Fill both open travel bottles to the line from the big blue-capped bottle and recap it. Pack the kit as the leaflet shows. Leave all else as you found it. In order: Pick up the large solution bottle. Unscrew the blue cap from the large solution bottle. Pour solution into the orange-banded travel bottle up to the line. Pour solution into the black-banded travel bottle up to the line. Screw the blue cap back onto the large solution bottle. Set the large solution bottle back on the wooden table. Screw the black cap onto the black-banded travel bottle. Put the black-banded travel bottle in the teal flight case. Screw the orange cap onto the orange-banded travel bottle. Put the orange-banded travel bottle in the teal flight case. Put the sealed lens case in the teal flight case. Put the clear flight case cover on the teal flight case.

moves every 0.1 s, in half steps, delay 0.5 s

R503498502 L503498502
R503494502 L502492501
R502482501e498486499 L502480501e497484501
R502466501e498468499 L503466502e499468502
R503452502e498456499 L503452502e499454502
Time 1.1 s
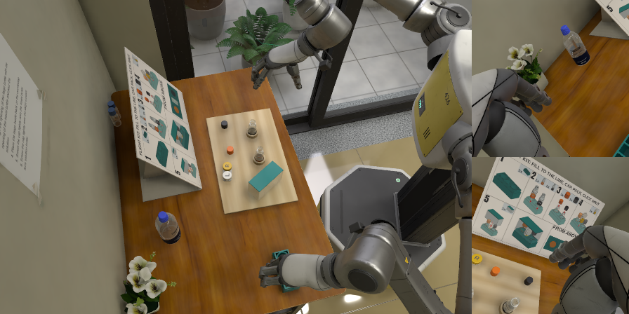C558 R529698435500600500401500512104t509490633i525612635m507613635r489613631e570656517 L532713305500600500599500488104t509510633i525388635m506387635r489387631e622711266

R503446502e499452497 L503444502e496448499
R503444502e499454497 L502442501e494448498
R502452501e499460497 L502452501e496456499
R502460501e498464499 L503460502e497462501
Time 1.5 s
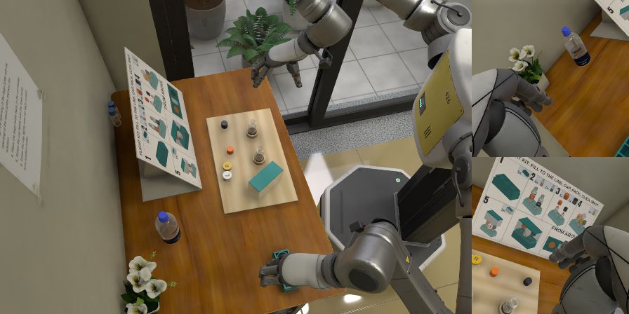C558 R529696435500600500401500512104t509490633i525612635m507613635r489613631e570654517 L532710305500600500599500488104t509510633i525388635m506387635r489387631e622709266

R502462501e498464499 L503462502e499462502
R503458502e498460499 L503456502e499458502
R503460502e498462499 L503460502e499460502
R503472502e497470501 L503470502e502468501
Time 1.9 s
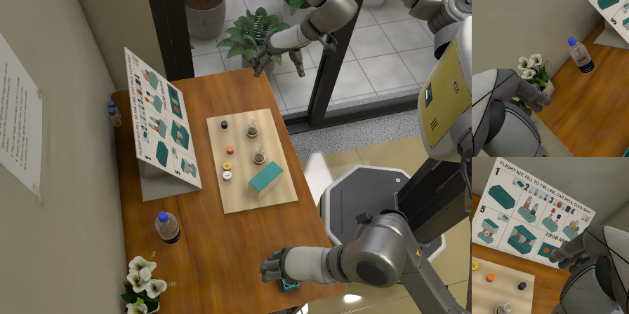C558 R529685435500600500401500512104t509490633i525612635m507613635r489613631e570644517 L532699305500600500599500488104t509510633i525388635m506387635r489387631e621699266

hold
hold
hold
L502496501
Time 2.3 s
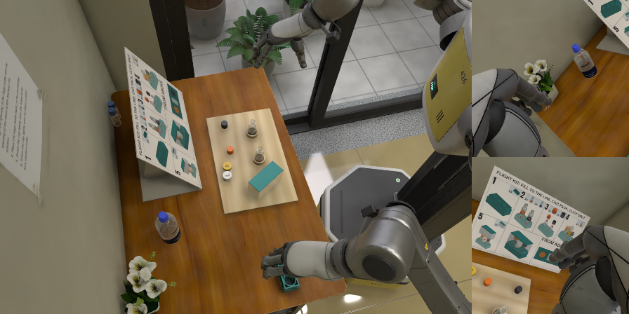C558 R529676435500600500401500512104t509490633i525612635m507613635r489613631e570635517 L532691305500600500599500488104t509510633i525388635m506387635r489387631e622690266

hold
hold
R504498501498500499500
R509502501493500495500
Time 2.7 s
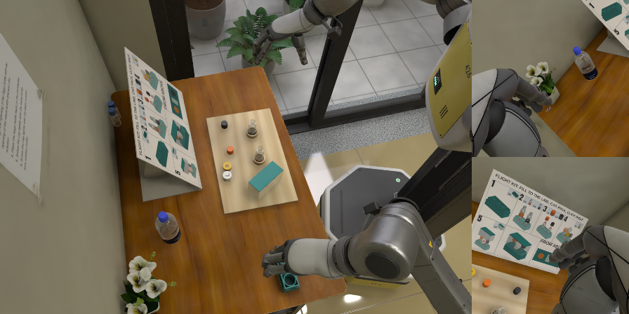C558 R529674435500600500401500512104t509490633i525612635m507613635r489613631e570631517 L532689305500600500599500488104t509510633i525388635m506387635r489387631e622687266

R516508499487500491500e504512515
R521512497479502485500e509516523
R528514495471502482500e511526530
R534512492464504478500e516530537
R540506491457506471500e519536542
R546500490449510465500e527540550
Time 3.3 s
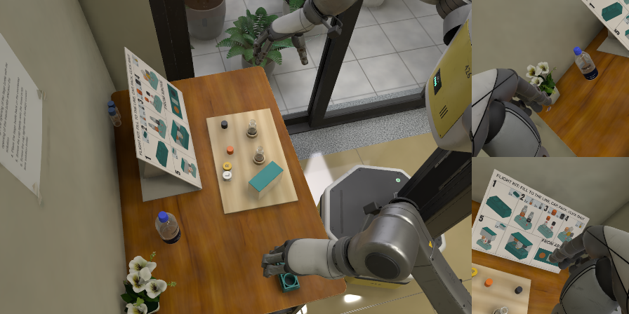C558 R530674434502600498401502512104t509490633i525612635m507613635r489613631e570632518 L532689305500600500599500488104t509510633i525388635m506387635r489387631e622687266

R546488490441514462500e535542558
R543472493436520459500e542546563
R538456497430526454500e547552562
R527438506423532450500e559552567
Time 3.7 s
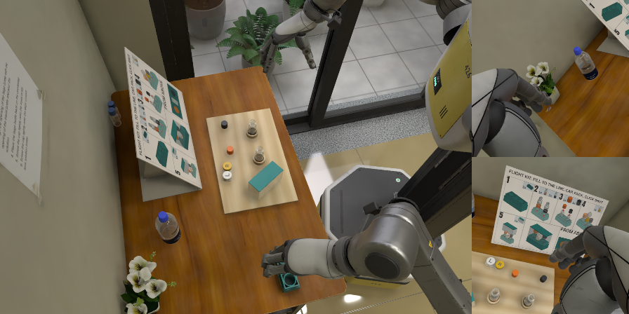C558 R535677432512598482402514512104t509490633i525612635m507613635r489613631e573636524 L532689305500600500599500488104t509510633i525388635m506387635r489387631e622686266

R510420521420538447500e567550568
R489406541416544442500e576546566
R468400565414552438500e582546564
R444398592412560435500e587540560
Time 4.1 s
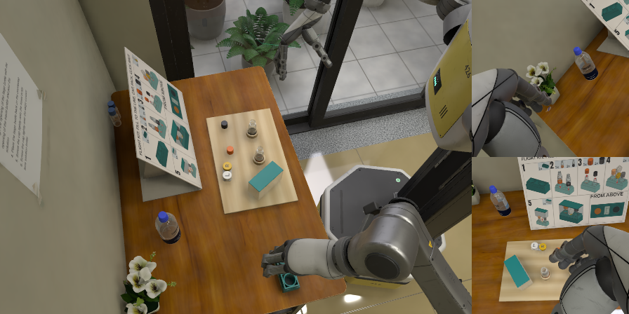C558 R544675428532578446410543509104t509490633i525612635m506613635r489613631e580644536 L532689305500600500599500488104t509510633i525388635m506387635r489387631e622686266

R430406609412562427500e584530550
R432420606410554416500e566530535
R449436571405534401500e533540515
R474448516402508382500e493556493
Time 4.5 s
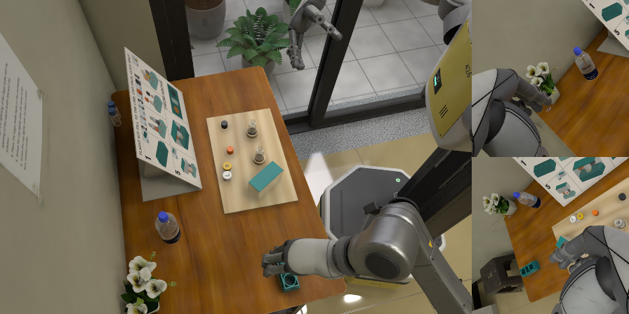C558 R548659428532524408433574496104t509490633i525612635m506613635r489613631e594653550 L532689305500600500599500488104t509510633i525388635m506387635r489387631e622687266

R500458464401480369500e459566475
R518464435404458361500
R524470429414448361500
R514474441425452366500
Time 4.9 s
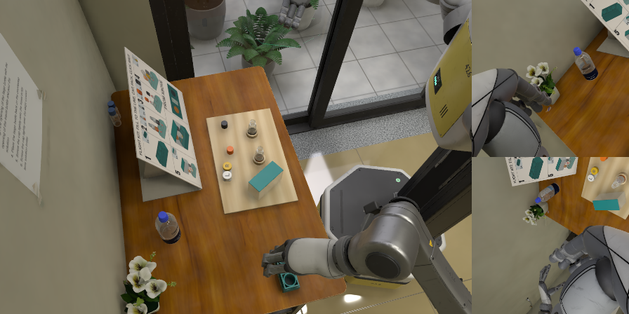C558 R532634450478453414474587459104t509490633i525612635m506613635r489613631e611659561 L532688305500600500599500488104t509510633i525388635m506387635r489387631e622687266

R490482464442468376500
R460494492461488386500
R437506518480508399500e483468493
R433522534497520408500e492456502
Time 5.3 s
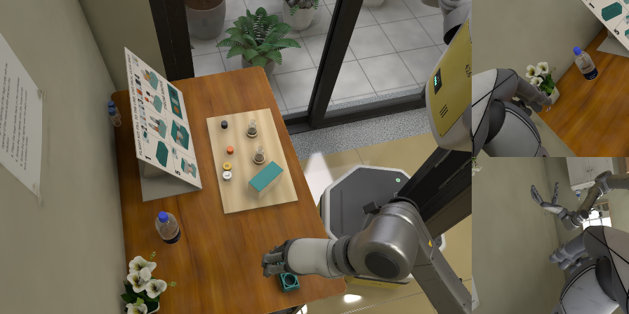C558 R528624448431451447545530416104t509490633i525612635m506613635r489613631e606670557 L532689305500600500599500488104t509510633i525388635m506387635r489387631e622687266

R449542533509522416500e489454498
R469560517518518425500e481462489
R489576495525512432500e469470479
R511584474530502435500e462474471
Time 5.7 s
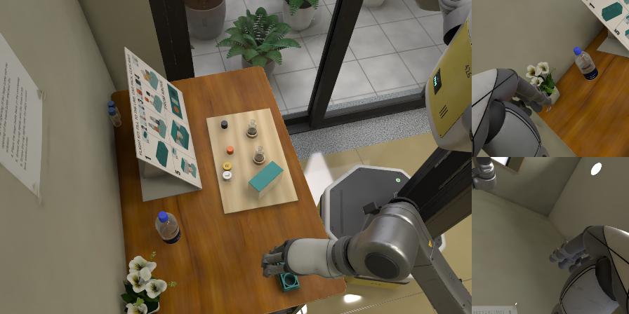C558 R524623439419500441549444433104t509490633i525612635m506613635r489613631e597674550 L532689305500600500599500488104t509510633i525388635m506387635r489387631e622686266

R528582466532494442500e456476462
R544576465535488449500e459478465
R555568472535484456500e462478464
R560554480534482460500e465482466
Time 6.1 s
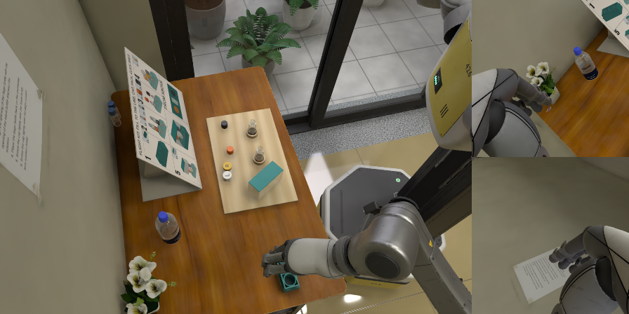C558 R512634445428551453498431428104t509490633i525612635m506613635r489613631e594665550 L532688305500600500599500488104t509510633i525388635m506387635r489387631e622686266

R560542487531482465500e468482466
R556534492528482470500e473484472
R551524496524484475500e475484473
R544520499522486479500e479488474
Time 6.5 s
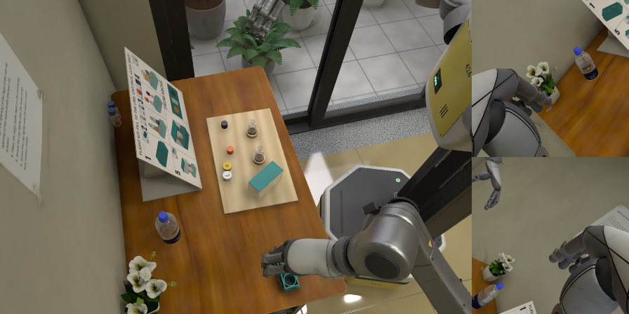C558 R516651440455582466476452416104t509490633i525612635m506613635r489613631e586661543 L532689305500600500599500488104t509510633i525388635m506387635r489387631e622686266

R536512500517488485500e481490478
R527508504512490489500
R518504502507494493500
R511500502
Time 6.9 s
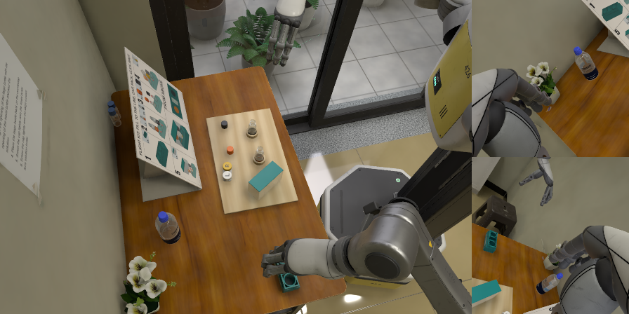C558 R530664436483597484479480404104t509490633i525612635m506613635r489613631e580657537 L532688305500600500599500488104t509510633i525388635m506387635r489387631e622686266

hold
hold
hold
hold
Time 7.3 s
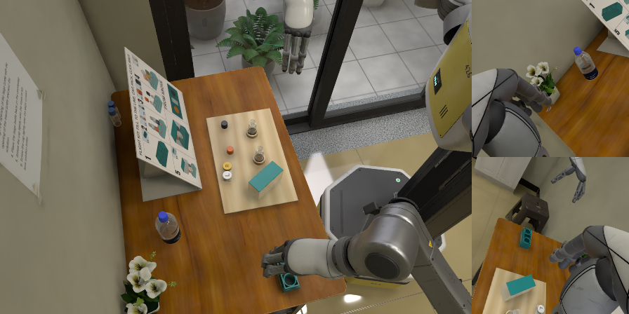C558 R539669436498600499488498401104t509490633i525612635m506613635r489613631e577655533 L532689305500600500599500488104t509510633i525388635m506387635r489387631e622686266

hold
R505498503
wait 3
E497503
E479519
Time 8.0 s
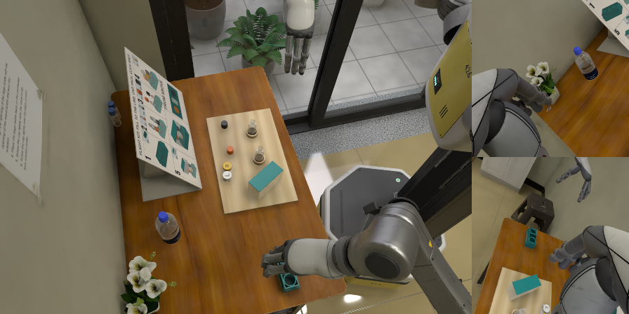C558 R540669436500600500489500401104t509490633i525612635m506613635r489613631e577654533 L532689305500600500599500488104t509510633i525388635m506387635r489387631e622686266

E449544
E420570
E405583
E411577
E438554
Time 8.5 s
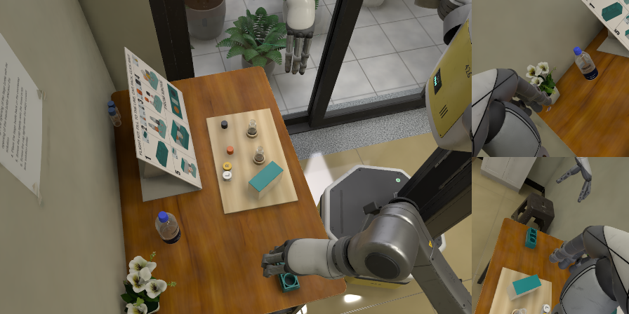C558 R541669437500600500489500401104t509490633i525612635m506613635r489613631e577654533 L532689305500600500599500488104t509510633i525388635m506387635r489387631e622686266

hold
hold
hold
R502498502
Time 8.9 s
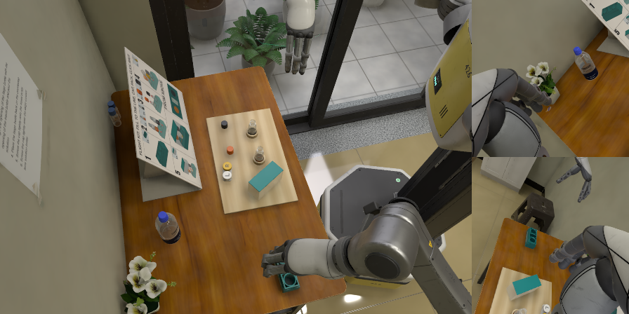C558 R541669437500600500489500401104t509490633i525612635m506613635r489613631e577654533 L532689305500600500599500488104t509510633i525388635m506387635r489387631e622686266

hold
hold
hold
hold
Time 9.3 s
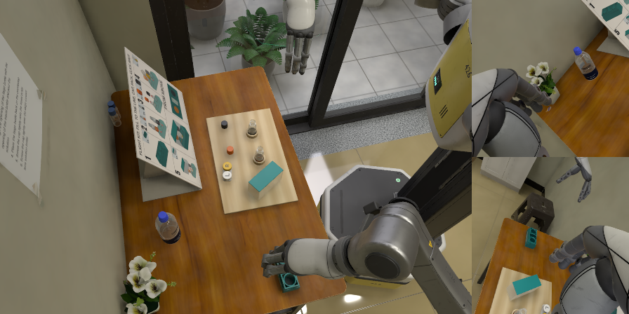C558 R541669437500600500489500401104t509490633i525612635m506613635r489613631e577654533 L532689305500600500599500488104t509510633i525388635m506387635r489387631e622686266

Rr499483501
Rr499454491
Ri501500500r500435460
Rr501453443
Rr502481455
hold
Rr500500494
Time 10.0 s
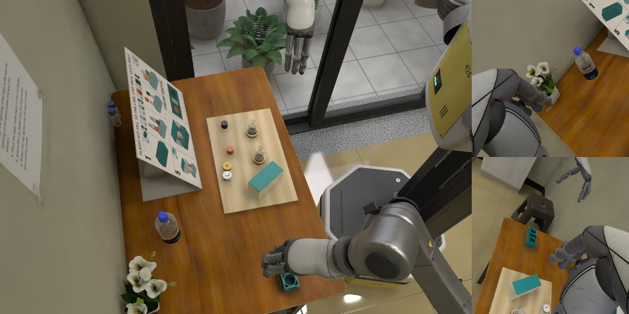C558 R540669437500600500489500401104t509490633i525612635m506613635r488601632e577654533 L532689305500600500599500488104t509510633i525388635m506387635r489387631e622686266

R504498502t500503501i500498501m500499500 Lt500499500i500501500m500501500r500501500
R510492499500504500500t501506501i500495501m500495500 L496502504502498502500t501496501i500504501m500505500r500505500
R519486496500510500500t501509500i500492500m500492500 L489508507504496502500t501494500i500506500r500505500
R533476490500520500500t502510500i500492499m500490500 L479518512508494503500t501494500i500506500m500505500r500505500
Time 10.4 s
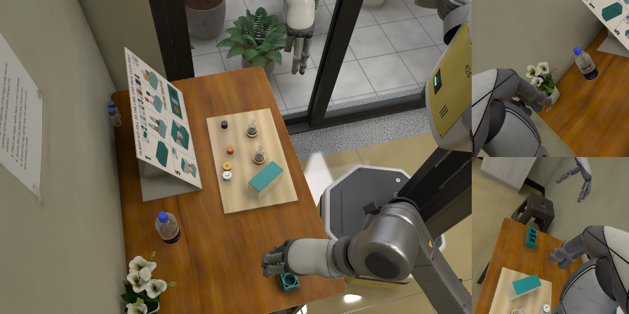C558 R540669437500600500489500401104t509490633i526612635m506613635r489543575e577654533 L532689305500600500599500488104t509510633i525388635m506387635r489387631e622686266

R546468483500528500500t502509500m500490500 L466528518511492505500t501496500i500504500m500505500r500505500
R555462478500540500500t502510500i500494499m500490500 L451540523517488508500t500493501i500503501
R557462474500550500500t502510500i500492500m500490500 L439552525523484511500t500499500i500501500m500502500
R550470469500556500500t502511500i500490500m500489500 L430560531527480513500
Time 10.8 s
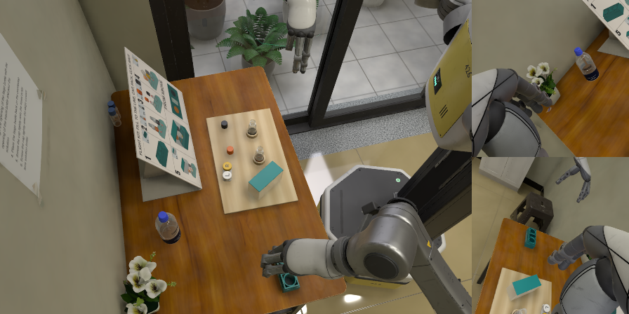C558 R541668436500600500488500401101t509493634i526609636m506611635r489543571e577654533 L532689305500600501599500488103t509508633i525390635m506389635r489389631e622687266

R536480470498558500500t502510500i500490500m500489500 L426564532533476514500
R515496472498560500500t502510500i500490500m500489500 L426566534536472516500
R497512473500562500500t500503500i500490500m500495500 L426568534538470518500
R485522474500562500500t500502500i500495500m500495500 L428568532540470519500
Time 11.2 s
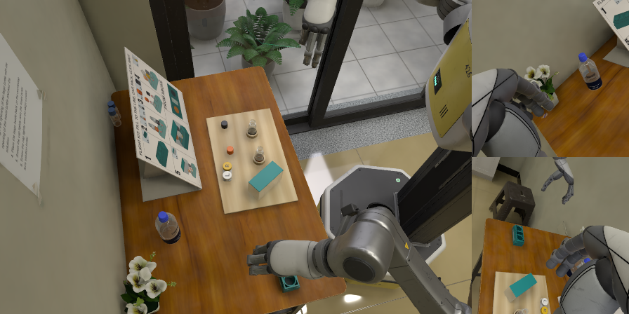C558 R551661432500600500462500407073t512508634i526598635m506596635r489543571e578647534 L522697309496599512600505496087t510500634i525397636m506396635r489396631e619692269

R477528473500562500500t500502500i500496500 L428568532542468519500
R473532475500562502500t500501500i500499500m500499500 L428568534542468519500
R473534475500562502500t501512498i499493499m500494498r500501498 L428570534542468519500
R473534475500562500500t500501500i500499500m500499500r501500500e470484424 L428570534542466519500
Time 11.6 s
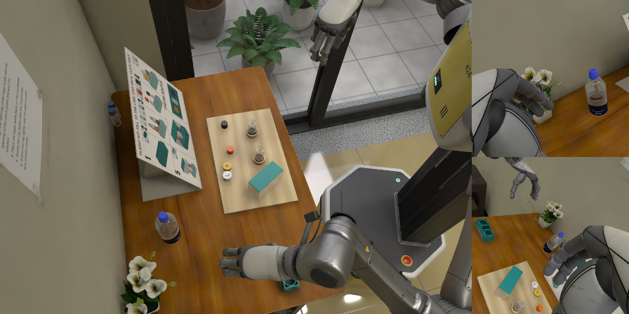C558 R556659425500600500426500432047t514520634i526585635m506582635r489543571e577636530 L505710316482593533598513517089t510501634i525396635m506396635r489396631e613709278

R473534475502562500500t500506500i500497500m500497500r501500500e484450424 L428570536542466519500
R472532477502560502500t499496501i501502501m500503501r500500501e498426425 L432568535540468519500
R476528477500556502500e504428428 L438564533538470516500
R480524482500548502500i500502500e503446432 L448554531533472514500
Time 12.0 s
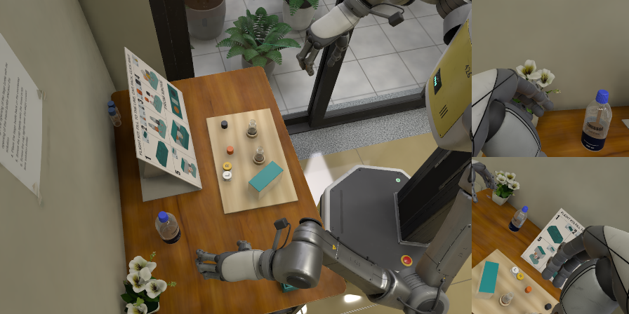C558 R551665420500600500404500472042t514522634i525579635m506579635r489543571e570631517 L488724324463576554590515542089t510501634i525396635m506396635r489396631e610729297

R483518486500540500500e504458442 L457544527525476511500
R489512493500528500500e503476458 L468532519517484508500
R494508495500518502500e499492472 L481520512511488505500
R498504498500510502500 L491508507508492505500
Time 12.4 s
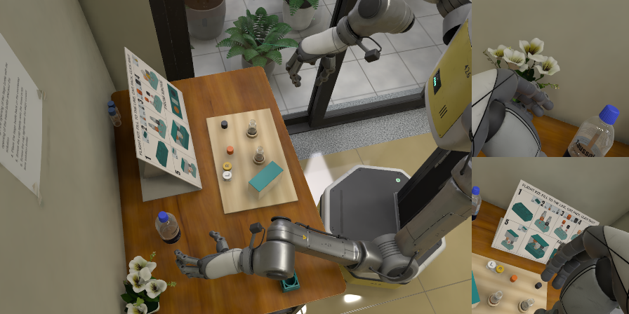C558 R545671415500600500401500512034t515527634i525577635m506577635r490543571e567621501 L474737330444554562578509562089t510501634i525396635m506396635r489396631e605743323

R502500500
hold
hold
hold
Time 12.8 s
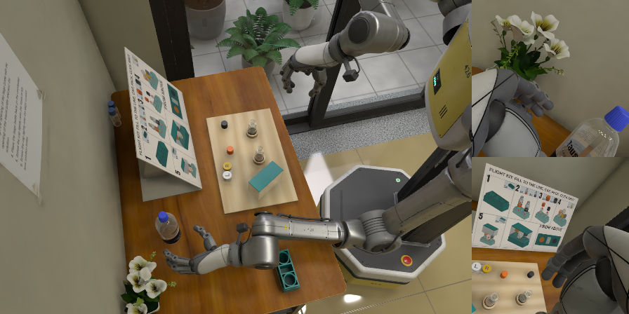C558 R541676411500600500409500542039t514523634i526579635m506579635r489544571e568612489 L462746335430536562566501575089t510501634i525396635m506396635r489396631e600746342

hold
hold
L504494502
hold
hold
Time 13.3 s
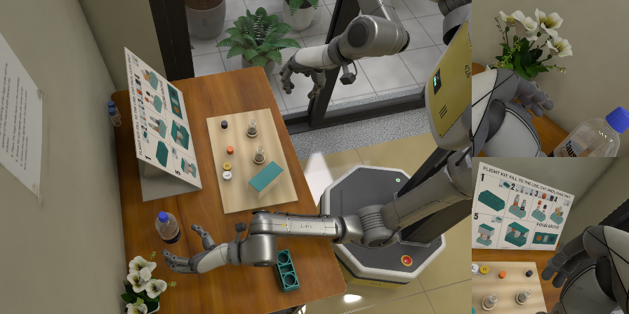C558 R540677411500600500411500545039t514523634i526579635m506579635r489544571e568611487 L462747336428534561565500576089t510501634i525396635m506396635r489396631e599746346

hold
L497504506
R504500500 L491510513500500498500t500498500i500502500m500502500r500502500
L479514524t501495500i500505500m500505500r500505500
R502500502 L468514533t501495500i500505500m500505500r500505500
L464516536t501495500i500505500m500505500r500505500
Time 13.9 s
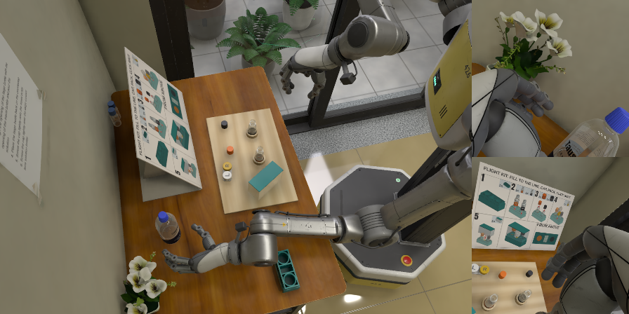C558 R540677411500600500411500545039t514523634i526579635m506579635r489544571e568611487 L462747336428534561564500577089t510501634i525396635m506396635r489396631e599746346

L464514536t500495500i500502500m500501500
L473512529t501485500i500508500m500504500r500502500
L482508518t500498500i500501500m500501500
L493502509t499503500m500501500
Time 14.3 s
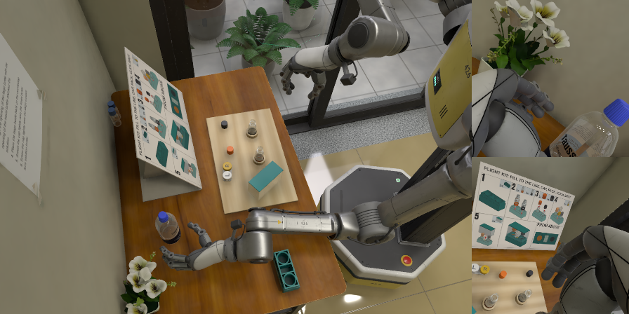C558 R540677410500600500411500545039t514523634i526579635m506579635r489544571e567611487 L458750339428534561565499576082t511498634i525400635m506400635r489399631e597745348

L500498504t499507500
hold
Lt500498500i500502500m500502500r500502500
Lt501495500i500505500m500505500r500505500
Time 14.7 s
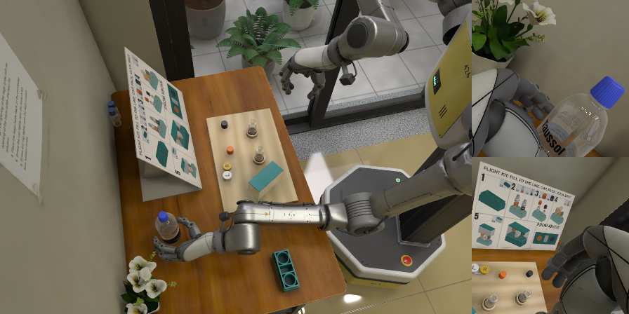C558 R540677411500600500411500545039t514523634i526579635m506579635r489544571e567611487 L451753346428534561565500576066t512488634i525407635m506404635r489403631e590742354

Li500505500m500505500r500505500
Lt501496500i500505500m500505500r500505500
Lt501496500i500505500m500505500r500505500
Lt501496500i500505500m500505500r500505500
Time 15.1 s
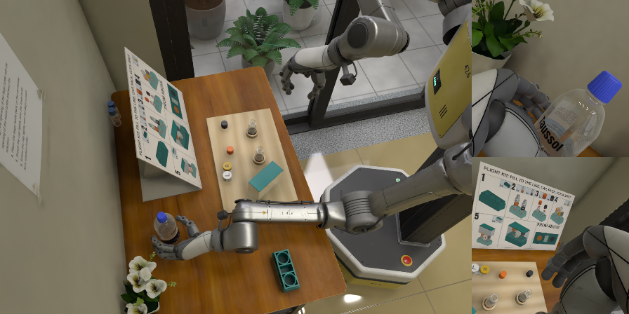C558 R540677410500600500410500545039t514523634i526579635m506579635r489544571e567611487 L450754346428534561564500576073t511494634i525404635m506404635r489403631e589741355

Lt501496500i500505500m500505500r500505500
Lt500501500i500505500m500505500r500505500
Lt500493500i500503500m500502500r500505500
Lt502477497i499510499m500505499
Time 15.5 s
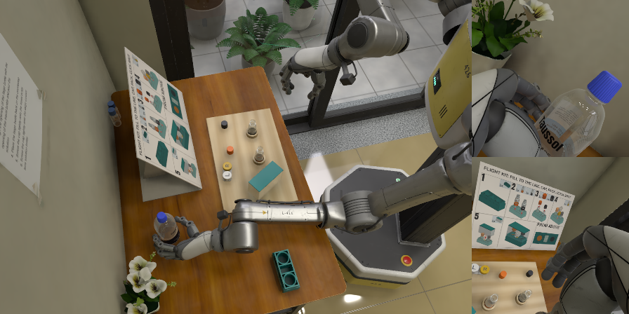C558 R540677410500600500410500545039t514523634i526579635m506579635r489544571e567611487 L450754346428534561564499577062t512488634i525411635m506410635r489410631e589741355

Lt503463492i499517497m500508498r500505499
Lt504461489i499520496m500510497r500506499
Lt504460489i498523495m500513497
Lt504461489i498523495
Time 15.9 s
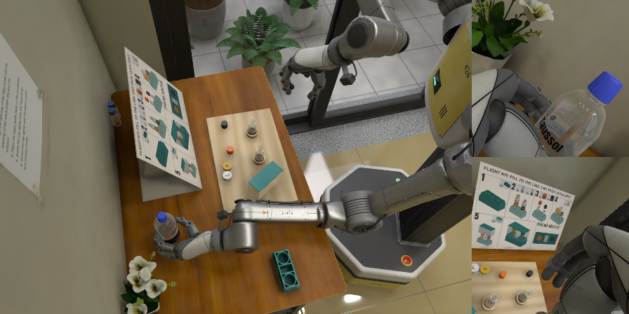C558 R540677410500600500410500545039t514523634i526579635m506579635r489544571e567611487 L450754346428534561564500577056t512487634i525416636m506415636r489416631e589741355

Lt503461489
Lt503461489
Lt503461489
Lt503461489
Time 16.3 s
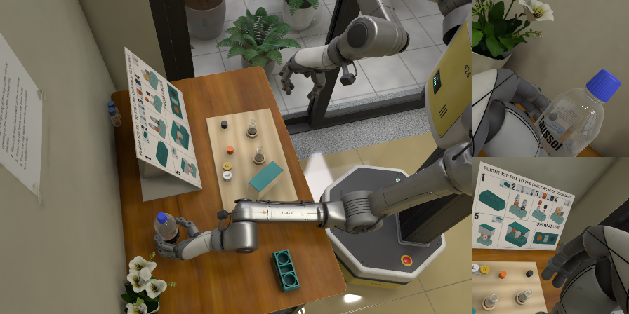C558 R540677411500600500411500545039t514523634i526579635m506579635r489544571e567611487 L450754346428534561564499577052t513483634i525416635m506415635r489416631e589741355

L504492502t503461489
L508486503500502500500t503461489
L517478510500506500500t503461489
L530472519500510500500t503461489
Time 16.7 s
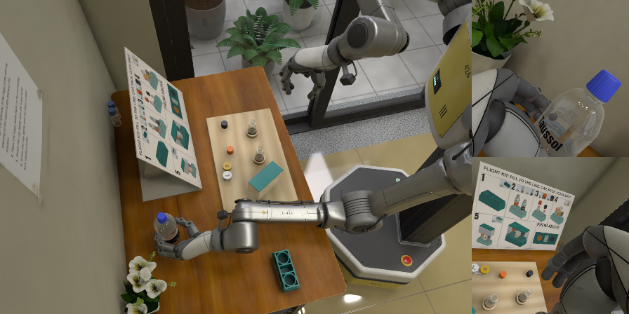C558 R540677410500600500411500545039t514523634i526579635m506579635r489544571e567611487 L450754346428534561564500577052t513483634i525416635m506415635r489416631e589741355

L547464531500516502500t503461489
L560458541500522502500t503461489e546520447
L575456553500528500500t503461489e555520424
L588456560500532500500t503461489e557516420
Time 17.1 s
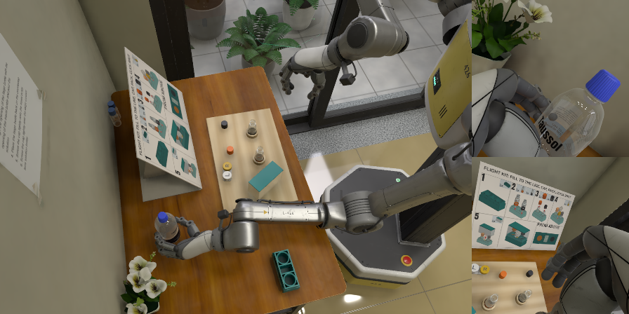C558 R540677410500600500410500545039t514523634i526579635m506579635r489544571e567611487 L451753347429535561565499576052t513483634i525416635m506415635r489416631e589741355

L593456565500536500500t503461489e555510426
L595456569500538500500t503461489e548504429
L595456569500538500500t503461489
L595456569502538500500t503461489
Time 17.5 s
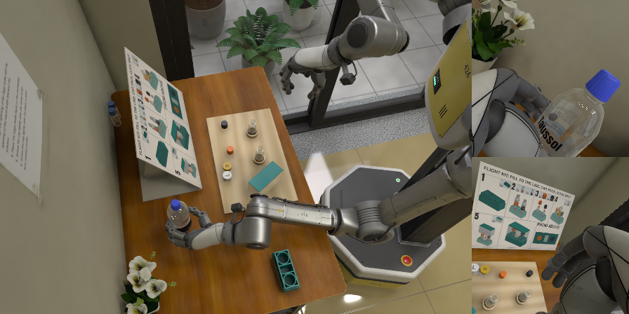C558 R540677411500600500410500545039t514523634i526579635m506579635r489544571e567611487 L460746353435535568572500569052t513483634i525416635m506415635r489416631e597745349

L595454569502538500500t503461489
L595456567500538500500t503461489
L597456567500538500500t503461489
L595456569502536500500t503461489
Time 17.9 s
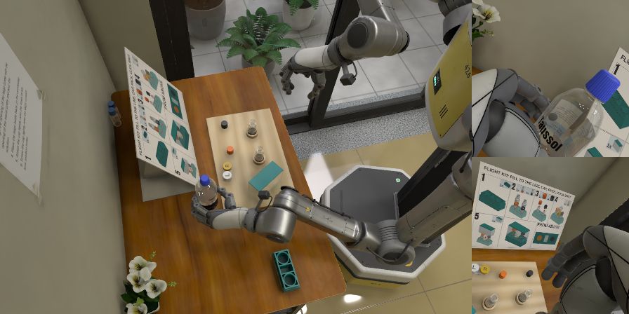C558 R540677410500600500410500545039t514523634i526579635m506579635r489544571e567611487 L482737369455535582588500548052t513483634i525416635m506415635r489416631e609748335

L595456569502536500500t503461489
L595456569500538500500t503461489
L589458566500536500500t503461489
L584458564500532500500t503461488
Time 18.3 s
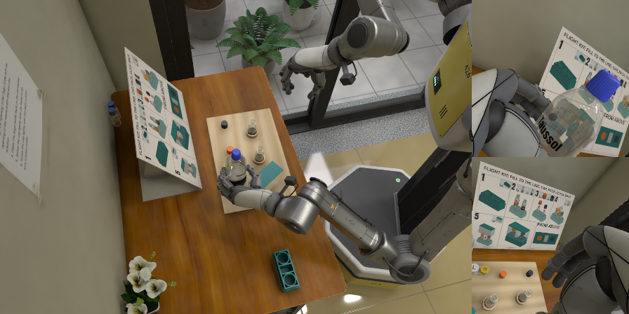C558 R540677410500600500410500545039t514523634i526579635m506579635r489544571e567611487 L503728383478535591597500524052t513483634i525416635m506415635r489416631e617747324

L570466554500528500500t503461488
L558472543500524500500t503461489
L541480531500516500500t502461489
L528486519500510500500t502461489
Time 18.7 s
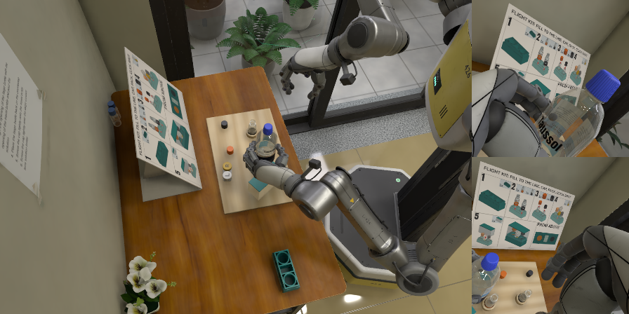C558 R540677411500600500410500545039t514523634i526579635m506579635r489544571e567612487 L523719398501535594600499499052t513483634i525416635m506415635r489416631e619745316

L515490512t502461489
Lt502461489
L502498502502502500500t502461489
Lt502461489
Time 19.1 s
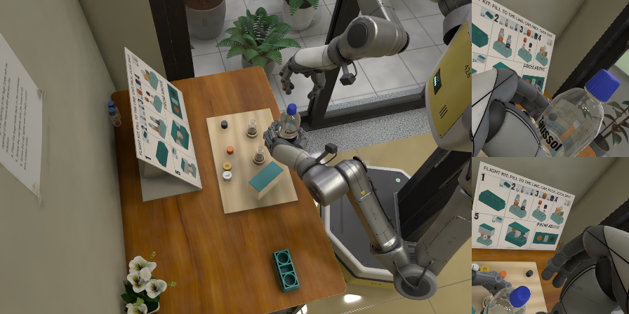C558 R540677411500600500411500545039t514523634i526579635m506579635r489544571e567612487 L537713407517535592598499483052t513483634i525416635m506415635r489416631e616743313

L502498500t502461489
R504500502t500501500i500499500m500498500 Lt502461489
R502508500t500504500m500499500 Lt502461489
R502516498t501509498i500496499m500496499r500500498 Lt502461489
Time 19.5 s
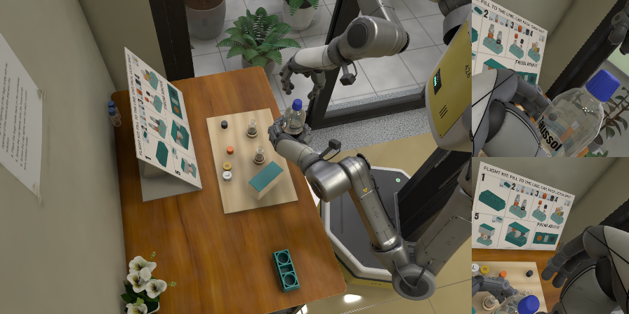C558 R540677410500600500410500545039t514523634i526579635m506579635r489544571e567612487 L540711410521535591598499478052t513483634i525416635m506415635r489416631e615742313

R500526498t500501500i500500501m500499500r500499500 Lt502461489
R500534498t500497500i500500501r500500501 Lt502461489
R502534498r500500501 Lt502461489
R504532500 Lt502461489
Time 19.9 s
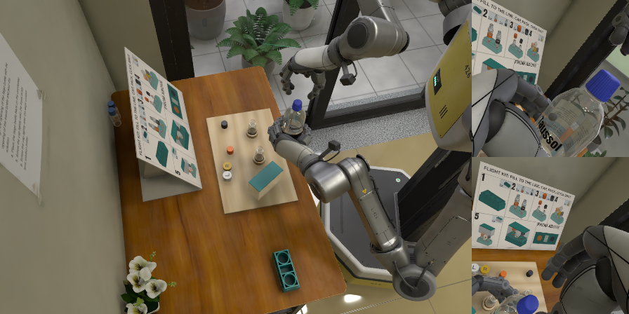C558 R540677410500600500410500545039t514523634i526579635m506579635r489544571e567612487 L540712410521534592597499478052t513483634i525416635m506415635r489416631e616742313

R504522502i500499499 Lt502461489
R504514502 Lt502461489
R504506502 Lt502461489
Lt502461489
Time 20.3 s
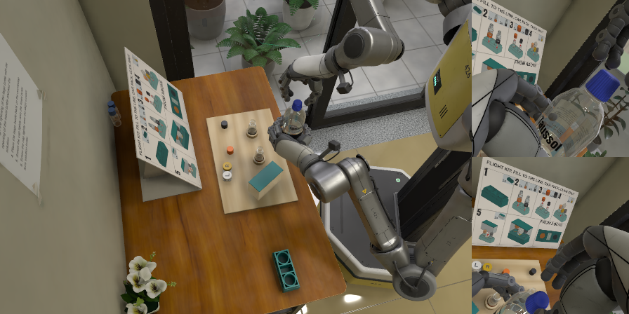C558 R540684410500600500411500545035t515526634i526577636m506576635r489543571e566615486 L540712410521534592597499478052t513483634i525416635m506415635r489416631e616742313

Lt502461489
Rt500502500i500498500m500497500 Lt502461489
Rt501506500i500494500m500493500 Lt502461489
Rt501509500i500491500m500490500 Lt502461489
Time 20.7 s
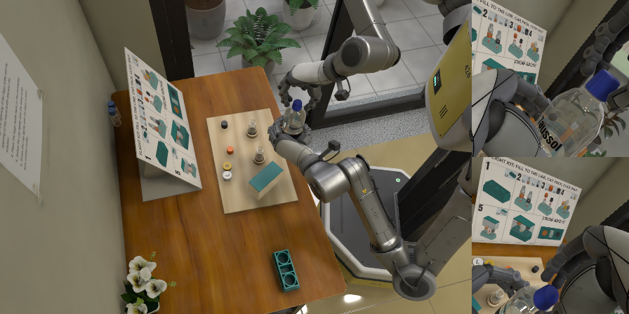C558 R540688410500600500411500545035t514525634i525576635m506576635r489543571e564618485 L540712410521534592597499478052t513483634i525416635m506415635r489416631e616742313

Rt502510500i500490500m500490500 Lt502461489
Rt501508500i500496500m500495500 Lt502461489
Rt500505498m500497498 Lt502461489
Rt502519493i498492497m500491495r500500497 Lt502461489
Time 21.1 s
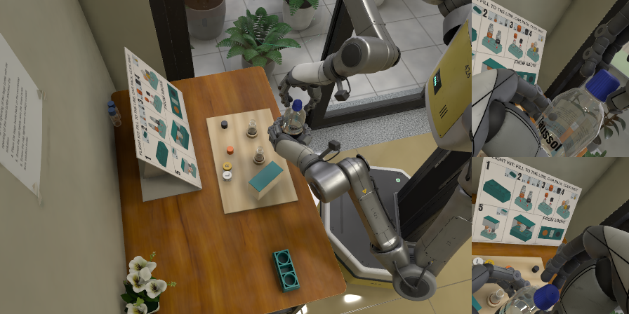C558 R540688410500600500411500545033t515526634i525575635m506575635r489543571e564618485 L540712410521534592597499478052t513483634i525416635m506415635r489416631e616742313

Rt503531487i497485494m499484492 Lt501461489
Rt504535485i497483493m499482491r500500497 L502498502498500500500t501461489
Rt504535485i498482493m499481491r500500497 Lt501461489
Rt504534485r500500497 Lt501461489
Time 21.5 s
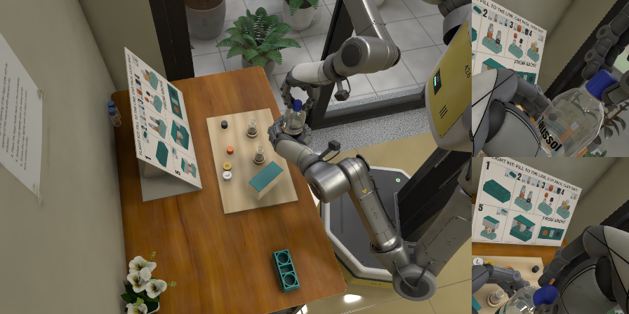C558 R540688410500600500411500545020t515532635i526568636m506568636r489543571e564618485 L540712410521534592597499478052t513483634i525416635m506415635r489416631e616742313

Rt503531487i497484494m500483492r500500497 Lt501461489
Rt503532486r500501497 Lt501461489
R502498502500476498500t503534485i496483494m501482492r500501497 Lt501461489
R502498502500432498500t503534485r500501497 Lt501461489
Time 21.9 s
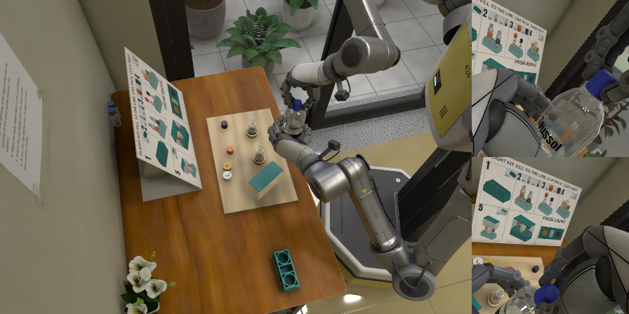C558 R540689410500600500410500545017t516534633i525567635m506567635r489543568e564618485 L540712410521535591597499478052t513484634i525416635m506415635r489416631e615742313

R504498504498402500500t503534485i497482493e513526600 Lt501461489
R503498506498392500500t503534485m500481491r500501498 Lt501461489
R504498504498388500500t503533485m500482491 Lt501461488
R502498502496388500500t503534485r500502499e528536596 Lt501461488
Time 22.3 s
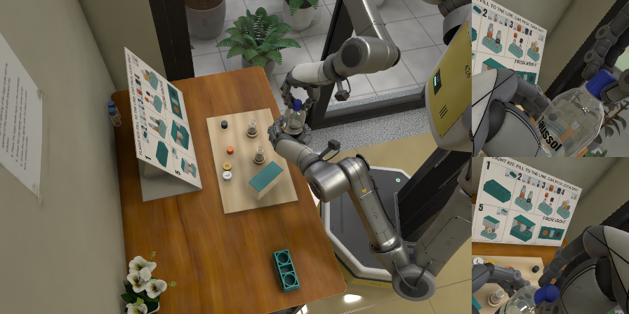C558 R540689409500600500409500543016t516534633i526567635m505567635r489544564e564619485 L540712410521535591597499478052t513484634i525416635m506415635r489416631e615742313

R502498504496392500500t503534485 Lt501461489
R502498504496396500500t503534485 Lt501460489
R502498502496402500500t503534485 Lt501460489
R500498502496408498500t503534485 Lt501460488
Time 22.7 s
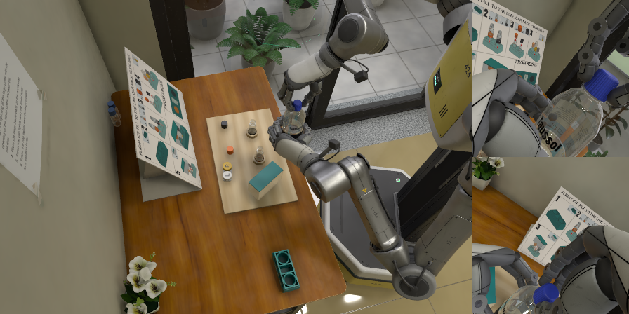C558 R540689410501600502403501475017t516534633i525567635m507567635r489545561e566623502 L540712410521535591598499478052t513484634i525416635m506415635r489416631e615742313

R498498502498410498500t503534485 Lt501460488
R500498500498406500500t503534485 Lt501460489
R502498500498400498500t503534485 Lt501461489
R502498500500394498500t503534485 Lt501461489
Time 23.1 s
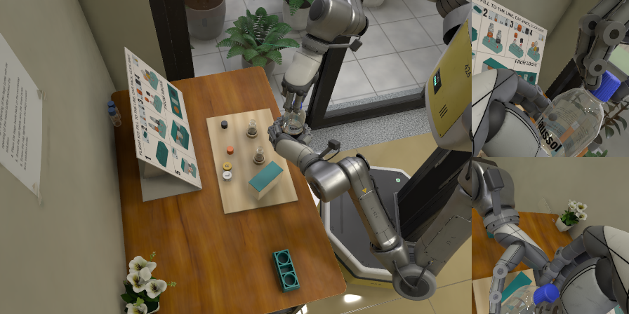C558 R540689410500600502442501418017t516534634i526567635m507567635r489547560e571627517 L540712410521535591598499478052t513484634i525417635m506415635r489416631e615742313

R502498498500390498500t503534485 Lt501461489
R502498498500390498500t503534485e461532395 Lt501461489
R502498498502388498500t503534485 Lt501461489r501507499
R504496498502388500500t503534485 Lt500461489
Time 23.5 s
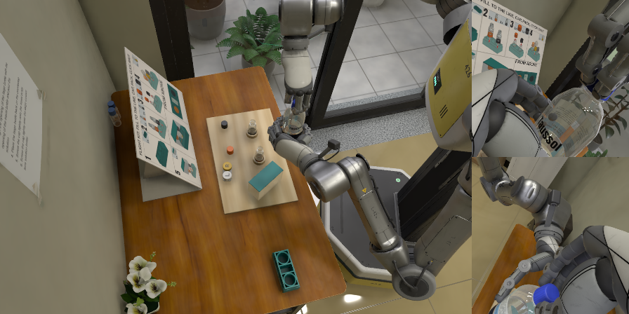C558 R540688410499600501507501400017t516534634i526567635m507567635r489547560e569632516 L540712410521535591598499478052t513484634i525416635m506415635r489416631e615742313

R504498498502414500500t501518494i499491497m499490496e486504410 Lt500461489
Rt500501500i500500501m500499500 Lt500461489
Rt500499500i500501500m500501500 Lt500461489
R504498504502502500500 Lt500461489
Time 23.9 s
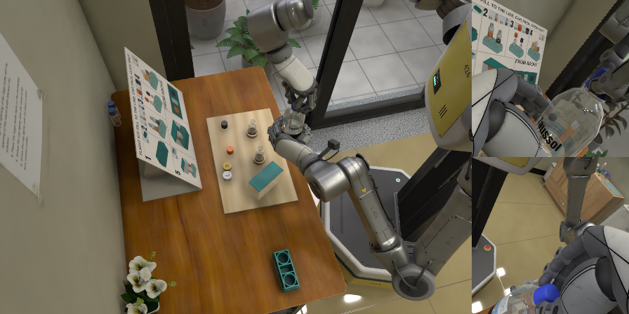C558 R539688410500600499576499435017t516534634i526567635m507567635r489547560e561644499 L540712410521535591598499478052t513484634i525416635m506415635r489416631e615742313

R502498502502504500500t500500499i499500499m500501499 Lt500461489
R502498500502506500500i499501500 Lt500461489
Rt499496500i499505500m500505500 Lt500461489
Rt499492500i500509500m500509500r500498505 Lt500461489i498522495
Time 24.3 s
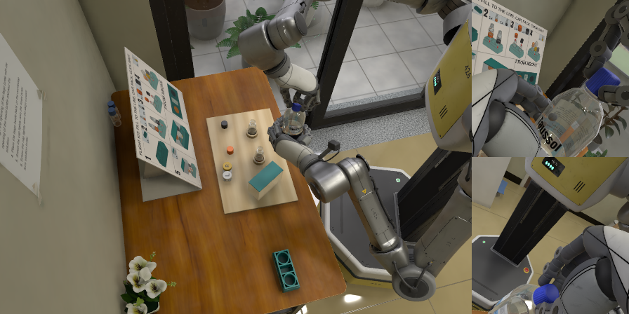C558 R540688410501600499599499487020t516532634i526568636m507568636r489547560e557645483 L540712409521535591597499478052t513484634i525417635m506415635r489416631e615742313

Ri500508500 Lt500460489
Rt499496501i500503500m500503500r500499506 Lt500460489
Rr500499506 Lt500460489
R502500502498524502500t500501500r500499505 Lt500461489
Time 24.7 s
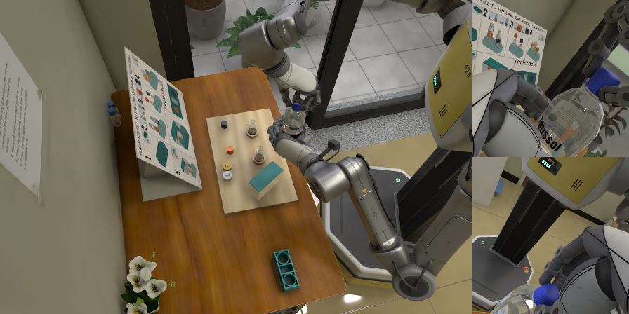C558 R539688410501600500599499484022t515531633i526570635m507570635r489547560e557645483 L540712410521535591597499478052t513484634i525417635m506415635r489416631e615742313

R502500504498568502500t500501500 Lt500461488
R503498508498598502500r500499502e519494599 Lt500460489
R505496509498608500500e529480606 Lt500460489
R506496505498608500500e535470600 Lt500461489
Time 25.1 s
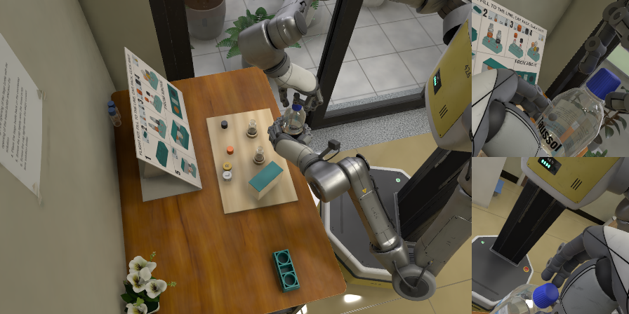C558 R539688410501600500599500484038t514523634i525578635m507578635r489545567e557645483 L540712410521535591597499478052t513484634i525417635m506415635r489416631e615742313

R504496500498610500500 Lt500461488
R504496500496606502500 Lt500460488
R506498501496600502500e544434557 L502498500t500460489
R506498503496592502500 Lt500461489
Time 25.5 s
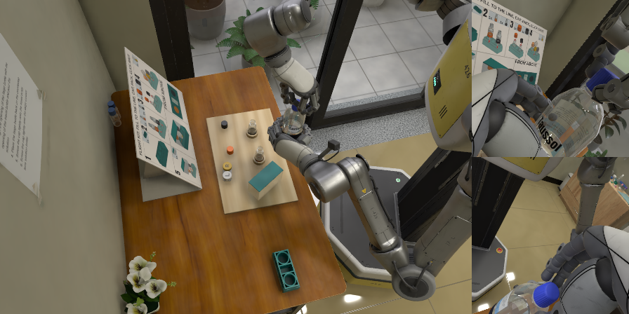C558 R539689410499600501583501445037t514524634i525577635m507577635r489544571e559644495 L540712410521535591597499478052t513484634i525417635m506415635r489416631e615742313

R506496501496586502500 Lt500461489
R506496501498586502500 Lt500460488
R506498499498590502500 Lt500460488
R504498498498598502500 Lt500461489
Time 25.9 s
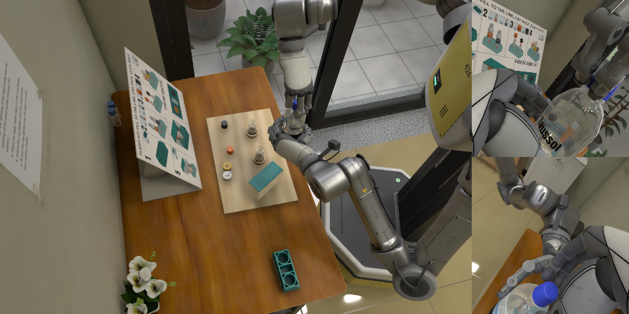C558 R539688410500600501510501400037t514524634i525577635m507577635r489543572e567635513 L540712410521535591597499478052t513484634i525417635m506415635r489416631e616742313

R502498498498604502500 Lt500461489
R502498498500608502500 Lt500461488
R502498496502608502500e473470402 Lt500460488
R502498496502608502500t501503500i500497500m500496500 Lt500460489
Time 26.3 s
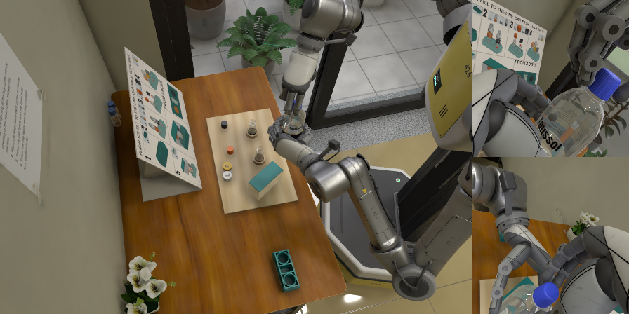C558 R540688410501600501447501415037t514524634i525577635m507577635r489543572e573623517 L540712410521535591597499478052t513484634i525417635m506415635r489416631e615742313

R502498498502610500500t501507500i500494500m500493500e482468385 Lt500461489
R504496500502588500500t502509500i500491500m500490500 Lt500461489
R504496500504546502500t502510500i500490500m500490500 Lt500461488
R504496502504514502500t500501500i500495500m500494500 Lt500461488
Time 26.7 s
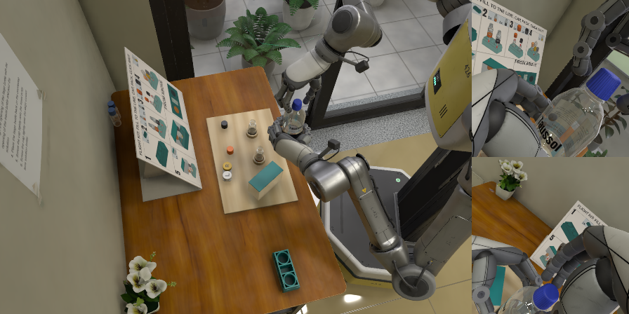C558 R540688410501600499403501476037t514524634i525577635m507577635r489543572e569622508 L540712410521535591597499478052t513484634i525417635m506415635r489416631e615742313

Rt500505498i500498499m499496498 Lt500460488
Rt502520493i499493497m499490495r500501498 Lt500460489
Rt504534487i498486495m499484492r500500497 Lt500460489
R502498500500480500500t504538484i497483494m499481491r500500497 Lt500460489
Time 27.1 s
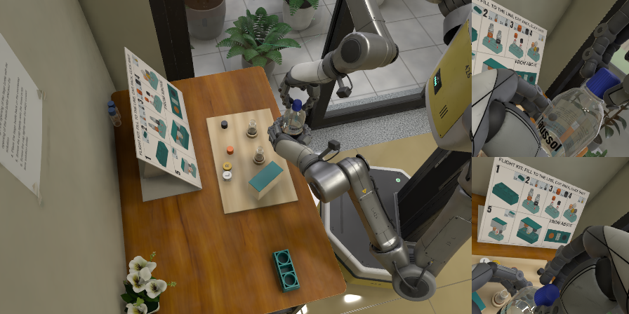C558 R540688409501600498408501539024t515530634i525571635m507570636r489543572e565616487 L540712409521535591597499478052t513484634i525417635m506415635r489416631e615742313

R502498502500438500500t504536484r500500497 Lt500460489
R503498506500404500500t504536484i497482493m499481491r500500497e511526600 Lt500460489
R503498508498390500500t504535484r500500497 Lt500460489
R503496506498388500500t504535484r500501497e524538609 Lt500460489
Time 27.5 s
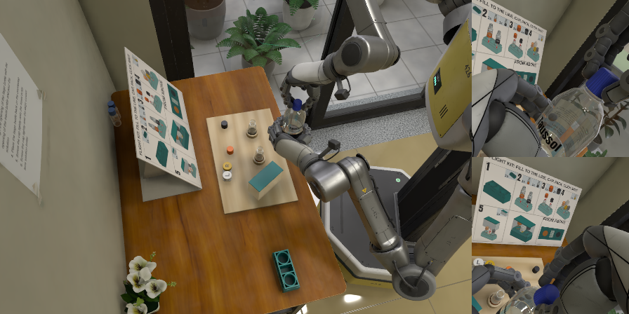C558 R540688410500600500410500545019t516533634i526567635m507568636r489544570e565615485 L540711410521535591597499478052t513484634i525417635m506415635r489417631e615742313

R502498504498388500500t504535484r500501497 Lt500460489
R502498502498392502500t504535484r500501497 Lt500460489
R502496502496398500500t504535484r500501497e523506549 Lt500460489
R502496502496406500500t504535484 Lt500460489
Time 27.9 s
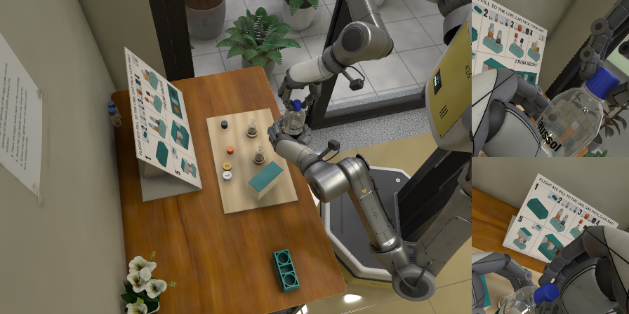C558 R540688410500600501400500496017t516534634i526567635m507568636r489543566e566618496 L540712410521535591597499478052t513484634i525417635m506415635r489417631e615742313

R500496502496414500500t504535484r500501498 Lt500460489i499521496
R498498502498416500500t504535484r500501499 Lt500460489
R500498500498412500500t504535484 Lt499460488
R502498500500404500500t504535484r500501500 Lt499461489
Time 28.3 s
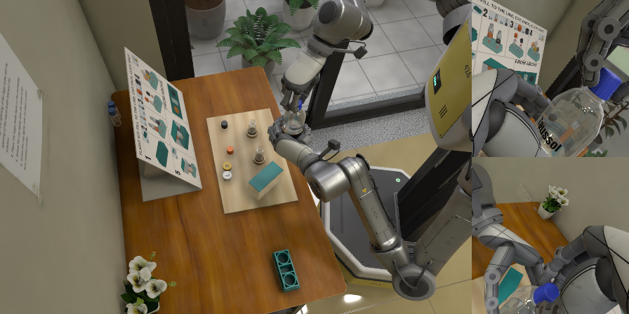C558 R540688410500600502434501425017t516534634i526567635m508568636r489545562e571624515 L540712410521535591598499478052t513484634i525417635m506415635r489417631e615742313

R502496500500396498500t504535484 Lt499461489
R502496500500390498500t504535484e451564416 Lt499461489
R502498498500388498500t504535484 Lt499461489
R502498498502388500500t504535484e462528387 Lt499461489
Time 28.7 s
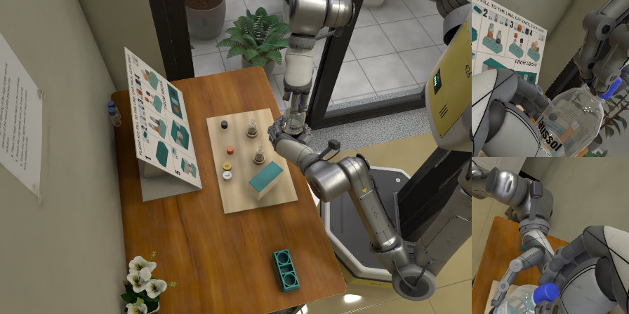C558 R540688410499600500492500400017t516534634i527567635m508568636r489546560e572625517 L540712410521535591598499478052t513484634i525416635m506415635r489416631e615742313

R502498498502388500500t504535484 Lt499461489
R502496498504402500500t502524491i497488496m499487494 Lt499461489
R502498500504444500500t500506499i499497499m500497499 Lt499461489
R504498502502484500500t500499500i500501500m500501500 Lt499461489
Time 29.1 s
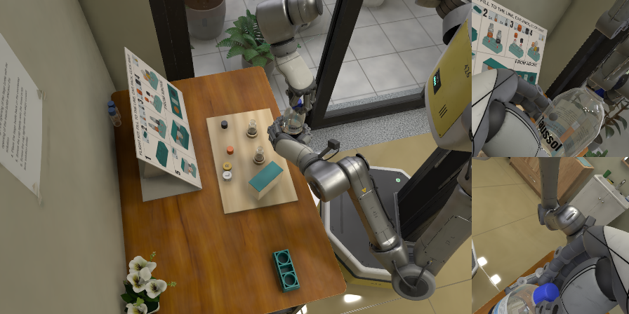C558 R539688411499600499555500417017t516534634i527567635m508568636r489547560e564639507 L540712410521535591598499478052t513484634i525417636m506415635r489416631e615742313

R504498504502502500500e501492494 Lt499461489
R502498504502506500500i500501500 Lt499461489
Rt500500499m500500499 Lt499460489
R502498500500504500500t500497500i500503500m500503500 Lt499461489
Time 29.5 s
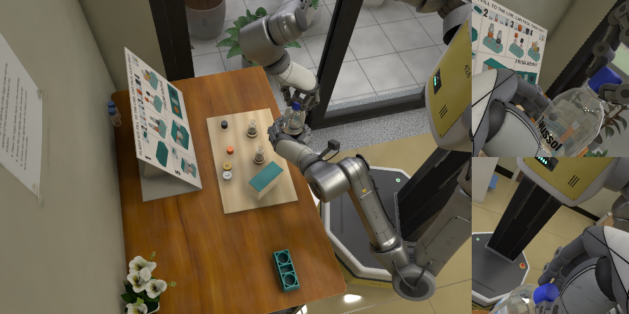C558 R539688410500600499599500485018t516534634i526567635m508568636r489547560e558644485 L540712409521535591597499478052t513484634i525417636m506415635r489416631e615742313

Rt499493500i500507500m500507499r500498504 Lt500461489
Rt499492500i499510500m499509499r500497507 Lt500460489
Rt499495500i499506500m499505499r500497507 Lt500460489i498521495
Ri499501500m500501500r500499506 Lt500460489
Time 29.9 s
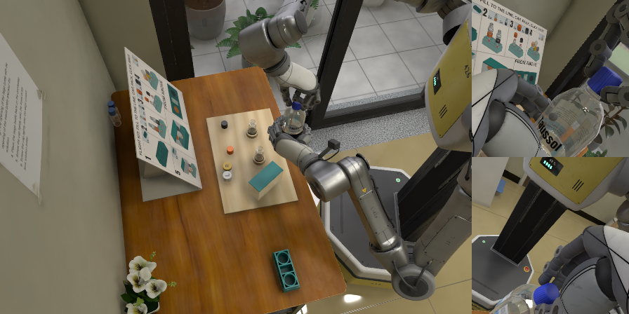C558 R539688410500600500599500485022t516532634i527570635m508570636r489547560e558643483 L540712410521535591597499478052t513484634i525417636m506415635r489416631e615742313

R504498500500514502500i500498500m500498500r500500504 Lt500460489
R504496502500554502500 Lt500460489
R506496505500590500500e518490589 Lt500460489
R505496507498606500500r500500501 L502496504t500460489
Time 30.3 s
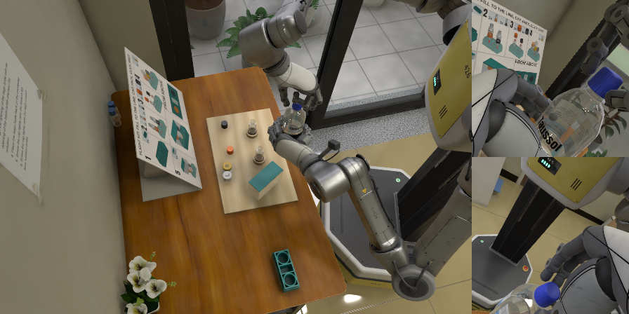C558 R539688410500600500599500483037t514525634i526578635m507578635r489544566e558643484 L540712410521535591597499478052t513484634i525417636m507415635r489416631e615742313

R504498504498610500500e533474600 Lt500460489
R504498500496610500500 Lt500460489
R504498500496608502500e546442579 L500498500t500460489
R506498501496602502500 Lt500460489
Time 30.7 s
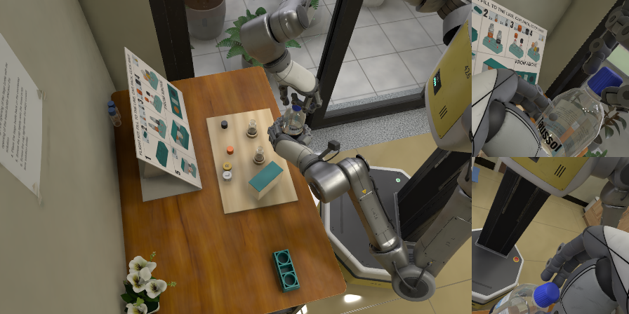C558 R539688410499600501591501459037t514524634i526577635m507577635r489544570e558643488 L540712409521535591597499478052t513484634i525417635m507415635r489416631e615742313

R506496501496596502500 Lt500460489
R506496501496586502500 Lt500460489
R506498501498582502500 Lt500460489
R506500501498584502500 Lt500460489
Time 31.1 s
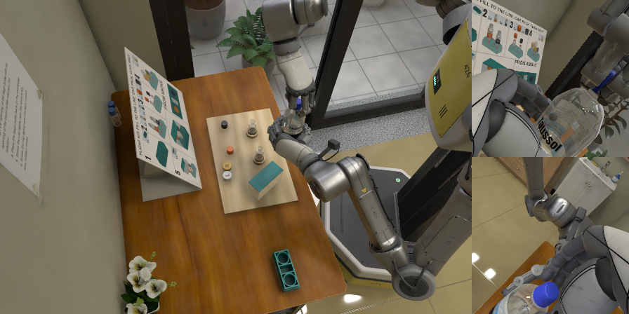C558 R539688410500600502533502406037t514524634i526577635m507577635r489544571e565636508 L540711410521535591597499478052t513484634i525417635m507415635r489416631e615742313

R506500499498590502500 Lt500460489
R504500498498598502500 Lt500460489
R502498498500606502500 Lt500460489
R502498496500610502500e474474411 Lt500460489
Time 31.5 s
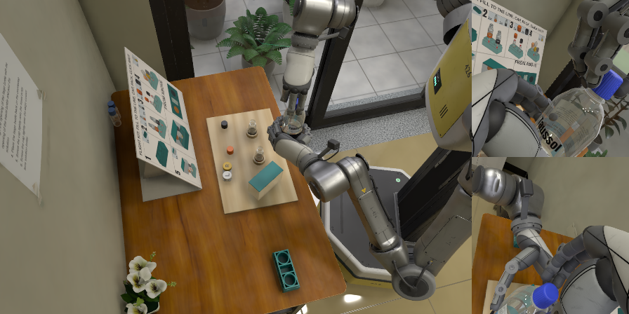C558 R540687410500600501466501406037t514524634i526577635m507577635r489544571e573620516 L540711410521535591597499478052t513484634i525417635m507415635r489416631e615742313

R502498496500608502500t500501500i500498500m500499500 Lt500460489
R502498498502610502500t501504500i500495500m500495500e485464384 Lt500460489
R502498500504602500500t501507500i500492500m500492500 Lt500460489
R504496500504564500500t502510500i500490500m500490500 Lt500460489
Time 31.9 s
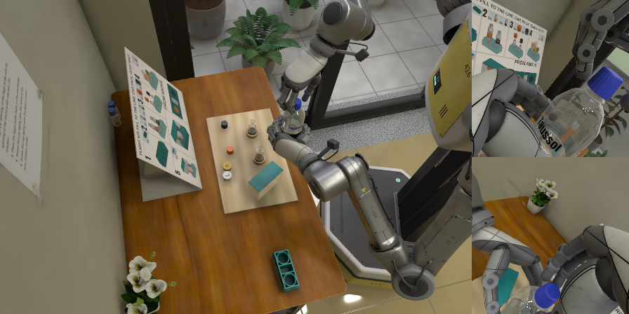C558 R540688410501600500414500449037t514524634i526577635m507577635r489544571e572619513 L539711410521535591597499478052t513484634i525417635m507415635r489416631e615742313

R504496500504524502500t502510500i500495500m500490500 Lt500460489
Ri500497500m499500500 L504498504t500460489
Rt501511497i499493498m499495497r500500499 Lt500460489
R504500500500500500500t502524490i497486495m499487493r500500497 Lt500460489
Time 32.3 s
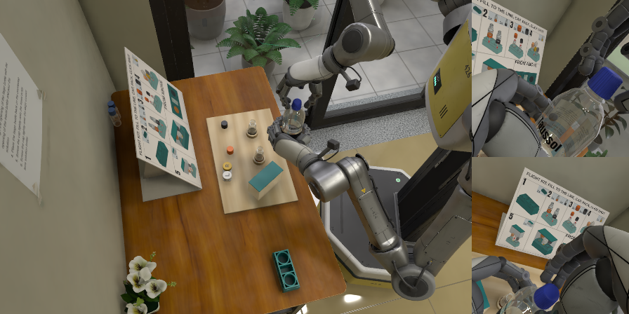C558 R540688410500600498402501517034t514525634i526575635m507575635r489544571e568613493 L540712410521535591597499478052t513484634i525417635m507415635r489416631e615742313

R502500500500492500500t504534484i496481492m500482491 Lt500460489
R502498502500454500500t503533485r500500497 Lt500460489
R504498504500414500500t504534485i497479492m499482492r500500497e506522589 Lt500460489
R503496506500394500500t503534485r500500497 Lt500460489
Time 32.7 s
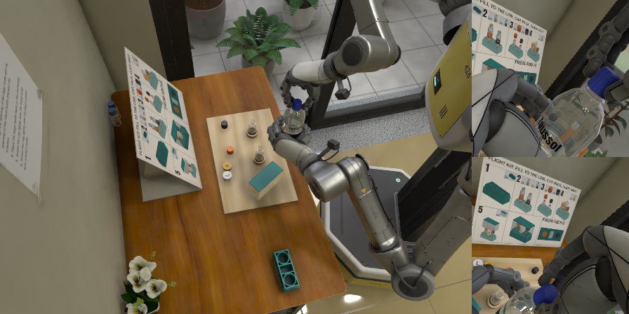C558 R540687410499600500411499545020t515532635i526568636m507569636r489544571e568610484 L540712410521535591597499478052t513484634i525417635m507415635r490417631e615742313

R503496506500388500500t503534485r500500497 Lt500460489
R504498504498386500500t503534484r500501497e523540605 Lt500460489
R504498502498388500500t503534484i497480492r500501497 Lt500460489
R502498502498396500500t503534485r500501497 Lt500460489
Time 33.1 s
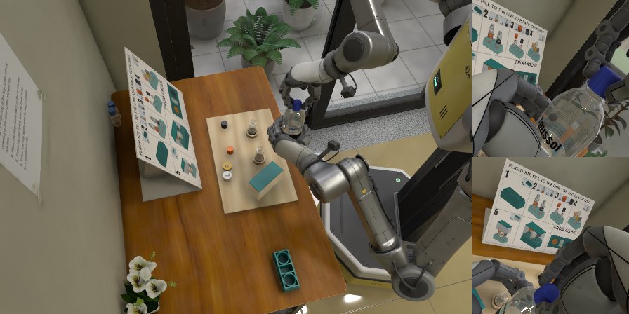C558 R540688409500600500403500523017t516534634i525567635m507568635r489544568e568611487 L540712409521534591597499478052t513484634i525417635m507415635r490417631e615742313

R500496502496404500500t503534485r500501498 Lt500460489
R500496502496412500500t503534485r500501498 Lt500460489
R500496502498420500500t503534485r500502499 Lt500460489
R500498502500416500500t503534485e468574494 Lt500460489
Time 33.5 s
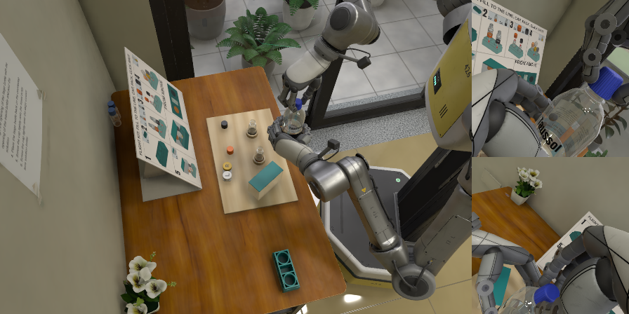C558 R540688410500600502417501445016t516534633i526567635m505567635r489544564e571618509 L540712410521535591597499478052t513484634i525417635m507415635r490417631e615742313

R500498500500404500500t503534485 Lt500460489
R500498502500396498500t502534485 Lt500460489
R502496500500390498500t502534485 Lt500460489r500507499
R504496498500388498500t502534485e452554402 Lt500460489
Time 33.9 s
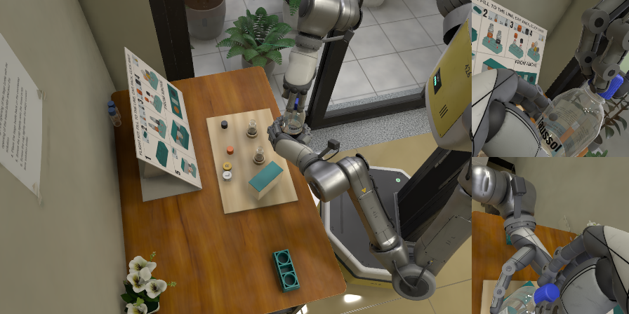C558 R540688410499600501470500404016t516535633i527566635m505567635r489546561e574619516 L540712410521535591598499478052t513484634i525417635m507415635r490417631e615742313

R504498496502386498500t502534485 Lt500460489
R502498498502386498500t502534485e469506380 Lt500460489
R502498498502392498500t502534485 Lt500460489
R504494500504430500500t502534485 Lt500460489
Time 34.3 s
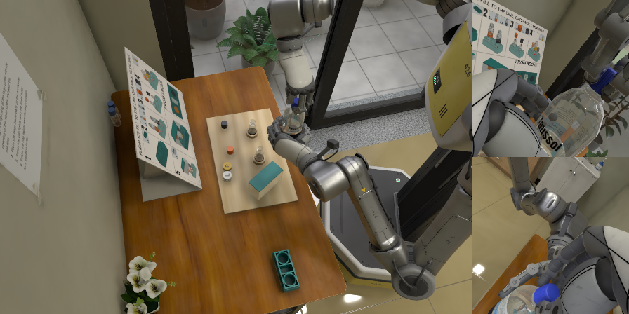C558 R539688411498600500540501408016t516535633i527566635m505567635r489547560e567634512 L539712410521535591598499478052t513484634i525417635m506415635r489417631e615742313

R504492500504470500500t502534485 Lt500460489
R504490504t502534485i495480492 Lt500460489
R504490504t502534485 Lt500460489
Rt502534485 Lt500460489
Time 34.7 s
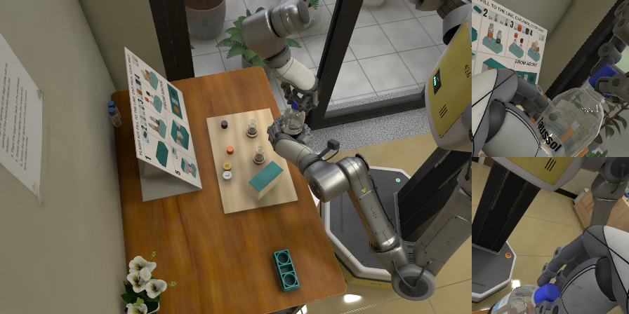C558 R539687410499600499594500467016t516535633i527566635m505567635r489547560e559642492 L540712410521535591597499478052t513484634i525417635m506415635r489417631e615742313

Rt502534485 Lt500460489
Rt501534485 Lt500460489
Rt501534485 Lt500460489
R502496502t501534485 Lt500460489
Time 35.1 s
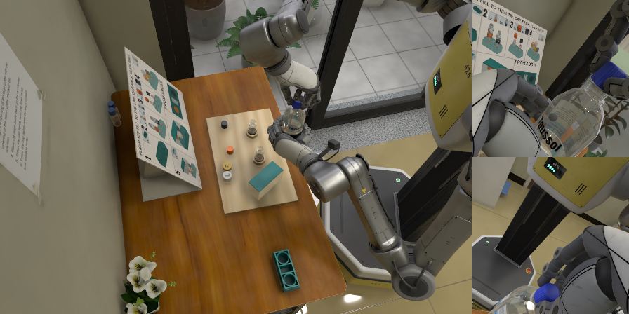C558 R539686410499600500599500489016t516534633i527566635m505567635r489547560e558642482 L540712410521535591597499478052t513484634i525417635m506415635r489417631e615742313

R502488502t501534485 Lt500460489
R504476500t501534485e503482494 Lt500460489
R504470500t501534485 Lt500460489
R504472502t501534485 Lt500460489
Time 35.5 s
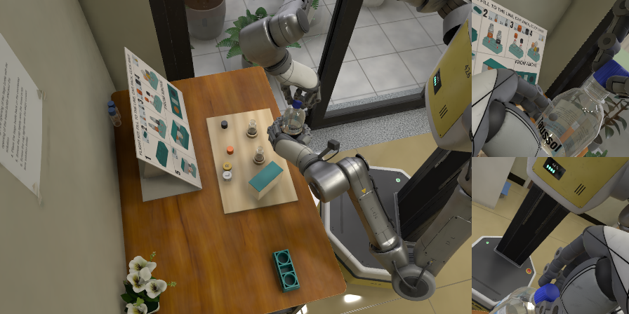C558 R539686410500600500599500489016t516534633i526567635m505567635r489547560e558641482 L540712410521535591597499478052t513484634i525417635m506415635r489417631e615742313

R504482502t500534485 Lt500460489
Rt500533485 Lt500460489
Rt500533485 Lt500460489
Rt500533485 Lt500460489
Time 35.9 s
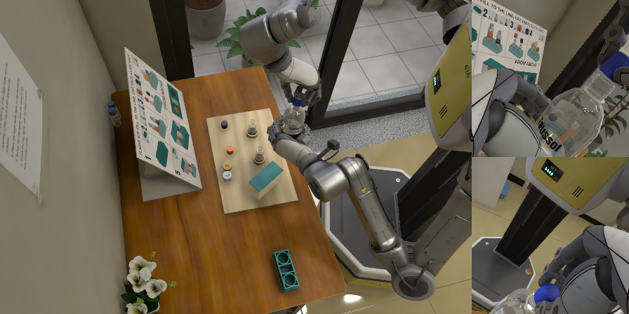C558 R539682410499600500599501489016t516534633i525567635m505567635r489547560e558639482 L540712410521535591597499478052t513484634i525417635m506415635r489417631e615742313

R504496502t500534485 Lt500460489
R502490504t500534485 L502494500t500460489
R501480506500502500500t500534485 L500490500t500460489
R496480514498508500500t499534485 L492492497496502504500t500460489
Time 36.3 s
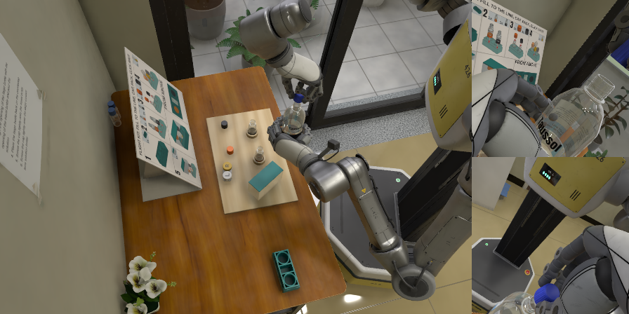C558 R539680410500600500599501489016t516534633i525567635m505567635r489547560e558637481 L540712410521535591597499478052t513484634i525417635m506415635r489417631e615742313

R489486523498514500500t499534485 L483498492491504505500t500460489
R480500538498520498500t499534485 L469508487485506508500t500460489
R472512551498528498500t499534485 L458518479479506512500t500460489
R465532565496536498500t499534485e509518565 L447534474472508517500t500460489
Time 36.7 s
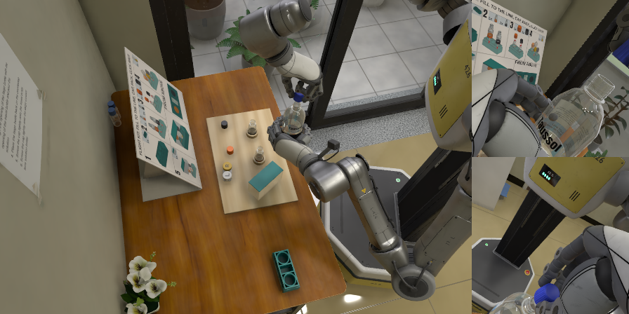C558 R539679410500600500599500489016t516534633i525567635m505567635r489547560e558637481 L540711410521535591597499478052t513484634i525417635m506415635r489417631e615742313

R459550576494542497500t499533485 L439544469468510519500t500460489
R457560582494546495500t499533485 L433550466468512521500t500460489
R455566582496546496500t498533485 L431552466466512520500t501460489m500512497
R455568582496546498500t498534485 L431554466466512520500t501460489
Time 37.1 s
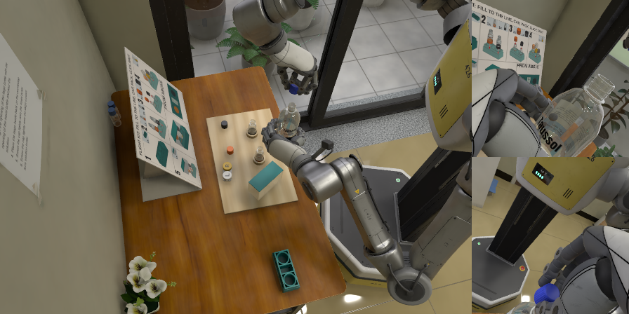C558 R536677416500600499597499477016t516534633i525567635m505567635r489547560e559636486 L534712407523543587597502474052t513484634i525417635m506415635r489417631e610738310

R457566582496548498500t498534485e523538565 L433552466466512520500t501460489
R459568582494548497500t498534485e523540561 L437550469464512520500t501460489
R459570580496548498500t498534485e524540553 L443544474464512518500t501460489
R466572575496546498500t498533485e527542549 L454532483462514514500t501460489
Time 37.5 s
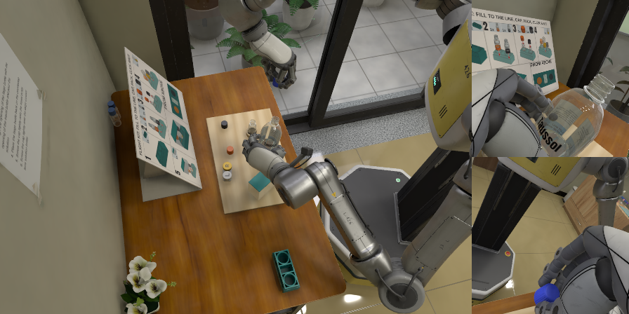C558 R526688431503600495585495447016t516534633i525567635m505567635r489547560e562642502 L520724399522565573593508465052t513484634i525417635m507415635r489417631e600729303

R472574571496546498500t498533485e531546550 L467520490461518508500t501460489
R476576568496546500500t497533485e533542548 L482502500461520504500t501460489e439456527
R483582565494548499500t497534485e533542546 L495492510460522498500t501460489
R487582559494548497500t497534485 L504484517458522493500t501460489
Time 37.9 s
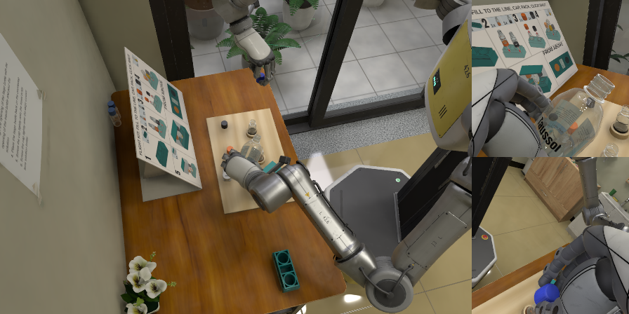C558 R516703448503600491561491421016t516534633i525567635m505567635r489547560e567651517 L506736391517584552588510454052t513484634i525417635m507415635r489417631e590721302

R490580555496546498500t497534485 L508476519456522493500t501460489
R493576549496542498500t497533485 L512482519458520495500t501460489
R495564542496536500500t497533485 L512488517460518498500t501460489
R496548534498528500500t497533485e520520516 L512500517464514500500t501460489
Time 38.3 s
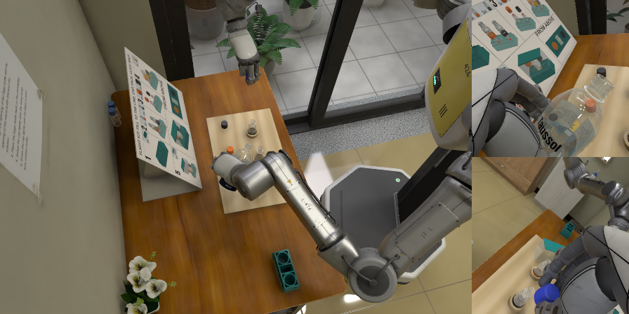C558 R510720463502599488530488405016t516534633i525567635m505567635r489547560e573660528 L499741389519595524580499440052t513484634i525417635m507415635r489417631e578712306

R498536522500520500500t496534485 L512508517467510506500t501460489
R499520512500512502500t496534485 L512520515471506511500t501460489
R502508504t496534485i497479492 L513526511474504515500t501460489
R502498500500502500500t496533485 L511524509480502516500t501460489
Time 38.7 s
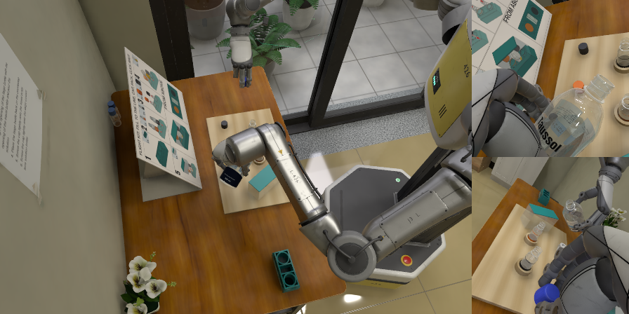C558 R507737475501599484498484401016t516534633i525567635m505567635r489547560e581669537 L501738391525596491570476433052t513484634i525417635m507415635r489417631e565702313

R502498498500500500500t496533485 L511522509485500512500t504458488i498524495m499515497r499506499
Rt496534485 L507516507489500509500t504458488
Rt496534485 L506510505491500507500t504458488
Rt496534485 Lt505457487
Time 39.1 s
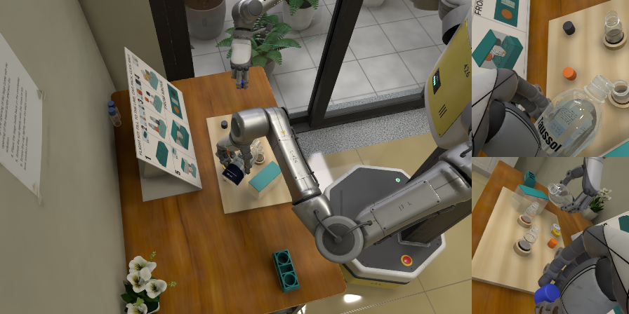C558 R506745479499599483485483403016t516534633i525567635m505567635r489547560e585672541 L503741393519592466567463436052t513484634i525417635m507415635r489417631e559698321

Rt496534486 Lt505457488i498525494m500515496
Rt495534486 Lt505457488
Rt495534485 Lt505457487
Rt495534485m501483492 Lt505457487
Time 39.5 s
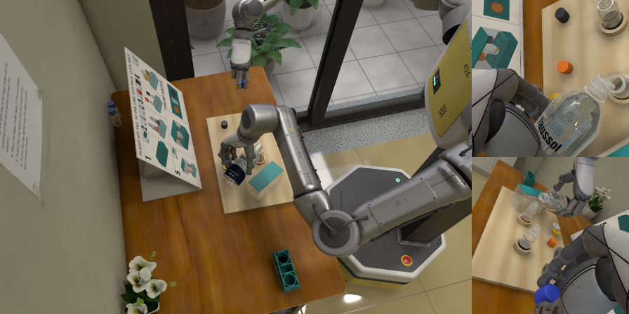C558 R506745479499599483485483403016t516534633i527565635m505567635r489547560e585672541 L504746395511589456570462440051t513484634i526417636m506416636r489417631e559700325

Rt495534485 L502498498t505457487m499516496
R502496496t495534485 Lt505457487
Rt495534485m499484493 L502500496t505457487
Rt495535485 Lt505457487
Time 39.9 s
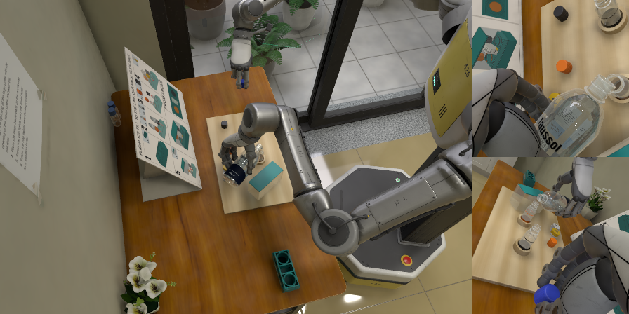C558 R506745479499599483485483403016t516534633i527565635m505566635r489547560e585672541 L504746395510589455570462440051t513484634i526417636m507416636r489417631e559701325

Rt495535485 Lt505457487
Rt495534485 Lt505457487
Rt495534485 Lt505457487
Rt496534485 Lt505457487
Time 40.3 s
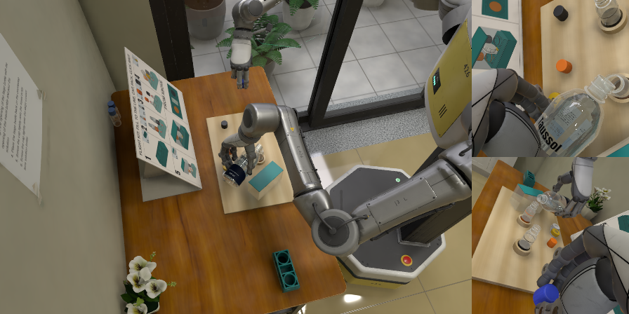C558 R506744479499599483485483403017t516533633i527565635m508567635r489547560e585672541 L504746395510589455570462440051t513484634i526417636m506416636r489417631e559701325

Rt496534485 Lt505457487
Rt496534485 Lt505457487
Rt496534485 Lt505457487
Rt496534485 Lt505457487
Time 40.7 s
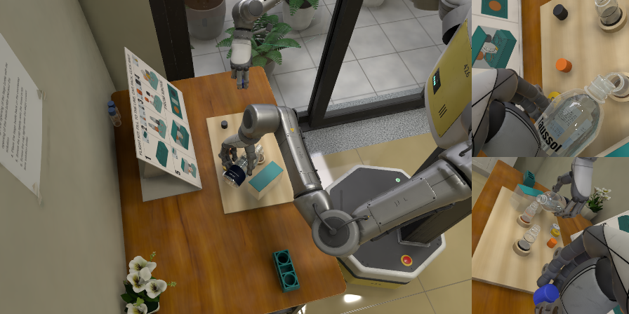C558 R506744479499599483485483403016t516533633i527565635m507567635r489547560e585672541 L504747395510589455570462440051t513484634i526417636m506416636r489417631e559701325

Rt496534485 L500496498498500502500t505457487
Rt496534485 L500494498496500504500t505457487
Rt496534485 L500494500493502505500t505457487
Rt496534485 L500494500491502507500t505457487
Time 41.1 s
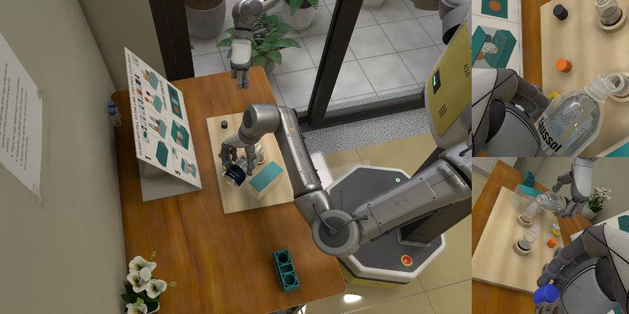C558 R506744479499599483485483403016t516533633i527565635m507567635r489547560e585672541 L504747395510589455570462440051t513484634i526417636m506416636r489417631e559701325

Rt496534485 L502496500493500505500t505457487
Rt496534485 L502496500495500506500t505457487
Rt496534485 L502496500496500504500t505457487
Rt496534485 Lt505457487
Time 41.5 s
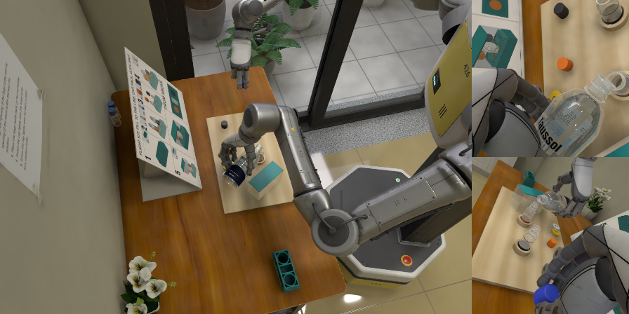C558 R506744479499599483485483403016t516533633i527565635m507567635r489547560e585672541 L504746394508588453571462441051t513484634i526417636m506416636r489417631e559701325

Rt496534485 Lt505457487
Rt496534485 Lt505457487
Rt496534485 Lt505457487
Rt496534485i495480491 Lt505457487
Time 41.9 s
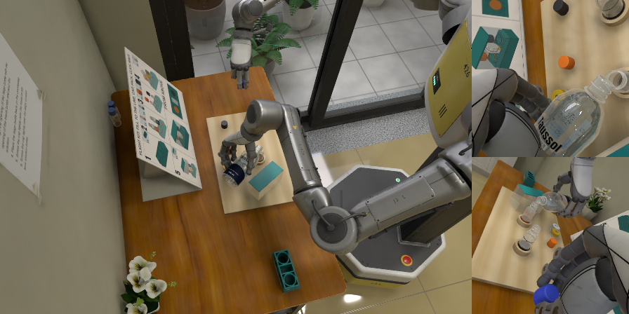C558 R506744479499599483485483403016t516533633i527565635m507567635r489547560e585672541 L503746394505586449572462442051t513484634i526417636m506416636r489417631e558700326

Rt496534485 Lt505457487
Rt496534485m499484492 Lt505457487
Rt496535485i496480492 Lt505457487
Rt496535485 Lt505457487
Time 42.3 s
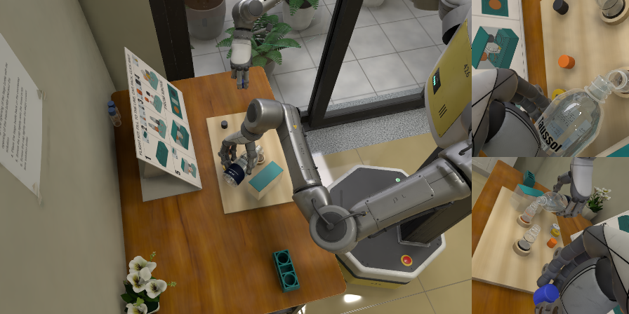C558 R506744479499599483485483403016t516533633i527565635m507567635r489547560e585672541 L503746394505586448572462443051t513484634i526417636m506416636r489417631e558700327

Rt496535485 L502496498500500502500t505457487
Rt496534485 L502494500498500502500t505457487
Rt496534485 Lt505457487
Rt496534485 Lt505457487
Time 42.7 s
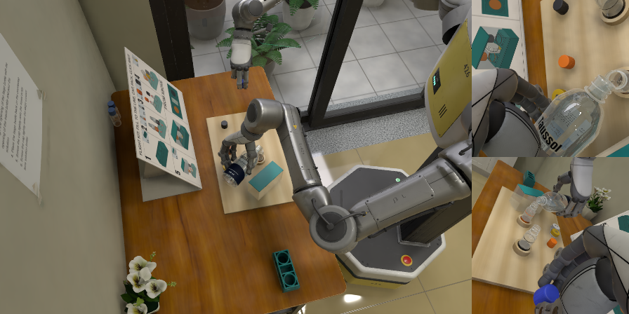C558 R506744479499599483485483403017t516533633i526566635m507567635r489547560e585672541 L503746394505586448572462443051t513484634i526417636m506416636r489417631e558700327

Rt496534485 Lt505457487
Rt496535485 Lt505457487
Rt496535485 Lt505457487
Rt495534485 Lt505457487
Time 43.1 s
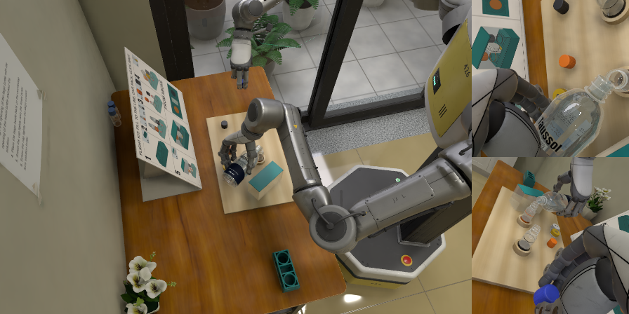C558 R506744479499599483485483403017t516533633i525566635m507567635r489547560e585672541 L503745395504585448573462443051t513484634i526417636m506416636r489417631e558700327

Rt495534485 Lt505457487
Rt495534485 Lt505457487
Rt495534485 Lt505457487
Rt495534485 L502498498500500502500t505457487
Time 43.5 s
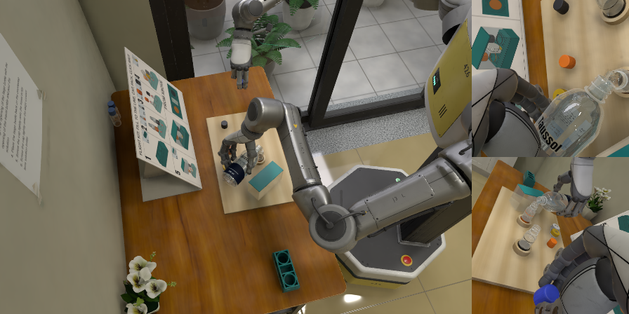C558 R506744479499599483485483403017t516533633i525566635m507567635r489547560e585672541 L503745395504585448573461443051t513484634i526417636m506416636r489417631e557700327

Rt495535485 Lt505457487
Rt495535485 Lt505457487
Rt495534485 Lt505457487
Rt495534485 Lt505457487
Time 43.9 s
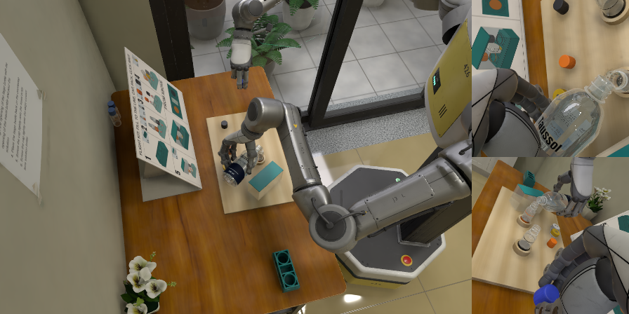C558 R506744479499599483485483403017t516533633i525566635m507567635r489547560e585672541 L503745395504585448573461443051t513484634i526417636m506416636r489417631e557700327

Rt495534485 Lt505457487
Rt495534485 Lt505457487
Rt495534485 Lt505457487
Rt495534485 Lt505457487
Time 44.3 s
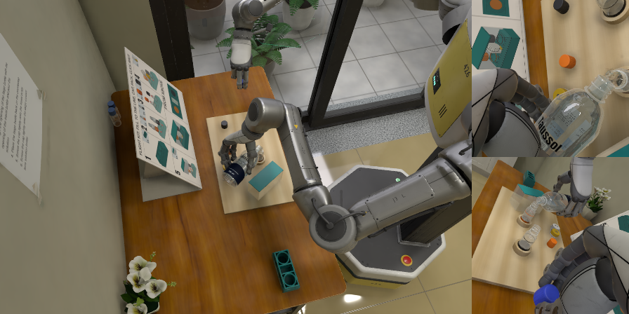C558 R506744479499599483485483403017t516533634i525566635m507567635r489547560e585672541 L503745394503585447573462443051t513484634i526417636m506416636r489417631e558700327

Rt495534485 Lt505457487
Rt494534485 Lt505457487
Rt494534485 Lt505457487
Rt494534485 Lt505457487
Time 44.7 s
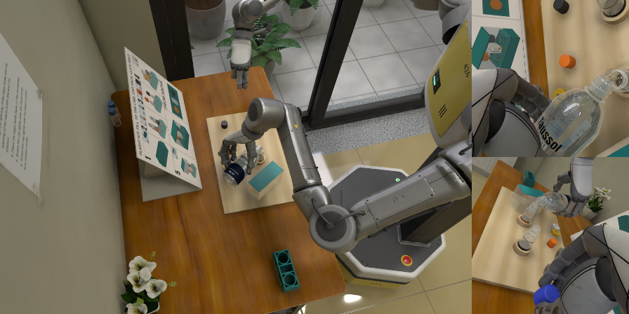C558 R506744479499599483485483403017t516533633i525566635m507567635r489547560e585672541 L503745394503585447573462443051t513484634i526417636m506416636r489417631e558700327

Rt494534485 Lt505457487
Rt494534485i498480492 Lt505457487
Rt494534485 Lt505457487
Rt494534485 L502496500t505457487
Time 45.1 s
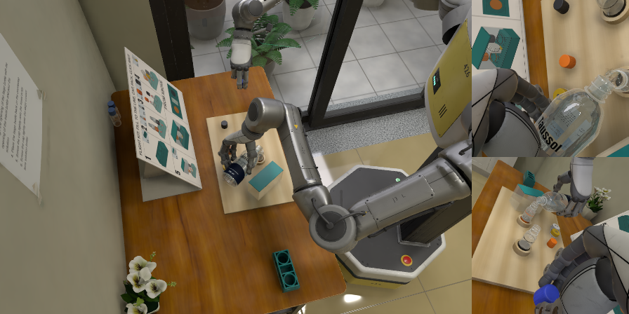C558 R506744479499599483485483403017t516533633i525566635m507567635r489547560e585672541 L503745394503585447573462443051t513484634i526417636m506416636r489417631e558700327

Rt494534485 Lt505457487
Rt494534485 Lt505457487
Rt494534485 Lt505457487
Rt494534485 Lt505457487
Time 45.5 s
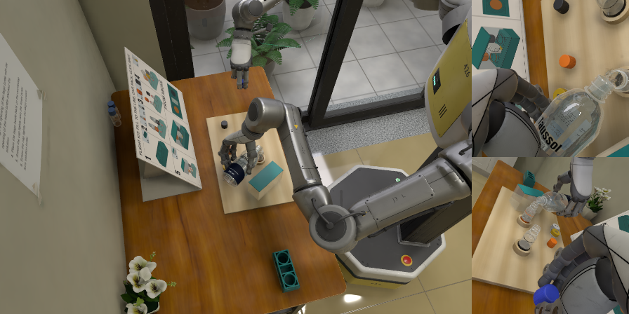C558 R506744479499599483485483403017t516533633i527565635m507567635r489547560e585672541 L503745394503585447573462443051t513484634i526417636m506416636r489417631e558700327

Rt494534485 Lt505457487
Rt494534485 Lt505457487
Rt495534485 Lt505457487
Rt495534485 Lt505457487
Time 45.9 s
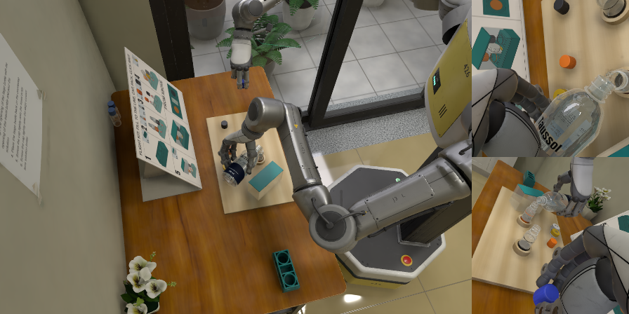C558 R506744479499599483485483403016t516533633i528565635m507567635r489547560e585672541 L503745395503585447573462443051t513484634i526417636m506416636r489417631e557700327

Rt495534485 Lt505457487
Rt495534485i494481492 Lt505457487
Rt495534485 Lt505457487
Rt495534485 Lt505457487
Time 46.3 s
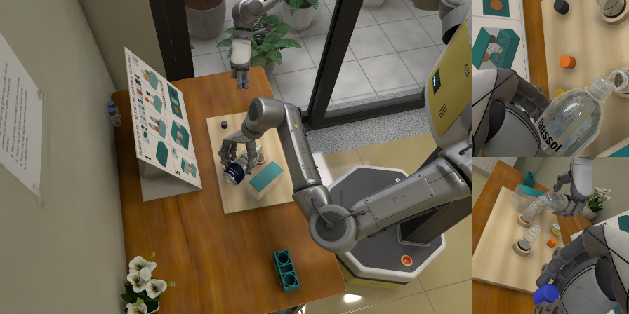C558 R506744479499599483485483403016t516533633i528565635m507567635r489547560e585672541 L503745395503585447573462443051t513484634i526417636m506416636r489417631e557700327

Rt495535485 Lt505457487
Rt495535485 Lt505457487
Rt495535485 L502496498498500500500t505457487
Rt495535485 Lt505457487
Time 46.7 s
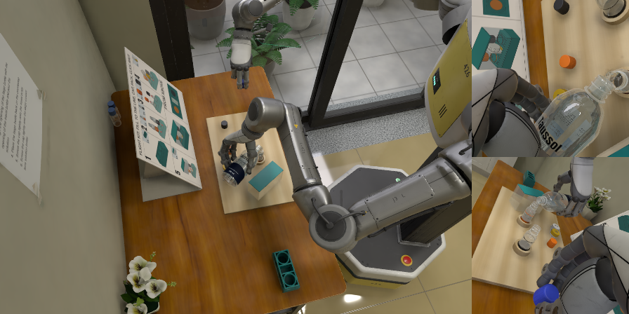C558 R506744479499599483485483403016t516533633i527565635m507567635r489547560e585672541 L503745395503585447573462443051t513484634i526417636m506416636r489417631e557700327

Rt495535485 Lt505457487
Rt495535485 Lt505457487
Rt495535485 Lt505457487
Rt495535485 Lt505457487
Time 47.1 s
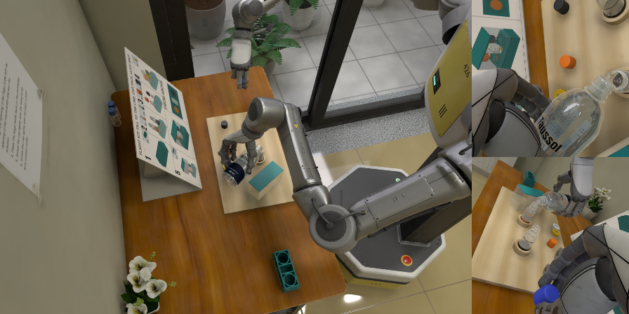C558 R506744479499599483485483403017t516533633i525566635m507566635r489547560e585672541 L503745395503585447573462443051t513484634i526417636m506416636r489417631e557700327

Rt495535485i497481492 Lt505457487
Rt495535485 Lt505457487
Rt495535485 Lt505457487
Rt495534485 Lt505457487
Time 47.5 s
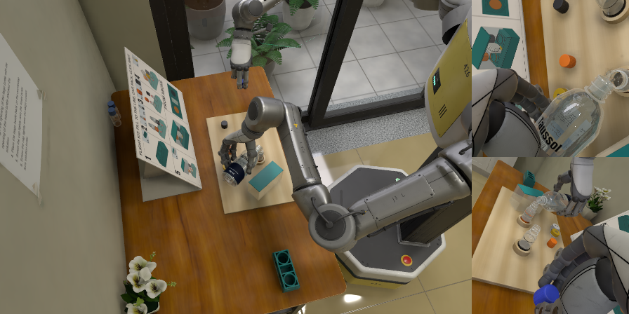C558 R506744479499599483485483403017t516533633i525566635m507566635r489547560e585672541 L503745395503585447573461443051t513484634i526417636m506416636r489417631e557700328

Rt494534485 Lt505457487
Rt494535485 Lt505457487
Rt494535485 Lt505457487
Rt494535485 Lt505457487
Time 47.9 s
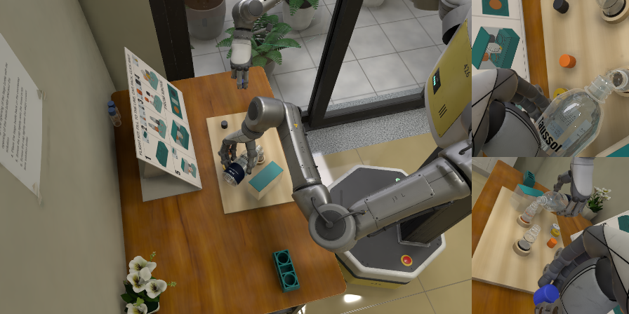C558 R506744479499599483485483403017t516533633i526565635m507566635r489547560e585672541 L503745395503585447573461443051t513484634i526417636m506416636r489417631e557700328

Rt494534485 Lt505457487
Rt494534485 Lt505457487
Rt494535485 Lt505457487
Rt494535485 Lt505457487
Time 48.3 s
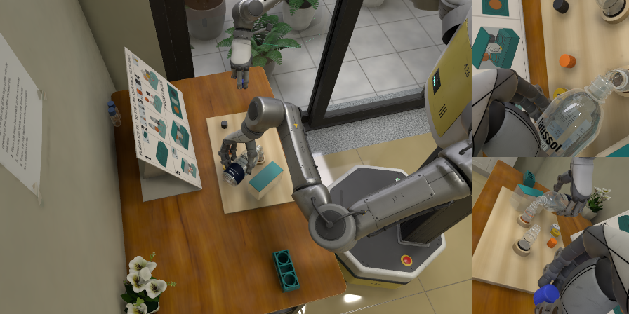C558 R506744479499599483485483403017t516533633i526565635m507566635r489547560e585672541 L503745395503585447573461443051t513484634i526417636m506416636r489417631e557700328

Rt494534485 Lt505457487
Rt494534485 Lt505457487
Rt494534485 Lt505457487
Rt494535485 Lt505457487
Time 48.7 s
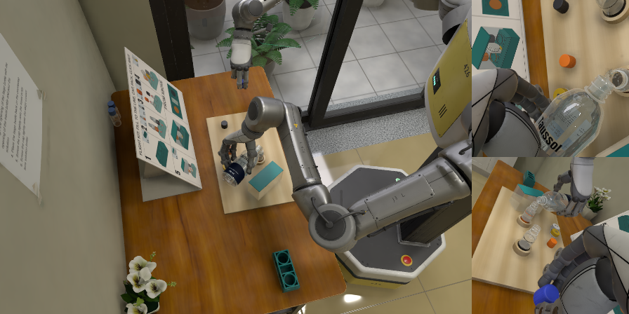C558 R506744479499599483485483403017t516533633i526565635m507566635r489547560e585672541 L503745395503585447573461443051t513484634i526417636m506416636r489417631e557700328

Rt494535485 Lt505457487
Rt494534485 Lt505457487
Rt494534485 Lt505457487
Rt494534485 Lt505457487
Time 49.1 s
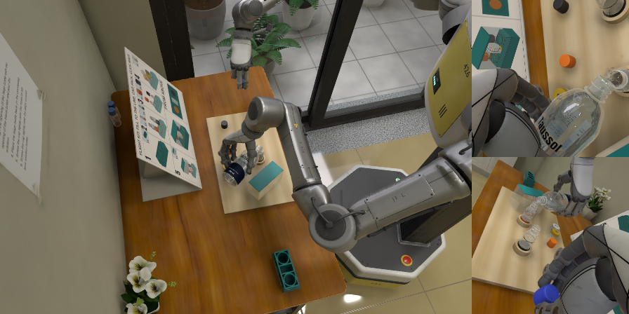C558 R506744479499599483485483403017t516533633i526565635m507566635r489547560e585672541 L503745395503585447573461443051t513484634i526417636m506416636r489417631e557700328

Rt494534485 Lt505457487
Rt494534485 Lt505457487
Rt494534485 Lt505457487
Rt494534485 Lt505457487
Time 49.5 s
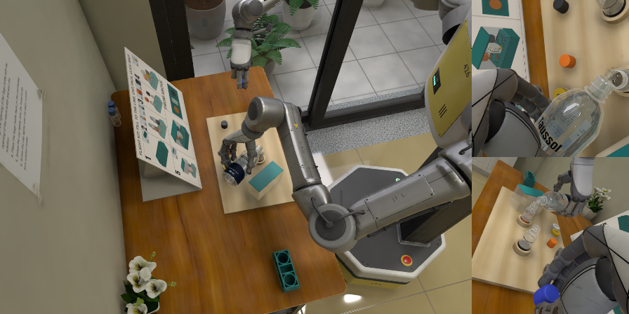C558 R506744479499599483485483403017t516533633i526565635m507566635r489547560e585672541 L503745395503585447573461443051t513484634i526417636m506416636r489417631e557700328

Rt494534485 Lt505457487
Rt494534485 L502500498502500500500t505457487
Rt494534485 L502504498506500497500t505457487
Rt494534485 L500506496511500491500t505457487
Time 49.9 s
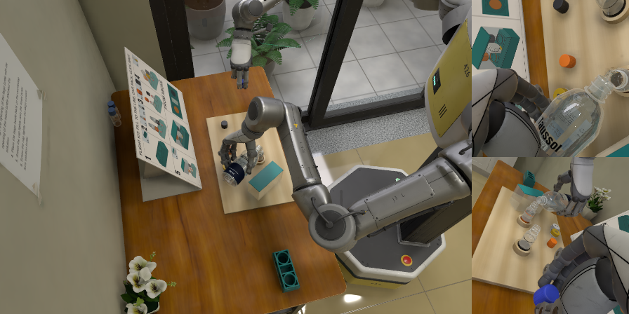C558 R506744479499599483485483403017t516533633i526565635m507566635r489547560e585672541 L503745395503585447573461443051t513484634i526417636m506416636r489417631e557700328

Rt494534485 L498506496513500489500t505457487
Rt494534485 L500506496513500491500t505457487
Rt494534485 L500504498511500493500t505457487
Rt494534485 L502500498507500495500t505457487
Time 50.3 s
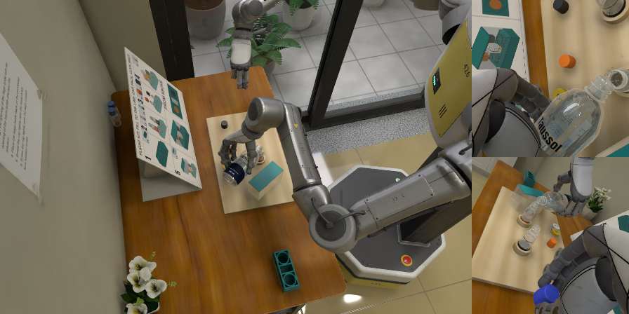C558 R506744479499599483485483403017t516533633i526565635m507566635r489547560e585672541 L503745395503585447573462443051t513484634i526417636m506416636r489417631e557700327

Rt494534485 Lt505457487
Rt494534485 L502498500502500500500t505457487
Rt494534485 Lt505457487
Rt494534485 Lt505457487
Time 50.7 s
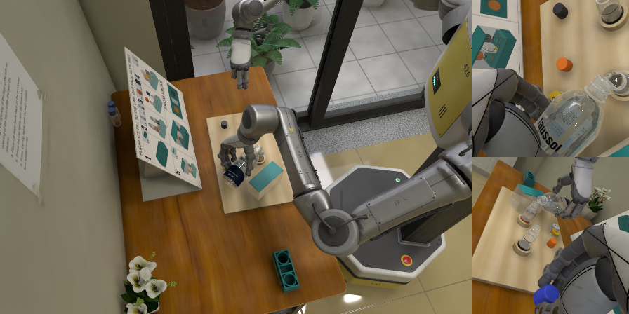C558 R506744479499599483485483403017t516533633i526565635m507566635r489547560e585672541 L503747394510589455570462440051t513484634i526417636m506416636r489417631e559701325

Rt494534485 L502496498t505457487
Rt494534485 Lt505457487
Rt494534485 Lt505457487
Rt494534485 Lt505457487
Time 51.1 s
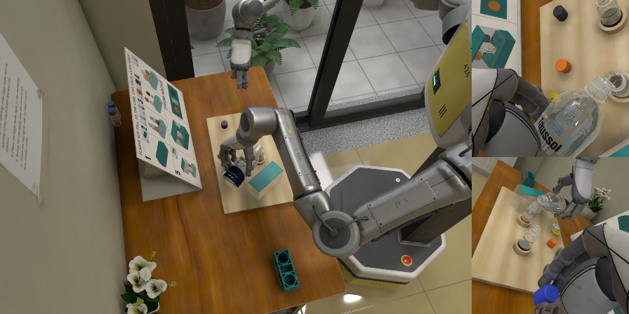C558 R506744479499599483485483403017t516533633i526565635m507566635r489547560e585672541 L503748395511590458569462439051t513484634i526417636m506416636r489417631e559701325

Rt494534485 Lt505457487
Rt494534485 Lt505457487
Rt493534485 Lt505457487
Rt493534485 Lt505457487
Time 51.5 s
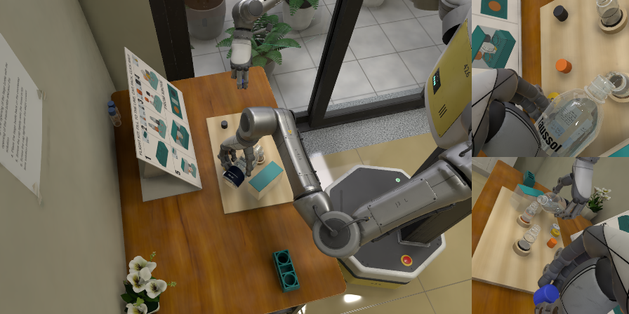C558 R506744479499599483485483403017t516533633i526565635m507566635r489547560e585672541 L503748394511590458569462439051t513484634i526417636m506416636r489417631e559701324

Rt493534485 Lt505457487
Rt493534485 Lt505457487
Rt493534485 Lt505457487
Rt493534485 L502496500t505457487
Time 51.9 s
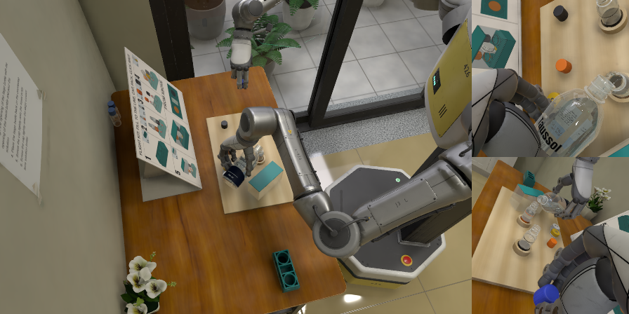C558 R506744479499599483485483403017t516533633i526565635m507566635r489547560e585672541 L503748394511590458569462439051t513484634i526417636m506416636r489417631e559701324

Rt493534485 L502492504500498500500t505457487
Rt493534485 L503490512500494500500t505457487
Rt493534485 L505488529502486500500t505457487
Rt493534485 L505488547502478502500t505457487
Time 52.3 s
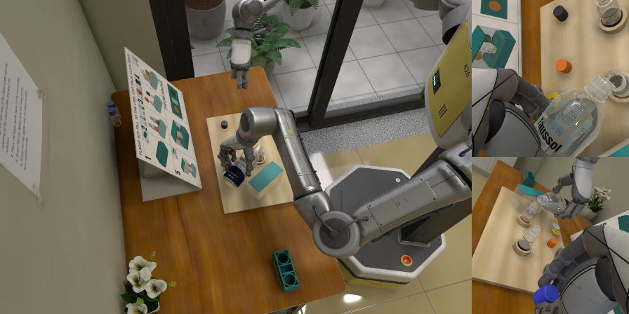C558 R506744479499599483485483403017t516533633i526565635m507566635r489547560e585672541 L503748394511590458569462439051t513484634i526417636m506416636r489417631e559701324

Rt493534485 L505492563502472504500t505457487
R502498498t493534485 L506496569502470504500t505457487
Rt493534485 L507498565502472504500t505457487
Rt493534485 L506498555499476506500t505457487
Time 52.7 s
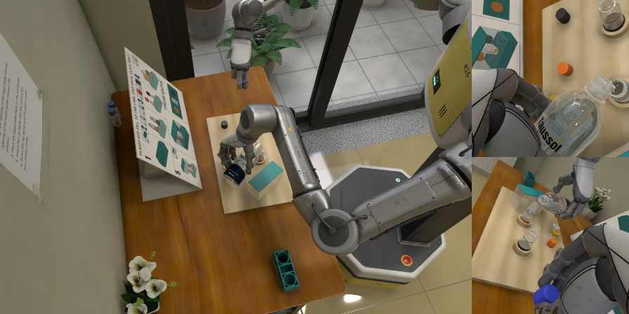C558 R506744479499599483485483403017t516533633i526565635m507566635r489547560e585672541 L503746397513590458571462441051t513484634i526417636m506416636r489417631e559701326

Rt493534485 L506498537495484506500t505457487
Rt493534485m499484492 L504498519496492504500t505457487
Rt493534485 L503498506t505457487
Rt493534485 Lt505457487
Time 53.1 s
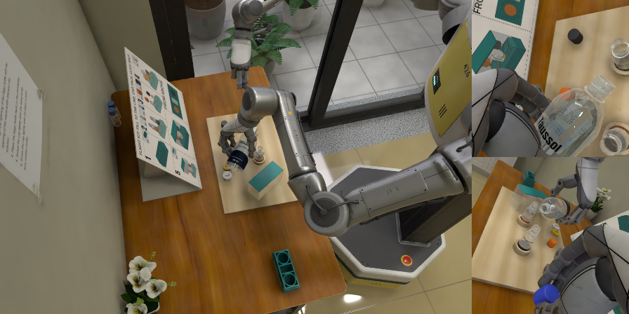C558 R506745479499599483485483403017t516533633i526565635m507566635r489547560e585672541 L504745410519591463583465456051t513484634i526417636m506416636r489417631e556703338

Rt493535485 Lt505457487
Rt493535485i497482493 Lt505457487
Rt493535485 Lt505457487
Rt493534485 Lt505457487
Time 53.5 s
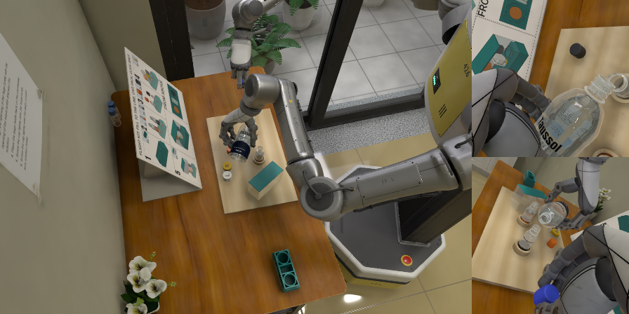C558 R506744479499599483485483403017t516533633i526565635m507566635r489547560e585672541 L505746417521591463588466466051t513484634i526417636m506416636r489417631e555704348

Rt493534485 Lt505457487
Rt493534485 Lt505457487
Rt493534485 Lt505457487
Rt493534485 Lt505457487
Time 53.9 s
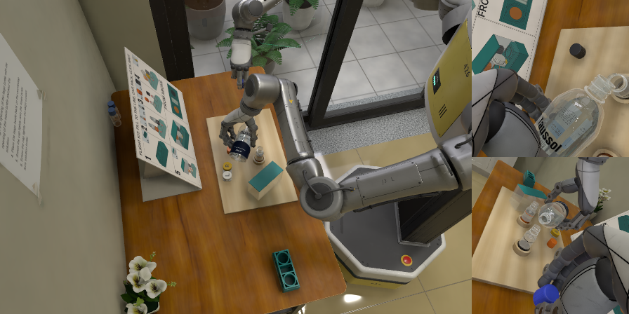C558 R506744479499599483485483403017t516533633i526565635m508566635r489547560e585672541 L505746417520591463588466466051t513484634i526417636m506416636r489417631e555704348

Rt493534485 Lt505457487
Rt493534485 Lt505457487
Rt493534485 Lt505457487
Rt493534485 Lt505457487
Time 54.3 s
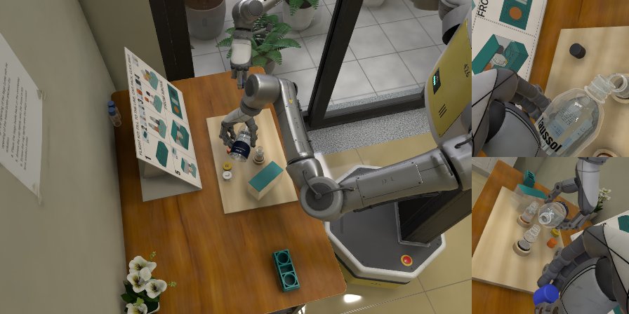C558 R506744479499599483485483403017t516533633i526565635m508566635r489547560e585672541 L505746417520591463588466466051t513484634i526417636m506416636r489417631e555704348

Rt493534485 L502498498498500502500t505457487
Rt493534485 L502498500494500501500t505457487
Rt493534485 L502496500490500503500t505457487
Rt493534485 L502496500489500505500t505457487
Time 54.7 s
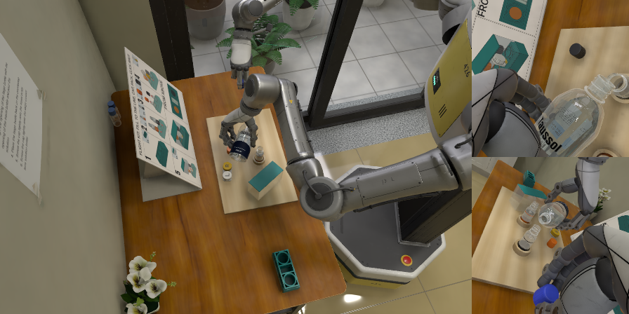C558 R506744479499599483485483403017t516533633i526565635m508567635r489547560e585672541 L505746417520591463588466466051t513484634i526417636m506416636r489417631e555704348

Rt493534485 L502496500489500505500t505457487
Rt493534485 L504494500492500503500t505457487
Rt494534485 L504494500494500501500t505457487
Rt494534485 L502496500494500501500t505457487
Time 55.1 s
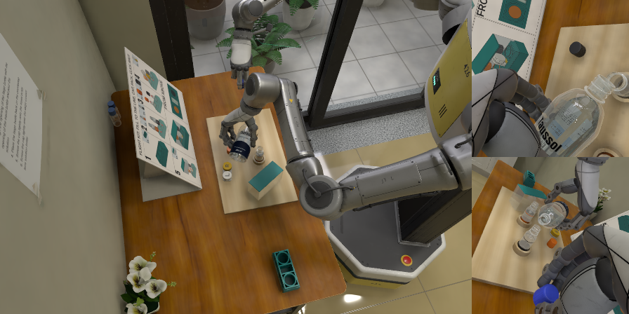C558 R506744479499599483485483403017t516533633i526565635m508567635r489547560e585672541 L505746417520589460588466467051t513484634i526417636m506416636r489417631e555704349

Rt494534485 Lt505457487e495490508
Rt494534485 Lt505457487
Rt494534485 Lt505457487
Rt494534485 Lt505457487
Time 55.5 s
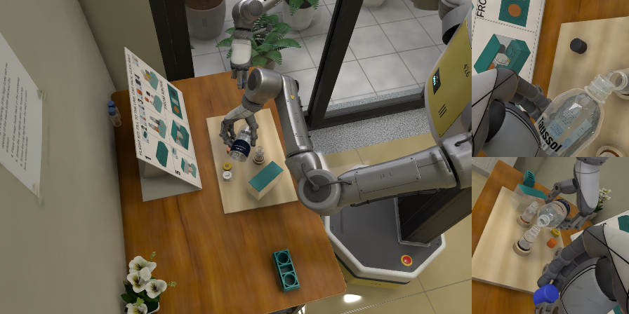C558 R506744479499599483485483403017t516533633i526565635m508567635r489547560e585672541 L505745417518587454589466469051t513484634i526417636m506416636r489417631e554703351

Rt494534485 Lt505457487
Rt494534485 Lt505457487
Rt494534485 Lt505457487
Rt494534485 Lt505457487
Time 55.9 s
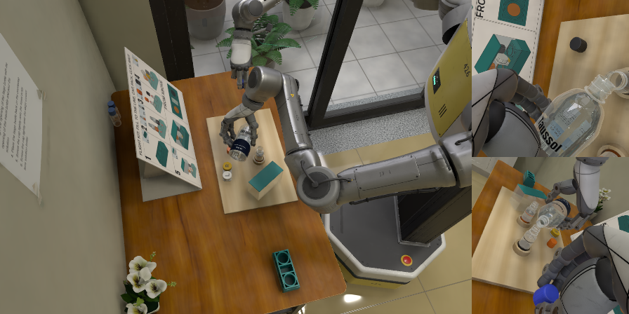C558 R506744479499599483485483403017t516533633i526565635m508567635r489547560e585672541 L505745418517586452589466470051t513484634i526417636m506416636r489417631e553701353

Rt494534485 Lt505457487
Rt494534485 Lt505457487
Rt494534485 L502496498498500502500t505457487
Rt494534485 Lt505457487
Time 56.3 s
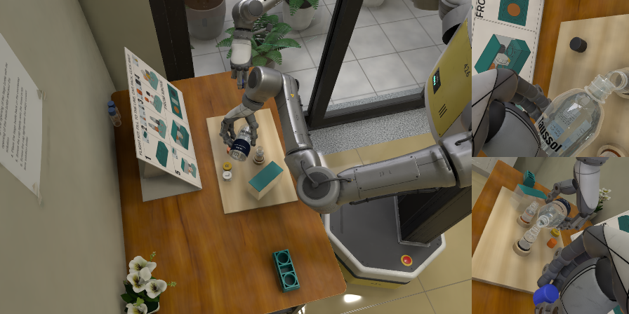C558 R506744479499599483485483403017t516533633i526565635m508567635r489547560e585672541 L505745418517586452589466470051t513484634i526417636m506416636r489417631e553701353

Rt494534485 Lt505457487
Rt494534485 Lt505457487
Rt494534485 Lt505457487
Rt494534485 Lt505457487
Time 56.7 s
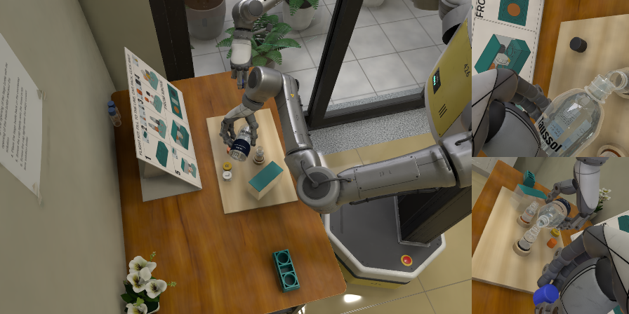C558 R506744479499599483485483403017t516533633i526565635m508567635r489547560e585672541 L505745417517586452589466470051t513484634i526417636m506416636r489417631e553701353

Rt494534485 Lt505457487
Rt494534485 Lt505457487
Rt494534485 Lt505457487
Rt494534485 Lt505457487
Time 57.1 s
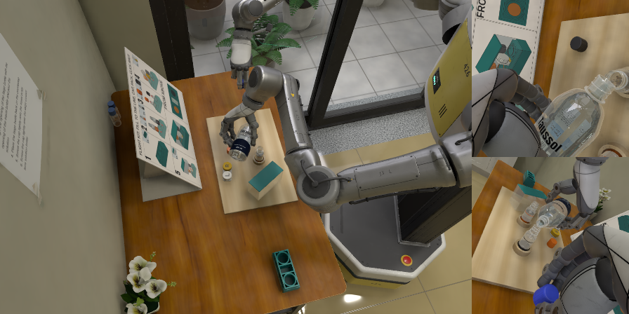C558 R506744479499599483485483403017t516533633i526565635m508567635r489547560e585672541 L505745417516585451589466471051t513484634i526417636m506416636r489417631e553701353

Rt494534485 Lt505457487
Rt494534485 L502496498498500500500t505457487
Rt494534485 Lt505457487
Rt494534485 Lt505457487
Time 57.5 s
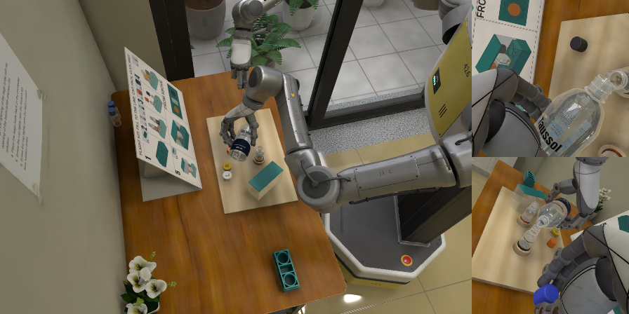C558 R506744479499599483485483403017t516533633i526565635m508567635r489547560e585672541 L505745417516585451589466471051t513484634i526417636m506416636r489417631e553701353

Rt494534485 Lt505457487
Rt494534485 Lt505457487
Rt495534485 Lt505457487
Rt495534485 Lt505457487
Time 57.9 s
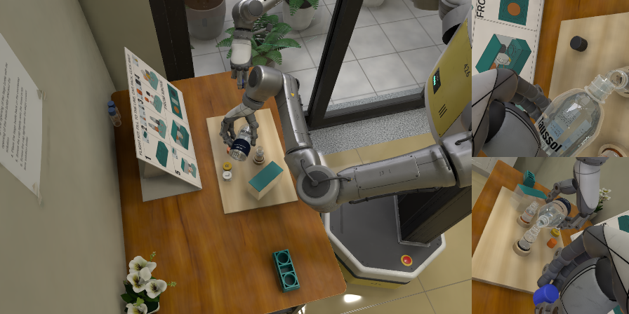C558 R506744479499599483485483403017t516533633i526565635m508567635r489547560e585672541 L505745417517585450589466471051t513484634i526417636m506416636r489417631e553701353

Rt495534486 Lt505457487
Rt495534486 Lt505457487
Rt495534485 Lt505457487
Rt495534485 Lt505457487
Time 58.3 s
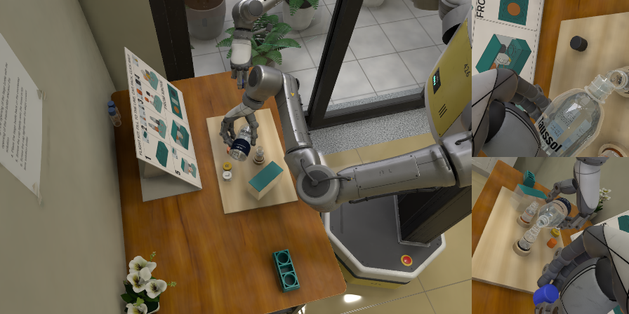C558 R506744479499599483485483403017t516533633i526565635m508567635r489547560e585672541 L505745417517585450589465471051t513484634i526417636m506416636r489417631e553701353

Rt495534486m498483492 L502496498t505457487
Rt495534486 L502496498500500502500t505457487
Rt495534486 Lt505457487
Rt495534486 Lt505457487
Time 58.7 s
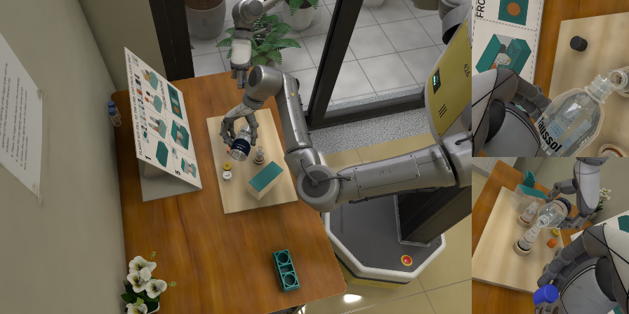C558 R506744479499599483485483403017t516533633i526565635m508567635r489547560e585672541 L505745417517585450589465471051t513484634i526417636m506416636r489417631e553701353

Rt495534486 Lt505457487
Rt495534486 Lt505457487
Rt495534486 Lt505457487
Rt495534486 Lt505457487
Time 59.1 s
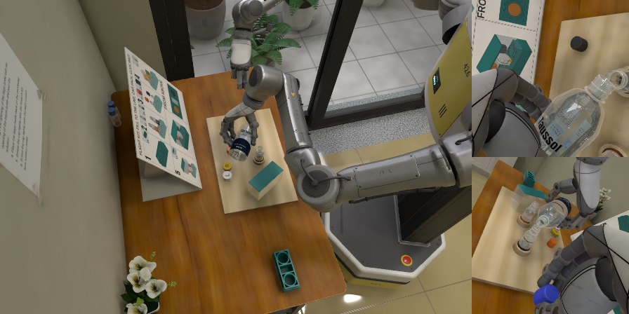C558 R506744479499599483485483403017t516533633i526565635m507566635r489547560e585672541 L505744418516585450590466471051t513484634i526417636m506416636r489417631e553701353

Rt495534486 Lt505457487
Rt495534486 Lt505457487
Rt495534486 Lt505457487
Rt495534486 L502496498498500500500t505457487
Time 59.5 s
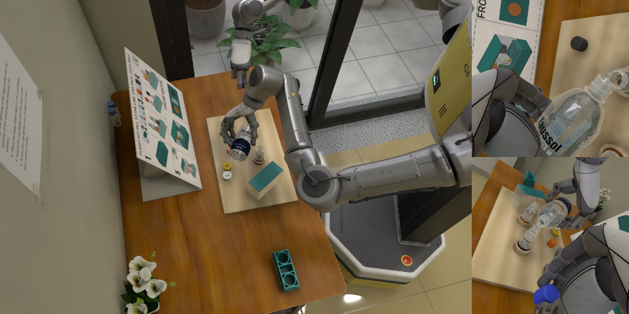C558 R506744479499599483485483403017t516533633i526565635m507566635r489547560e585672541 L505744417516585450590466471051t513484634i526417636m506416636r489417631e553701353

Rt495534486 Lt505457487
Rt495534486 Lt505457487
Rt495534486 Lt505457487
Rt495534486 L502498498t505457487
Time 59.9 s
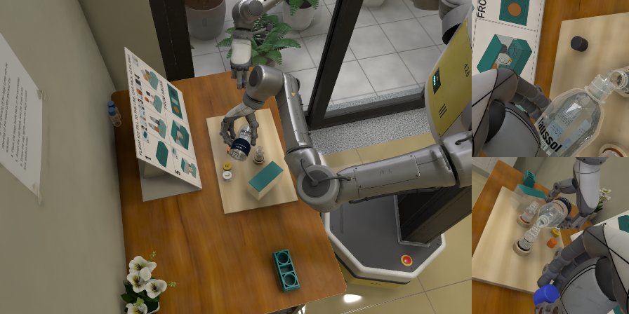C558 R506744479499599483485483403017t516533633i526565635m507566635r489547560e585672541 L505744417516585450590466471051t513484634i526417636m506416636r489417631e553701353

Rt495534486 Lt505457487
Rt495534486 Lt505457487
Rt495534486 Lt505457487
Rt495534486 Lt505457487
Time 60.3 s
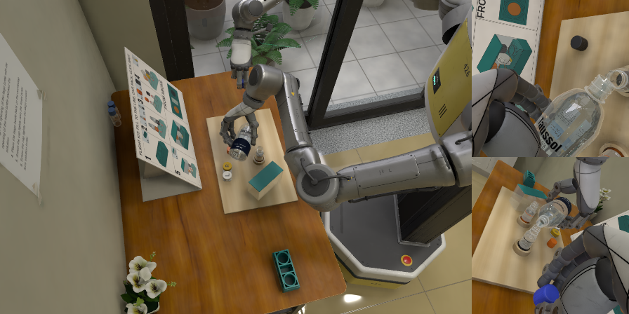C558 R506744479499599483485483403017t516533633i526565635m507566635r489547560e585672541 L505744417516584449589466472051t513484634i526417636m506416636r489417631e553701354

Rt495534486 Lt505457487
Rt495534486 Lt505457487
Rt495534486 Lt505457487
Rt495534486 Lt505457487
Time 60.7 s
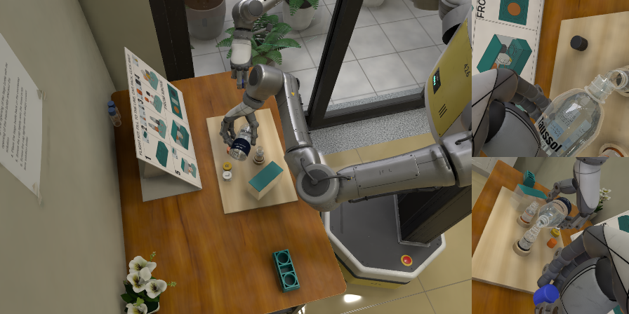C558 R506744479499599483485483403017t516533633i526565635m507566635r489547560e585672541 L505744418516584449589466471051t513484634i526417636m506416636r489417631e553701354

Rt495534486 Lt505457487
Rt495534486 Lt505457487
Rt495534486 Lt505457487
Rt495534486 Lt505457487
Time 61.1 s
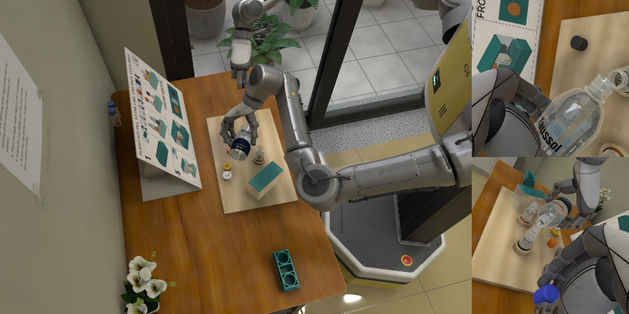C558 R506744479499599483485483403017t516533633i526565635m507566635r489547560e585672541 L505744418516584449589466471051t513484634i526417636m506416636r489417631e553701354

Rt495534486 Lt505457487
Rt495534486 Lt505457487
Rt495534485 Lt505457487
Rt495534485 Lt505457487
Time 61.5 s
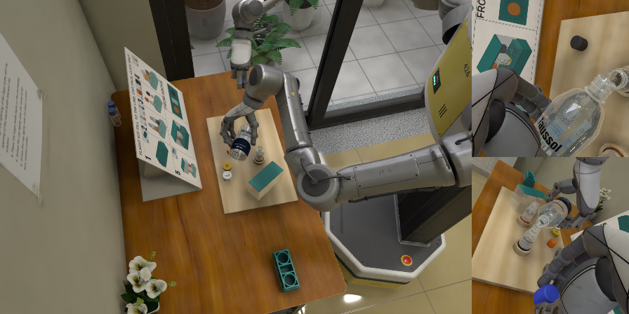C558 R506744479499599483485483403017t516533633i526565635m507566635r489547560e585672541 L505744418516584449589466471051t513484634i526417636m506416636r489417631e553701354

Rt495534486 Lt505457487
Rt495534486 Lt505457487
Rt495534486 Lt505457487
Rt495534486 Lt505457487
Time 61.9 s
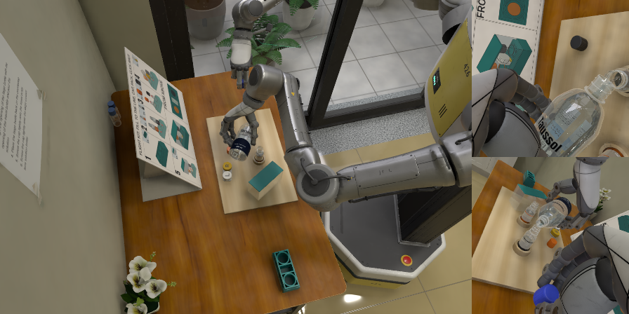C558 R506744479499599483485483403017t516533633i526565635m507566635r489547560e585672541 L505744418516584449589466471051t513484634i526417636m506416636r489417631e553701354

Rt495534485 Lt505457487
Rt495534485 Lt505457487
Rt495534486 Lt505457487
Rt495534486 Lt505457487
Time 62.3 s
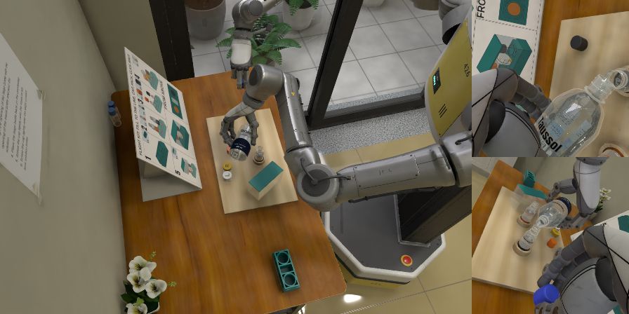C558 R506744479499599483485483403017t516533633i526565635m507566635r489547560e585672541 L505744418516584449589466471051t513484634i526417636m506416636r489417631e553701354

Rt495534486 Lt505457487
Rt495534485 Lt505457487
Rt495534485 L502502498506500499500t505457487
Rt495534486 L500506496512500497500t505457487
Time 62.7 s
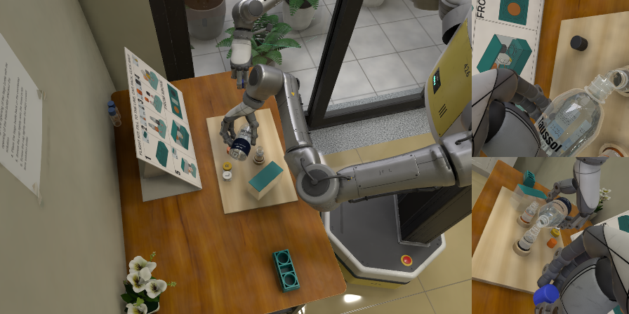C558 R506744479499599483485483403017t516533633i526565635m507566635r489547560e585672541 L505744418516584449589466471051t513484634i526417636m506416636r489417631e553701354

Rt495534486 L501508494515500496500t505457487
Rt495534485 L501506492515500494500t505457487
Rt495534485 L501504494515500496500t505457487
Rt495534485 L500500496512500497500t505457487
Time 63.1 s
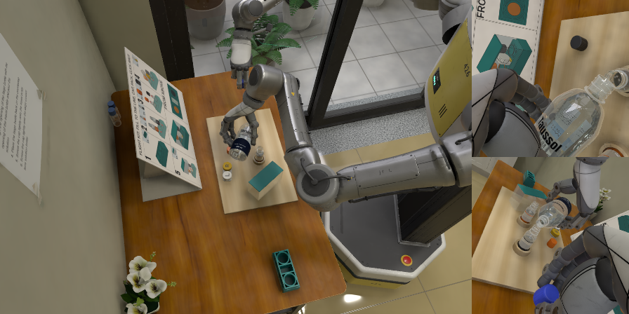C558 R506744479499599483485483403017t516533633i526565635m507566635r489547560e585672541 L505744418516584449589466471051t513484634i526417636m506416636r489417631e553701354

Rt495534486 L502498498t505457487
Rt495534486 Lt505457487
Rt495534486 Lt505457487
Rt495534485i496482492 Lt505457487
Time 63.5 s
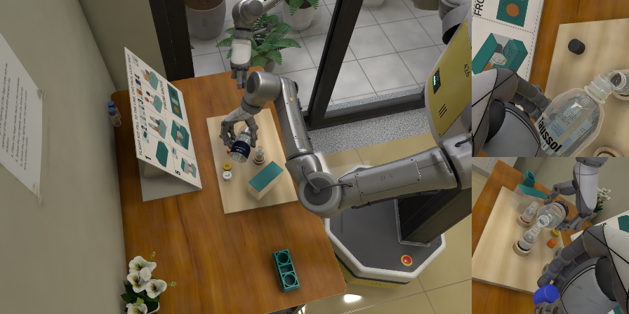C558 R506744479499599483485483403017t516533633i526565635m507566635r489547560e585672541 L505747417520589458588465468051t513484634i526417636m506416636r489417631e554703350

Rt495534485 Lt505457487
Rt495534485 Lt505457487
Rt494534486 Lt505457487
Rt494534486 Lt505457487
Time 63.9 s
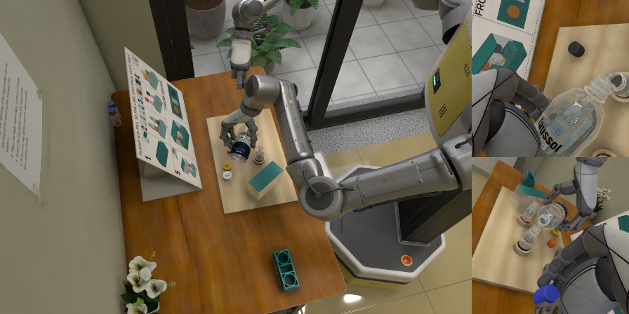C558 R506744479499599483485483403017t516533633i526565635m507566635r489547560e585672541 L505747417520590462588466466051t513484634i526417636m506416636r489417631e555704348

Rt494534486 Lt505457487
Rt494534486 Lt505457487
Rt494534486 Lt505457487
Rt494534486 Lt505457487
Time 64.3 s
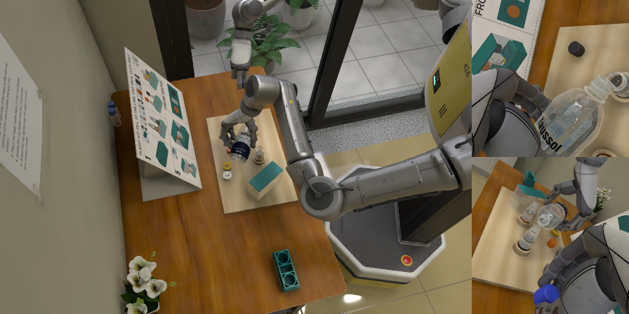C558 R506744479499599483485483403017t516533633i526565635m507566635r489547560e585672541 L505747417520590462588466466051t513484634i526417636m506416636r489417631e555704348

Rt494534485 Lt505457487
Rt494534485 Lt505457487
Rt494534485 Lt505457487
Rt494534486 Lt505457487
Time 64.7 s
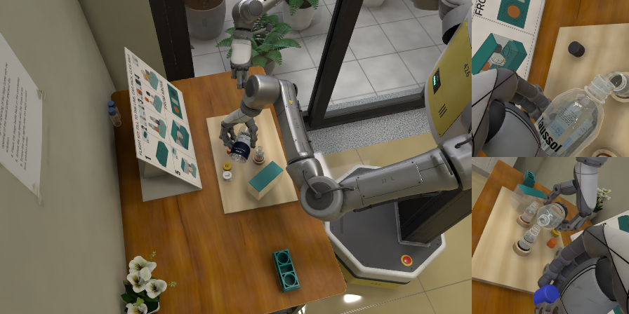C558 R506744479499599483485483403017t516533634i526565635m507566635r489547560e585672541 L505747417520590462588466466051t513484634i526417636m506416636r489417631e555704348

Rt494534486 Lt505457487
Rt494534486 L502496498496500502500t505457487
Rt494534485 L502494500492500503500t505457487
Rt494534485i497482493 L502492502487500505500t505457487
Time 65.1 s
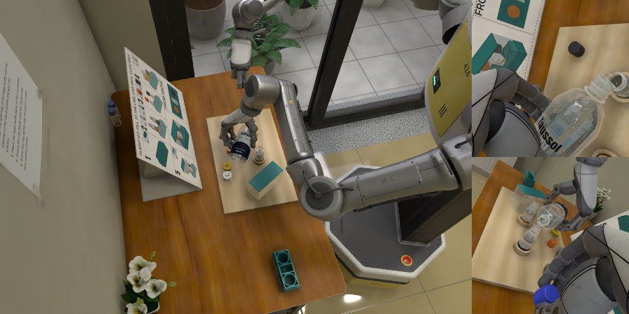C558 R506744479499599483485483403017t516533633i526565635m507566635r489547560e585672541 L505747417520590462588466466051t513484634i526417636m506416636r489417631e555704348

Rt494534486 L504490502487500505500t505457487
Rt494534486 L504490500490500503500t505457487
Rt494534486 L502492498492500503500t505457487
Rt494534485 L502492500494500503500t505457487
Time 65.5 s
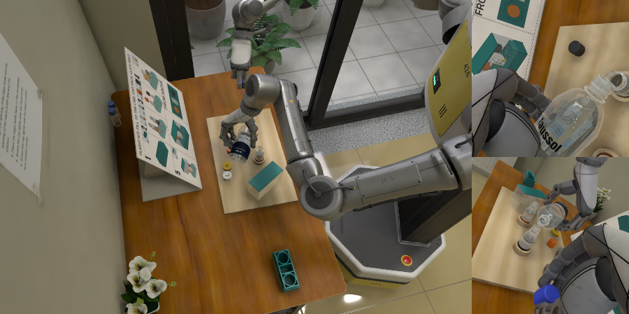C558 R506744479499599483485483403017t516533633i526565635m507566635r489547560e585672541 L505747417520590460588466467051t513484634i526417636m506416636r489417631e555704348

Rt494534485 L502494500494500501500t505457487
Rt494534486 Lt505457487
Rt494534486 L502496498498500502500t505457487
Rt494534486 Lt505457487
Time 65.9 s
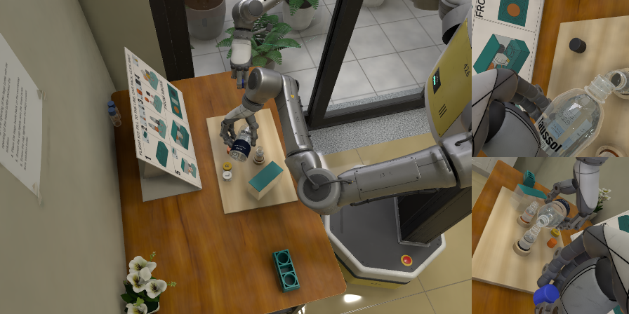C558 R506744479499599483485483403017t516533633i527565635m507566635r489547560e585672541 L505745417517586453589466470051t513484634i526417636m506416636r489417631e554702352

Rt494534486 Lt505457487
Rt494534486 Lt505457487
Rt494534486 Lt505457487
Rt494534486 Lt505457487
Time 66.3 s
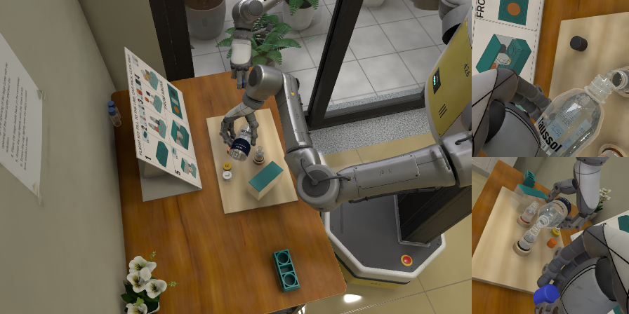C558 R506744479499599483485483403017t516533633i527565635m507566635r489547560e585672541 L505744418517585450589465471051t513484634i526417636m506416636r489417631e553701354

Rt494534486 Lt505457487
Rt494534486 Lt505457487
Rt494534486 Lt505457487
Rt494534486 L502500498504500498500t505457487
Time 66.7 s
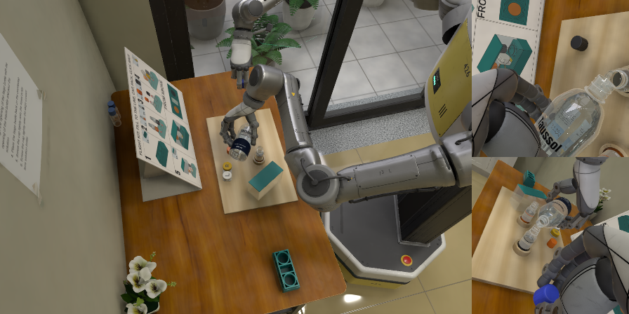C558 R506744479499599483485483403017t516533633i527565635m507566635r489547560e585672541 L505744417516585449590466471051t513484634i526417636m506416636r489417631e553701354

Rt494534486 L500504496511500495500t505457487
Rt494534486 L501508494515500494500t505457487
Rt494534486 L501508494517500496500t505457487
Rt494534486 L501506494515500496500t505457487
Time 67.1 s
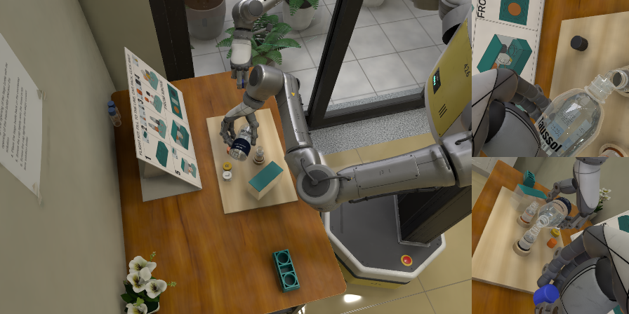C558 R506744479499599483485483403017t516533633i527565635m507566635r489547560e585672541 L505744417516585449590466471051t513484634i526417636m506416636r489417631e553701354

Rt494534486 L500500496512500497500t505457487
Rt494534486 L502498498508500499500t505457487
Rt494534486 Lt505457487
Rt494534486 Lt505457487
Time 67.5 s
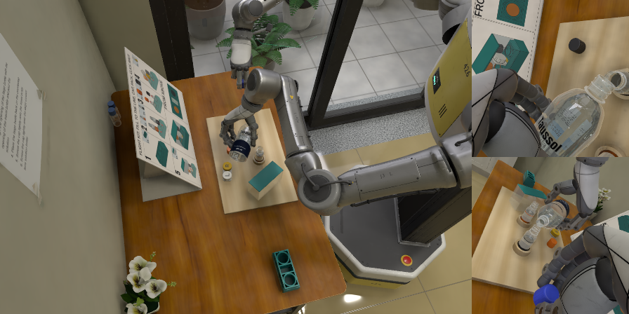C558 R506744479499599483485483403017t516533633i527565635m507566635r489547560e585672541 L505746417519588456588465469051t513484634i526417636m506416636r489417631e554703351

Rt494534486 Lt505457487
Rt494534486 Lt505457487
Rt494534486 Lt505457487
Rt494534486 Lt505457487
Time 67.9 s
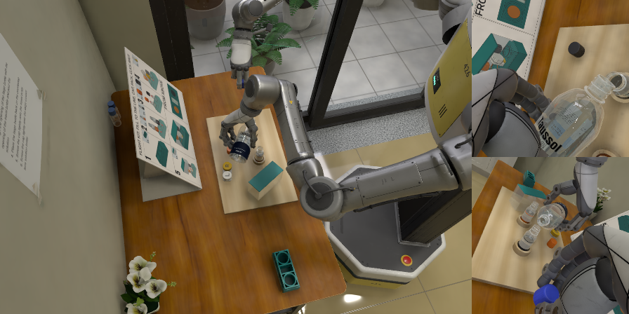C558 R506744479499599483485483403017t516533633i527565635m507566635r489547560e585672541 L505747417520590462588466466051t513484634i526417636m506416636r489417631e555705348

Rt494534486 Lt505457487
Rt494534486 Lt505457487
Rt494534486 Lt505457487
Rt494534486 L502496498498500500500t505457487
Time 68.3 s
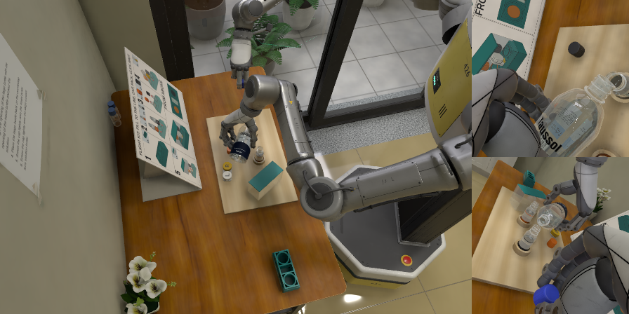C558 R506744479499599483485483403017t516533633i527565635m507566635r489547560e585672541 L505747417520590462588466466051t513484634i526417636m506416636r489417631e555705348

Rt494534486 L502494500492500503500t505457487
Rt494534486 L502492500487500505500t505457487
Rt494534486 L504490500487500505500t505457487
Rt494534486 L504490502487500505500t505457487
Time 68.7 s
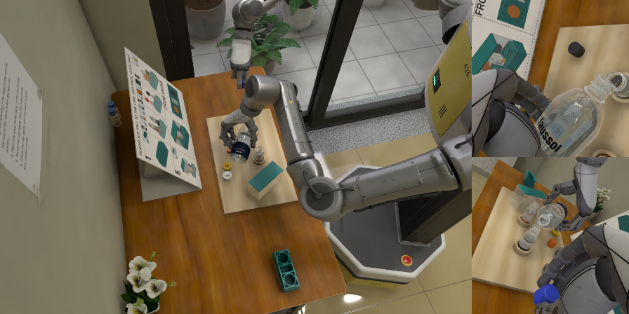C558 R506744479499599483485483403017t516533633i527565635m507566635r489547560e585672541 L505747417520590462588466466051t513484634i526417636m506416636r489417631e555705348

Rt494534486 L502490500490500503500t505457487
Rt494534486 L502492500492500503500t505457487
Rt494534486 Lt505457487
Rt494534486 L502496500496500502500t505457487
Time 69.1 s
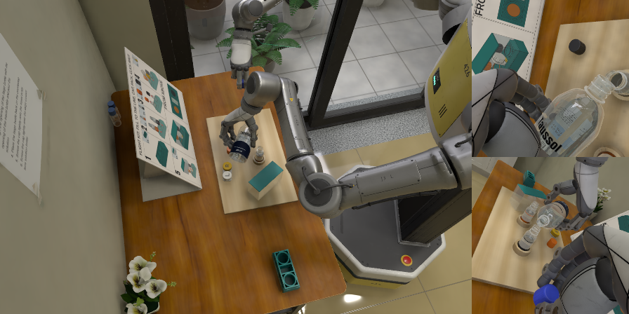C558 R506744479499599483485483403017t516533633i527565635m507566635r489547560e585672541 L505746417519589458588466468051t513484634i526417636m506416636r489417631e554704350

Rt494534486 Lt505457487
Rt494534486 L502496500498500502500t505457487
Rt494534486 L502496498t505457487
Rt494534486 Lt505457487
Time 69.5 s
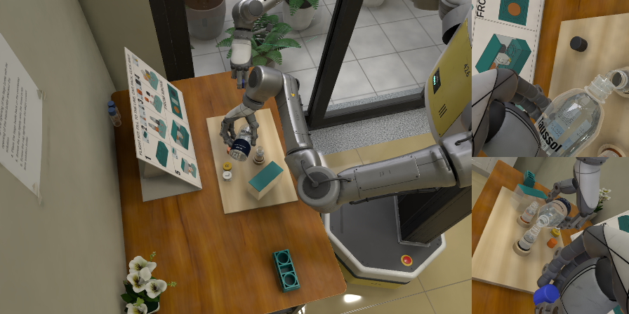C558 R506744479499599483485483403017t516533633i527565635m507566635r489547560e585672541 L505745418517585451589466471051t513484634i526417636m506416636r489417631e553702353

Rt494534486 Lt505457487
Rt494534486 Lt505457487
Rt494534486 Lt505457487
Rt494534486 Lt505457487
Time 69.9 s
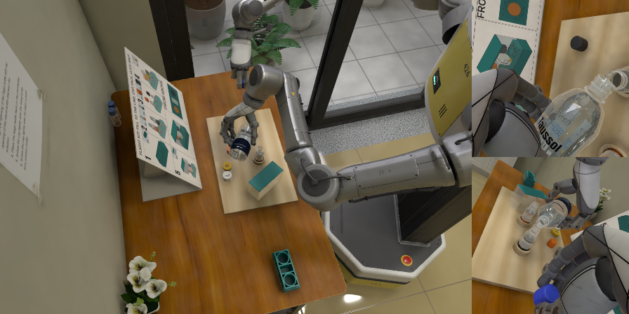C558 R506744479499599483485483403017t516533633i527565635m507566635r489547560e585672541 L505744418516584449590466472051t513484634i526417636m506416636r489417631e553701354

Rt494534486i496482493 Lt505457487
Rt494534486 Lt505457487
Rt494534486 Lt505457487
Rt495534486 Lt505457487
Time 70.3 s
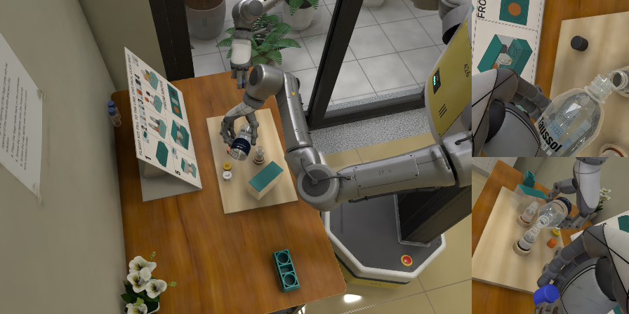C558 R506744479499599483485483403017t516533633i527565635m507566635r489547560e585672541 L505744418516584449590466472051t513484634i526417636m506416636r489417631e553701354

Rt495534486 L502496498498500500500t505457487
Rt495534486 Lt505457487
Rt495534486 Lt505457487
Rt495534486 Lt505457487
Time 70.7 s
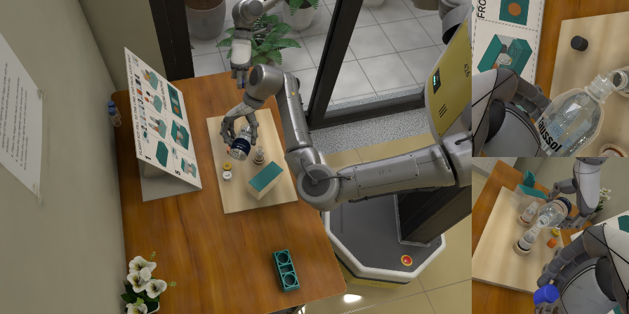C558 R506744479499599483485483403017t516533633i527565635m507566635r489547560e585672541 L505744418516584449590466472051t513484634i526417636m506416636r489417631e553701354

Rt495534486 Lt505457487
Rt495534486 Lt505457487
Rt495534486 Lt505457487
Rt495534486 Lt505457487
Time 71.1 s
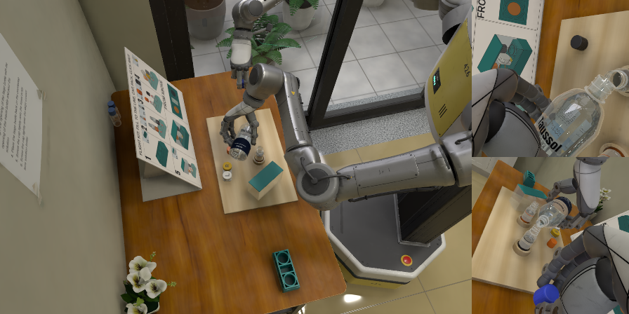C558 R506744479499599483485483403016t516533633i527565635m507566635r489547560e585672541 L505744418516584448590466472051t513484634i526417636m506416636r489417631e553701355

Rt495534486 Lt505457487
Rt495534486 L502500498504500500500t505457487e498496496
Rt495534486 L500504496510500497500t505457487
Rt495534486 L501508494517500494500t505457487
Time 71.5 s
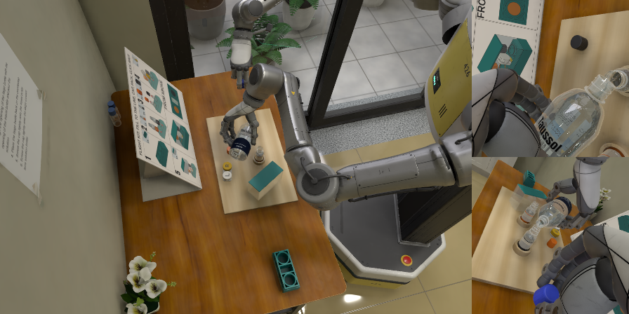C558 R506744479499599483485483403016t516533633i527565635m507566635r489547560e585672541 L505744418516584448590466472051t513484634i526417636m506416636r489417631e553701355

Rt495534486 L501508494517500494500t505457487
Rt495534486 L501504494515500496500t505457487
Rt495534485i495481492 L502502496510500497500t505457487
Rt495534485 L502500498506500499500t505457487
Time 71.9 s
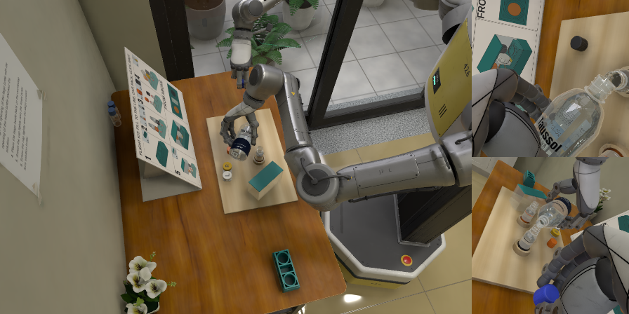C558 R506744479499599483485483403016t516533633i527565635m507566635r489547560e585672541 L505744418516585450590466471051t513484634i526417636m506416636r489417631e553701354

Rt495534486 Lt505457487
Rt495534486 L502498498502500500500t505457487
Rt495534485 Lt505457487
Rt495534485 Lt505457487
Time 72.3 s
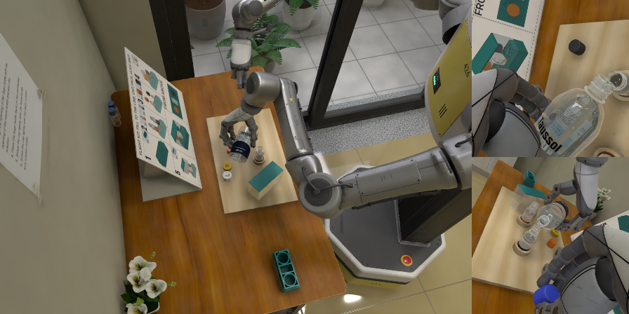C558 R506744479499599483485483403017t516533633i527565635m507566635r489547560e585672541 L505747417520589459588466468051t513484634i526417636m506416636r489417631e554703350

Rt495534485 Lt505457487
Rt495534486 Lt505457487
Rt495534486 Lt505457487
Rt495534485 Lt505457487
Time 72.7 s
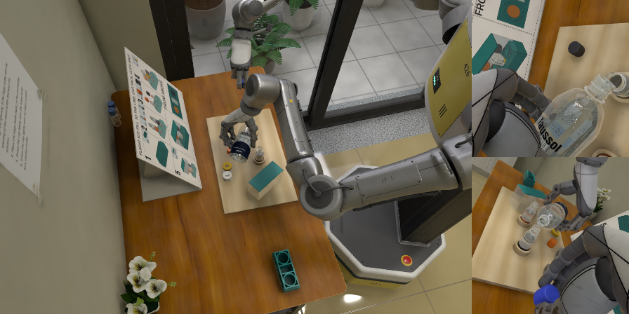C558 R506745479499599483485483403017t516533633i525565635m507566635r489547560e585672541 L505747417520590461588466467051t513484634i526417636m506416636r489417631e555704348

Rt494534485 Lt505457487
Rt494534486 Lt505457487
Rt494534486 Lt505457487
Rt494534486 Lt505457487
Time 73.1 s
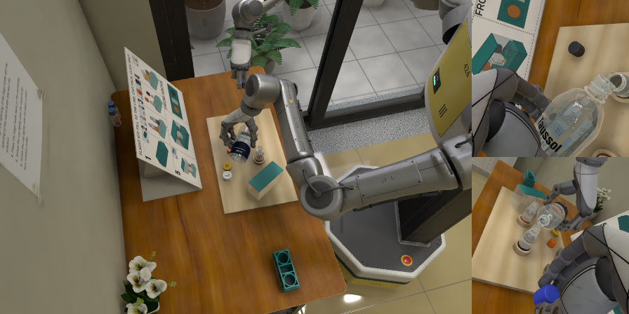C558 R506744479499599483485483403017t516533633i525565635m507566635r489547560e585672541 L505747417520590461588466467051t513484634i526417636m506416636r489417631e555704348

Rt494534485 Lt505457487
Rt494534485 Lt505457487
Rt494534486 Lt505457487
Rt494534486 Lt505457487
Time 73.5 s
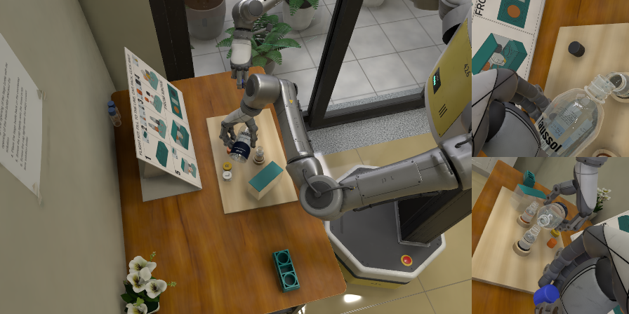C558 R506744479499599483485483403017t516533633i525565635m507566635r489547560e585672541 L505747417520590461588466467051t513484634i526417636m506416636r489417631e555704348

Rt494534486 L500494496502500498500t505457487
Rt494534486 L501490494508500497500t505457487
R502496498t494534486 L497482488517500496500t505457487
R502494496t494534485i497481492 L496476483523500492500t505457487
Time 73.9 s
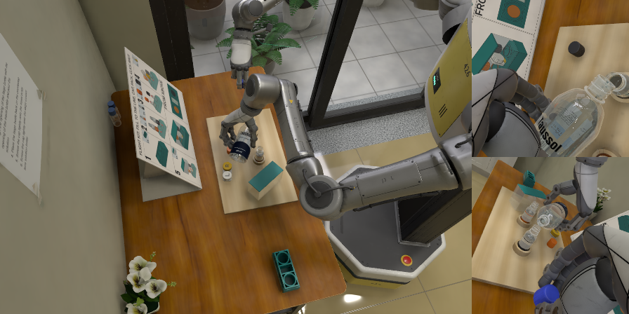C558 R506744479499599483485483403017t516533633i525565635m507566635r489547560e585672541 L505747417520590461588466467051t513484634i526417636m506416636r489417631e555704348

R505486491502496500500t494534485 L491474475531498491500t505457487
R510476483502488500500t494534486 L484474466541496492500t505457487
R513458471502480502500t494534486 L477480453547492497500t505457487
R516442462504474502500t494534486 L470484442548488499500t505457487
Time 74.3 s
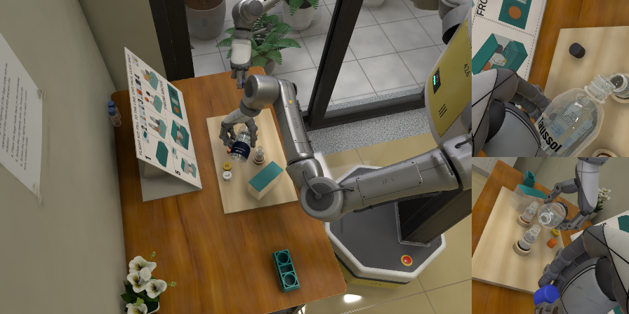C558 R506745479499599483485483403017t516533634i525565635m507566635r489547560e585672541 L505746417521591465587466465051t513484634i526417636m506416636r489417631e555704347

R521426454504466502500t494534486e471464475 L467492434550484504500t505457487
R526414445504460502500t493534485 L464500430551480508500t505457487
R529408437506456503500t493534485 L473500435549480509500t505457487
R532408433506454503500t493534486 L488494446546482507500t505457487
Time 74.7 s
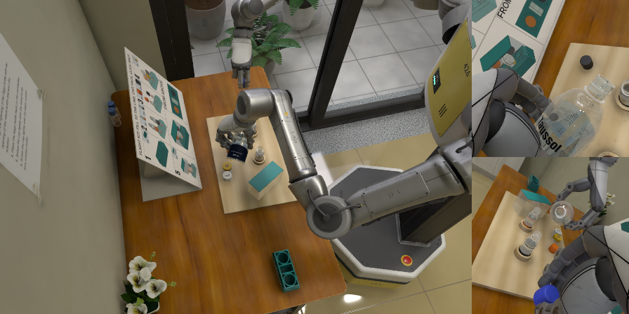C558 R507741477499599484490484402017t516533634i525565635m507566635r489547560e584671540 L502741413527596489586471459051t513484634i526417636m506416636r489417631e558706337

R536412430504454502500t493534486e459460449 L512486465542484503500t505457487e532526479
R538414426504454500500t493534485e460458443 L532478483538486500500t505457487e558536470
R541418422506456501500t493534485e459462437 L556468500536488498500t505457487
R543422418506456503500t493534485i497482493e463464436 L575460514533490494500t505457487
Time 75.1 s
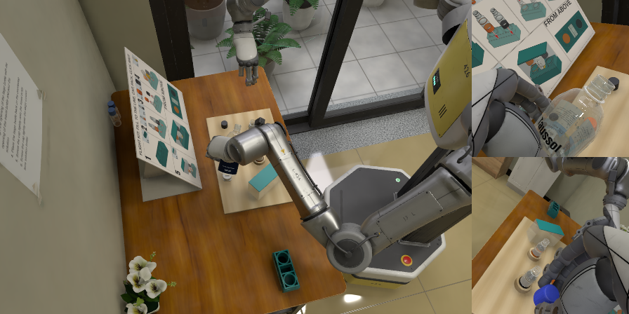C558 R511725467500599487516487402017t516533633i525565635m507566635r489547560e580663537 L494740400522593528592489462051t513484634i526417636m506416636r489417631e569714321

R543424416504458502500t493534485e460462427 L584456523531492491500t505457487
R545426418504458502500t493534486e462464423 L585456528531494491500t505457487
R543426420504458502500t493534486e467462420 L585456528531494491500t505457487
R545426418504458502500t493534486e469462414 L589454530531494491500t505457487
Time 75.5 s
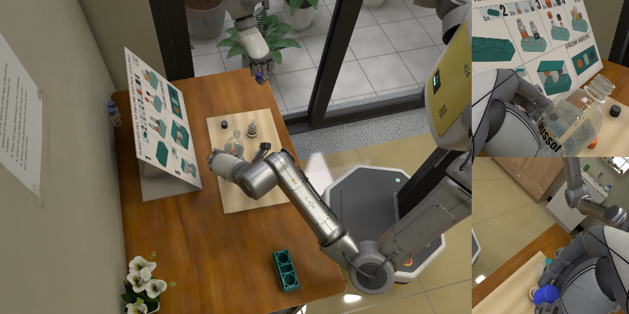C558 R519707452502600491548491413017t516533633i525565635m507566635r489547560e573654528 L498736395516581556596501471051t513484634i526417636m506416636r489417631e582722312

R543430422506460503500t493534486e474462411 L585456528529496491500t505457487
R542436426506462503500t493534486e480462411 L582458527527496491500t505457487
R535452437504468500500t493534486e486470422 L570466524523496492500t505457487
R530470449502472500500t493534486 L556472520521498494500t505457487
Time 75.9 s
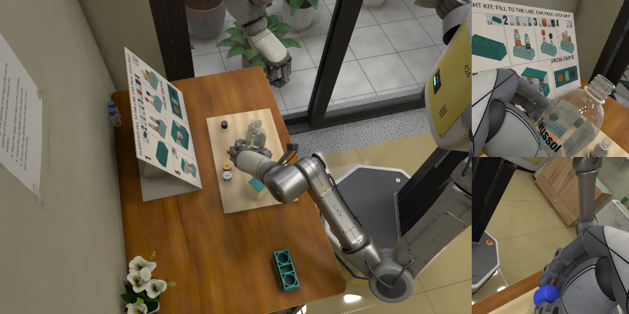C558 R528691434502600495574495432017t516533633i526565635m507566635r489547560e566645515 L515726401516565575597502478051t513484634i526417636m506416636r489417631e596731309

R522492466502480500500t493534485 L540478517515498496500t505457487
R514508479502488502500t493534485 L527486511508500497500t505457487
R507520491t493534486 L515492508504500498500t505457487
R504524498t493534486 Lt505457487
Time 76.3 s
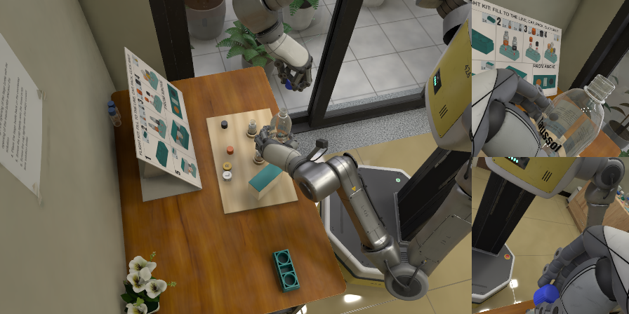C558 R536677418500600499590499456017t516533634i526565635m507566635r489547560e561636497 L532716406515547587599500483051t513484634i526417636m506416636r489417631e609740313

R504520502498500500500t493534486 Lt505457487
R504512502t493534485 L502498502500502500500t505457487
R504506502t493534485 Lt505457487
Rt493534486 Lt505457487
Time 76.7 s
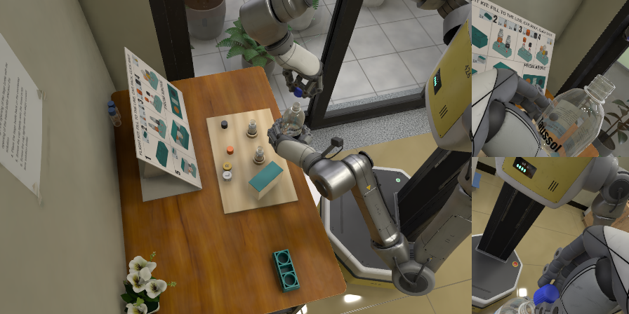C558 R540676410500600501595501469017t516533633i526565635m507566635r489547560e560634487 L540712409515538591599499484051t513484634i526417636m506416636r489417631e617744316

Rt493534486 Lt505457487
R502498502t493534486 Lt505457487
Rt493534485 Lt505457487
Rt493534485 Lt505457487
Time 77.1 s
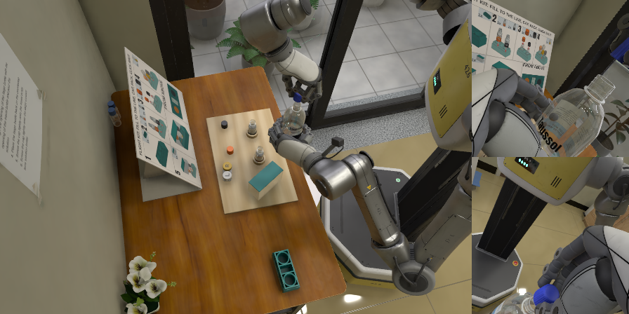C558 R540680410500600500595500469017t516533633i526565635m507566635r489547560e559637487 L540712409515538591599499484051t513484634i526417636m506416636r489417631e617744316

Rt493534486 Lt505457487
R504498504t493534486 L503498506t505457487
Rt493534485 Lt505457487
Rt493534485 Lt505457487
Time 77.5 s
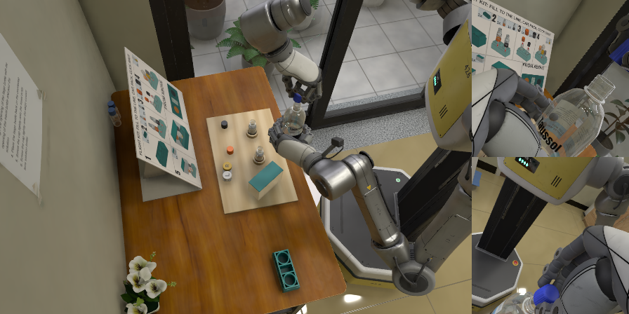C558 R540680410500600500595500468017t516533633i526565635m507566635r489547560e559638488 L540712409515538591599499484051t513484634i526417636m506416636r489417631e617744316

Rt493534486 Lt505457487
Rt493534486 Lt505457487
R504500502t493534485 Lt505457487
R504504502502500498500t492534485 Lt505457487
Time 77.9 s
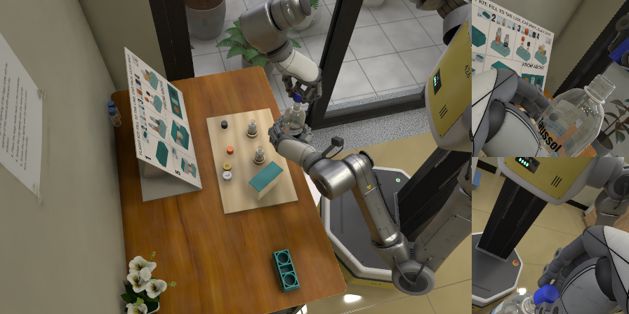C558 R540680411500600500595500468017t516533633i526565635m507566635r489547560e559638488 L540712410515538591599499484051t513484634i526417636m506416636r489417631e617744316

R502510502504500498500t492534485 Lt505457487
R502516500504498498500t492534486 Lt505457487
R504520500504498498500t492534486 Lt505457487
R504516500504500498500t492534486 Lt505457487
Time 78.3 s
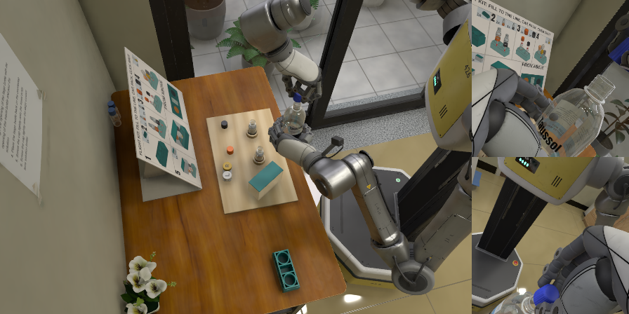C558 R540680411500600500595500468017t516533633i526565635m507566635r489547560e559638488 L540712410515538591599499484051t513484634i526417636m506416636r489417631e617744317

R504512502t492534485 Lt505457487
R504506502t492534485e500500498 Lt505457487
R504504502t492534485 Lt505457487
Rt492534486 Lt505457487
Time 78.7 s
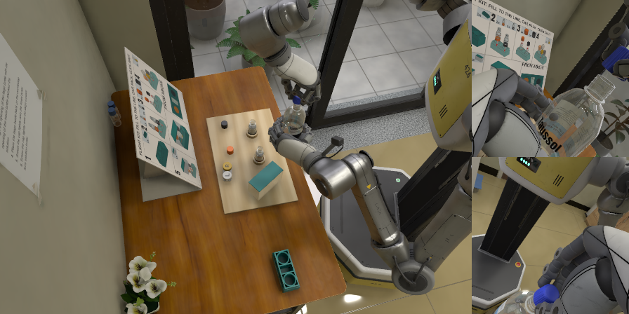C558 R540683411501600502595500469017t516533633i526565635m507566635r489547560e559639487 L540712410515538591599499484051t513484634i526417636m506416636r489417631e617744317

Rt492534486 Lt505457487
R502498502t492534486 Lt505457487
Rt492534485 Lt505457487
Rt492534485 Lt505457487
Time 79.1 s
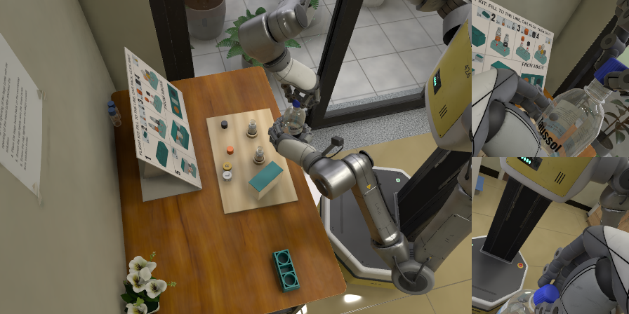C558 R540686411502600504595499469017t516533633i526565635m507566635r489547560e558640486 L540712410515538591599499484051t513484634i526417636m506416636r489417631e617745317

R504502502t492534486 Lt505457487
R504508502t492534486 Lt505457487
R502510502t492534485 Lt505457487
R502508502500510500500t492534485 Lt505457487
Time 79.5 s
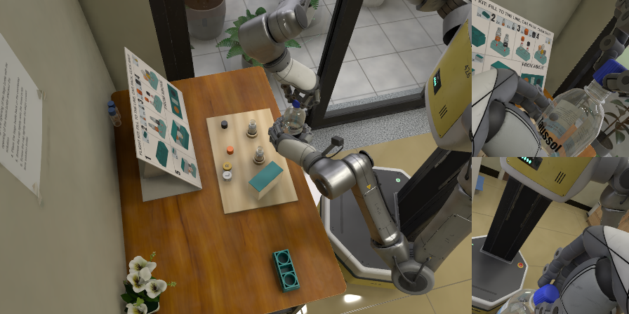C558 R540686411502600504595500469017t516533633i526565635m507566635r489547560e558640486 L540712410515538591599499484051t513484634i526417636m506416636r489417631e617745317

R504504502500548500500t492534486 Lt505457487
R504500504500586502500t492534486e519488585 Lt504457487
R501498506500606502500t492534485e529472600 Lt505457487
R504498504498610502500t492534485 Lt504457487
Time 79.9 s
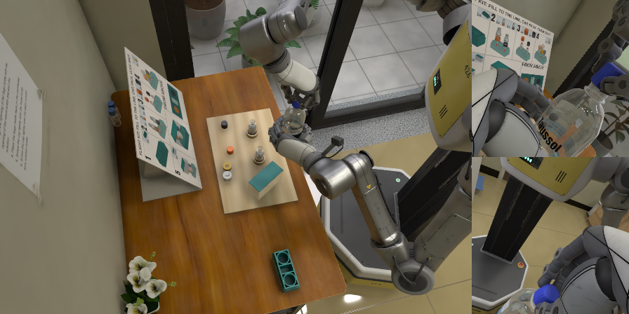C558 R540687411502600504595500469017t516533633i526565635m507566635r489547560e558640486 L540712410515538591599499484051t513484634i526417636m506416636r489417631e617745317

R504500502498610502500t492534485e545446587 Lt504457487
R502500502498606502500t492534485 Lt504457487
R502498502498598502500t492534485e550410542 Lt504457487
R504498502498590502500t492534485 Lt504457487
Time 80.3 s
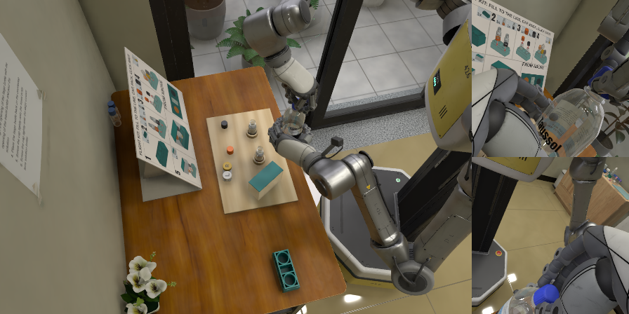C558 R540688411503600504574501432017t516533633i526565635m507566635r489547560e560640495 L540712410515538591599499484051t513484634i526417636m506416636r488417631e617744317

R504498502498580502500t492534485 Lt504457487
R506500503498574502500t492534485e522458500 Lt504457487
R506502503500578502500t492534485e499512510 Lt504457487
R504500502500588502500t492534485 Lt504457487
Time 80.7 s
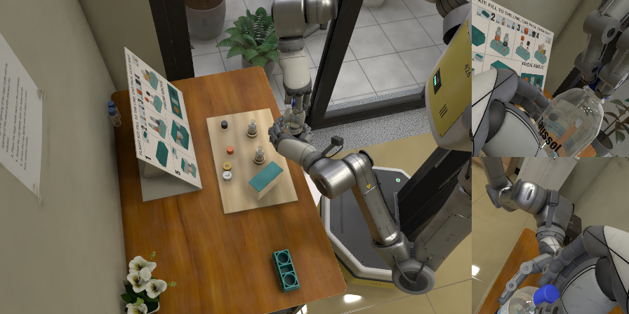C558 R540688411504600502504502400017t516533633i526565635m507566635r489547560e569628512 L540712410516538591599499484051t513484634i526417636m506416636r488417631e617744317

R502500500500600502500t492534485 Lt504457487i497524494
R504500498500606502500t492534485 Lt504457487
R504500496500608502500t492534485 Lt504457487
R504500496502608502500t492534485e478468393 Lt504457487
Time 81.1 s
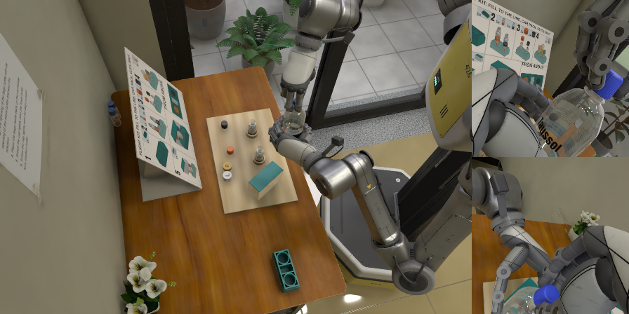C558 R540688411504600499454501411017t516533633i526565635m507566635r489547560e577611514 L540712410516538591599499484051t513484634i526417636m506416636r488417631e617744317

R502498498504608502500t492534486 Lt504457487
R504498500504602502500t494526490i497486495m499487494e491468384 Lt504457487
R504498500504564500500t497509497i499495498m500495498 Lt504457487
Rt500499500i500501500m501500500 Lt504457487
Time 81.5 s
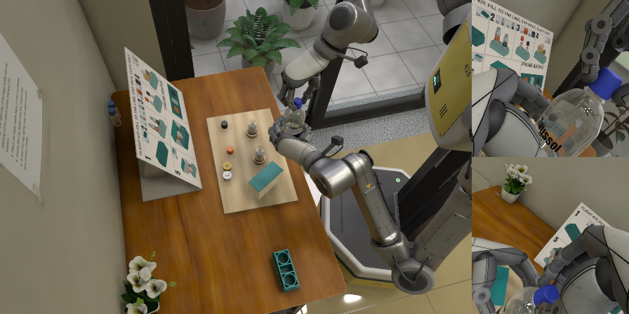C558 R540688411503600496407501463017t516533633i526565635m507566635r489547560e573614509 L540712410516538591599499484051t513484634i525417636m506416636r488417631e617744317

R504498504502500500500m500501500 Lt504457487
R504498504500494502500i500501500m500501500 Lt504457487
Rt500500499i500501500m500501500 Lt504457487
R504500500500496500500t500498500i500503500m500503500 Lt504457487
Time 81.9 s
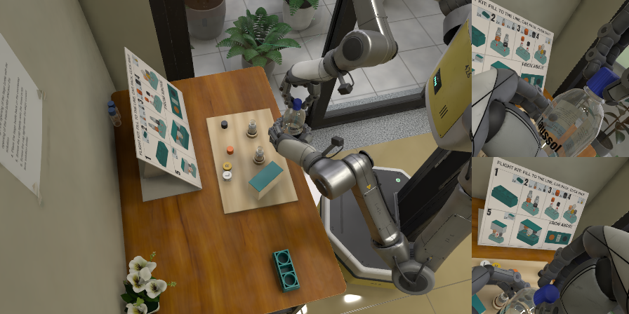C558 R540688410498600496410500544017t516533633i526566635m507566635r489547560e569608487 L540712410515538591599499484051t513484634i525417636m506416636r488417631e617744317

Rt499494500i499508500m500507500r500498503 Lt504457487
R502498502t499493501i499510500m500509500r500497507 Lt504457487
R502498502t499496501i500506500m500506500r500497507 Lt504457487
Ri500502500r500499506 Lt503457487
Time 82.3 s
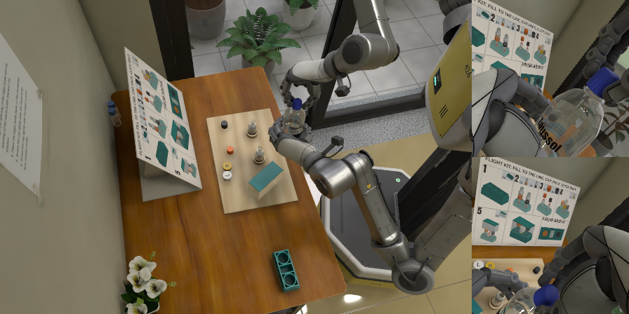C558 R540688411498600497411500546021t515530634i526567635m507568635r489547560e569607484 L540712410515538591599499484051t513484634i525417636m506416636r488417631e617744317

R504498500500492500500r500500504 Lt503457487
R504498500504456498500r500500503 Lt503457487
R504498500508418499500e506516571 Lt503457487
R504498504504398498500 Lt503457487
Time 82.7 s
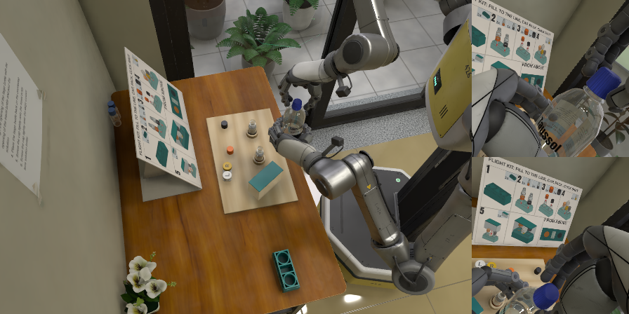C558 R540689410498600497410500544033t514526634i526575635m507575635r489545564e569607485 L540712410515538591599499484051t513484634i525417636m506416636r488417631e617744317

R504498504500392498500e514536608 Lt503457487
R501498506498394500500 Lt503457487
R502498504498394500500 Lt503457487i499524494
R502498502498400500500e522512557 Lt503457487
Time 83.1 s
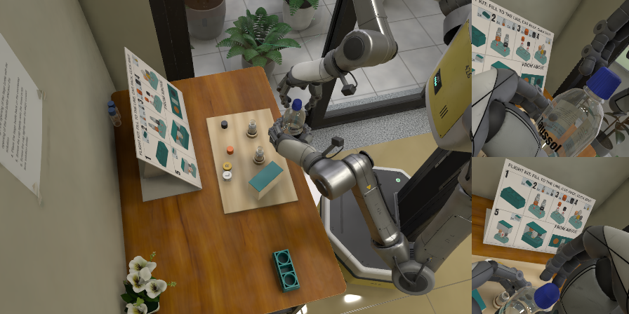C558 R540689410500600499403500524037t514524634i526577635m507578635r489544571e569608488 L540712410515538591599499484051t513484634i525417636m506416636r488417631e617744317

R502496502496406500500 Lt503457487
R500496502496416500500 Lt503457487
R498494502498424500500 Lt503457487
R498496502498424500500 Lt503457487
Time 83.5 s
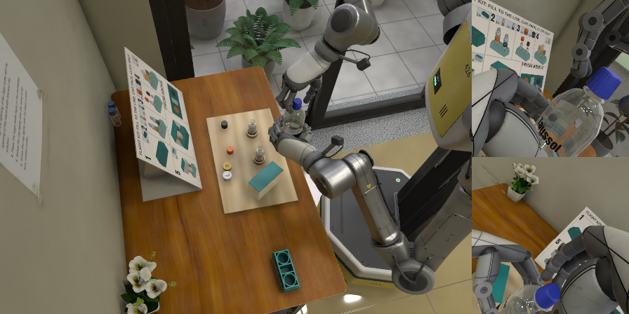C558 R541689411501600502414501449037t514524634i526577635m507578635r489544571e572613507 L540712410515538591599499484051t513484634i525417636m506416636r488417631e617744317

R502498500498420498500 Lt503457487
R502498500498408498500 Lt503457487
R502498500500398498500 Lt503457487
R502498498500394498500e450574428 Lt503457487
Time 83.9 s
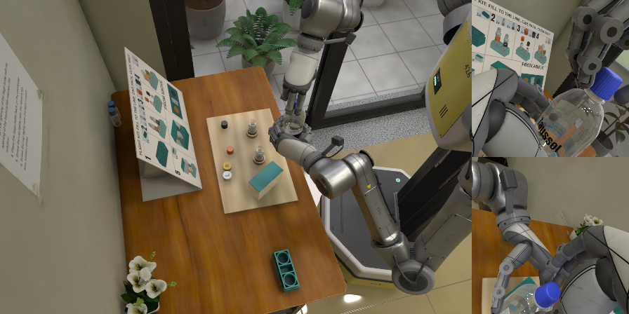C558 R540689411500600501464501407037t514524634i526577635m507578635r489544571e576613515 L540712410515538591599499484051t513484634i526418636m506416636r488417631e617744317

R504496498500394498500t500502500i500498500m500499500 Lt503457487
R504496498502394498500t501506500i500495500m500495500e461538397 Lt503457487
R504498498502396498500t501509500i500492500m500492500 Lt503457487
R502498498502432498500t502510500i500490500m500490500 Lt503457487
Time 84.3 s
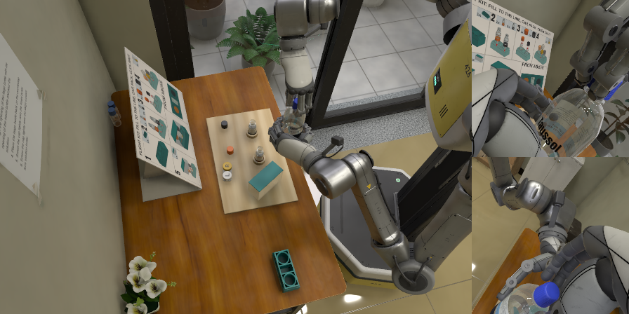C558 R540689411499600500527500404037t514524634i526577635m507578635r489544571e570626513 L540712410515538591599499484051t513484634i526418636m506416636r488417631e617744317

R502498500502474498500t501505500i500494500 Lt503457487
R504498504t500501500i500499500m500499500 Lt503457487
Rt501514495i499494497m500495497r500500499 Lt503457487
Rt503528489i498487495m499488494r500500497 Lt503457487
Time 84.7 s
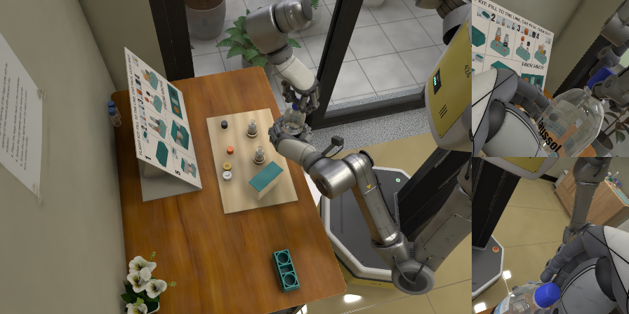C558 R540688411499600499587500450030t515528634i526574636m507574635r489544571e561639498 L540712410515538591599499484051t513484634i526418636m506416636r488417631e617744317

R502500500502504500500t504537483i497481493m499483492 Lt503457487
R504498500502540502500t504535484m499483492r500500497e508490535 Lt503457487
R504498502500582502500t504534484i496481493m499482492r500500497e520478577 Lt503457487
R505498507498604502500t504534484r500500497 Lt503457487
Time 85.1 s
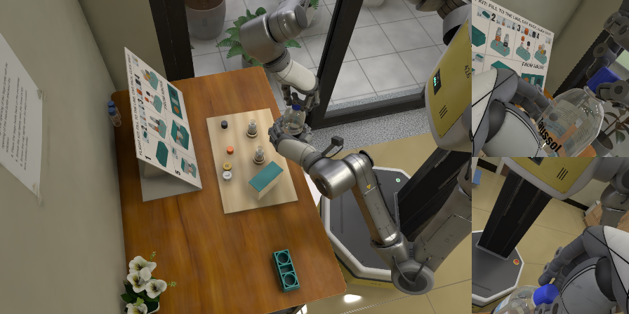C558 R540688411500600499595499469021t515532635i526569636m507569636r489544571e559641489 L540712410515538591599499484051t513484634i526418636m506416636r488417631e617745317

R505498507498608500500t504534485r500500497e540460595 Lt503457487
R504498502498610500500t503534485r500501497 Lt503457487
R502498500498608502500t503534485r500501497 Lt503457487
R504498500498598504500t503534484r500501497e550406536 Lt503457487
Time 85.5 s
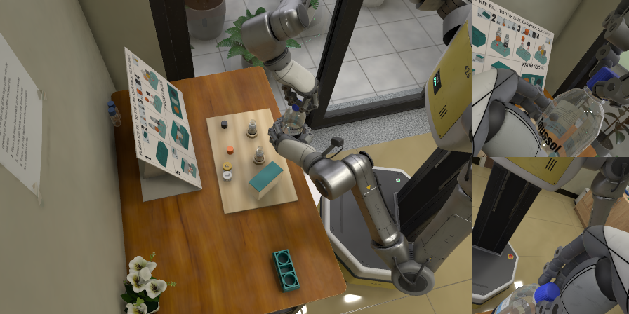C558 R540689410500600501587501450017t516535634i526568635m506569635r489544567e559640491 L540712409515538591599499484051t513484634i526418635m506416636r488417631e617745317

R504498502498586504500t503534484r500501498 Lt503457487
R506498503496578502500t503534485 Lt503457487
R506498501496572502500t503534485r500502499 Lt503457487
R506498501498576502500t503534485e495514506 Lt503457487
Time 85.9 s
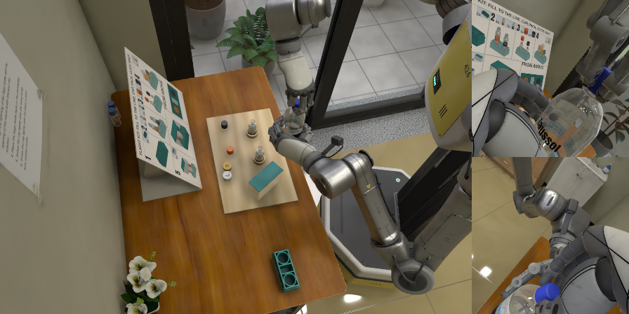C558 R540689411501600502525502403017t516535634i525568635m505568635r489544563e567630510 L540712410516538591599499484051t513484634i526418635m506416636r488417631e617745317

R504500500500586502500t502534484 Lt503457487
R502500500500600502500t502534484 Lt503457487
R502498498500606502500t502534485 Lt503457487
R502498496500608502500t502534485e478476411 Lt503457487
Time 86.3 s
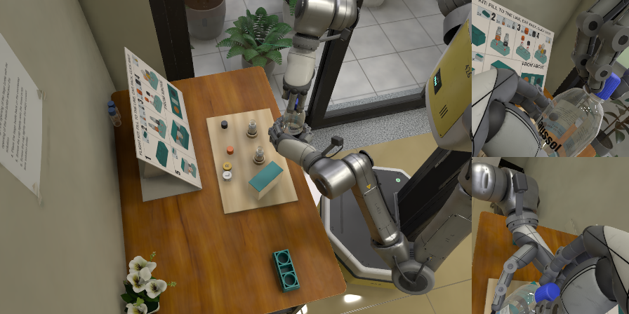C558 R540689411501600501463501407016t516535634i525568635m505568635r489546561e576611513 L540712410516538591599499484051t513484634i526417635m506416636r488417631e617744317

R502498496502608502500t502534485 Lt503457487
R502498498504610500500t502534484 Lt503457487
R502498500504606500500t501530487i498484494m500485493e491470382 Lt503457487
R504498500504572500500t500513496i499493498m501494498 Lt503457487
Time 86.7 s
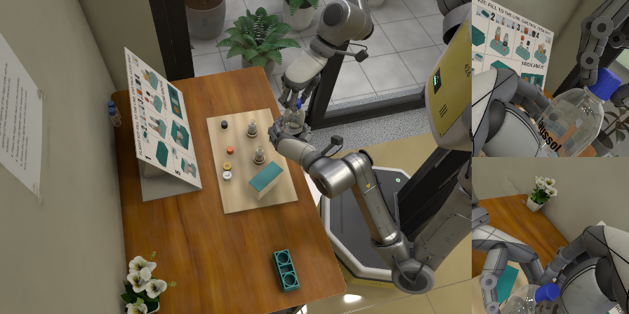C558 R540689411501600500413501450017t516535634i525568635m505568635r489547560e574613511 L540712410516538591599499484051t513484634i526417635m506416636r488417631e617744317

Rt500499500i500501500m501500500 L504498502t503457487
R504498504502502500500m500501500 Lt503457487
R504498504502494500500i500501500 Lt503457487
R504500502500494500500t500501500i500501500m499501500 Lt503457487
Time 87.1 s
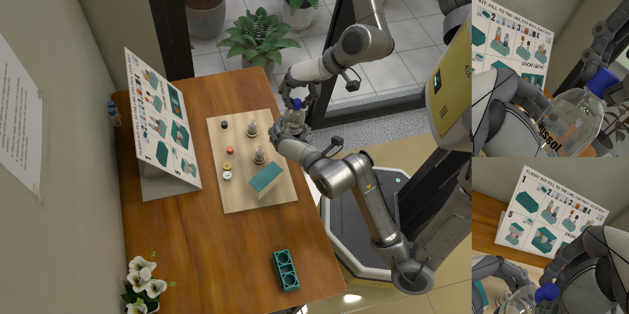C558 R540689410501600499402501518017t516535634i525568635m505568635r489547560e570608491 L540712410516538591599499484051t513484634i526417635m506416636r488417631e617744317

R502498500500496500500t500499500i500502500m500502500 Lt503457487
Rt499494500i499506500m500506500r500499502 Lt503457487
R502498502500498500500t498490499i500508500m501508500r500497506 Lt503457487
Rt499493500i500505500m501506500r500497507 Lt503457487
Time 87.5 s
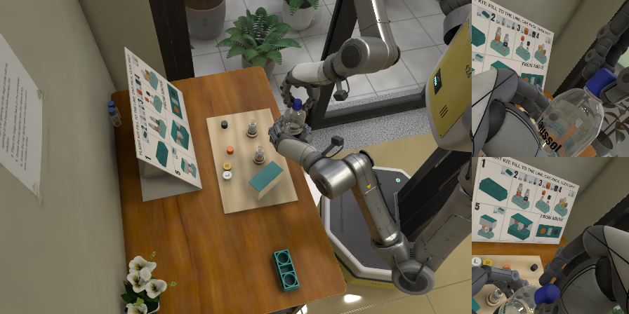C558 R540689410500600500411500546021t516532634i525569635m505570635r489547560e570605481 L540712410516538591599499484051t513484634i526418635m506416636r488417631e617744317

Rt500497500m501502500r500498507 Lt502457487
R504498502500498500500r500499505 Lt502457487
R504498502500466500500t500501500 Lt502457487
R504500502500424500500r500500502 Lt502457487
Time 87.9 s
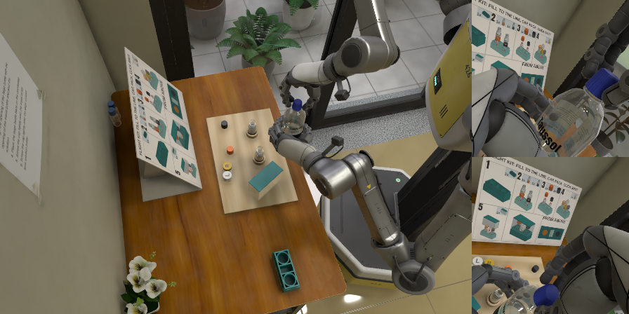C558 R540689410500600500410500544029t515528634i525574635m505574635r489546561e570605482 L540712410515538591599499484051t513484634i526418635m506416636r488417631e617744317

R503500506498400500500e508532608 Lt502457487
R503500506498394500500 Lt502457487m500515496
R504498504498392500500e519538605 Lt502457487
R504498502498392500500 L502498500t502457487
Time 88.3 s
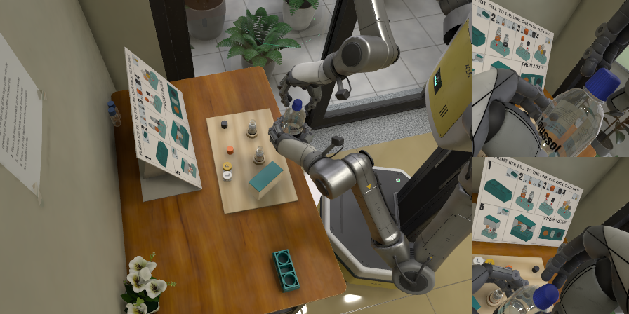C558 R540689410500600500409500540038t514524634i525577635m506578635r489543570e570605482 L540712410515538591599499484051t513484634i526418635m506416636r488417631e617744317

R504496502498398500500 Lt502457487
R502496502496404500500e522494537 Lt502457487
R500496502496414500500 Lt503457487
R498496502498424500500 Lt503457487
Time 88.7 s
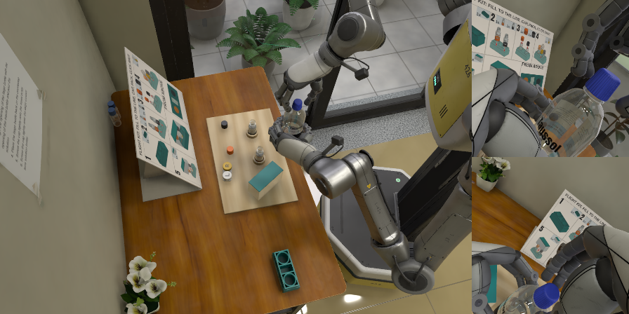C558 R540689411500600501405501470037t514524634i525577635m506578635r489543571e571611501 L540712410515538591599499484051t513484634i526418635m506416636r488417631e617745317

R498496500498428500500 Lt503457487
R500498500498426500500 L502498502t503457487
R502498500500416498500 Lt503457487
R504498500500402498500 L502498502t503457487
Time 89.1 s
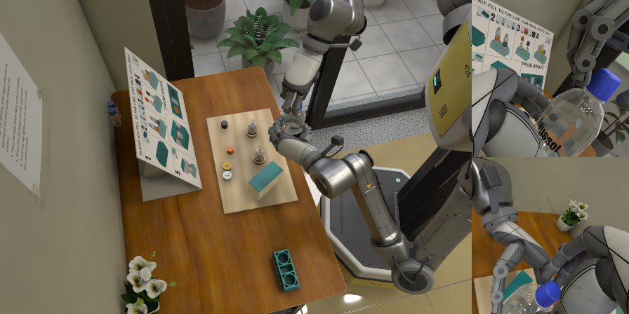C558 R541689411500600502443502418037t514524634i525577635m506578635r489543571e576613514 L540712410515538591599499484051t513484634i526418635m507416636r488417631e617745317

R504496498500394498500e447584438 Lt503457487
R504498498500392498500 Lt503457487
R504498498502392498500t501503500i500496500m501496500e457548401 Lt503457487
R502498498502394498500t501507500i500493500m501493500 Lt503457487
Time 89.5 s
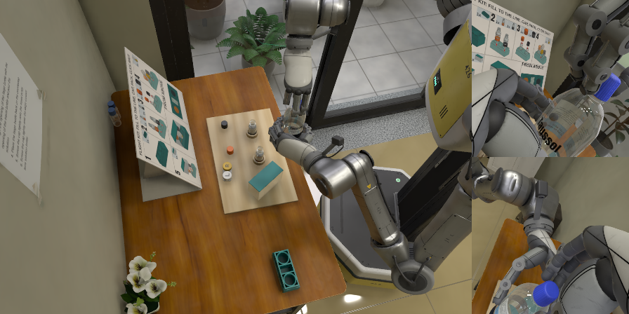C558 R540689411499600501502501400037t514524634i525577635m506578635r489543571e574618514 L540712410515538591599499484051t513484634i526418635m507416636r488417631e617745317

R502498498502420498500t502510500i500490500m500490500e477516413 Lt503457487
R504500500504462498500t502510500i500490500m500490500 Lt503457487
Rt500503499i500498499m500498499 Lt503457487
Rt501516494i499493497m499494496r500500498 Lt503457487
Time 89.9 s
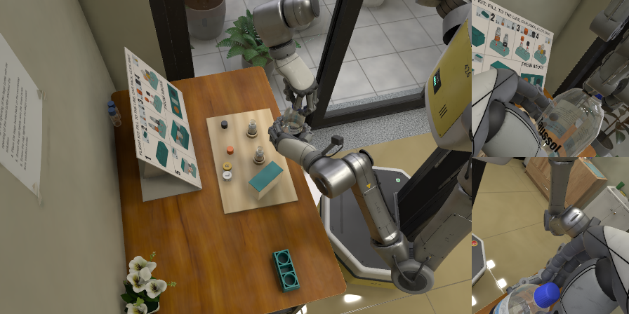C558 R540689411499600499571500430037t514524634i525577635m506577635r489543571e563636504 L540712410515538591599499484051t513484634i526418635m507416636r488417631e617745317

Rt503530487i498487494m499488493r500500497 Lt503457487
Rt504533485i497484494m499485493r500500497 Lt503457487
R502498500500528500500t503533486i497482494m500484493r500500497 Lt503457487
R504498502500572502500t503532486r500500497e517488568 Lt503457487
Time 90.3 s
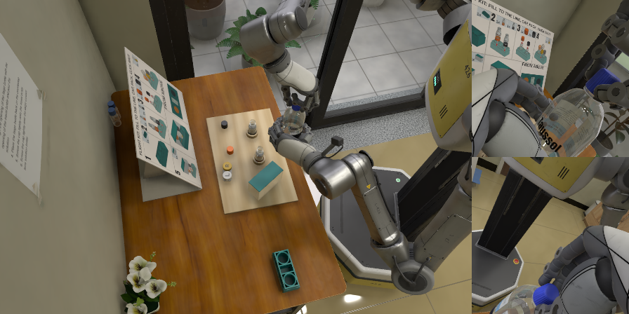C558 R540689411500600499595500469020t515532635i526568636m507568636r489543571e559640489 L540712410515538591599499484051t513484634i526418635m507416636r488417631e617744317

R503498506500602502500t503532486i497481493r500500497 Lt503457487
R505496507498610502500t503532486m499484493r500501497e538462597 Lt503457487
R506496505498610502500t503532486r500501497 Lt503457487
R504498500498610502500t503532485r500501497e551422566 Lt503457487
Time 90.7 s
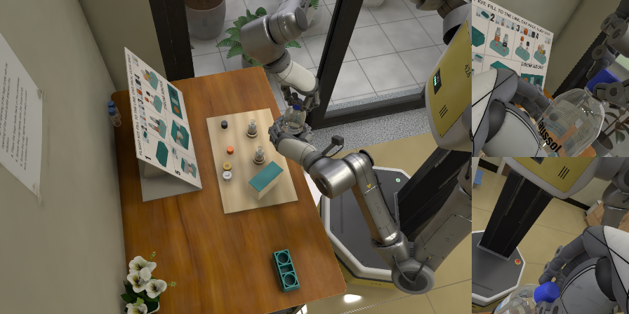C558 R540689411500600500595500469017t516535633i526569635m506568634r489543569e559640488 L540712410515538591599499484051t513484634i526418635m507416636r489417631e617744317

R504498500496602502500t503532485r500501497 Lt503457487
R504498500496592502500t503532486e553388508 Lt503457487
R504498500496580502500t503532486r500501499 Lt503457487
R506496501498570502500t503532486r500502499 Lt503457487r501505499
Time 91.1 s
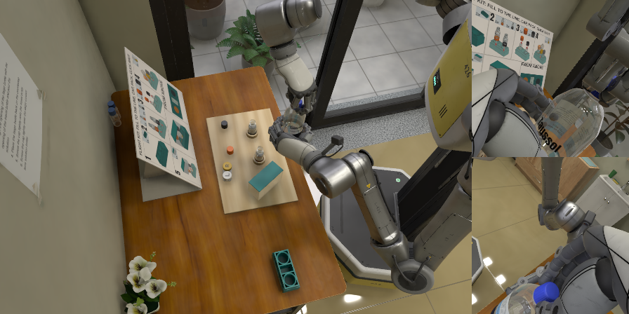C558 R540689411500600502557502418017t516535633i526568635m507568634r489544565e564634505 L540712410515538591599499484051t513484634i526418635m507416636r489417631e617745317

R508498501500574502500t503532486e506486499 Lt503457487
R506500503500584502500t503532486 Lt503457487
R502500502498596502500t503532486 Lt503457487
R502500498498606502500t503532486 Lt503457487
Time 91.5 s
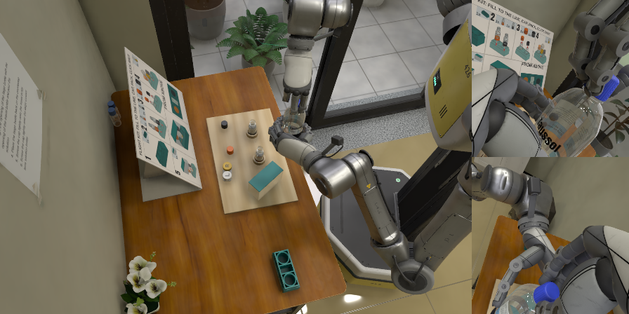C558 R540689411500600501479501402017t516535633i526568635m507568634r489545561e575614513 L540712410516538591599499484051t513484634i526418635m507416636r488417631e617745317

R505498494500610502500t503532486e477478413 Lt503457487
R505498494502610502500t503532486 Lt503457487
R502498498502610500500t502532486e491462380 Lt503457487
R502498500502610500500t502532486 Lt503457487
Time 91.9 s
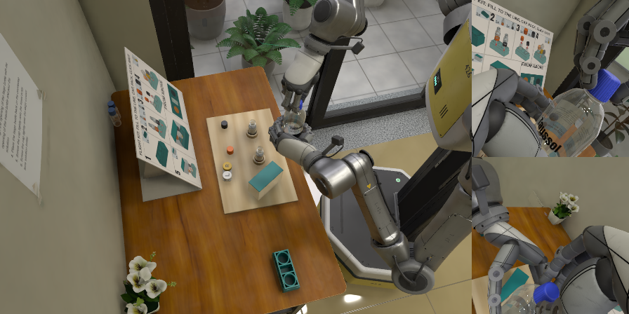C558 R540689411501600501428501431017t516535633i526568635m507568634r489547560e578607511 L540712410516538591599499484051t513484634i526418635m507416636r489417631e617744317

R502498502504584500500t503533485 L502498502500498502500t503457487
R504498502504540500500t503533485i497484494 Lt503457487i497524494
Rt503533485 Lt504457487m499516496
Rt503533485 Lt504457487
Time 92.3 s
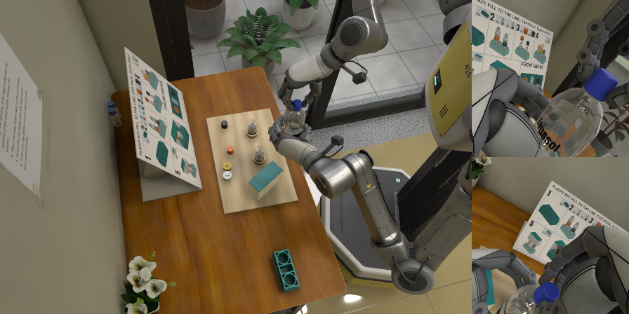C558 R540689410500600499400500503017t516534633i526568635m507568634r489547560e573605496 L540712410516538591599499483051t513484634i526418635m507416636r489417631e617744317

Rt502532487i497486495m498484493 Lt504457487
Rt501516495i498493498m499492497 Lt504457487
Rt500500499i499500500m501500500 Lt504457488
Rt500499500i500501500m501501500 Lt504457488
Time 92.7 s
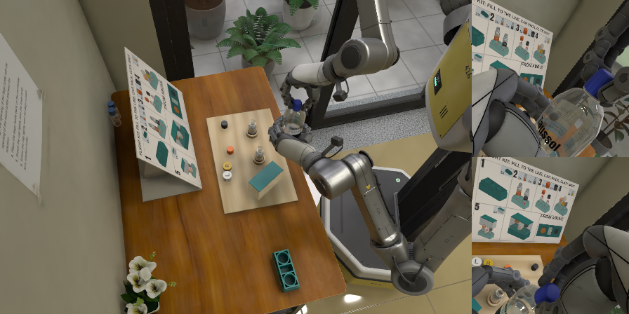C558 R540689410500600499412500548017t516534633i526566635m508568635r489547560e573601479 L540712410516538591599499483051t513484634i526417636m507416636r489417631e616744317

Lt504457487
Rt500501500i500501500m500500499 Lt504457487
Rt500500499i500502500m500501500 Lt504457487r499505500
Rt499496500i500506500m500505500r500499501 Lt504457487
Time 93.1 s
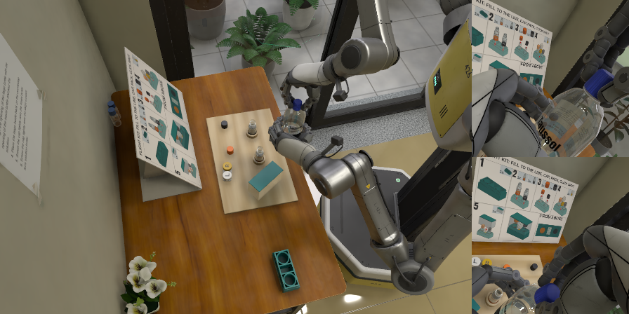C558 R540689410500600500412500548018t516533634i526566635m507569635r489547560e573600479 L540712410516538591599499483051t513484634i526417636m507416636r489417631e616744317

Rt499491500i500511500m499509500r500498505 Lt504457487
Ri499509500m499507500r500497507 Lt504457487r500506499
Rt499496500i499504500r500497507 Lt504457487
Rr500499506 Lt504457487
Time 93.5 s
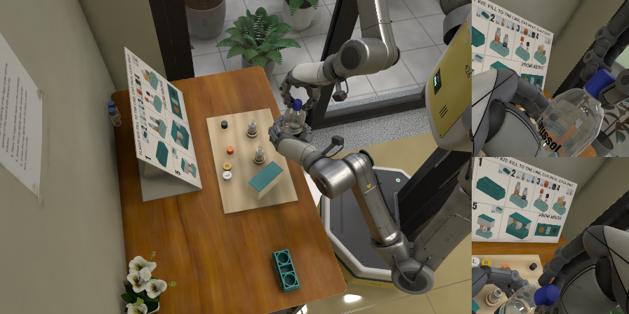C558 R540689410500600500413500549022t515531634i526568635m508570635r489547560e573600478 L540712410515538591599500484051t513484634i526418635m506416636r489417631e617745317

Lt504457487
Lt504457488
Rr500500501 Lt504457488
Lt504457487
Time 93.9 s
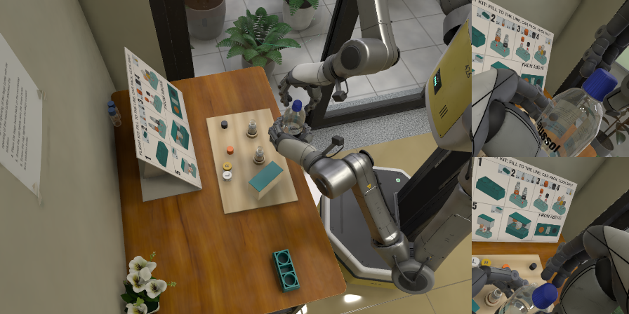C558 R540689410500600500413500549039t514523633i526579635m507579635r489544566e573600478 L540712410515538591599500484051t513484634i526418635m506416636r488417632e617745317

Lt504457487
R502494500 Lt504457488
R502488500 Lt504457488
R504482502 L498498498500498500500t504457488
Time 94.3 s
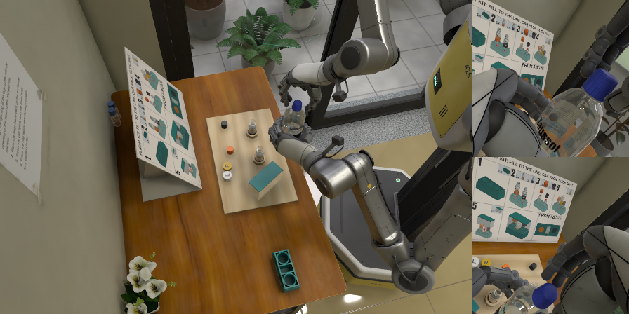C558 R540689410500600500413500549040t514523634i525578635m507579635r489544571e573600478 L540712410515538591599500484051t513484634i526418635m506416636r488417632e617745317

R504478502 L492502495500496500500t504457488
R504474502 L481508486500492500500t504457488
R502474502 L467514474500488500500t504457488
R502478502 L450520460500480500500t504456488
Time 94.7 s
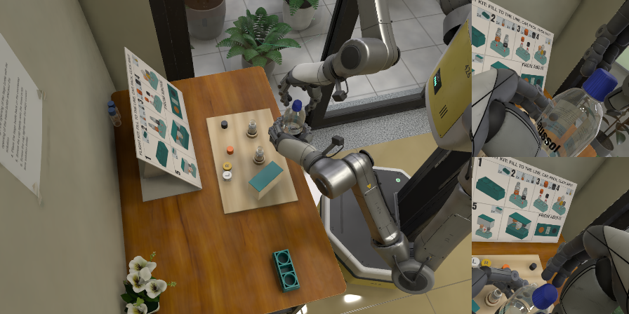C558 R540689410500600500413500549040t514523634i525578635m507579635r489544571e573600478 L540712410515538591599500484051t513484634i526418635m506416636r488417632e617745317

R502486502 L435528451500474500500t504456488
R502492502 L422534443500470500500t504456487
L412538436498466500500t504456487
L409538434498464500500t504456487
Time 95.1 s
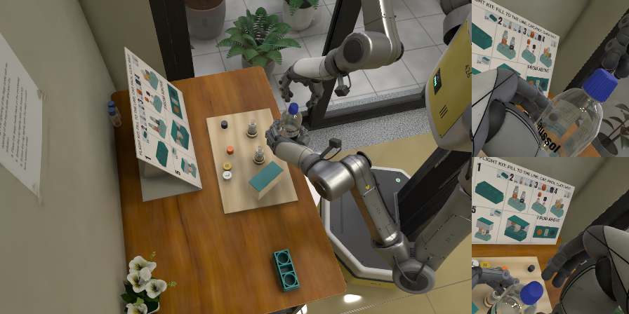C558 R540685410500600500413500549040t514523634i525578635m507579635r489544571e574598479 L537713408512538592599499487051t513484634i526418635m506416636r488417631e618745317

L409540434498464500500t504456487
L409540434498464500500t504456487
L407538433498462500500t504456487
L409538434498462500500t504456487
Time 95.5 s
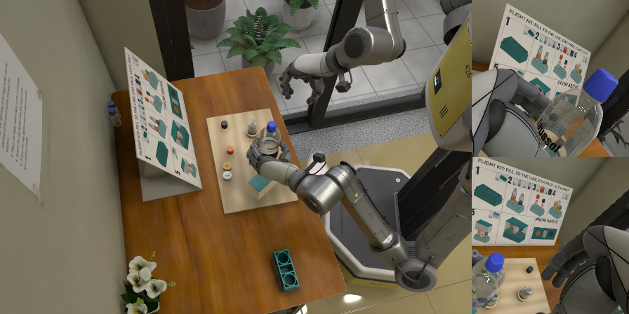C558 R540682410500600500413500549040t514523634i525578635m507579635r489544571e575597480 L520720396494537593600499507051t513484634i526418635m506416636r488417631e620746319

L409538436498462502500t504456487
L407538435498462502500t504456487
L407540435498462500500t504456487
L409540436500464500500t504456487e443486544
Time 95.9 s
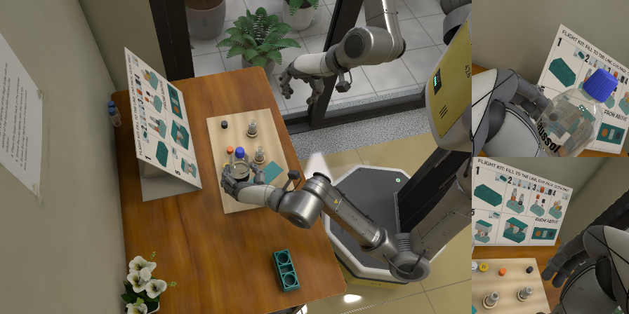C558 R540682410500600500413500549040t514523634i525578635m507579635r489544571e575597480 L499729381471538588595498532051t513484634i526418635m506416636r488417631e617748325

L408538438500464500500t504456487e439478525
R504496500 L416534442498466500500t504456487e437474523
L429530452498470500500t504456487e442474536
L444528462498474502500t504456487e449478547
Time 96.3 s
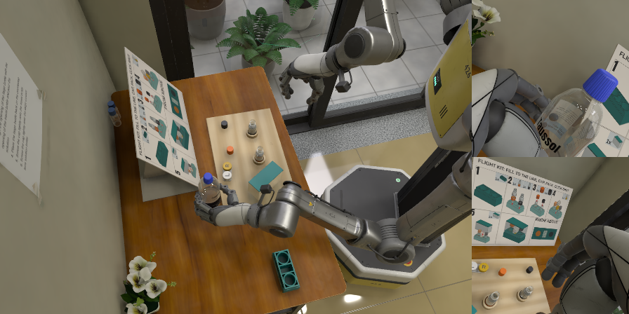C558 R540682410500600500413500549040t514523634i525578635m507579635r489544571e575597480 L478738366450539577583499555051t513484634i526418635m506416636r488417631e610749337

L459524473498480502500t504456487e458482550
L475520485498488500500t504456487e470486539
L491514495500494500500t504456487
L498508500t504456487
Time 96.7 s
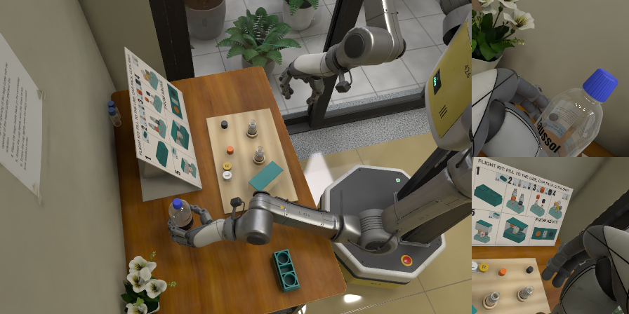C558 R540682410500600500413500549040t514523634i525578635m507579635r489544571e575597480 L459747352433539563568498573051t513484634i526418635m506416636r488417631e598745342

Lt504456487
L502500502t504456487
Lt504456487
Lt504456487
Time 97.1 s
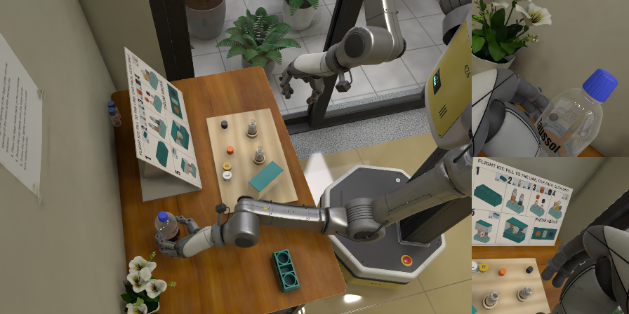C558 R540682410500600500413500549040t514523634i525578635m507579635r489544571e575596480 L451752347427539556560499580051t513484634i526418635m506416636r488417631e590741349

Lt504456487
Lt503459489i498522495m500515496
L502500500t501479497i499511499m500507499r500502500
Lt500500499i499500500m499500500r500499500
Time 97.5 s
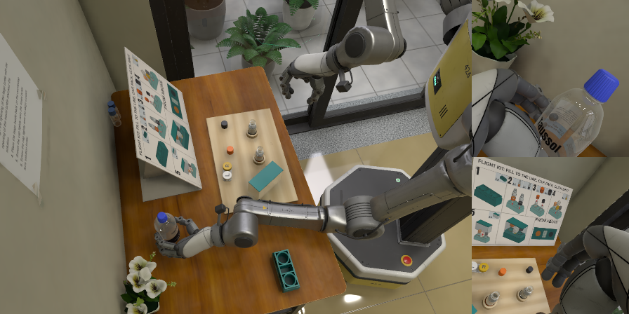C558 R540682410500600500413500549040t514523634i525578635m507579635r489544571e575596480 L450754347426539555559499581051t513484634i526418635m506416636r488417631e589741351

Lt500501500i500499500m500499500
Lm500499500r500499500
Lt500499500i500499500m500499500r500499500
Lt500499500i500499500m500498500r500498500
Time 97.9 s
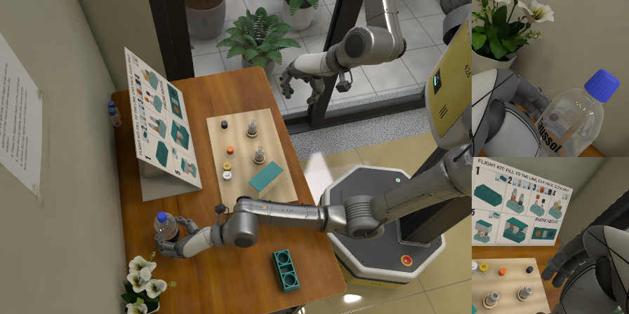C558 R540682410500600500413500549040t514523634i525578635m507579635r489544571e575596480 L450754347426539555559499581051t513484634i526418635m506416636r488417631e589741351

Lt499504500i500495500m500495500r500495500
Lt499506500i499492500m500493500r500492500
Lt499507500i499490500m500491500r500490500
Lt499507500i499490500m500490500r500490500
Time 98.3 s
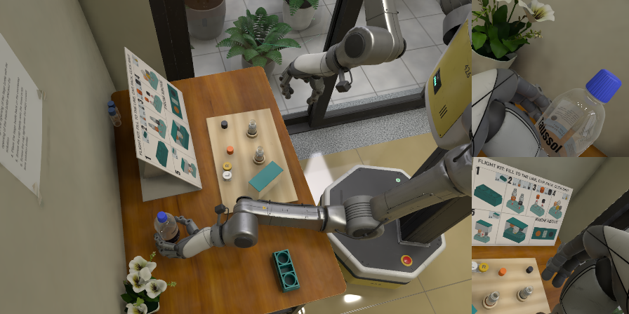C558 R540682410500600500413500549040t514523634i525578635m507579635r489544571e575596480 L450754346426539555559499581056t512488634i526416636m506415636r488416631e589741351

Lt499507500i500490500m500490500r500490500
Li500494500
Lm500498499r500497500
hold
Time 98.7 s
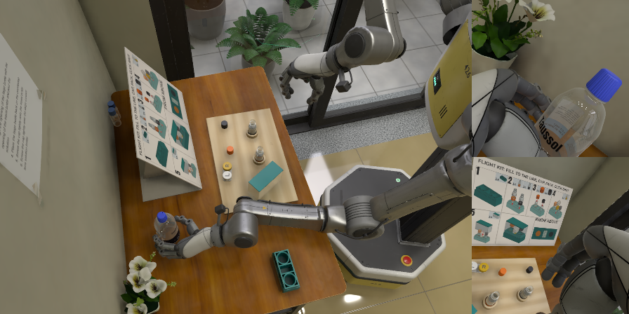C558 R540682410500600500413500549040t514523634i525578635m507579635r489544571e575596480 L450754346426539555559499581064t512491634i526411636m506410636r488411632e589741351

hold
hold
hold
hold
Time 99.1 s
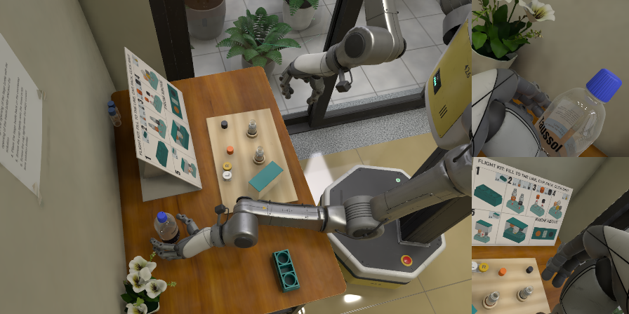C558 R540682410500600500413500549040t514523634i525578635m507579635r489544571e575596480 L450754346426539555559499581086t510500634i525398636m506397636r488398632e589741351

hold
hold
hold
hold
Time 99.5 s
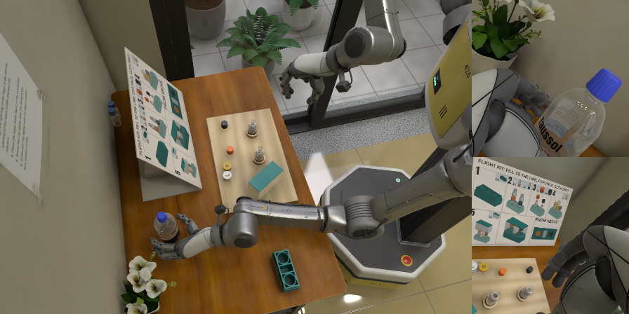C558 R540682410500600500413500549040t514523634i525578635m507579635r489544571e575596480 L450754346426539555559499581086t510500634i525398636m506398635r488398632e589741351

L510492497
L521486488
L533480477
L544474469
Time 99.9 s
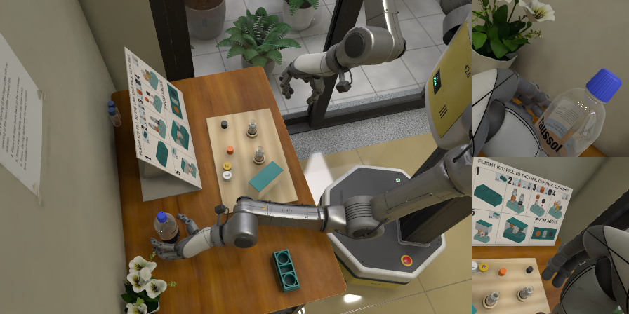C558 R540682410500600500413500549040t514523634i525578635m507579635r489544571e575596480 L450754346426539555559499581086t510500634i525398636m506398635r488398632e589741351

L543474471
L537478476
L522486486
hold
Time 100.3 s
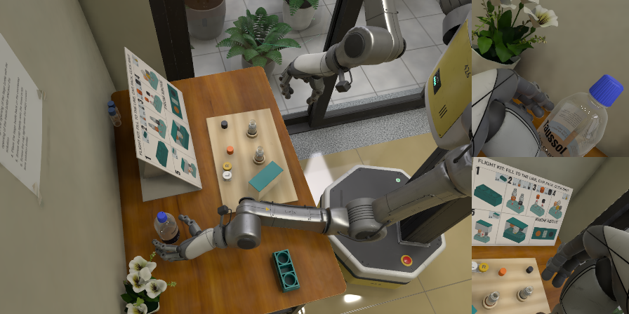C558 R540682410500600500413500549040t514523634i525578635m507579635r489544571e575596480 L453753345426539555559499581086t510500634i525398636m506398635r488398632e591742350

hold
L502498502
hold
hold
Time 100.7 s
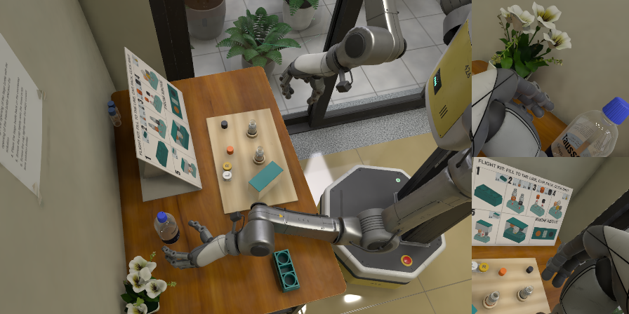C558 R540682410500600500413500549040t514523634i525578635m507579635r489544571e575596480 L461748338426539554559499581086t510500634i525398636m506398635r488398632e599745343

hold
L502496500
hold
hold
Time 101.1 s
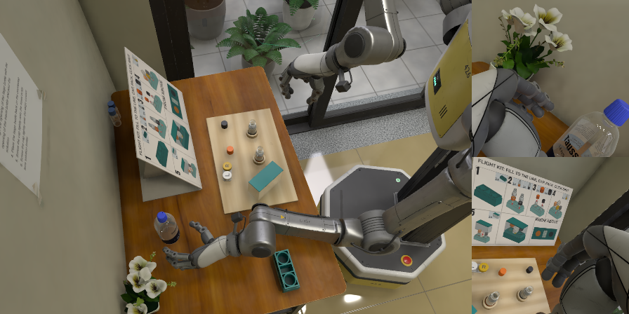C558 R540682410500600500413500549040t514523634i525578635m507579635r489544571e575596480 L461748338426539555559499581086t510500634i525398636m506398635r488398632e599745342

hold
hold
Lt500503500i500497500m500498500r500510499
Lt499506500i500493500m500495501r499533490
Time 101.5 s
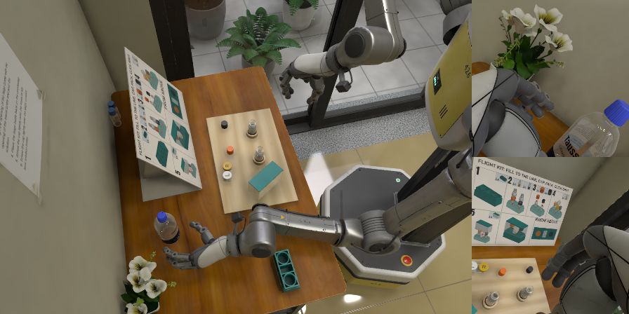C558 R540682410500600500413500549040t514523634i525578635m507579635r489544571e575596480 L461748338426539555559499581086t510500634i525398636m506398635r488398632e600745342

Lt499508499m500491500r500556461
Lt499507499i500494499m500492500r501544445
Lr502520459
Lr501503483
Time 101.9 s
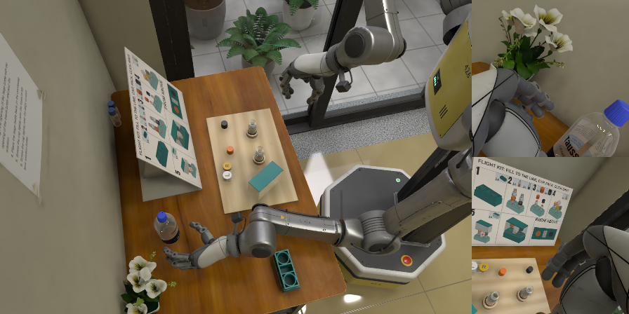C558 R540682410500600500413500549040t514523634i525578635m507579635r489544571e575596480 L461748338426539555559499581086t510500634i525398636m506398635r488398632e599745342

Lr500500494
Rt500499500i500502500m500502500 Lt500498501i500501500r500499495
R499502506498498502500t499496500i500504500m500504500 L508494505498502500500t501494501i500505501m500504500
R495508510494496503500 L513492513494506499500t501491501i500508501m500507500
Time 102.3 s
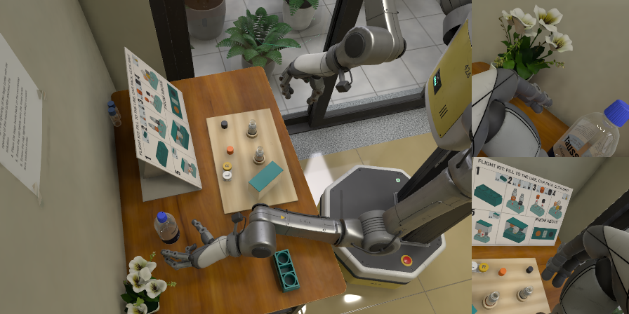C558 R540682410500600500413500549040t514523634i525578635m507579635r489544571e575596480 L461748338426539555559499581104t509510633i525389635m507389635r489457583e599745342

R490518519485494504500 L523488527490512499500t502490500i500510500m500510500
R485530529477492508500e488534569 L534484538484518498500t501493500i500510499m500510500
R476544540469488511500e487556597 L548480554478524500500i500509499m500510500e530500445
R469554547460482512500e488584625 L559474567472532499500t501497499i500509500m500510500e532496431
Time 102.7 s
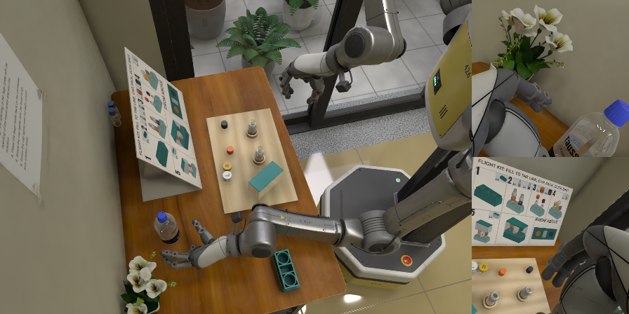C558 R540682410500600500413500549040t514523634i525579635m507579635r489544571e575596480 L461748338426539555559499581104t509510633i525389635m507388635r489457573e599745342

R464564552454480515500 L570474578468538496500t501494500i500510500m500511500e529488423
R459570558448478516500 L577470587466542496500t501491500i500510500m500511500
R457574560446478518500 L578470591464544496500t502490500i500510500m500511500
R457578562446478518500 L580470593464546496500t502490500i500505500m500505500
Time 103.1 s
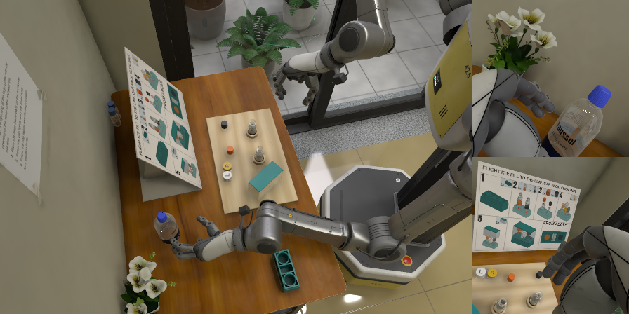C558 R537687414496599487410502544047t513519634i525582635m507583635r489544571e574601489 L467746344432545558567506574080t511498635i525403635m506400635r489456571e603746337

R457578560446478518500 L578470593464546496500t502490500i500505500m500505500
R459576558448480518500 L572472593464546496500t500498500i500502500e462450441
R463574558454482517500 L560478595464544496500t501486498i500509499m500510498r500500498e442448457
R468572557460484514500 L546488598464542496500t500499500i500501500m500501500r500501500
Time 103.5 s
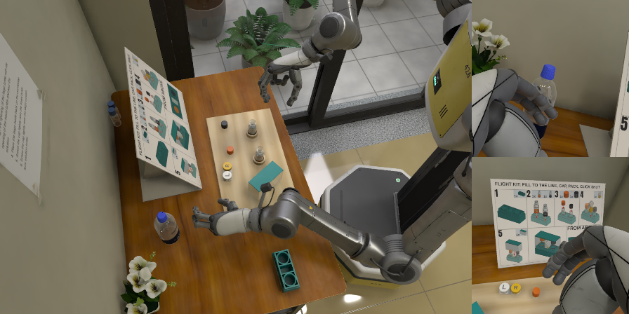C558 R528700423490589455404504529047t513519634i525582635m507583635r489544571e573622517 L482741361449561561584519551060t512491634i525415635m506414635r489456571e610745323

R474566557467488510500 L527498602466542494500t500498500r500500501
R480558556475492507500 L508508608466542494500r500500501
R486550551483496506500 L490516610468540496500
R493544547489498505500 L474524612468538496500
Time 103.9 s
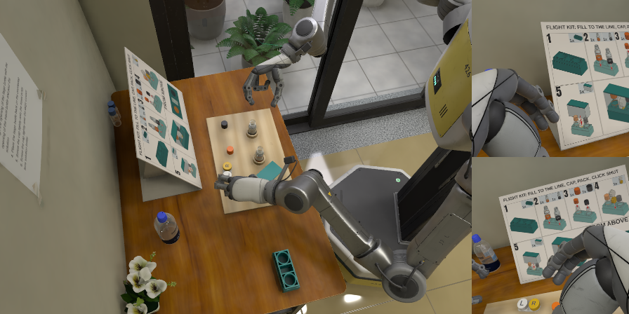C558 R518715433491565425401500512047t513519634i525582635m507583635r489544571e585659543 L498736381469578555595527516044t513481634i525421635m506421635r489456571e607738311

R497542546 L467530613468536496500
R497540546494500501500 L463532615470536499500
R497536544 L465530613472536499500
R498534540496500502500 L466528607472534499500
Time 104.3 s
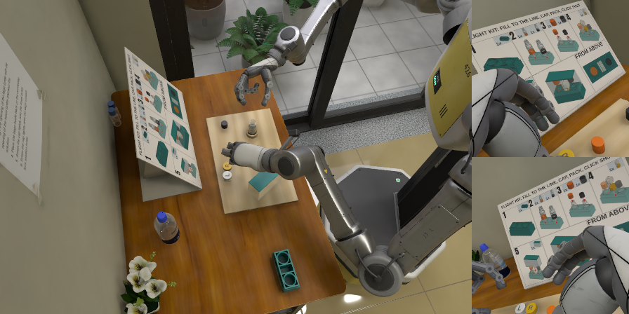C558 R513726443494550413400496504047t513519634i525582635m507583635r489544571e601689548 L503737400484589542596524485040t514478634i525422635m506422635r489457571e591729312

R498528532 L472522591476528499500
R499524526 L478518576480522500500
R500516520500498500500 L484512555486518500500
R499510512 L490506535492512501500e481472548
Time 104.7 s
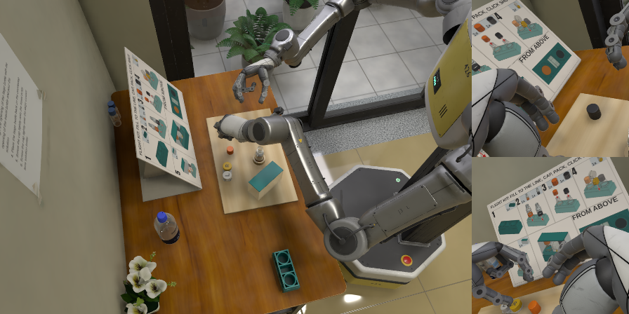C558 R512737454495544410400494503047t513519634i525582635m507583635r489544571e609701548 L496746426496598520587514452040t514477634i525422635m506421635r489456571e570720329

R499504506 L494502517496506502500
R502500500
L502498500500500500500
hold
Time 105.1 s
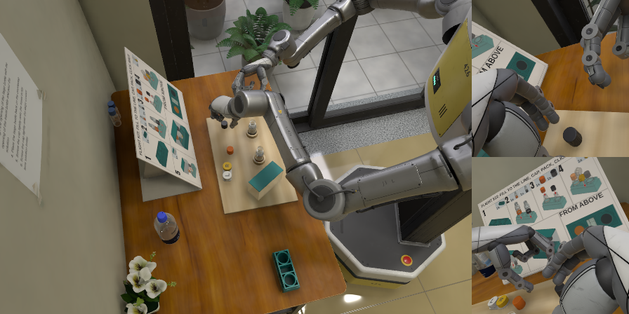C558 R511743461495543410400493503047t513519634i525582635m507583635r489544571e613706548 L490751444500600503576502435040t514477634i525422635m506421635r489456571e558710349

L500498498
hold
hold
R501498494
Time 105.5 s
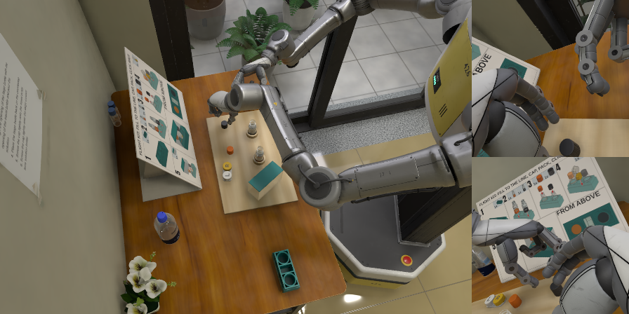C558 R511744463495543410400493502047t513519634i525582635m507583635r489544571e614707547 L489752448500600500573500431040t514477634i525422635m506421635r489456571e556706356

hold
R500498496
hold
hold
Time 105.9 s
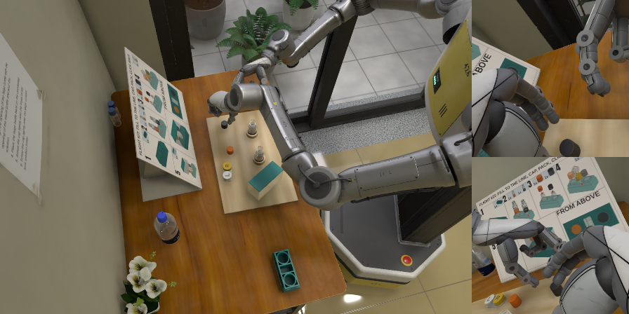C558 R511744463495543410400493502047t513519634i525582635m507583635r489544571e614707547 L489752448500600500573500432040t514477634i525422635m506421635r489456571e556706356

L504506498
L504516498t500498500i500501500m500502500
L502526498t500497500
L502530498t501489498i500505499m500505498r500500498
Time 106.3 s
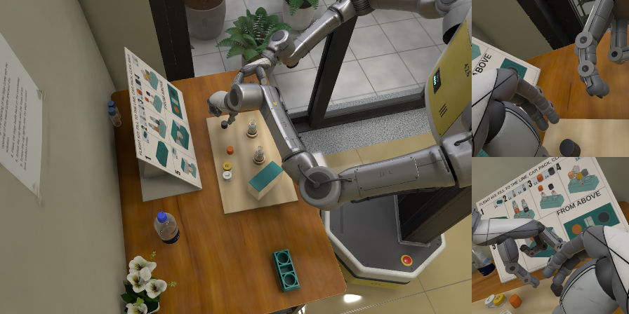C558 R511744462495543410400493502047t513519634i525582635m507583635r489544571e613707547 L489752448500600500573500432040t514477634i525422635m506421635r489456571e556706356

L502532496t500499500i501500500m500501500r500501500
L502530498t500494499i500503500m500504499r500500499
L504522498t499504501i500499501m500499501r500500501
L504514498
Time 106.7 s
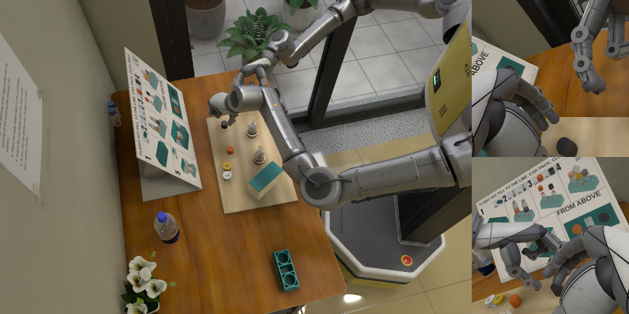C558 R511744462495543410400493502047t513519634i525582635m507583635r489544571e613707547 L489754448500600500573500432039t514477634i525422635m506422635r489456571e556707356

hold
L500500498
Lt500499500i500503500m500502500
Lt501495500i500506500m500505500
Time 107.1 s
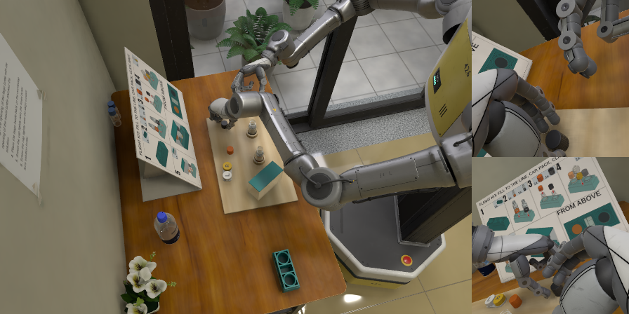C558 R511744462495543410400493502047t513519634i525582635m507583635r489544571e613707547 L489762448500600500573500432029t515470633i525425635m506426635r489457570e558710357

Lt501492500i500506500m500508500
Lt501496500i500506500m500505500
Lt500497500i500506500m500505500
Lt500497500
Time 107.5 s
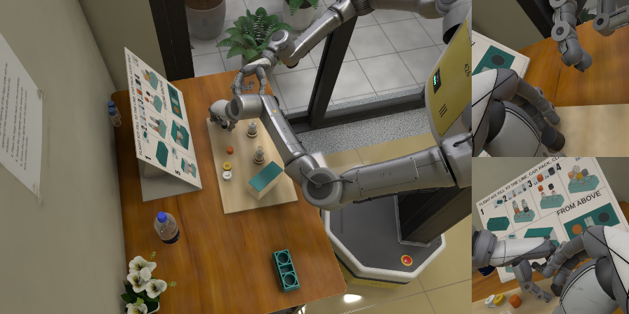C558 R511744462495543410400493502047t513519634i525582635m507583635r489544571e613707547 L489763448500600500573500432034t515474634i525424636m506424635r489457571e559711357

hold
Lt500494498i500504498m500503498
Lt502482494i498510497m500509496r500500497
Lt503474490i498513495m500513494
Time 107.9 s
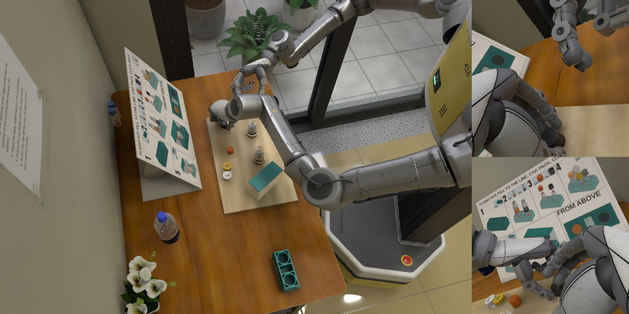C558 R511744462495543410400493502047t513519634i525582635m507583635r489544571e613707547 L489763448500600500573500432020t516468634i525432636m506431635r489457571e559711358

Lt502477492i498512496m500511495r500500497
Lt502478492m499512495r500500497
Lt502479493m499511496r500500497
Lt501480493i498511496m499510496r500500497
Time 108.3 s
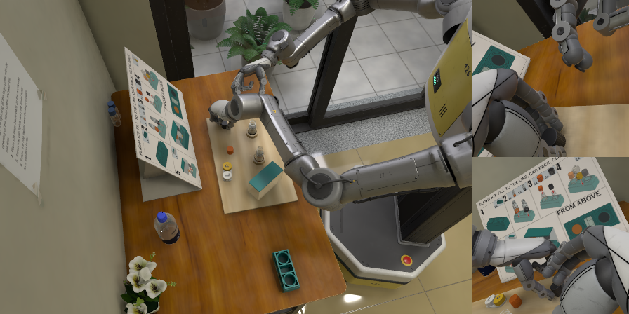C558 R511744462495543410400493502047t513519634i525582635m507583635r489544571e613707547 L489763448500600500573500432016t516467634i526435635m506434635r489457571e558711358

Lt501482494i498510496m500509496r500499497
Lt501484495i498509497m500508497r500499497
Lt501485495i498508497m500507497r500499497
L502498496t501486496i498508498
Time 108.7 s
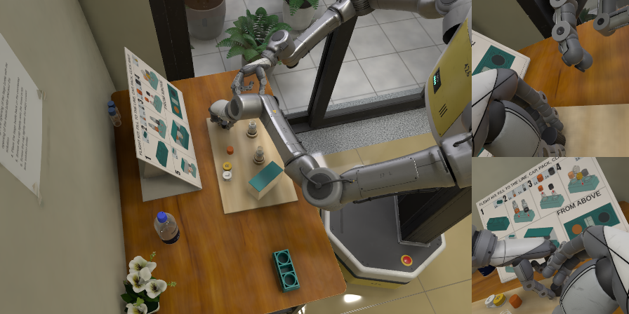C558 R511744462495543410400493502047t513519634i525582635m507583635r489544571e613707547 L489763448500600500573500432014t516465634i526436635m507435635r489457567e558711358

Lt501486496m500507497r500499498
Lt501486496
Lt501487496i499507497m500506497r500498499
Lt501488497i499506498m500506498
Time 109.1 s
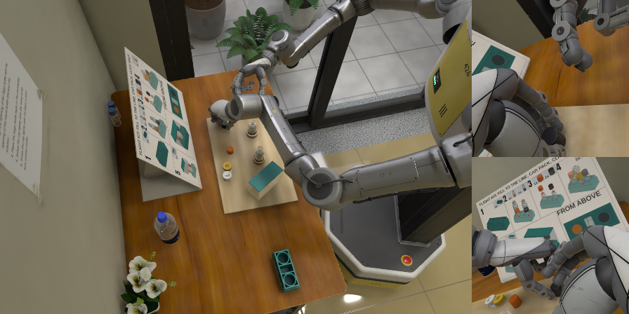C558 R511744462495543410400493502047t513519634i525582635m507583635r489544571e613707547 L489763448500600500573500432014t516466634i526436635m507434635r489456563e559711358

Lt501488497m500505498
L502492496t501487496m499506498
L502484496t501487497
R500498498 L503474488500494500500t501488497
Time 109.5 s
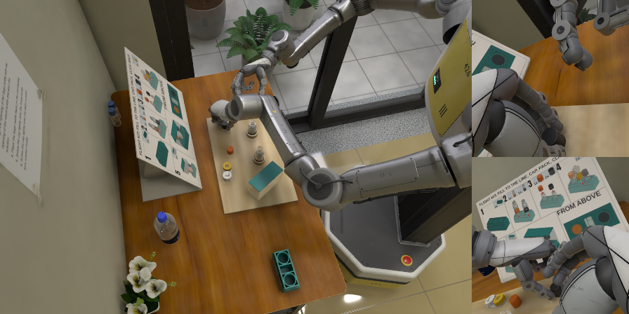C558 R511744462495543410400493502047t513519634i525582635m507583635r489544571e613707547 L489763448500600500573500432015t516466634i526436636m507434635r489455561e559711357

R496500498 L506464479500484500500t501489497
R492504497500498502500t500501500 L514454463500472500500t501490497m500505498
R489506495500496502500t500507500i500497500m500497500r500500499 L518444448500460500500t500491497i499506498
R489510491500496500500t500501500i500499500m500499500r500500501 L528444445500450500500t500491497i499505498m501504498
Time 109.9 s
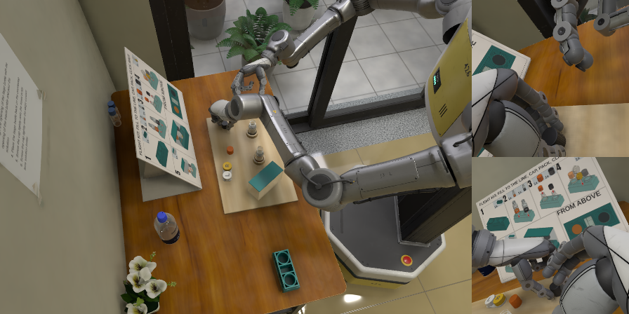C558 R511744462495543410400493502047t513519634i525582635m507583635r489544571e613707547 L489763447500600500573500432015t516466634i526436636m506434635r489453560e558711357

R491514487500494500500t500504500i500498500m500498500r500500501 L538450452500442500500t500491497e511516489
R500518480500492500500t500498500i500500501 L551460471498438498500t501487497i498506498m500505498e511520513
R509520469500490500500 L563466495498436498500t501484495i498508497m499507497e513524546
R518518464500492500500 L567474513498440500500t501482494i498509497m499508496e515524566
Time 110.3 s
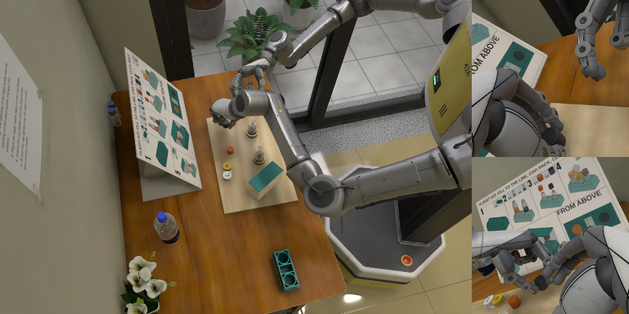C558 R509745462496542409400493501047t514519634i525582635m507583635r489544571e612707546 L491754442500600500583501444015t516466634i526436636m506434635r489453560e559711353

R522518462500492500500m500501500 L565482527498448500500t501483494e512514572
R520514468500494500500 L555488528496462498500t501483495m500508497e501498561
R513508477500496500500 L540490521496474498500t501483495e493490542
R508504487 L523494511498484500500t501482494i498510497e493490523
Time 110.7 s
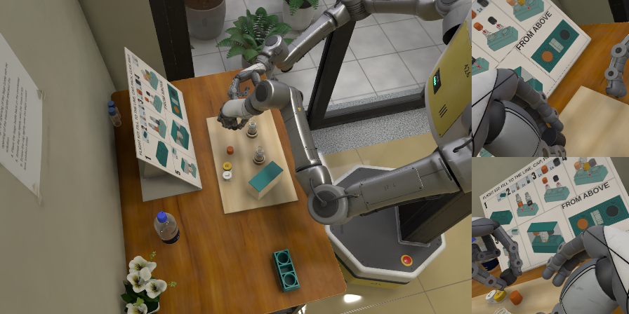C558 R508749459501542409400493496042t514522634i525581636m507580635r489544572e609709543 L500745434500600501599501483015t516466634i526436635m507434635r489453560e562715349

R505502492500498500500 Lt501483495
R502498496 L504498500t501484495i498509497
Lt501485495m500507497
Lt501486496i499508497
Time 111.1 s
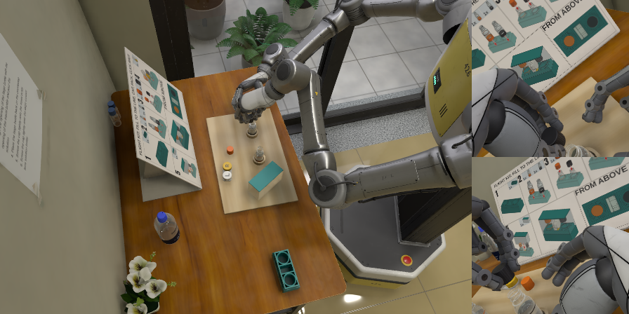C558 R512752452506542409401493490044t514521634i525581636m507581635r489544572e608712540 L512741439499600501599500517014t516466634i526436635m506434635r489453560e565719361

R503502494502500500500 Lt500487496
R504506482 Lt500487496m500506497
R503512470502500500500t500502500i500498499m500498500 Lt500487496i498507498m500506498
R504516462t500505500i500495499r500500499 Lt500486496
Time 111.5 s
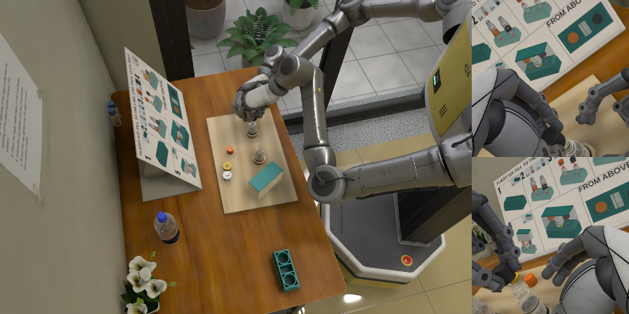C558 R513753451507541409401493489044t514521634i525581636m507581635r489544572e608713539 L514741440499600500598501522014t516466634i526436636m506434635r489453560e564718364

R504516462t500500501i500499500m500500501 Lt501485496
R505512470t500503500i500499500m500499500 Lt501486496m500507497
R504506480t500499500i500501500m500499500 Lt500487496
R503502488 Lt500488496m500506497
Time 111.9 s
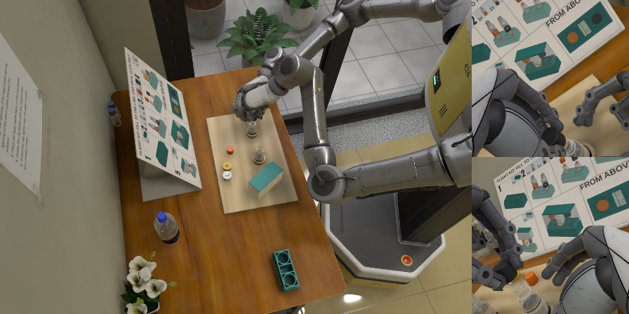C558 R513754449507542410401493489044t514521634i525580636m507581635r489544572e607713539 L514741440499600500598501522015t516466634i526436635m507435635r489453560e564718364

Lt500489497m500506498
Lt500489497i499507498
Rt501503500i500497500m500497500 Lt500487497
Rt501505500i500496500m500495500 Lt500487496
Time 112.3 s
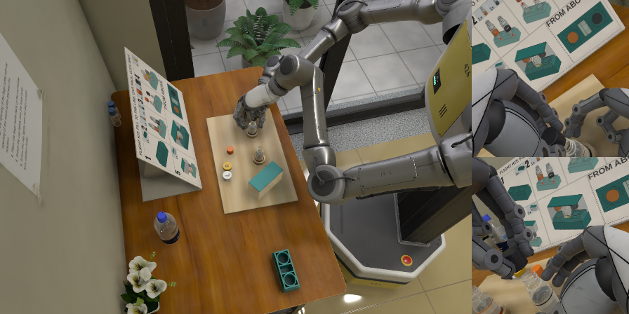C558 R513757442507542410401493489039t514524634i525578635m507579635r489544571e606716535 L514741440499600500598501522015t516466634i526435636m507434635r489453560e564718364

Ri500496500m500495500 Lt500488497
Rt501504500i500496500m500495500 Lt500490497i499506498m500505498
Rt501503500i500496500m500495500 Lt500491497i499505498
Rt501503500i500496500m500495500 Lt500492498m500504498
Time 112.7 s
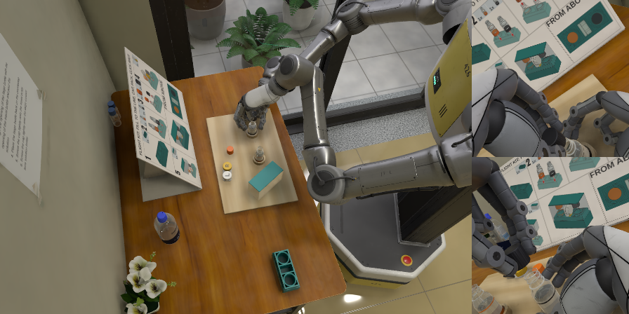C558 R514758441507542410401493489039t514523634i525578635m507579635r489544571e606717534 L514741440499600500598501522015t516466634i526436636m507434635r489453560e564718364

Rt501503500i500496500m500495500 Lt500492498
Rt500499500i500495500m500500499 Lt501488497i498506498m499505498
Rt501511498i499495499m500495498r500500499 Lt501486496m499506498
Rt502524492i498490496m499489495r500500497 Lt501485496i499507498
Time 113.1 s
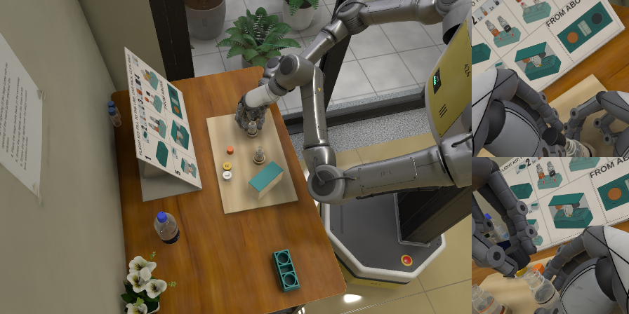C558 R514758441507543410401493489028t515528634i525573635m507572635r489544571e606717534 L514741440499600500598501522015t516466634i526436636m507434636r489453560e564718364

Rt504534487i498486495m499485494r500500497 Lt501485496i499507498
Rt503532488i498486495r500500497 Lt501486496
Rt503531488i498484495m499484493r500500497 Lt500488496m500506497
Rt503531488r500500497 Lt500489497i498507498
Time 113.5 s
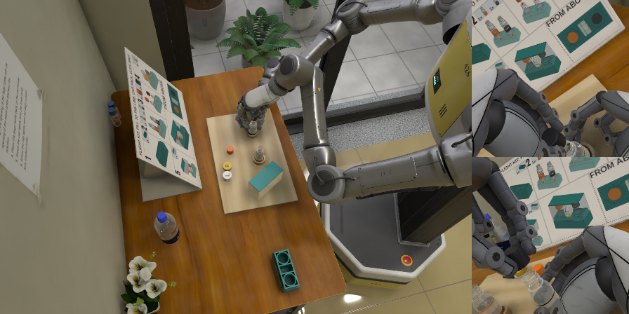C558 R513758441507543410401493489025t515528634i526569636m507569635r489544571e606717534 L514741440499600500598501522015t516467634i526436635m507434635r489453560e564718364

Rt503531487r500501497 Lt500490497i499506498m500505498
Rt503531487r500501497 Lt500490497i499506498
Rt503531488i498484494r500501497 Lt500489497
Rt503531488r500501497 L502500498t500489497
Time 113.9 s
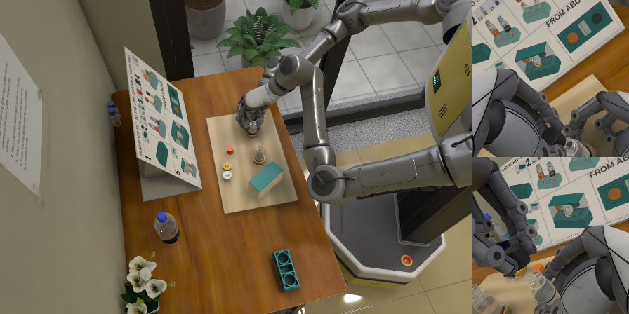C558 R514758441507543410401493489021t516532634i525569635m507569635r489544567e606717534 L514741440499600500598501522015t516466634i526436636m506434636r489453560e564718364

Rt503531488 L502504500502500500500t500489497e494494495
Rt502531487r500501499 L500510500504500500500t500489497e493492489
Rt502531487r500501499 L500514500504500502500t500489497e493492487
Rt502531488 L502516500504500502500t500489497e497496492
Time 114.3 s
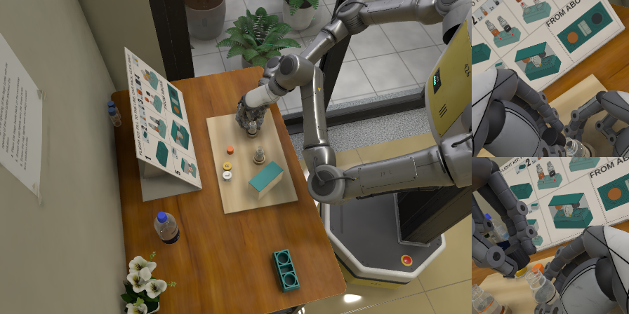C558 R513758441507543410401493489020t516532633i525569635m506569635r489545563e606717534 L514741440499600500598501522015t516466634i526436636m507434635r489453560e564718364

Rt502531488 L502514500t500489497
Rt502531488 L502510498t500489497
Rt502531488 L502506498t500489497
Rt502531488 Lt500489497
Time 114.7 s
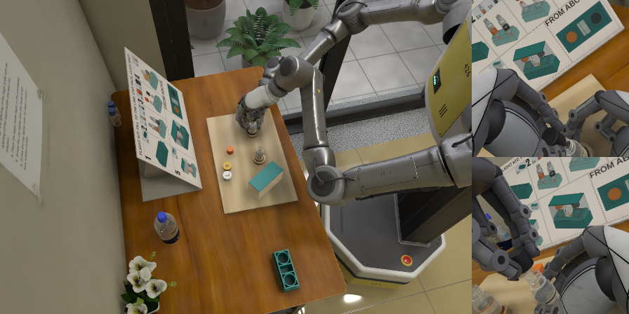C558 R513758441507543410401493489020t516532634i526568635m506568635r489546561e606717534 L514743440499600502598501522015t516466634i526436636m507434635r489453560e563717363

Rt502531488 Lt500489497
Rt502531488 Lt500489497
Rt502531488 Lt500489497
Rt502531488 Lt500489497
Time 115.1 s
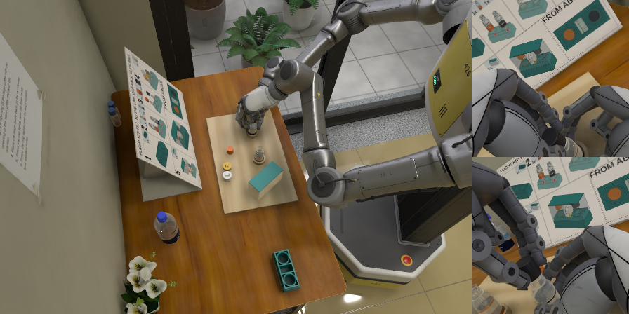C558 R514758441507543410401493489020t516532634i526568635m506568635r489546560e606717534 L514745441498600503598501522015t516466634i526436636m507434635r489453560e563717362

Rt502531488 L500500498t500489497
R502498498502500500500t502531488 L500502496t500489497
Rt501531488 L502504496t500489497
Rt501531488 L502504496t500489497
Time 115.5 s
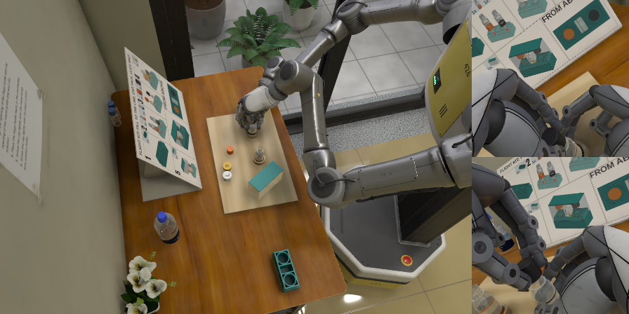C558 R514758441507543410401493489020t516532634i526568635m506568635r489546560e606717534 L514746441498600503598501522015t516466634i526436636m507434635r489453560e563718362

Rt501531488 L502504498500522500500t502480493i498510496m500509496r500501501
Rt501531488 L500500498500562500500t503468486i497516493m499515493
Rt501531488 L500500496502592498500t504464484i496518492m499516492e479468403
Rt501531488 L503500494502602498500t504464484i496519493
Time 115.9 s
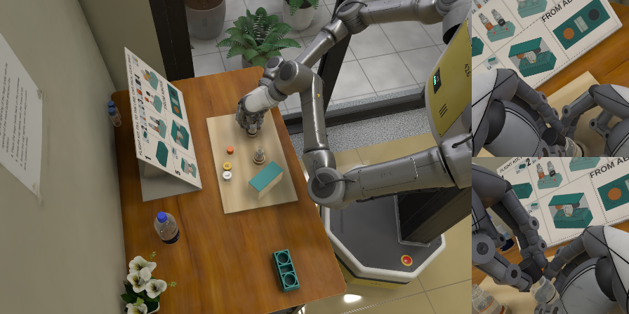C558 R514758441507543410401493489020t516532634i526569635m506568635r489546560e606717534 L514747441498600503598501522015t516466634i526436636m507434635r489453560e564718362

Rt501531488 L503498494502604498500t504465484i496519492m500516492r500499499
Rt501531488m500484494 L502498496504604498500t504466484e476434425
Rt501531488 L500500496504604498500t503468486i496518493m500515493
Rt501531488 L500500496504602498500t503469487i496517493m500514494
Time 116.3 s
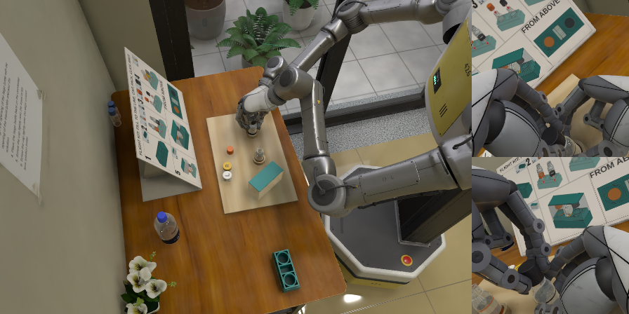C558 R514758441507543410401493489020t516532634i526569635m506568635r489546560e606717534 L514747441499600502600501492013t516465633i526436635m506435635r489454561e563717355

Rt501531487 L500500496502598498500t502471488
Rt501531487 L498500496502592498500t502472489i497516494m500513495e467434523
Rt501531488 L498500496502590498500t502473489
Rt501531488 L500498496502592498500t502474490i498515494m499512494
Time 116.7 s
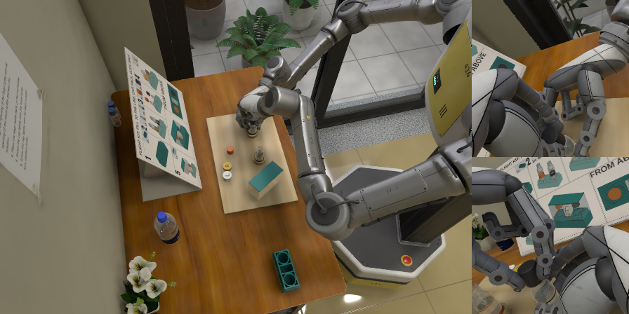C558 R514758441507543410401493489020t516532634i526569635m506568635r489546560e606717534 L514747440502600502567500426013t516465633i526436635m506435635r489453560e557705337

Rt500530488i497483494 L500500498500598498500t502475490m499512494
Rt500531488 L502500500500602498500t501476491
Rt500530488 L502498500498604498500t501475491i497516494
Rt500531488 L502498500498604498500t502472489i496517493m500514494
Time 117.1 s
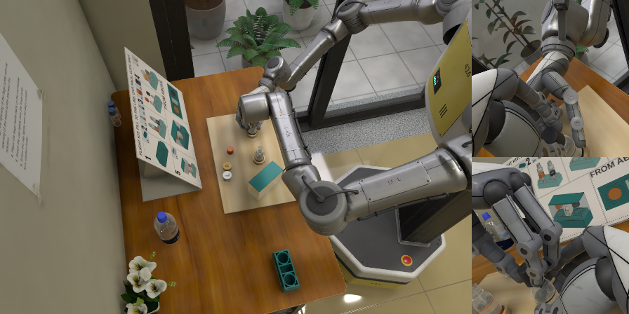C558 R514758441507543410401493489020t516532633i526569635m507569635r489546560e606717534 L514748440503600500502500400013t516465634i525436636m507435635r489453560e550689335

Rt500530488 L502500500498604500500t502471488
Rt500530488 L504500498498604500500t502472489
Rt500530488 L504498496496580500500t501485495i499509497m499507497
Rt500530488 Lt500499500i501500500m499501500
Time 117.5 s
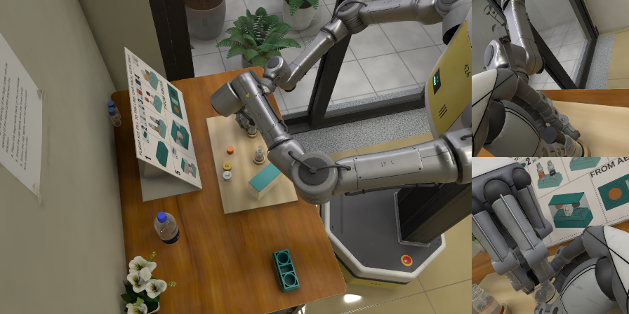C558 R513758441507543410401493489020t516532634i525569635m507569635r489546560e606717534 L513748440503600500436502423013t516464633i526435636m506435635r489453560e546685352

Rt500530488 Lt500501500m500500499
Rt500530488 L503498492498498502500i500499500
Rt500530488 L505498494500496502500t500501500m500500499
Rt500530488 L504498496500494502500i500499500m500499500
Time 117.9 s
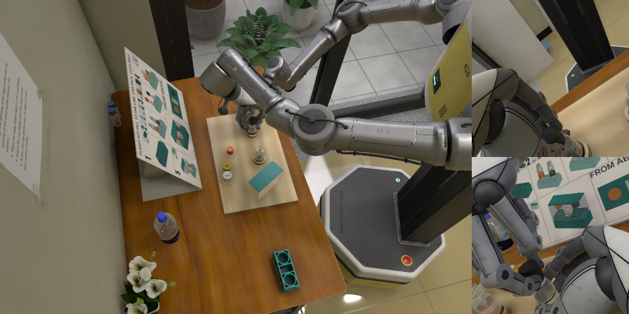C558 R513758441507543410401493489020t516532633i525569635m507569635r489546560e606717534 L513748440503600498401503487014t516465634i525435635m507434635r489453560e548680382

Rt500530488m499484493 Lt499505500i500495500m500496500r500500501
Rt499530488 Lt499508500i500490499m500492500r500502505
Rt499530488 Lt499508500i500490499m500490500r500501505
Rt499530488 Li500495500m500494500r500501506
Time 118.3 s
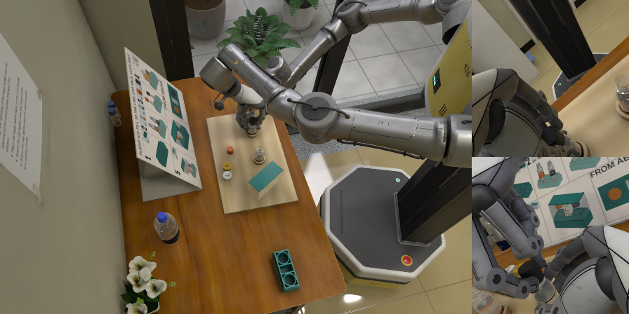C558 R513758441507543410401493489020t516532633i525569635m507569635r489546560e606717534 L513748440502600497400502494018t516466634i526433636m507432635r489453560e550679390

Rt499530488 Lm500498500r500501505
Rt499530488 Lm500501500r500502505
Rt499530488 L506498497
Rt499530488 L508498497r500501502
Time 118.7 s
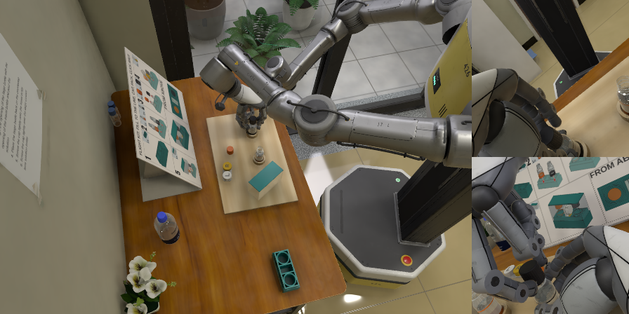C558 R514758442507543410401493489020t516532633i525569635m506569635r489546560e606717535 L513748440502600496400502492031t515472634i526426635m506426635r489455563e550679389

Rt499530488 Lr500500501
Rt499530488
Rt499530488 L505498494
Rt498530488
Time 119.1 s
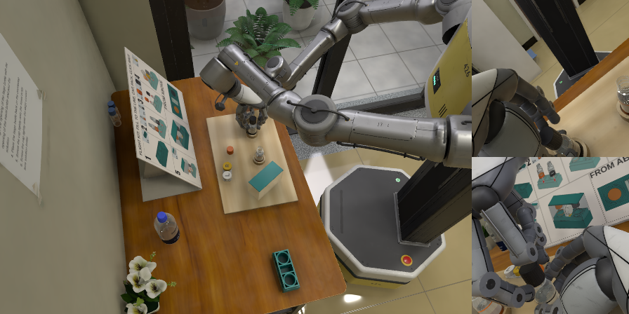C558 R514758441507543410401493489020t516532633i525569635m506569635r489546560e606717534 L513748440502600496400502492037t514476634i526423636m506422635r489456570e550679389

R500498496502500500500t498530488 L504498496500492500500
Rt498530488 L504498498504458502500e485506440
Rt498530488 L506496497508422505500
Rt498530488 L505496492506404505500
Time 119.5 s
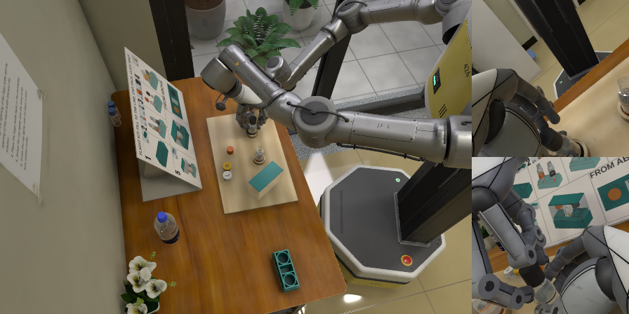C558 R514758441507543410401493489020t516532633i525569635m506568635r489546560e606717534 L513748440502600496400501492037t514476634i526423636m506423635r489457571e550679388

R502498496502500500500t498530488 L505496494504400500500e496524371
Rt498530488 L504496498504398500500
Rt498530488 L504496498504398500500
Rt498530488m500484493 L504498498504400500500
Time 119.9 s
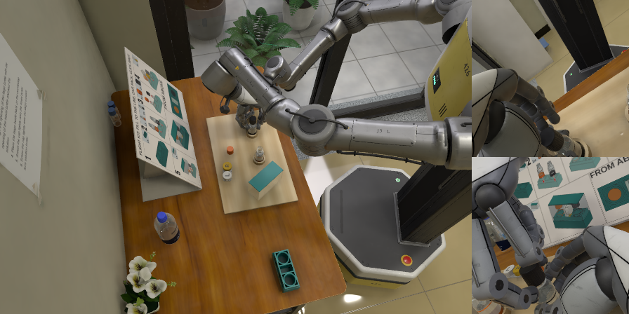C558 R513758441507544410401493489020t516532633i525569635m506568635r489546560e605716534 L513748440501600497402501480037t514476634i526423636m506423635r489457571e548680381

Rt498530488 L502498498504404500500
Rt497530488 L504498498504408500500
Rt497530488i498484494 L506496501504410502500
Rt497530488 L508498503502408502500
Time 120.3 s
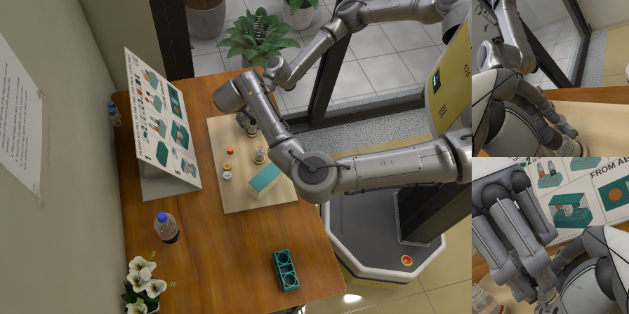C558 R513758441507545411401493489020t516532633i525569635m506568635r489546560e605716535 L514748440500600498440498420037t514476634i526423636m506423635r489457571e546684352

Rt497530488 L506498503502402502500
Rt497530488 L504498502502400502500
Rt497530488 L502500502500400502500
Rt497530488 L502500502500400502500
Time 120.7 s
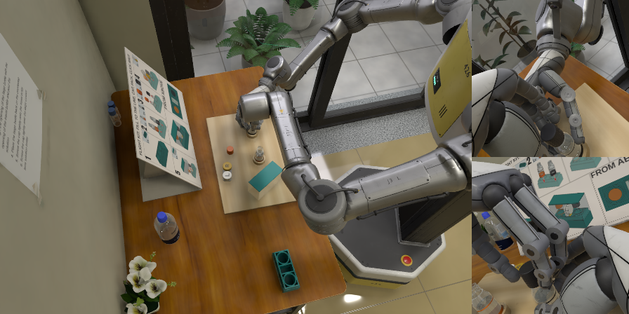C558 R513758441507545411401493489020t516532633i525568635m507568635r489546560e605716535 L514748439501600499515498401037t514476634i526423636m506423635r489457571e550687336

Rt497530488 L502498502498398504500t500499500i500502500m500501500
Rt497531488 L502498502498398504500t501496500i500506500m500505500
Rt497531488 L502498502498406502500t501492500i500509500m500508500e515528602
Rt497530488 L504498500496442502500t502490500i500510500m500510500
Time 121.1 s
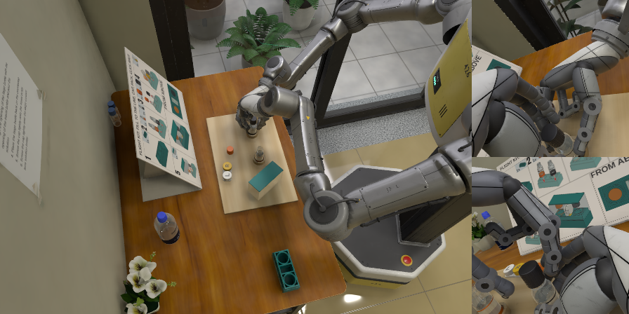C558 R513758441507545411401493489020t516532633i525568635m507568635r489546560e605716535 L515747440502600500577499436037t514476634i526423636m506423635r489457571e555701336

Rt497530488 L502496498496478502500t502490501i500506500
Rt497531488 Lt500498500i499501499m500505500
Rt497531488 L502498498t500497499i499506499m500502499
Rt497531488 Lt501483493i498512496m500508496r500500497
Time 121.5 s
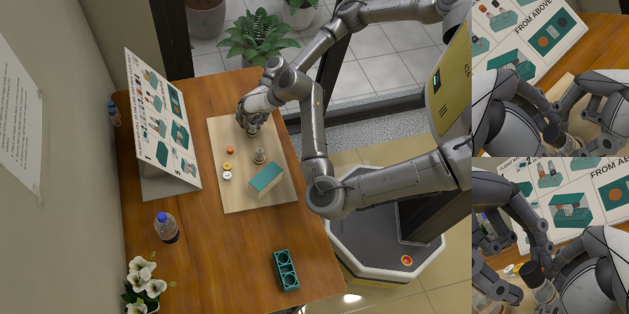C558 R514758441507545411401493489020t516532634i525568635m507568635r489546560e605716535 L514748440501600502600499504031t515473634i526427636m506426635r489457571e560713353

Rt497531488i498485495 L502498500500506500500t502475490i498516495m500511494
Rt497531488 L502498498500542500500t502476491r500500497
Rt497531488 L502498496500580500500t502476491i497516494m499511495r500500497
Rt497531488 L503498494502598500500t502475490i496517494r500500497e481462401
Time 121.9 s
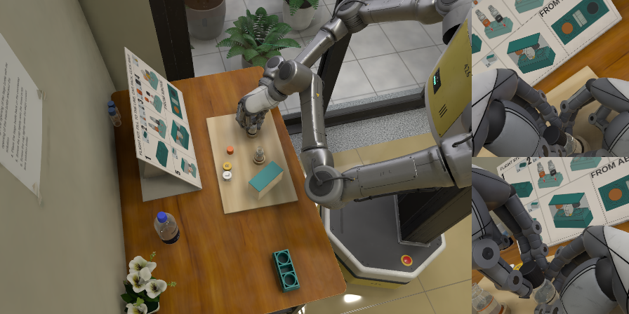C558 R514758441507545411401493489020t515532634i525568635m507568635r489546560e605716535 L514748440501600500598499522017t516466635i526432636m506434636r489457571e561715361

Rt497531488 L503498494502602500500t503472488i496518493m499513494r500500497
Rt497531488 L502498496502604498500t503468486i496520493m500514494r500499497
Rt497531488 L500498496504604498500t503467485i495521492m500515493r500499497
Rt497531488 L500498496504604498500t503468485r500499497
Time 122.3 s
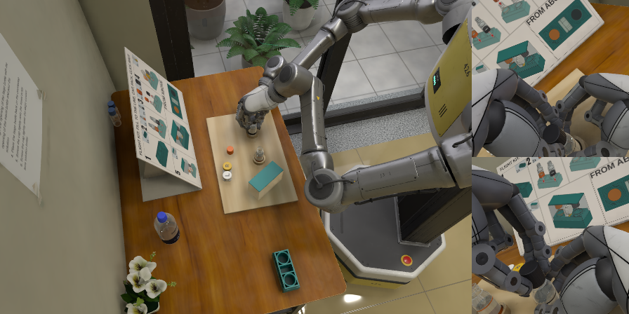C558 R514758442507544411401493489020t515532634i526568635m508568635r489546560e605716535 L514748441501600499600499501013t516464633i527434636m507436634r489456568e561714358

Rt497532488 L502498496502602498500t503469486m499514493
Rt497532488 L500498496502596496500t503471487i497521492m500513494r500499498
Rt497532488 L498498496502590496500t502472488i498520492m500512494
Rt498532487m499485494 L498498498502590498500t502473489m500511495r500498499
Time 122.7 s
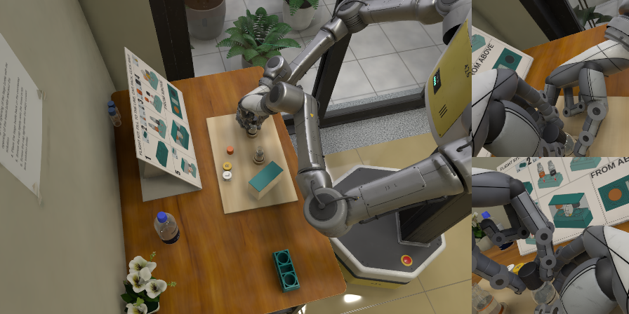C558 R514758441507545411401493489020t515531634i526567635m508568635r489546560e605716535 L514748440500600498574499432012t516463633i527434636m506436634r489456564e557705339

Rt498532487 L502498500502594498500t502474489i497519493m500511495
Rt498532488 L502498500502600498500t501474489i496518493
Rt498532488 L502498500500602498500t501475490
Rt498532488 L504498500498604498500t501476490m500511495
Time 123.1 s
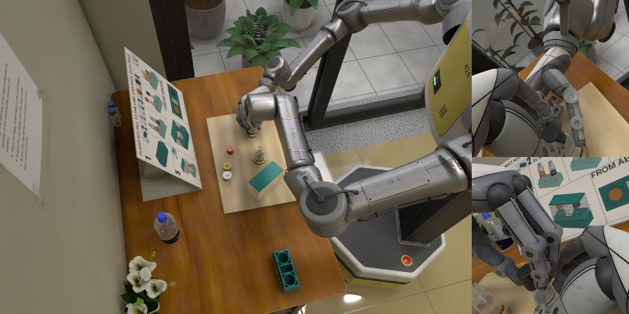C558 R514758441507545411401493489020t515531634i526567635m508568635r489546560e605716535 L514748439500600499510499400012t516463633i525433636m506437634r489455561e550688334

Rt498532488 L504498500498604498500t501476490
Rt498532488 L504498500498602500500t501476490m500510495
Rt498532488 L504496498498596500500t501481493i498514495m500508496
Rt498532488 L504496498498560500500t500493498i499505499m500503499
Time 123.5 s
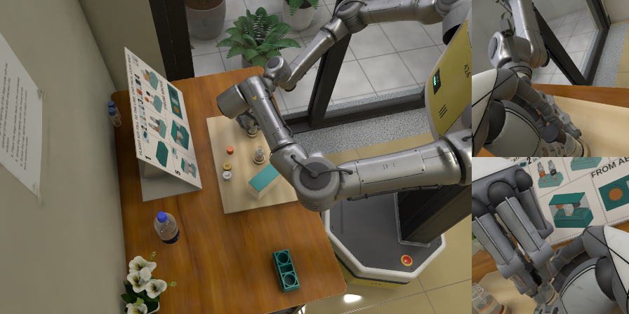C558 R514758441507545411401493489021t515531634i526568635m508568635r489546560e605716535 L514748440499600500443500418012t516463633i526433636m506436635r489453560e546683347

Rt498532488 Lt500501500i500499500m499500500
Rt498531488 L503498494498500500500m500499500
Rt498531488 L503498492498496500500i500499500e503492510
Rt498531488 L504498496498496500500t500501500m500499500
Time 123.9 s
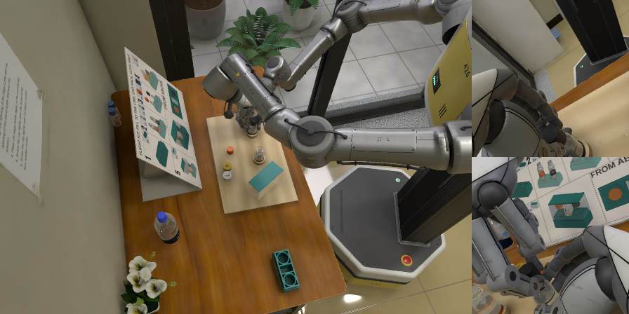C558 R513758441507545411401493489021t515531634i526568635m508568635r489546560e605716535 L514748440500600501402500479013t516464633i526433636m507436635r489453560e546681374

Rt498531488 L504496498500496502500t500503500i499497500m500497500
Rt498531488 L504498496500496500500t499507500i499493499m500492499r500501503
Rt498531488 L503498494500498500500t498510500i499491499m501488499r500503507
Rt498531488 Lt499507501i500495500m501489500r500503507
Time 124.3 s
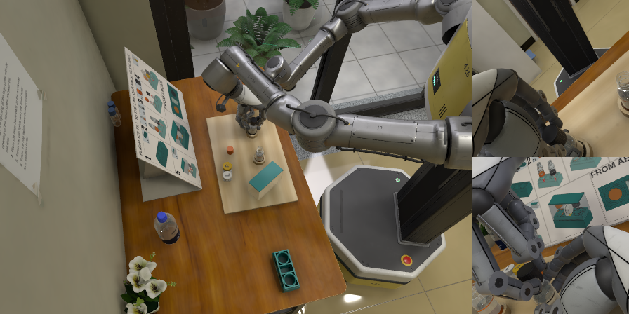C558 R513758441507545411401493489021t515531634i526568635m508568635r489546560e605716535 L514748440501600501400501495017t516465633i526431636m506434635r489453560e549679384

Rt498531488 Lt499505501i500498500m500496501r500502506
Rt498531488 L504498496500494500500t499504501r500501504
R502498496502500500500t498531488 L504498496500458500500t499505501m500502500r500500503
Rt498531488 L502498496502420502500
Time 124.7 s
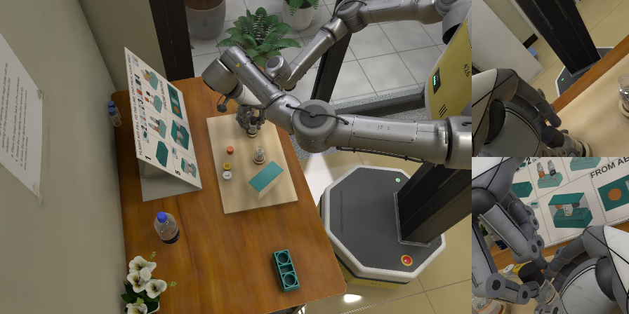C558 R514758441507545411401493489020t515531634i526568635m508568635r489546560e605716535 L514748440501600500400501492027t515470633i525426636m506428635r489454562e548678384

R501498494502500500500t498531488 L503498494502400500500e486520374
R500498496502500498500t498531488 L505498494502396500500t500499500
R502496498502500498500t498531488 L504496496502396500500
Rt498531488 L504496496504398500500
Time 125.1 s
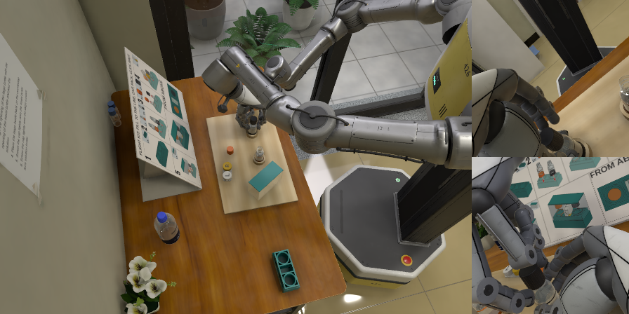C558 R513758441507545411401493489020t515531634i526568635m508568635r489546560e605716535 L514748440500600500401500487036t515474634i525422636m507422636r489457570e548678383

R502498498502500500500t498531488 L504498496504402500500e512500407
R500498498t499531488 L504498498504406500500
Rt499531488 L504498500504414500500
Rt499531488 L506498501506418501500
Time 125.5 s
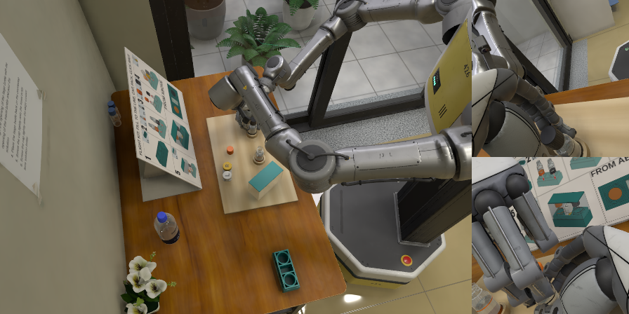C558 R513758441507546412401495489020t515531634i526568635m508568635r489546560e604715535 L514748440499600498434498424039t514477635i525422636m507422635r489456571e545682358

Rt499531488 L506498501504412502500e529570477
Rt499531488 L506500501502406502500
R502498498t499531488 L504500502502400502500
Rt499531488 L502498502500396502500
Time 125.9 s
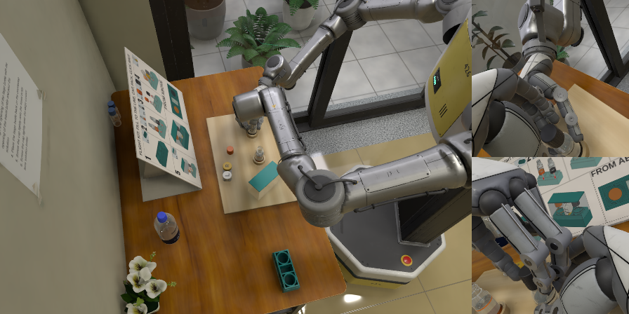C558 R513758441507547412401495489020t515531634i526568635m508568635r489546560e604713536 L514748439500600498500498400038t514476634i525422636m507422635r489456571e547681338

Rt499531488 L500500500500396502500
Rt499531488 L500500500498396502500t501497500i500502500m499501501e515552586
Rt499531488 L502498502498396502500t501494500i500506500m500505501
Rt499531488 L502498502498402504500t502491500i500508500m500508500
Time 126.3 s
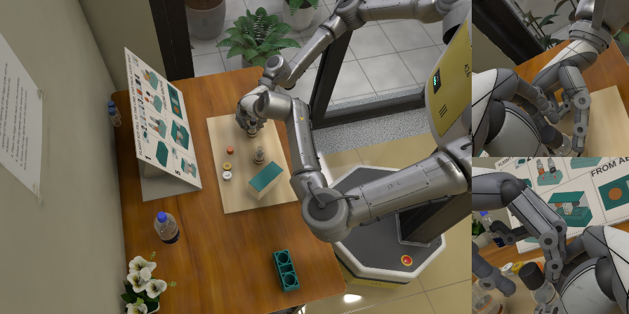C558 R513758441507547412401495489020t515531634i526568635m508568635r489546560e604713536 L515748440501600500561499421037t514476634i525422636m508423635r489456571e552693333

Rt499532488 L504500500496438502500t502490500i500510500m500510500e510516570
Rt499532488 Lt501495500i500506500m500506500
Rt499532488 L502496496498496502500t501496500i500501500m500506500
Rt499532488 Lt501493498i499505499m500504498
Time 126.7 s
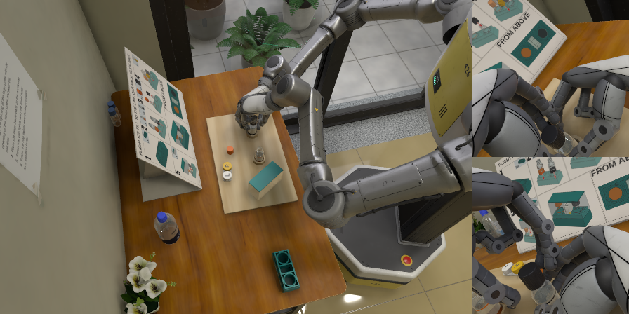C558 R513758441507547412401495489020t515531634i526568635m508568635r489546560e604713536 L514748440502600501597499475036t514476634i525423636m507423635r489456571e557708346

Rt499532488 Lt502478492i498512496m499510495r500500498
Rt499532488 L502498500500508500500t502476490i498514495m499512493r500500497
Rt499532488 L500498500500544500500t502478491i498513495m499511494r500500497
Rt499532488 L500498496500582500500t502476491i498514495m500513494r500500497
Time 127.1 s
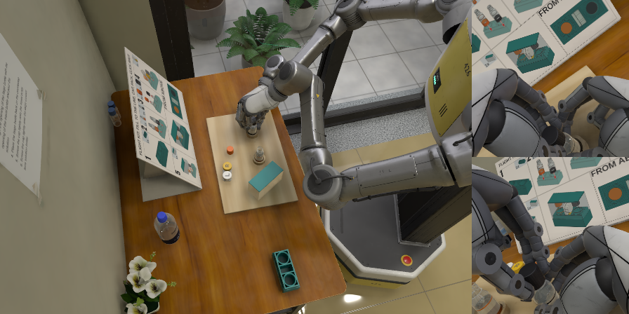C558 R513758441507547412401495489020t515531634i526567635m508568635r489546560e604713535 L514748440500600501598499522018t516466635i526432636m507433636r489456571e559712359

Rt499532487 L503498494500600500500t503472489i497516494m500514494r500500497e481458401
Rt499532487 L503498494502604500500t503469487i497518494m500515494r500500497
Rt500532487i498487495 L502496496502606498500t504465484i497520492m499517492r500499497
Rt500532487 L502498496502606498500t504465484r500499497
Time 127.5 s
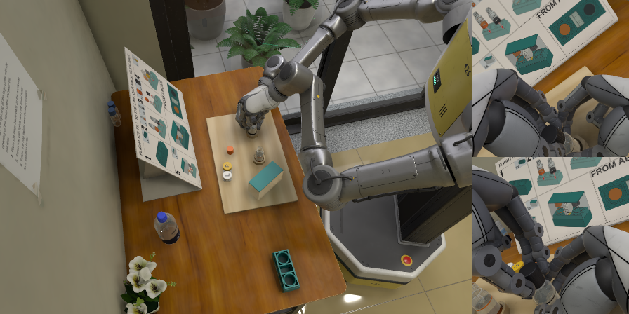C558 R513758441507547412401495489020t515531634i526567635m508568635r489546560e604713535 L515748441500600500599500516014t516464634i526433636m506434635r489456568e559712359

Rt500532487 L502498496504604498500t503467485m500516492r500499497e472412461
Rt500532487 L500498496504602498500t503469486i496519493m500515493
Rt500533487 L498498496502592496500t503470487i496518493m500514493r500499498e468414513
Rt500533487m498485494 L498498498502584496500t502471488i496517494m500513494
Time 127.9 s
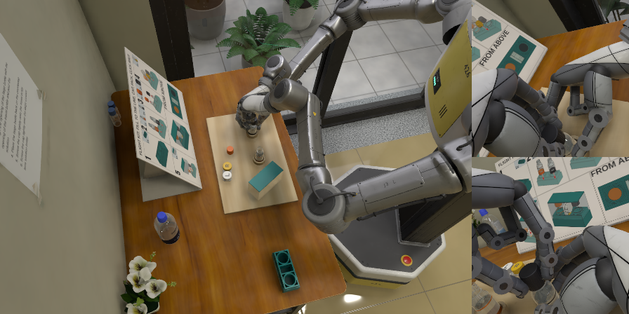C558 R513758441507547412401495489020t515531634i526567635m508568635r489546560e604714536 L514748440499600499589500455013t516463634i525433636m506435635r489456565e556704342

Rt500533487 L500498498502584498500t502473489i496517494r500498499
Rt500532487 L502498498500590498500t502474489i496516494m500512494
Rt500532487 L504496500500598498500t502475490m499512495
Rt500532487 L504496502500604498500t502475491i497516494
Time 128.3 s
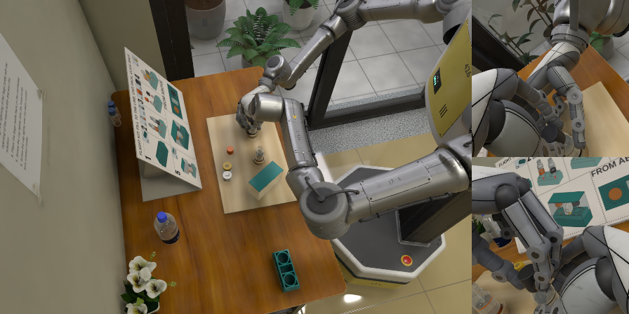C558 R513758441507547412401495489020t515531634i526567635m508568635r489546560e604714536 L514748440499600499524499403012t516463634i527434636m506435635r489455561e550686333

Rt500532487 L504498502500606498500t502475490
Rt500532487 L504498500498606498500t502475490
Rt500532487 L504498500498606500500t501476491
Rt500532487 L506496501498598500500t501475490i498517494e524480648
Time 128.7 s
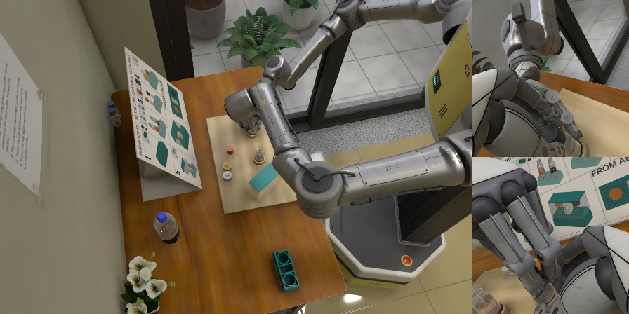C558 R513758441507547412401495489020t515531634i526567635m508568635r489546560e604714536 L514749439499600500461499408013t516463634i526433636m507435635r489453560e546679342

Rt500533487 L506496499496562500500t502474489m500512494
Rt501533487m499487495 L504496496496524500500t501474489
R503498494500498500500t501533487 L505496494t501474490
R503498494t501533487 Lt501475490i496518493
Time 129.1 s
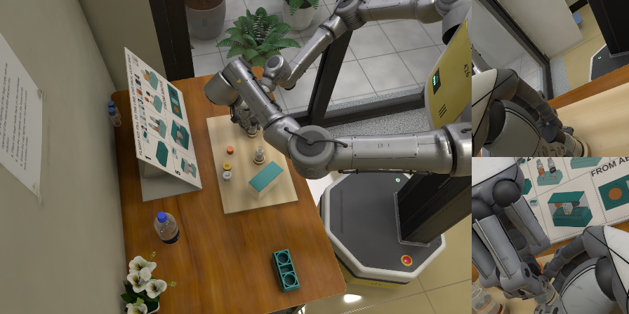C558 R513758441507547412401495489020t515531634i526567635m508568635r489546560e604714536 L513749440499600501412500452013t516463634i525433636m506435635r489453560e545680366

Rt500526491i498490497m499491497 Lt501475490
Rt500509498i499497499m500497499 Lt501476490
Rt500499500i500501500m501500500 Lt501476491
Rm500501500 Lt501476491
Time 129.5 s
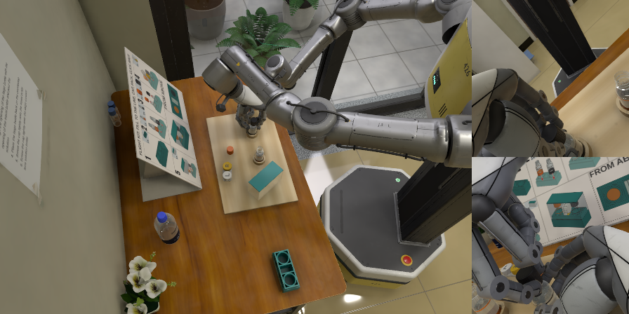C558 R513758441507547412401495490020t515531634i526567634m507566634r489546560e604714536 L513749440500600500400500496012t516463633i527433636m506435635r489453560e548677385

Ri500501500 Lt501475490
Rt500500499i500501500m500502501 Lt501475490
R502498496t500498500i500503500m500504501 Lt501475490i497517494
Rt499495499i500507500m500508500r500499503 Lt500478492i497515495m500510495
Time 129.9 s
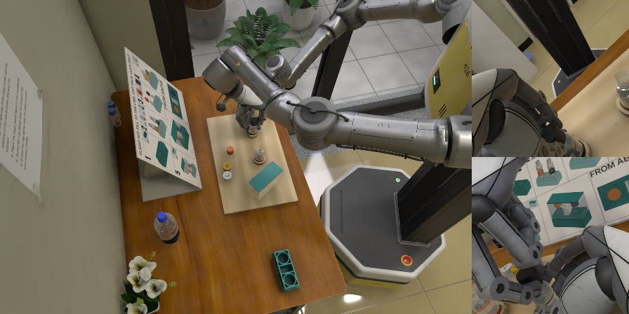C558 R513758441507547412401495490021t515530634i526567635m507566634r489546560e604714536 L514748440500600500400500496013t516463633i526433636m506435635r489453560e548677385

Rt499492500i500510500m500512500r500499506 Lt499482494i498513495m500508496
Ri500509500r500499507 Lt499482494
Ri500505501m500505501r500499506 Lt499482494
Rr500499505 Lt500481494i497512496
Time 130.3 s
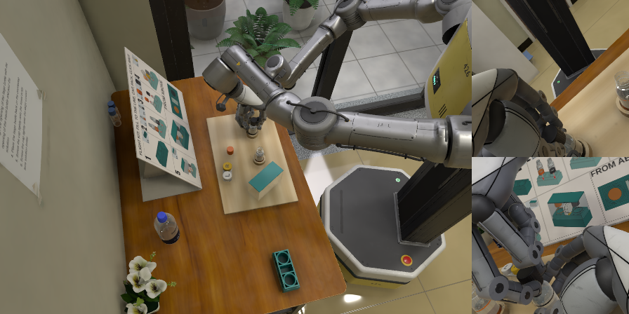C558 R513758441507547412401495489026t515528634i526570635m507569634r489546560e604713536 L514748440500600500400500497013t516464634i526433636m506435635r489453560e548677385

Lt500480493
Rr500499502 Lt500479493
Lt500479493i498513496
Rt500501500 Lt500479492
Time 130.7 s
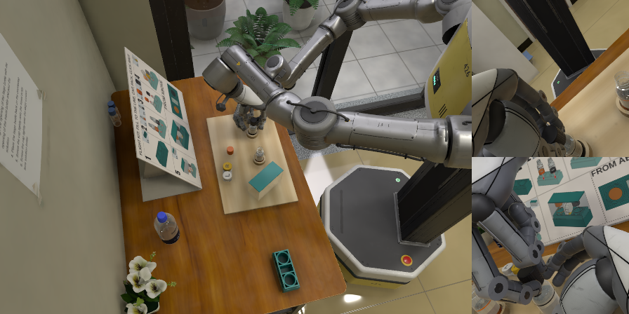C558 R513758441507547412401495489044t514520634i526580635m507581635r489545567e604713536 L514748440500600500400500497014t516464634i526434635m507435635r489453560e548677385

R502498500 Lt500479492
R501492508 Lt500480493
R500486520 L504492496t500480493
R498480534 L504480498t500480493i497514495m500509496
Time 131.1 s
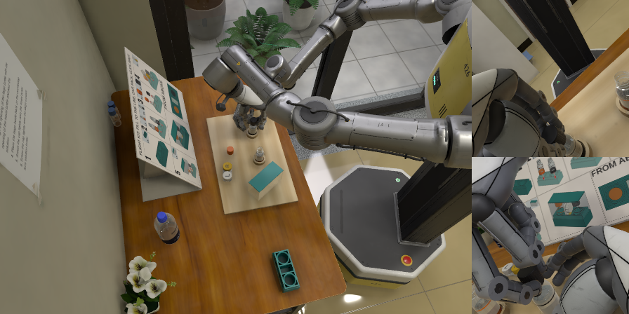C558 R513758441507547412401495489046t513519634i526581636m507581635r489544571e604713536 L514748440500600500400500497014t516464634i525434636m507435635r489453560e548677385

R500476540 L502470498t500480493
R500478536 L504468496t499480493
R499482526 L504470496t500480493
R499490512 L502480496t500480493
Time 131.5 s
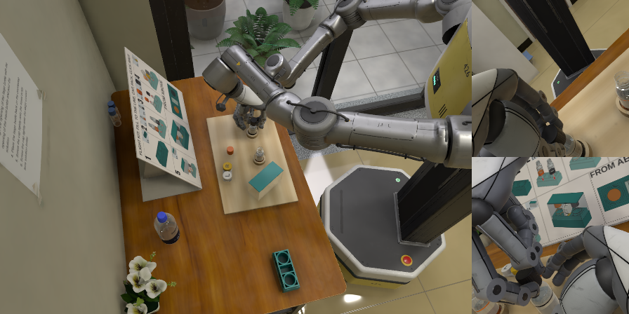C558 R513757442507547412401495489045t514520634i526581636m507581635r489543571e604713536 L514748440500600500400500497014t516464634i526434636m507435635r489453560e548677385

L502492496t499480493
R502498498 Lt499480493
Lt499480493
Lt499480493
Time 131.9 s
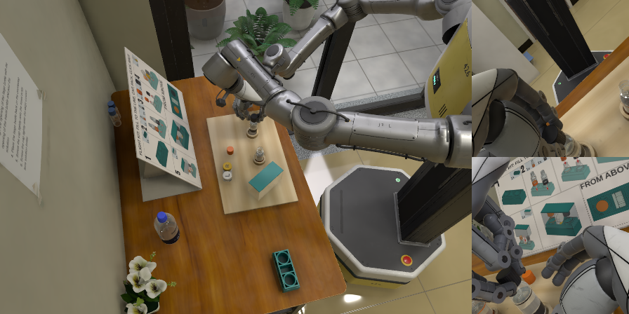C558 R513753451507547412401495489045t514520634i526581636m507581635r489543571e605708541 L514743440500600500400500497014t516464634i526434636m507435635r489453560e547675383

Lt499480493
Lt499480493
L502498498t499480493
Lt499480493
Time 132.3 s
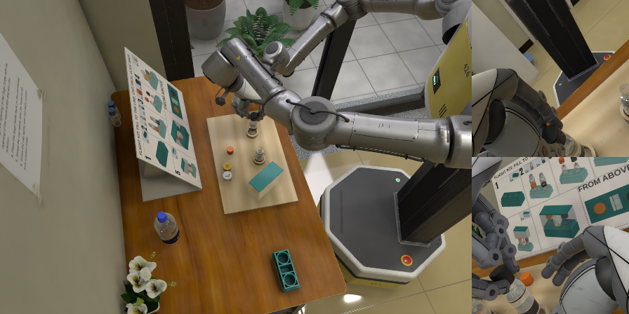C558 R512752452507547412401495489045t514520634i526581636m507581635r489543571e605707542 L514741440500600500400500497014t516464634i526434636m507435635r489453560e547674383

Lt499480493
Lt499480493
Lt499480493
L503494492t499480493
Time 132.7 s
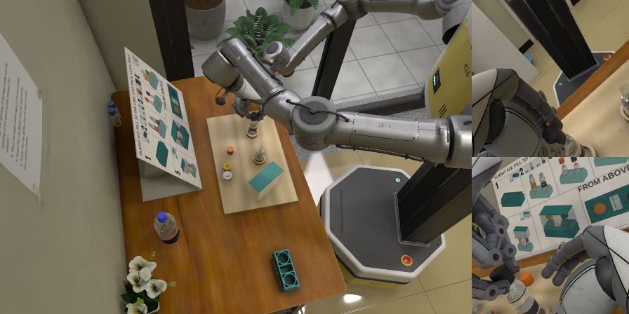C558 R512752452507547412401495489045t514520634i526581636m507581635r489543571e605707542 L514741440500600500400500497014t516464634i526434636m507435635r489453560e547674383

L502490482t499480493
L500482468500496500500t499480493
L499474452502494500500t499480493
L497466433502492500500t499478492i498515494e484480422
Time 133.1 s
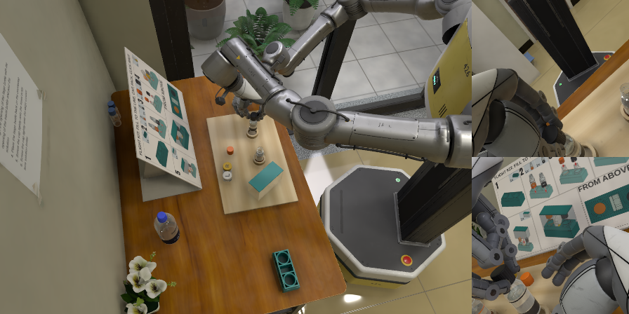C558 R512752452507547412401495489045t514520634i526581636m507581635r489543571e605707542 L514741440500600500400500497014t516464634i526434636m507435635r489453560e547674383

L497458415500488500500t499478492
L499456401500484498500t500475491i497516494m499511495
L504462392500478498500t500472489i496517493m499512494
L509472386500472498500t501470488i496518493m499513494e510486376
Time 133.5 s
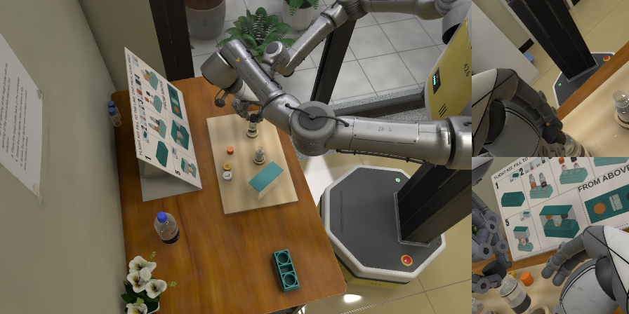C558 R512752452507547412401495489045t514520634i526581636m507581635r489543571e605707542 L513740437500600500400500496014t516464634i526434636m507435635r489453560e546673378

L515484383500466498500t501471488e522492370
L521494380500458498500t501470488e533496367
L529506380500454498500t501471488e547498364
L532510379500452498500t501471488m500512495e559496368
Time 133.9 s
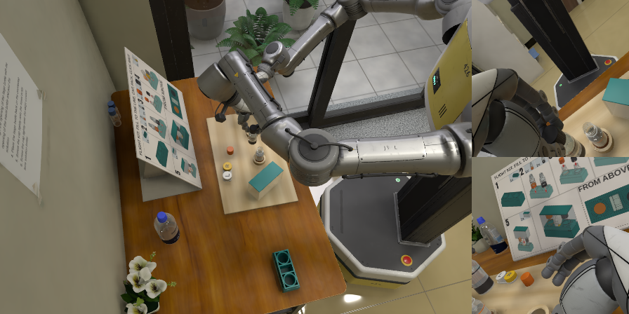C558 R512752452507547412401495489045t514520634i526581636m507581635r489543571e605707542 L512731418499600500401499486013t516464634i526434635m507435635r489453560e543669356

L533512379500450498500t500472489i497517493m500511495e570496373
L533512381502450498500t500473489e580490380
L533514381502450498500t500474490i496516494e582484394
L531514381500450498500t500474490m499511495
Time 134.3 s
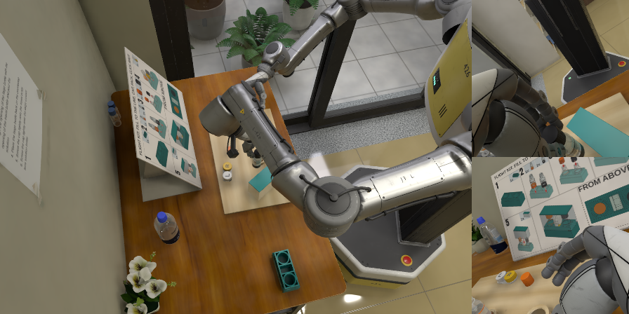C558 R512752452507547412401495489045t514520634i526581636m507581635r489543571e605707542 L516728393499600500409499460013t516464634i526434635m507436635r489453560e548667327

L533512381500450498500t500475490
L533514387500452500500t500475490m499510495
L530514395500456500500t500475490
L526512410500462500500t500474490
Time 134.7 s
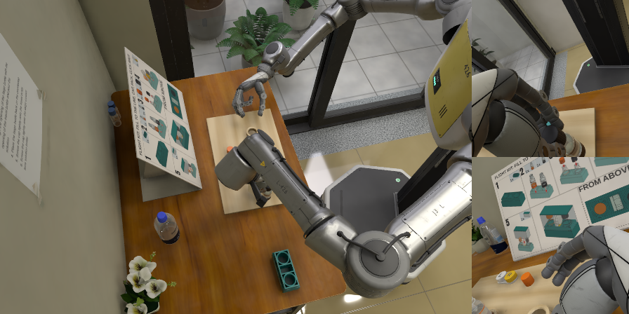C558 R512752451507547412401495489045t514520634i526581636m507581635r489543571e605707542 L523731367499600500429500429013t516464634i527435635m507435635r489453560e563664298

L522510428500470500500t500473490m500511496e551472471
L516506449500480500500t500473489i497517493
L509504469500486500500t500473489m500511495
L506502483t499476491i498516494m500509495
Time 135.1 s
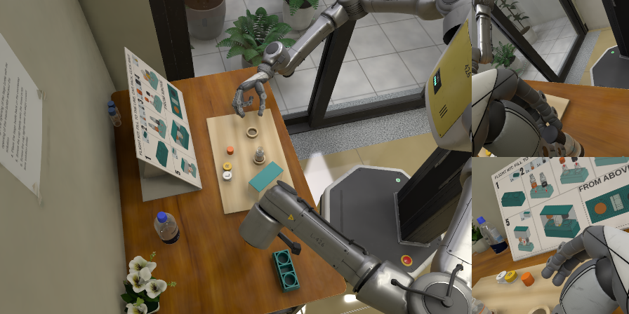C558 R512752451507547412401495489045t514520634i526581636m507581635r489543571e605707542 L528734345500600500455500410013t516464634i525434635m507435635r489453560e583659279

L505500494498498500500t498482494i499513496m500507497
Lt498482494
L502498502t498482494
Lt498482494m500507497
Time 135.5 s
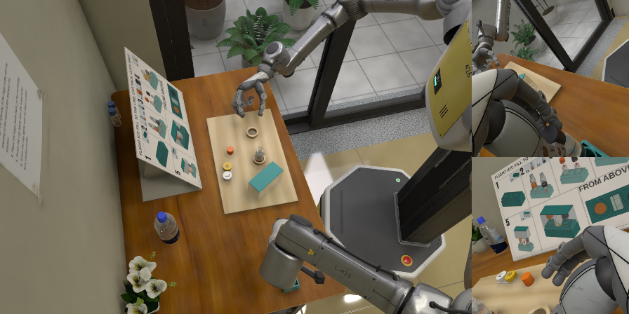C558 R512752451507547412401495489045t514520634i526581636m507581635r489543571e605707542 L533737329500600501477501403013t516464634i525434635m507436635r489453560e596653271

Lt498482494
Lt498482494
L502498504t498482494
L501498506t498482494m500506497
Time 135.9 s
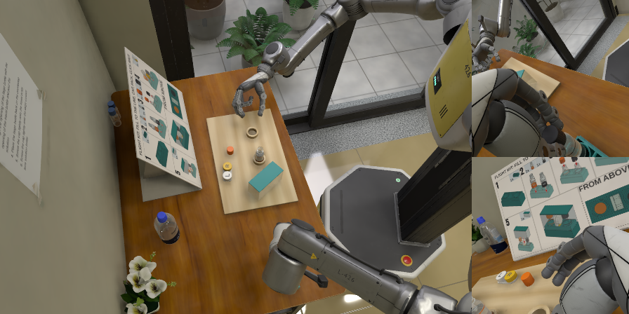C558 R512752451507547412401495489045t514520634i526581636m507581635r489543571e605707542 L533738327500600500481500402014t516464634i527434636m507435635r489453560e598652270

Lt498482494
Lt499482494
Lt499482494
Lt499482494m499507497
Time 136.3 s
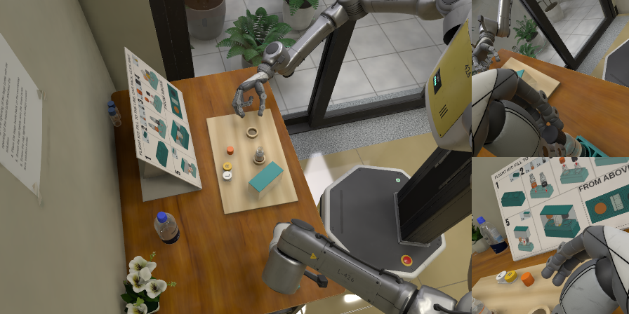C558 R512752451507547412401495489045t514520634i526581636m507581635r489543571e605707542 L533738327500600500480500402014t516465634i527434636m507435635r489453560e598653270

Lt499481494
L500500500500500498500t499481494
L500504502t499481494
L500508502498498498500t499481493
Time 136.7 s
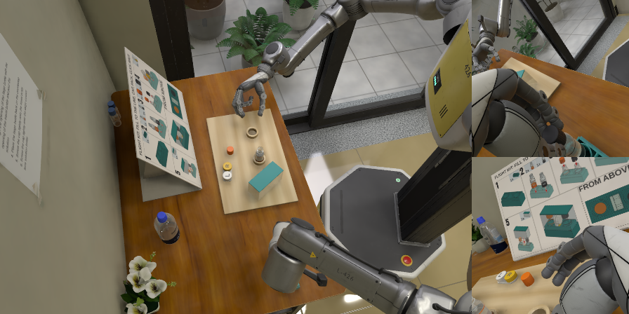C558 R512752451507547412401495489045t514520634i526581636m507581635r489543571e605707542 L533738327500600500480500402014t516465634i527434636m507435635r489453560e597653271

L500510502498498498500t499482493
L502510502t499482494
L502510502t499481494i496514495m500508497
L502510500t499479493
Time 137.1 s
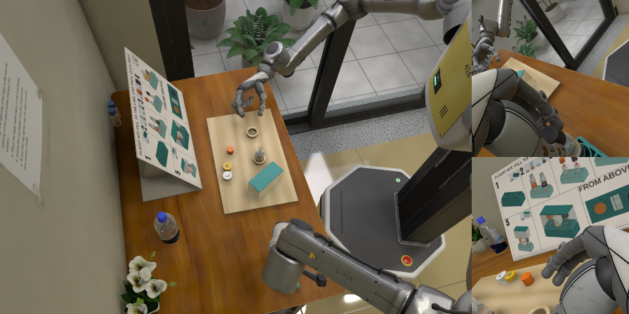C558 R512752451507547412401495489045t514520634i526581636m507581635r489543571e605707542 L533738327501600500480500402014t516464634i527434636m507435635r489453560e597653271

L502508500t500478493
L504504502t500478493
Lt499479493
L502498500t499480493m500507497
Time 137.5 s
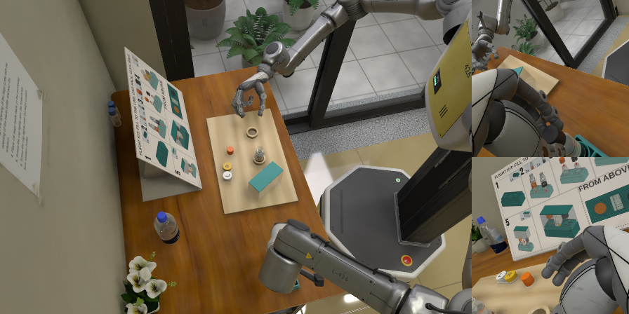C558 R512752451507547412401495489045t514520634i526581636m507581635r489543571e605707542 L533741328502600499481500402014t516464634i527434636m507435635r489453560e596655271

L502498500t499481493i498513495
Lt499481493
Lt499482494m500506498
L502500502t499480493
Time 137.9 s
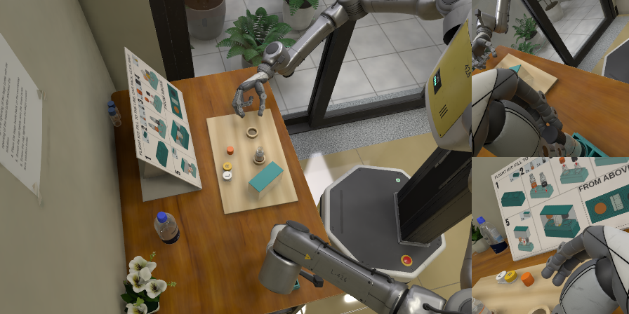C558 R512752451507547412401495489045t514520634i526581636m507581635r489543571e605707542 L533742328502600499481500402014t516465634i525434636m507435635r489453560e596656271

L502506502t499479493i497514495m500507497
L502512500t499480493
L502518500t499480493
L502520500t499480493
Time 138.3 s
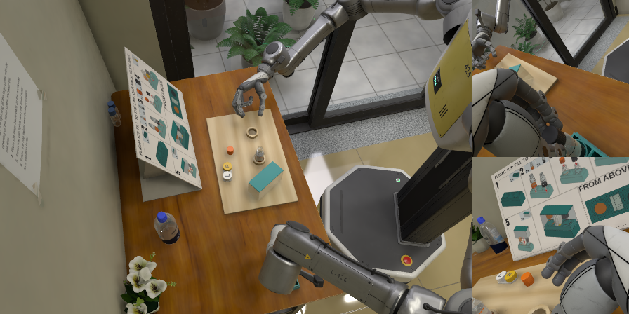C558 R512752451507547412401495489045t514520634i526581636m507581635r489543571e605707542 L533742327502600499481500402014t516465634i526434635m507435635r489453560e596656271

L502520502t499479493
L502516502t499479493
L502512502t499482494i498512496m500506498
Lt500492498i499505498m500503499
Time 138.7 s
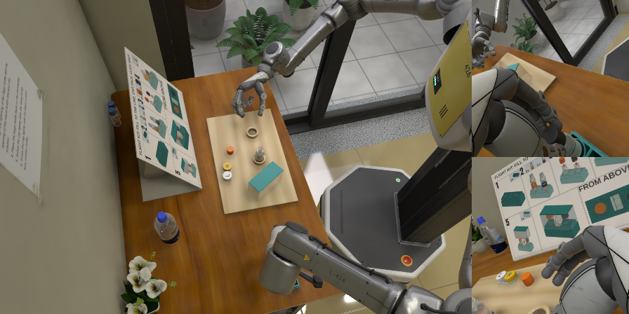C558 R512752451507547412401495489045t514520634i526581636m507581635r489543571e605707542 L533745327502600499481500402014t516465634i525434635m507435635r489453560e595657271

Lt500501500i500499500m500500499
Lm500499500
hold
Lt500500499i500499500m500499500
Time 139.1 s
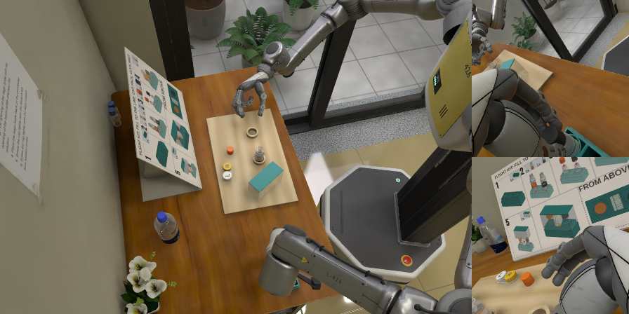C558 R512752451507547412401495489045t514520634i526581636m507581635r489543571e605707542 L533749328502600499481500402014t516465634i525434635m507435635r489453560e594659272

Lt500502500i500498500m500498500
Lt499506500i499494500m500493500r500501502
Lt499508500i500492500m500490500r500503506
Lt499505500i500495500m500493500r500503507
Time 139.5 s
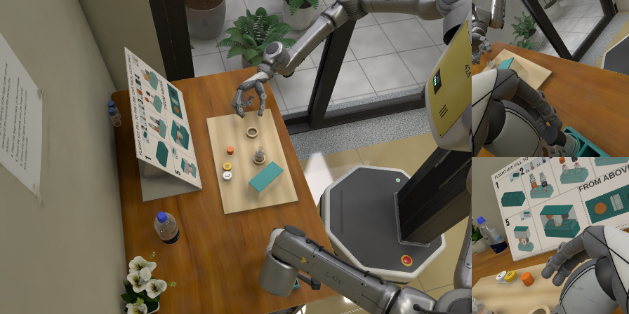C558 R512752451507547412401495489045t514520634i526581636m507581635r489543571e605707542 L533750328502600499481500402018t516467634i526432636m507434636r489453560e594660272

Lr500502507
Lr500501505
hold
Lr500500502
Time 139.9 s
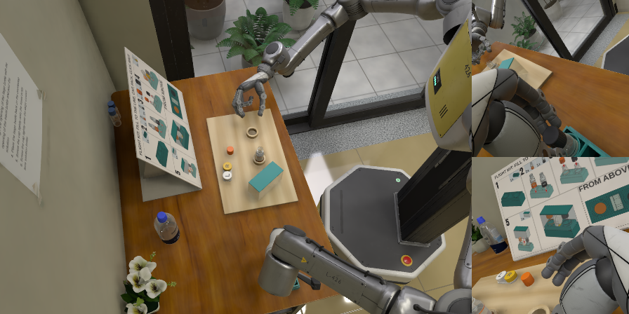C558 R512752451507547412401495489045t514520634i526581636m507581635r489543571e605707542 L533750328502600499481500402026t515471634i525428636m507429636r489454561e594660272

hold
Lm499501500
hold
hold
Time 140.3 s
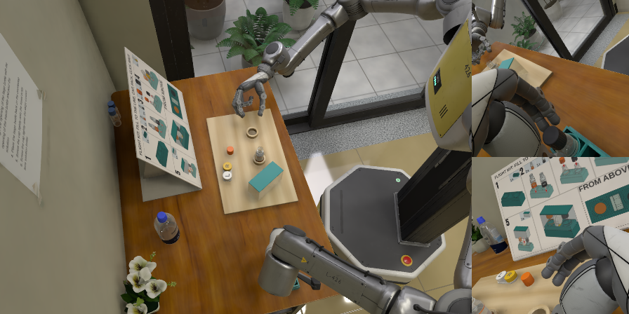C558 R512752451507547412401495489045t514520634i526581636m507581635r489543571e605707542 L533750328502600499481500402034t514474634i525424636m507424636r489457570e594660272

hold
L502492500
L502486500
L499478510500496500500
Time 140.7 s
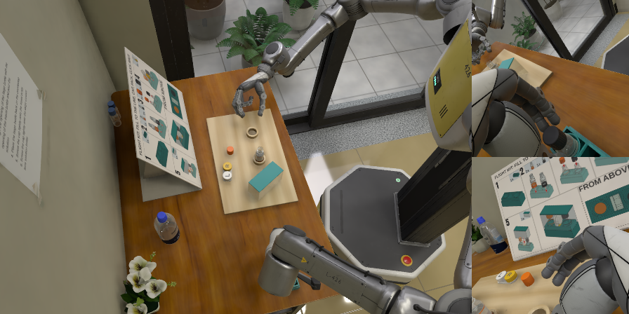C558 R512752451507547412401495489045t514520634i526581636m507581635r489543571e605707542 L533750328502600499481500402034t514474634i525424636m507424636r489457571e594660272

R504498500t500499500i499501500m500501500 L493474523500492500500m500499500
R504498498 L485472541500484500500t500503500i500497500m500497500
R504498498500502500500i500501500 L479472560500474500500e481490512
R506496497500504500500 L471474581500464502500
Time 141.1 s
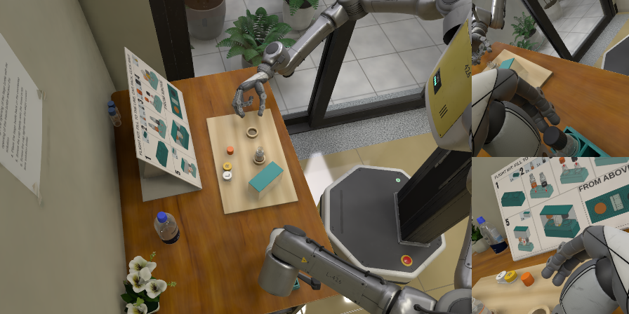C558 R512752451507547412401495489045t514520634i526581636m507581635r489543571e605707542 L533749327502600499481500402034t514474634i525424636m506425636r489457571e594660272

R508496497498504500500 L463478599500456502500
R508496497498504502500 L457484612500452502500
R507496495500504502500 L453488618500448502500
R509496491500506500500 L452490622502448504500
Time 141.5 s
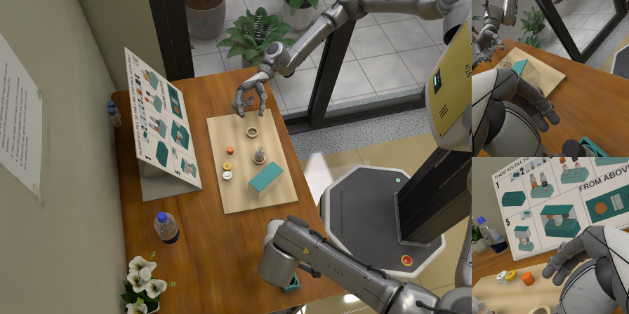C558 R513752451507547412401495489046t513519634i525582636m507582635r489543571e605707542 L530744334502600499490500400037t514476634i525423636m506423636r489457571e594658272

R511496489498506500500 L454492624502450504500
R514496481498508502500 L456500624502454504500
R517496472498510502500 L455508620501458506500
R521498458498514500500 L455520618501462506500
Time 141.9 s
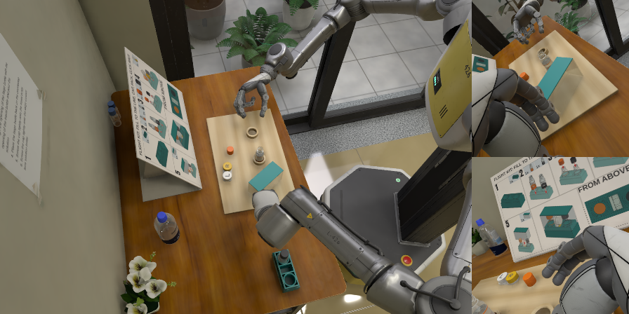C558 R514751450504546412400494492047t513519634i526582636m507582635r489543571e607709542 L521740355503600499523498403040t514477634i525421636m506422636r489457571e587658276

R524498448498516502500 L455528616502468504500
R526500443496518502500 L455534612500472504500
R529500441496520502500 L458536608500476504500
R524498446498518502500 L466534593500480504500
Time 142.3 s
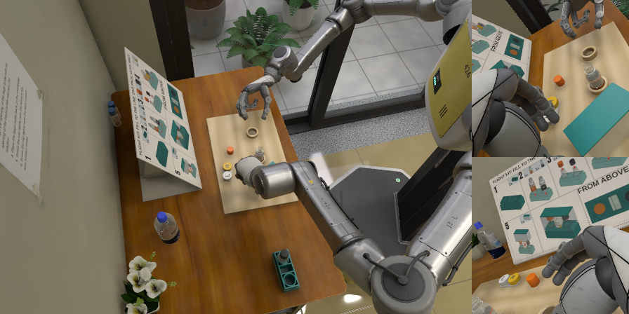C558 R516751447499546411400494498047t513519634i526582636m507582635r489543571e610711542 L511740381503600500555498417040t514477634i525421636m506422636r489457571e574666287

R521498456498514502500 L472528573500484504500
R516498468498510502500 L480520550500488504500e483526561
R511498477498506500500 L488514533500492504500
R508498487500504500500 L494506517
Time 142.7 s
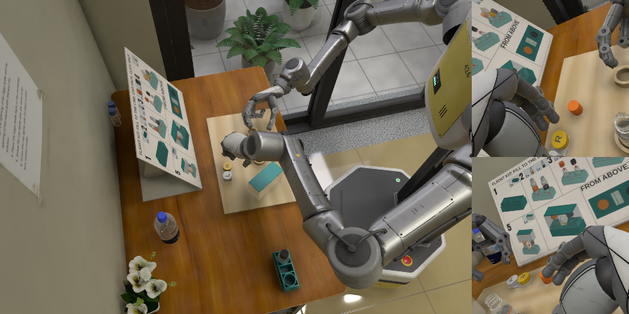C558 R520751436488544411401494510047t513519634i526582636m507582635r489543571e615720537 L501746405502600500573499431040t514477634i525421636m506422636r489457571e561683306

hold
hold
hold
hold
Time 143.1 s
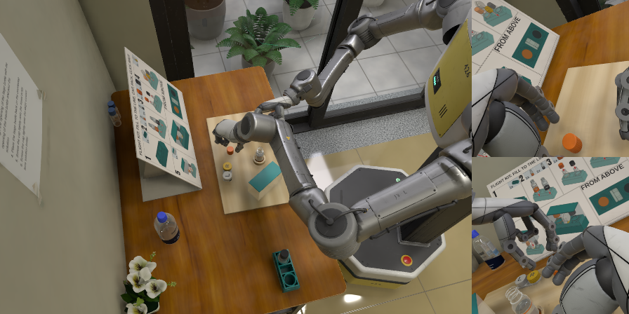C558 R523751427479542412402493520047t513519634i526582636m507582635r489543571e620730529 L495751419501600500580499440040t514477634i525421636m506422636r489457571e555692323

hold
L502500498
hold
R502500500 L500498498
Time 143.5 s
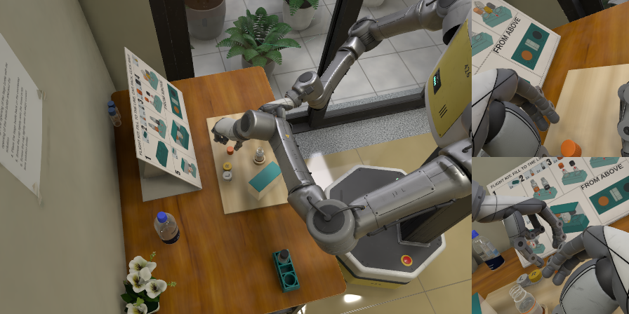C558 R524751426478543412402493521047t513519634i526582636m507582635r489543571e620732528 L494752421500600500580500440040t514477634i525421636m506422636r489457571e555693326

L500498498
hold
hold
L504506500
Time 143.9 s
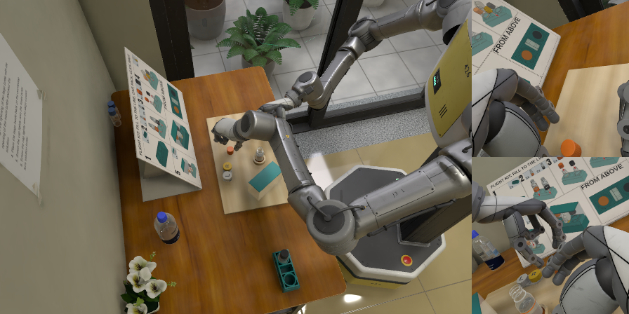C558 R524751426478543412402493521047t513519634i526582636m507582635r489543571e620732528 L494752421500600500580500440040t514477634i525421636m506422636r489457571e555693326

L506516501t500498500i500503500m500502500
L506526501t500495499i500503499m500503499
L506530499t500498500i500502500m500502500
L504532498
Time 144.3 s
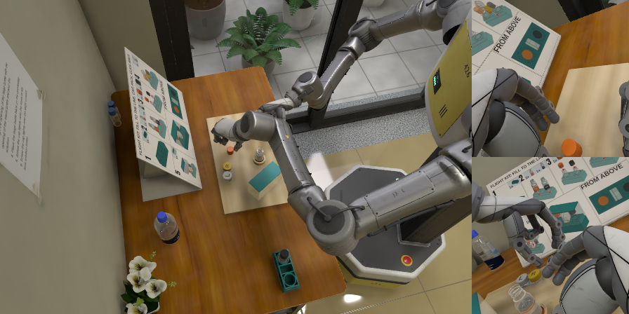C558 R524751427478543412402493521047t513519634i526582636m507582635r489543571e620732528 L494752420500600500580500440040t514477634i525421636m506422636r489457571e555693326

L502530500
L502524500
L502516500
L502506498
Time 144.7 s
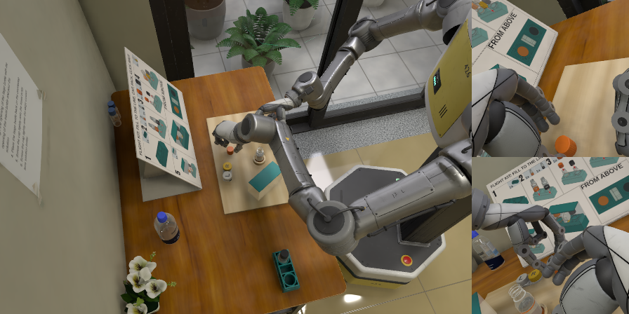C558 R524751426478543412402493521047t513519634i526582636m507582635r489543571e620732528 L495757421500600500580500440034t515474634i525424635m506424635r489457571e555695326

hold
hold
L502498500t500499500i500503500m500502500
Lt501495500i500506500m500506500
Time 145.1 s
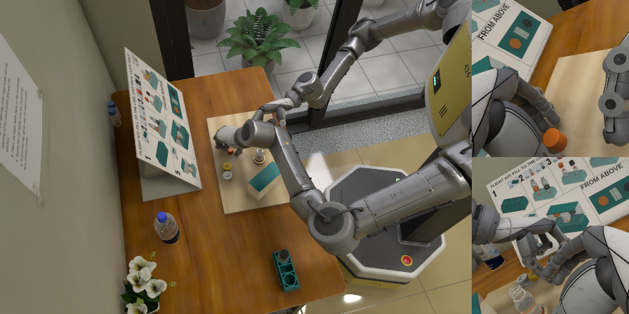C558 R524751426478543412402493521047t513519634i526582636m507582635r489543571e620732528 L495763421500600500580500440035t514475634i525424636m506424636r489457571e557699327

Lt501492500i500506500
Lt502491500i500506500m500506500
Lt501496500i500506500m500506500
Lt501497500
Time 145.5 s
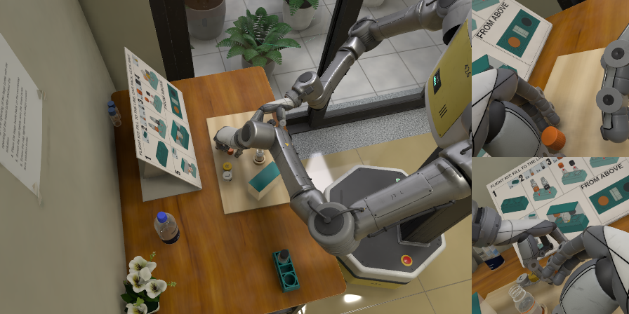C558 R524751426478543412402493521047t513519634i526582636m507582635r489543571e620732528 L495763420500600500580500440035t514475634i525424636m506424636r489457571e557700327

Lt501489496i499506497m500506497r500500499
Lt503475491i498511496m500510495r500500497
Lt503474490i498511496m500511495
Lt502476491i498512496m500512495r500500497
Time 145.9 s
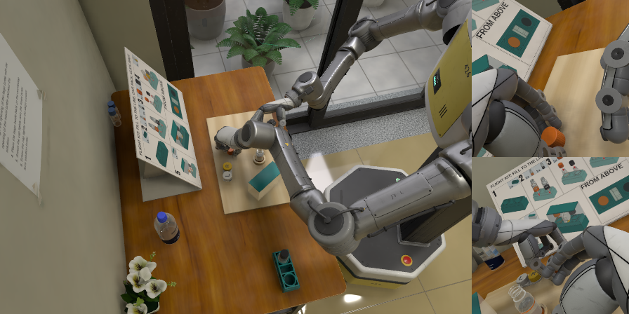C558 R524751426478543412402493521047t513519634i526582636m507582635r489543571e620732528 L495763421500600500580500440021t516468634i525431636m506430636r489457571e557700328

Lt502477492r500500497
Lt502479492m499512495r500500497
Lt501480493i498510496m499511495r500500497
L502496498t501483494i499509497m500509496r500499497
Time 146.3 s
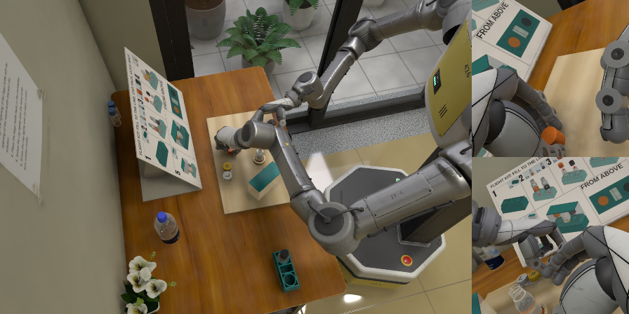C558 R524751426478543412402493521047t513519634i526582636m507582635r489543571e620732528 L495763421500600500580500440014t516465633i525434635m506434635r489457570e557700328

L502486498t501484495i499508498r500499497
R500498498 L502472496500498498500t501485495m500508497r500499497
R499496492e488496497 L507448489500494498500t501485496i498507498r500499498
R498496486t500501500i500498500m500498500e485496492 L516428482500490500500t501486496m499507497
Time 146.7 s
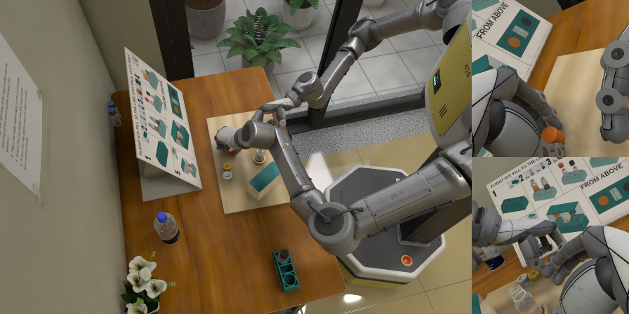C558 R524751426478543412402493521047t513519634i526582636m507582635r489543571e620732528 L495763421500600500580500440014t516464633i525435635m506434635r489457565e557700328

R496498485t500503500e487502489 L539424476500480500500t501487496i499506498r500498499
R496502485t501509499i499495499m500496499r500500498e489504487 L563432473500470500500t500488496m500506497e508486467
R497504494498498500500t500501500i500499500m500499500r500500501 L585450477500462500500t500489496e511502477
R498508500i500501500m500501500r500500501 L594466484500460498500t500489496i499505498
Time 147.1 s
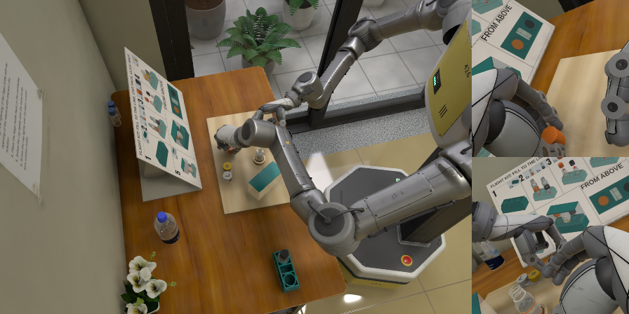C558 R523751426478543412402493521047t513519634i526582636m507582635r489543571e620732528 L495759420501600500581500441014t516464634i526435635m507433635r489455562e557698327

R500508504 L579480493498466498500t500487496i499506498m500507497
R500504502 L555488496498476498500t501483494i498508497m500508496
L528494499t501479493i498510497m500510496
Lt502478493
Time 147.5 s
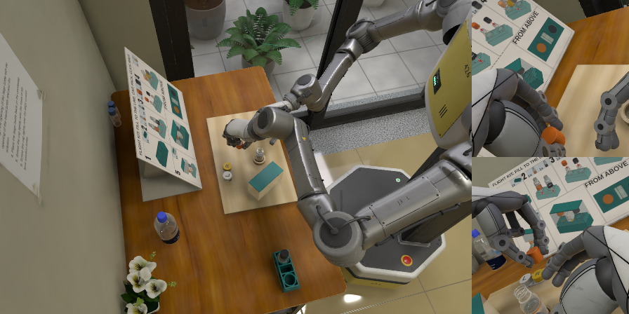C558 R522751423479542412402493521038t514525633i525579635m507579635r489543570e618732526 L505744415499600501590501456015t516465634i526435635m506433635r489453560e558694319

Lt502478492i498511496m499511495
Lt501479492i498511496m499511495
L502500500498500500500t501482494i498510497m499510496
Lt501483494i498508497m500509496
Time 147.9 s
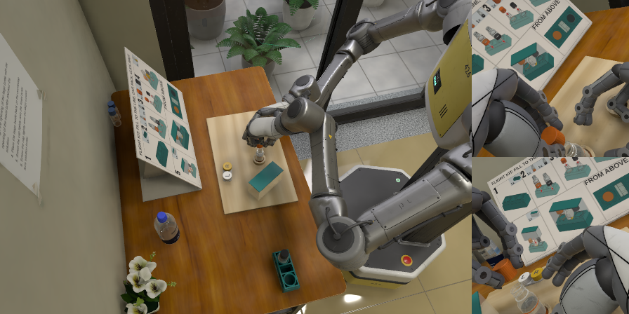C558 R522753424479542412402493520043t514522634i526581635m507581635r489543571e618733525 L519740413500600501597501476014t516465633i526435635m507434635r489453560e560698318

R501502494 L502498500t501484495
R500506484502502502500 Lt500485495m500508497
R497512472t500501500i500499500 Lt500486495i499508498
R494516463t500506499i500496499m500497499r500500499 Lt500485495
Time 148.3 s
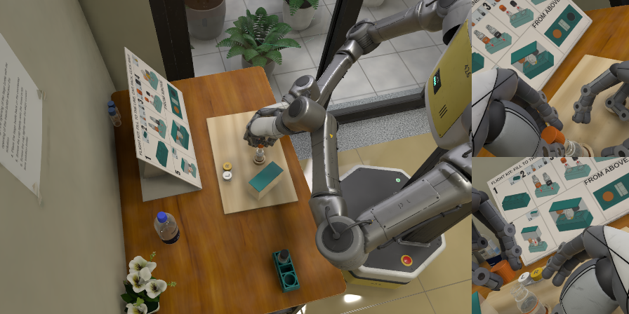C558 R522753424479542412402494520043t514522634i526581635m507581635r489543571e618733525 L519740413500600501597500477013t516464633i526435635m506433635r489453560e560698319

R492514463t500501500i500499500m500499500r500500499 Lt500485495
R495512471t500504500i500498500m500498500 Lt500485495
R498506484t500510498i499495499m500495499r500501497 Lt500485495
R501502492t500498500i500500501m500499500r500500501 Lt500486495i498507497
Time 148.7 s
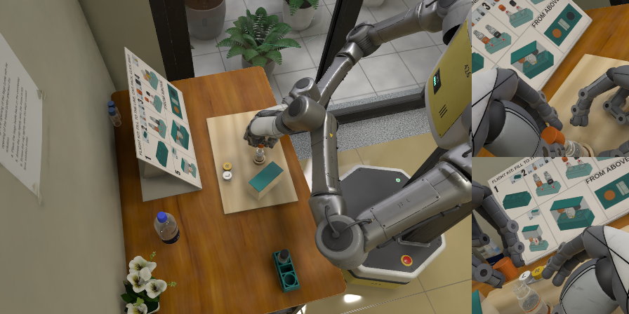C558 R521754422479542412402493520043t514522634i526581635m507581635r489543571e618734523 L519741413500600500597500477014t516464634i525435635m507433635r489453560e560698319

Rt499495501i500502501m500501501 Lt500486496
Lt500486496m500507497
Rt500502501i500496500m500497501 Lt501483494i499508497m500509496
Rt501505500i500493500m500495500 Lt501482493i499509497
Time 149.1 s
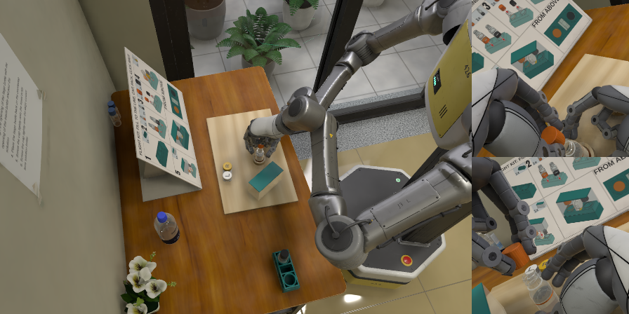C558 R520758414478542412402493521036t515526634i526578635m507579635r489543570e617738516 L519741413500600500597500477014t516464634i526435636m506433635r489453560e560698319

Rt501506500i500493500m500494500 Lt501482494
Rt501505500i500493500m500494500 Lt501482494
Rt501504500i500493500m500494500 Lt501480493i498510497m500510496
Rt500499500i500498500m500494500 Lt501480493
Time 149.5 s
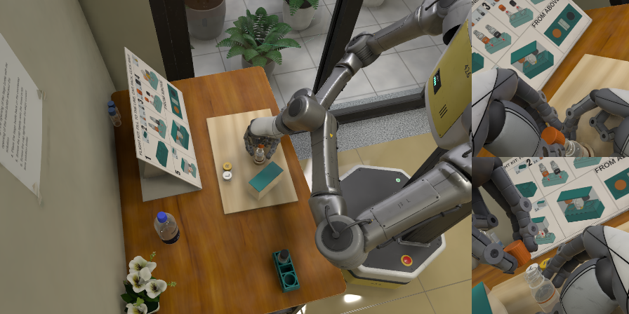C558 R520758414478542412402492521039t514523634i525578636m507578635r489543571e617739514 L519741413500600500597500477014t516465634i525435635m506433635r489453560e560698319

Rt501507498i500495498m500497498 Lt501480493i498509497
Rt502521494i499490496m499492496r500500497 Lt501481494m499510496
Rt504532488i498485494m499487493 Lt501482494
Rt504534486i497483494m499485493r500500497 Lt501483494i498508497m499509496
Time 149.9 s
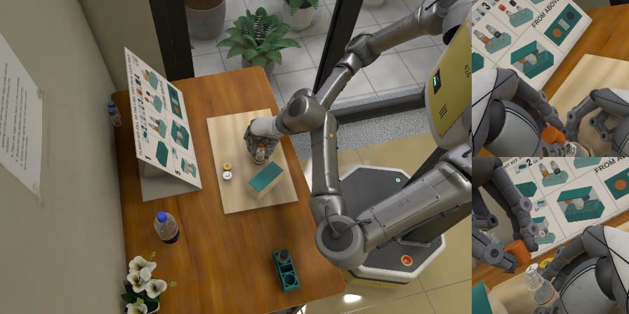C558 R520758414478542412402493521026t515529634i525571636m507572636r489543572e617739514 L519741413500600500597500477014t516464633i526435635m507433635r489453560e560698319

Rt504533487r500500497 Lt501484494
Rt503533487i497482494r500500497 Lt500484495
Rt504533487m499484493r500500497 Lt501483495
Rt504534487i497481493m499483493r500501497 Lt501481493i498509497m500509496
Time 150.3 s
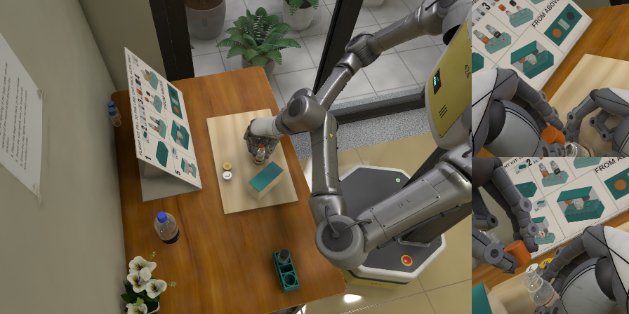C558 R520758414478542412402492521022t515530634i526568635m507569635r489543570e617739515 L519741413500600500597500477014t516464634i526435635m507433635r489453560e560698319

Rt504534487r500501497 Lt501481493
Rt504534486i496481493r500501497 L504502500t501482494
Rt504534486 L504506498502500500500t501483494
Rt504535486r500501498 L506512499t501483494
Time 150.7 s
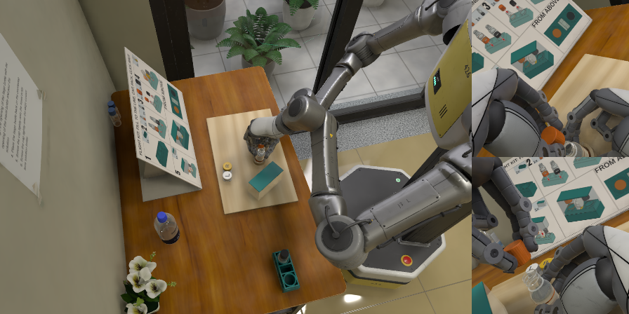C558 R520758414478542412402493521020t515531634i526568636m507568635r489543566e617739515 L519741413500600500597500477014t516464633i526435635m506434635r489453560e560698319

Rt504535486 L508516499502500498500t500483494
Rt504535486r500502499 L508516501t500483494i498508497
Rt504535486 L504514500t500483494
Rt504535486 L502510500t500483494
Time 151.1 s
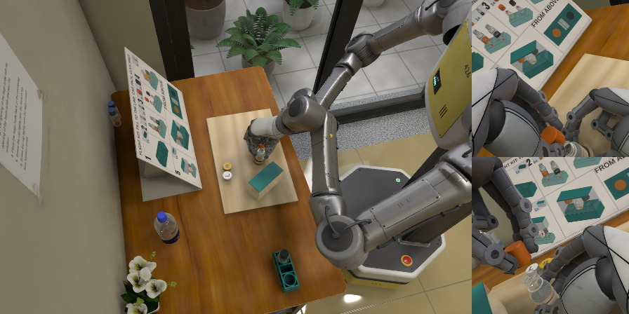C558 R520758414478542412402493521020t515531634i526567636m507568635r489545562e617739515 L520741413500600500597500477014t516464633i526435635m506433635r489453560e560698319

Rt504535486 L502506500t500482494i499509497
Rt504535486 L502502500t500481493
Rt504535486 Lt500481493i498510497m500510496
Rt504535486 Lt500481493i498509497
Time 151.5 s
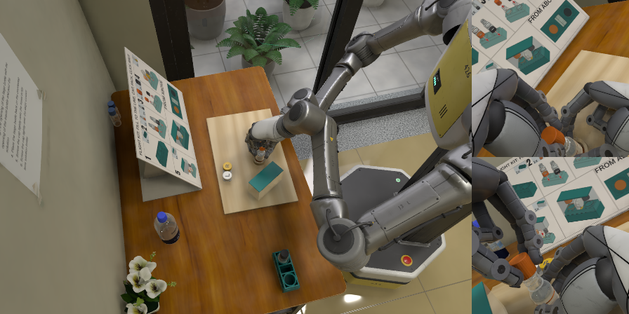C558 R520758414478542412402492521020t515531634i526567636m507568635r489546561e617739515 L521744413501600502597499477014t516464633i526435635m506434635r489453560e561700318

Rt504535486 Lt500481493
Rt504535486 Lt500482494
R500498500500500498500t504535486 L502500498t500482494
R500498500500500496500t504535486 L500502498t500482494m500509496
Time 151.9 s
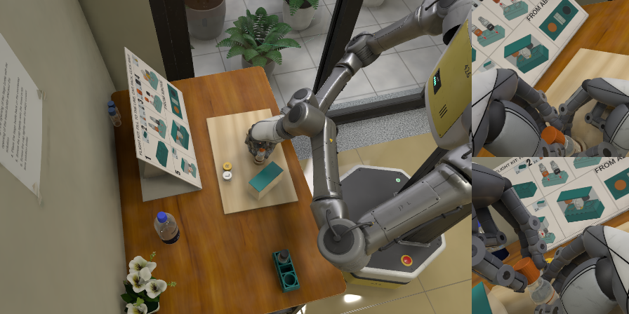C558 R520758414478542412402492521020t515531634i526567636m507568635r489547560e617739515 L521746413501600502597499477014t516464633i526435635m506433635r489453560e562701318

R500498500500500496500t504535486 L500504500t500483494
R500498500500500496500t504535486 L500504500t500483494
R500498500500500496500t504535486 L500504500t500483494
Rt504535486 Lt500483494
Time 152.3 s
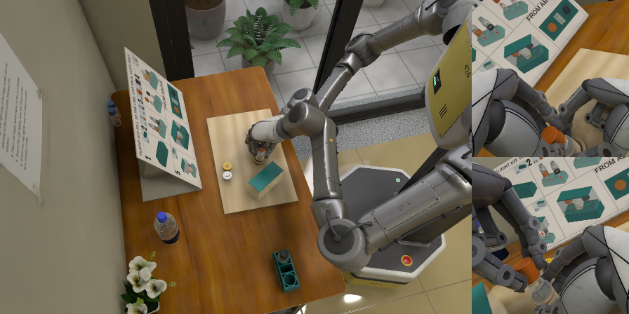C558 R520758414478542412402493521020t515531634i526567636m507568635r489547560e617739515 L521746413501600502597499477014t516464633i526435635m507433635r489453560e562701318

Rt504535486 Lt500482494
Rt504535486 Lt500481493
Rt504535486 Lt500481493
Rt504535486 L502498498500522500500t502472488i497514495m499514494e500480482
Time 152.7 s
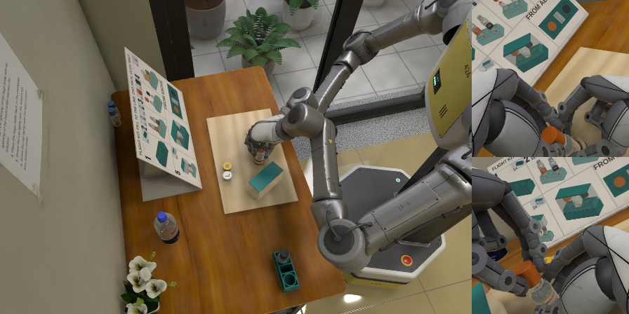C558 R519758414479543412402496521020t515531634i526567636m507568635r489547560e615737516 L520747413501600501597499477014t516464633i526435635m507433635r489453560e562702318

Rt504535486 L502500498500564500500t503467485i497517494m499517492
Rt504535486 L502500496500594500500t503466485m499518492
Rt504535486 L502500496500606498500t503467485
Rt504535486 L502500496502604498500t503466484
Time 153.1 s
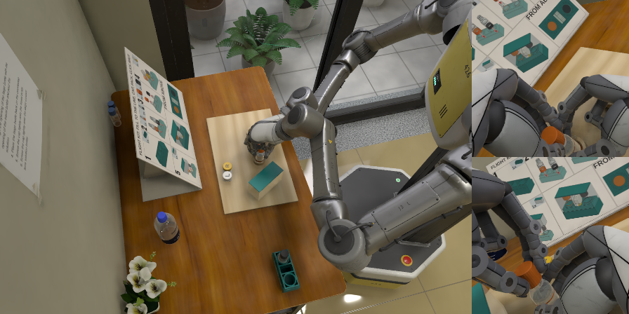C558 R519758414480544412402496521020t515531634i526567636m507568635r489547560e614736516 L520747413501600502597499477014t516464633i526435635m507433635r489453560e562702318

Rt504535486i497481493 L500500496502598498500t503467485
Rt504535486 L498500496502590498500t502468485
Rt504535486 L498500496500582498500t502468486
Rt504535486 L498500496500582498500t502469486m500517492
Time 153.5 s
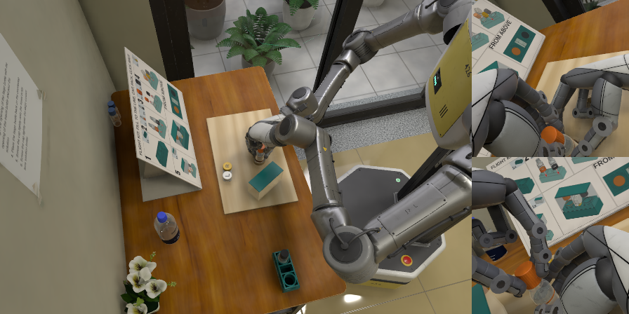C558 R519758414480544412402496521020t515531634i526567636m507568635r489547560e614736516 L520747413501600500574499433013t516463633i526436635m506433635r489453560e562694311

Rt504535486 L500500498500590498500t502470487i497515494
Rt504535486 L502500500498598498500t502470487m500516493
Rt504535486 L502498502498602498500t502471487
Rt504535486 L502500502498606498500t502471487
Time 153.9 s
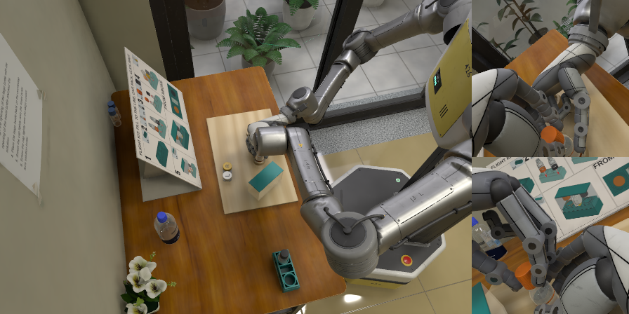C558 R519758414480544412402496521020t515531634i526567636m507568635r489547560e614736516 L520748412501600499513499401012t516463633i526436635m506433635r489453560e556673310

Rt504535486 L502500502498608498500t501471488e471510614
Rt504535486 L502500500498608500500t501472488i497514495
Rt504535486 L502500500496606500500t501472488
Rt504535486 L502498502496606502500t501472488m499515493e489496601
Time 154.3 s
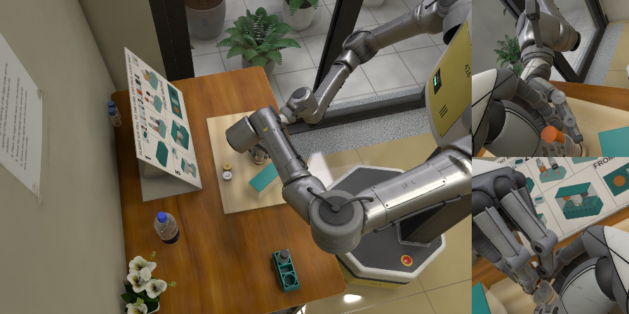C558 R519758414480544412402496521020t515531634i526567636m507568635r489547560e614736516 L519748412500600499448499414013t516463633i526436635m507433635r489453560e550671321

Rt504535486 L502500502496606502500t501472488
Rt504535486 L502500500496582500500t500485495i498507498m499508497e497484566
Rt504535486 L502498500498538500500t500500501i499500500m500501500
Rt504535486 L502500498498508502500t500501500i500499500m500499500
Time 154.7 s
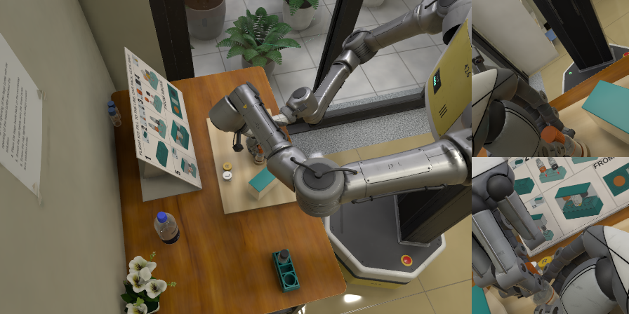C558 R519758414480544412402496521020t515531634i526567636m507568635r489547560e614736516 L519748412499600500403499476013t516463633i527436635m507433635r489453560e545674341

Rt504535486 L502500496498498502500
Rt504535486 L502500498500496500500t500499499i500499500m500499500
Rt504535486 L502498500500494500500t500500499i500499500m500499500
Rt504535486 Lt499504500i500495500m500495500
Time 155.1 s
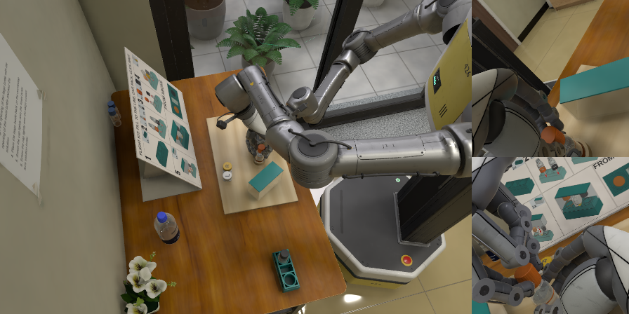C558 R519758414480544412402496521020t515531634i526567636m507568635r489547560e614736516 L519748413499600500408499539014t516464634i527435635m507433635r489453560e543672357

Rt504535486 Lt499509500i500490500m500490500r500502505
Rt504535486 Lt498510501i499490500m500490500r500503507
Rt504535486 L502498498t499506500i499494500m500496500r500503507
Rt504535486 Lr500501506
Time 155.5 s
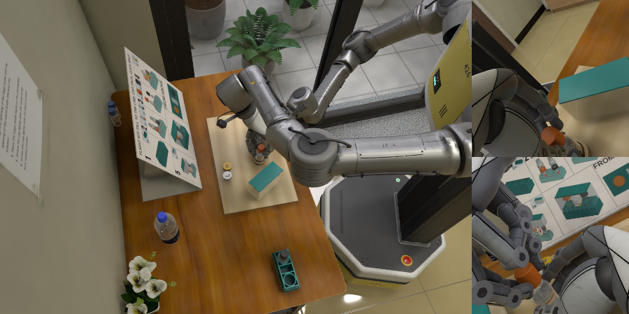C558 R519758414480544412402496521020t515531634i526567636m507568635r489547560e614736516 L519748412499600499408499539017t516466634i527434635m507432635r489453560e543671358

R502498498t504535486 L502498498500476500500
Rt504535486 L502498498502434498500m500501500e502504464
R502498498502500500500t504535486 L500498496504404498500r500500501
Rt504535486 L500500496502394498500
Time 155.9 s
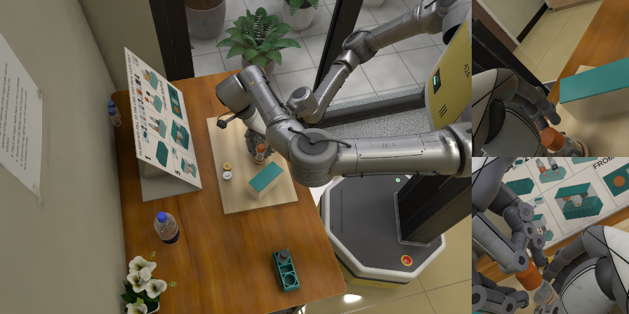C558 R519758414480544412402496521020t515531634i526567636m507568635r489547560e614736516 L519748412499600499407499537037t514475634i526423636m507421635r489456566e543671358

Rt504535486 L502498496502392498500e512502409
R502498498500500498500t504535486 L504498496502392500500
Rt504535486 L504496498502392500500
Rt504535486 L504498498504392500500e529480401
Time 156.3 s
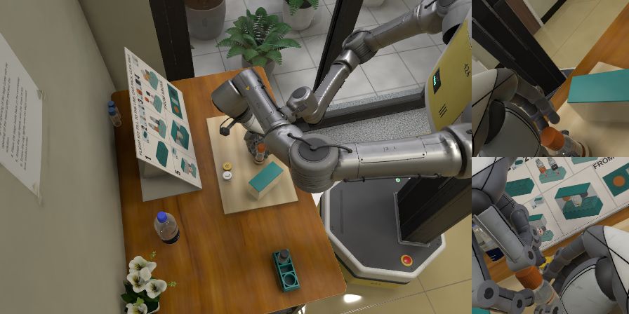C558 R519758414480543412402496521020t515531634i526567636m507568635r489547560e614736516 L519748413499600499401499516037t514476634i526423636m507422635r489456571e543671354

Rt504535486 L502498496504398502500
Rt504535486 L502498496502408502500
Rt504535486 L504496500504418502500
Rt504535486 L506496503504426500500
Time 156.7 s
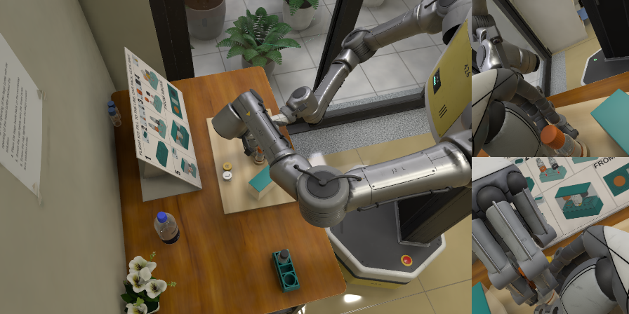C558 R519758414480544413402497521020t515531634i526567636m507568635r489547560e614735517 L519748412500600498419499441037t514476634i526423636m507423635r489457571e546671335

Rt504535486 L510498503504430500500e524544462
Rt504535486e494494501 L508500503502424502500e537600458
Rt504535486 L504500500502412502500
Rt504535486 L502498500502400502500
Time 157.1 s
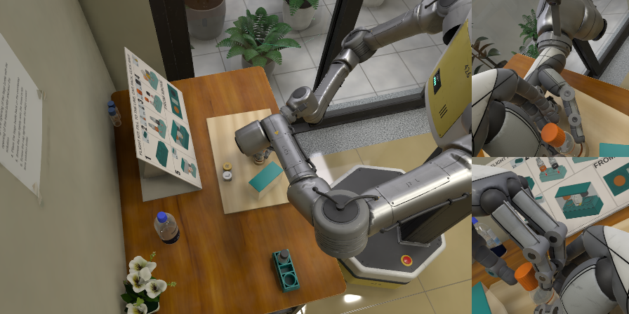C558 R519758414480545413402497521020t515531634i526567636m507568635r489547560e613735517 L519748412500600498480498402037t514476634i526423636m507423635r489457571e551665318

Rt504535486 L502498502502394504500t500499501i500503500m500503500
Rt504535486 L502498504500392504500t501495501i500507500m500506500
Rt504535486 L502498504500408504500t501492500i500509500m500509500e495566562
Rt504535486 L504498502500448504500t502490500i500510500m500510500
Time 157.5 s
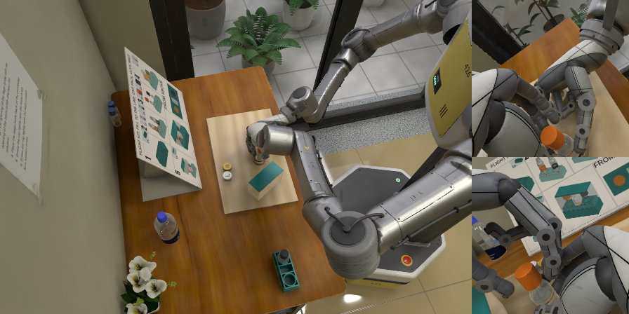C558 R519758414480545413402497521020t515531634i526567636m507568635r489547560e613735517 L520748412501600499542498409037t514476634i526423636m507423635r489457571e556672309

Rt504535486 Lt502490500i500506500m500505500
Rt504535486 Lt501497500i500505500m500505500
Rt504535486 L502498500t501492497i499506498m499506497r500500499
Rt504535486 Lt502478491i498512495m499512494r500500497
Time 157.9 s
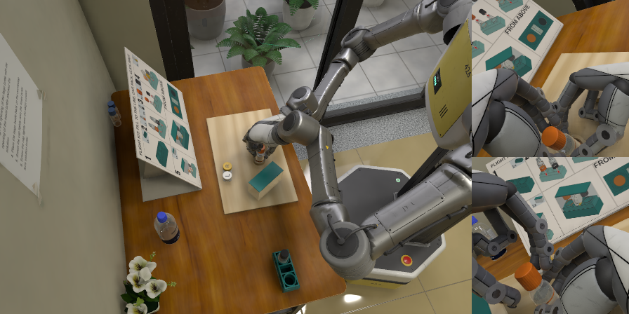C558 R519758414480545413402497521020t515531634i526567636m507568635r489547560e613735517 L520748412501600501593499464029t515473634i526427636m507428635r489457571e561693313

Rt504535486 L502498500498518500500t504468486i497516493m499516492
Rt504535486 L502498500498558500500t504466485i497517493m499516492r500500497
Rt504535486 L502498498500592500500t504466485i496518493m499517492r500500497
Rt505535486 L502498496502608498500t503467485r500500497e493412451
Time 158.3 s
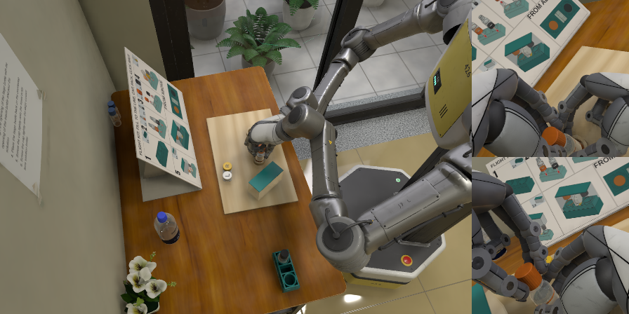C558 R519758414480545413402497521020t515531634i526567636m507568635r489547560e613735517 L520748412500600501597500477017t516467635i526434636m507434636r489457571e560697318

Rt505535486 L502498496502608498500t503467485m499516492r500500497
Rt505535486 L500498498502598498500t503468486i497518493r500499497
Rt505535486 L500498498502588498500t503470487i498517494m499515493r500499497
Rt505535486 L498498498502574498500t502470487i498517493m500514493r500499497
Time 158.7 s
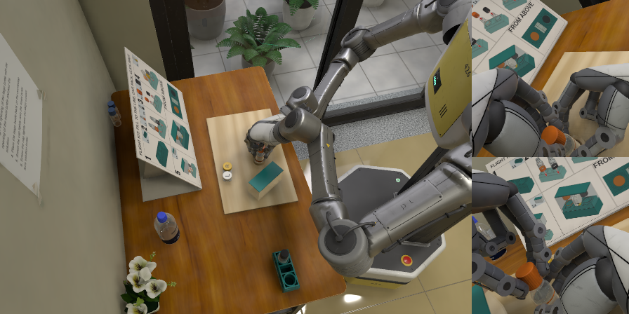C558 R519758414480544413402497521020t515531634i526567636m507568635r489547560e613735517 L520748413500600499587500451013t516464633i526435635m507435635r489456567e561694315

Rt505535486 L498498498500568498500t502471487r500499498e476462540
Rt505535486 L500498498500574498500t502472488m500513494
Rt505535486 L502498500500584498500t502472488i496516494r500498499
Rt505535486 L502496502500596498500t502472488
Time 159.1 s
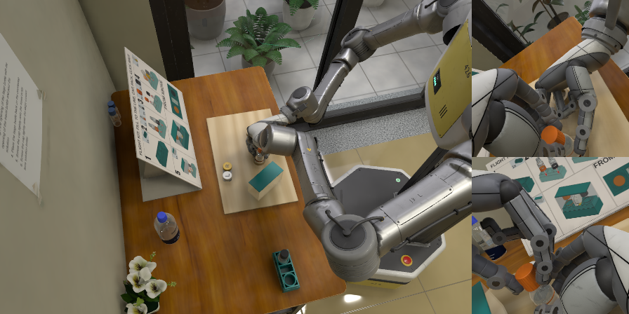C558 R519758414480545413402497521020t515531634i526567636m507568635r489547560e613735517 L520748412500600499537499407013t516464633i525435635m506436635r489456564e557674309

Rt505535486 L502496502498608498500t502472488
Rt505535486 L502498502498610498500t502472488e470524611
Rt505535486 L504498502498610498500t501473488
Rt505535486 L504498502498610500500t501473488i497517493e479506616
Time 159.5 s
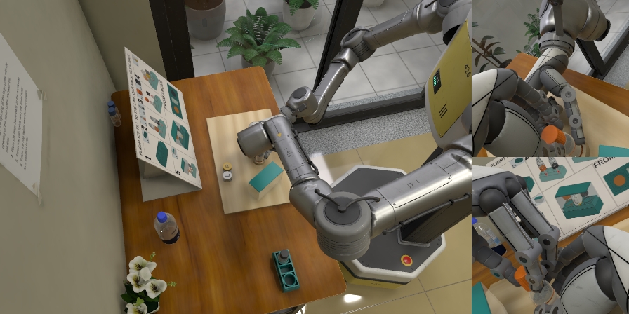C558 R519758414480545413402497521020t515531634i526567636m507568635r489547560e612735517 L519748412499600500476500403013t516464633i527435635m506436635r489455561e552664316

Rt505535486 L502498502498610500500t501473489
Rt505535486 L502498502496610500500t501472488m500514493e493498602
Rt505535486 L502498500496600502500t501479492i497512495m500510495
Rt505535486 L502496500496558502500t500494498i499503499m500503499
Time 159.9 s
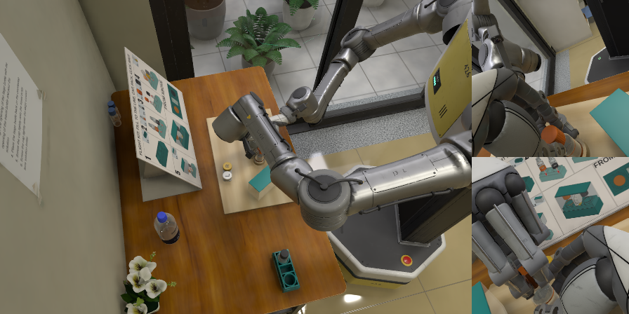C558 R519758414480545413402497521020t515531634i526567636m507568635r489547560e613735517 L519748412499600501421500439013t516464633i526434635m506436635r489453560e546672333

Rt505535486i497480493 L502498500498518500500t500501500i500499500m500499500
Rt505535486 L502498498498500500500
Rt505535486 L502498498498496500500
Rt505535486 L502498498500494500500t500501500i500499500m500500499
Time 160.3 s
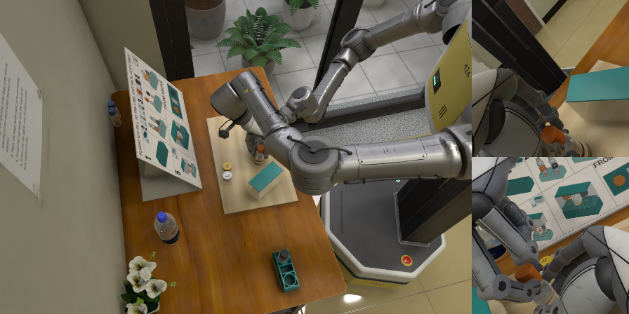C558 R519758414480545413402497521020t515531634i526567636m507568635r489547560e613735517 L519748412500600501403500525013t516464633i527435635m506435635r489453560e543672354

Rt505535486 Lt500503500i500497500m500498500
Rt505535486 Lt499508500i499492500m500493500r500502504
Rt505535486 Lt498509501i499491500m501489500r500501505
Rt505535486 Li499494500r500501506
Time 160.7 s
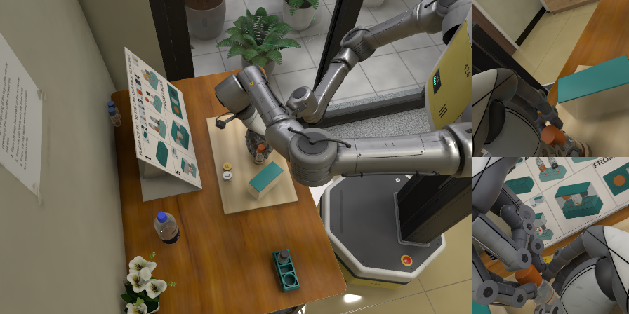C558 R519758414480545413402497521020t515531634i527567636m507568635r489547560e612735517 L519748412500600500408500539017t516466633i527432636m506433635r489453560e543672359

Rt505535486 Lt499505501m501497500r500501506
Rt505535486 L502498500500490502500t499505501
Rt505535486i495480492 L504498498500450502500r500501504e501504474
Rt505535486 L504498496500412500500t499505501r500501502
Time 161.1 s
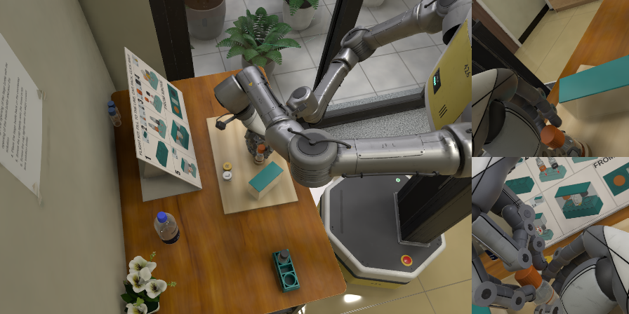C558 R519758414480545413402497521020t515531634i527567636m507568635r489547560e613735517 L519748412500600500407500537024t515469633i526429636m506430635r489454561e543672358

Rt505535486 L503500494502396500500t499505500e507504420
R500498498t505535486 L501500494502394500500t500500499
R500498500500500498500t505535486 L502498496502392500500t500498500e517496401
Rt505535486 L504496498502392500500
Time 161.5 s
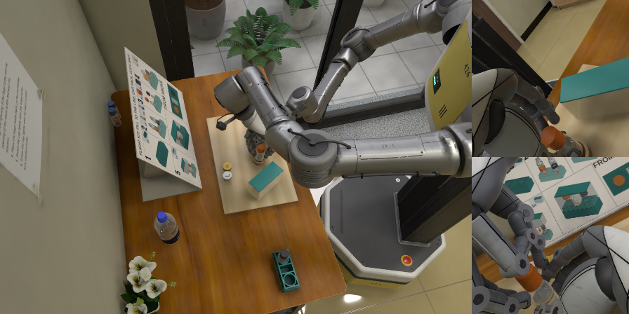C558 R519758414480544413402497521020t515531634i527567636m507568635r489547560e613735517 L519748413500600500406500534035t515473634i525423636m507422635r489456569e543672358

Rt505535486 L504496496504394500500t500499500e527484400
Rt505535486 L502498496504396500500
Rt505535486 L502498498504402502500
R502498500t505535486 L504498498504412502500
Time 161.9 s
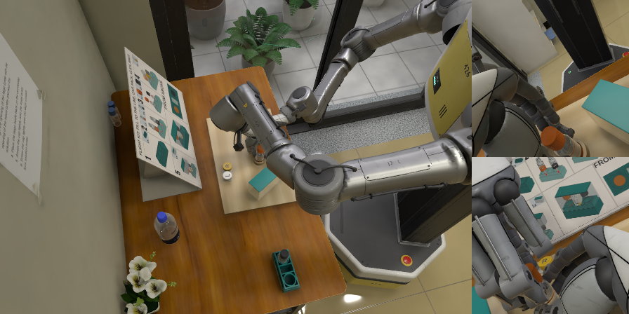C558 R519758414480545413402497521020t515531634i525567636m507568635r489547560e613735517 L519748412499600499410499457039t514478634i525423636m507423635r489456571e545672342

Rt505535486 L504498500504424500500
Rt505535486 L506498503504430500500
Rt505535486 L510500503504426502500e533580459
Rt505535486 L508500501502416502500e542620462
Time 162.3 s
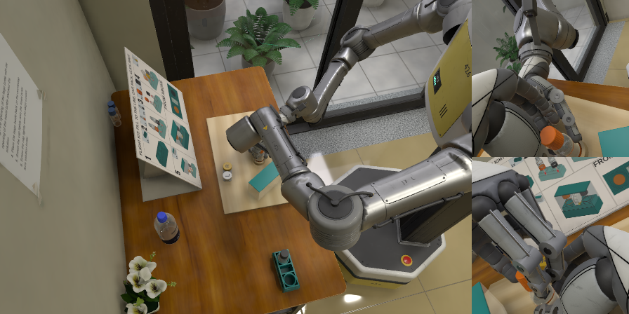C558 R519758414481545413402498521020t515531634i525567636m507568635r489547560e612734518 L519748412500600498466498406037t514476634i525423636m507423635r489456571e550668322

Rt505535486 L504500498502404502500e538622488
Rt505535486 L500498502502396504500t500499500i500502500m500501500
Rt505535486m499484493 L502498504502392504500t501495500i500505500m500505500
Rt505535486 L502498504500396504500t501492500i500508500m500508500e499580560
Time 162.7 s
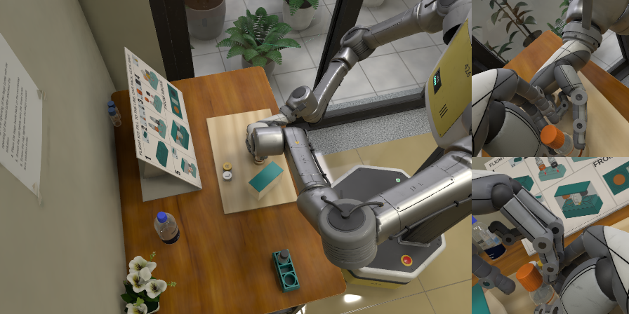C558 R519758414481545413402498521020t515531634i525567636m507568635r489547560e612734518 L520748412501600498522498402037t514476634i525423636m507423635r489456571e554664313

Rt505535486 L502500502500432504500t502490500i500510500m500510500
Rt505535486 L502498502t502490500i500506500
Rt505535486 Lt500497500i500506500m500499500
Rt505535486 L504500498498500500500t500498499i500504499m500503499
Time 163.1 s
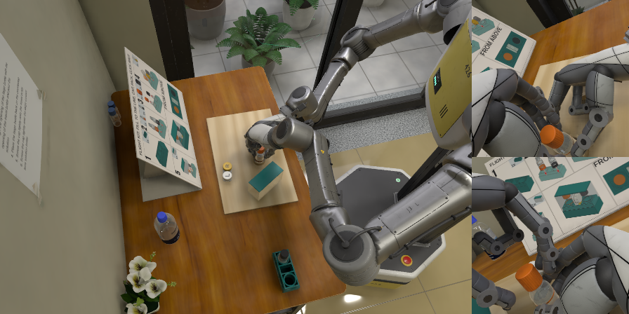C558 R519758414481545413402498521020t515531634i525567636m507568635r489547560e612734518 L520748412501600500581499441036t514476634i525424636m507424635r489456571e561688309

Rt505535486 Lt501484494i498510496m499511495r500500498
Rt505535486 L502500500498504500500t503474490i497514495m499515494r500500497
Rt505535486 L502500500498540500500t503472488i497515494m499515493r500500497
Rt505535486 L502498498500582500500t502474489m500514494r500500497e502440444
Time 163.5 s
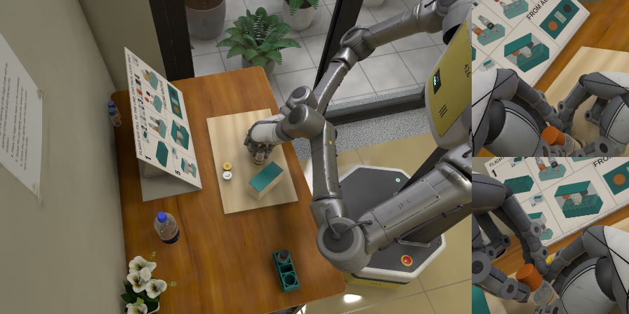C558 R519758414481545413402498521020t515531634i525567636m507567635r489547560e612734518 L520748412499600501597501477017t516466635i526433636m507432636r489456571e561699318

Rt505535486 L502498496500604500500t502474489i498516494r500500497
Rt505535486 L502500496500608498500t503471487i497518493m500515493r500500497
Rt505535486 L502500498502602498500t503468485i497519492m499517492r500499497
Rt505535486i498481493 L502498498502594496500t503468485r500499497
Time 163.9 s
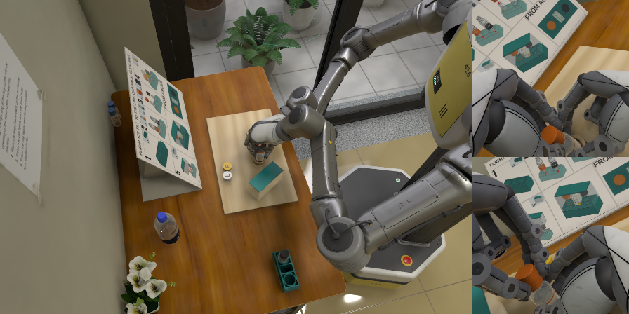C558 R519758414481545413402498521020t515531634i525567636m507567635r489547560e612734518 L520748413500600500596500472014t516464633i525434635m506434635r489456569e561698318

Rt505536486 L500498498502580498500t503468485r500499497
Rt505536486 L498498498502568498500t503468486
Rt505536486 L498498498500570498500t503468486r500499498e477492544
Rt505536486 L500498500498580498500t503468485m501516493
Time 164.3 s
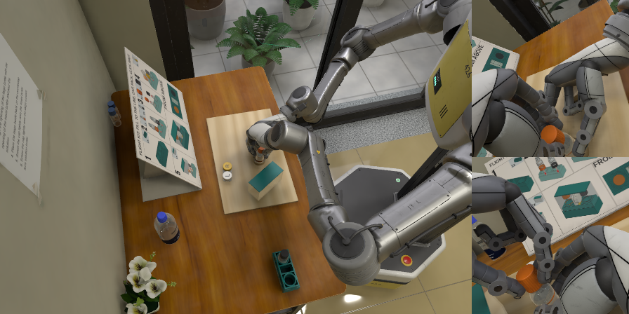C558 R519758414480545413402498521020t515530634i525566636m507567635r489547560e612734518 L520748412499600498560499420013t516463633i526434635m507434635r489456565e559683309

Rt505536486 L504498502500592498500t503469486m501515493r499498499
Rt505536486 L504498502500604498500t502469486i495518493
Rt505536486 L504498502498610498500t502469486e468528605
Rt505536486 L502498504496610500500t502470486m499515493
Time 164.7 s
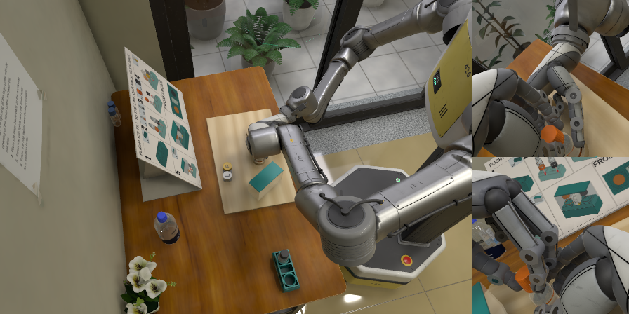C558 R519758414480545413402498521020t515530634i527566636m507567635r489547560e612734518 L519748412499600500497499400012t516463633i527435635m505435634r489455561e553663314

Rt505536486m499485494 L502498504496608500500t502470487e477508616
Rt505536486 L502498502496610500500t502470487
Rt505536486 L504498502496612500500t502470487e490500608
Rt505536486 L504498502496610500500t502470487
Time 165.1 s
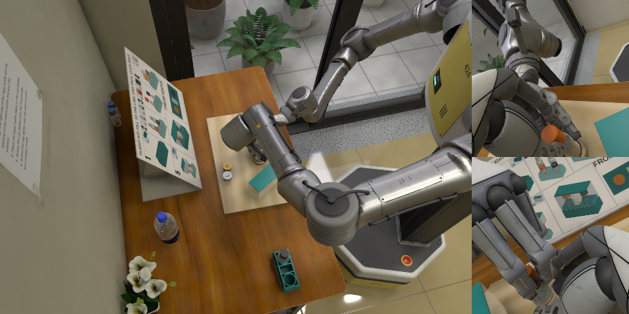C558 R519758414480545413402498521020t515530634i527566636m507567635r489547560e612734518 L519748412499600501433500426013t516463633i526434635m507434635r488453560e549670325

Rt505536486 L502498500496578500500t502470486
Rt505537486m500486494 L502498498496534500500t502470487
Rt505537485 Lt502469486i498520492m500516492
Rt506537485 L502498498498502502500t502469486
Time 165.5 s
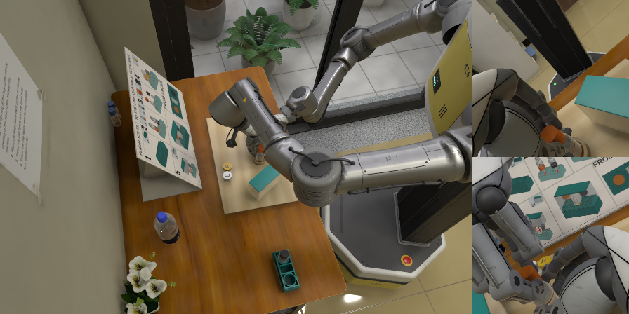C558 R519758414480545413402498521020t515530634i527566636m506567635r489547560e612734518 L519748412499600501400499497013t516463633i525434635m506434635r488453560e544672346

Rt506537485i496483493m499487495 Lt501469486
Rt506537485 Lt501470486
Rt506537485 Lt501470486i495517493
Rt504525492i498489496m500491497 Lt501471487
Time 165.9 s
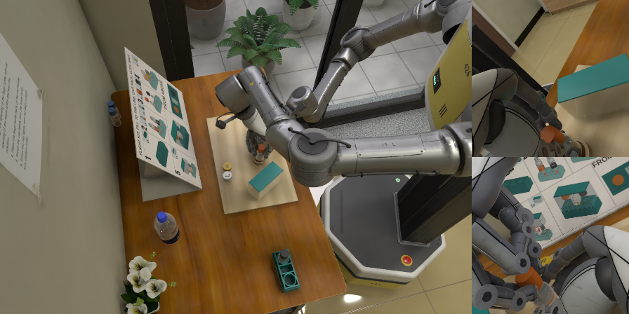C558 R519758414480545413402498521020t515529635i527565636m506566635r489547560e612734517 L519748413500600501408500540013t516463633i525434635m506434635r488453560e543672358

Rt501506499i500497499m500498499 Lt501471487
Rt500499500i501500500m500501500 Lt501470487
Ri500501500 Lt501470487
Rm500501500 Lt501470487
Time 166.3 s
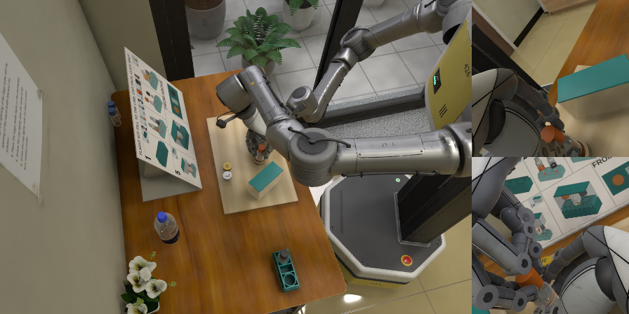C558 R519758414480545413402498521020t515529635i526565635m507566634r489547560e612734517 L519748413500600500409500541012t517463633i527436635m506434635r488453560e543672359

Rt500500499i499501500 Lt500471487
Rt500497500i500503500m500503500 Lt499479492i498513495m501512495
Rt499495499i500509499m500508500r500498504 Lt498480492i498512495m501511495
Rt499494500i500511500m500511501r500497507 Lt498480493
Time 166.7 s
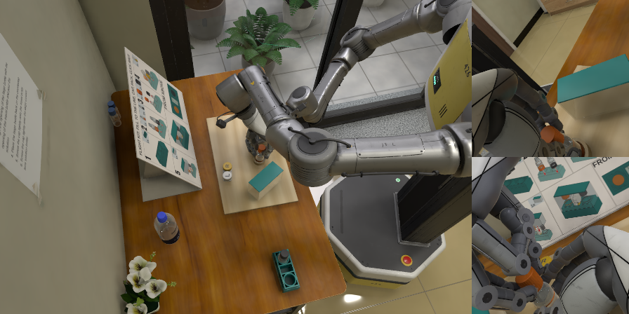C558 R519758414480545413402498521024t515527635i527566636m507567634r489547560e612734517 L519748412500600500409500541012t516463633i526435635m506434635r488453560e543672359

Rt499494500i500511500m500511501r500497507 Lt499479493i497512496
Rt500497500m500506500r500499506 Lt499478492
Rm500502500r500500504 Lt499477491
Lt499478491
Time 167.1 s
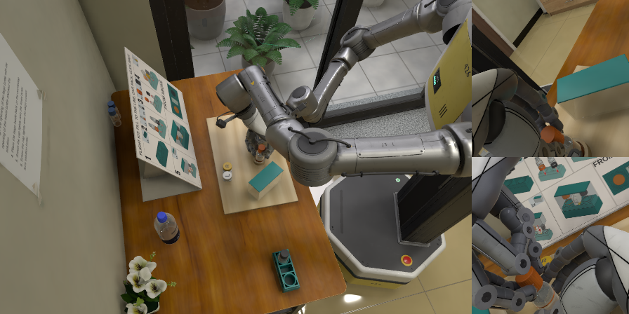C558 R519758414481545413402498521028t514525635i526569636m507570635r489547561e612734518 L519748412500600500409500541013t516463633i526436635m507433635r488453560e543672359

Lt499478492i497512495m499512495
Ri499500500r500500501 Lt499478492
Lt499478492
Lt499478491
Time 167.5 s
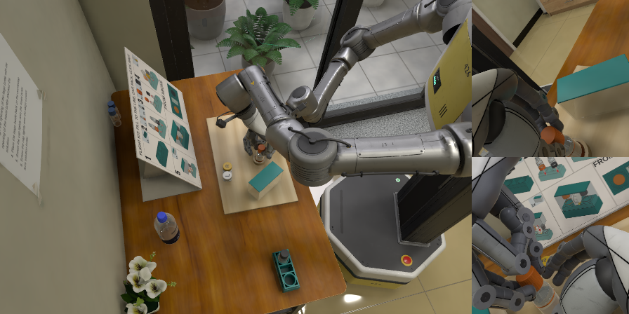C558 R519758414481545413402498521046t513519634i526581635m507582635r489543569e612734518 L519748412500600500409500541013t516464633i526436635m507433635r488453560e543672359

Rt500501500 Lt499478491
R504496502 Lt499478492
R505492513 L502496498t498478492
R508486523 L502490498t498478492i497513495m500513494
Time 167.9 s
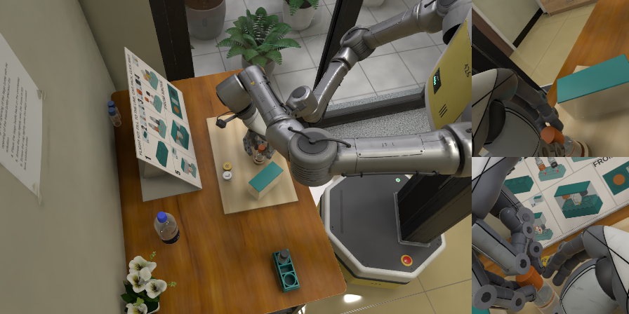C558 R519758414481545413402498521046t513519634i526582635m507582635r489544571e612734518 L519748412500600500409500541013t516464633i526436635m506433635r488453560e543672359

R510478535 L502478498t498478492e498482502
R512476540 L504468498t498478491e496466504
R510480533 L504466500t498478492e495462508
R508486523 L502472500t498478492m500512495e497474508
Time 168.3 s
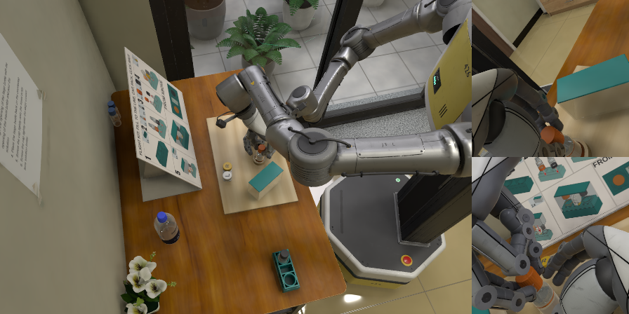C558 R519757415481545413402498521045t514520634i525582635m507582635r489544571e612734518 L519748412500600500409500541013t516463633i526436635m506433635r488453560e543672359

R503492512 Lt498478492e499490506
Lt498478492
Lt498478492
R502498498 L502498498t498478491
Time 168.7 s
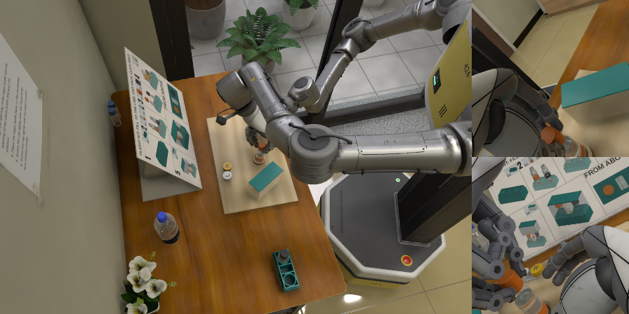C558 R521754422480545413402498521045t514520634i525582635m507582635r489544571e614730525 L520744412499600500409500541013t516464633i526436635m506434635r488453560e543668358

L505492491t498478491
L509476471t498478492
L512458445t498478492
L517448417502498500500t498477491m500513494
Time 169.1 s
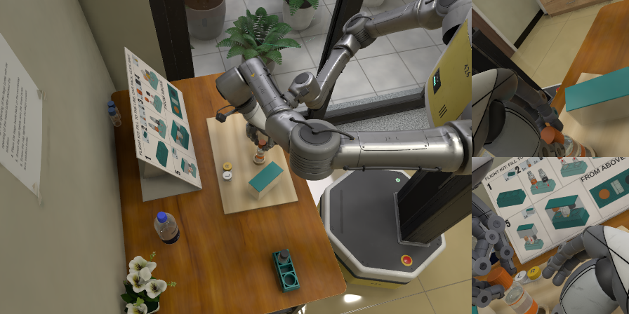C558 R521752425481545413402498521045t514520634i525582635m507582635r489544571e614729528 L519741412500600500409500541013t516464633i526436635m506434635r488453560e542664358

L521452398500496498500t498474489i497515494m500515493e511462401
L523470384500494498500t499470487i497517493m500516492e520470396
L522486378500492498500t499468486i496518493m500517492e528480394
L524494376498492498500t499468486e535486397
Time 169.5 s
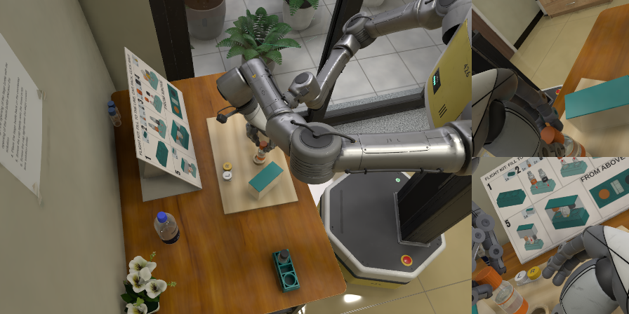C558 R521752425481545413402498521045t514520634i525582635m507582635r489544571e614729528 L520738409499600499409500541013t516464633i526436635m506434635r488453560e542662355

L524494376498494498500t499468486e541488402
L524494376500494498500t499468486e547488405
L524494376500492500500t499469486i497517493m499516492e552484409
L524494376498492500500t499470486e555482418
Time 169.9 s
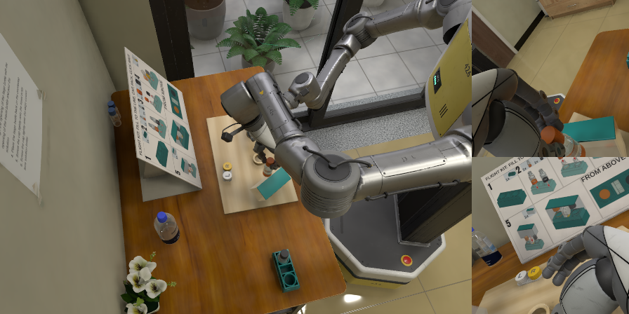C558 R522752424481545413402498521045t514520634i525582635m507582635r489544571e615728528 L524730387499600500408499538012t516463633i527436635m507434635r488453560e545654333

L524494376498494498500t499470487
L524494378498494498500t499471487
L522494378498494500500t499471487
L523494380498494500500t499471487
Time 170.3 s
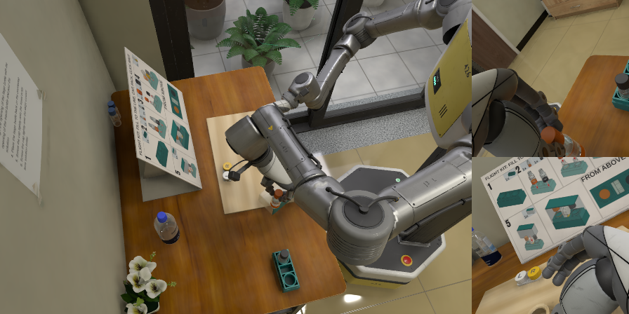C558 R521752424481545413402498521045t514520634i525582635m507582635r489544571e614728528 L529729360499600501406499534013t516464633i525436635m507434635r488453560e554651311

L522500394498494500500t498471487e553486456
L514520425498496500500t498471487
L507536458498498500500t498471487
L504540486t498471487
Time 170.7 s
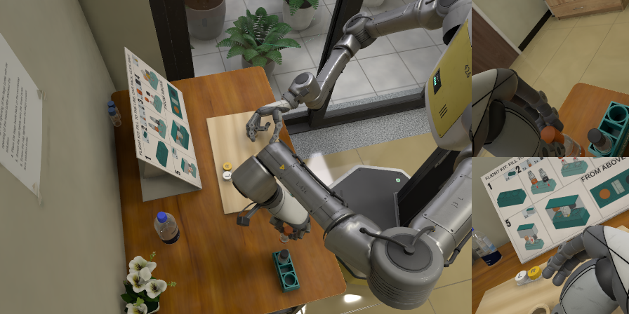C558 R521752424481545413402498521045t514520634i525582635m507582635r489544571e614729528 L534729334500600501404499529012t516463633i526436635m506434635r488453560e568647293

L502532498t498471487
L504516502t498472488i496516493
Lt496480492i497512495m500512494
Lt496481493m500511495
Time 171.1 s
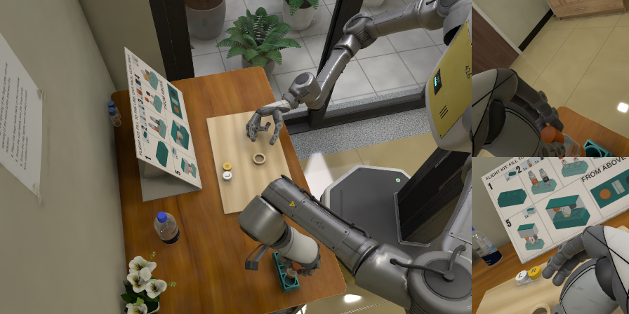C558 R522752424481545413402498521045t514520634i525582635m507582635r489544571e614729528 L537731314500600501403500525012t516463633i526436635m506434635r488453560e579645282

Lt496479492m500511495
Lt497478492
Lt497477492
L502498504t496477492
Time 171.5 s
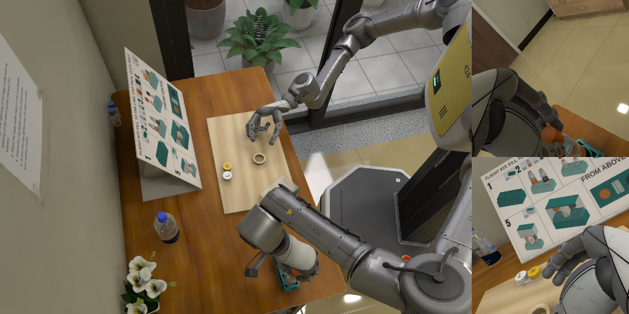C558 R521752424481545413402498521045t514520634i525582635m507582635r489544571e614729528 L537737312500600500403500525013t516464633i525436635m506434635r488453560e579648282

Lt496477492
Lt496477492
L502496502t496477491
Lt496477491
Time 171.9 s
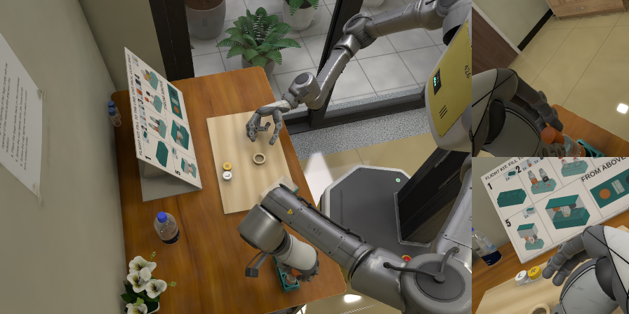C558 R521752424481545413402498521045t514520634i525582635m507582635r489544571e614729528 L537737312500600500403500525013t516464633i526436635m507434635r488453560e579648282

Lt496477491
L502500500t496477491
L502502500t496478492
L500504500502500498500t496478492
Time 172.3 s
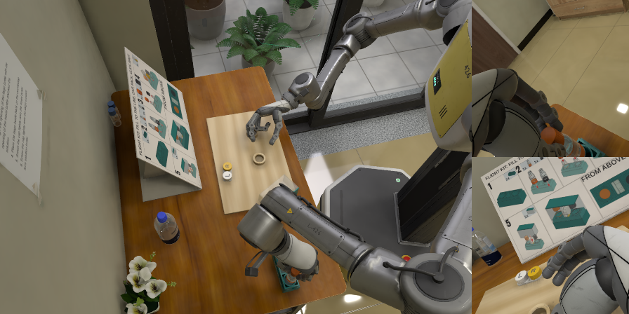C558 R521752424481545413402498521045t514520634i525582635m507582635r489544571e614729528 L537737313500600500403500525013t516464634i526436635m507434635r488453560e579649282

L498506500t496478492
L498510500t496477491
L500512500500500500500t496477491
L502510502t496478491
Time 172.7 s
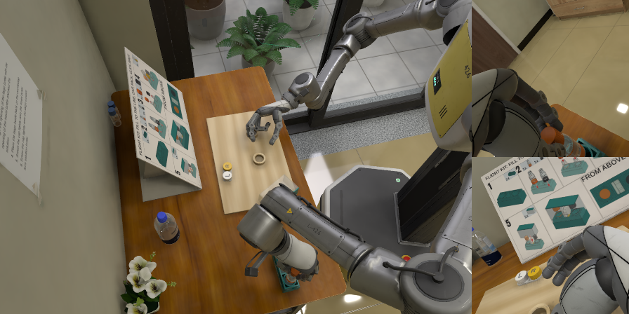C558 R521752424481545413402498521045t514520634i525582635m507582635r489544571e614729528 L537737313500600500403500525013t516464633i526436635m507434635r488453560e579649283

L502510502t496478491
L502508502t496478492
L504504502t496478492
Lt496478492
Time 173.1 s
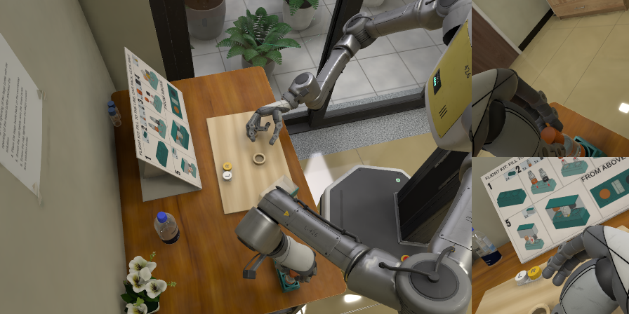C558 R521752424481545413402498521045t514520634i525582635m507582635r489544571e614729528 L536740312501600501403501525013t516464633i526436635m507434635r488453560e578650283

Lt496477492
Lt496477492
Lt496477491
Lt496477491
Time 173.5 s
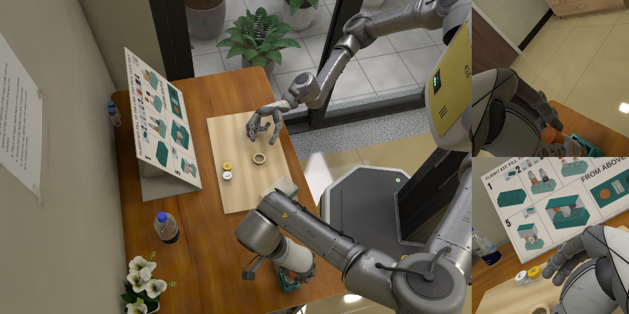C558 R521752424481545413402498521045t514520634i525582635m507582635r489544571e614729528 L536742312501600501403501525013t516464633i526436635m507434635r488453560e577651283

L502500500t495477491
L502506500t495477491
L502512502t495478491
L502516502t495478491
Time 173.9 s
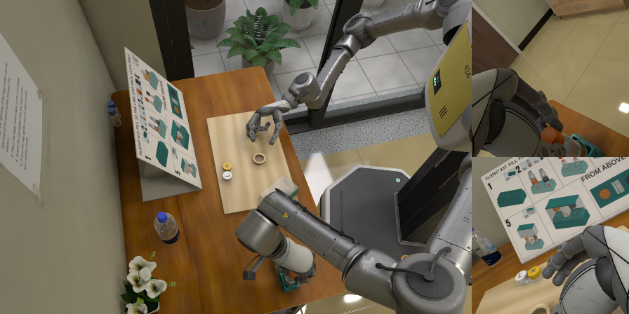C558 R521752424481545413402498521045t514520634i525582635m507582635r489544571e614729528 L537742312501600501403501525013t516464633i526436635m507434635r488453560e577652283

L502520500500500500500t495478492
L502522500t495478492
L502516502t495478492
L502510502t496480493i498511497m500510496
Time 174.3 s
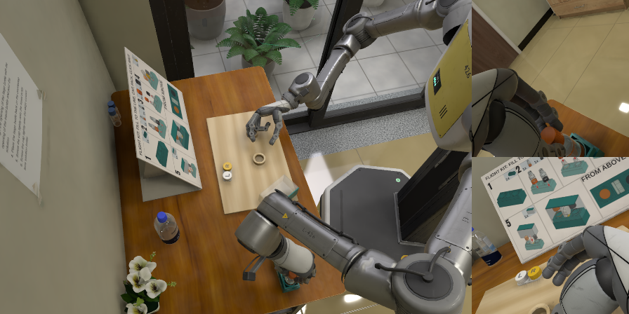C558 R521752424481545413402498521045t514520634i525582635m507582635r489544571e614729528 L537744312501600501403501525013t516464633i526436635m507434635r488453560e577652283

L502504502t498491497i499505498m500505498
Lt500501500i499500500m499500500
Li500499500m500499500
Li500499500
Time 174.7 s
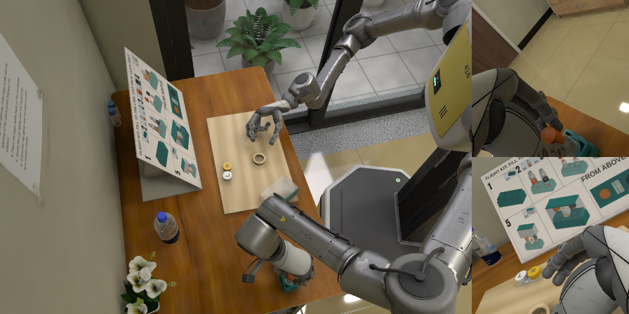C558 R521752424481545413402498521045t514520634i525582635m507582635r489544571e614729528 L537748312501600501403501525013t516464633i526436635m507434635r488453560e576655284

Lt500500499i500499500m501499500
Lt500501500i500498500m500498500
Lt499506500i500493500m500494500r500501502
Lt499508501i499490500m500492500r500502505
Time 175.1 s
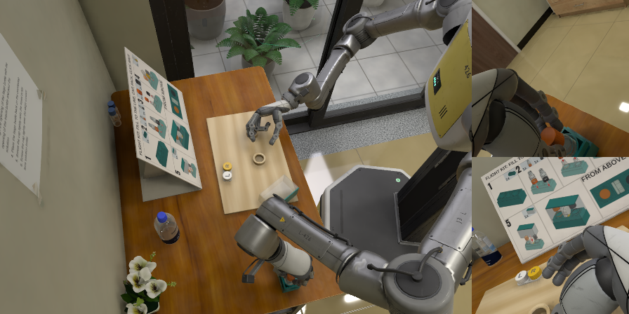C558 R521752424481545413402498521045t514520634i525582635m507582635r489544571e614729528 L536750312501600501403501525016t516466633i526435635m506433635r488453560e576656284

Lt499506501i500493500m500495500r500501506
Li500497500r501501506
Lr501501505
Lr500502504
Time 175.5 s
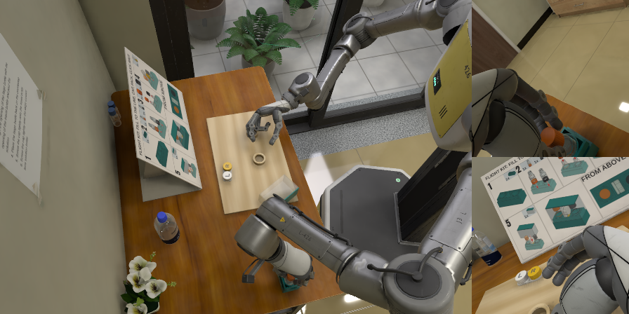C558 R521752424481545413402498521045t514520634i525582635m507582635r489544571e614729528 L536750312501600501403501525019t516467633i526433635m507431635r488453560e576656284

Lr500501503
hold
hold
hold
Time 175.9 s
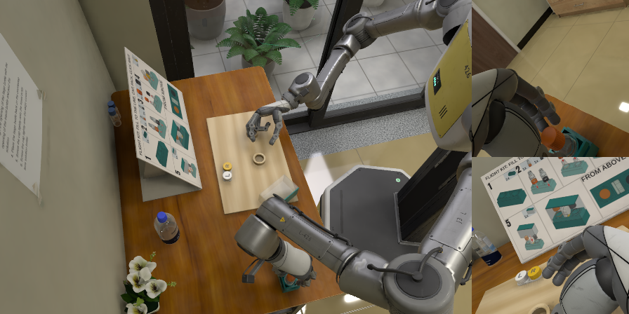C558 R521752424481545413402498521045t514520634i525582635m507582635r489544571e614729528 L536750312501600501403501525034t514474634i526425635m507424635r489455568e576656284

hold
hold
L504494500
L504488500
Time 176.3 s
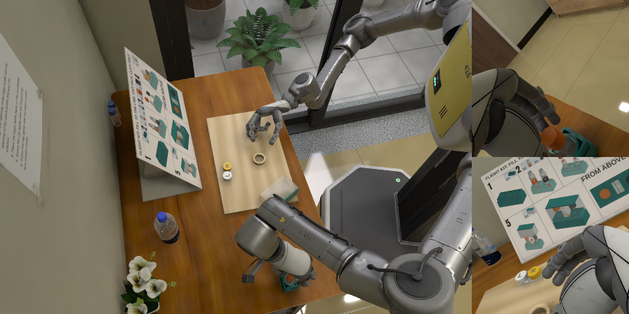C558 R521752424481545413402498521045t514520634i525582635m507582635r489544571e614729528 L536750312501600501403501525034t514474634i526425635m507424635r489456571e576656284

R496498500502500500500 L502478504
R486496496508498501500 L503472508500498500500e493484505
R473494489516494502500 L503466512500496500500
R458492483524490501500t500501500m500499500 L504462517500494500500i500499500m500499500
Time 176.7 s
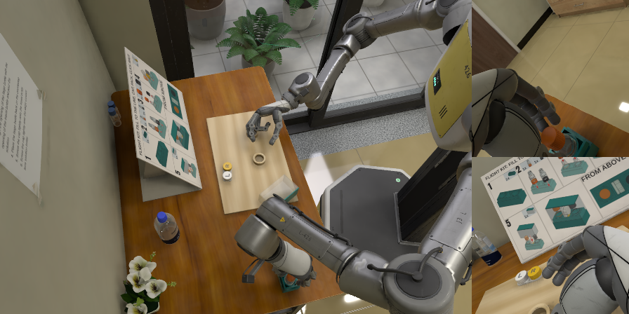C558 R521752424481545413402498521045t514520634i525582635m507582635r489544571e614729528 L536750312501600501403501525034t514474634i526425635m507424635r489456571e576656284

R446492476536486500500t501504500i500496500m500496500 L504462521500492500500t499504500i500496500m500496500
R439490469546484499500t500506499i500497499m500497499r500500499 L504466519500492500500t499506500i500494500m500494500
R439488465552482500500t500501500i501500500m500499500r500499500e358352458 L506474517500492500500
R442488463558478500500t500499500i500501500 L505480513500492500500
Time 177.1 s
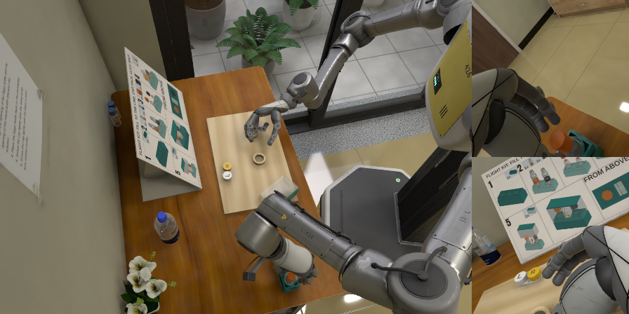C558 R519752423481548414402497519045t514520634i525582635m507582635r489544571e612727528 L537745313501600501403501524034t514474634i526425635m507424635r489456571e576653284

R452490462560478501500t500509498i500495499m500495499r500500499 L504486504500494498500
R462492462560478501500t500501500i500499500m500499500r500501500 L504490498500494498500
R470494462558480500500t500504500i500499500m500498500 L505492494500494500500
R474494465554482502500t499495501i500501501m500502501r500500501e442384371 L503492494
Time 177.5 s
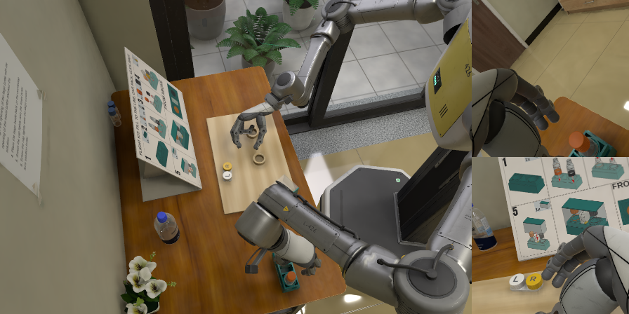C558 R507752418490570429401493507038t514524634i525579635m507578635r489544571e590709525 L537738317501600501402501519043t514479634i526420635m507419635r489456571e577649284

R479496470548484501500e463412381 L503494494500498500500
R485496476538486500500e477442397 L502494496500496500500
R492498483528490501500t500499500e488464422 L502494498
R495498487518494502500
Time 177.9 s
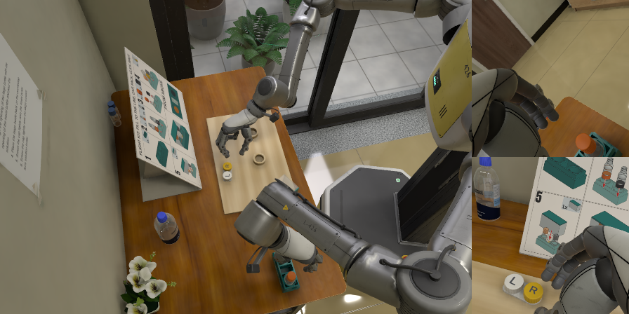C558 R498753412497591458401493490032t515528633i526577635m507576634r489543571e566679509 L537736318501600501401501515046t513480634i526418635m507418635r489456571e578648283

R499500494
R500496500504500500500
hold
hold
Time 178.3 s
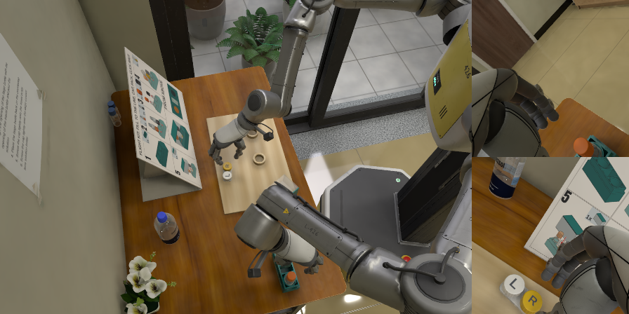C558 R493753406500600491403498476037t514524634i526578636m507578635r489543572e557660486 L538735316501600501401501512046t513480634i526418635m507418635r489456571e579648283

hold
hold
hold
R504500502
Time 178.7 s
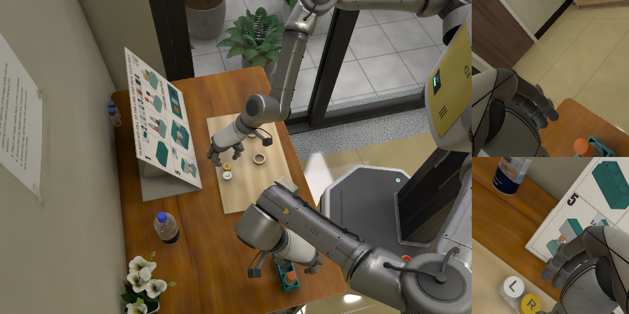C558 R492753405500600500404500474037t514524634i526578636m507578635r489543572e556657479 L537735316501600501401501511046t513480634i526418635m507418635r489456571e579648283

hold
hold
R502504502
R502514500498498500500t500501500i500499500m500499500
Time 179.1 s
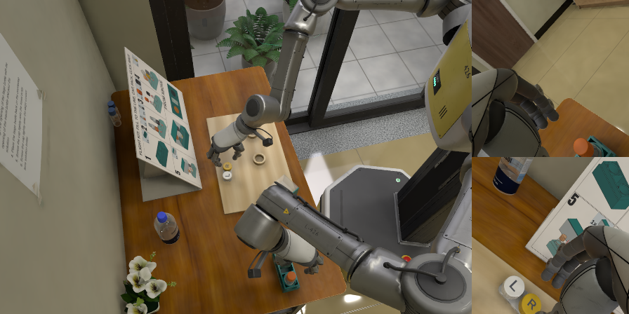C558 R492753405500600500404500474037t514524634i526578636m507578635r489543572e556656479 L538735316501600501401501511046t513480634i526418635m507418635r489456571e579648283

R504522500t500504500i500498500m500498500r500500499
R504528500t500501500i500499500m500499500r500500499
R502528500r499500500
R502528500r500500501
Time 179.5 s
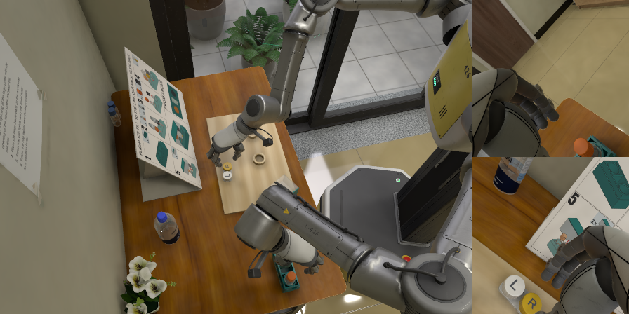C558 R492753405500600500404500474037t514524634i526578636m507578635r489543572e556657479 L538735316501600501401501511046t513480634i526418635m507418635r489456571e579648283

R502520500
R504512502
R504504502
R502500502
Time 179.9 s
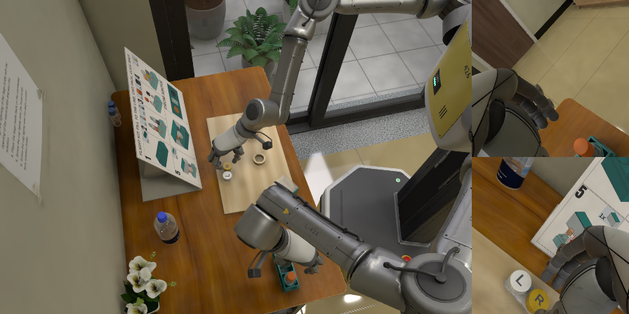C558 R492759405500600500404500473034t515526634i526576635m507576635r489543571e557661479 L537735316501600501401501511046t513480634i526418635m507418635r489456571e579648283

hold
Rt500501500i500498500m500498500
Rt501504500i500494500m500495500
Rt501508500i500491500m500491500
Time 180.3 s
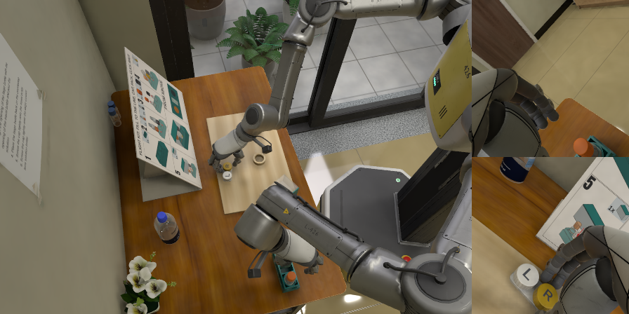C558 R492763405500600500404500473035t514525634i526576636m507576635r489543572e557666478 L537735316501600501401501511046t513480634i526418635m507418635r489456571e579648283

Rt502510501i500490500m500490500
Rt500499500i500498500m500495500
Rt500506498i499498498m500499498r500500499
Rt501513496i499496498m499497497r500500497 L502498500
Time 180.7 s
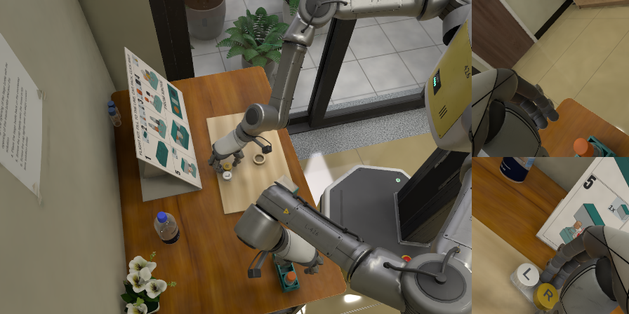C558 R492763405500600499404500473033t514526634i526575636m507575635r489543572e557666478 L538735316501600501401501511046t513480634i526418635m507418635r489456571e579648283

Rt502517495i499494498m499495497
Rt501515496r500500497
Rt501515496i499491498m500492497r500500497
Rt501514496r500500497
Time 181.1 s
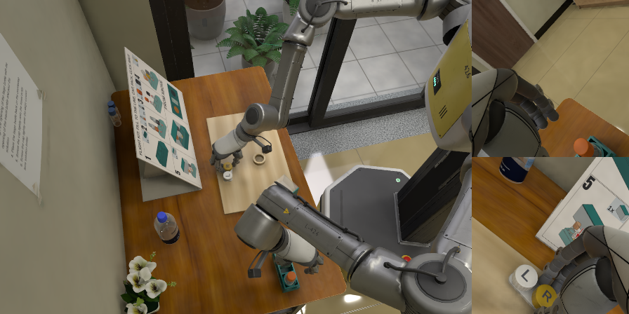C558 R492763405500600499404500473025t515527635i526569636m507568636r489543572e557666478 L538735316501600501401501511046t513480634i526418635m507418635r489456571e579648283

Rt501514496r500500497
Rt501515496r500500497
Rt501515496r500501497
R504492500t501515496r500501497e497492488
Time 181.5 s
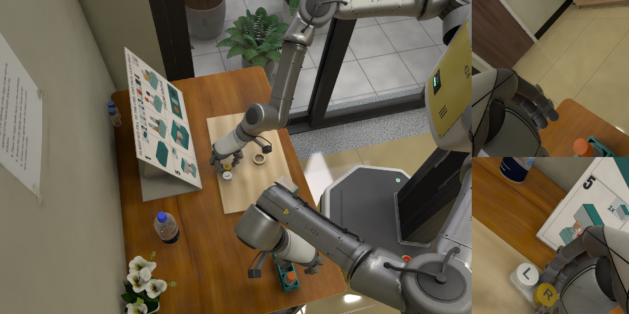C558 R492763405500600499404500473023t515531634i526570635m506569635r489544568e557666478 L538735316501600501401501511046t513480634i526418635m507418635r489456571e579648283

R504486500t501515496 L502496502502500500500
R509476493494498501500t501515496r500501498 L502496504506498503500
R514470481488496503500t501515496 L499494508510496505500t500501500i500499500m500499500
R522466468479494504500t501515496r500502499 L496492514515494506500
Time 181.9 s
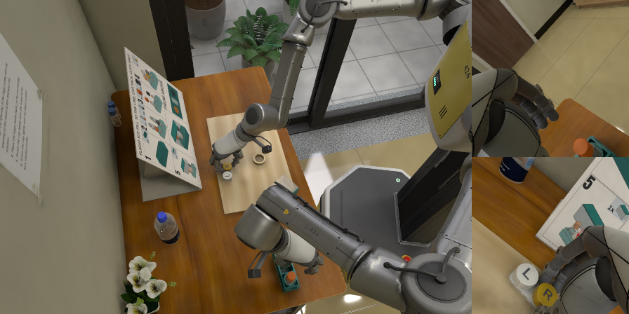C558 R492763405500600499404500473023t515530634i526570636m507569635r489544565e557666478 L538735316501600501401501511046t513480634i526418635m507418635r489456571e579648282

R531466453470492503500t500515496 L494490517521494508500
R539468438459490504500t500515496 L490488521529492511500
R547470425451486507500t500515496 L489486525535488514500
R551474417445484508500t500515496 L489488527538486516500e526494483
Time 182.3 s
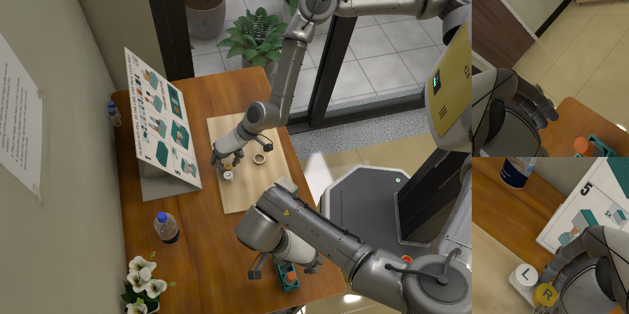C558 R493759403499600496404498472023t515530634i526570636m507569635r489545561e557664479 L537735316500600504401500511046t513480634i526418635m507418635r489456571e579647282

R552478413443484508500t500515496 L487488529540488517500e522494486
R554480409445486508500t500515496 L487486529539488514500
R555482407449488506500t500515496 L489488527533488514500
R550482411455488505500t500515496 L489490525527492511500
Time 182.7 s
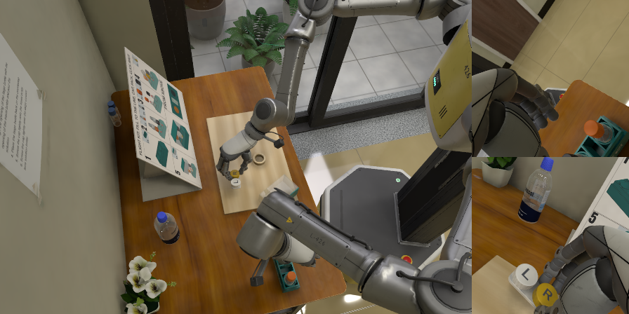C558 R500752390497596473406488467023t515530634i526570636m507569635r489547560e558670487 L535733321493597521400492504048t513481634i526418635m507417635r489456571e583647280

R547484419461490506500t500515496 L491490523523494509500
R540486430469494505500t500515496 L494492517515496506500
R532488445479496504500t500515496 L496492514508496505500
R524490460486498502500t500515496 L497494510504498502500
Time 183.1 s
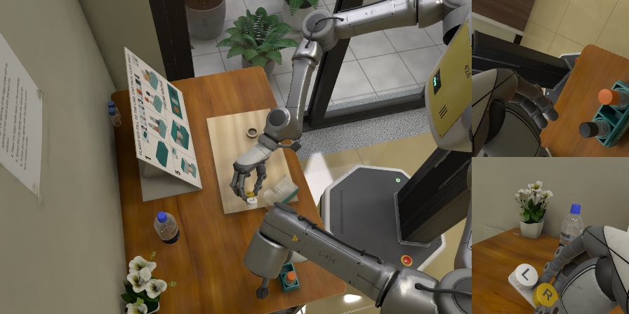C558 R509748372497582442411472465023t515530634i526570636m507569635r489547560e567697491 L531730327481588543402482493048t513481634i526418635m507417635r489456571e589645276

R517494476t500515496 L499496508
R509496487496500500500t500515496 L502498504502500500500
Rt500515496
Rt500515496
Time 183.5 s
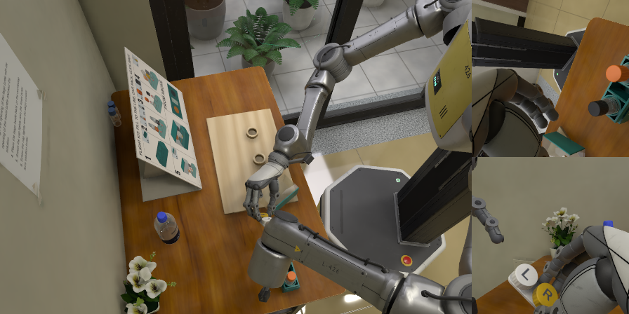C558 R519744354500564423414460467023t515530634i526570636m507569635r489547560e580721479 L529728332473579555404478484048t513481634i526418635m507417635r489456571e591646275

Rt500515496
Rt500515496
Rt500515496
Rt500515496i498491497 L502500504
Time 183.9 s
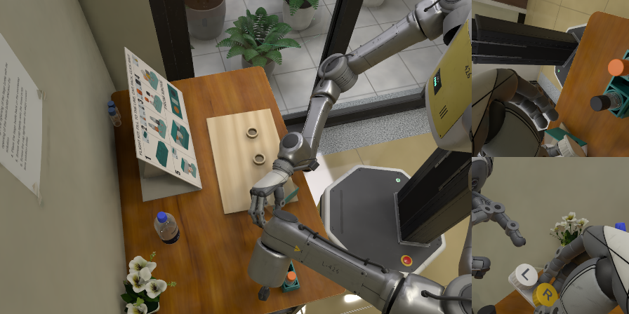C558 R522742348500559419415458469023t515530634i526570636m507569635r489547560e585726473 L528728333472577557404477483048t513481634i526418635m507417635r489456571e591646275

Rt500515496 L501506508504496498500
Rt500515496 L501514512506494499500t500498500m500501500
Rt500515496m500493498 L496520516506496499500t501493499i499503500m500503499r500500499
Rt500515496 L494522521t500498500i500501500m500502500r500501500
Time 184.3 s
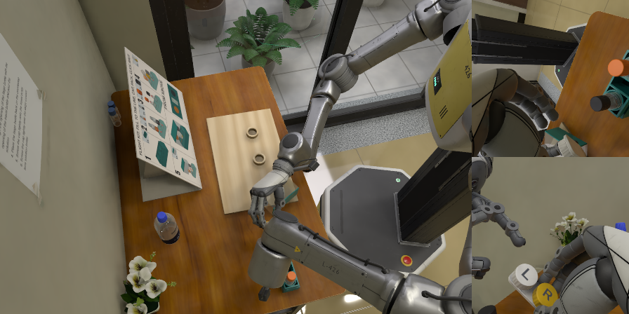C558 R522742348500559419415458469023t515530634i526570636m507569635r489547560e585726473 L528728333472577557404477483048t513481634i526418635m507417635r489456571e591646275

Rt499515496 L493524523t500497500i500502500m500502500r500501500
Rt499515496 L496520520t500502500i501500500m500500501r500500501
Rt499515496 L496512514t500502500i500500501
Rt499515496 L499506508i499500500
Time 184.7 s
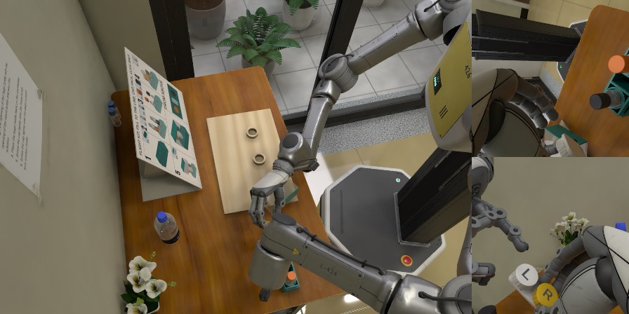C558 R522742348500559419415458469023t515530634i525570636m507569635r489547560e585726473 L528730335471576558404479480046t514480634i526418635m507418635r489456571e591647275

Rt499515496m500493497 Li499500500
Rt499515496 Lm500500499
Rt499515496 Lt500498500i501502500m500503499
Rt499515496 Lt501495500i501506500m500506500
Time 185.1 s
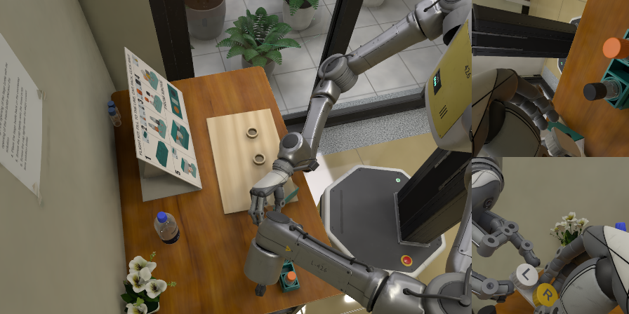C558 R522742348500559419415458469023t515530634i525570635m507569635r489547560e585726473 L526735339471575559404480479042t514478634i526420635m507420636r489457571e587651276

Rt499515496i499491498 Lt501492500i500509500m500509500
Rt499515496 Lt502490500i500510500m500510500
Rt499515496 Lt502490500i500510500m500511500
Rt499515496 Lt500501500i500506500m500502500
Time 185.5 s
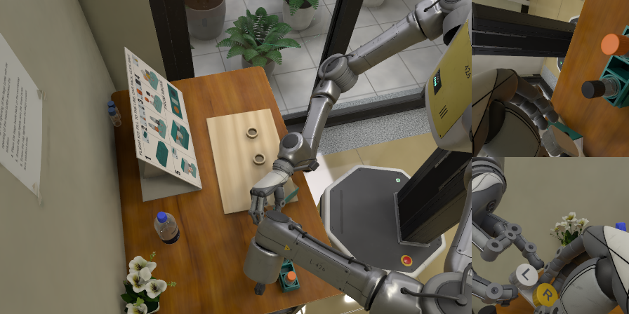C558 R522742348500559419415458469023t515530634i525569635m507569635r489547560e585726473 L526736339471575559404479479043t514479634i525419636m507420635r489457572e586652277

Rt499515496 Lt500494498i499502499m500502498r500500499
Rt499515496 Lt501487496i498504498m500504497r500500497
Rt499515496 Lt502482495i499506497m500506497r500500497
Rt499515496 Lt501484496r500500497
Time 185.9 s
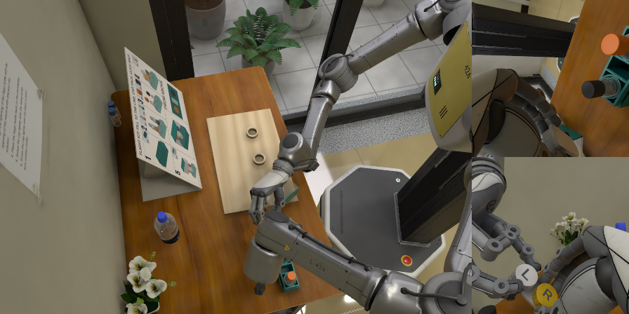C558 R522742348500559419415458469023t515530634i526569636m507569635r489547560e585726473 L526736339471575559404479479027t515472635i526429636m507429636r489457572e586652277

Rt499515496 Lt501484496i499509497m500509497r500500497
Rt499515496 Lt501484496r500500497
Rt499515496 Lt501484496i498509498r500500497
Rt499511497i499494498m500495498 Lt501484496m499508497r500499497
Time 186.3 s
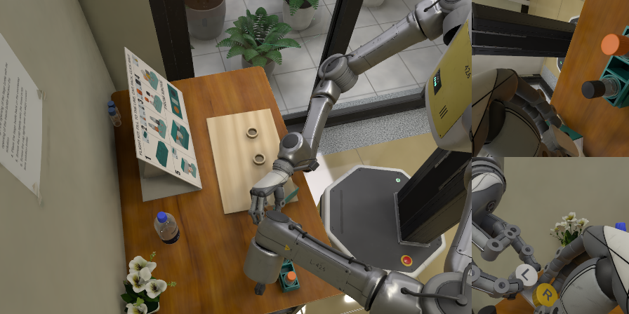C558 R522742348500559419415458469023t515530634i526569636m507569635r489547560e585726473 L526736339471575559404479479026t515472634i526430636m507429635r489457571e586652277

Rt500504499i500498499m500498499 Lt501484496r500499497
Rt500499500i500501500m500501500 Lt501484496r500499497
Lt501484496
Rt500499500i500501500m500501500 Lt501484496i499508498r500499498
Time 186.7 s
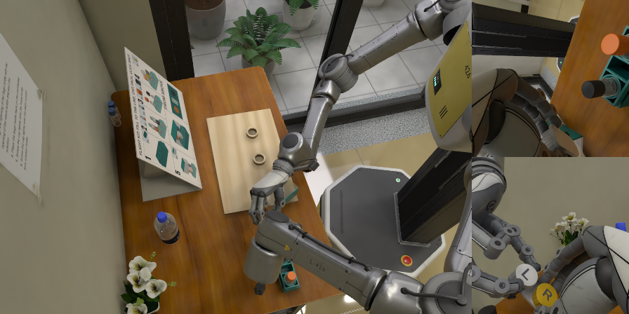C558 R522742348500559419415458469023t515530634i526569636m507569635r489547560e585726473 L526736339471575559404479479025t515471634i526430635m507430635r489457566e586652277

Ri500501500m500501500 Lt501484496
Rt500497500i500503500m500503500 Lt501484496r500498499
Rt499493500i500508500m500507500r500499503 Lt501484496
Rt499491500i500510500m500510500r500499506 Lt501484496
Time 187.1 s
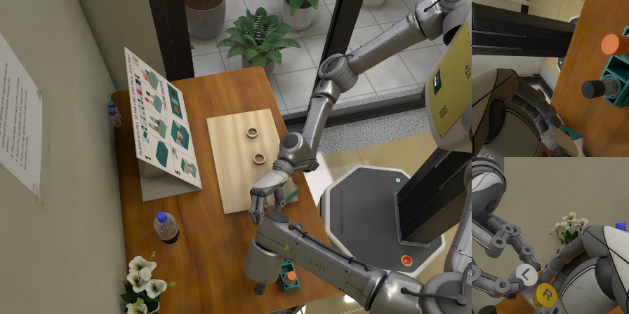C558 R522742348500559419415458469025t515529634i526570636m507570636r489547560e585726473 L526736339471575559404479479025t515471634i525430635m507430635r489455562e586652277

Rt499494500r500499506 Lt501484496
Rt500498500r500499506 Lt501484496
Rr500498504 Lt501484496
Rr500498504 Lt501484496
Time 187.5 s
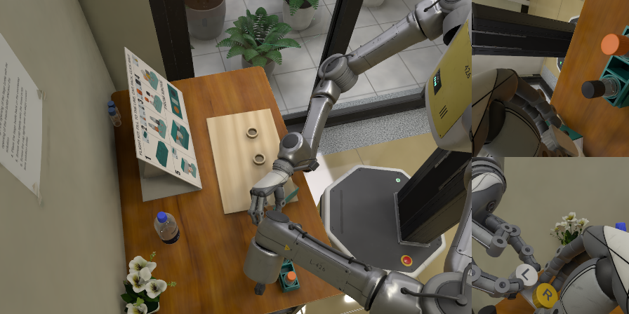C558 R522742348500559419415458469030t515526634i526573636m507573636r489547560e585726473 L526736339471575559404479479025t515471634i526430636m507430635r489454560e586652277

Lt501484496
Lt501484496
Lt501484496
Lt501484496
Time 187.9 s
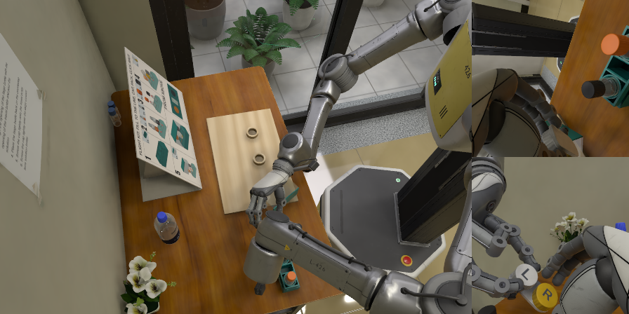C558 R522742348500559419415458469046t513520634i526582636m507581636r489545568e585726473 L526736339471575559404479479025t515471634i526430636m507430635r489453560e586652277

R503494506 Lt501484496
R502490514 Lt501484496
R506482523e489488523 L504494502498498500500t501484496
R511478529500502502500e490488533 L510488503492498497500t501484496
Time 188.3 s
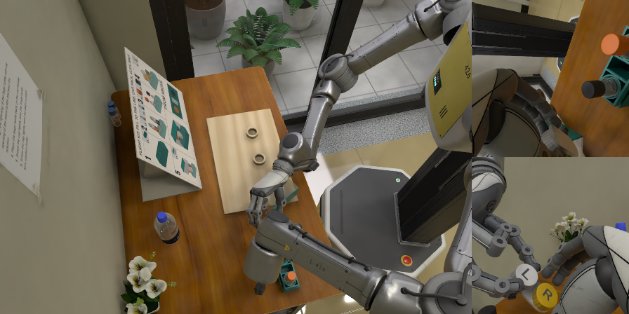C558 R522742348500559419415458469046t514520634i526582636m507582636r489543571e585726473 L526736339471575559404479479025t515471634i526430636m507430635r489453560e586652277

R520472534498504502500 L518478502483498490500t501484496
R530470540498508500500 L526472501473496485500t501484496
R542474543500510500500 L529470491464494480500t501484496e487470513
R551480546500510500500 L531472477456494475500t501484496
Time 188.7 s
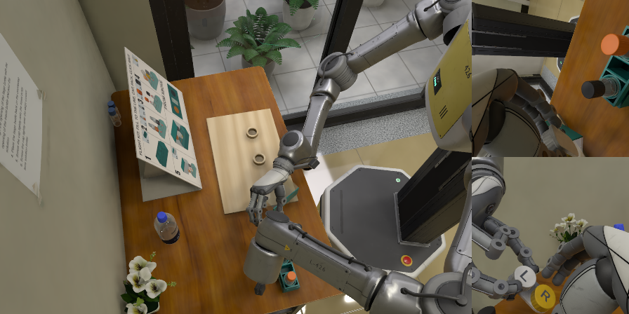C558 R522741349500559419415458469046t514520634i526582636m507582636r489543571e585726474 L526736339471575559404479479025t515471634i526430636m507430635r489453560e586652277

R555486548500510500500 L525482458451494472500t501484496
R553492550500508500500 L518496446451494472500t501484496
R543498545500506500500e525512543 L508506445458494477500t501484496
R532500536 L504510450468496482500t501484496
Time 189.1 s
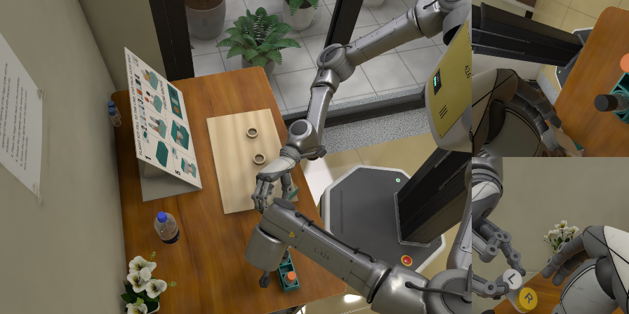C558 R527736357496558419414457473046t514520634i526582636m507582636r489543571e585725483 L530732339476585546403484479025t515471634i526430636m507430635r489453560e587648277

R521500525500502500500 L504510466477496487500t501484496
R515500514 L504508482487498492500t501484496
R509500507 L503504492t501484496
Lt501484496
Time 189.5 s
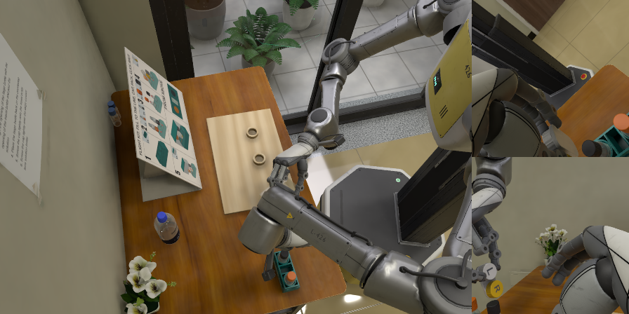C558 R537733367490558419412457480046t514520634i526582636m507582636r489543571e591729494 L535730328492599514403496478025t515471634i526430636m507430635r489453560e583644280

R502498502 L504500502498500500500t501484496
Lt501484496
L502498502t501484496
Lt501484496
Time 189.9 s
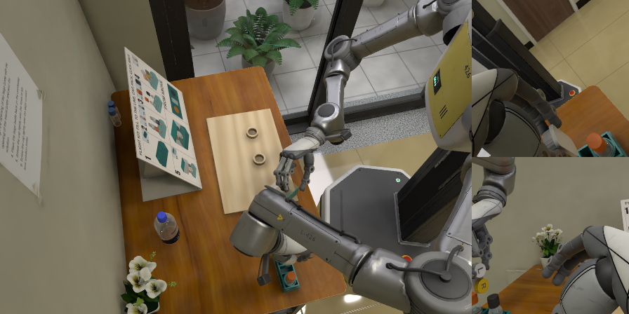C558 R541734372489558420412457481046t514520634i526582636m507582636r489543571e594730499 L535732320500600500403500476025t515471634i526430636m507430635r489453560e579646283

Lt501484496
L504500502t501484496
L504506502498500500500t501484496
L502512502498500502500t501484496
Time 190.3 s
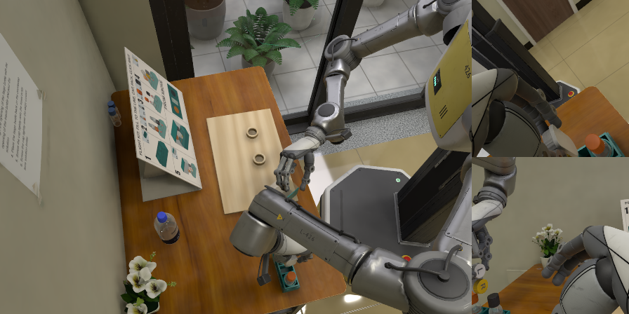C558 R541734372489558420412457481046t514520634i526582636m507582636r489543571e595730500 L535733320500600499403500476025t515471634i526430636m507430635r489453560e579646283

L502520502498500502500t500484496
L502528500498500502500t500484496
L502532500t500484496e487516509
L504534502t500484496e485516510
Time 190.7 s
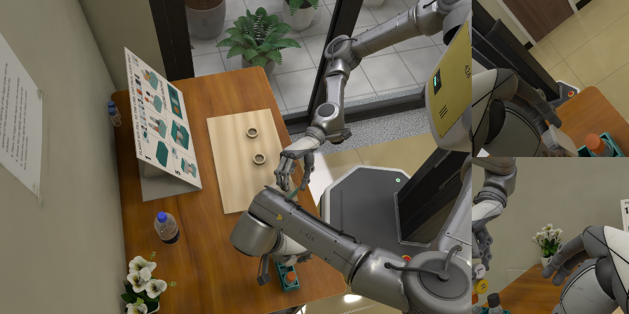C558 R541734372489558420412457481046t514520634i526582636m507582636r489543571e595730500 L535733320500600499403500476025t515471634i526430636m507430635r489453560e579646283

L502530502t500484496
L502526500t500484496
L502518500t500484496
L504512502t500484496
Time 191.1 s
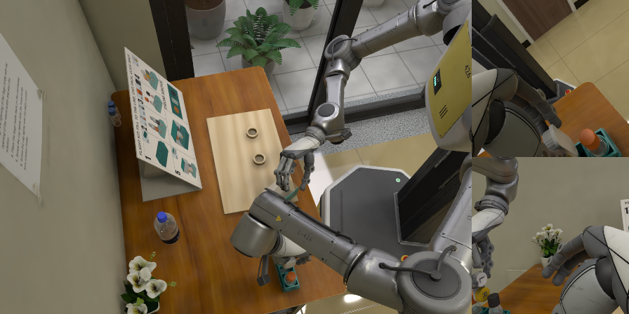C558 R541734372489558420412457481046t514520634i526582636m507582636r489543571e595730500 L535739320500600498403499476025t515471634i526430636m507430635r489453560e578648283

L504506502t500484496
L502502502t500484496
L502500502t500484496
Lt500484496
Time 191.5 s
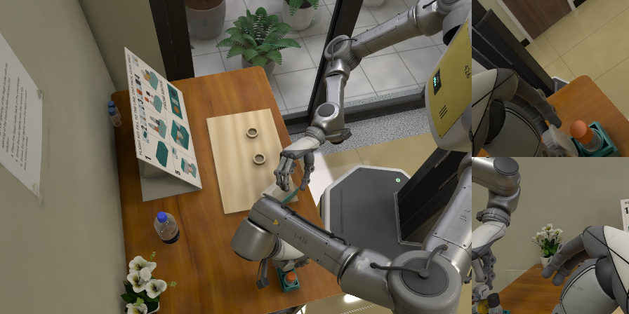C558 R541734372489558420412457481046t514520634i526582636m507582636r489543571e594730500 L535746320500600498403499476025t515471634i526430636m507430635r489453560e576651285

Lt500484496
Lt500484496
Lt500484496
L502502502t500484496
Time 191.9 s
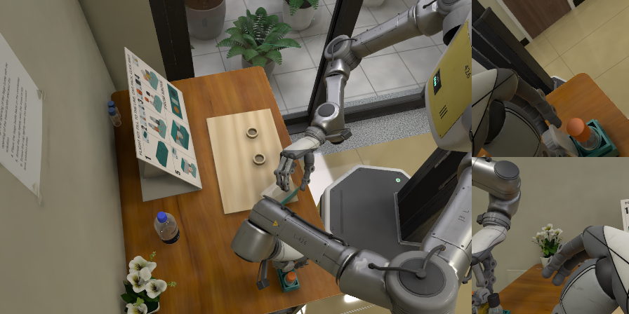C558 R541734372489558420412457481046t514520634i526582636m507582636r489543571e594730500 L535747320500600498403499476025t515471634i526430636m507430635r489453560e576653285

L502506502t500484496
L502514502t500484496
L502518500t500484496
L502520500t500484496
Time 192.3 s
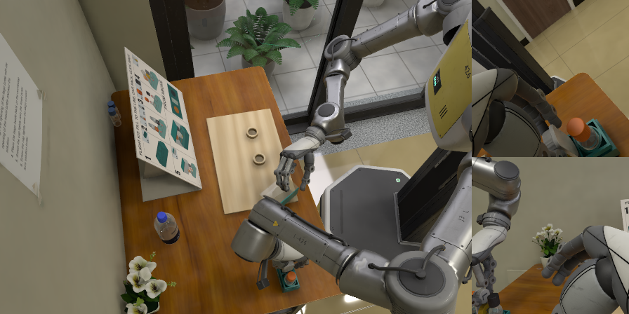C558 R541734372489558420412457481046t514520634i526582636m507582636r489543571e594730500 L535747320499600498403499476025t515471634i526430636m507430635r489453560e576653285

L502520500t500484496
L504514502t500484496
L504508502t500488497i499506498m500506498
Lt500496499i500502499m500502499
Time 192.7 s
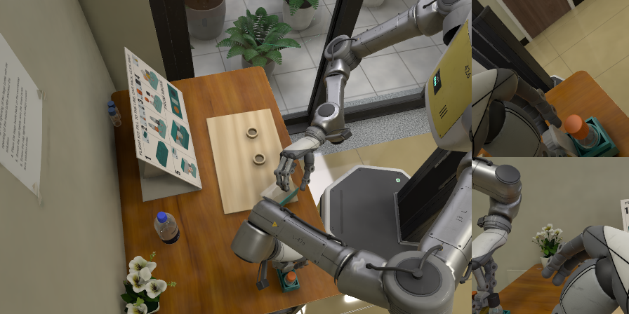C558 R541734372489558420412457481046t514520634i526582636m507582636r489543571e594730500 L535750320500600498403499476025t515471634i526430636m507430635r489453560e575654285

Lt500501500i500499500m500499500
L502498502
Li500499500m500499500
Lt500501500i500499500m500499500
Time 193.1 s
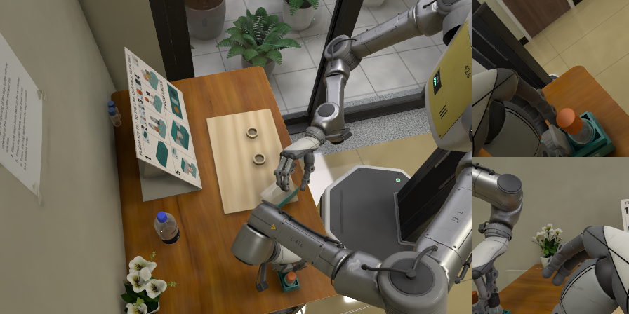C558 R541734372489558420412457481046t514520634i526582636m507582636r489543571e594730500 L535754320500600498403499476025t515471634i526430636m507430635r489453560e574656286

Lt500503500i500497500m500497500
Lt499506500i500493500m500493500r500501503
Lt499504500m500494500r500503506
Lt500501500r500503507
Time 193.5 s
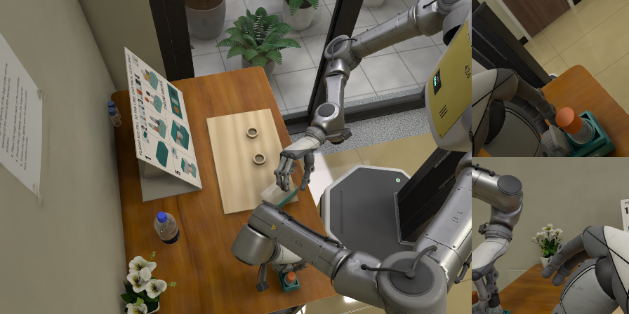C558 R541734372489558420412457481046t514520634i526582636m507582636r489543571e594730500 L535754320499600498403499476028t515473634i526429636m507429635r489453560e574657286

Lr500502507
hold
Lr500500503
hold
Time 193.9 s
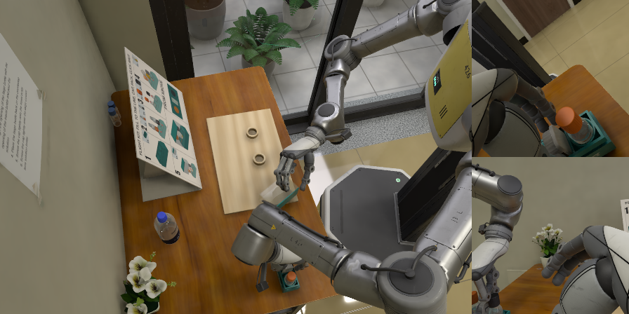C558 R541734372489558420412457481046t514520634i526582636m507582636r489543571e594730500 L535754320499600498403499476038t514477634i526423636m507423635r489454562e574657286

hold
hold
L502496500
L502484500
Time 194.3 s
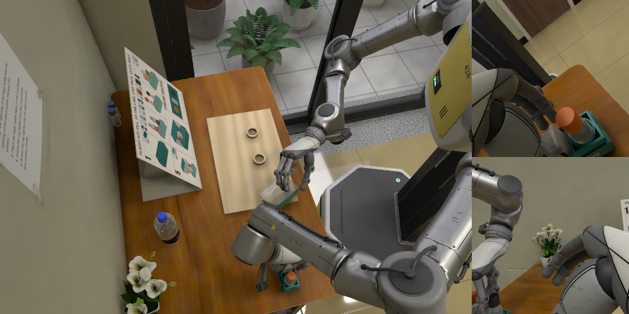C558 R541734372489558420412457481046t514520634i526582636m507582636r489543571e594730500 L535754320499600498403499476040t514477634i526421636m507421635r489457570e574657286

L502470502
L502454502e502478498
L502446502e504468498
L502452500
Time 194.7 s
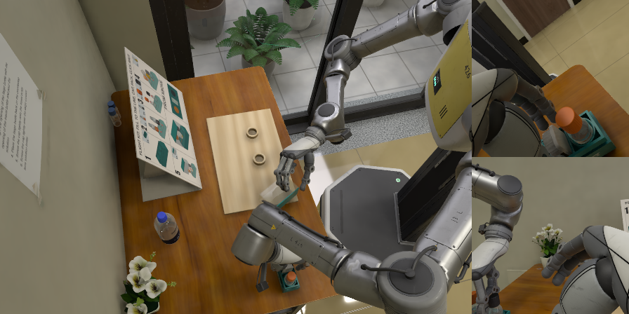C558 R541734372489558420412457481046t514520634i526582636m507582636r489543571e594730500 L535754320499600498403499476040t514477634i526421636m507421635r489457571e574657286

L502464500
L502480500
L502492502
hold
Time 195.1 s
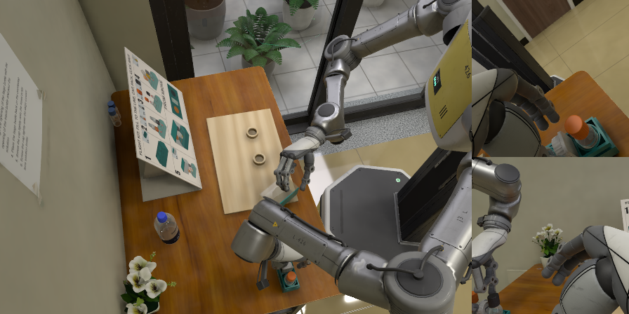C558 R541734372489558420412457481046t514520634i526582636m507582636r489543571e595730500 L535747320499600498403499476040t514477634i526421636m507421635r489457571e575654285

hold
Rt500498501i500503500m500501500
Rt497485501i500519497m500511499r499500506
Rt494463496i500541489m500530495r498512531
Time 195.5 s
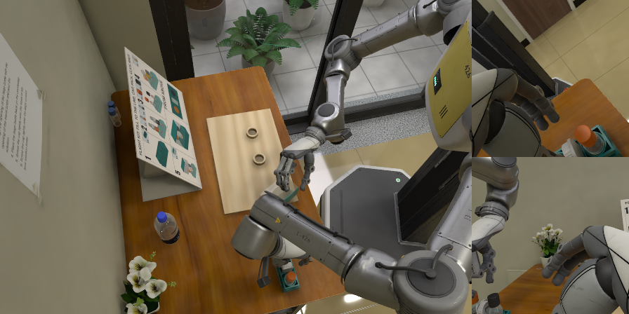C558 R541734372489558420412457481046t514520634i526582636m507582636r489543571e595730500 L535741320499600498403499476040t514477634i526421636m507421635r489457571e577649284

Rt493452485i499547482m500545486r497552549
Rt495460481i499538480m499546479r498590531
Rt498478484i499521486r501584502
Rm499514490r502548486
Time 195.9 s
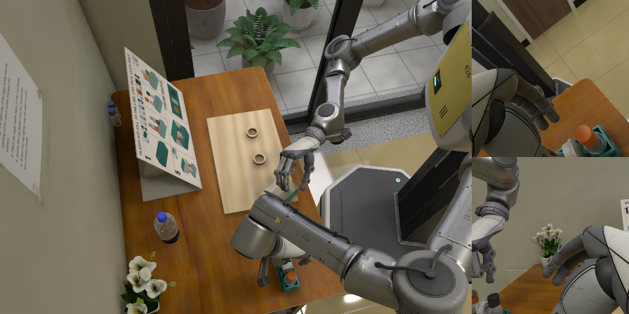C558 R541734372489558420412457481049t513518635i526584636m507583636r489543572e595730500 L535741320499600498403499476040t514477634i526421636m507421635r489457571e577649284

Rt500496496r502516490
hold
R502498500502500500500t500504503i500496504m500496504r500495505
R504496500508500501500t501507507i500492507m500492507r500491509
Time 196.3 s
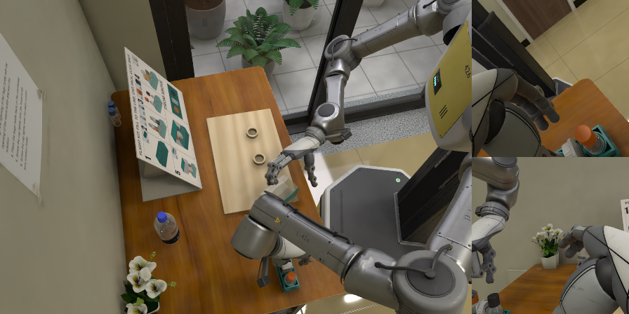C558 R541734372489558420412457481104t506468621i525637616m507635619r486614622e595730500 L535741320499600498403499476040t514477634i526421636m507421635r489457571e577649284

R506496501516500504500t501511510i500490510m500490510r500489510 L504494502
R506494499524498505500t500504504i500494505r500495504
R508494497534496506500t500501502i500495504m500495504r500495504e426422496 L504492502
R511492495545496509500t500501501m500499500e411400486 L506492505500498500500
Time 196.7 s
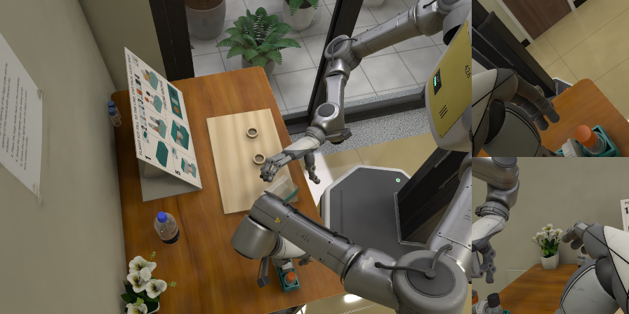C558 R541734372489558420412457481104t506462615i525642612m506642613r489643608e595730500 L535741320499600498403499476040t514477634i526421636m507421635r489457571e577649284

R511494495553496510500t499505502i500496502m500499499e409388468 L506490505
R513494495559494513500t500500499i500498502m500498502e413380450 L506490503
R513494495561494513500t499501500i500499501m500499501e425384435 L506488503500498500500
R511496495561496511500t499505502i500497501m500498501e438390423 L506488505500496500500
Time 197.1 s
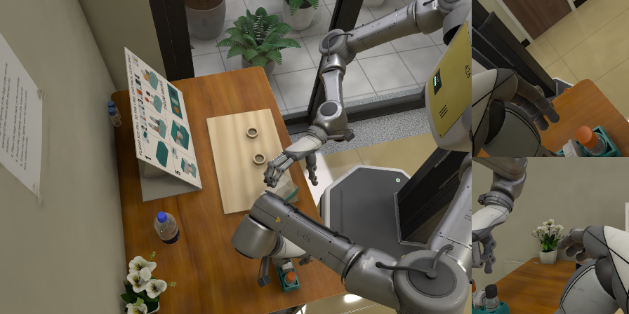C558 R542734372488568428413458474104t506471624i525632622m506632623r489632618e588724500 L536741320499600498403499476040t514477634i526421636m507421635r489457571e577649284

R504506496561496511500t500497499i500499500m501500500e453402414 L505488507500490500500
R496516498561494513500t500498499i500501500m500500501 L505488509500482500500
R486524500559494513500m500500501 L503488510500476500500
R479530504555496510500e488442412 L503490512500470500500
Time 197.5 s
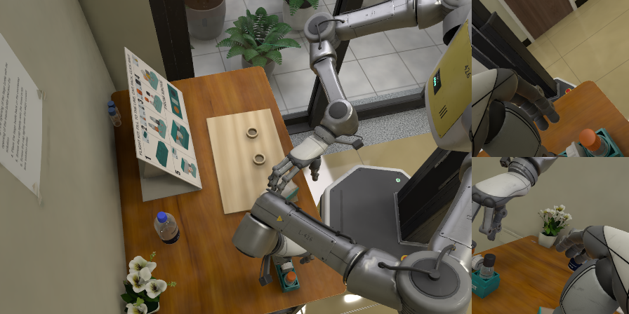C558 R544734372483590459418464456104t507475626i525629624m506630624r489629621e570702494 L536739321499600498403499475040t514477634i526421636m507421635r489457571e578648284

R477534506549498509500 L501492512500468500500
R477534506539498508500 L501492512500470500500
R479528506529498507500 L501492510500474500500
R485518504520498504500 L503494508500482500500
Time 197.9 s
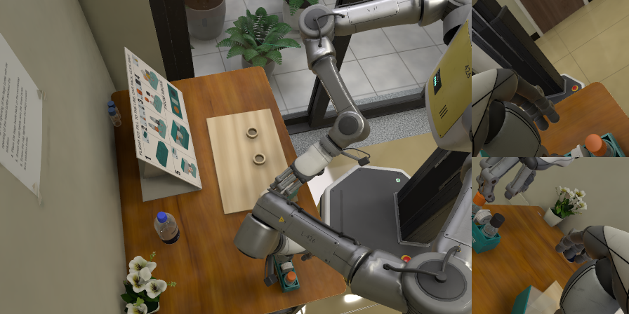C558 R543736372477597495421478442104t507474626i525628624m507629625r489629621e560682477 L537737322500600498405499468040t514477634i526421636m507421635r489457571e579647283

R494510503510498503500 L504496504500490500500
hold
R502498502 L502496502
R502498502500500500500
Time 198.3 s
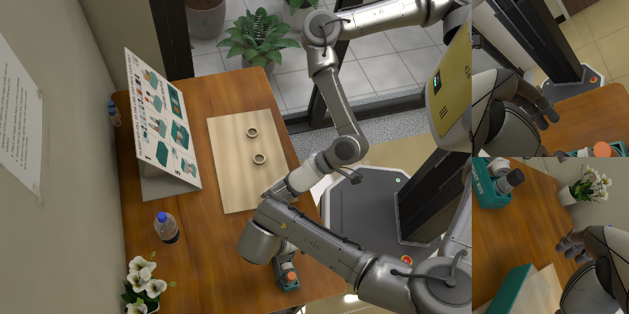C558 R537745375469590532424497435104t507473625i525629624m506629625r489629621e559674461 L537736324501600497416499446040t514477634i526421636m507421635r489457571e581646281

R502498502
hold
R502502502
R504514502
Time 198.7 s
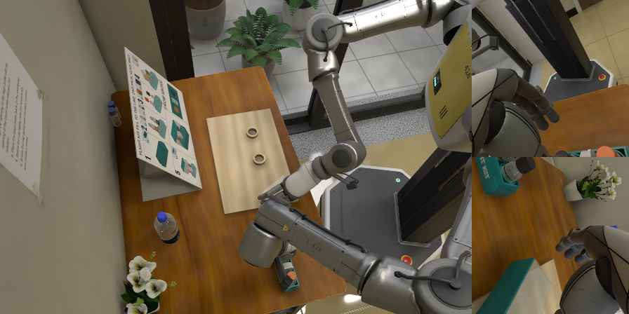C558 R535747375467587538424500434104t507473625i525629624m506629625r489629621e559673457 L537736325501600497420499440040t514477634i526421636m507421635r489457571e582646280

R504526502t501504501i500496503m500496503r500497503
R502536502t500503501i500498501m500499500r500495504
R502540502t499511504i500493503m500496501e507522493
R504540500t500502500i500497502m500497502r500498501e507520491
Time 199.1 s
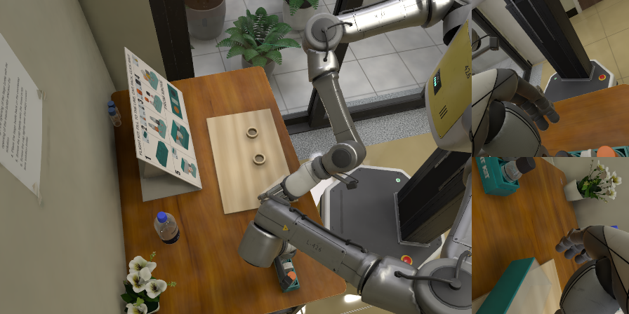C558 R535747375468587538424500434104t507473625i525629624m506629625r489629621e559673457 L537735325501600497420499440040t514477634i526421636m507421635r489457571e582646280

R504534500t499506502i500497501m500498501
R502524500t499516504i500492503m500495501
R502514502t500499500i500501500m500501500
Rt499493497m500501501
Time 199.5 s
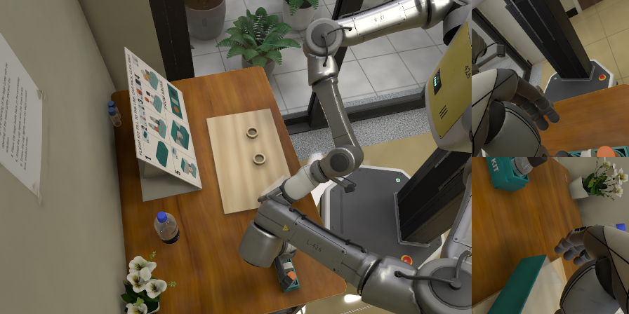C558 R535753376468587538424500435104t507477627i525626626m506627626r489626624e560677457 L537735325501600497420499440040t514477634i526421636m507421635r489457571e582646280

Rt499489496
Rt499496498
Rt500503501i500497502m500497502r500496502
Ri500495503m500495503r500495503
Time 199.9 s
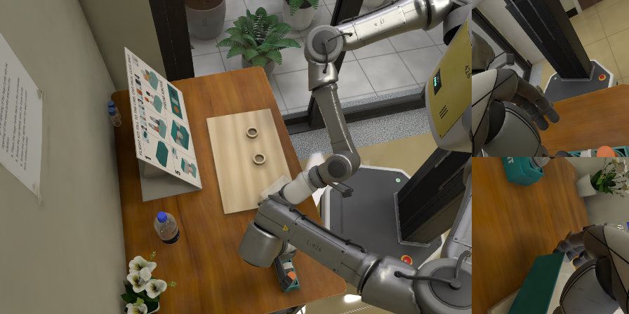C558 R535760375468587538424500435104t509489631i525618629m506622628r489625625e561681455 L537735325501600497420499440040t514477634i526421636m507421635r489457571e582645280

Rt500504502i500495503m500495503r500495503
Rt500503502i500495503m500495503r500496503
Ri500501500m500495503r500496503
Rt500504503i500502499m500495503r500495503
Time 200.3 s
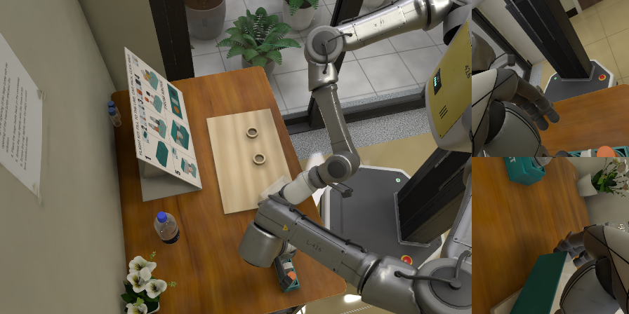C558 R535761376468587538424500434104t508479627i525623628m506624629r489624625e562682456 L537735325501600497420499440040t514477634i526421636m507421635r489457571e582645280

Rt500499499m500495502r500494502
Rm500495501r500494501
Rt500509503i500495502m500498500r500497500
Rt500522506i500489503m500496500r500499500
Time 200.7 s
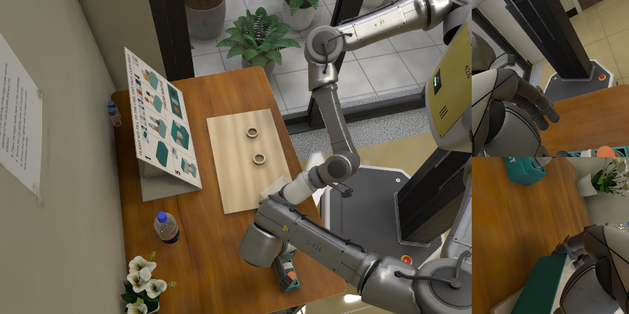C558 R535760376468587538424500434104t508483629i525618631m506618632r489619628e562682456 L537735325501600497420499440040t514477634i526421636m507421635r489457571e582645280

Rt501534506i499483504m500493500r500497501
Rt501536505i499484504m500489501r500493502
Rt500532504m500487501r500490502
Rt499530503m500486501
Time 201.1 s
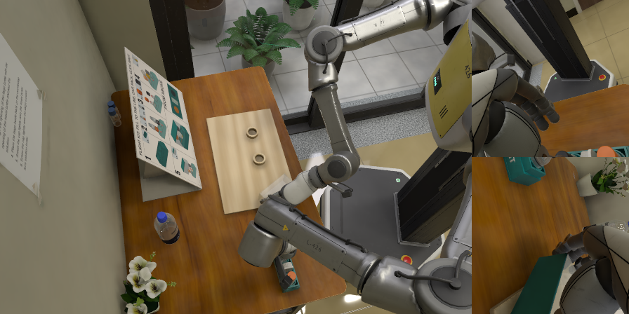C558 R535760376468587538424500434104t508483629i525620631m506612635r489611631e562681456 L537735325501600497420499440040t514477634i526421636m507421635r489457571e582645280

Rt499530503
Rt499530503m501486501
Rt499530503i498484504r501490502
R502496502t498530503
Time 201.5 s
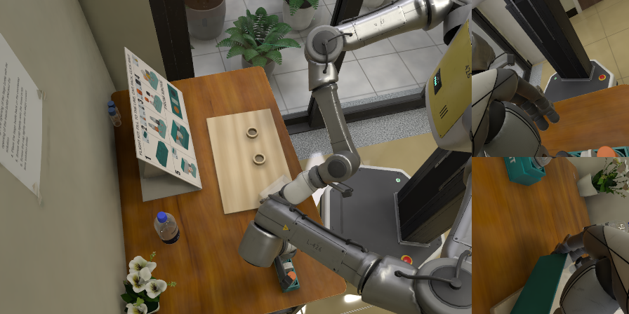C558 R536760376468587538425500434104t509491632i525615632m506614635r488613631e562681456 L537735325501600497420499440040t514477634i526421636m507421635r489457571e582645280

R502490502t498530503
R500482502498500500500t498529503r501492502
R500476504494500497500t498529503
R497470508489502495500t497529503r502492502
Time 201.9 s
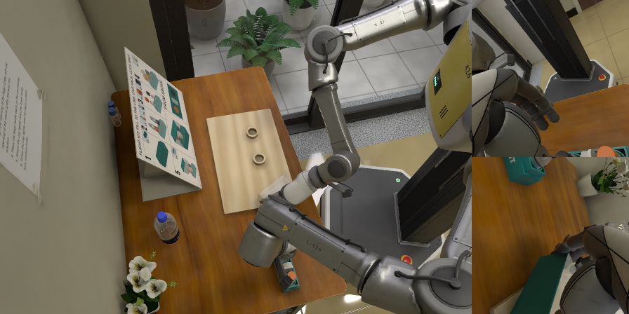C558 R535760376468587538425500434104t509490632i526616632m506614635r488613631e562681456 L537735325501600497420499440040t514477634i526421636m507421635r489457571e582645280

R495468511483506492500t497529503m501485501r502491502
R492470515475508489500t497529503
R490474519468510484500t497529503e495504566
R485480523462510482500t497528503r501490502
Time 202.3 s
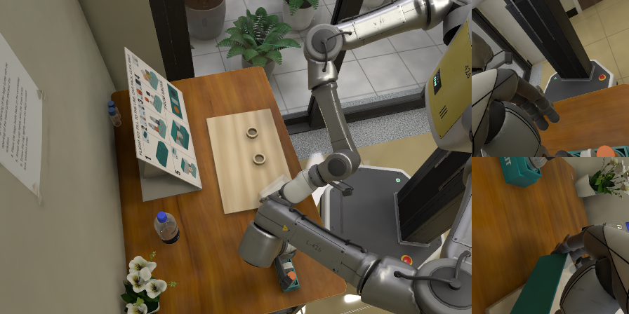C558 R535758376468587537425500434104t509491632i526616632m506614635r488614631e561681456 L537735325501600497420499440040t514477634i526421636m507421635r489457571e582645280

R483484524456512481500t497528503
R485490529454514479500t496528503i497483504
R485492529452514479500t496528503
R485494527452512479500t496528503e531550582
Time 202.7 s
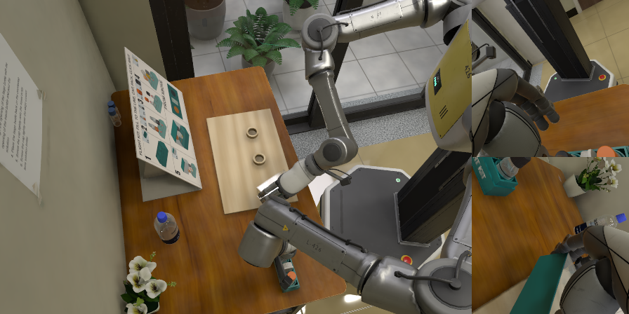C558 R534752377476594524422496438104t509491632i526616632m506614635r489614631e560680465 L537735325501600497420499440040t514477634i526421636m507421635r489457571e582645280

R483496528452512479500t496528503e536550574
R483498528452514479500t496528503m501485501
R485500527452514479500t496528503
R487504527452512477500t495528503
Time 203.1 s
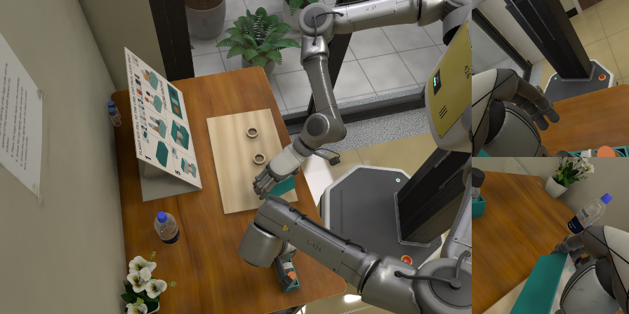C558 R531750381492599494415490448104t509491632i526616632m506614635r489614631e561685483 L537735325501600497420499440040t514477634i526421636m507421635r489457571e582646280

R487504527452512479500t495527503
R485506525454514479500t495527503
R487508523456514479500t495527503
R490510521460512481500t495528503i497484504
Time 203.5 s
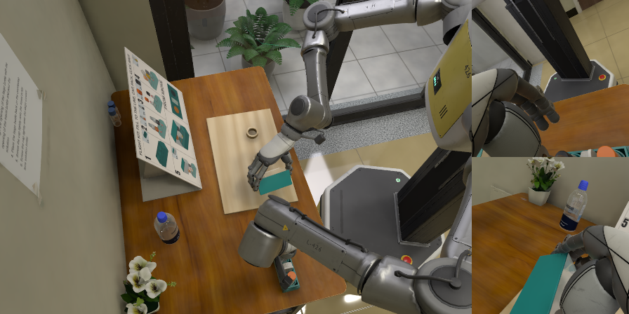C558 R528749385505592460409488461104t509491632i525616632m506614635r489614631e569696500 L537735325501600497420499440040t514477634i526421636m507421635r489457571e582645280

R492510517467510486500t495527503
R494512513475508489500t494527502r502490502
R497512510483506492500t494527502
R499508506490504497500t494527502
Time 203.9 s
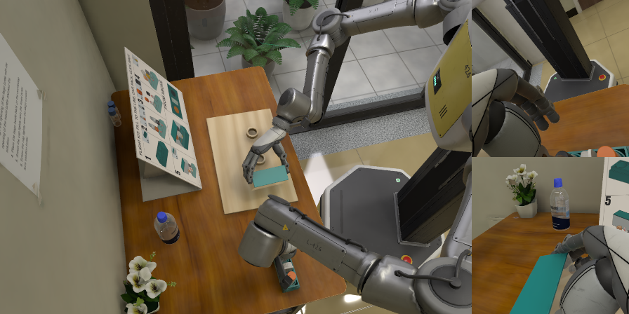C558 R525749389514571431404493473104t509490632i525616632m506614635r489613631e580710509 L537735325501600497420499440040t514477634i526421636m507421635r489457571e582645280

R502506502496502500500t494526502i497483504m502484501
Rt493525502
R502500500t493525502
Rt493525502
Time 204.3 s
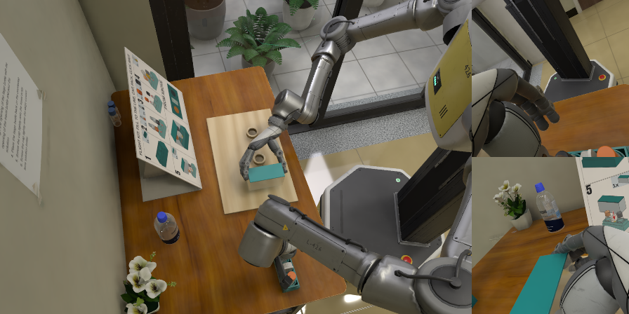C558 R523751391516554418402497479104t509490632i525616632m506614635r489613631e590720511 L537735325501600497420499440040t514477634i526421636m507421635r489457571e582645280

Rt493525502
Rt493525502
Rt493525502
R504500502t492525502
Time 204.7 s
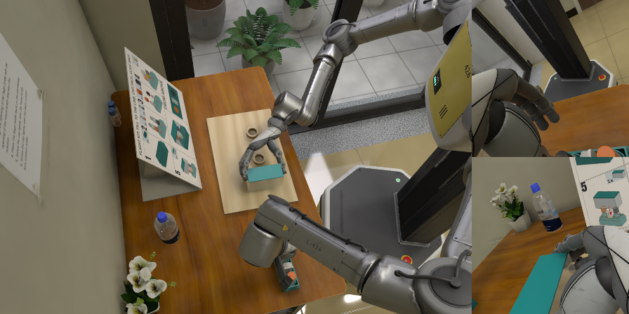C558 R522753392515550415402498481104t509491633i525617631m507614635r489614631e592723511 L537735325501600497420499440040t514477634i526421636m507421635r489457571e582645280

R504504502502500500500t492525502
R504508504t492525502
R502508502504498500500t492524502i497482505
R504506502t492524502
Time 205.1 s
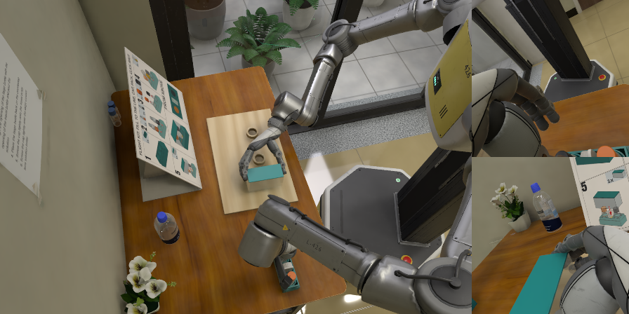C558 R522753392515550415402498481104t509491633i525617631m507614635r489614631e592723511 L537735325501600497420499440040t514477634i526421636m507421635r489457571e582645280

R504502502502500500500t496512502i498491503m501492501r501495501
Rt500501500i500499500m500500501r500501500
Rt500500501i500499500m500501500
Rt500500501i500499500m500500499r500501499
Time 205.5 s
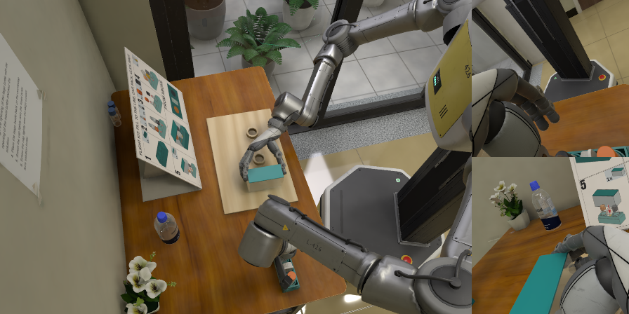C558 R523754392515551416402498481104t509491633i525617631m507614635r489614631e592723511 L537735325501600497420499440040t514477634i526421636m507421635r489457571e582645280

Rt500502501i499500500m500500499
Rt500504501i499500499m500501499r500501499
Rt500501500i499504497m500504497r500504497
Rt499494496i500510493m500508494r500505496
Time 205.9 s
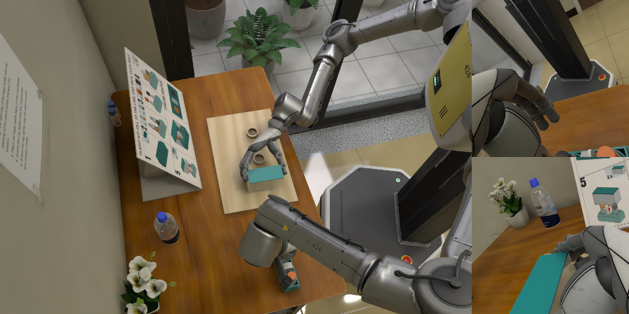C558 R523755392516553416402498481104t509490632i526618631m507615635r489615631e592723511 L537735325501600497420499440040t514477634i526421636m507421635r489457571e582645280

Rt498486492i500514489m500510492r500509494
Rt499488494i500512491m500508494r500509494
Ri500505496m500503498r500506496
Rt499496499i500501500
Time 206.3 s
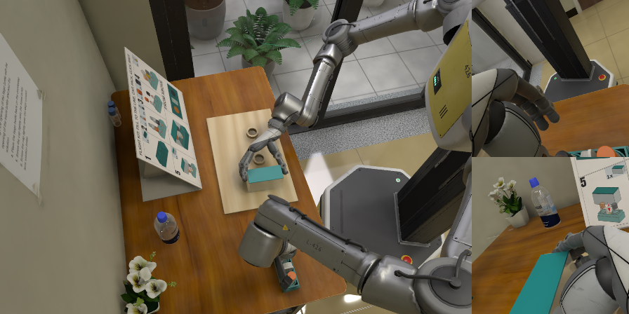C558 R523755392516553416402499481104t508487632i525620629m506618634r489617630e592722511 L537735325501600497420499440040t514477634i526421636m507421635r489457571e582645280

Ri500498502
Ri500498502
Ri500497503
Ri500497503
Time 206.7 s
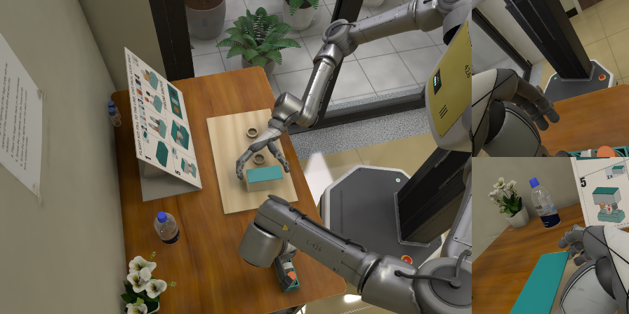C558 R523755392516553416402498481104t507477627i525635619m507628625r489627623e592722511 L537735325501600497420499440040t514477634i526421636m507421635r489457571e582645280

hold
Ri500497502
Ri500497502
Ri500497502
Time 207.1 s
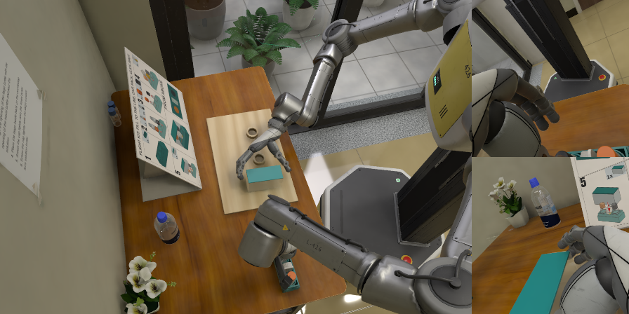C558 R523755392516553416402499481104t507474626i525633620m507628626r489628622e592722511 L537735325501600497420499440040t514477634i526421636m507421635r489457571e582645280

hold
R502496504
R501490506
R499482512
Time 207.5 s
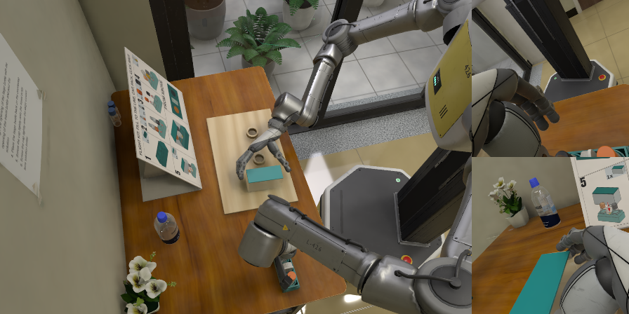C558 R523755392516553416402499481104t507474626i525630624m507628626r489628622e592722511 L537735325501600497420499440040t514477634i526421636m507421635r489457571e582645280

R498474518
R497468524e485468527 L502498504500498500500
R499462528 L501498510500494500500
R497460528 L497500526500488502500
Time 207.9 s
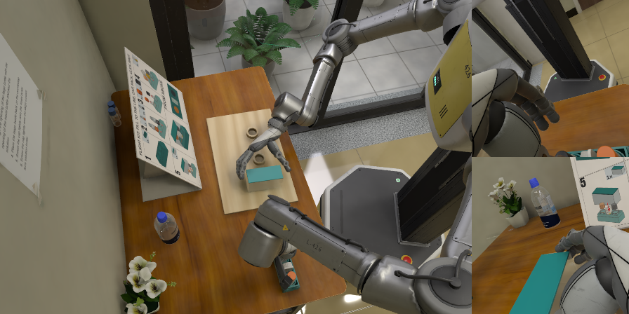C558 R523755393516553416402499481104t507474626i525627625m507628626r489628622e592722511 L537735325501600497420499440040t514477634i526421636m507421635r489457571e582645280

R497464526 L493502544500480502500
R498472520 L489504563502470500500t499503500i500497500m500497500e480506514
R500480514 L483506583502460500500t499507500i500493500m500493500e478500518
R501488508 L479506600502450502500t498510500i500491500m500490500
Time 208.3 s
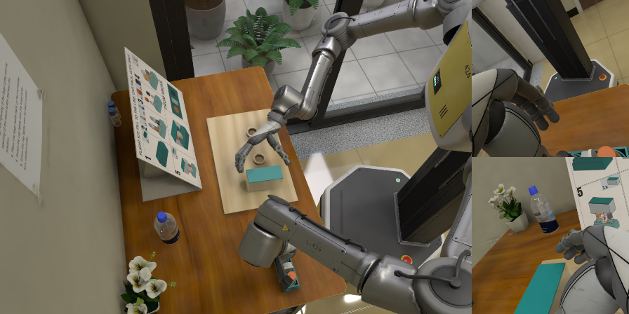C558 R522749396515553416402498481104t507474626i525627625m507628626r489628622e590719515 L537735325501600497421499439040t514477634i526421636m507421635r489457571e582646280

L475506614502442502500t498511500i500490500m500490500
L474508622502438502500t499508500i500492500m500492500
L474510624504438504500t499505500e464498532
R502498502 L476508622504440504500
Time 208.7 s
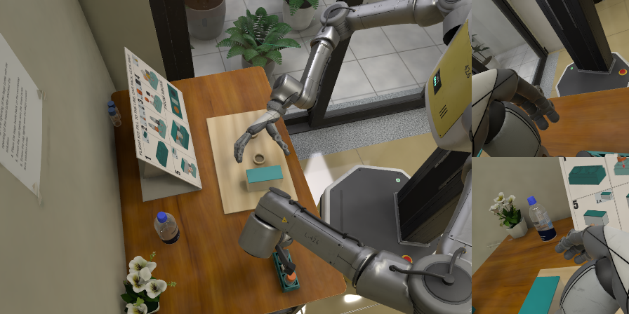C558 R521743401515553416402498481104t507474626i525627625m507628626r489628622e589712521 L534737336501600498433499426043t514479634i526419636m507419635r489457571e580646282

L477508616504446504500
L481506602504454504500e454480555
L486504587504464504500
L491502565502474504500
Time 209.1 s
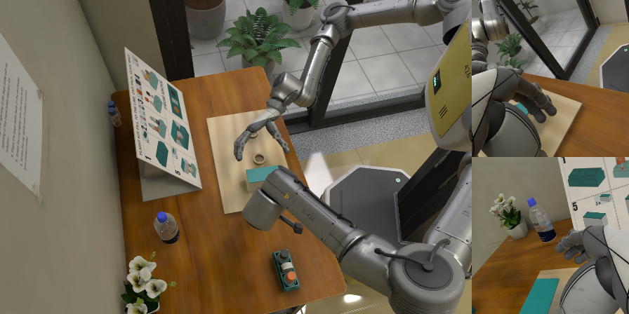C558 R521742402516553416402499481104t507474626i525627625m507628626r489628622e588711522 L528739360502600498469498405067t512490634i526408636m507407635r489457571e575647286

L497502546502484502500
L499500526502492502500
hold
hold
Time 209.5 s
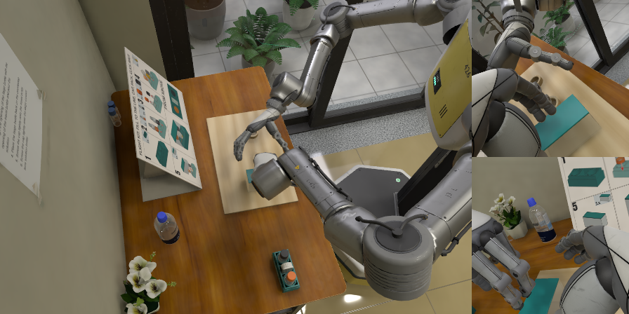C558 R521742402516553416402499481104t507474626i525627625m507628626r489628622e588711522 L523741383501600499506499400069t512492634i526407636m507406635r489457571e565644296

hold
hold
L504512502
L504526502t500499500i500501500m500502500e491516509
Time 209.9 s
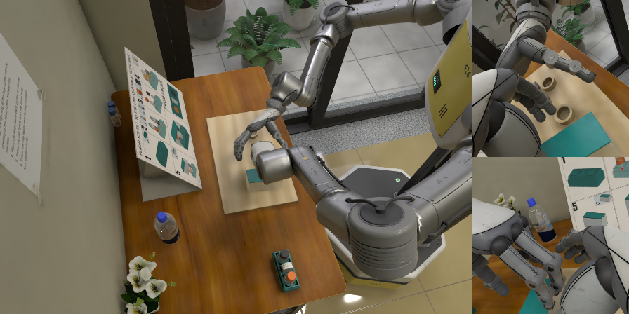C558 R521742402516553416402498481104t507474626i525627625m507628626r489628622e588711522 L522742391501600500516499401069t512492634i526407636m507406635r489457571e560641303

L504538502t500497500e489524511
L504540502t501486499i499506500m500507499r500500498e489528511
L504536502t500498500i500502500m500501500r500500501
L502526500502500502500t500492499i500505499m500504499r500500499
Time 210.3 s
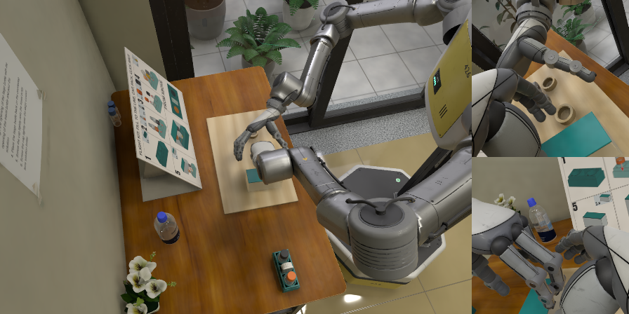C558 R521742402516553416402498481104t507474626i525627625m507628626r489628622e588711522 L522742391500600500516500401069t512492634i526407636m507406635r489457571e560641303

L504514500t499505500i500499500m500498500r500500501
Li500498500
hold
Lt500498500i500502500m500502500
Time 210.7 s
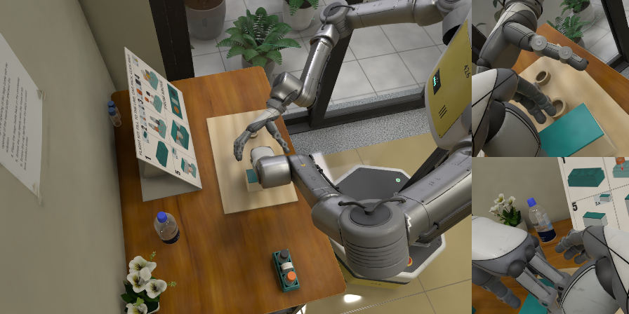C558 R521742402516553416402499481104t507474626i525627625m507628626r489628622e588711522 L522750391500600500516500401057t513484634i525410636m507411635r489456570e559646305

Lt501495500i500505500m500505500
Lt501495500i500505500
Lt501496500i500505500m500505500
Lt501496500i500505500m500504500
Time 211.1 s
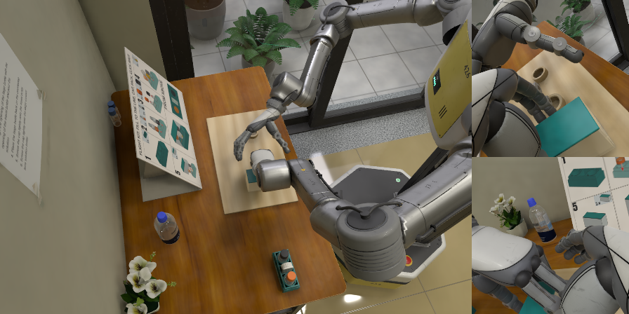C558 R521742402516553416402498481104t507474626i525627625m507628626r489628622e588711522 L522753391500600501516501401061t512487634i525410635m507410635r489457571e558649305

Li500505500m500505500
Lt501496500i500505500m500504500
Lt500501500i500502500m500504500
Lt500494499i500503499m500502499
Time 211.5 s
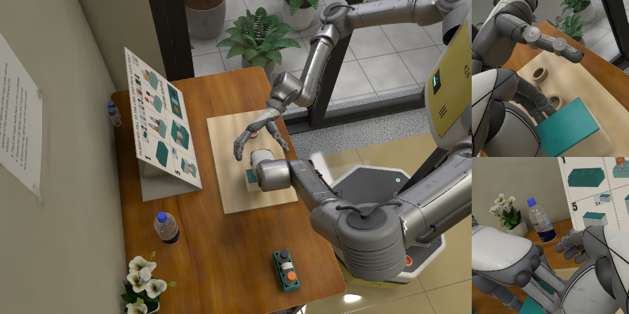C558 R521742402516553416402499481104t507474626i525627625m507628626r489628622e588711522 L522753391500600501516501401054t513484634i525414635m507414635r489457571e558649304

Lt502478496i499510498m500508498r500500497
Lt503465490i498516496m499514495
Lt504463488i498518496m499517495r500500497
Lt504463488i498520495m499519494r500500497
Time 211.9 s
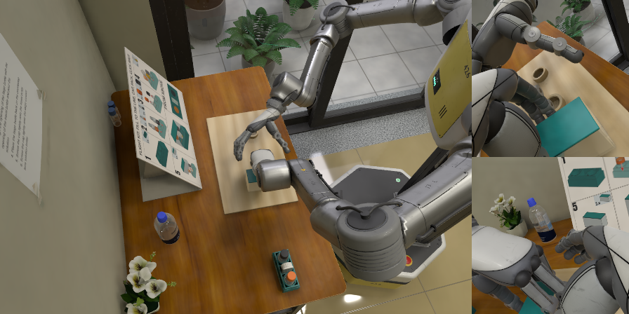C558 R521742402516553416402498481104t507474626i525627625m507628626r489628622e588711522 L522753391500600501516501401045t513481634i526420636m507419635r489457571e558649304

Lt503463488r500500497
Lt503463488r500500497
Lt503463488r500499497
Lt503463487r500499497
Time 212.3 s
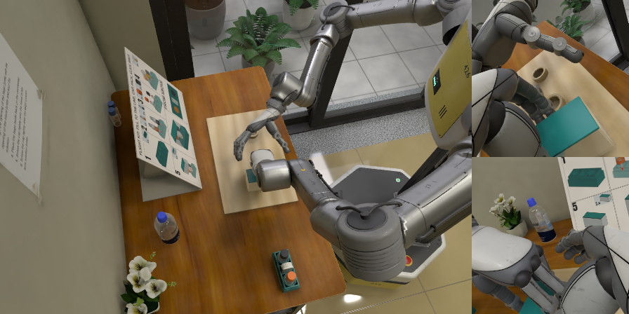C558 R521742402516553416402498481104t507474626i525627625m507628626r489628622e588711522 L522753391500600501516501401042t514478634i525420635m506420635r489457569e558649304

Lt503463487r500499497
Lt503463487
Lt503463488r500499498
L504498500t503463488
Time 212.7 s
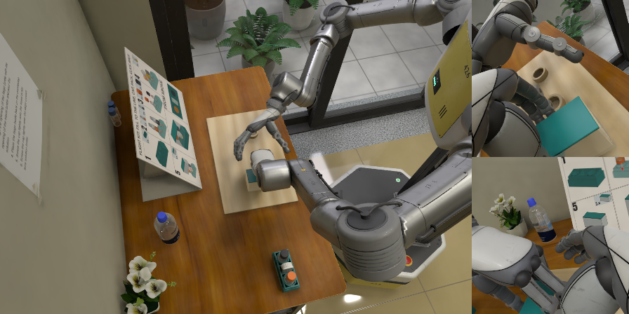C558 R521742402516553416402498481104t507474626i525627625m507628626r489628622e588711522 L522753391500600501516501401041t514478634i525420635m506420635r489456565e558649304

Lt503463488r500498499
Lt503463488
Lt503463488
Lt503463488
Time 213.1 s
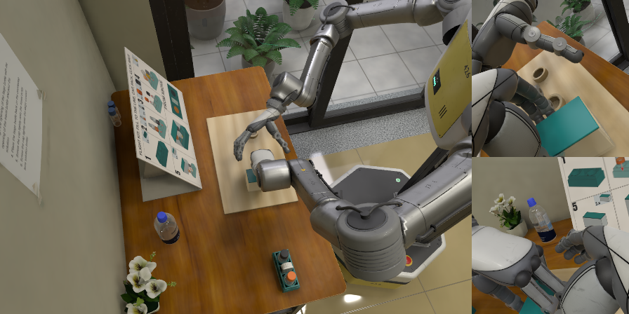C558 R521742402516553416402498481104t507474626i525627625m507628626r489628622e588711522 L522753391500600501516501401041t514478634i525420635m506420635r489455561e558649304

L504486502t503463488
L506466503t502463487
L503448488498506500500t502463487e506460499
L502436468498516500500t502463488e521464478
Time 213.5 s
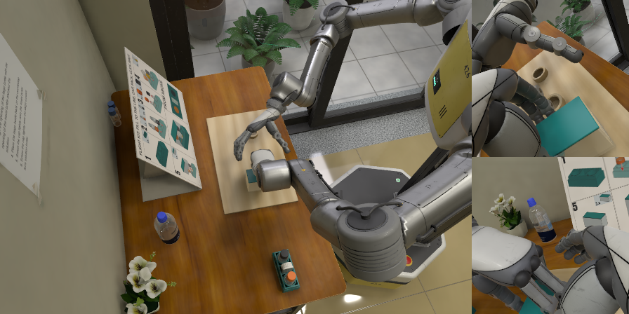C558 R521742402516553416402498481104t507474626i525627625m507628626r489628622e588711522 L522753391500600501516501401041t514478634i525420635m506420635r489453560e559649304

L506440444500532500500t502463488
L517458417500550500500t502463488
L523470402500562498500t502463488
L524476396500564496500t502463488e530524463
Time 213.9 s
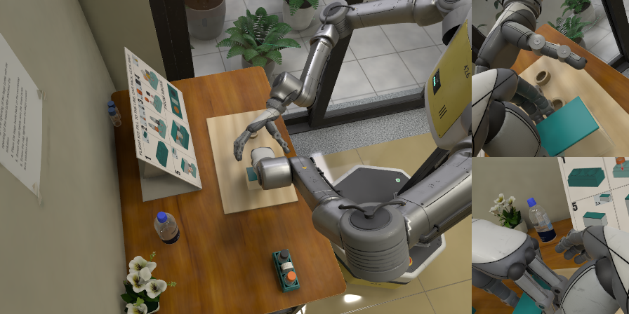C558 R521742402516553416402499481104t507474626i525627625m507628626r489628622e588711522 L522749391499600501516501401041t514478634i525420635m506420635r489453560e559647304

L525478400498564496500t502463488e521508478
L525478400498564498500t502463487e516500486
L523478398498564498500t502463487
L523478398498564498500t502463488
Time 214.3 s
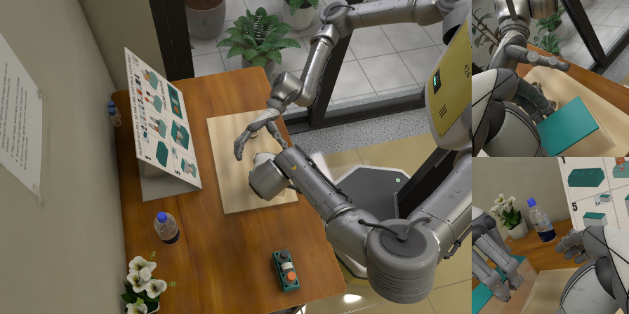C558 R521742402516553416402498481104t507474626i525627625m507628626r489628622e588711522 L524738376498600500488500401041t514478634i525420635m506420635r489453560e567644295

L525480398496564498500t502463488
L523478398496564498500t502463488e507494495
L523480402496562498500t501463487e509488495
L522486410498558498500t501463487
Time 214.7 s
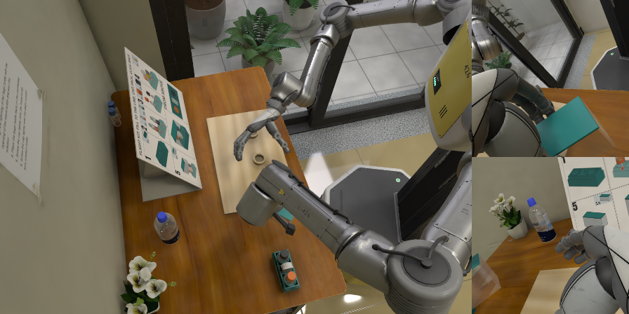C558 R521742402516553416402499481104t507474626i525627625m507628626r489628622e588711522 L528734354498600502444500417041t514478634i525420635m506420635r489453560e574646287

L518498432498544500500t501463488
L510512463496524500500t501463488
L503516488t501463487
Lt501463487
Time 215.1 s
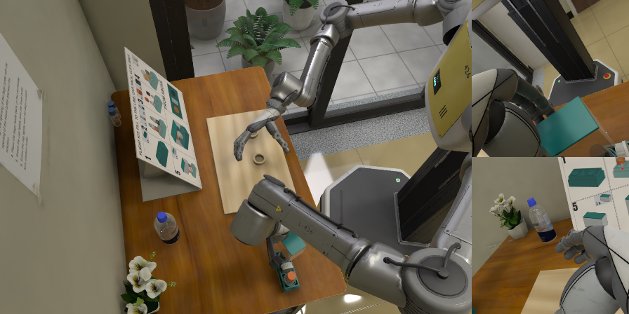C558 R521742402516553416402498481104t507474626i525627625m507628626r489628622e588711522 L533730332499600502413500451041t514478634i525420635m506420635r489453560e578645284

Lt501463488
L504498500t501463488
Lt501463488
Lt501463487
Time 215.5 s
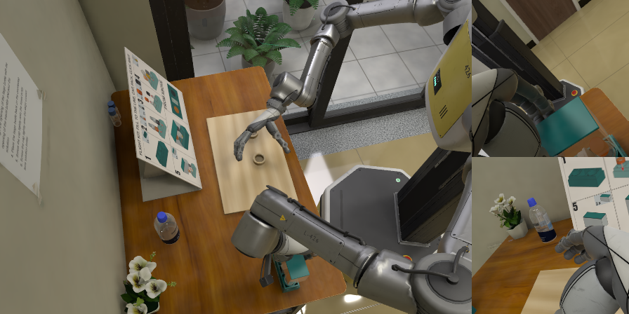C558 R521742402516553416402498481104t507474626i525627625m507628626r489628622e588711522 L536731320500600502403500476041t514478634i525420635m506420635r489453560e581645282

Lt501463487
L502502502t501463488
L502506502t501463488
L500512502500502502500t500463488
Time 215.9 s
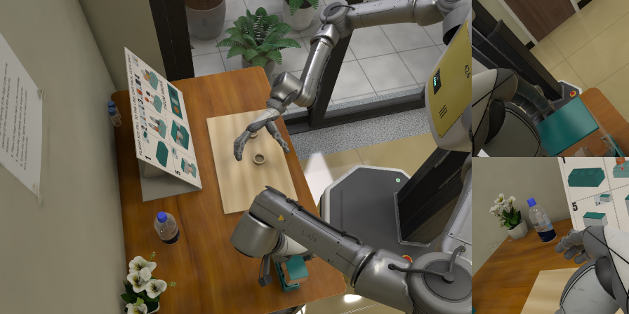C558 R521742402516553416402498481104t507474626i525627625m507628626r489628622e588711522 L536731320500600501403500476041t514478634i525420635m506420635r489453560e580645282

L500520502t500463487
L502528502t500463487
L504532500t500463488
L502534500t500463488
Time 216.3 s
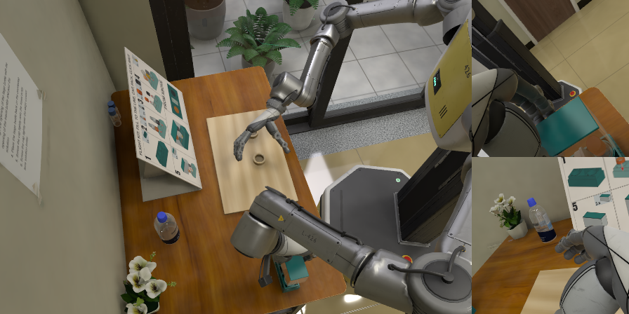C558 R521742402516553416402499481104t507474626i525627625m507628626r489628622e588711522 L536732320500600501403500476041t514478634i525420635m506420635r489453560e580646282

L502530502t500463488
L504526502t500463488
L504522502t500463488
L502516500t500463488e489506509
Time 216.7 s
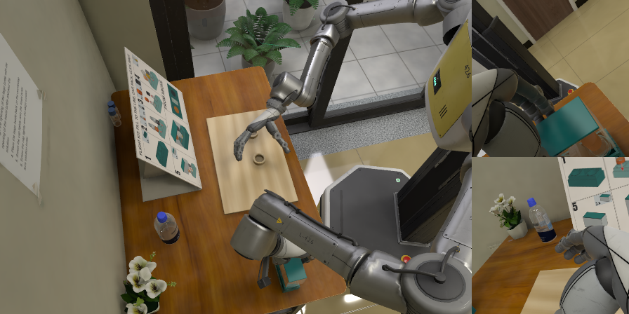C558 R521742402516553416402498481104t507474626i525627625m507628626r489628622e588711522 L535736320500600501403500476041t514478634i525420635m506420635r489453560e579648283

L502510500t500463488
L502504502t500463487m500518494
L502502502t500463487
L502500502t500463488
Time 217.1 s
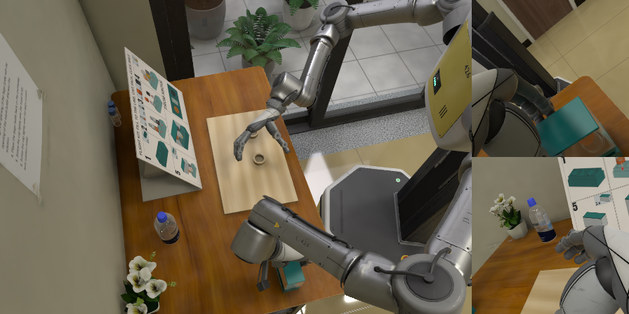C558 R521742402516553416402499481104t507474626i525627625m507628626r489628622e588711522 L536744320500600501403500476041t514478634i525420635m506420635r489453560e577652283

Lt499463488
Lt499463487
Lt499463487
Lt499463488
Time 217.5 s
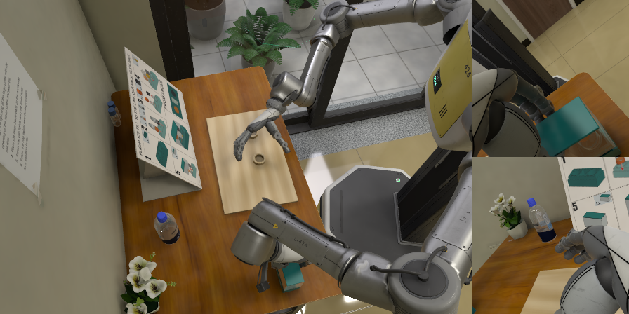C558 R521742402516553416402498481104t507474626i525627625m507628626r489628622e588711522 L535747320499600501403500476041t514478634i525420635m507420635r489453560e576653284

L502498500t499463488
Lt499463488
L504500500t499463487
L504504502t499463487
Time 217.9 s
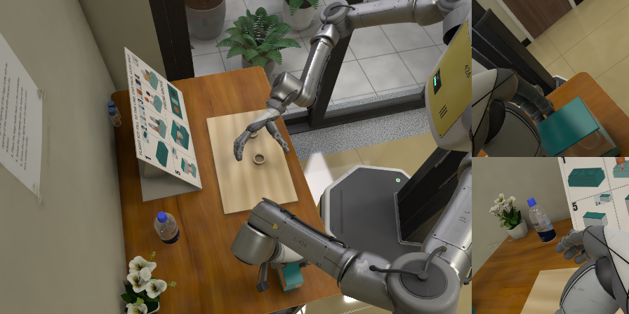C558 R521742402516553416402499481104t507474626i525627625m507628626r489628622e588711522 L535747320499600501403500476041t514478634i525421635m507420635r489453560e576653284

L502506502t499463487
L502506502t499463488
L502510500t499463488
L502514500t499463487
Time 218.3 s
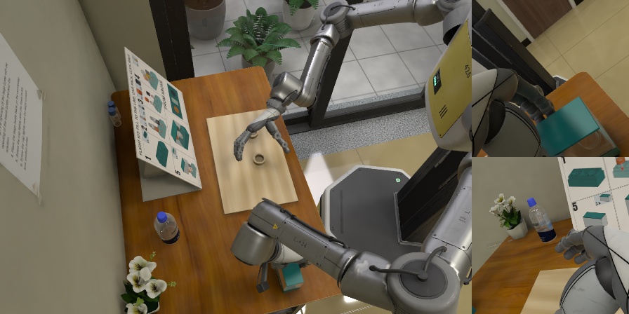C558 R521742402516553416402499481104t507474626i525627625m507628626r489628622e588711522 L535747320499600501403500476041t514478634i525421635m507420635r489453560e576653284

L502516500t499463487
L502516500t499463487
L502514500t504462488
L502510500t504462488
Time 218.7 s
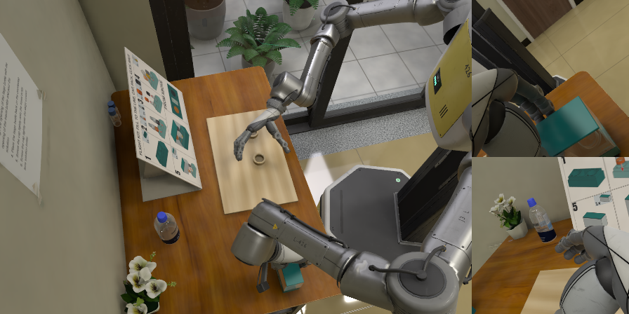C558 R521742402516553416402498481104t507474626i525627625m507628626r489628622e588711522 L535748320499600501403500476041t514478634i525421635m507420635r489453560e576653284

L502504500t504462488
L502500500t504462488
L502494500t504462488
L502490500t504462488
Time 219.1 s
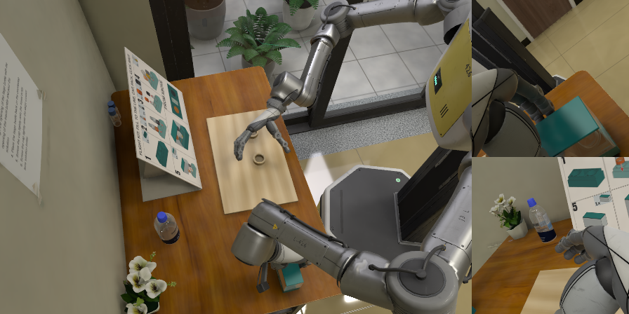C558 R521742402516553416402498481104t507474626i525627625m507628626r489628622e588711521 L535749320499600501403500476041t514478634i525421635m507421634r489453560e576654285

L504486502t504462487
L504486502t504462487
Lt504462487
L502494502t504462487
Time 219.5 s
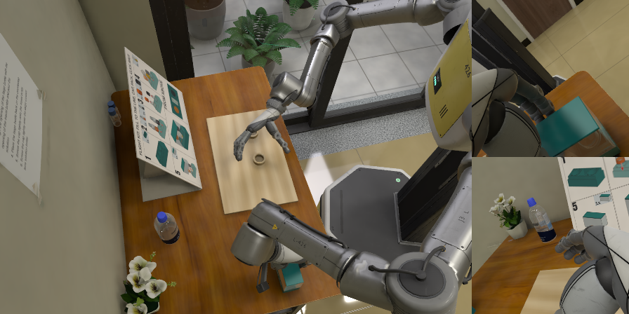C558 R521742402516553416402499481104t507474626i525627625m507628626r489628622e588711521 L535748320500600501403500476041t514478634i525421635m507421634r489453560e576654284

Lt504462487
Lt504462487
Lt504462487
L504498502t504462487
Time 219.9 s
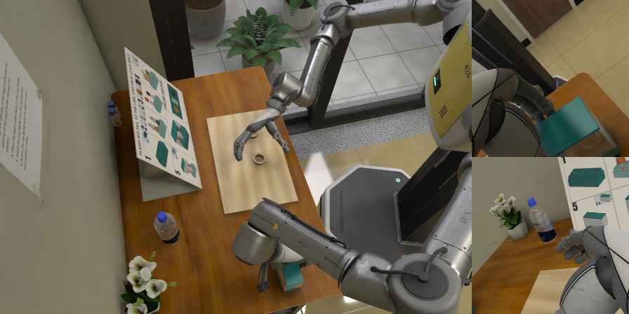C558 R521742402516553416402498481104t507474626i525627625m507628626r489628622e588711522 L536747320499600501403500476041t514478634i525421635m507421635r489453560e577653284

L502502502t504462487
L502504500t504462488
L502504500500498500500t504462488
L504502502t502480496i499510499m499509498
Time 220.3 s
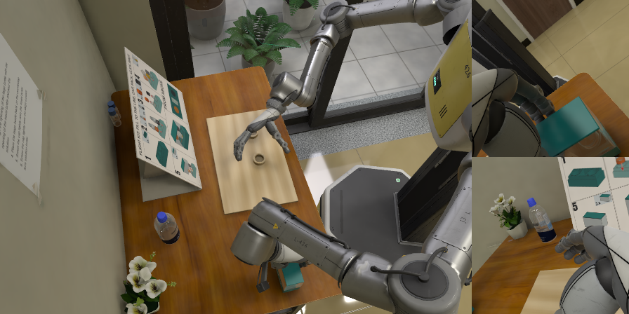C558 R521742402516553416402499481104t507474626i525627625m507628626r489628622e588711522 L535747320499600501403500476041t514478634i525421635m507421635r489453560e577653284

Lt500500499i500501500m500501500
Lt500501500i500499500m500499500
hold
Lt500499500i500499500m500499500
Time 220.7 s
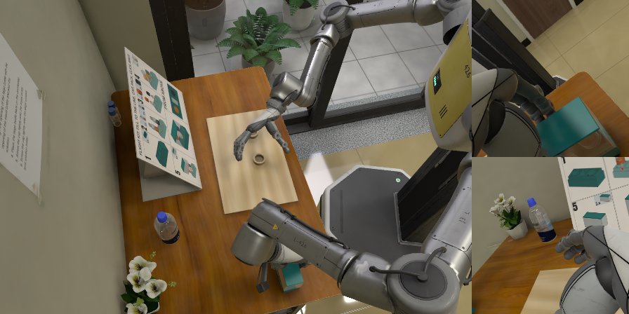C558 R521742402516553416402499481104t507474626i525627625m507628626r489628622e588711522 L535748320500600501403500476041t514478634i525421635m507421635r489453560e576653284

Lt500499500i500499500m500499500
Lt499503500i500495500m500495500
Lt499508500i500492500m500492500r500502505
Lt498510499i500489500m500489500
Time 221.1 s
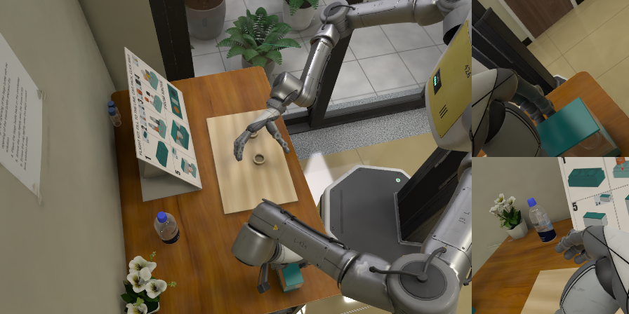C558 R521742402516553416402498481104t507474626i525627625m507628626r489628622e588711522 L536748320500600501403500476045t513481634i526420635m507420635r489453560e576654284

Lt499508500i500491500m500491500r500501506
Li500495500m500495500r500501506
Li500499500m500499500r500501505
Lr500501504
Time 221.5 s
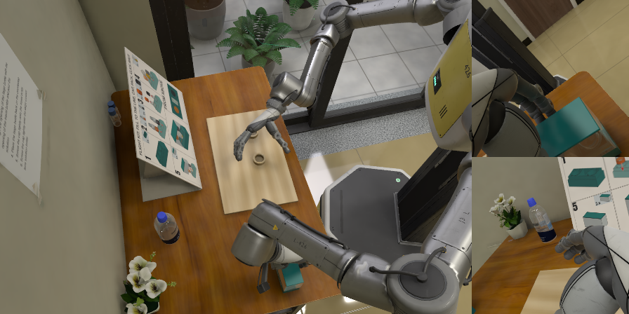C558 R521742402516553416402499481104t507474626i525627625m507628626r489628622e588711522 L536748320500600501403500476051t513483634i526416635m507416635r489453560e576654284

Lt500499500
hold
hold
L502492502
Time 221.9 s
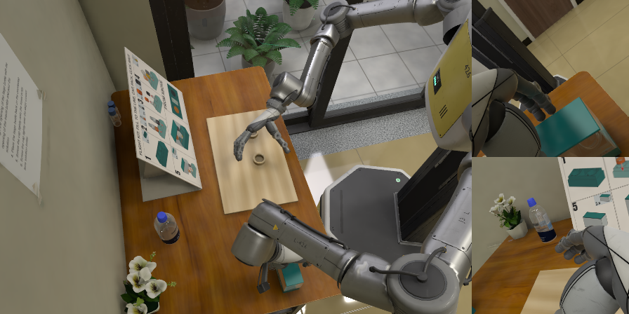C558 R521742402516553416402499481104t507474626i525627625m507628626r489628622e588711522 L536748320500600501403500476070t512492634i526406635m507406635r489456569e576654284

L502480502
L502464500
L502446500
L502436500e508468497
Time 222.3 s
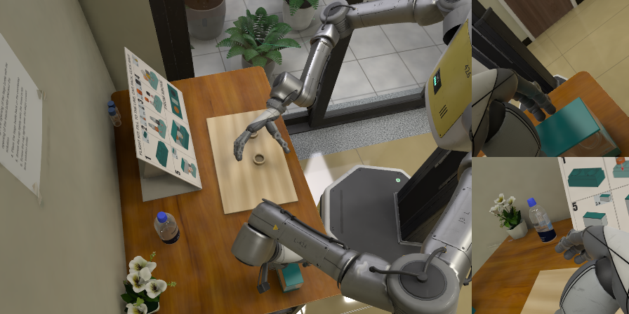C558 R521742402516553416402498481104t507474626i525627625m507628626r489628622e588711522 L536748320500600501403500476070t512492634i526406635m507406635r489456571e576654284

L502432502e506468499
L504442502e506476499
L504458502e504482500
L502474500e500492502
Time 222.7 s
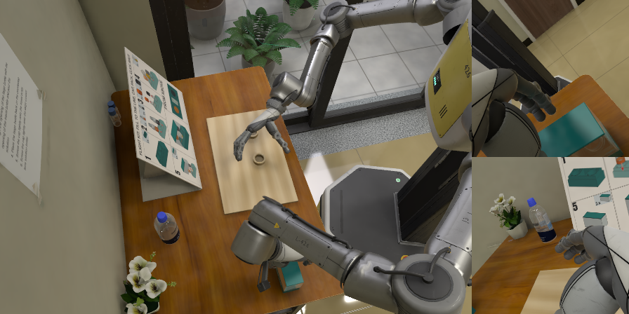C558 R521742402516553416402499481104t507474626i525627625m507628626r489628622e588711522 L535743320499600501403500475070t512492634i526406635m507406635r489456571e577652283

hold
L502496502
hold
hold
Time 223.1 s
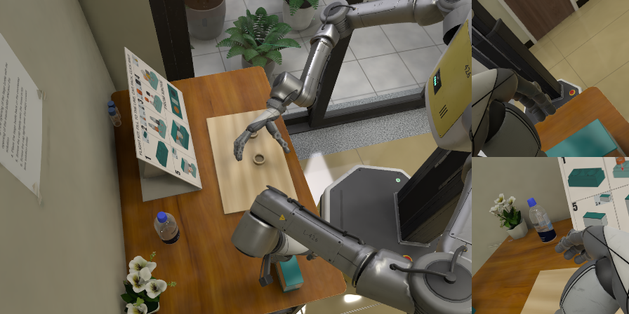C558 R521742402516553416402498481104t507474626i525627625m507628626r489628622e588711522 L536731320499600501403499476070t512492634i526406635m507406635r489456571e580645282

hold
hold
hold
hold
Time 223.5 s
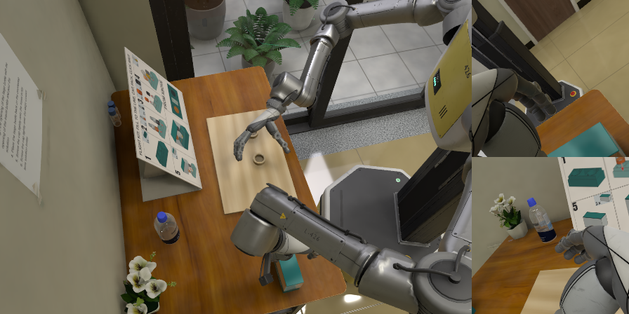C558 R521742402516553416402499481104t507474626i525627625m507628626r489628622e588711522 L536728320499600501403500476070t512492634i526406635m507406635r489456571e581644282

hold
hold
hold
hold
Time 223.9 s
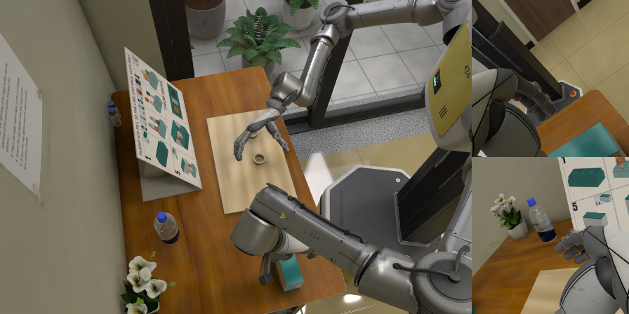C558 R521742402516553416402498481104t507474626i525627625m507628626r489628622e588711522 L536728320500600501403500476070t512492634i526406635m507406635r489456571e581644282

hold
hold
hold
hold
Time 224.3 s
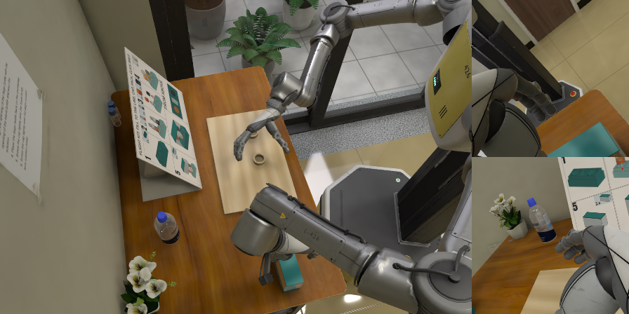C558 R521742402516553416402499481104t507474626i525627625m507628626r489628622e588711522 L536728320500600501403500476070t512492634i526406635m507406635r489456571e581644282

hold
hold
hold
hold
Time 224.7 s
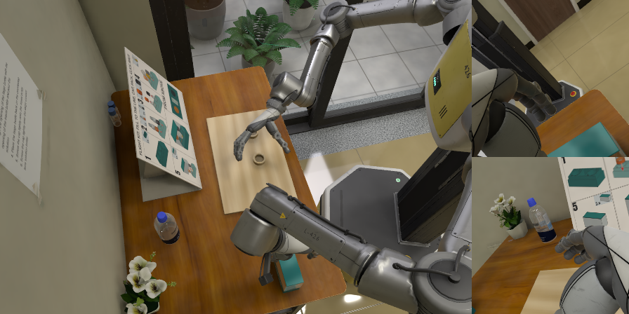C558 R521742402516553416402499481104t507474626i525627625m507628626r489628622e588711522 L536728320500600501403500476070t512492634i526406635m507406635r489456571e581644282

hold
hold
hold
hold
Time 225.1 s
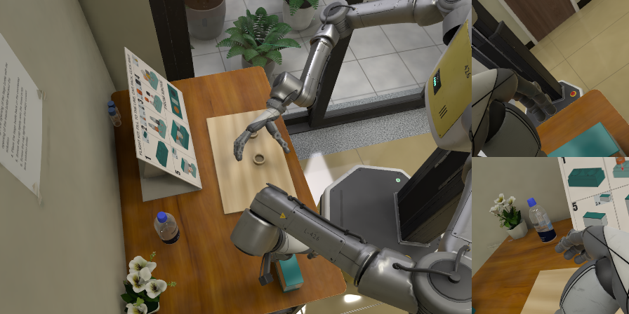C558 R521742402516553416402499481104t507474626i525627625m507628626r489628622e588711522 L536728320500600501403500476070t512492634i526406635m507406635r489456571e581644282

done
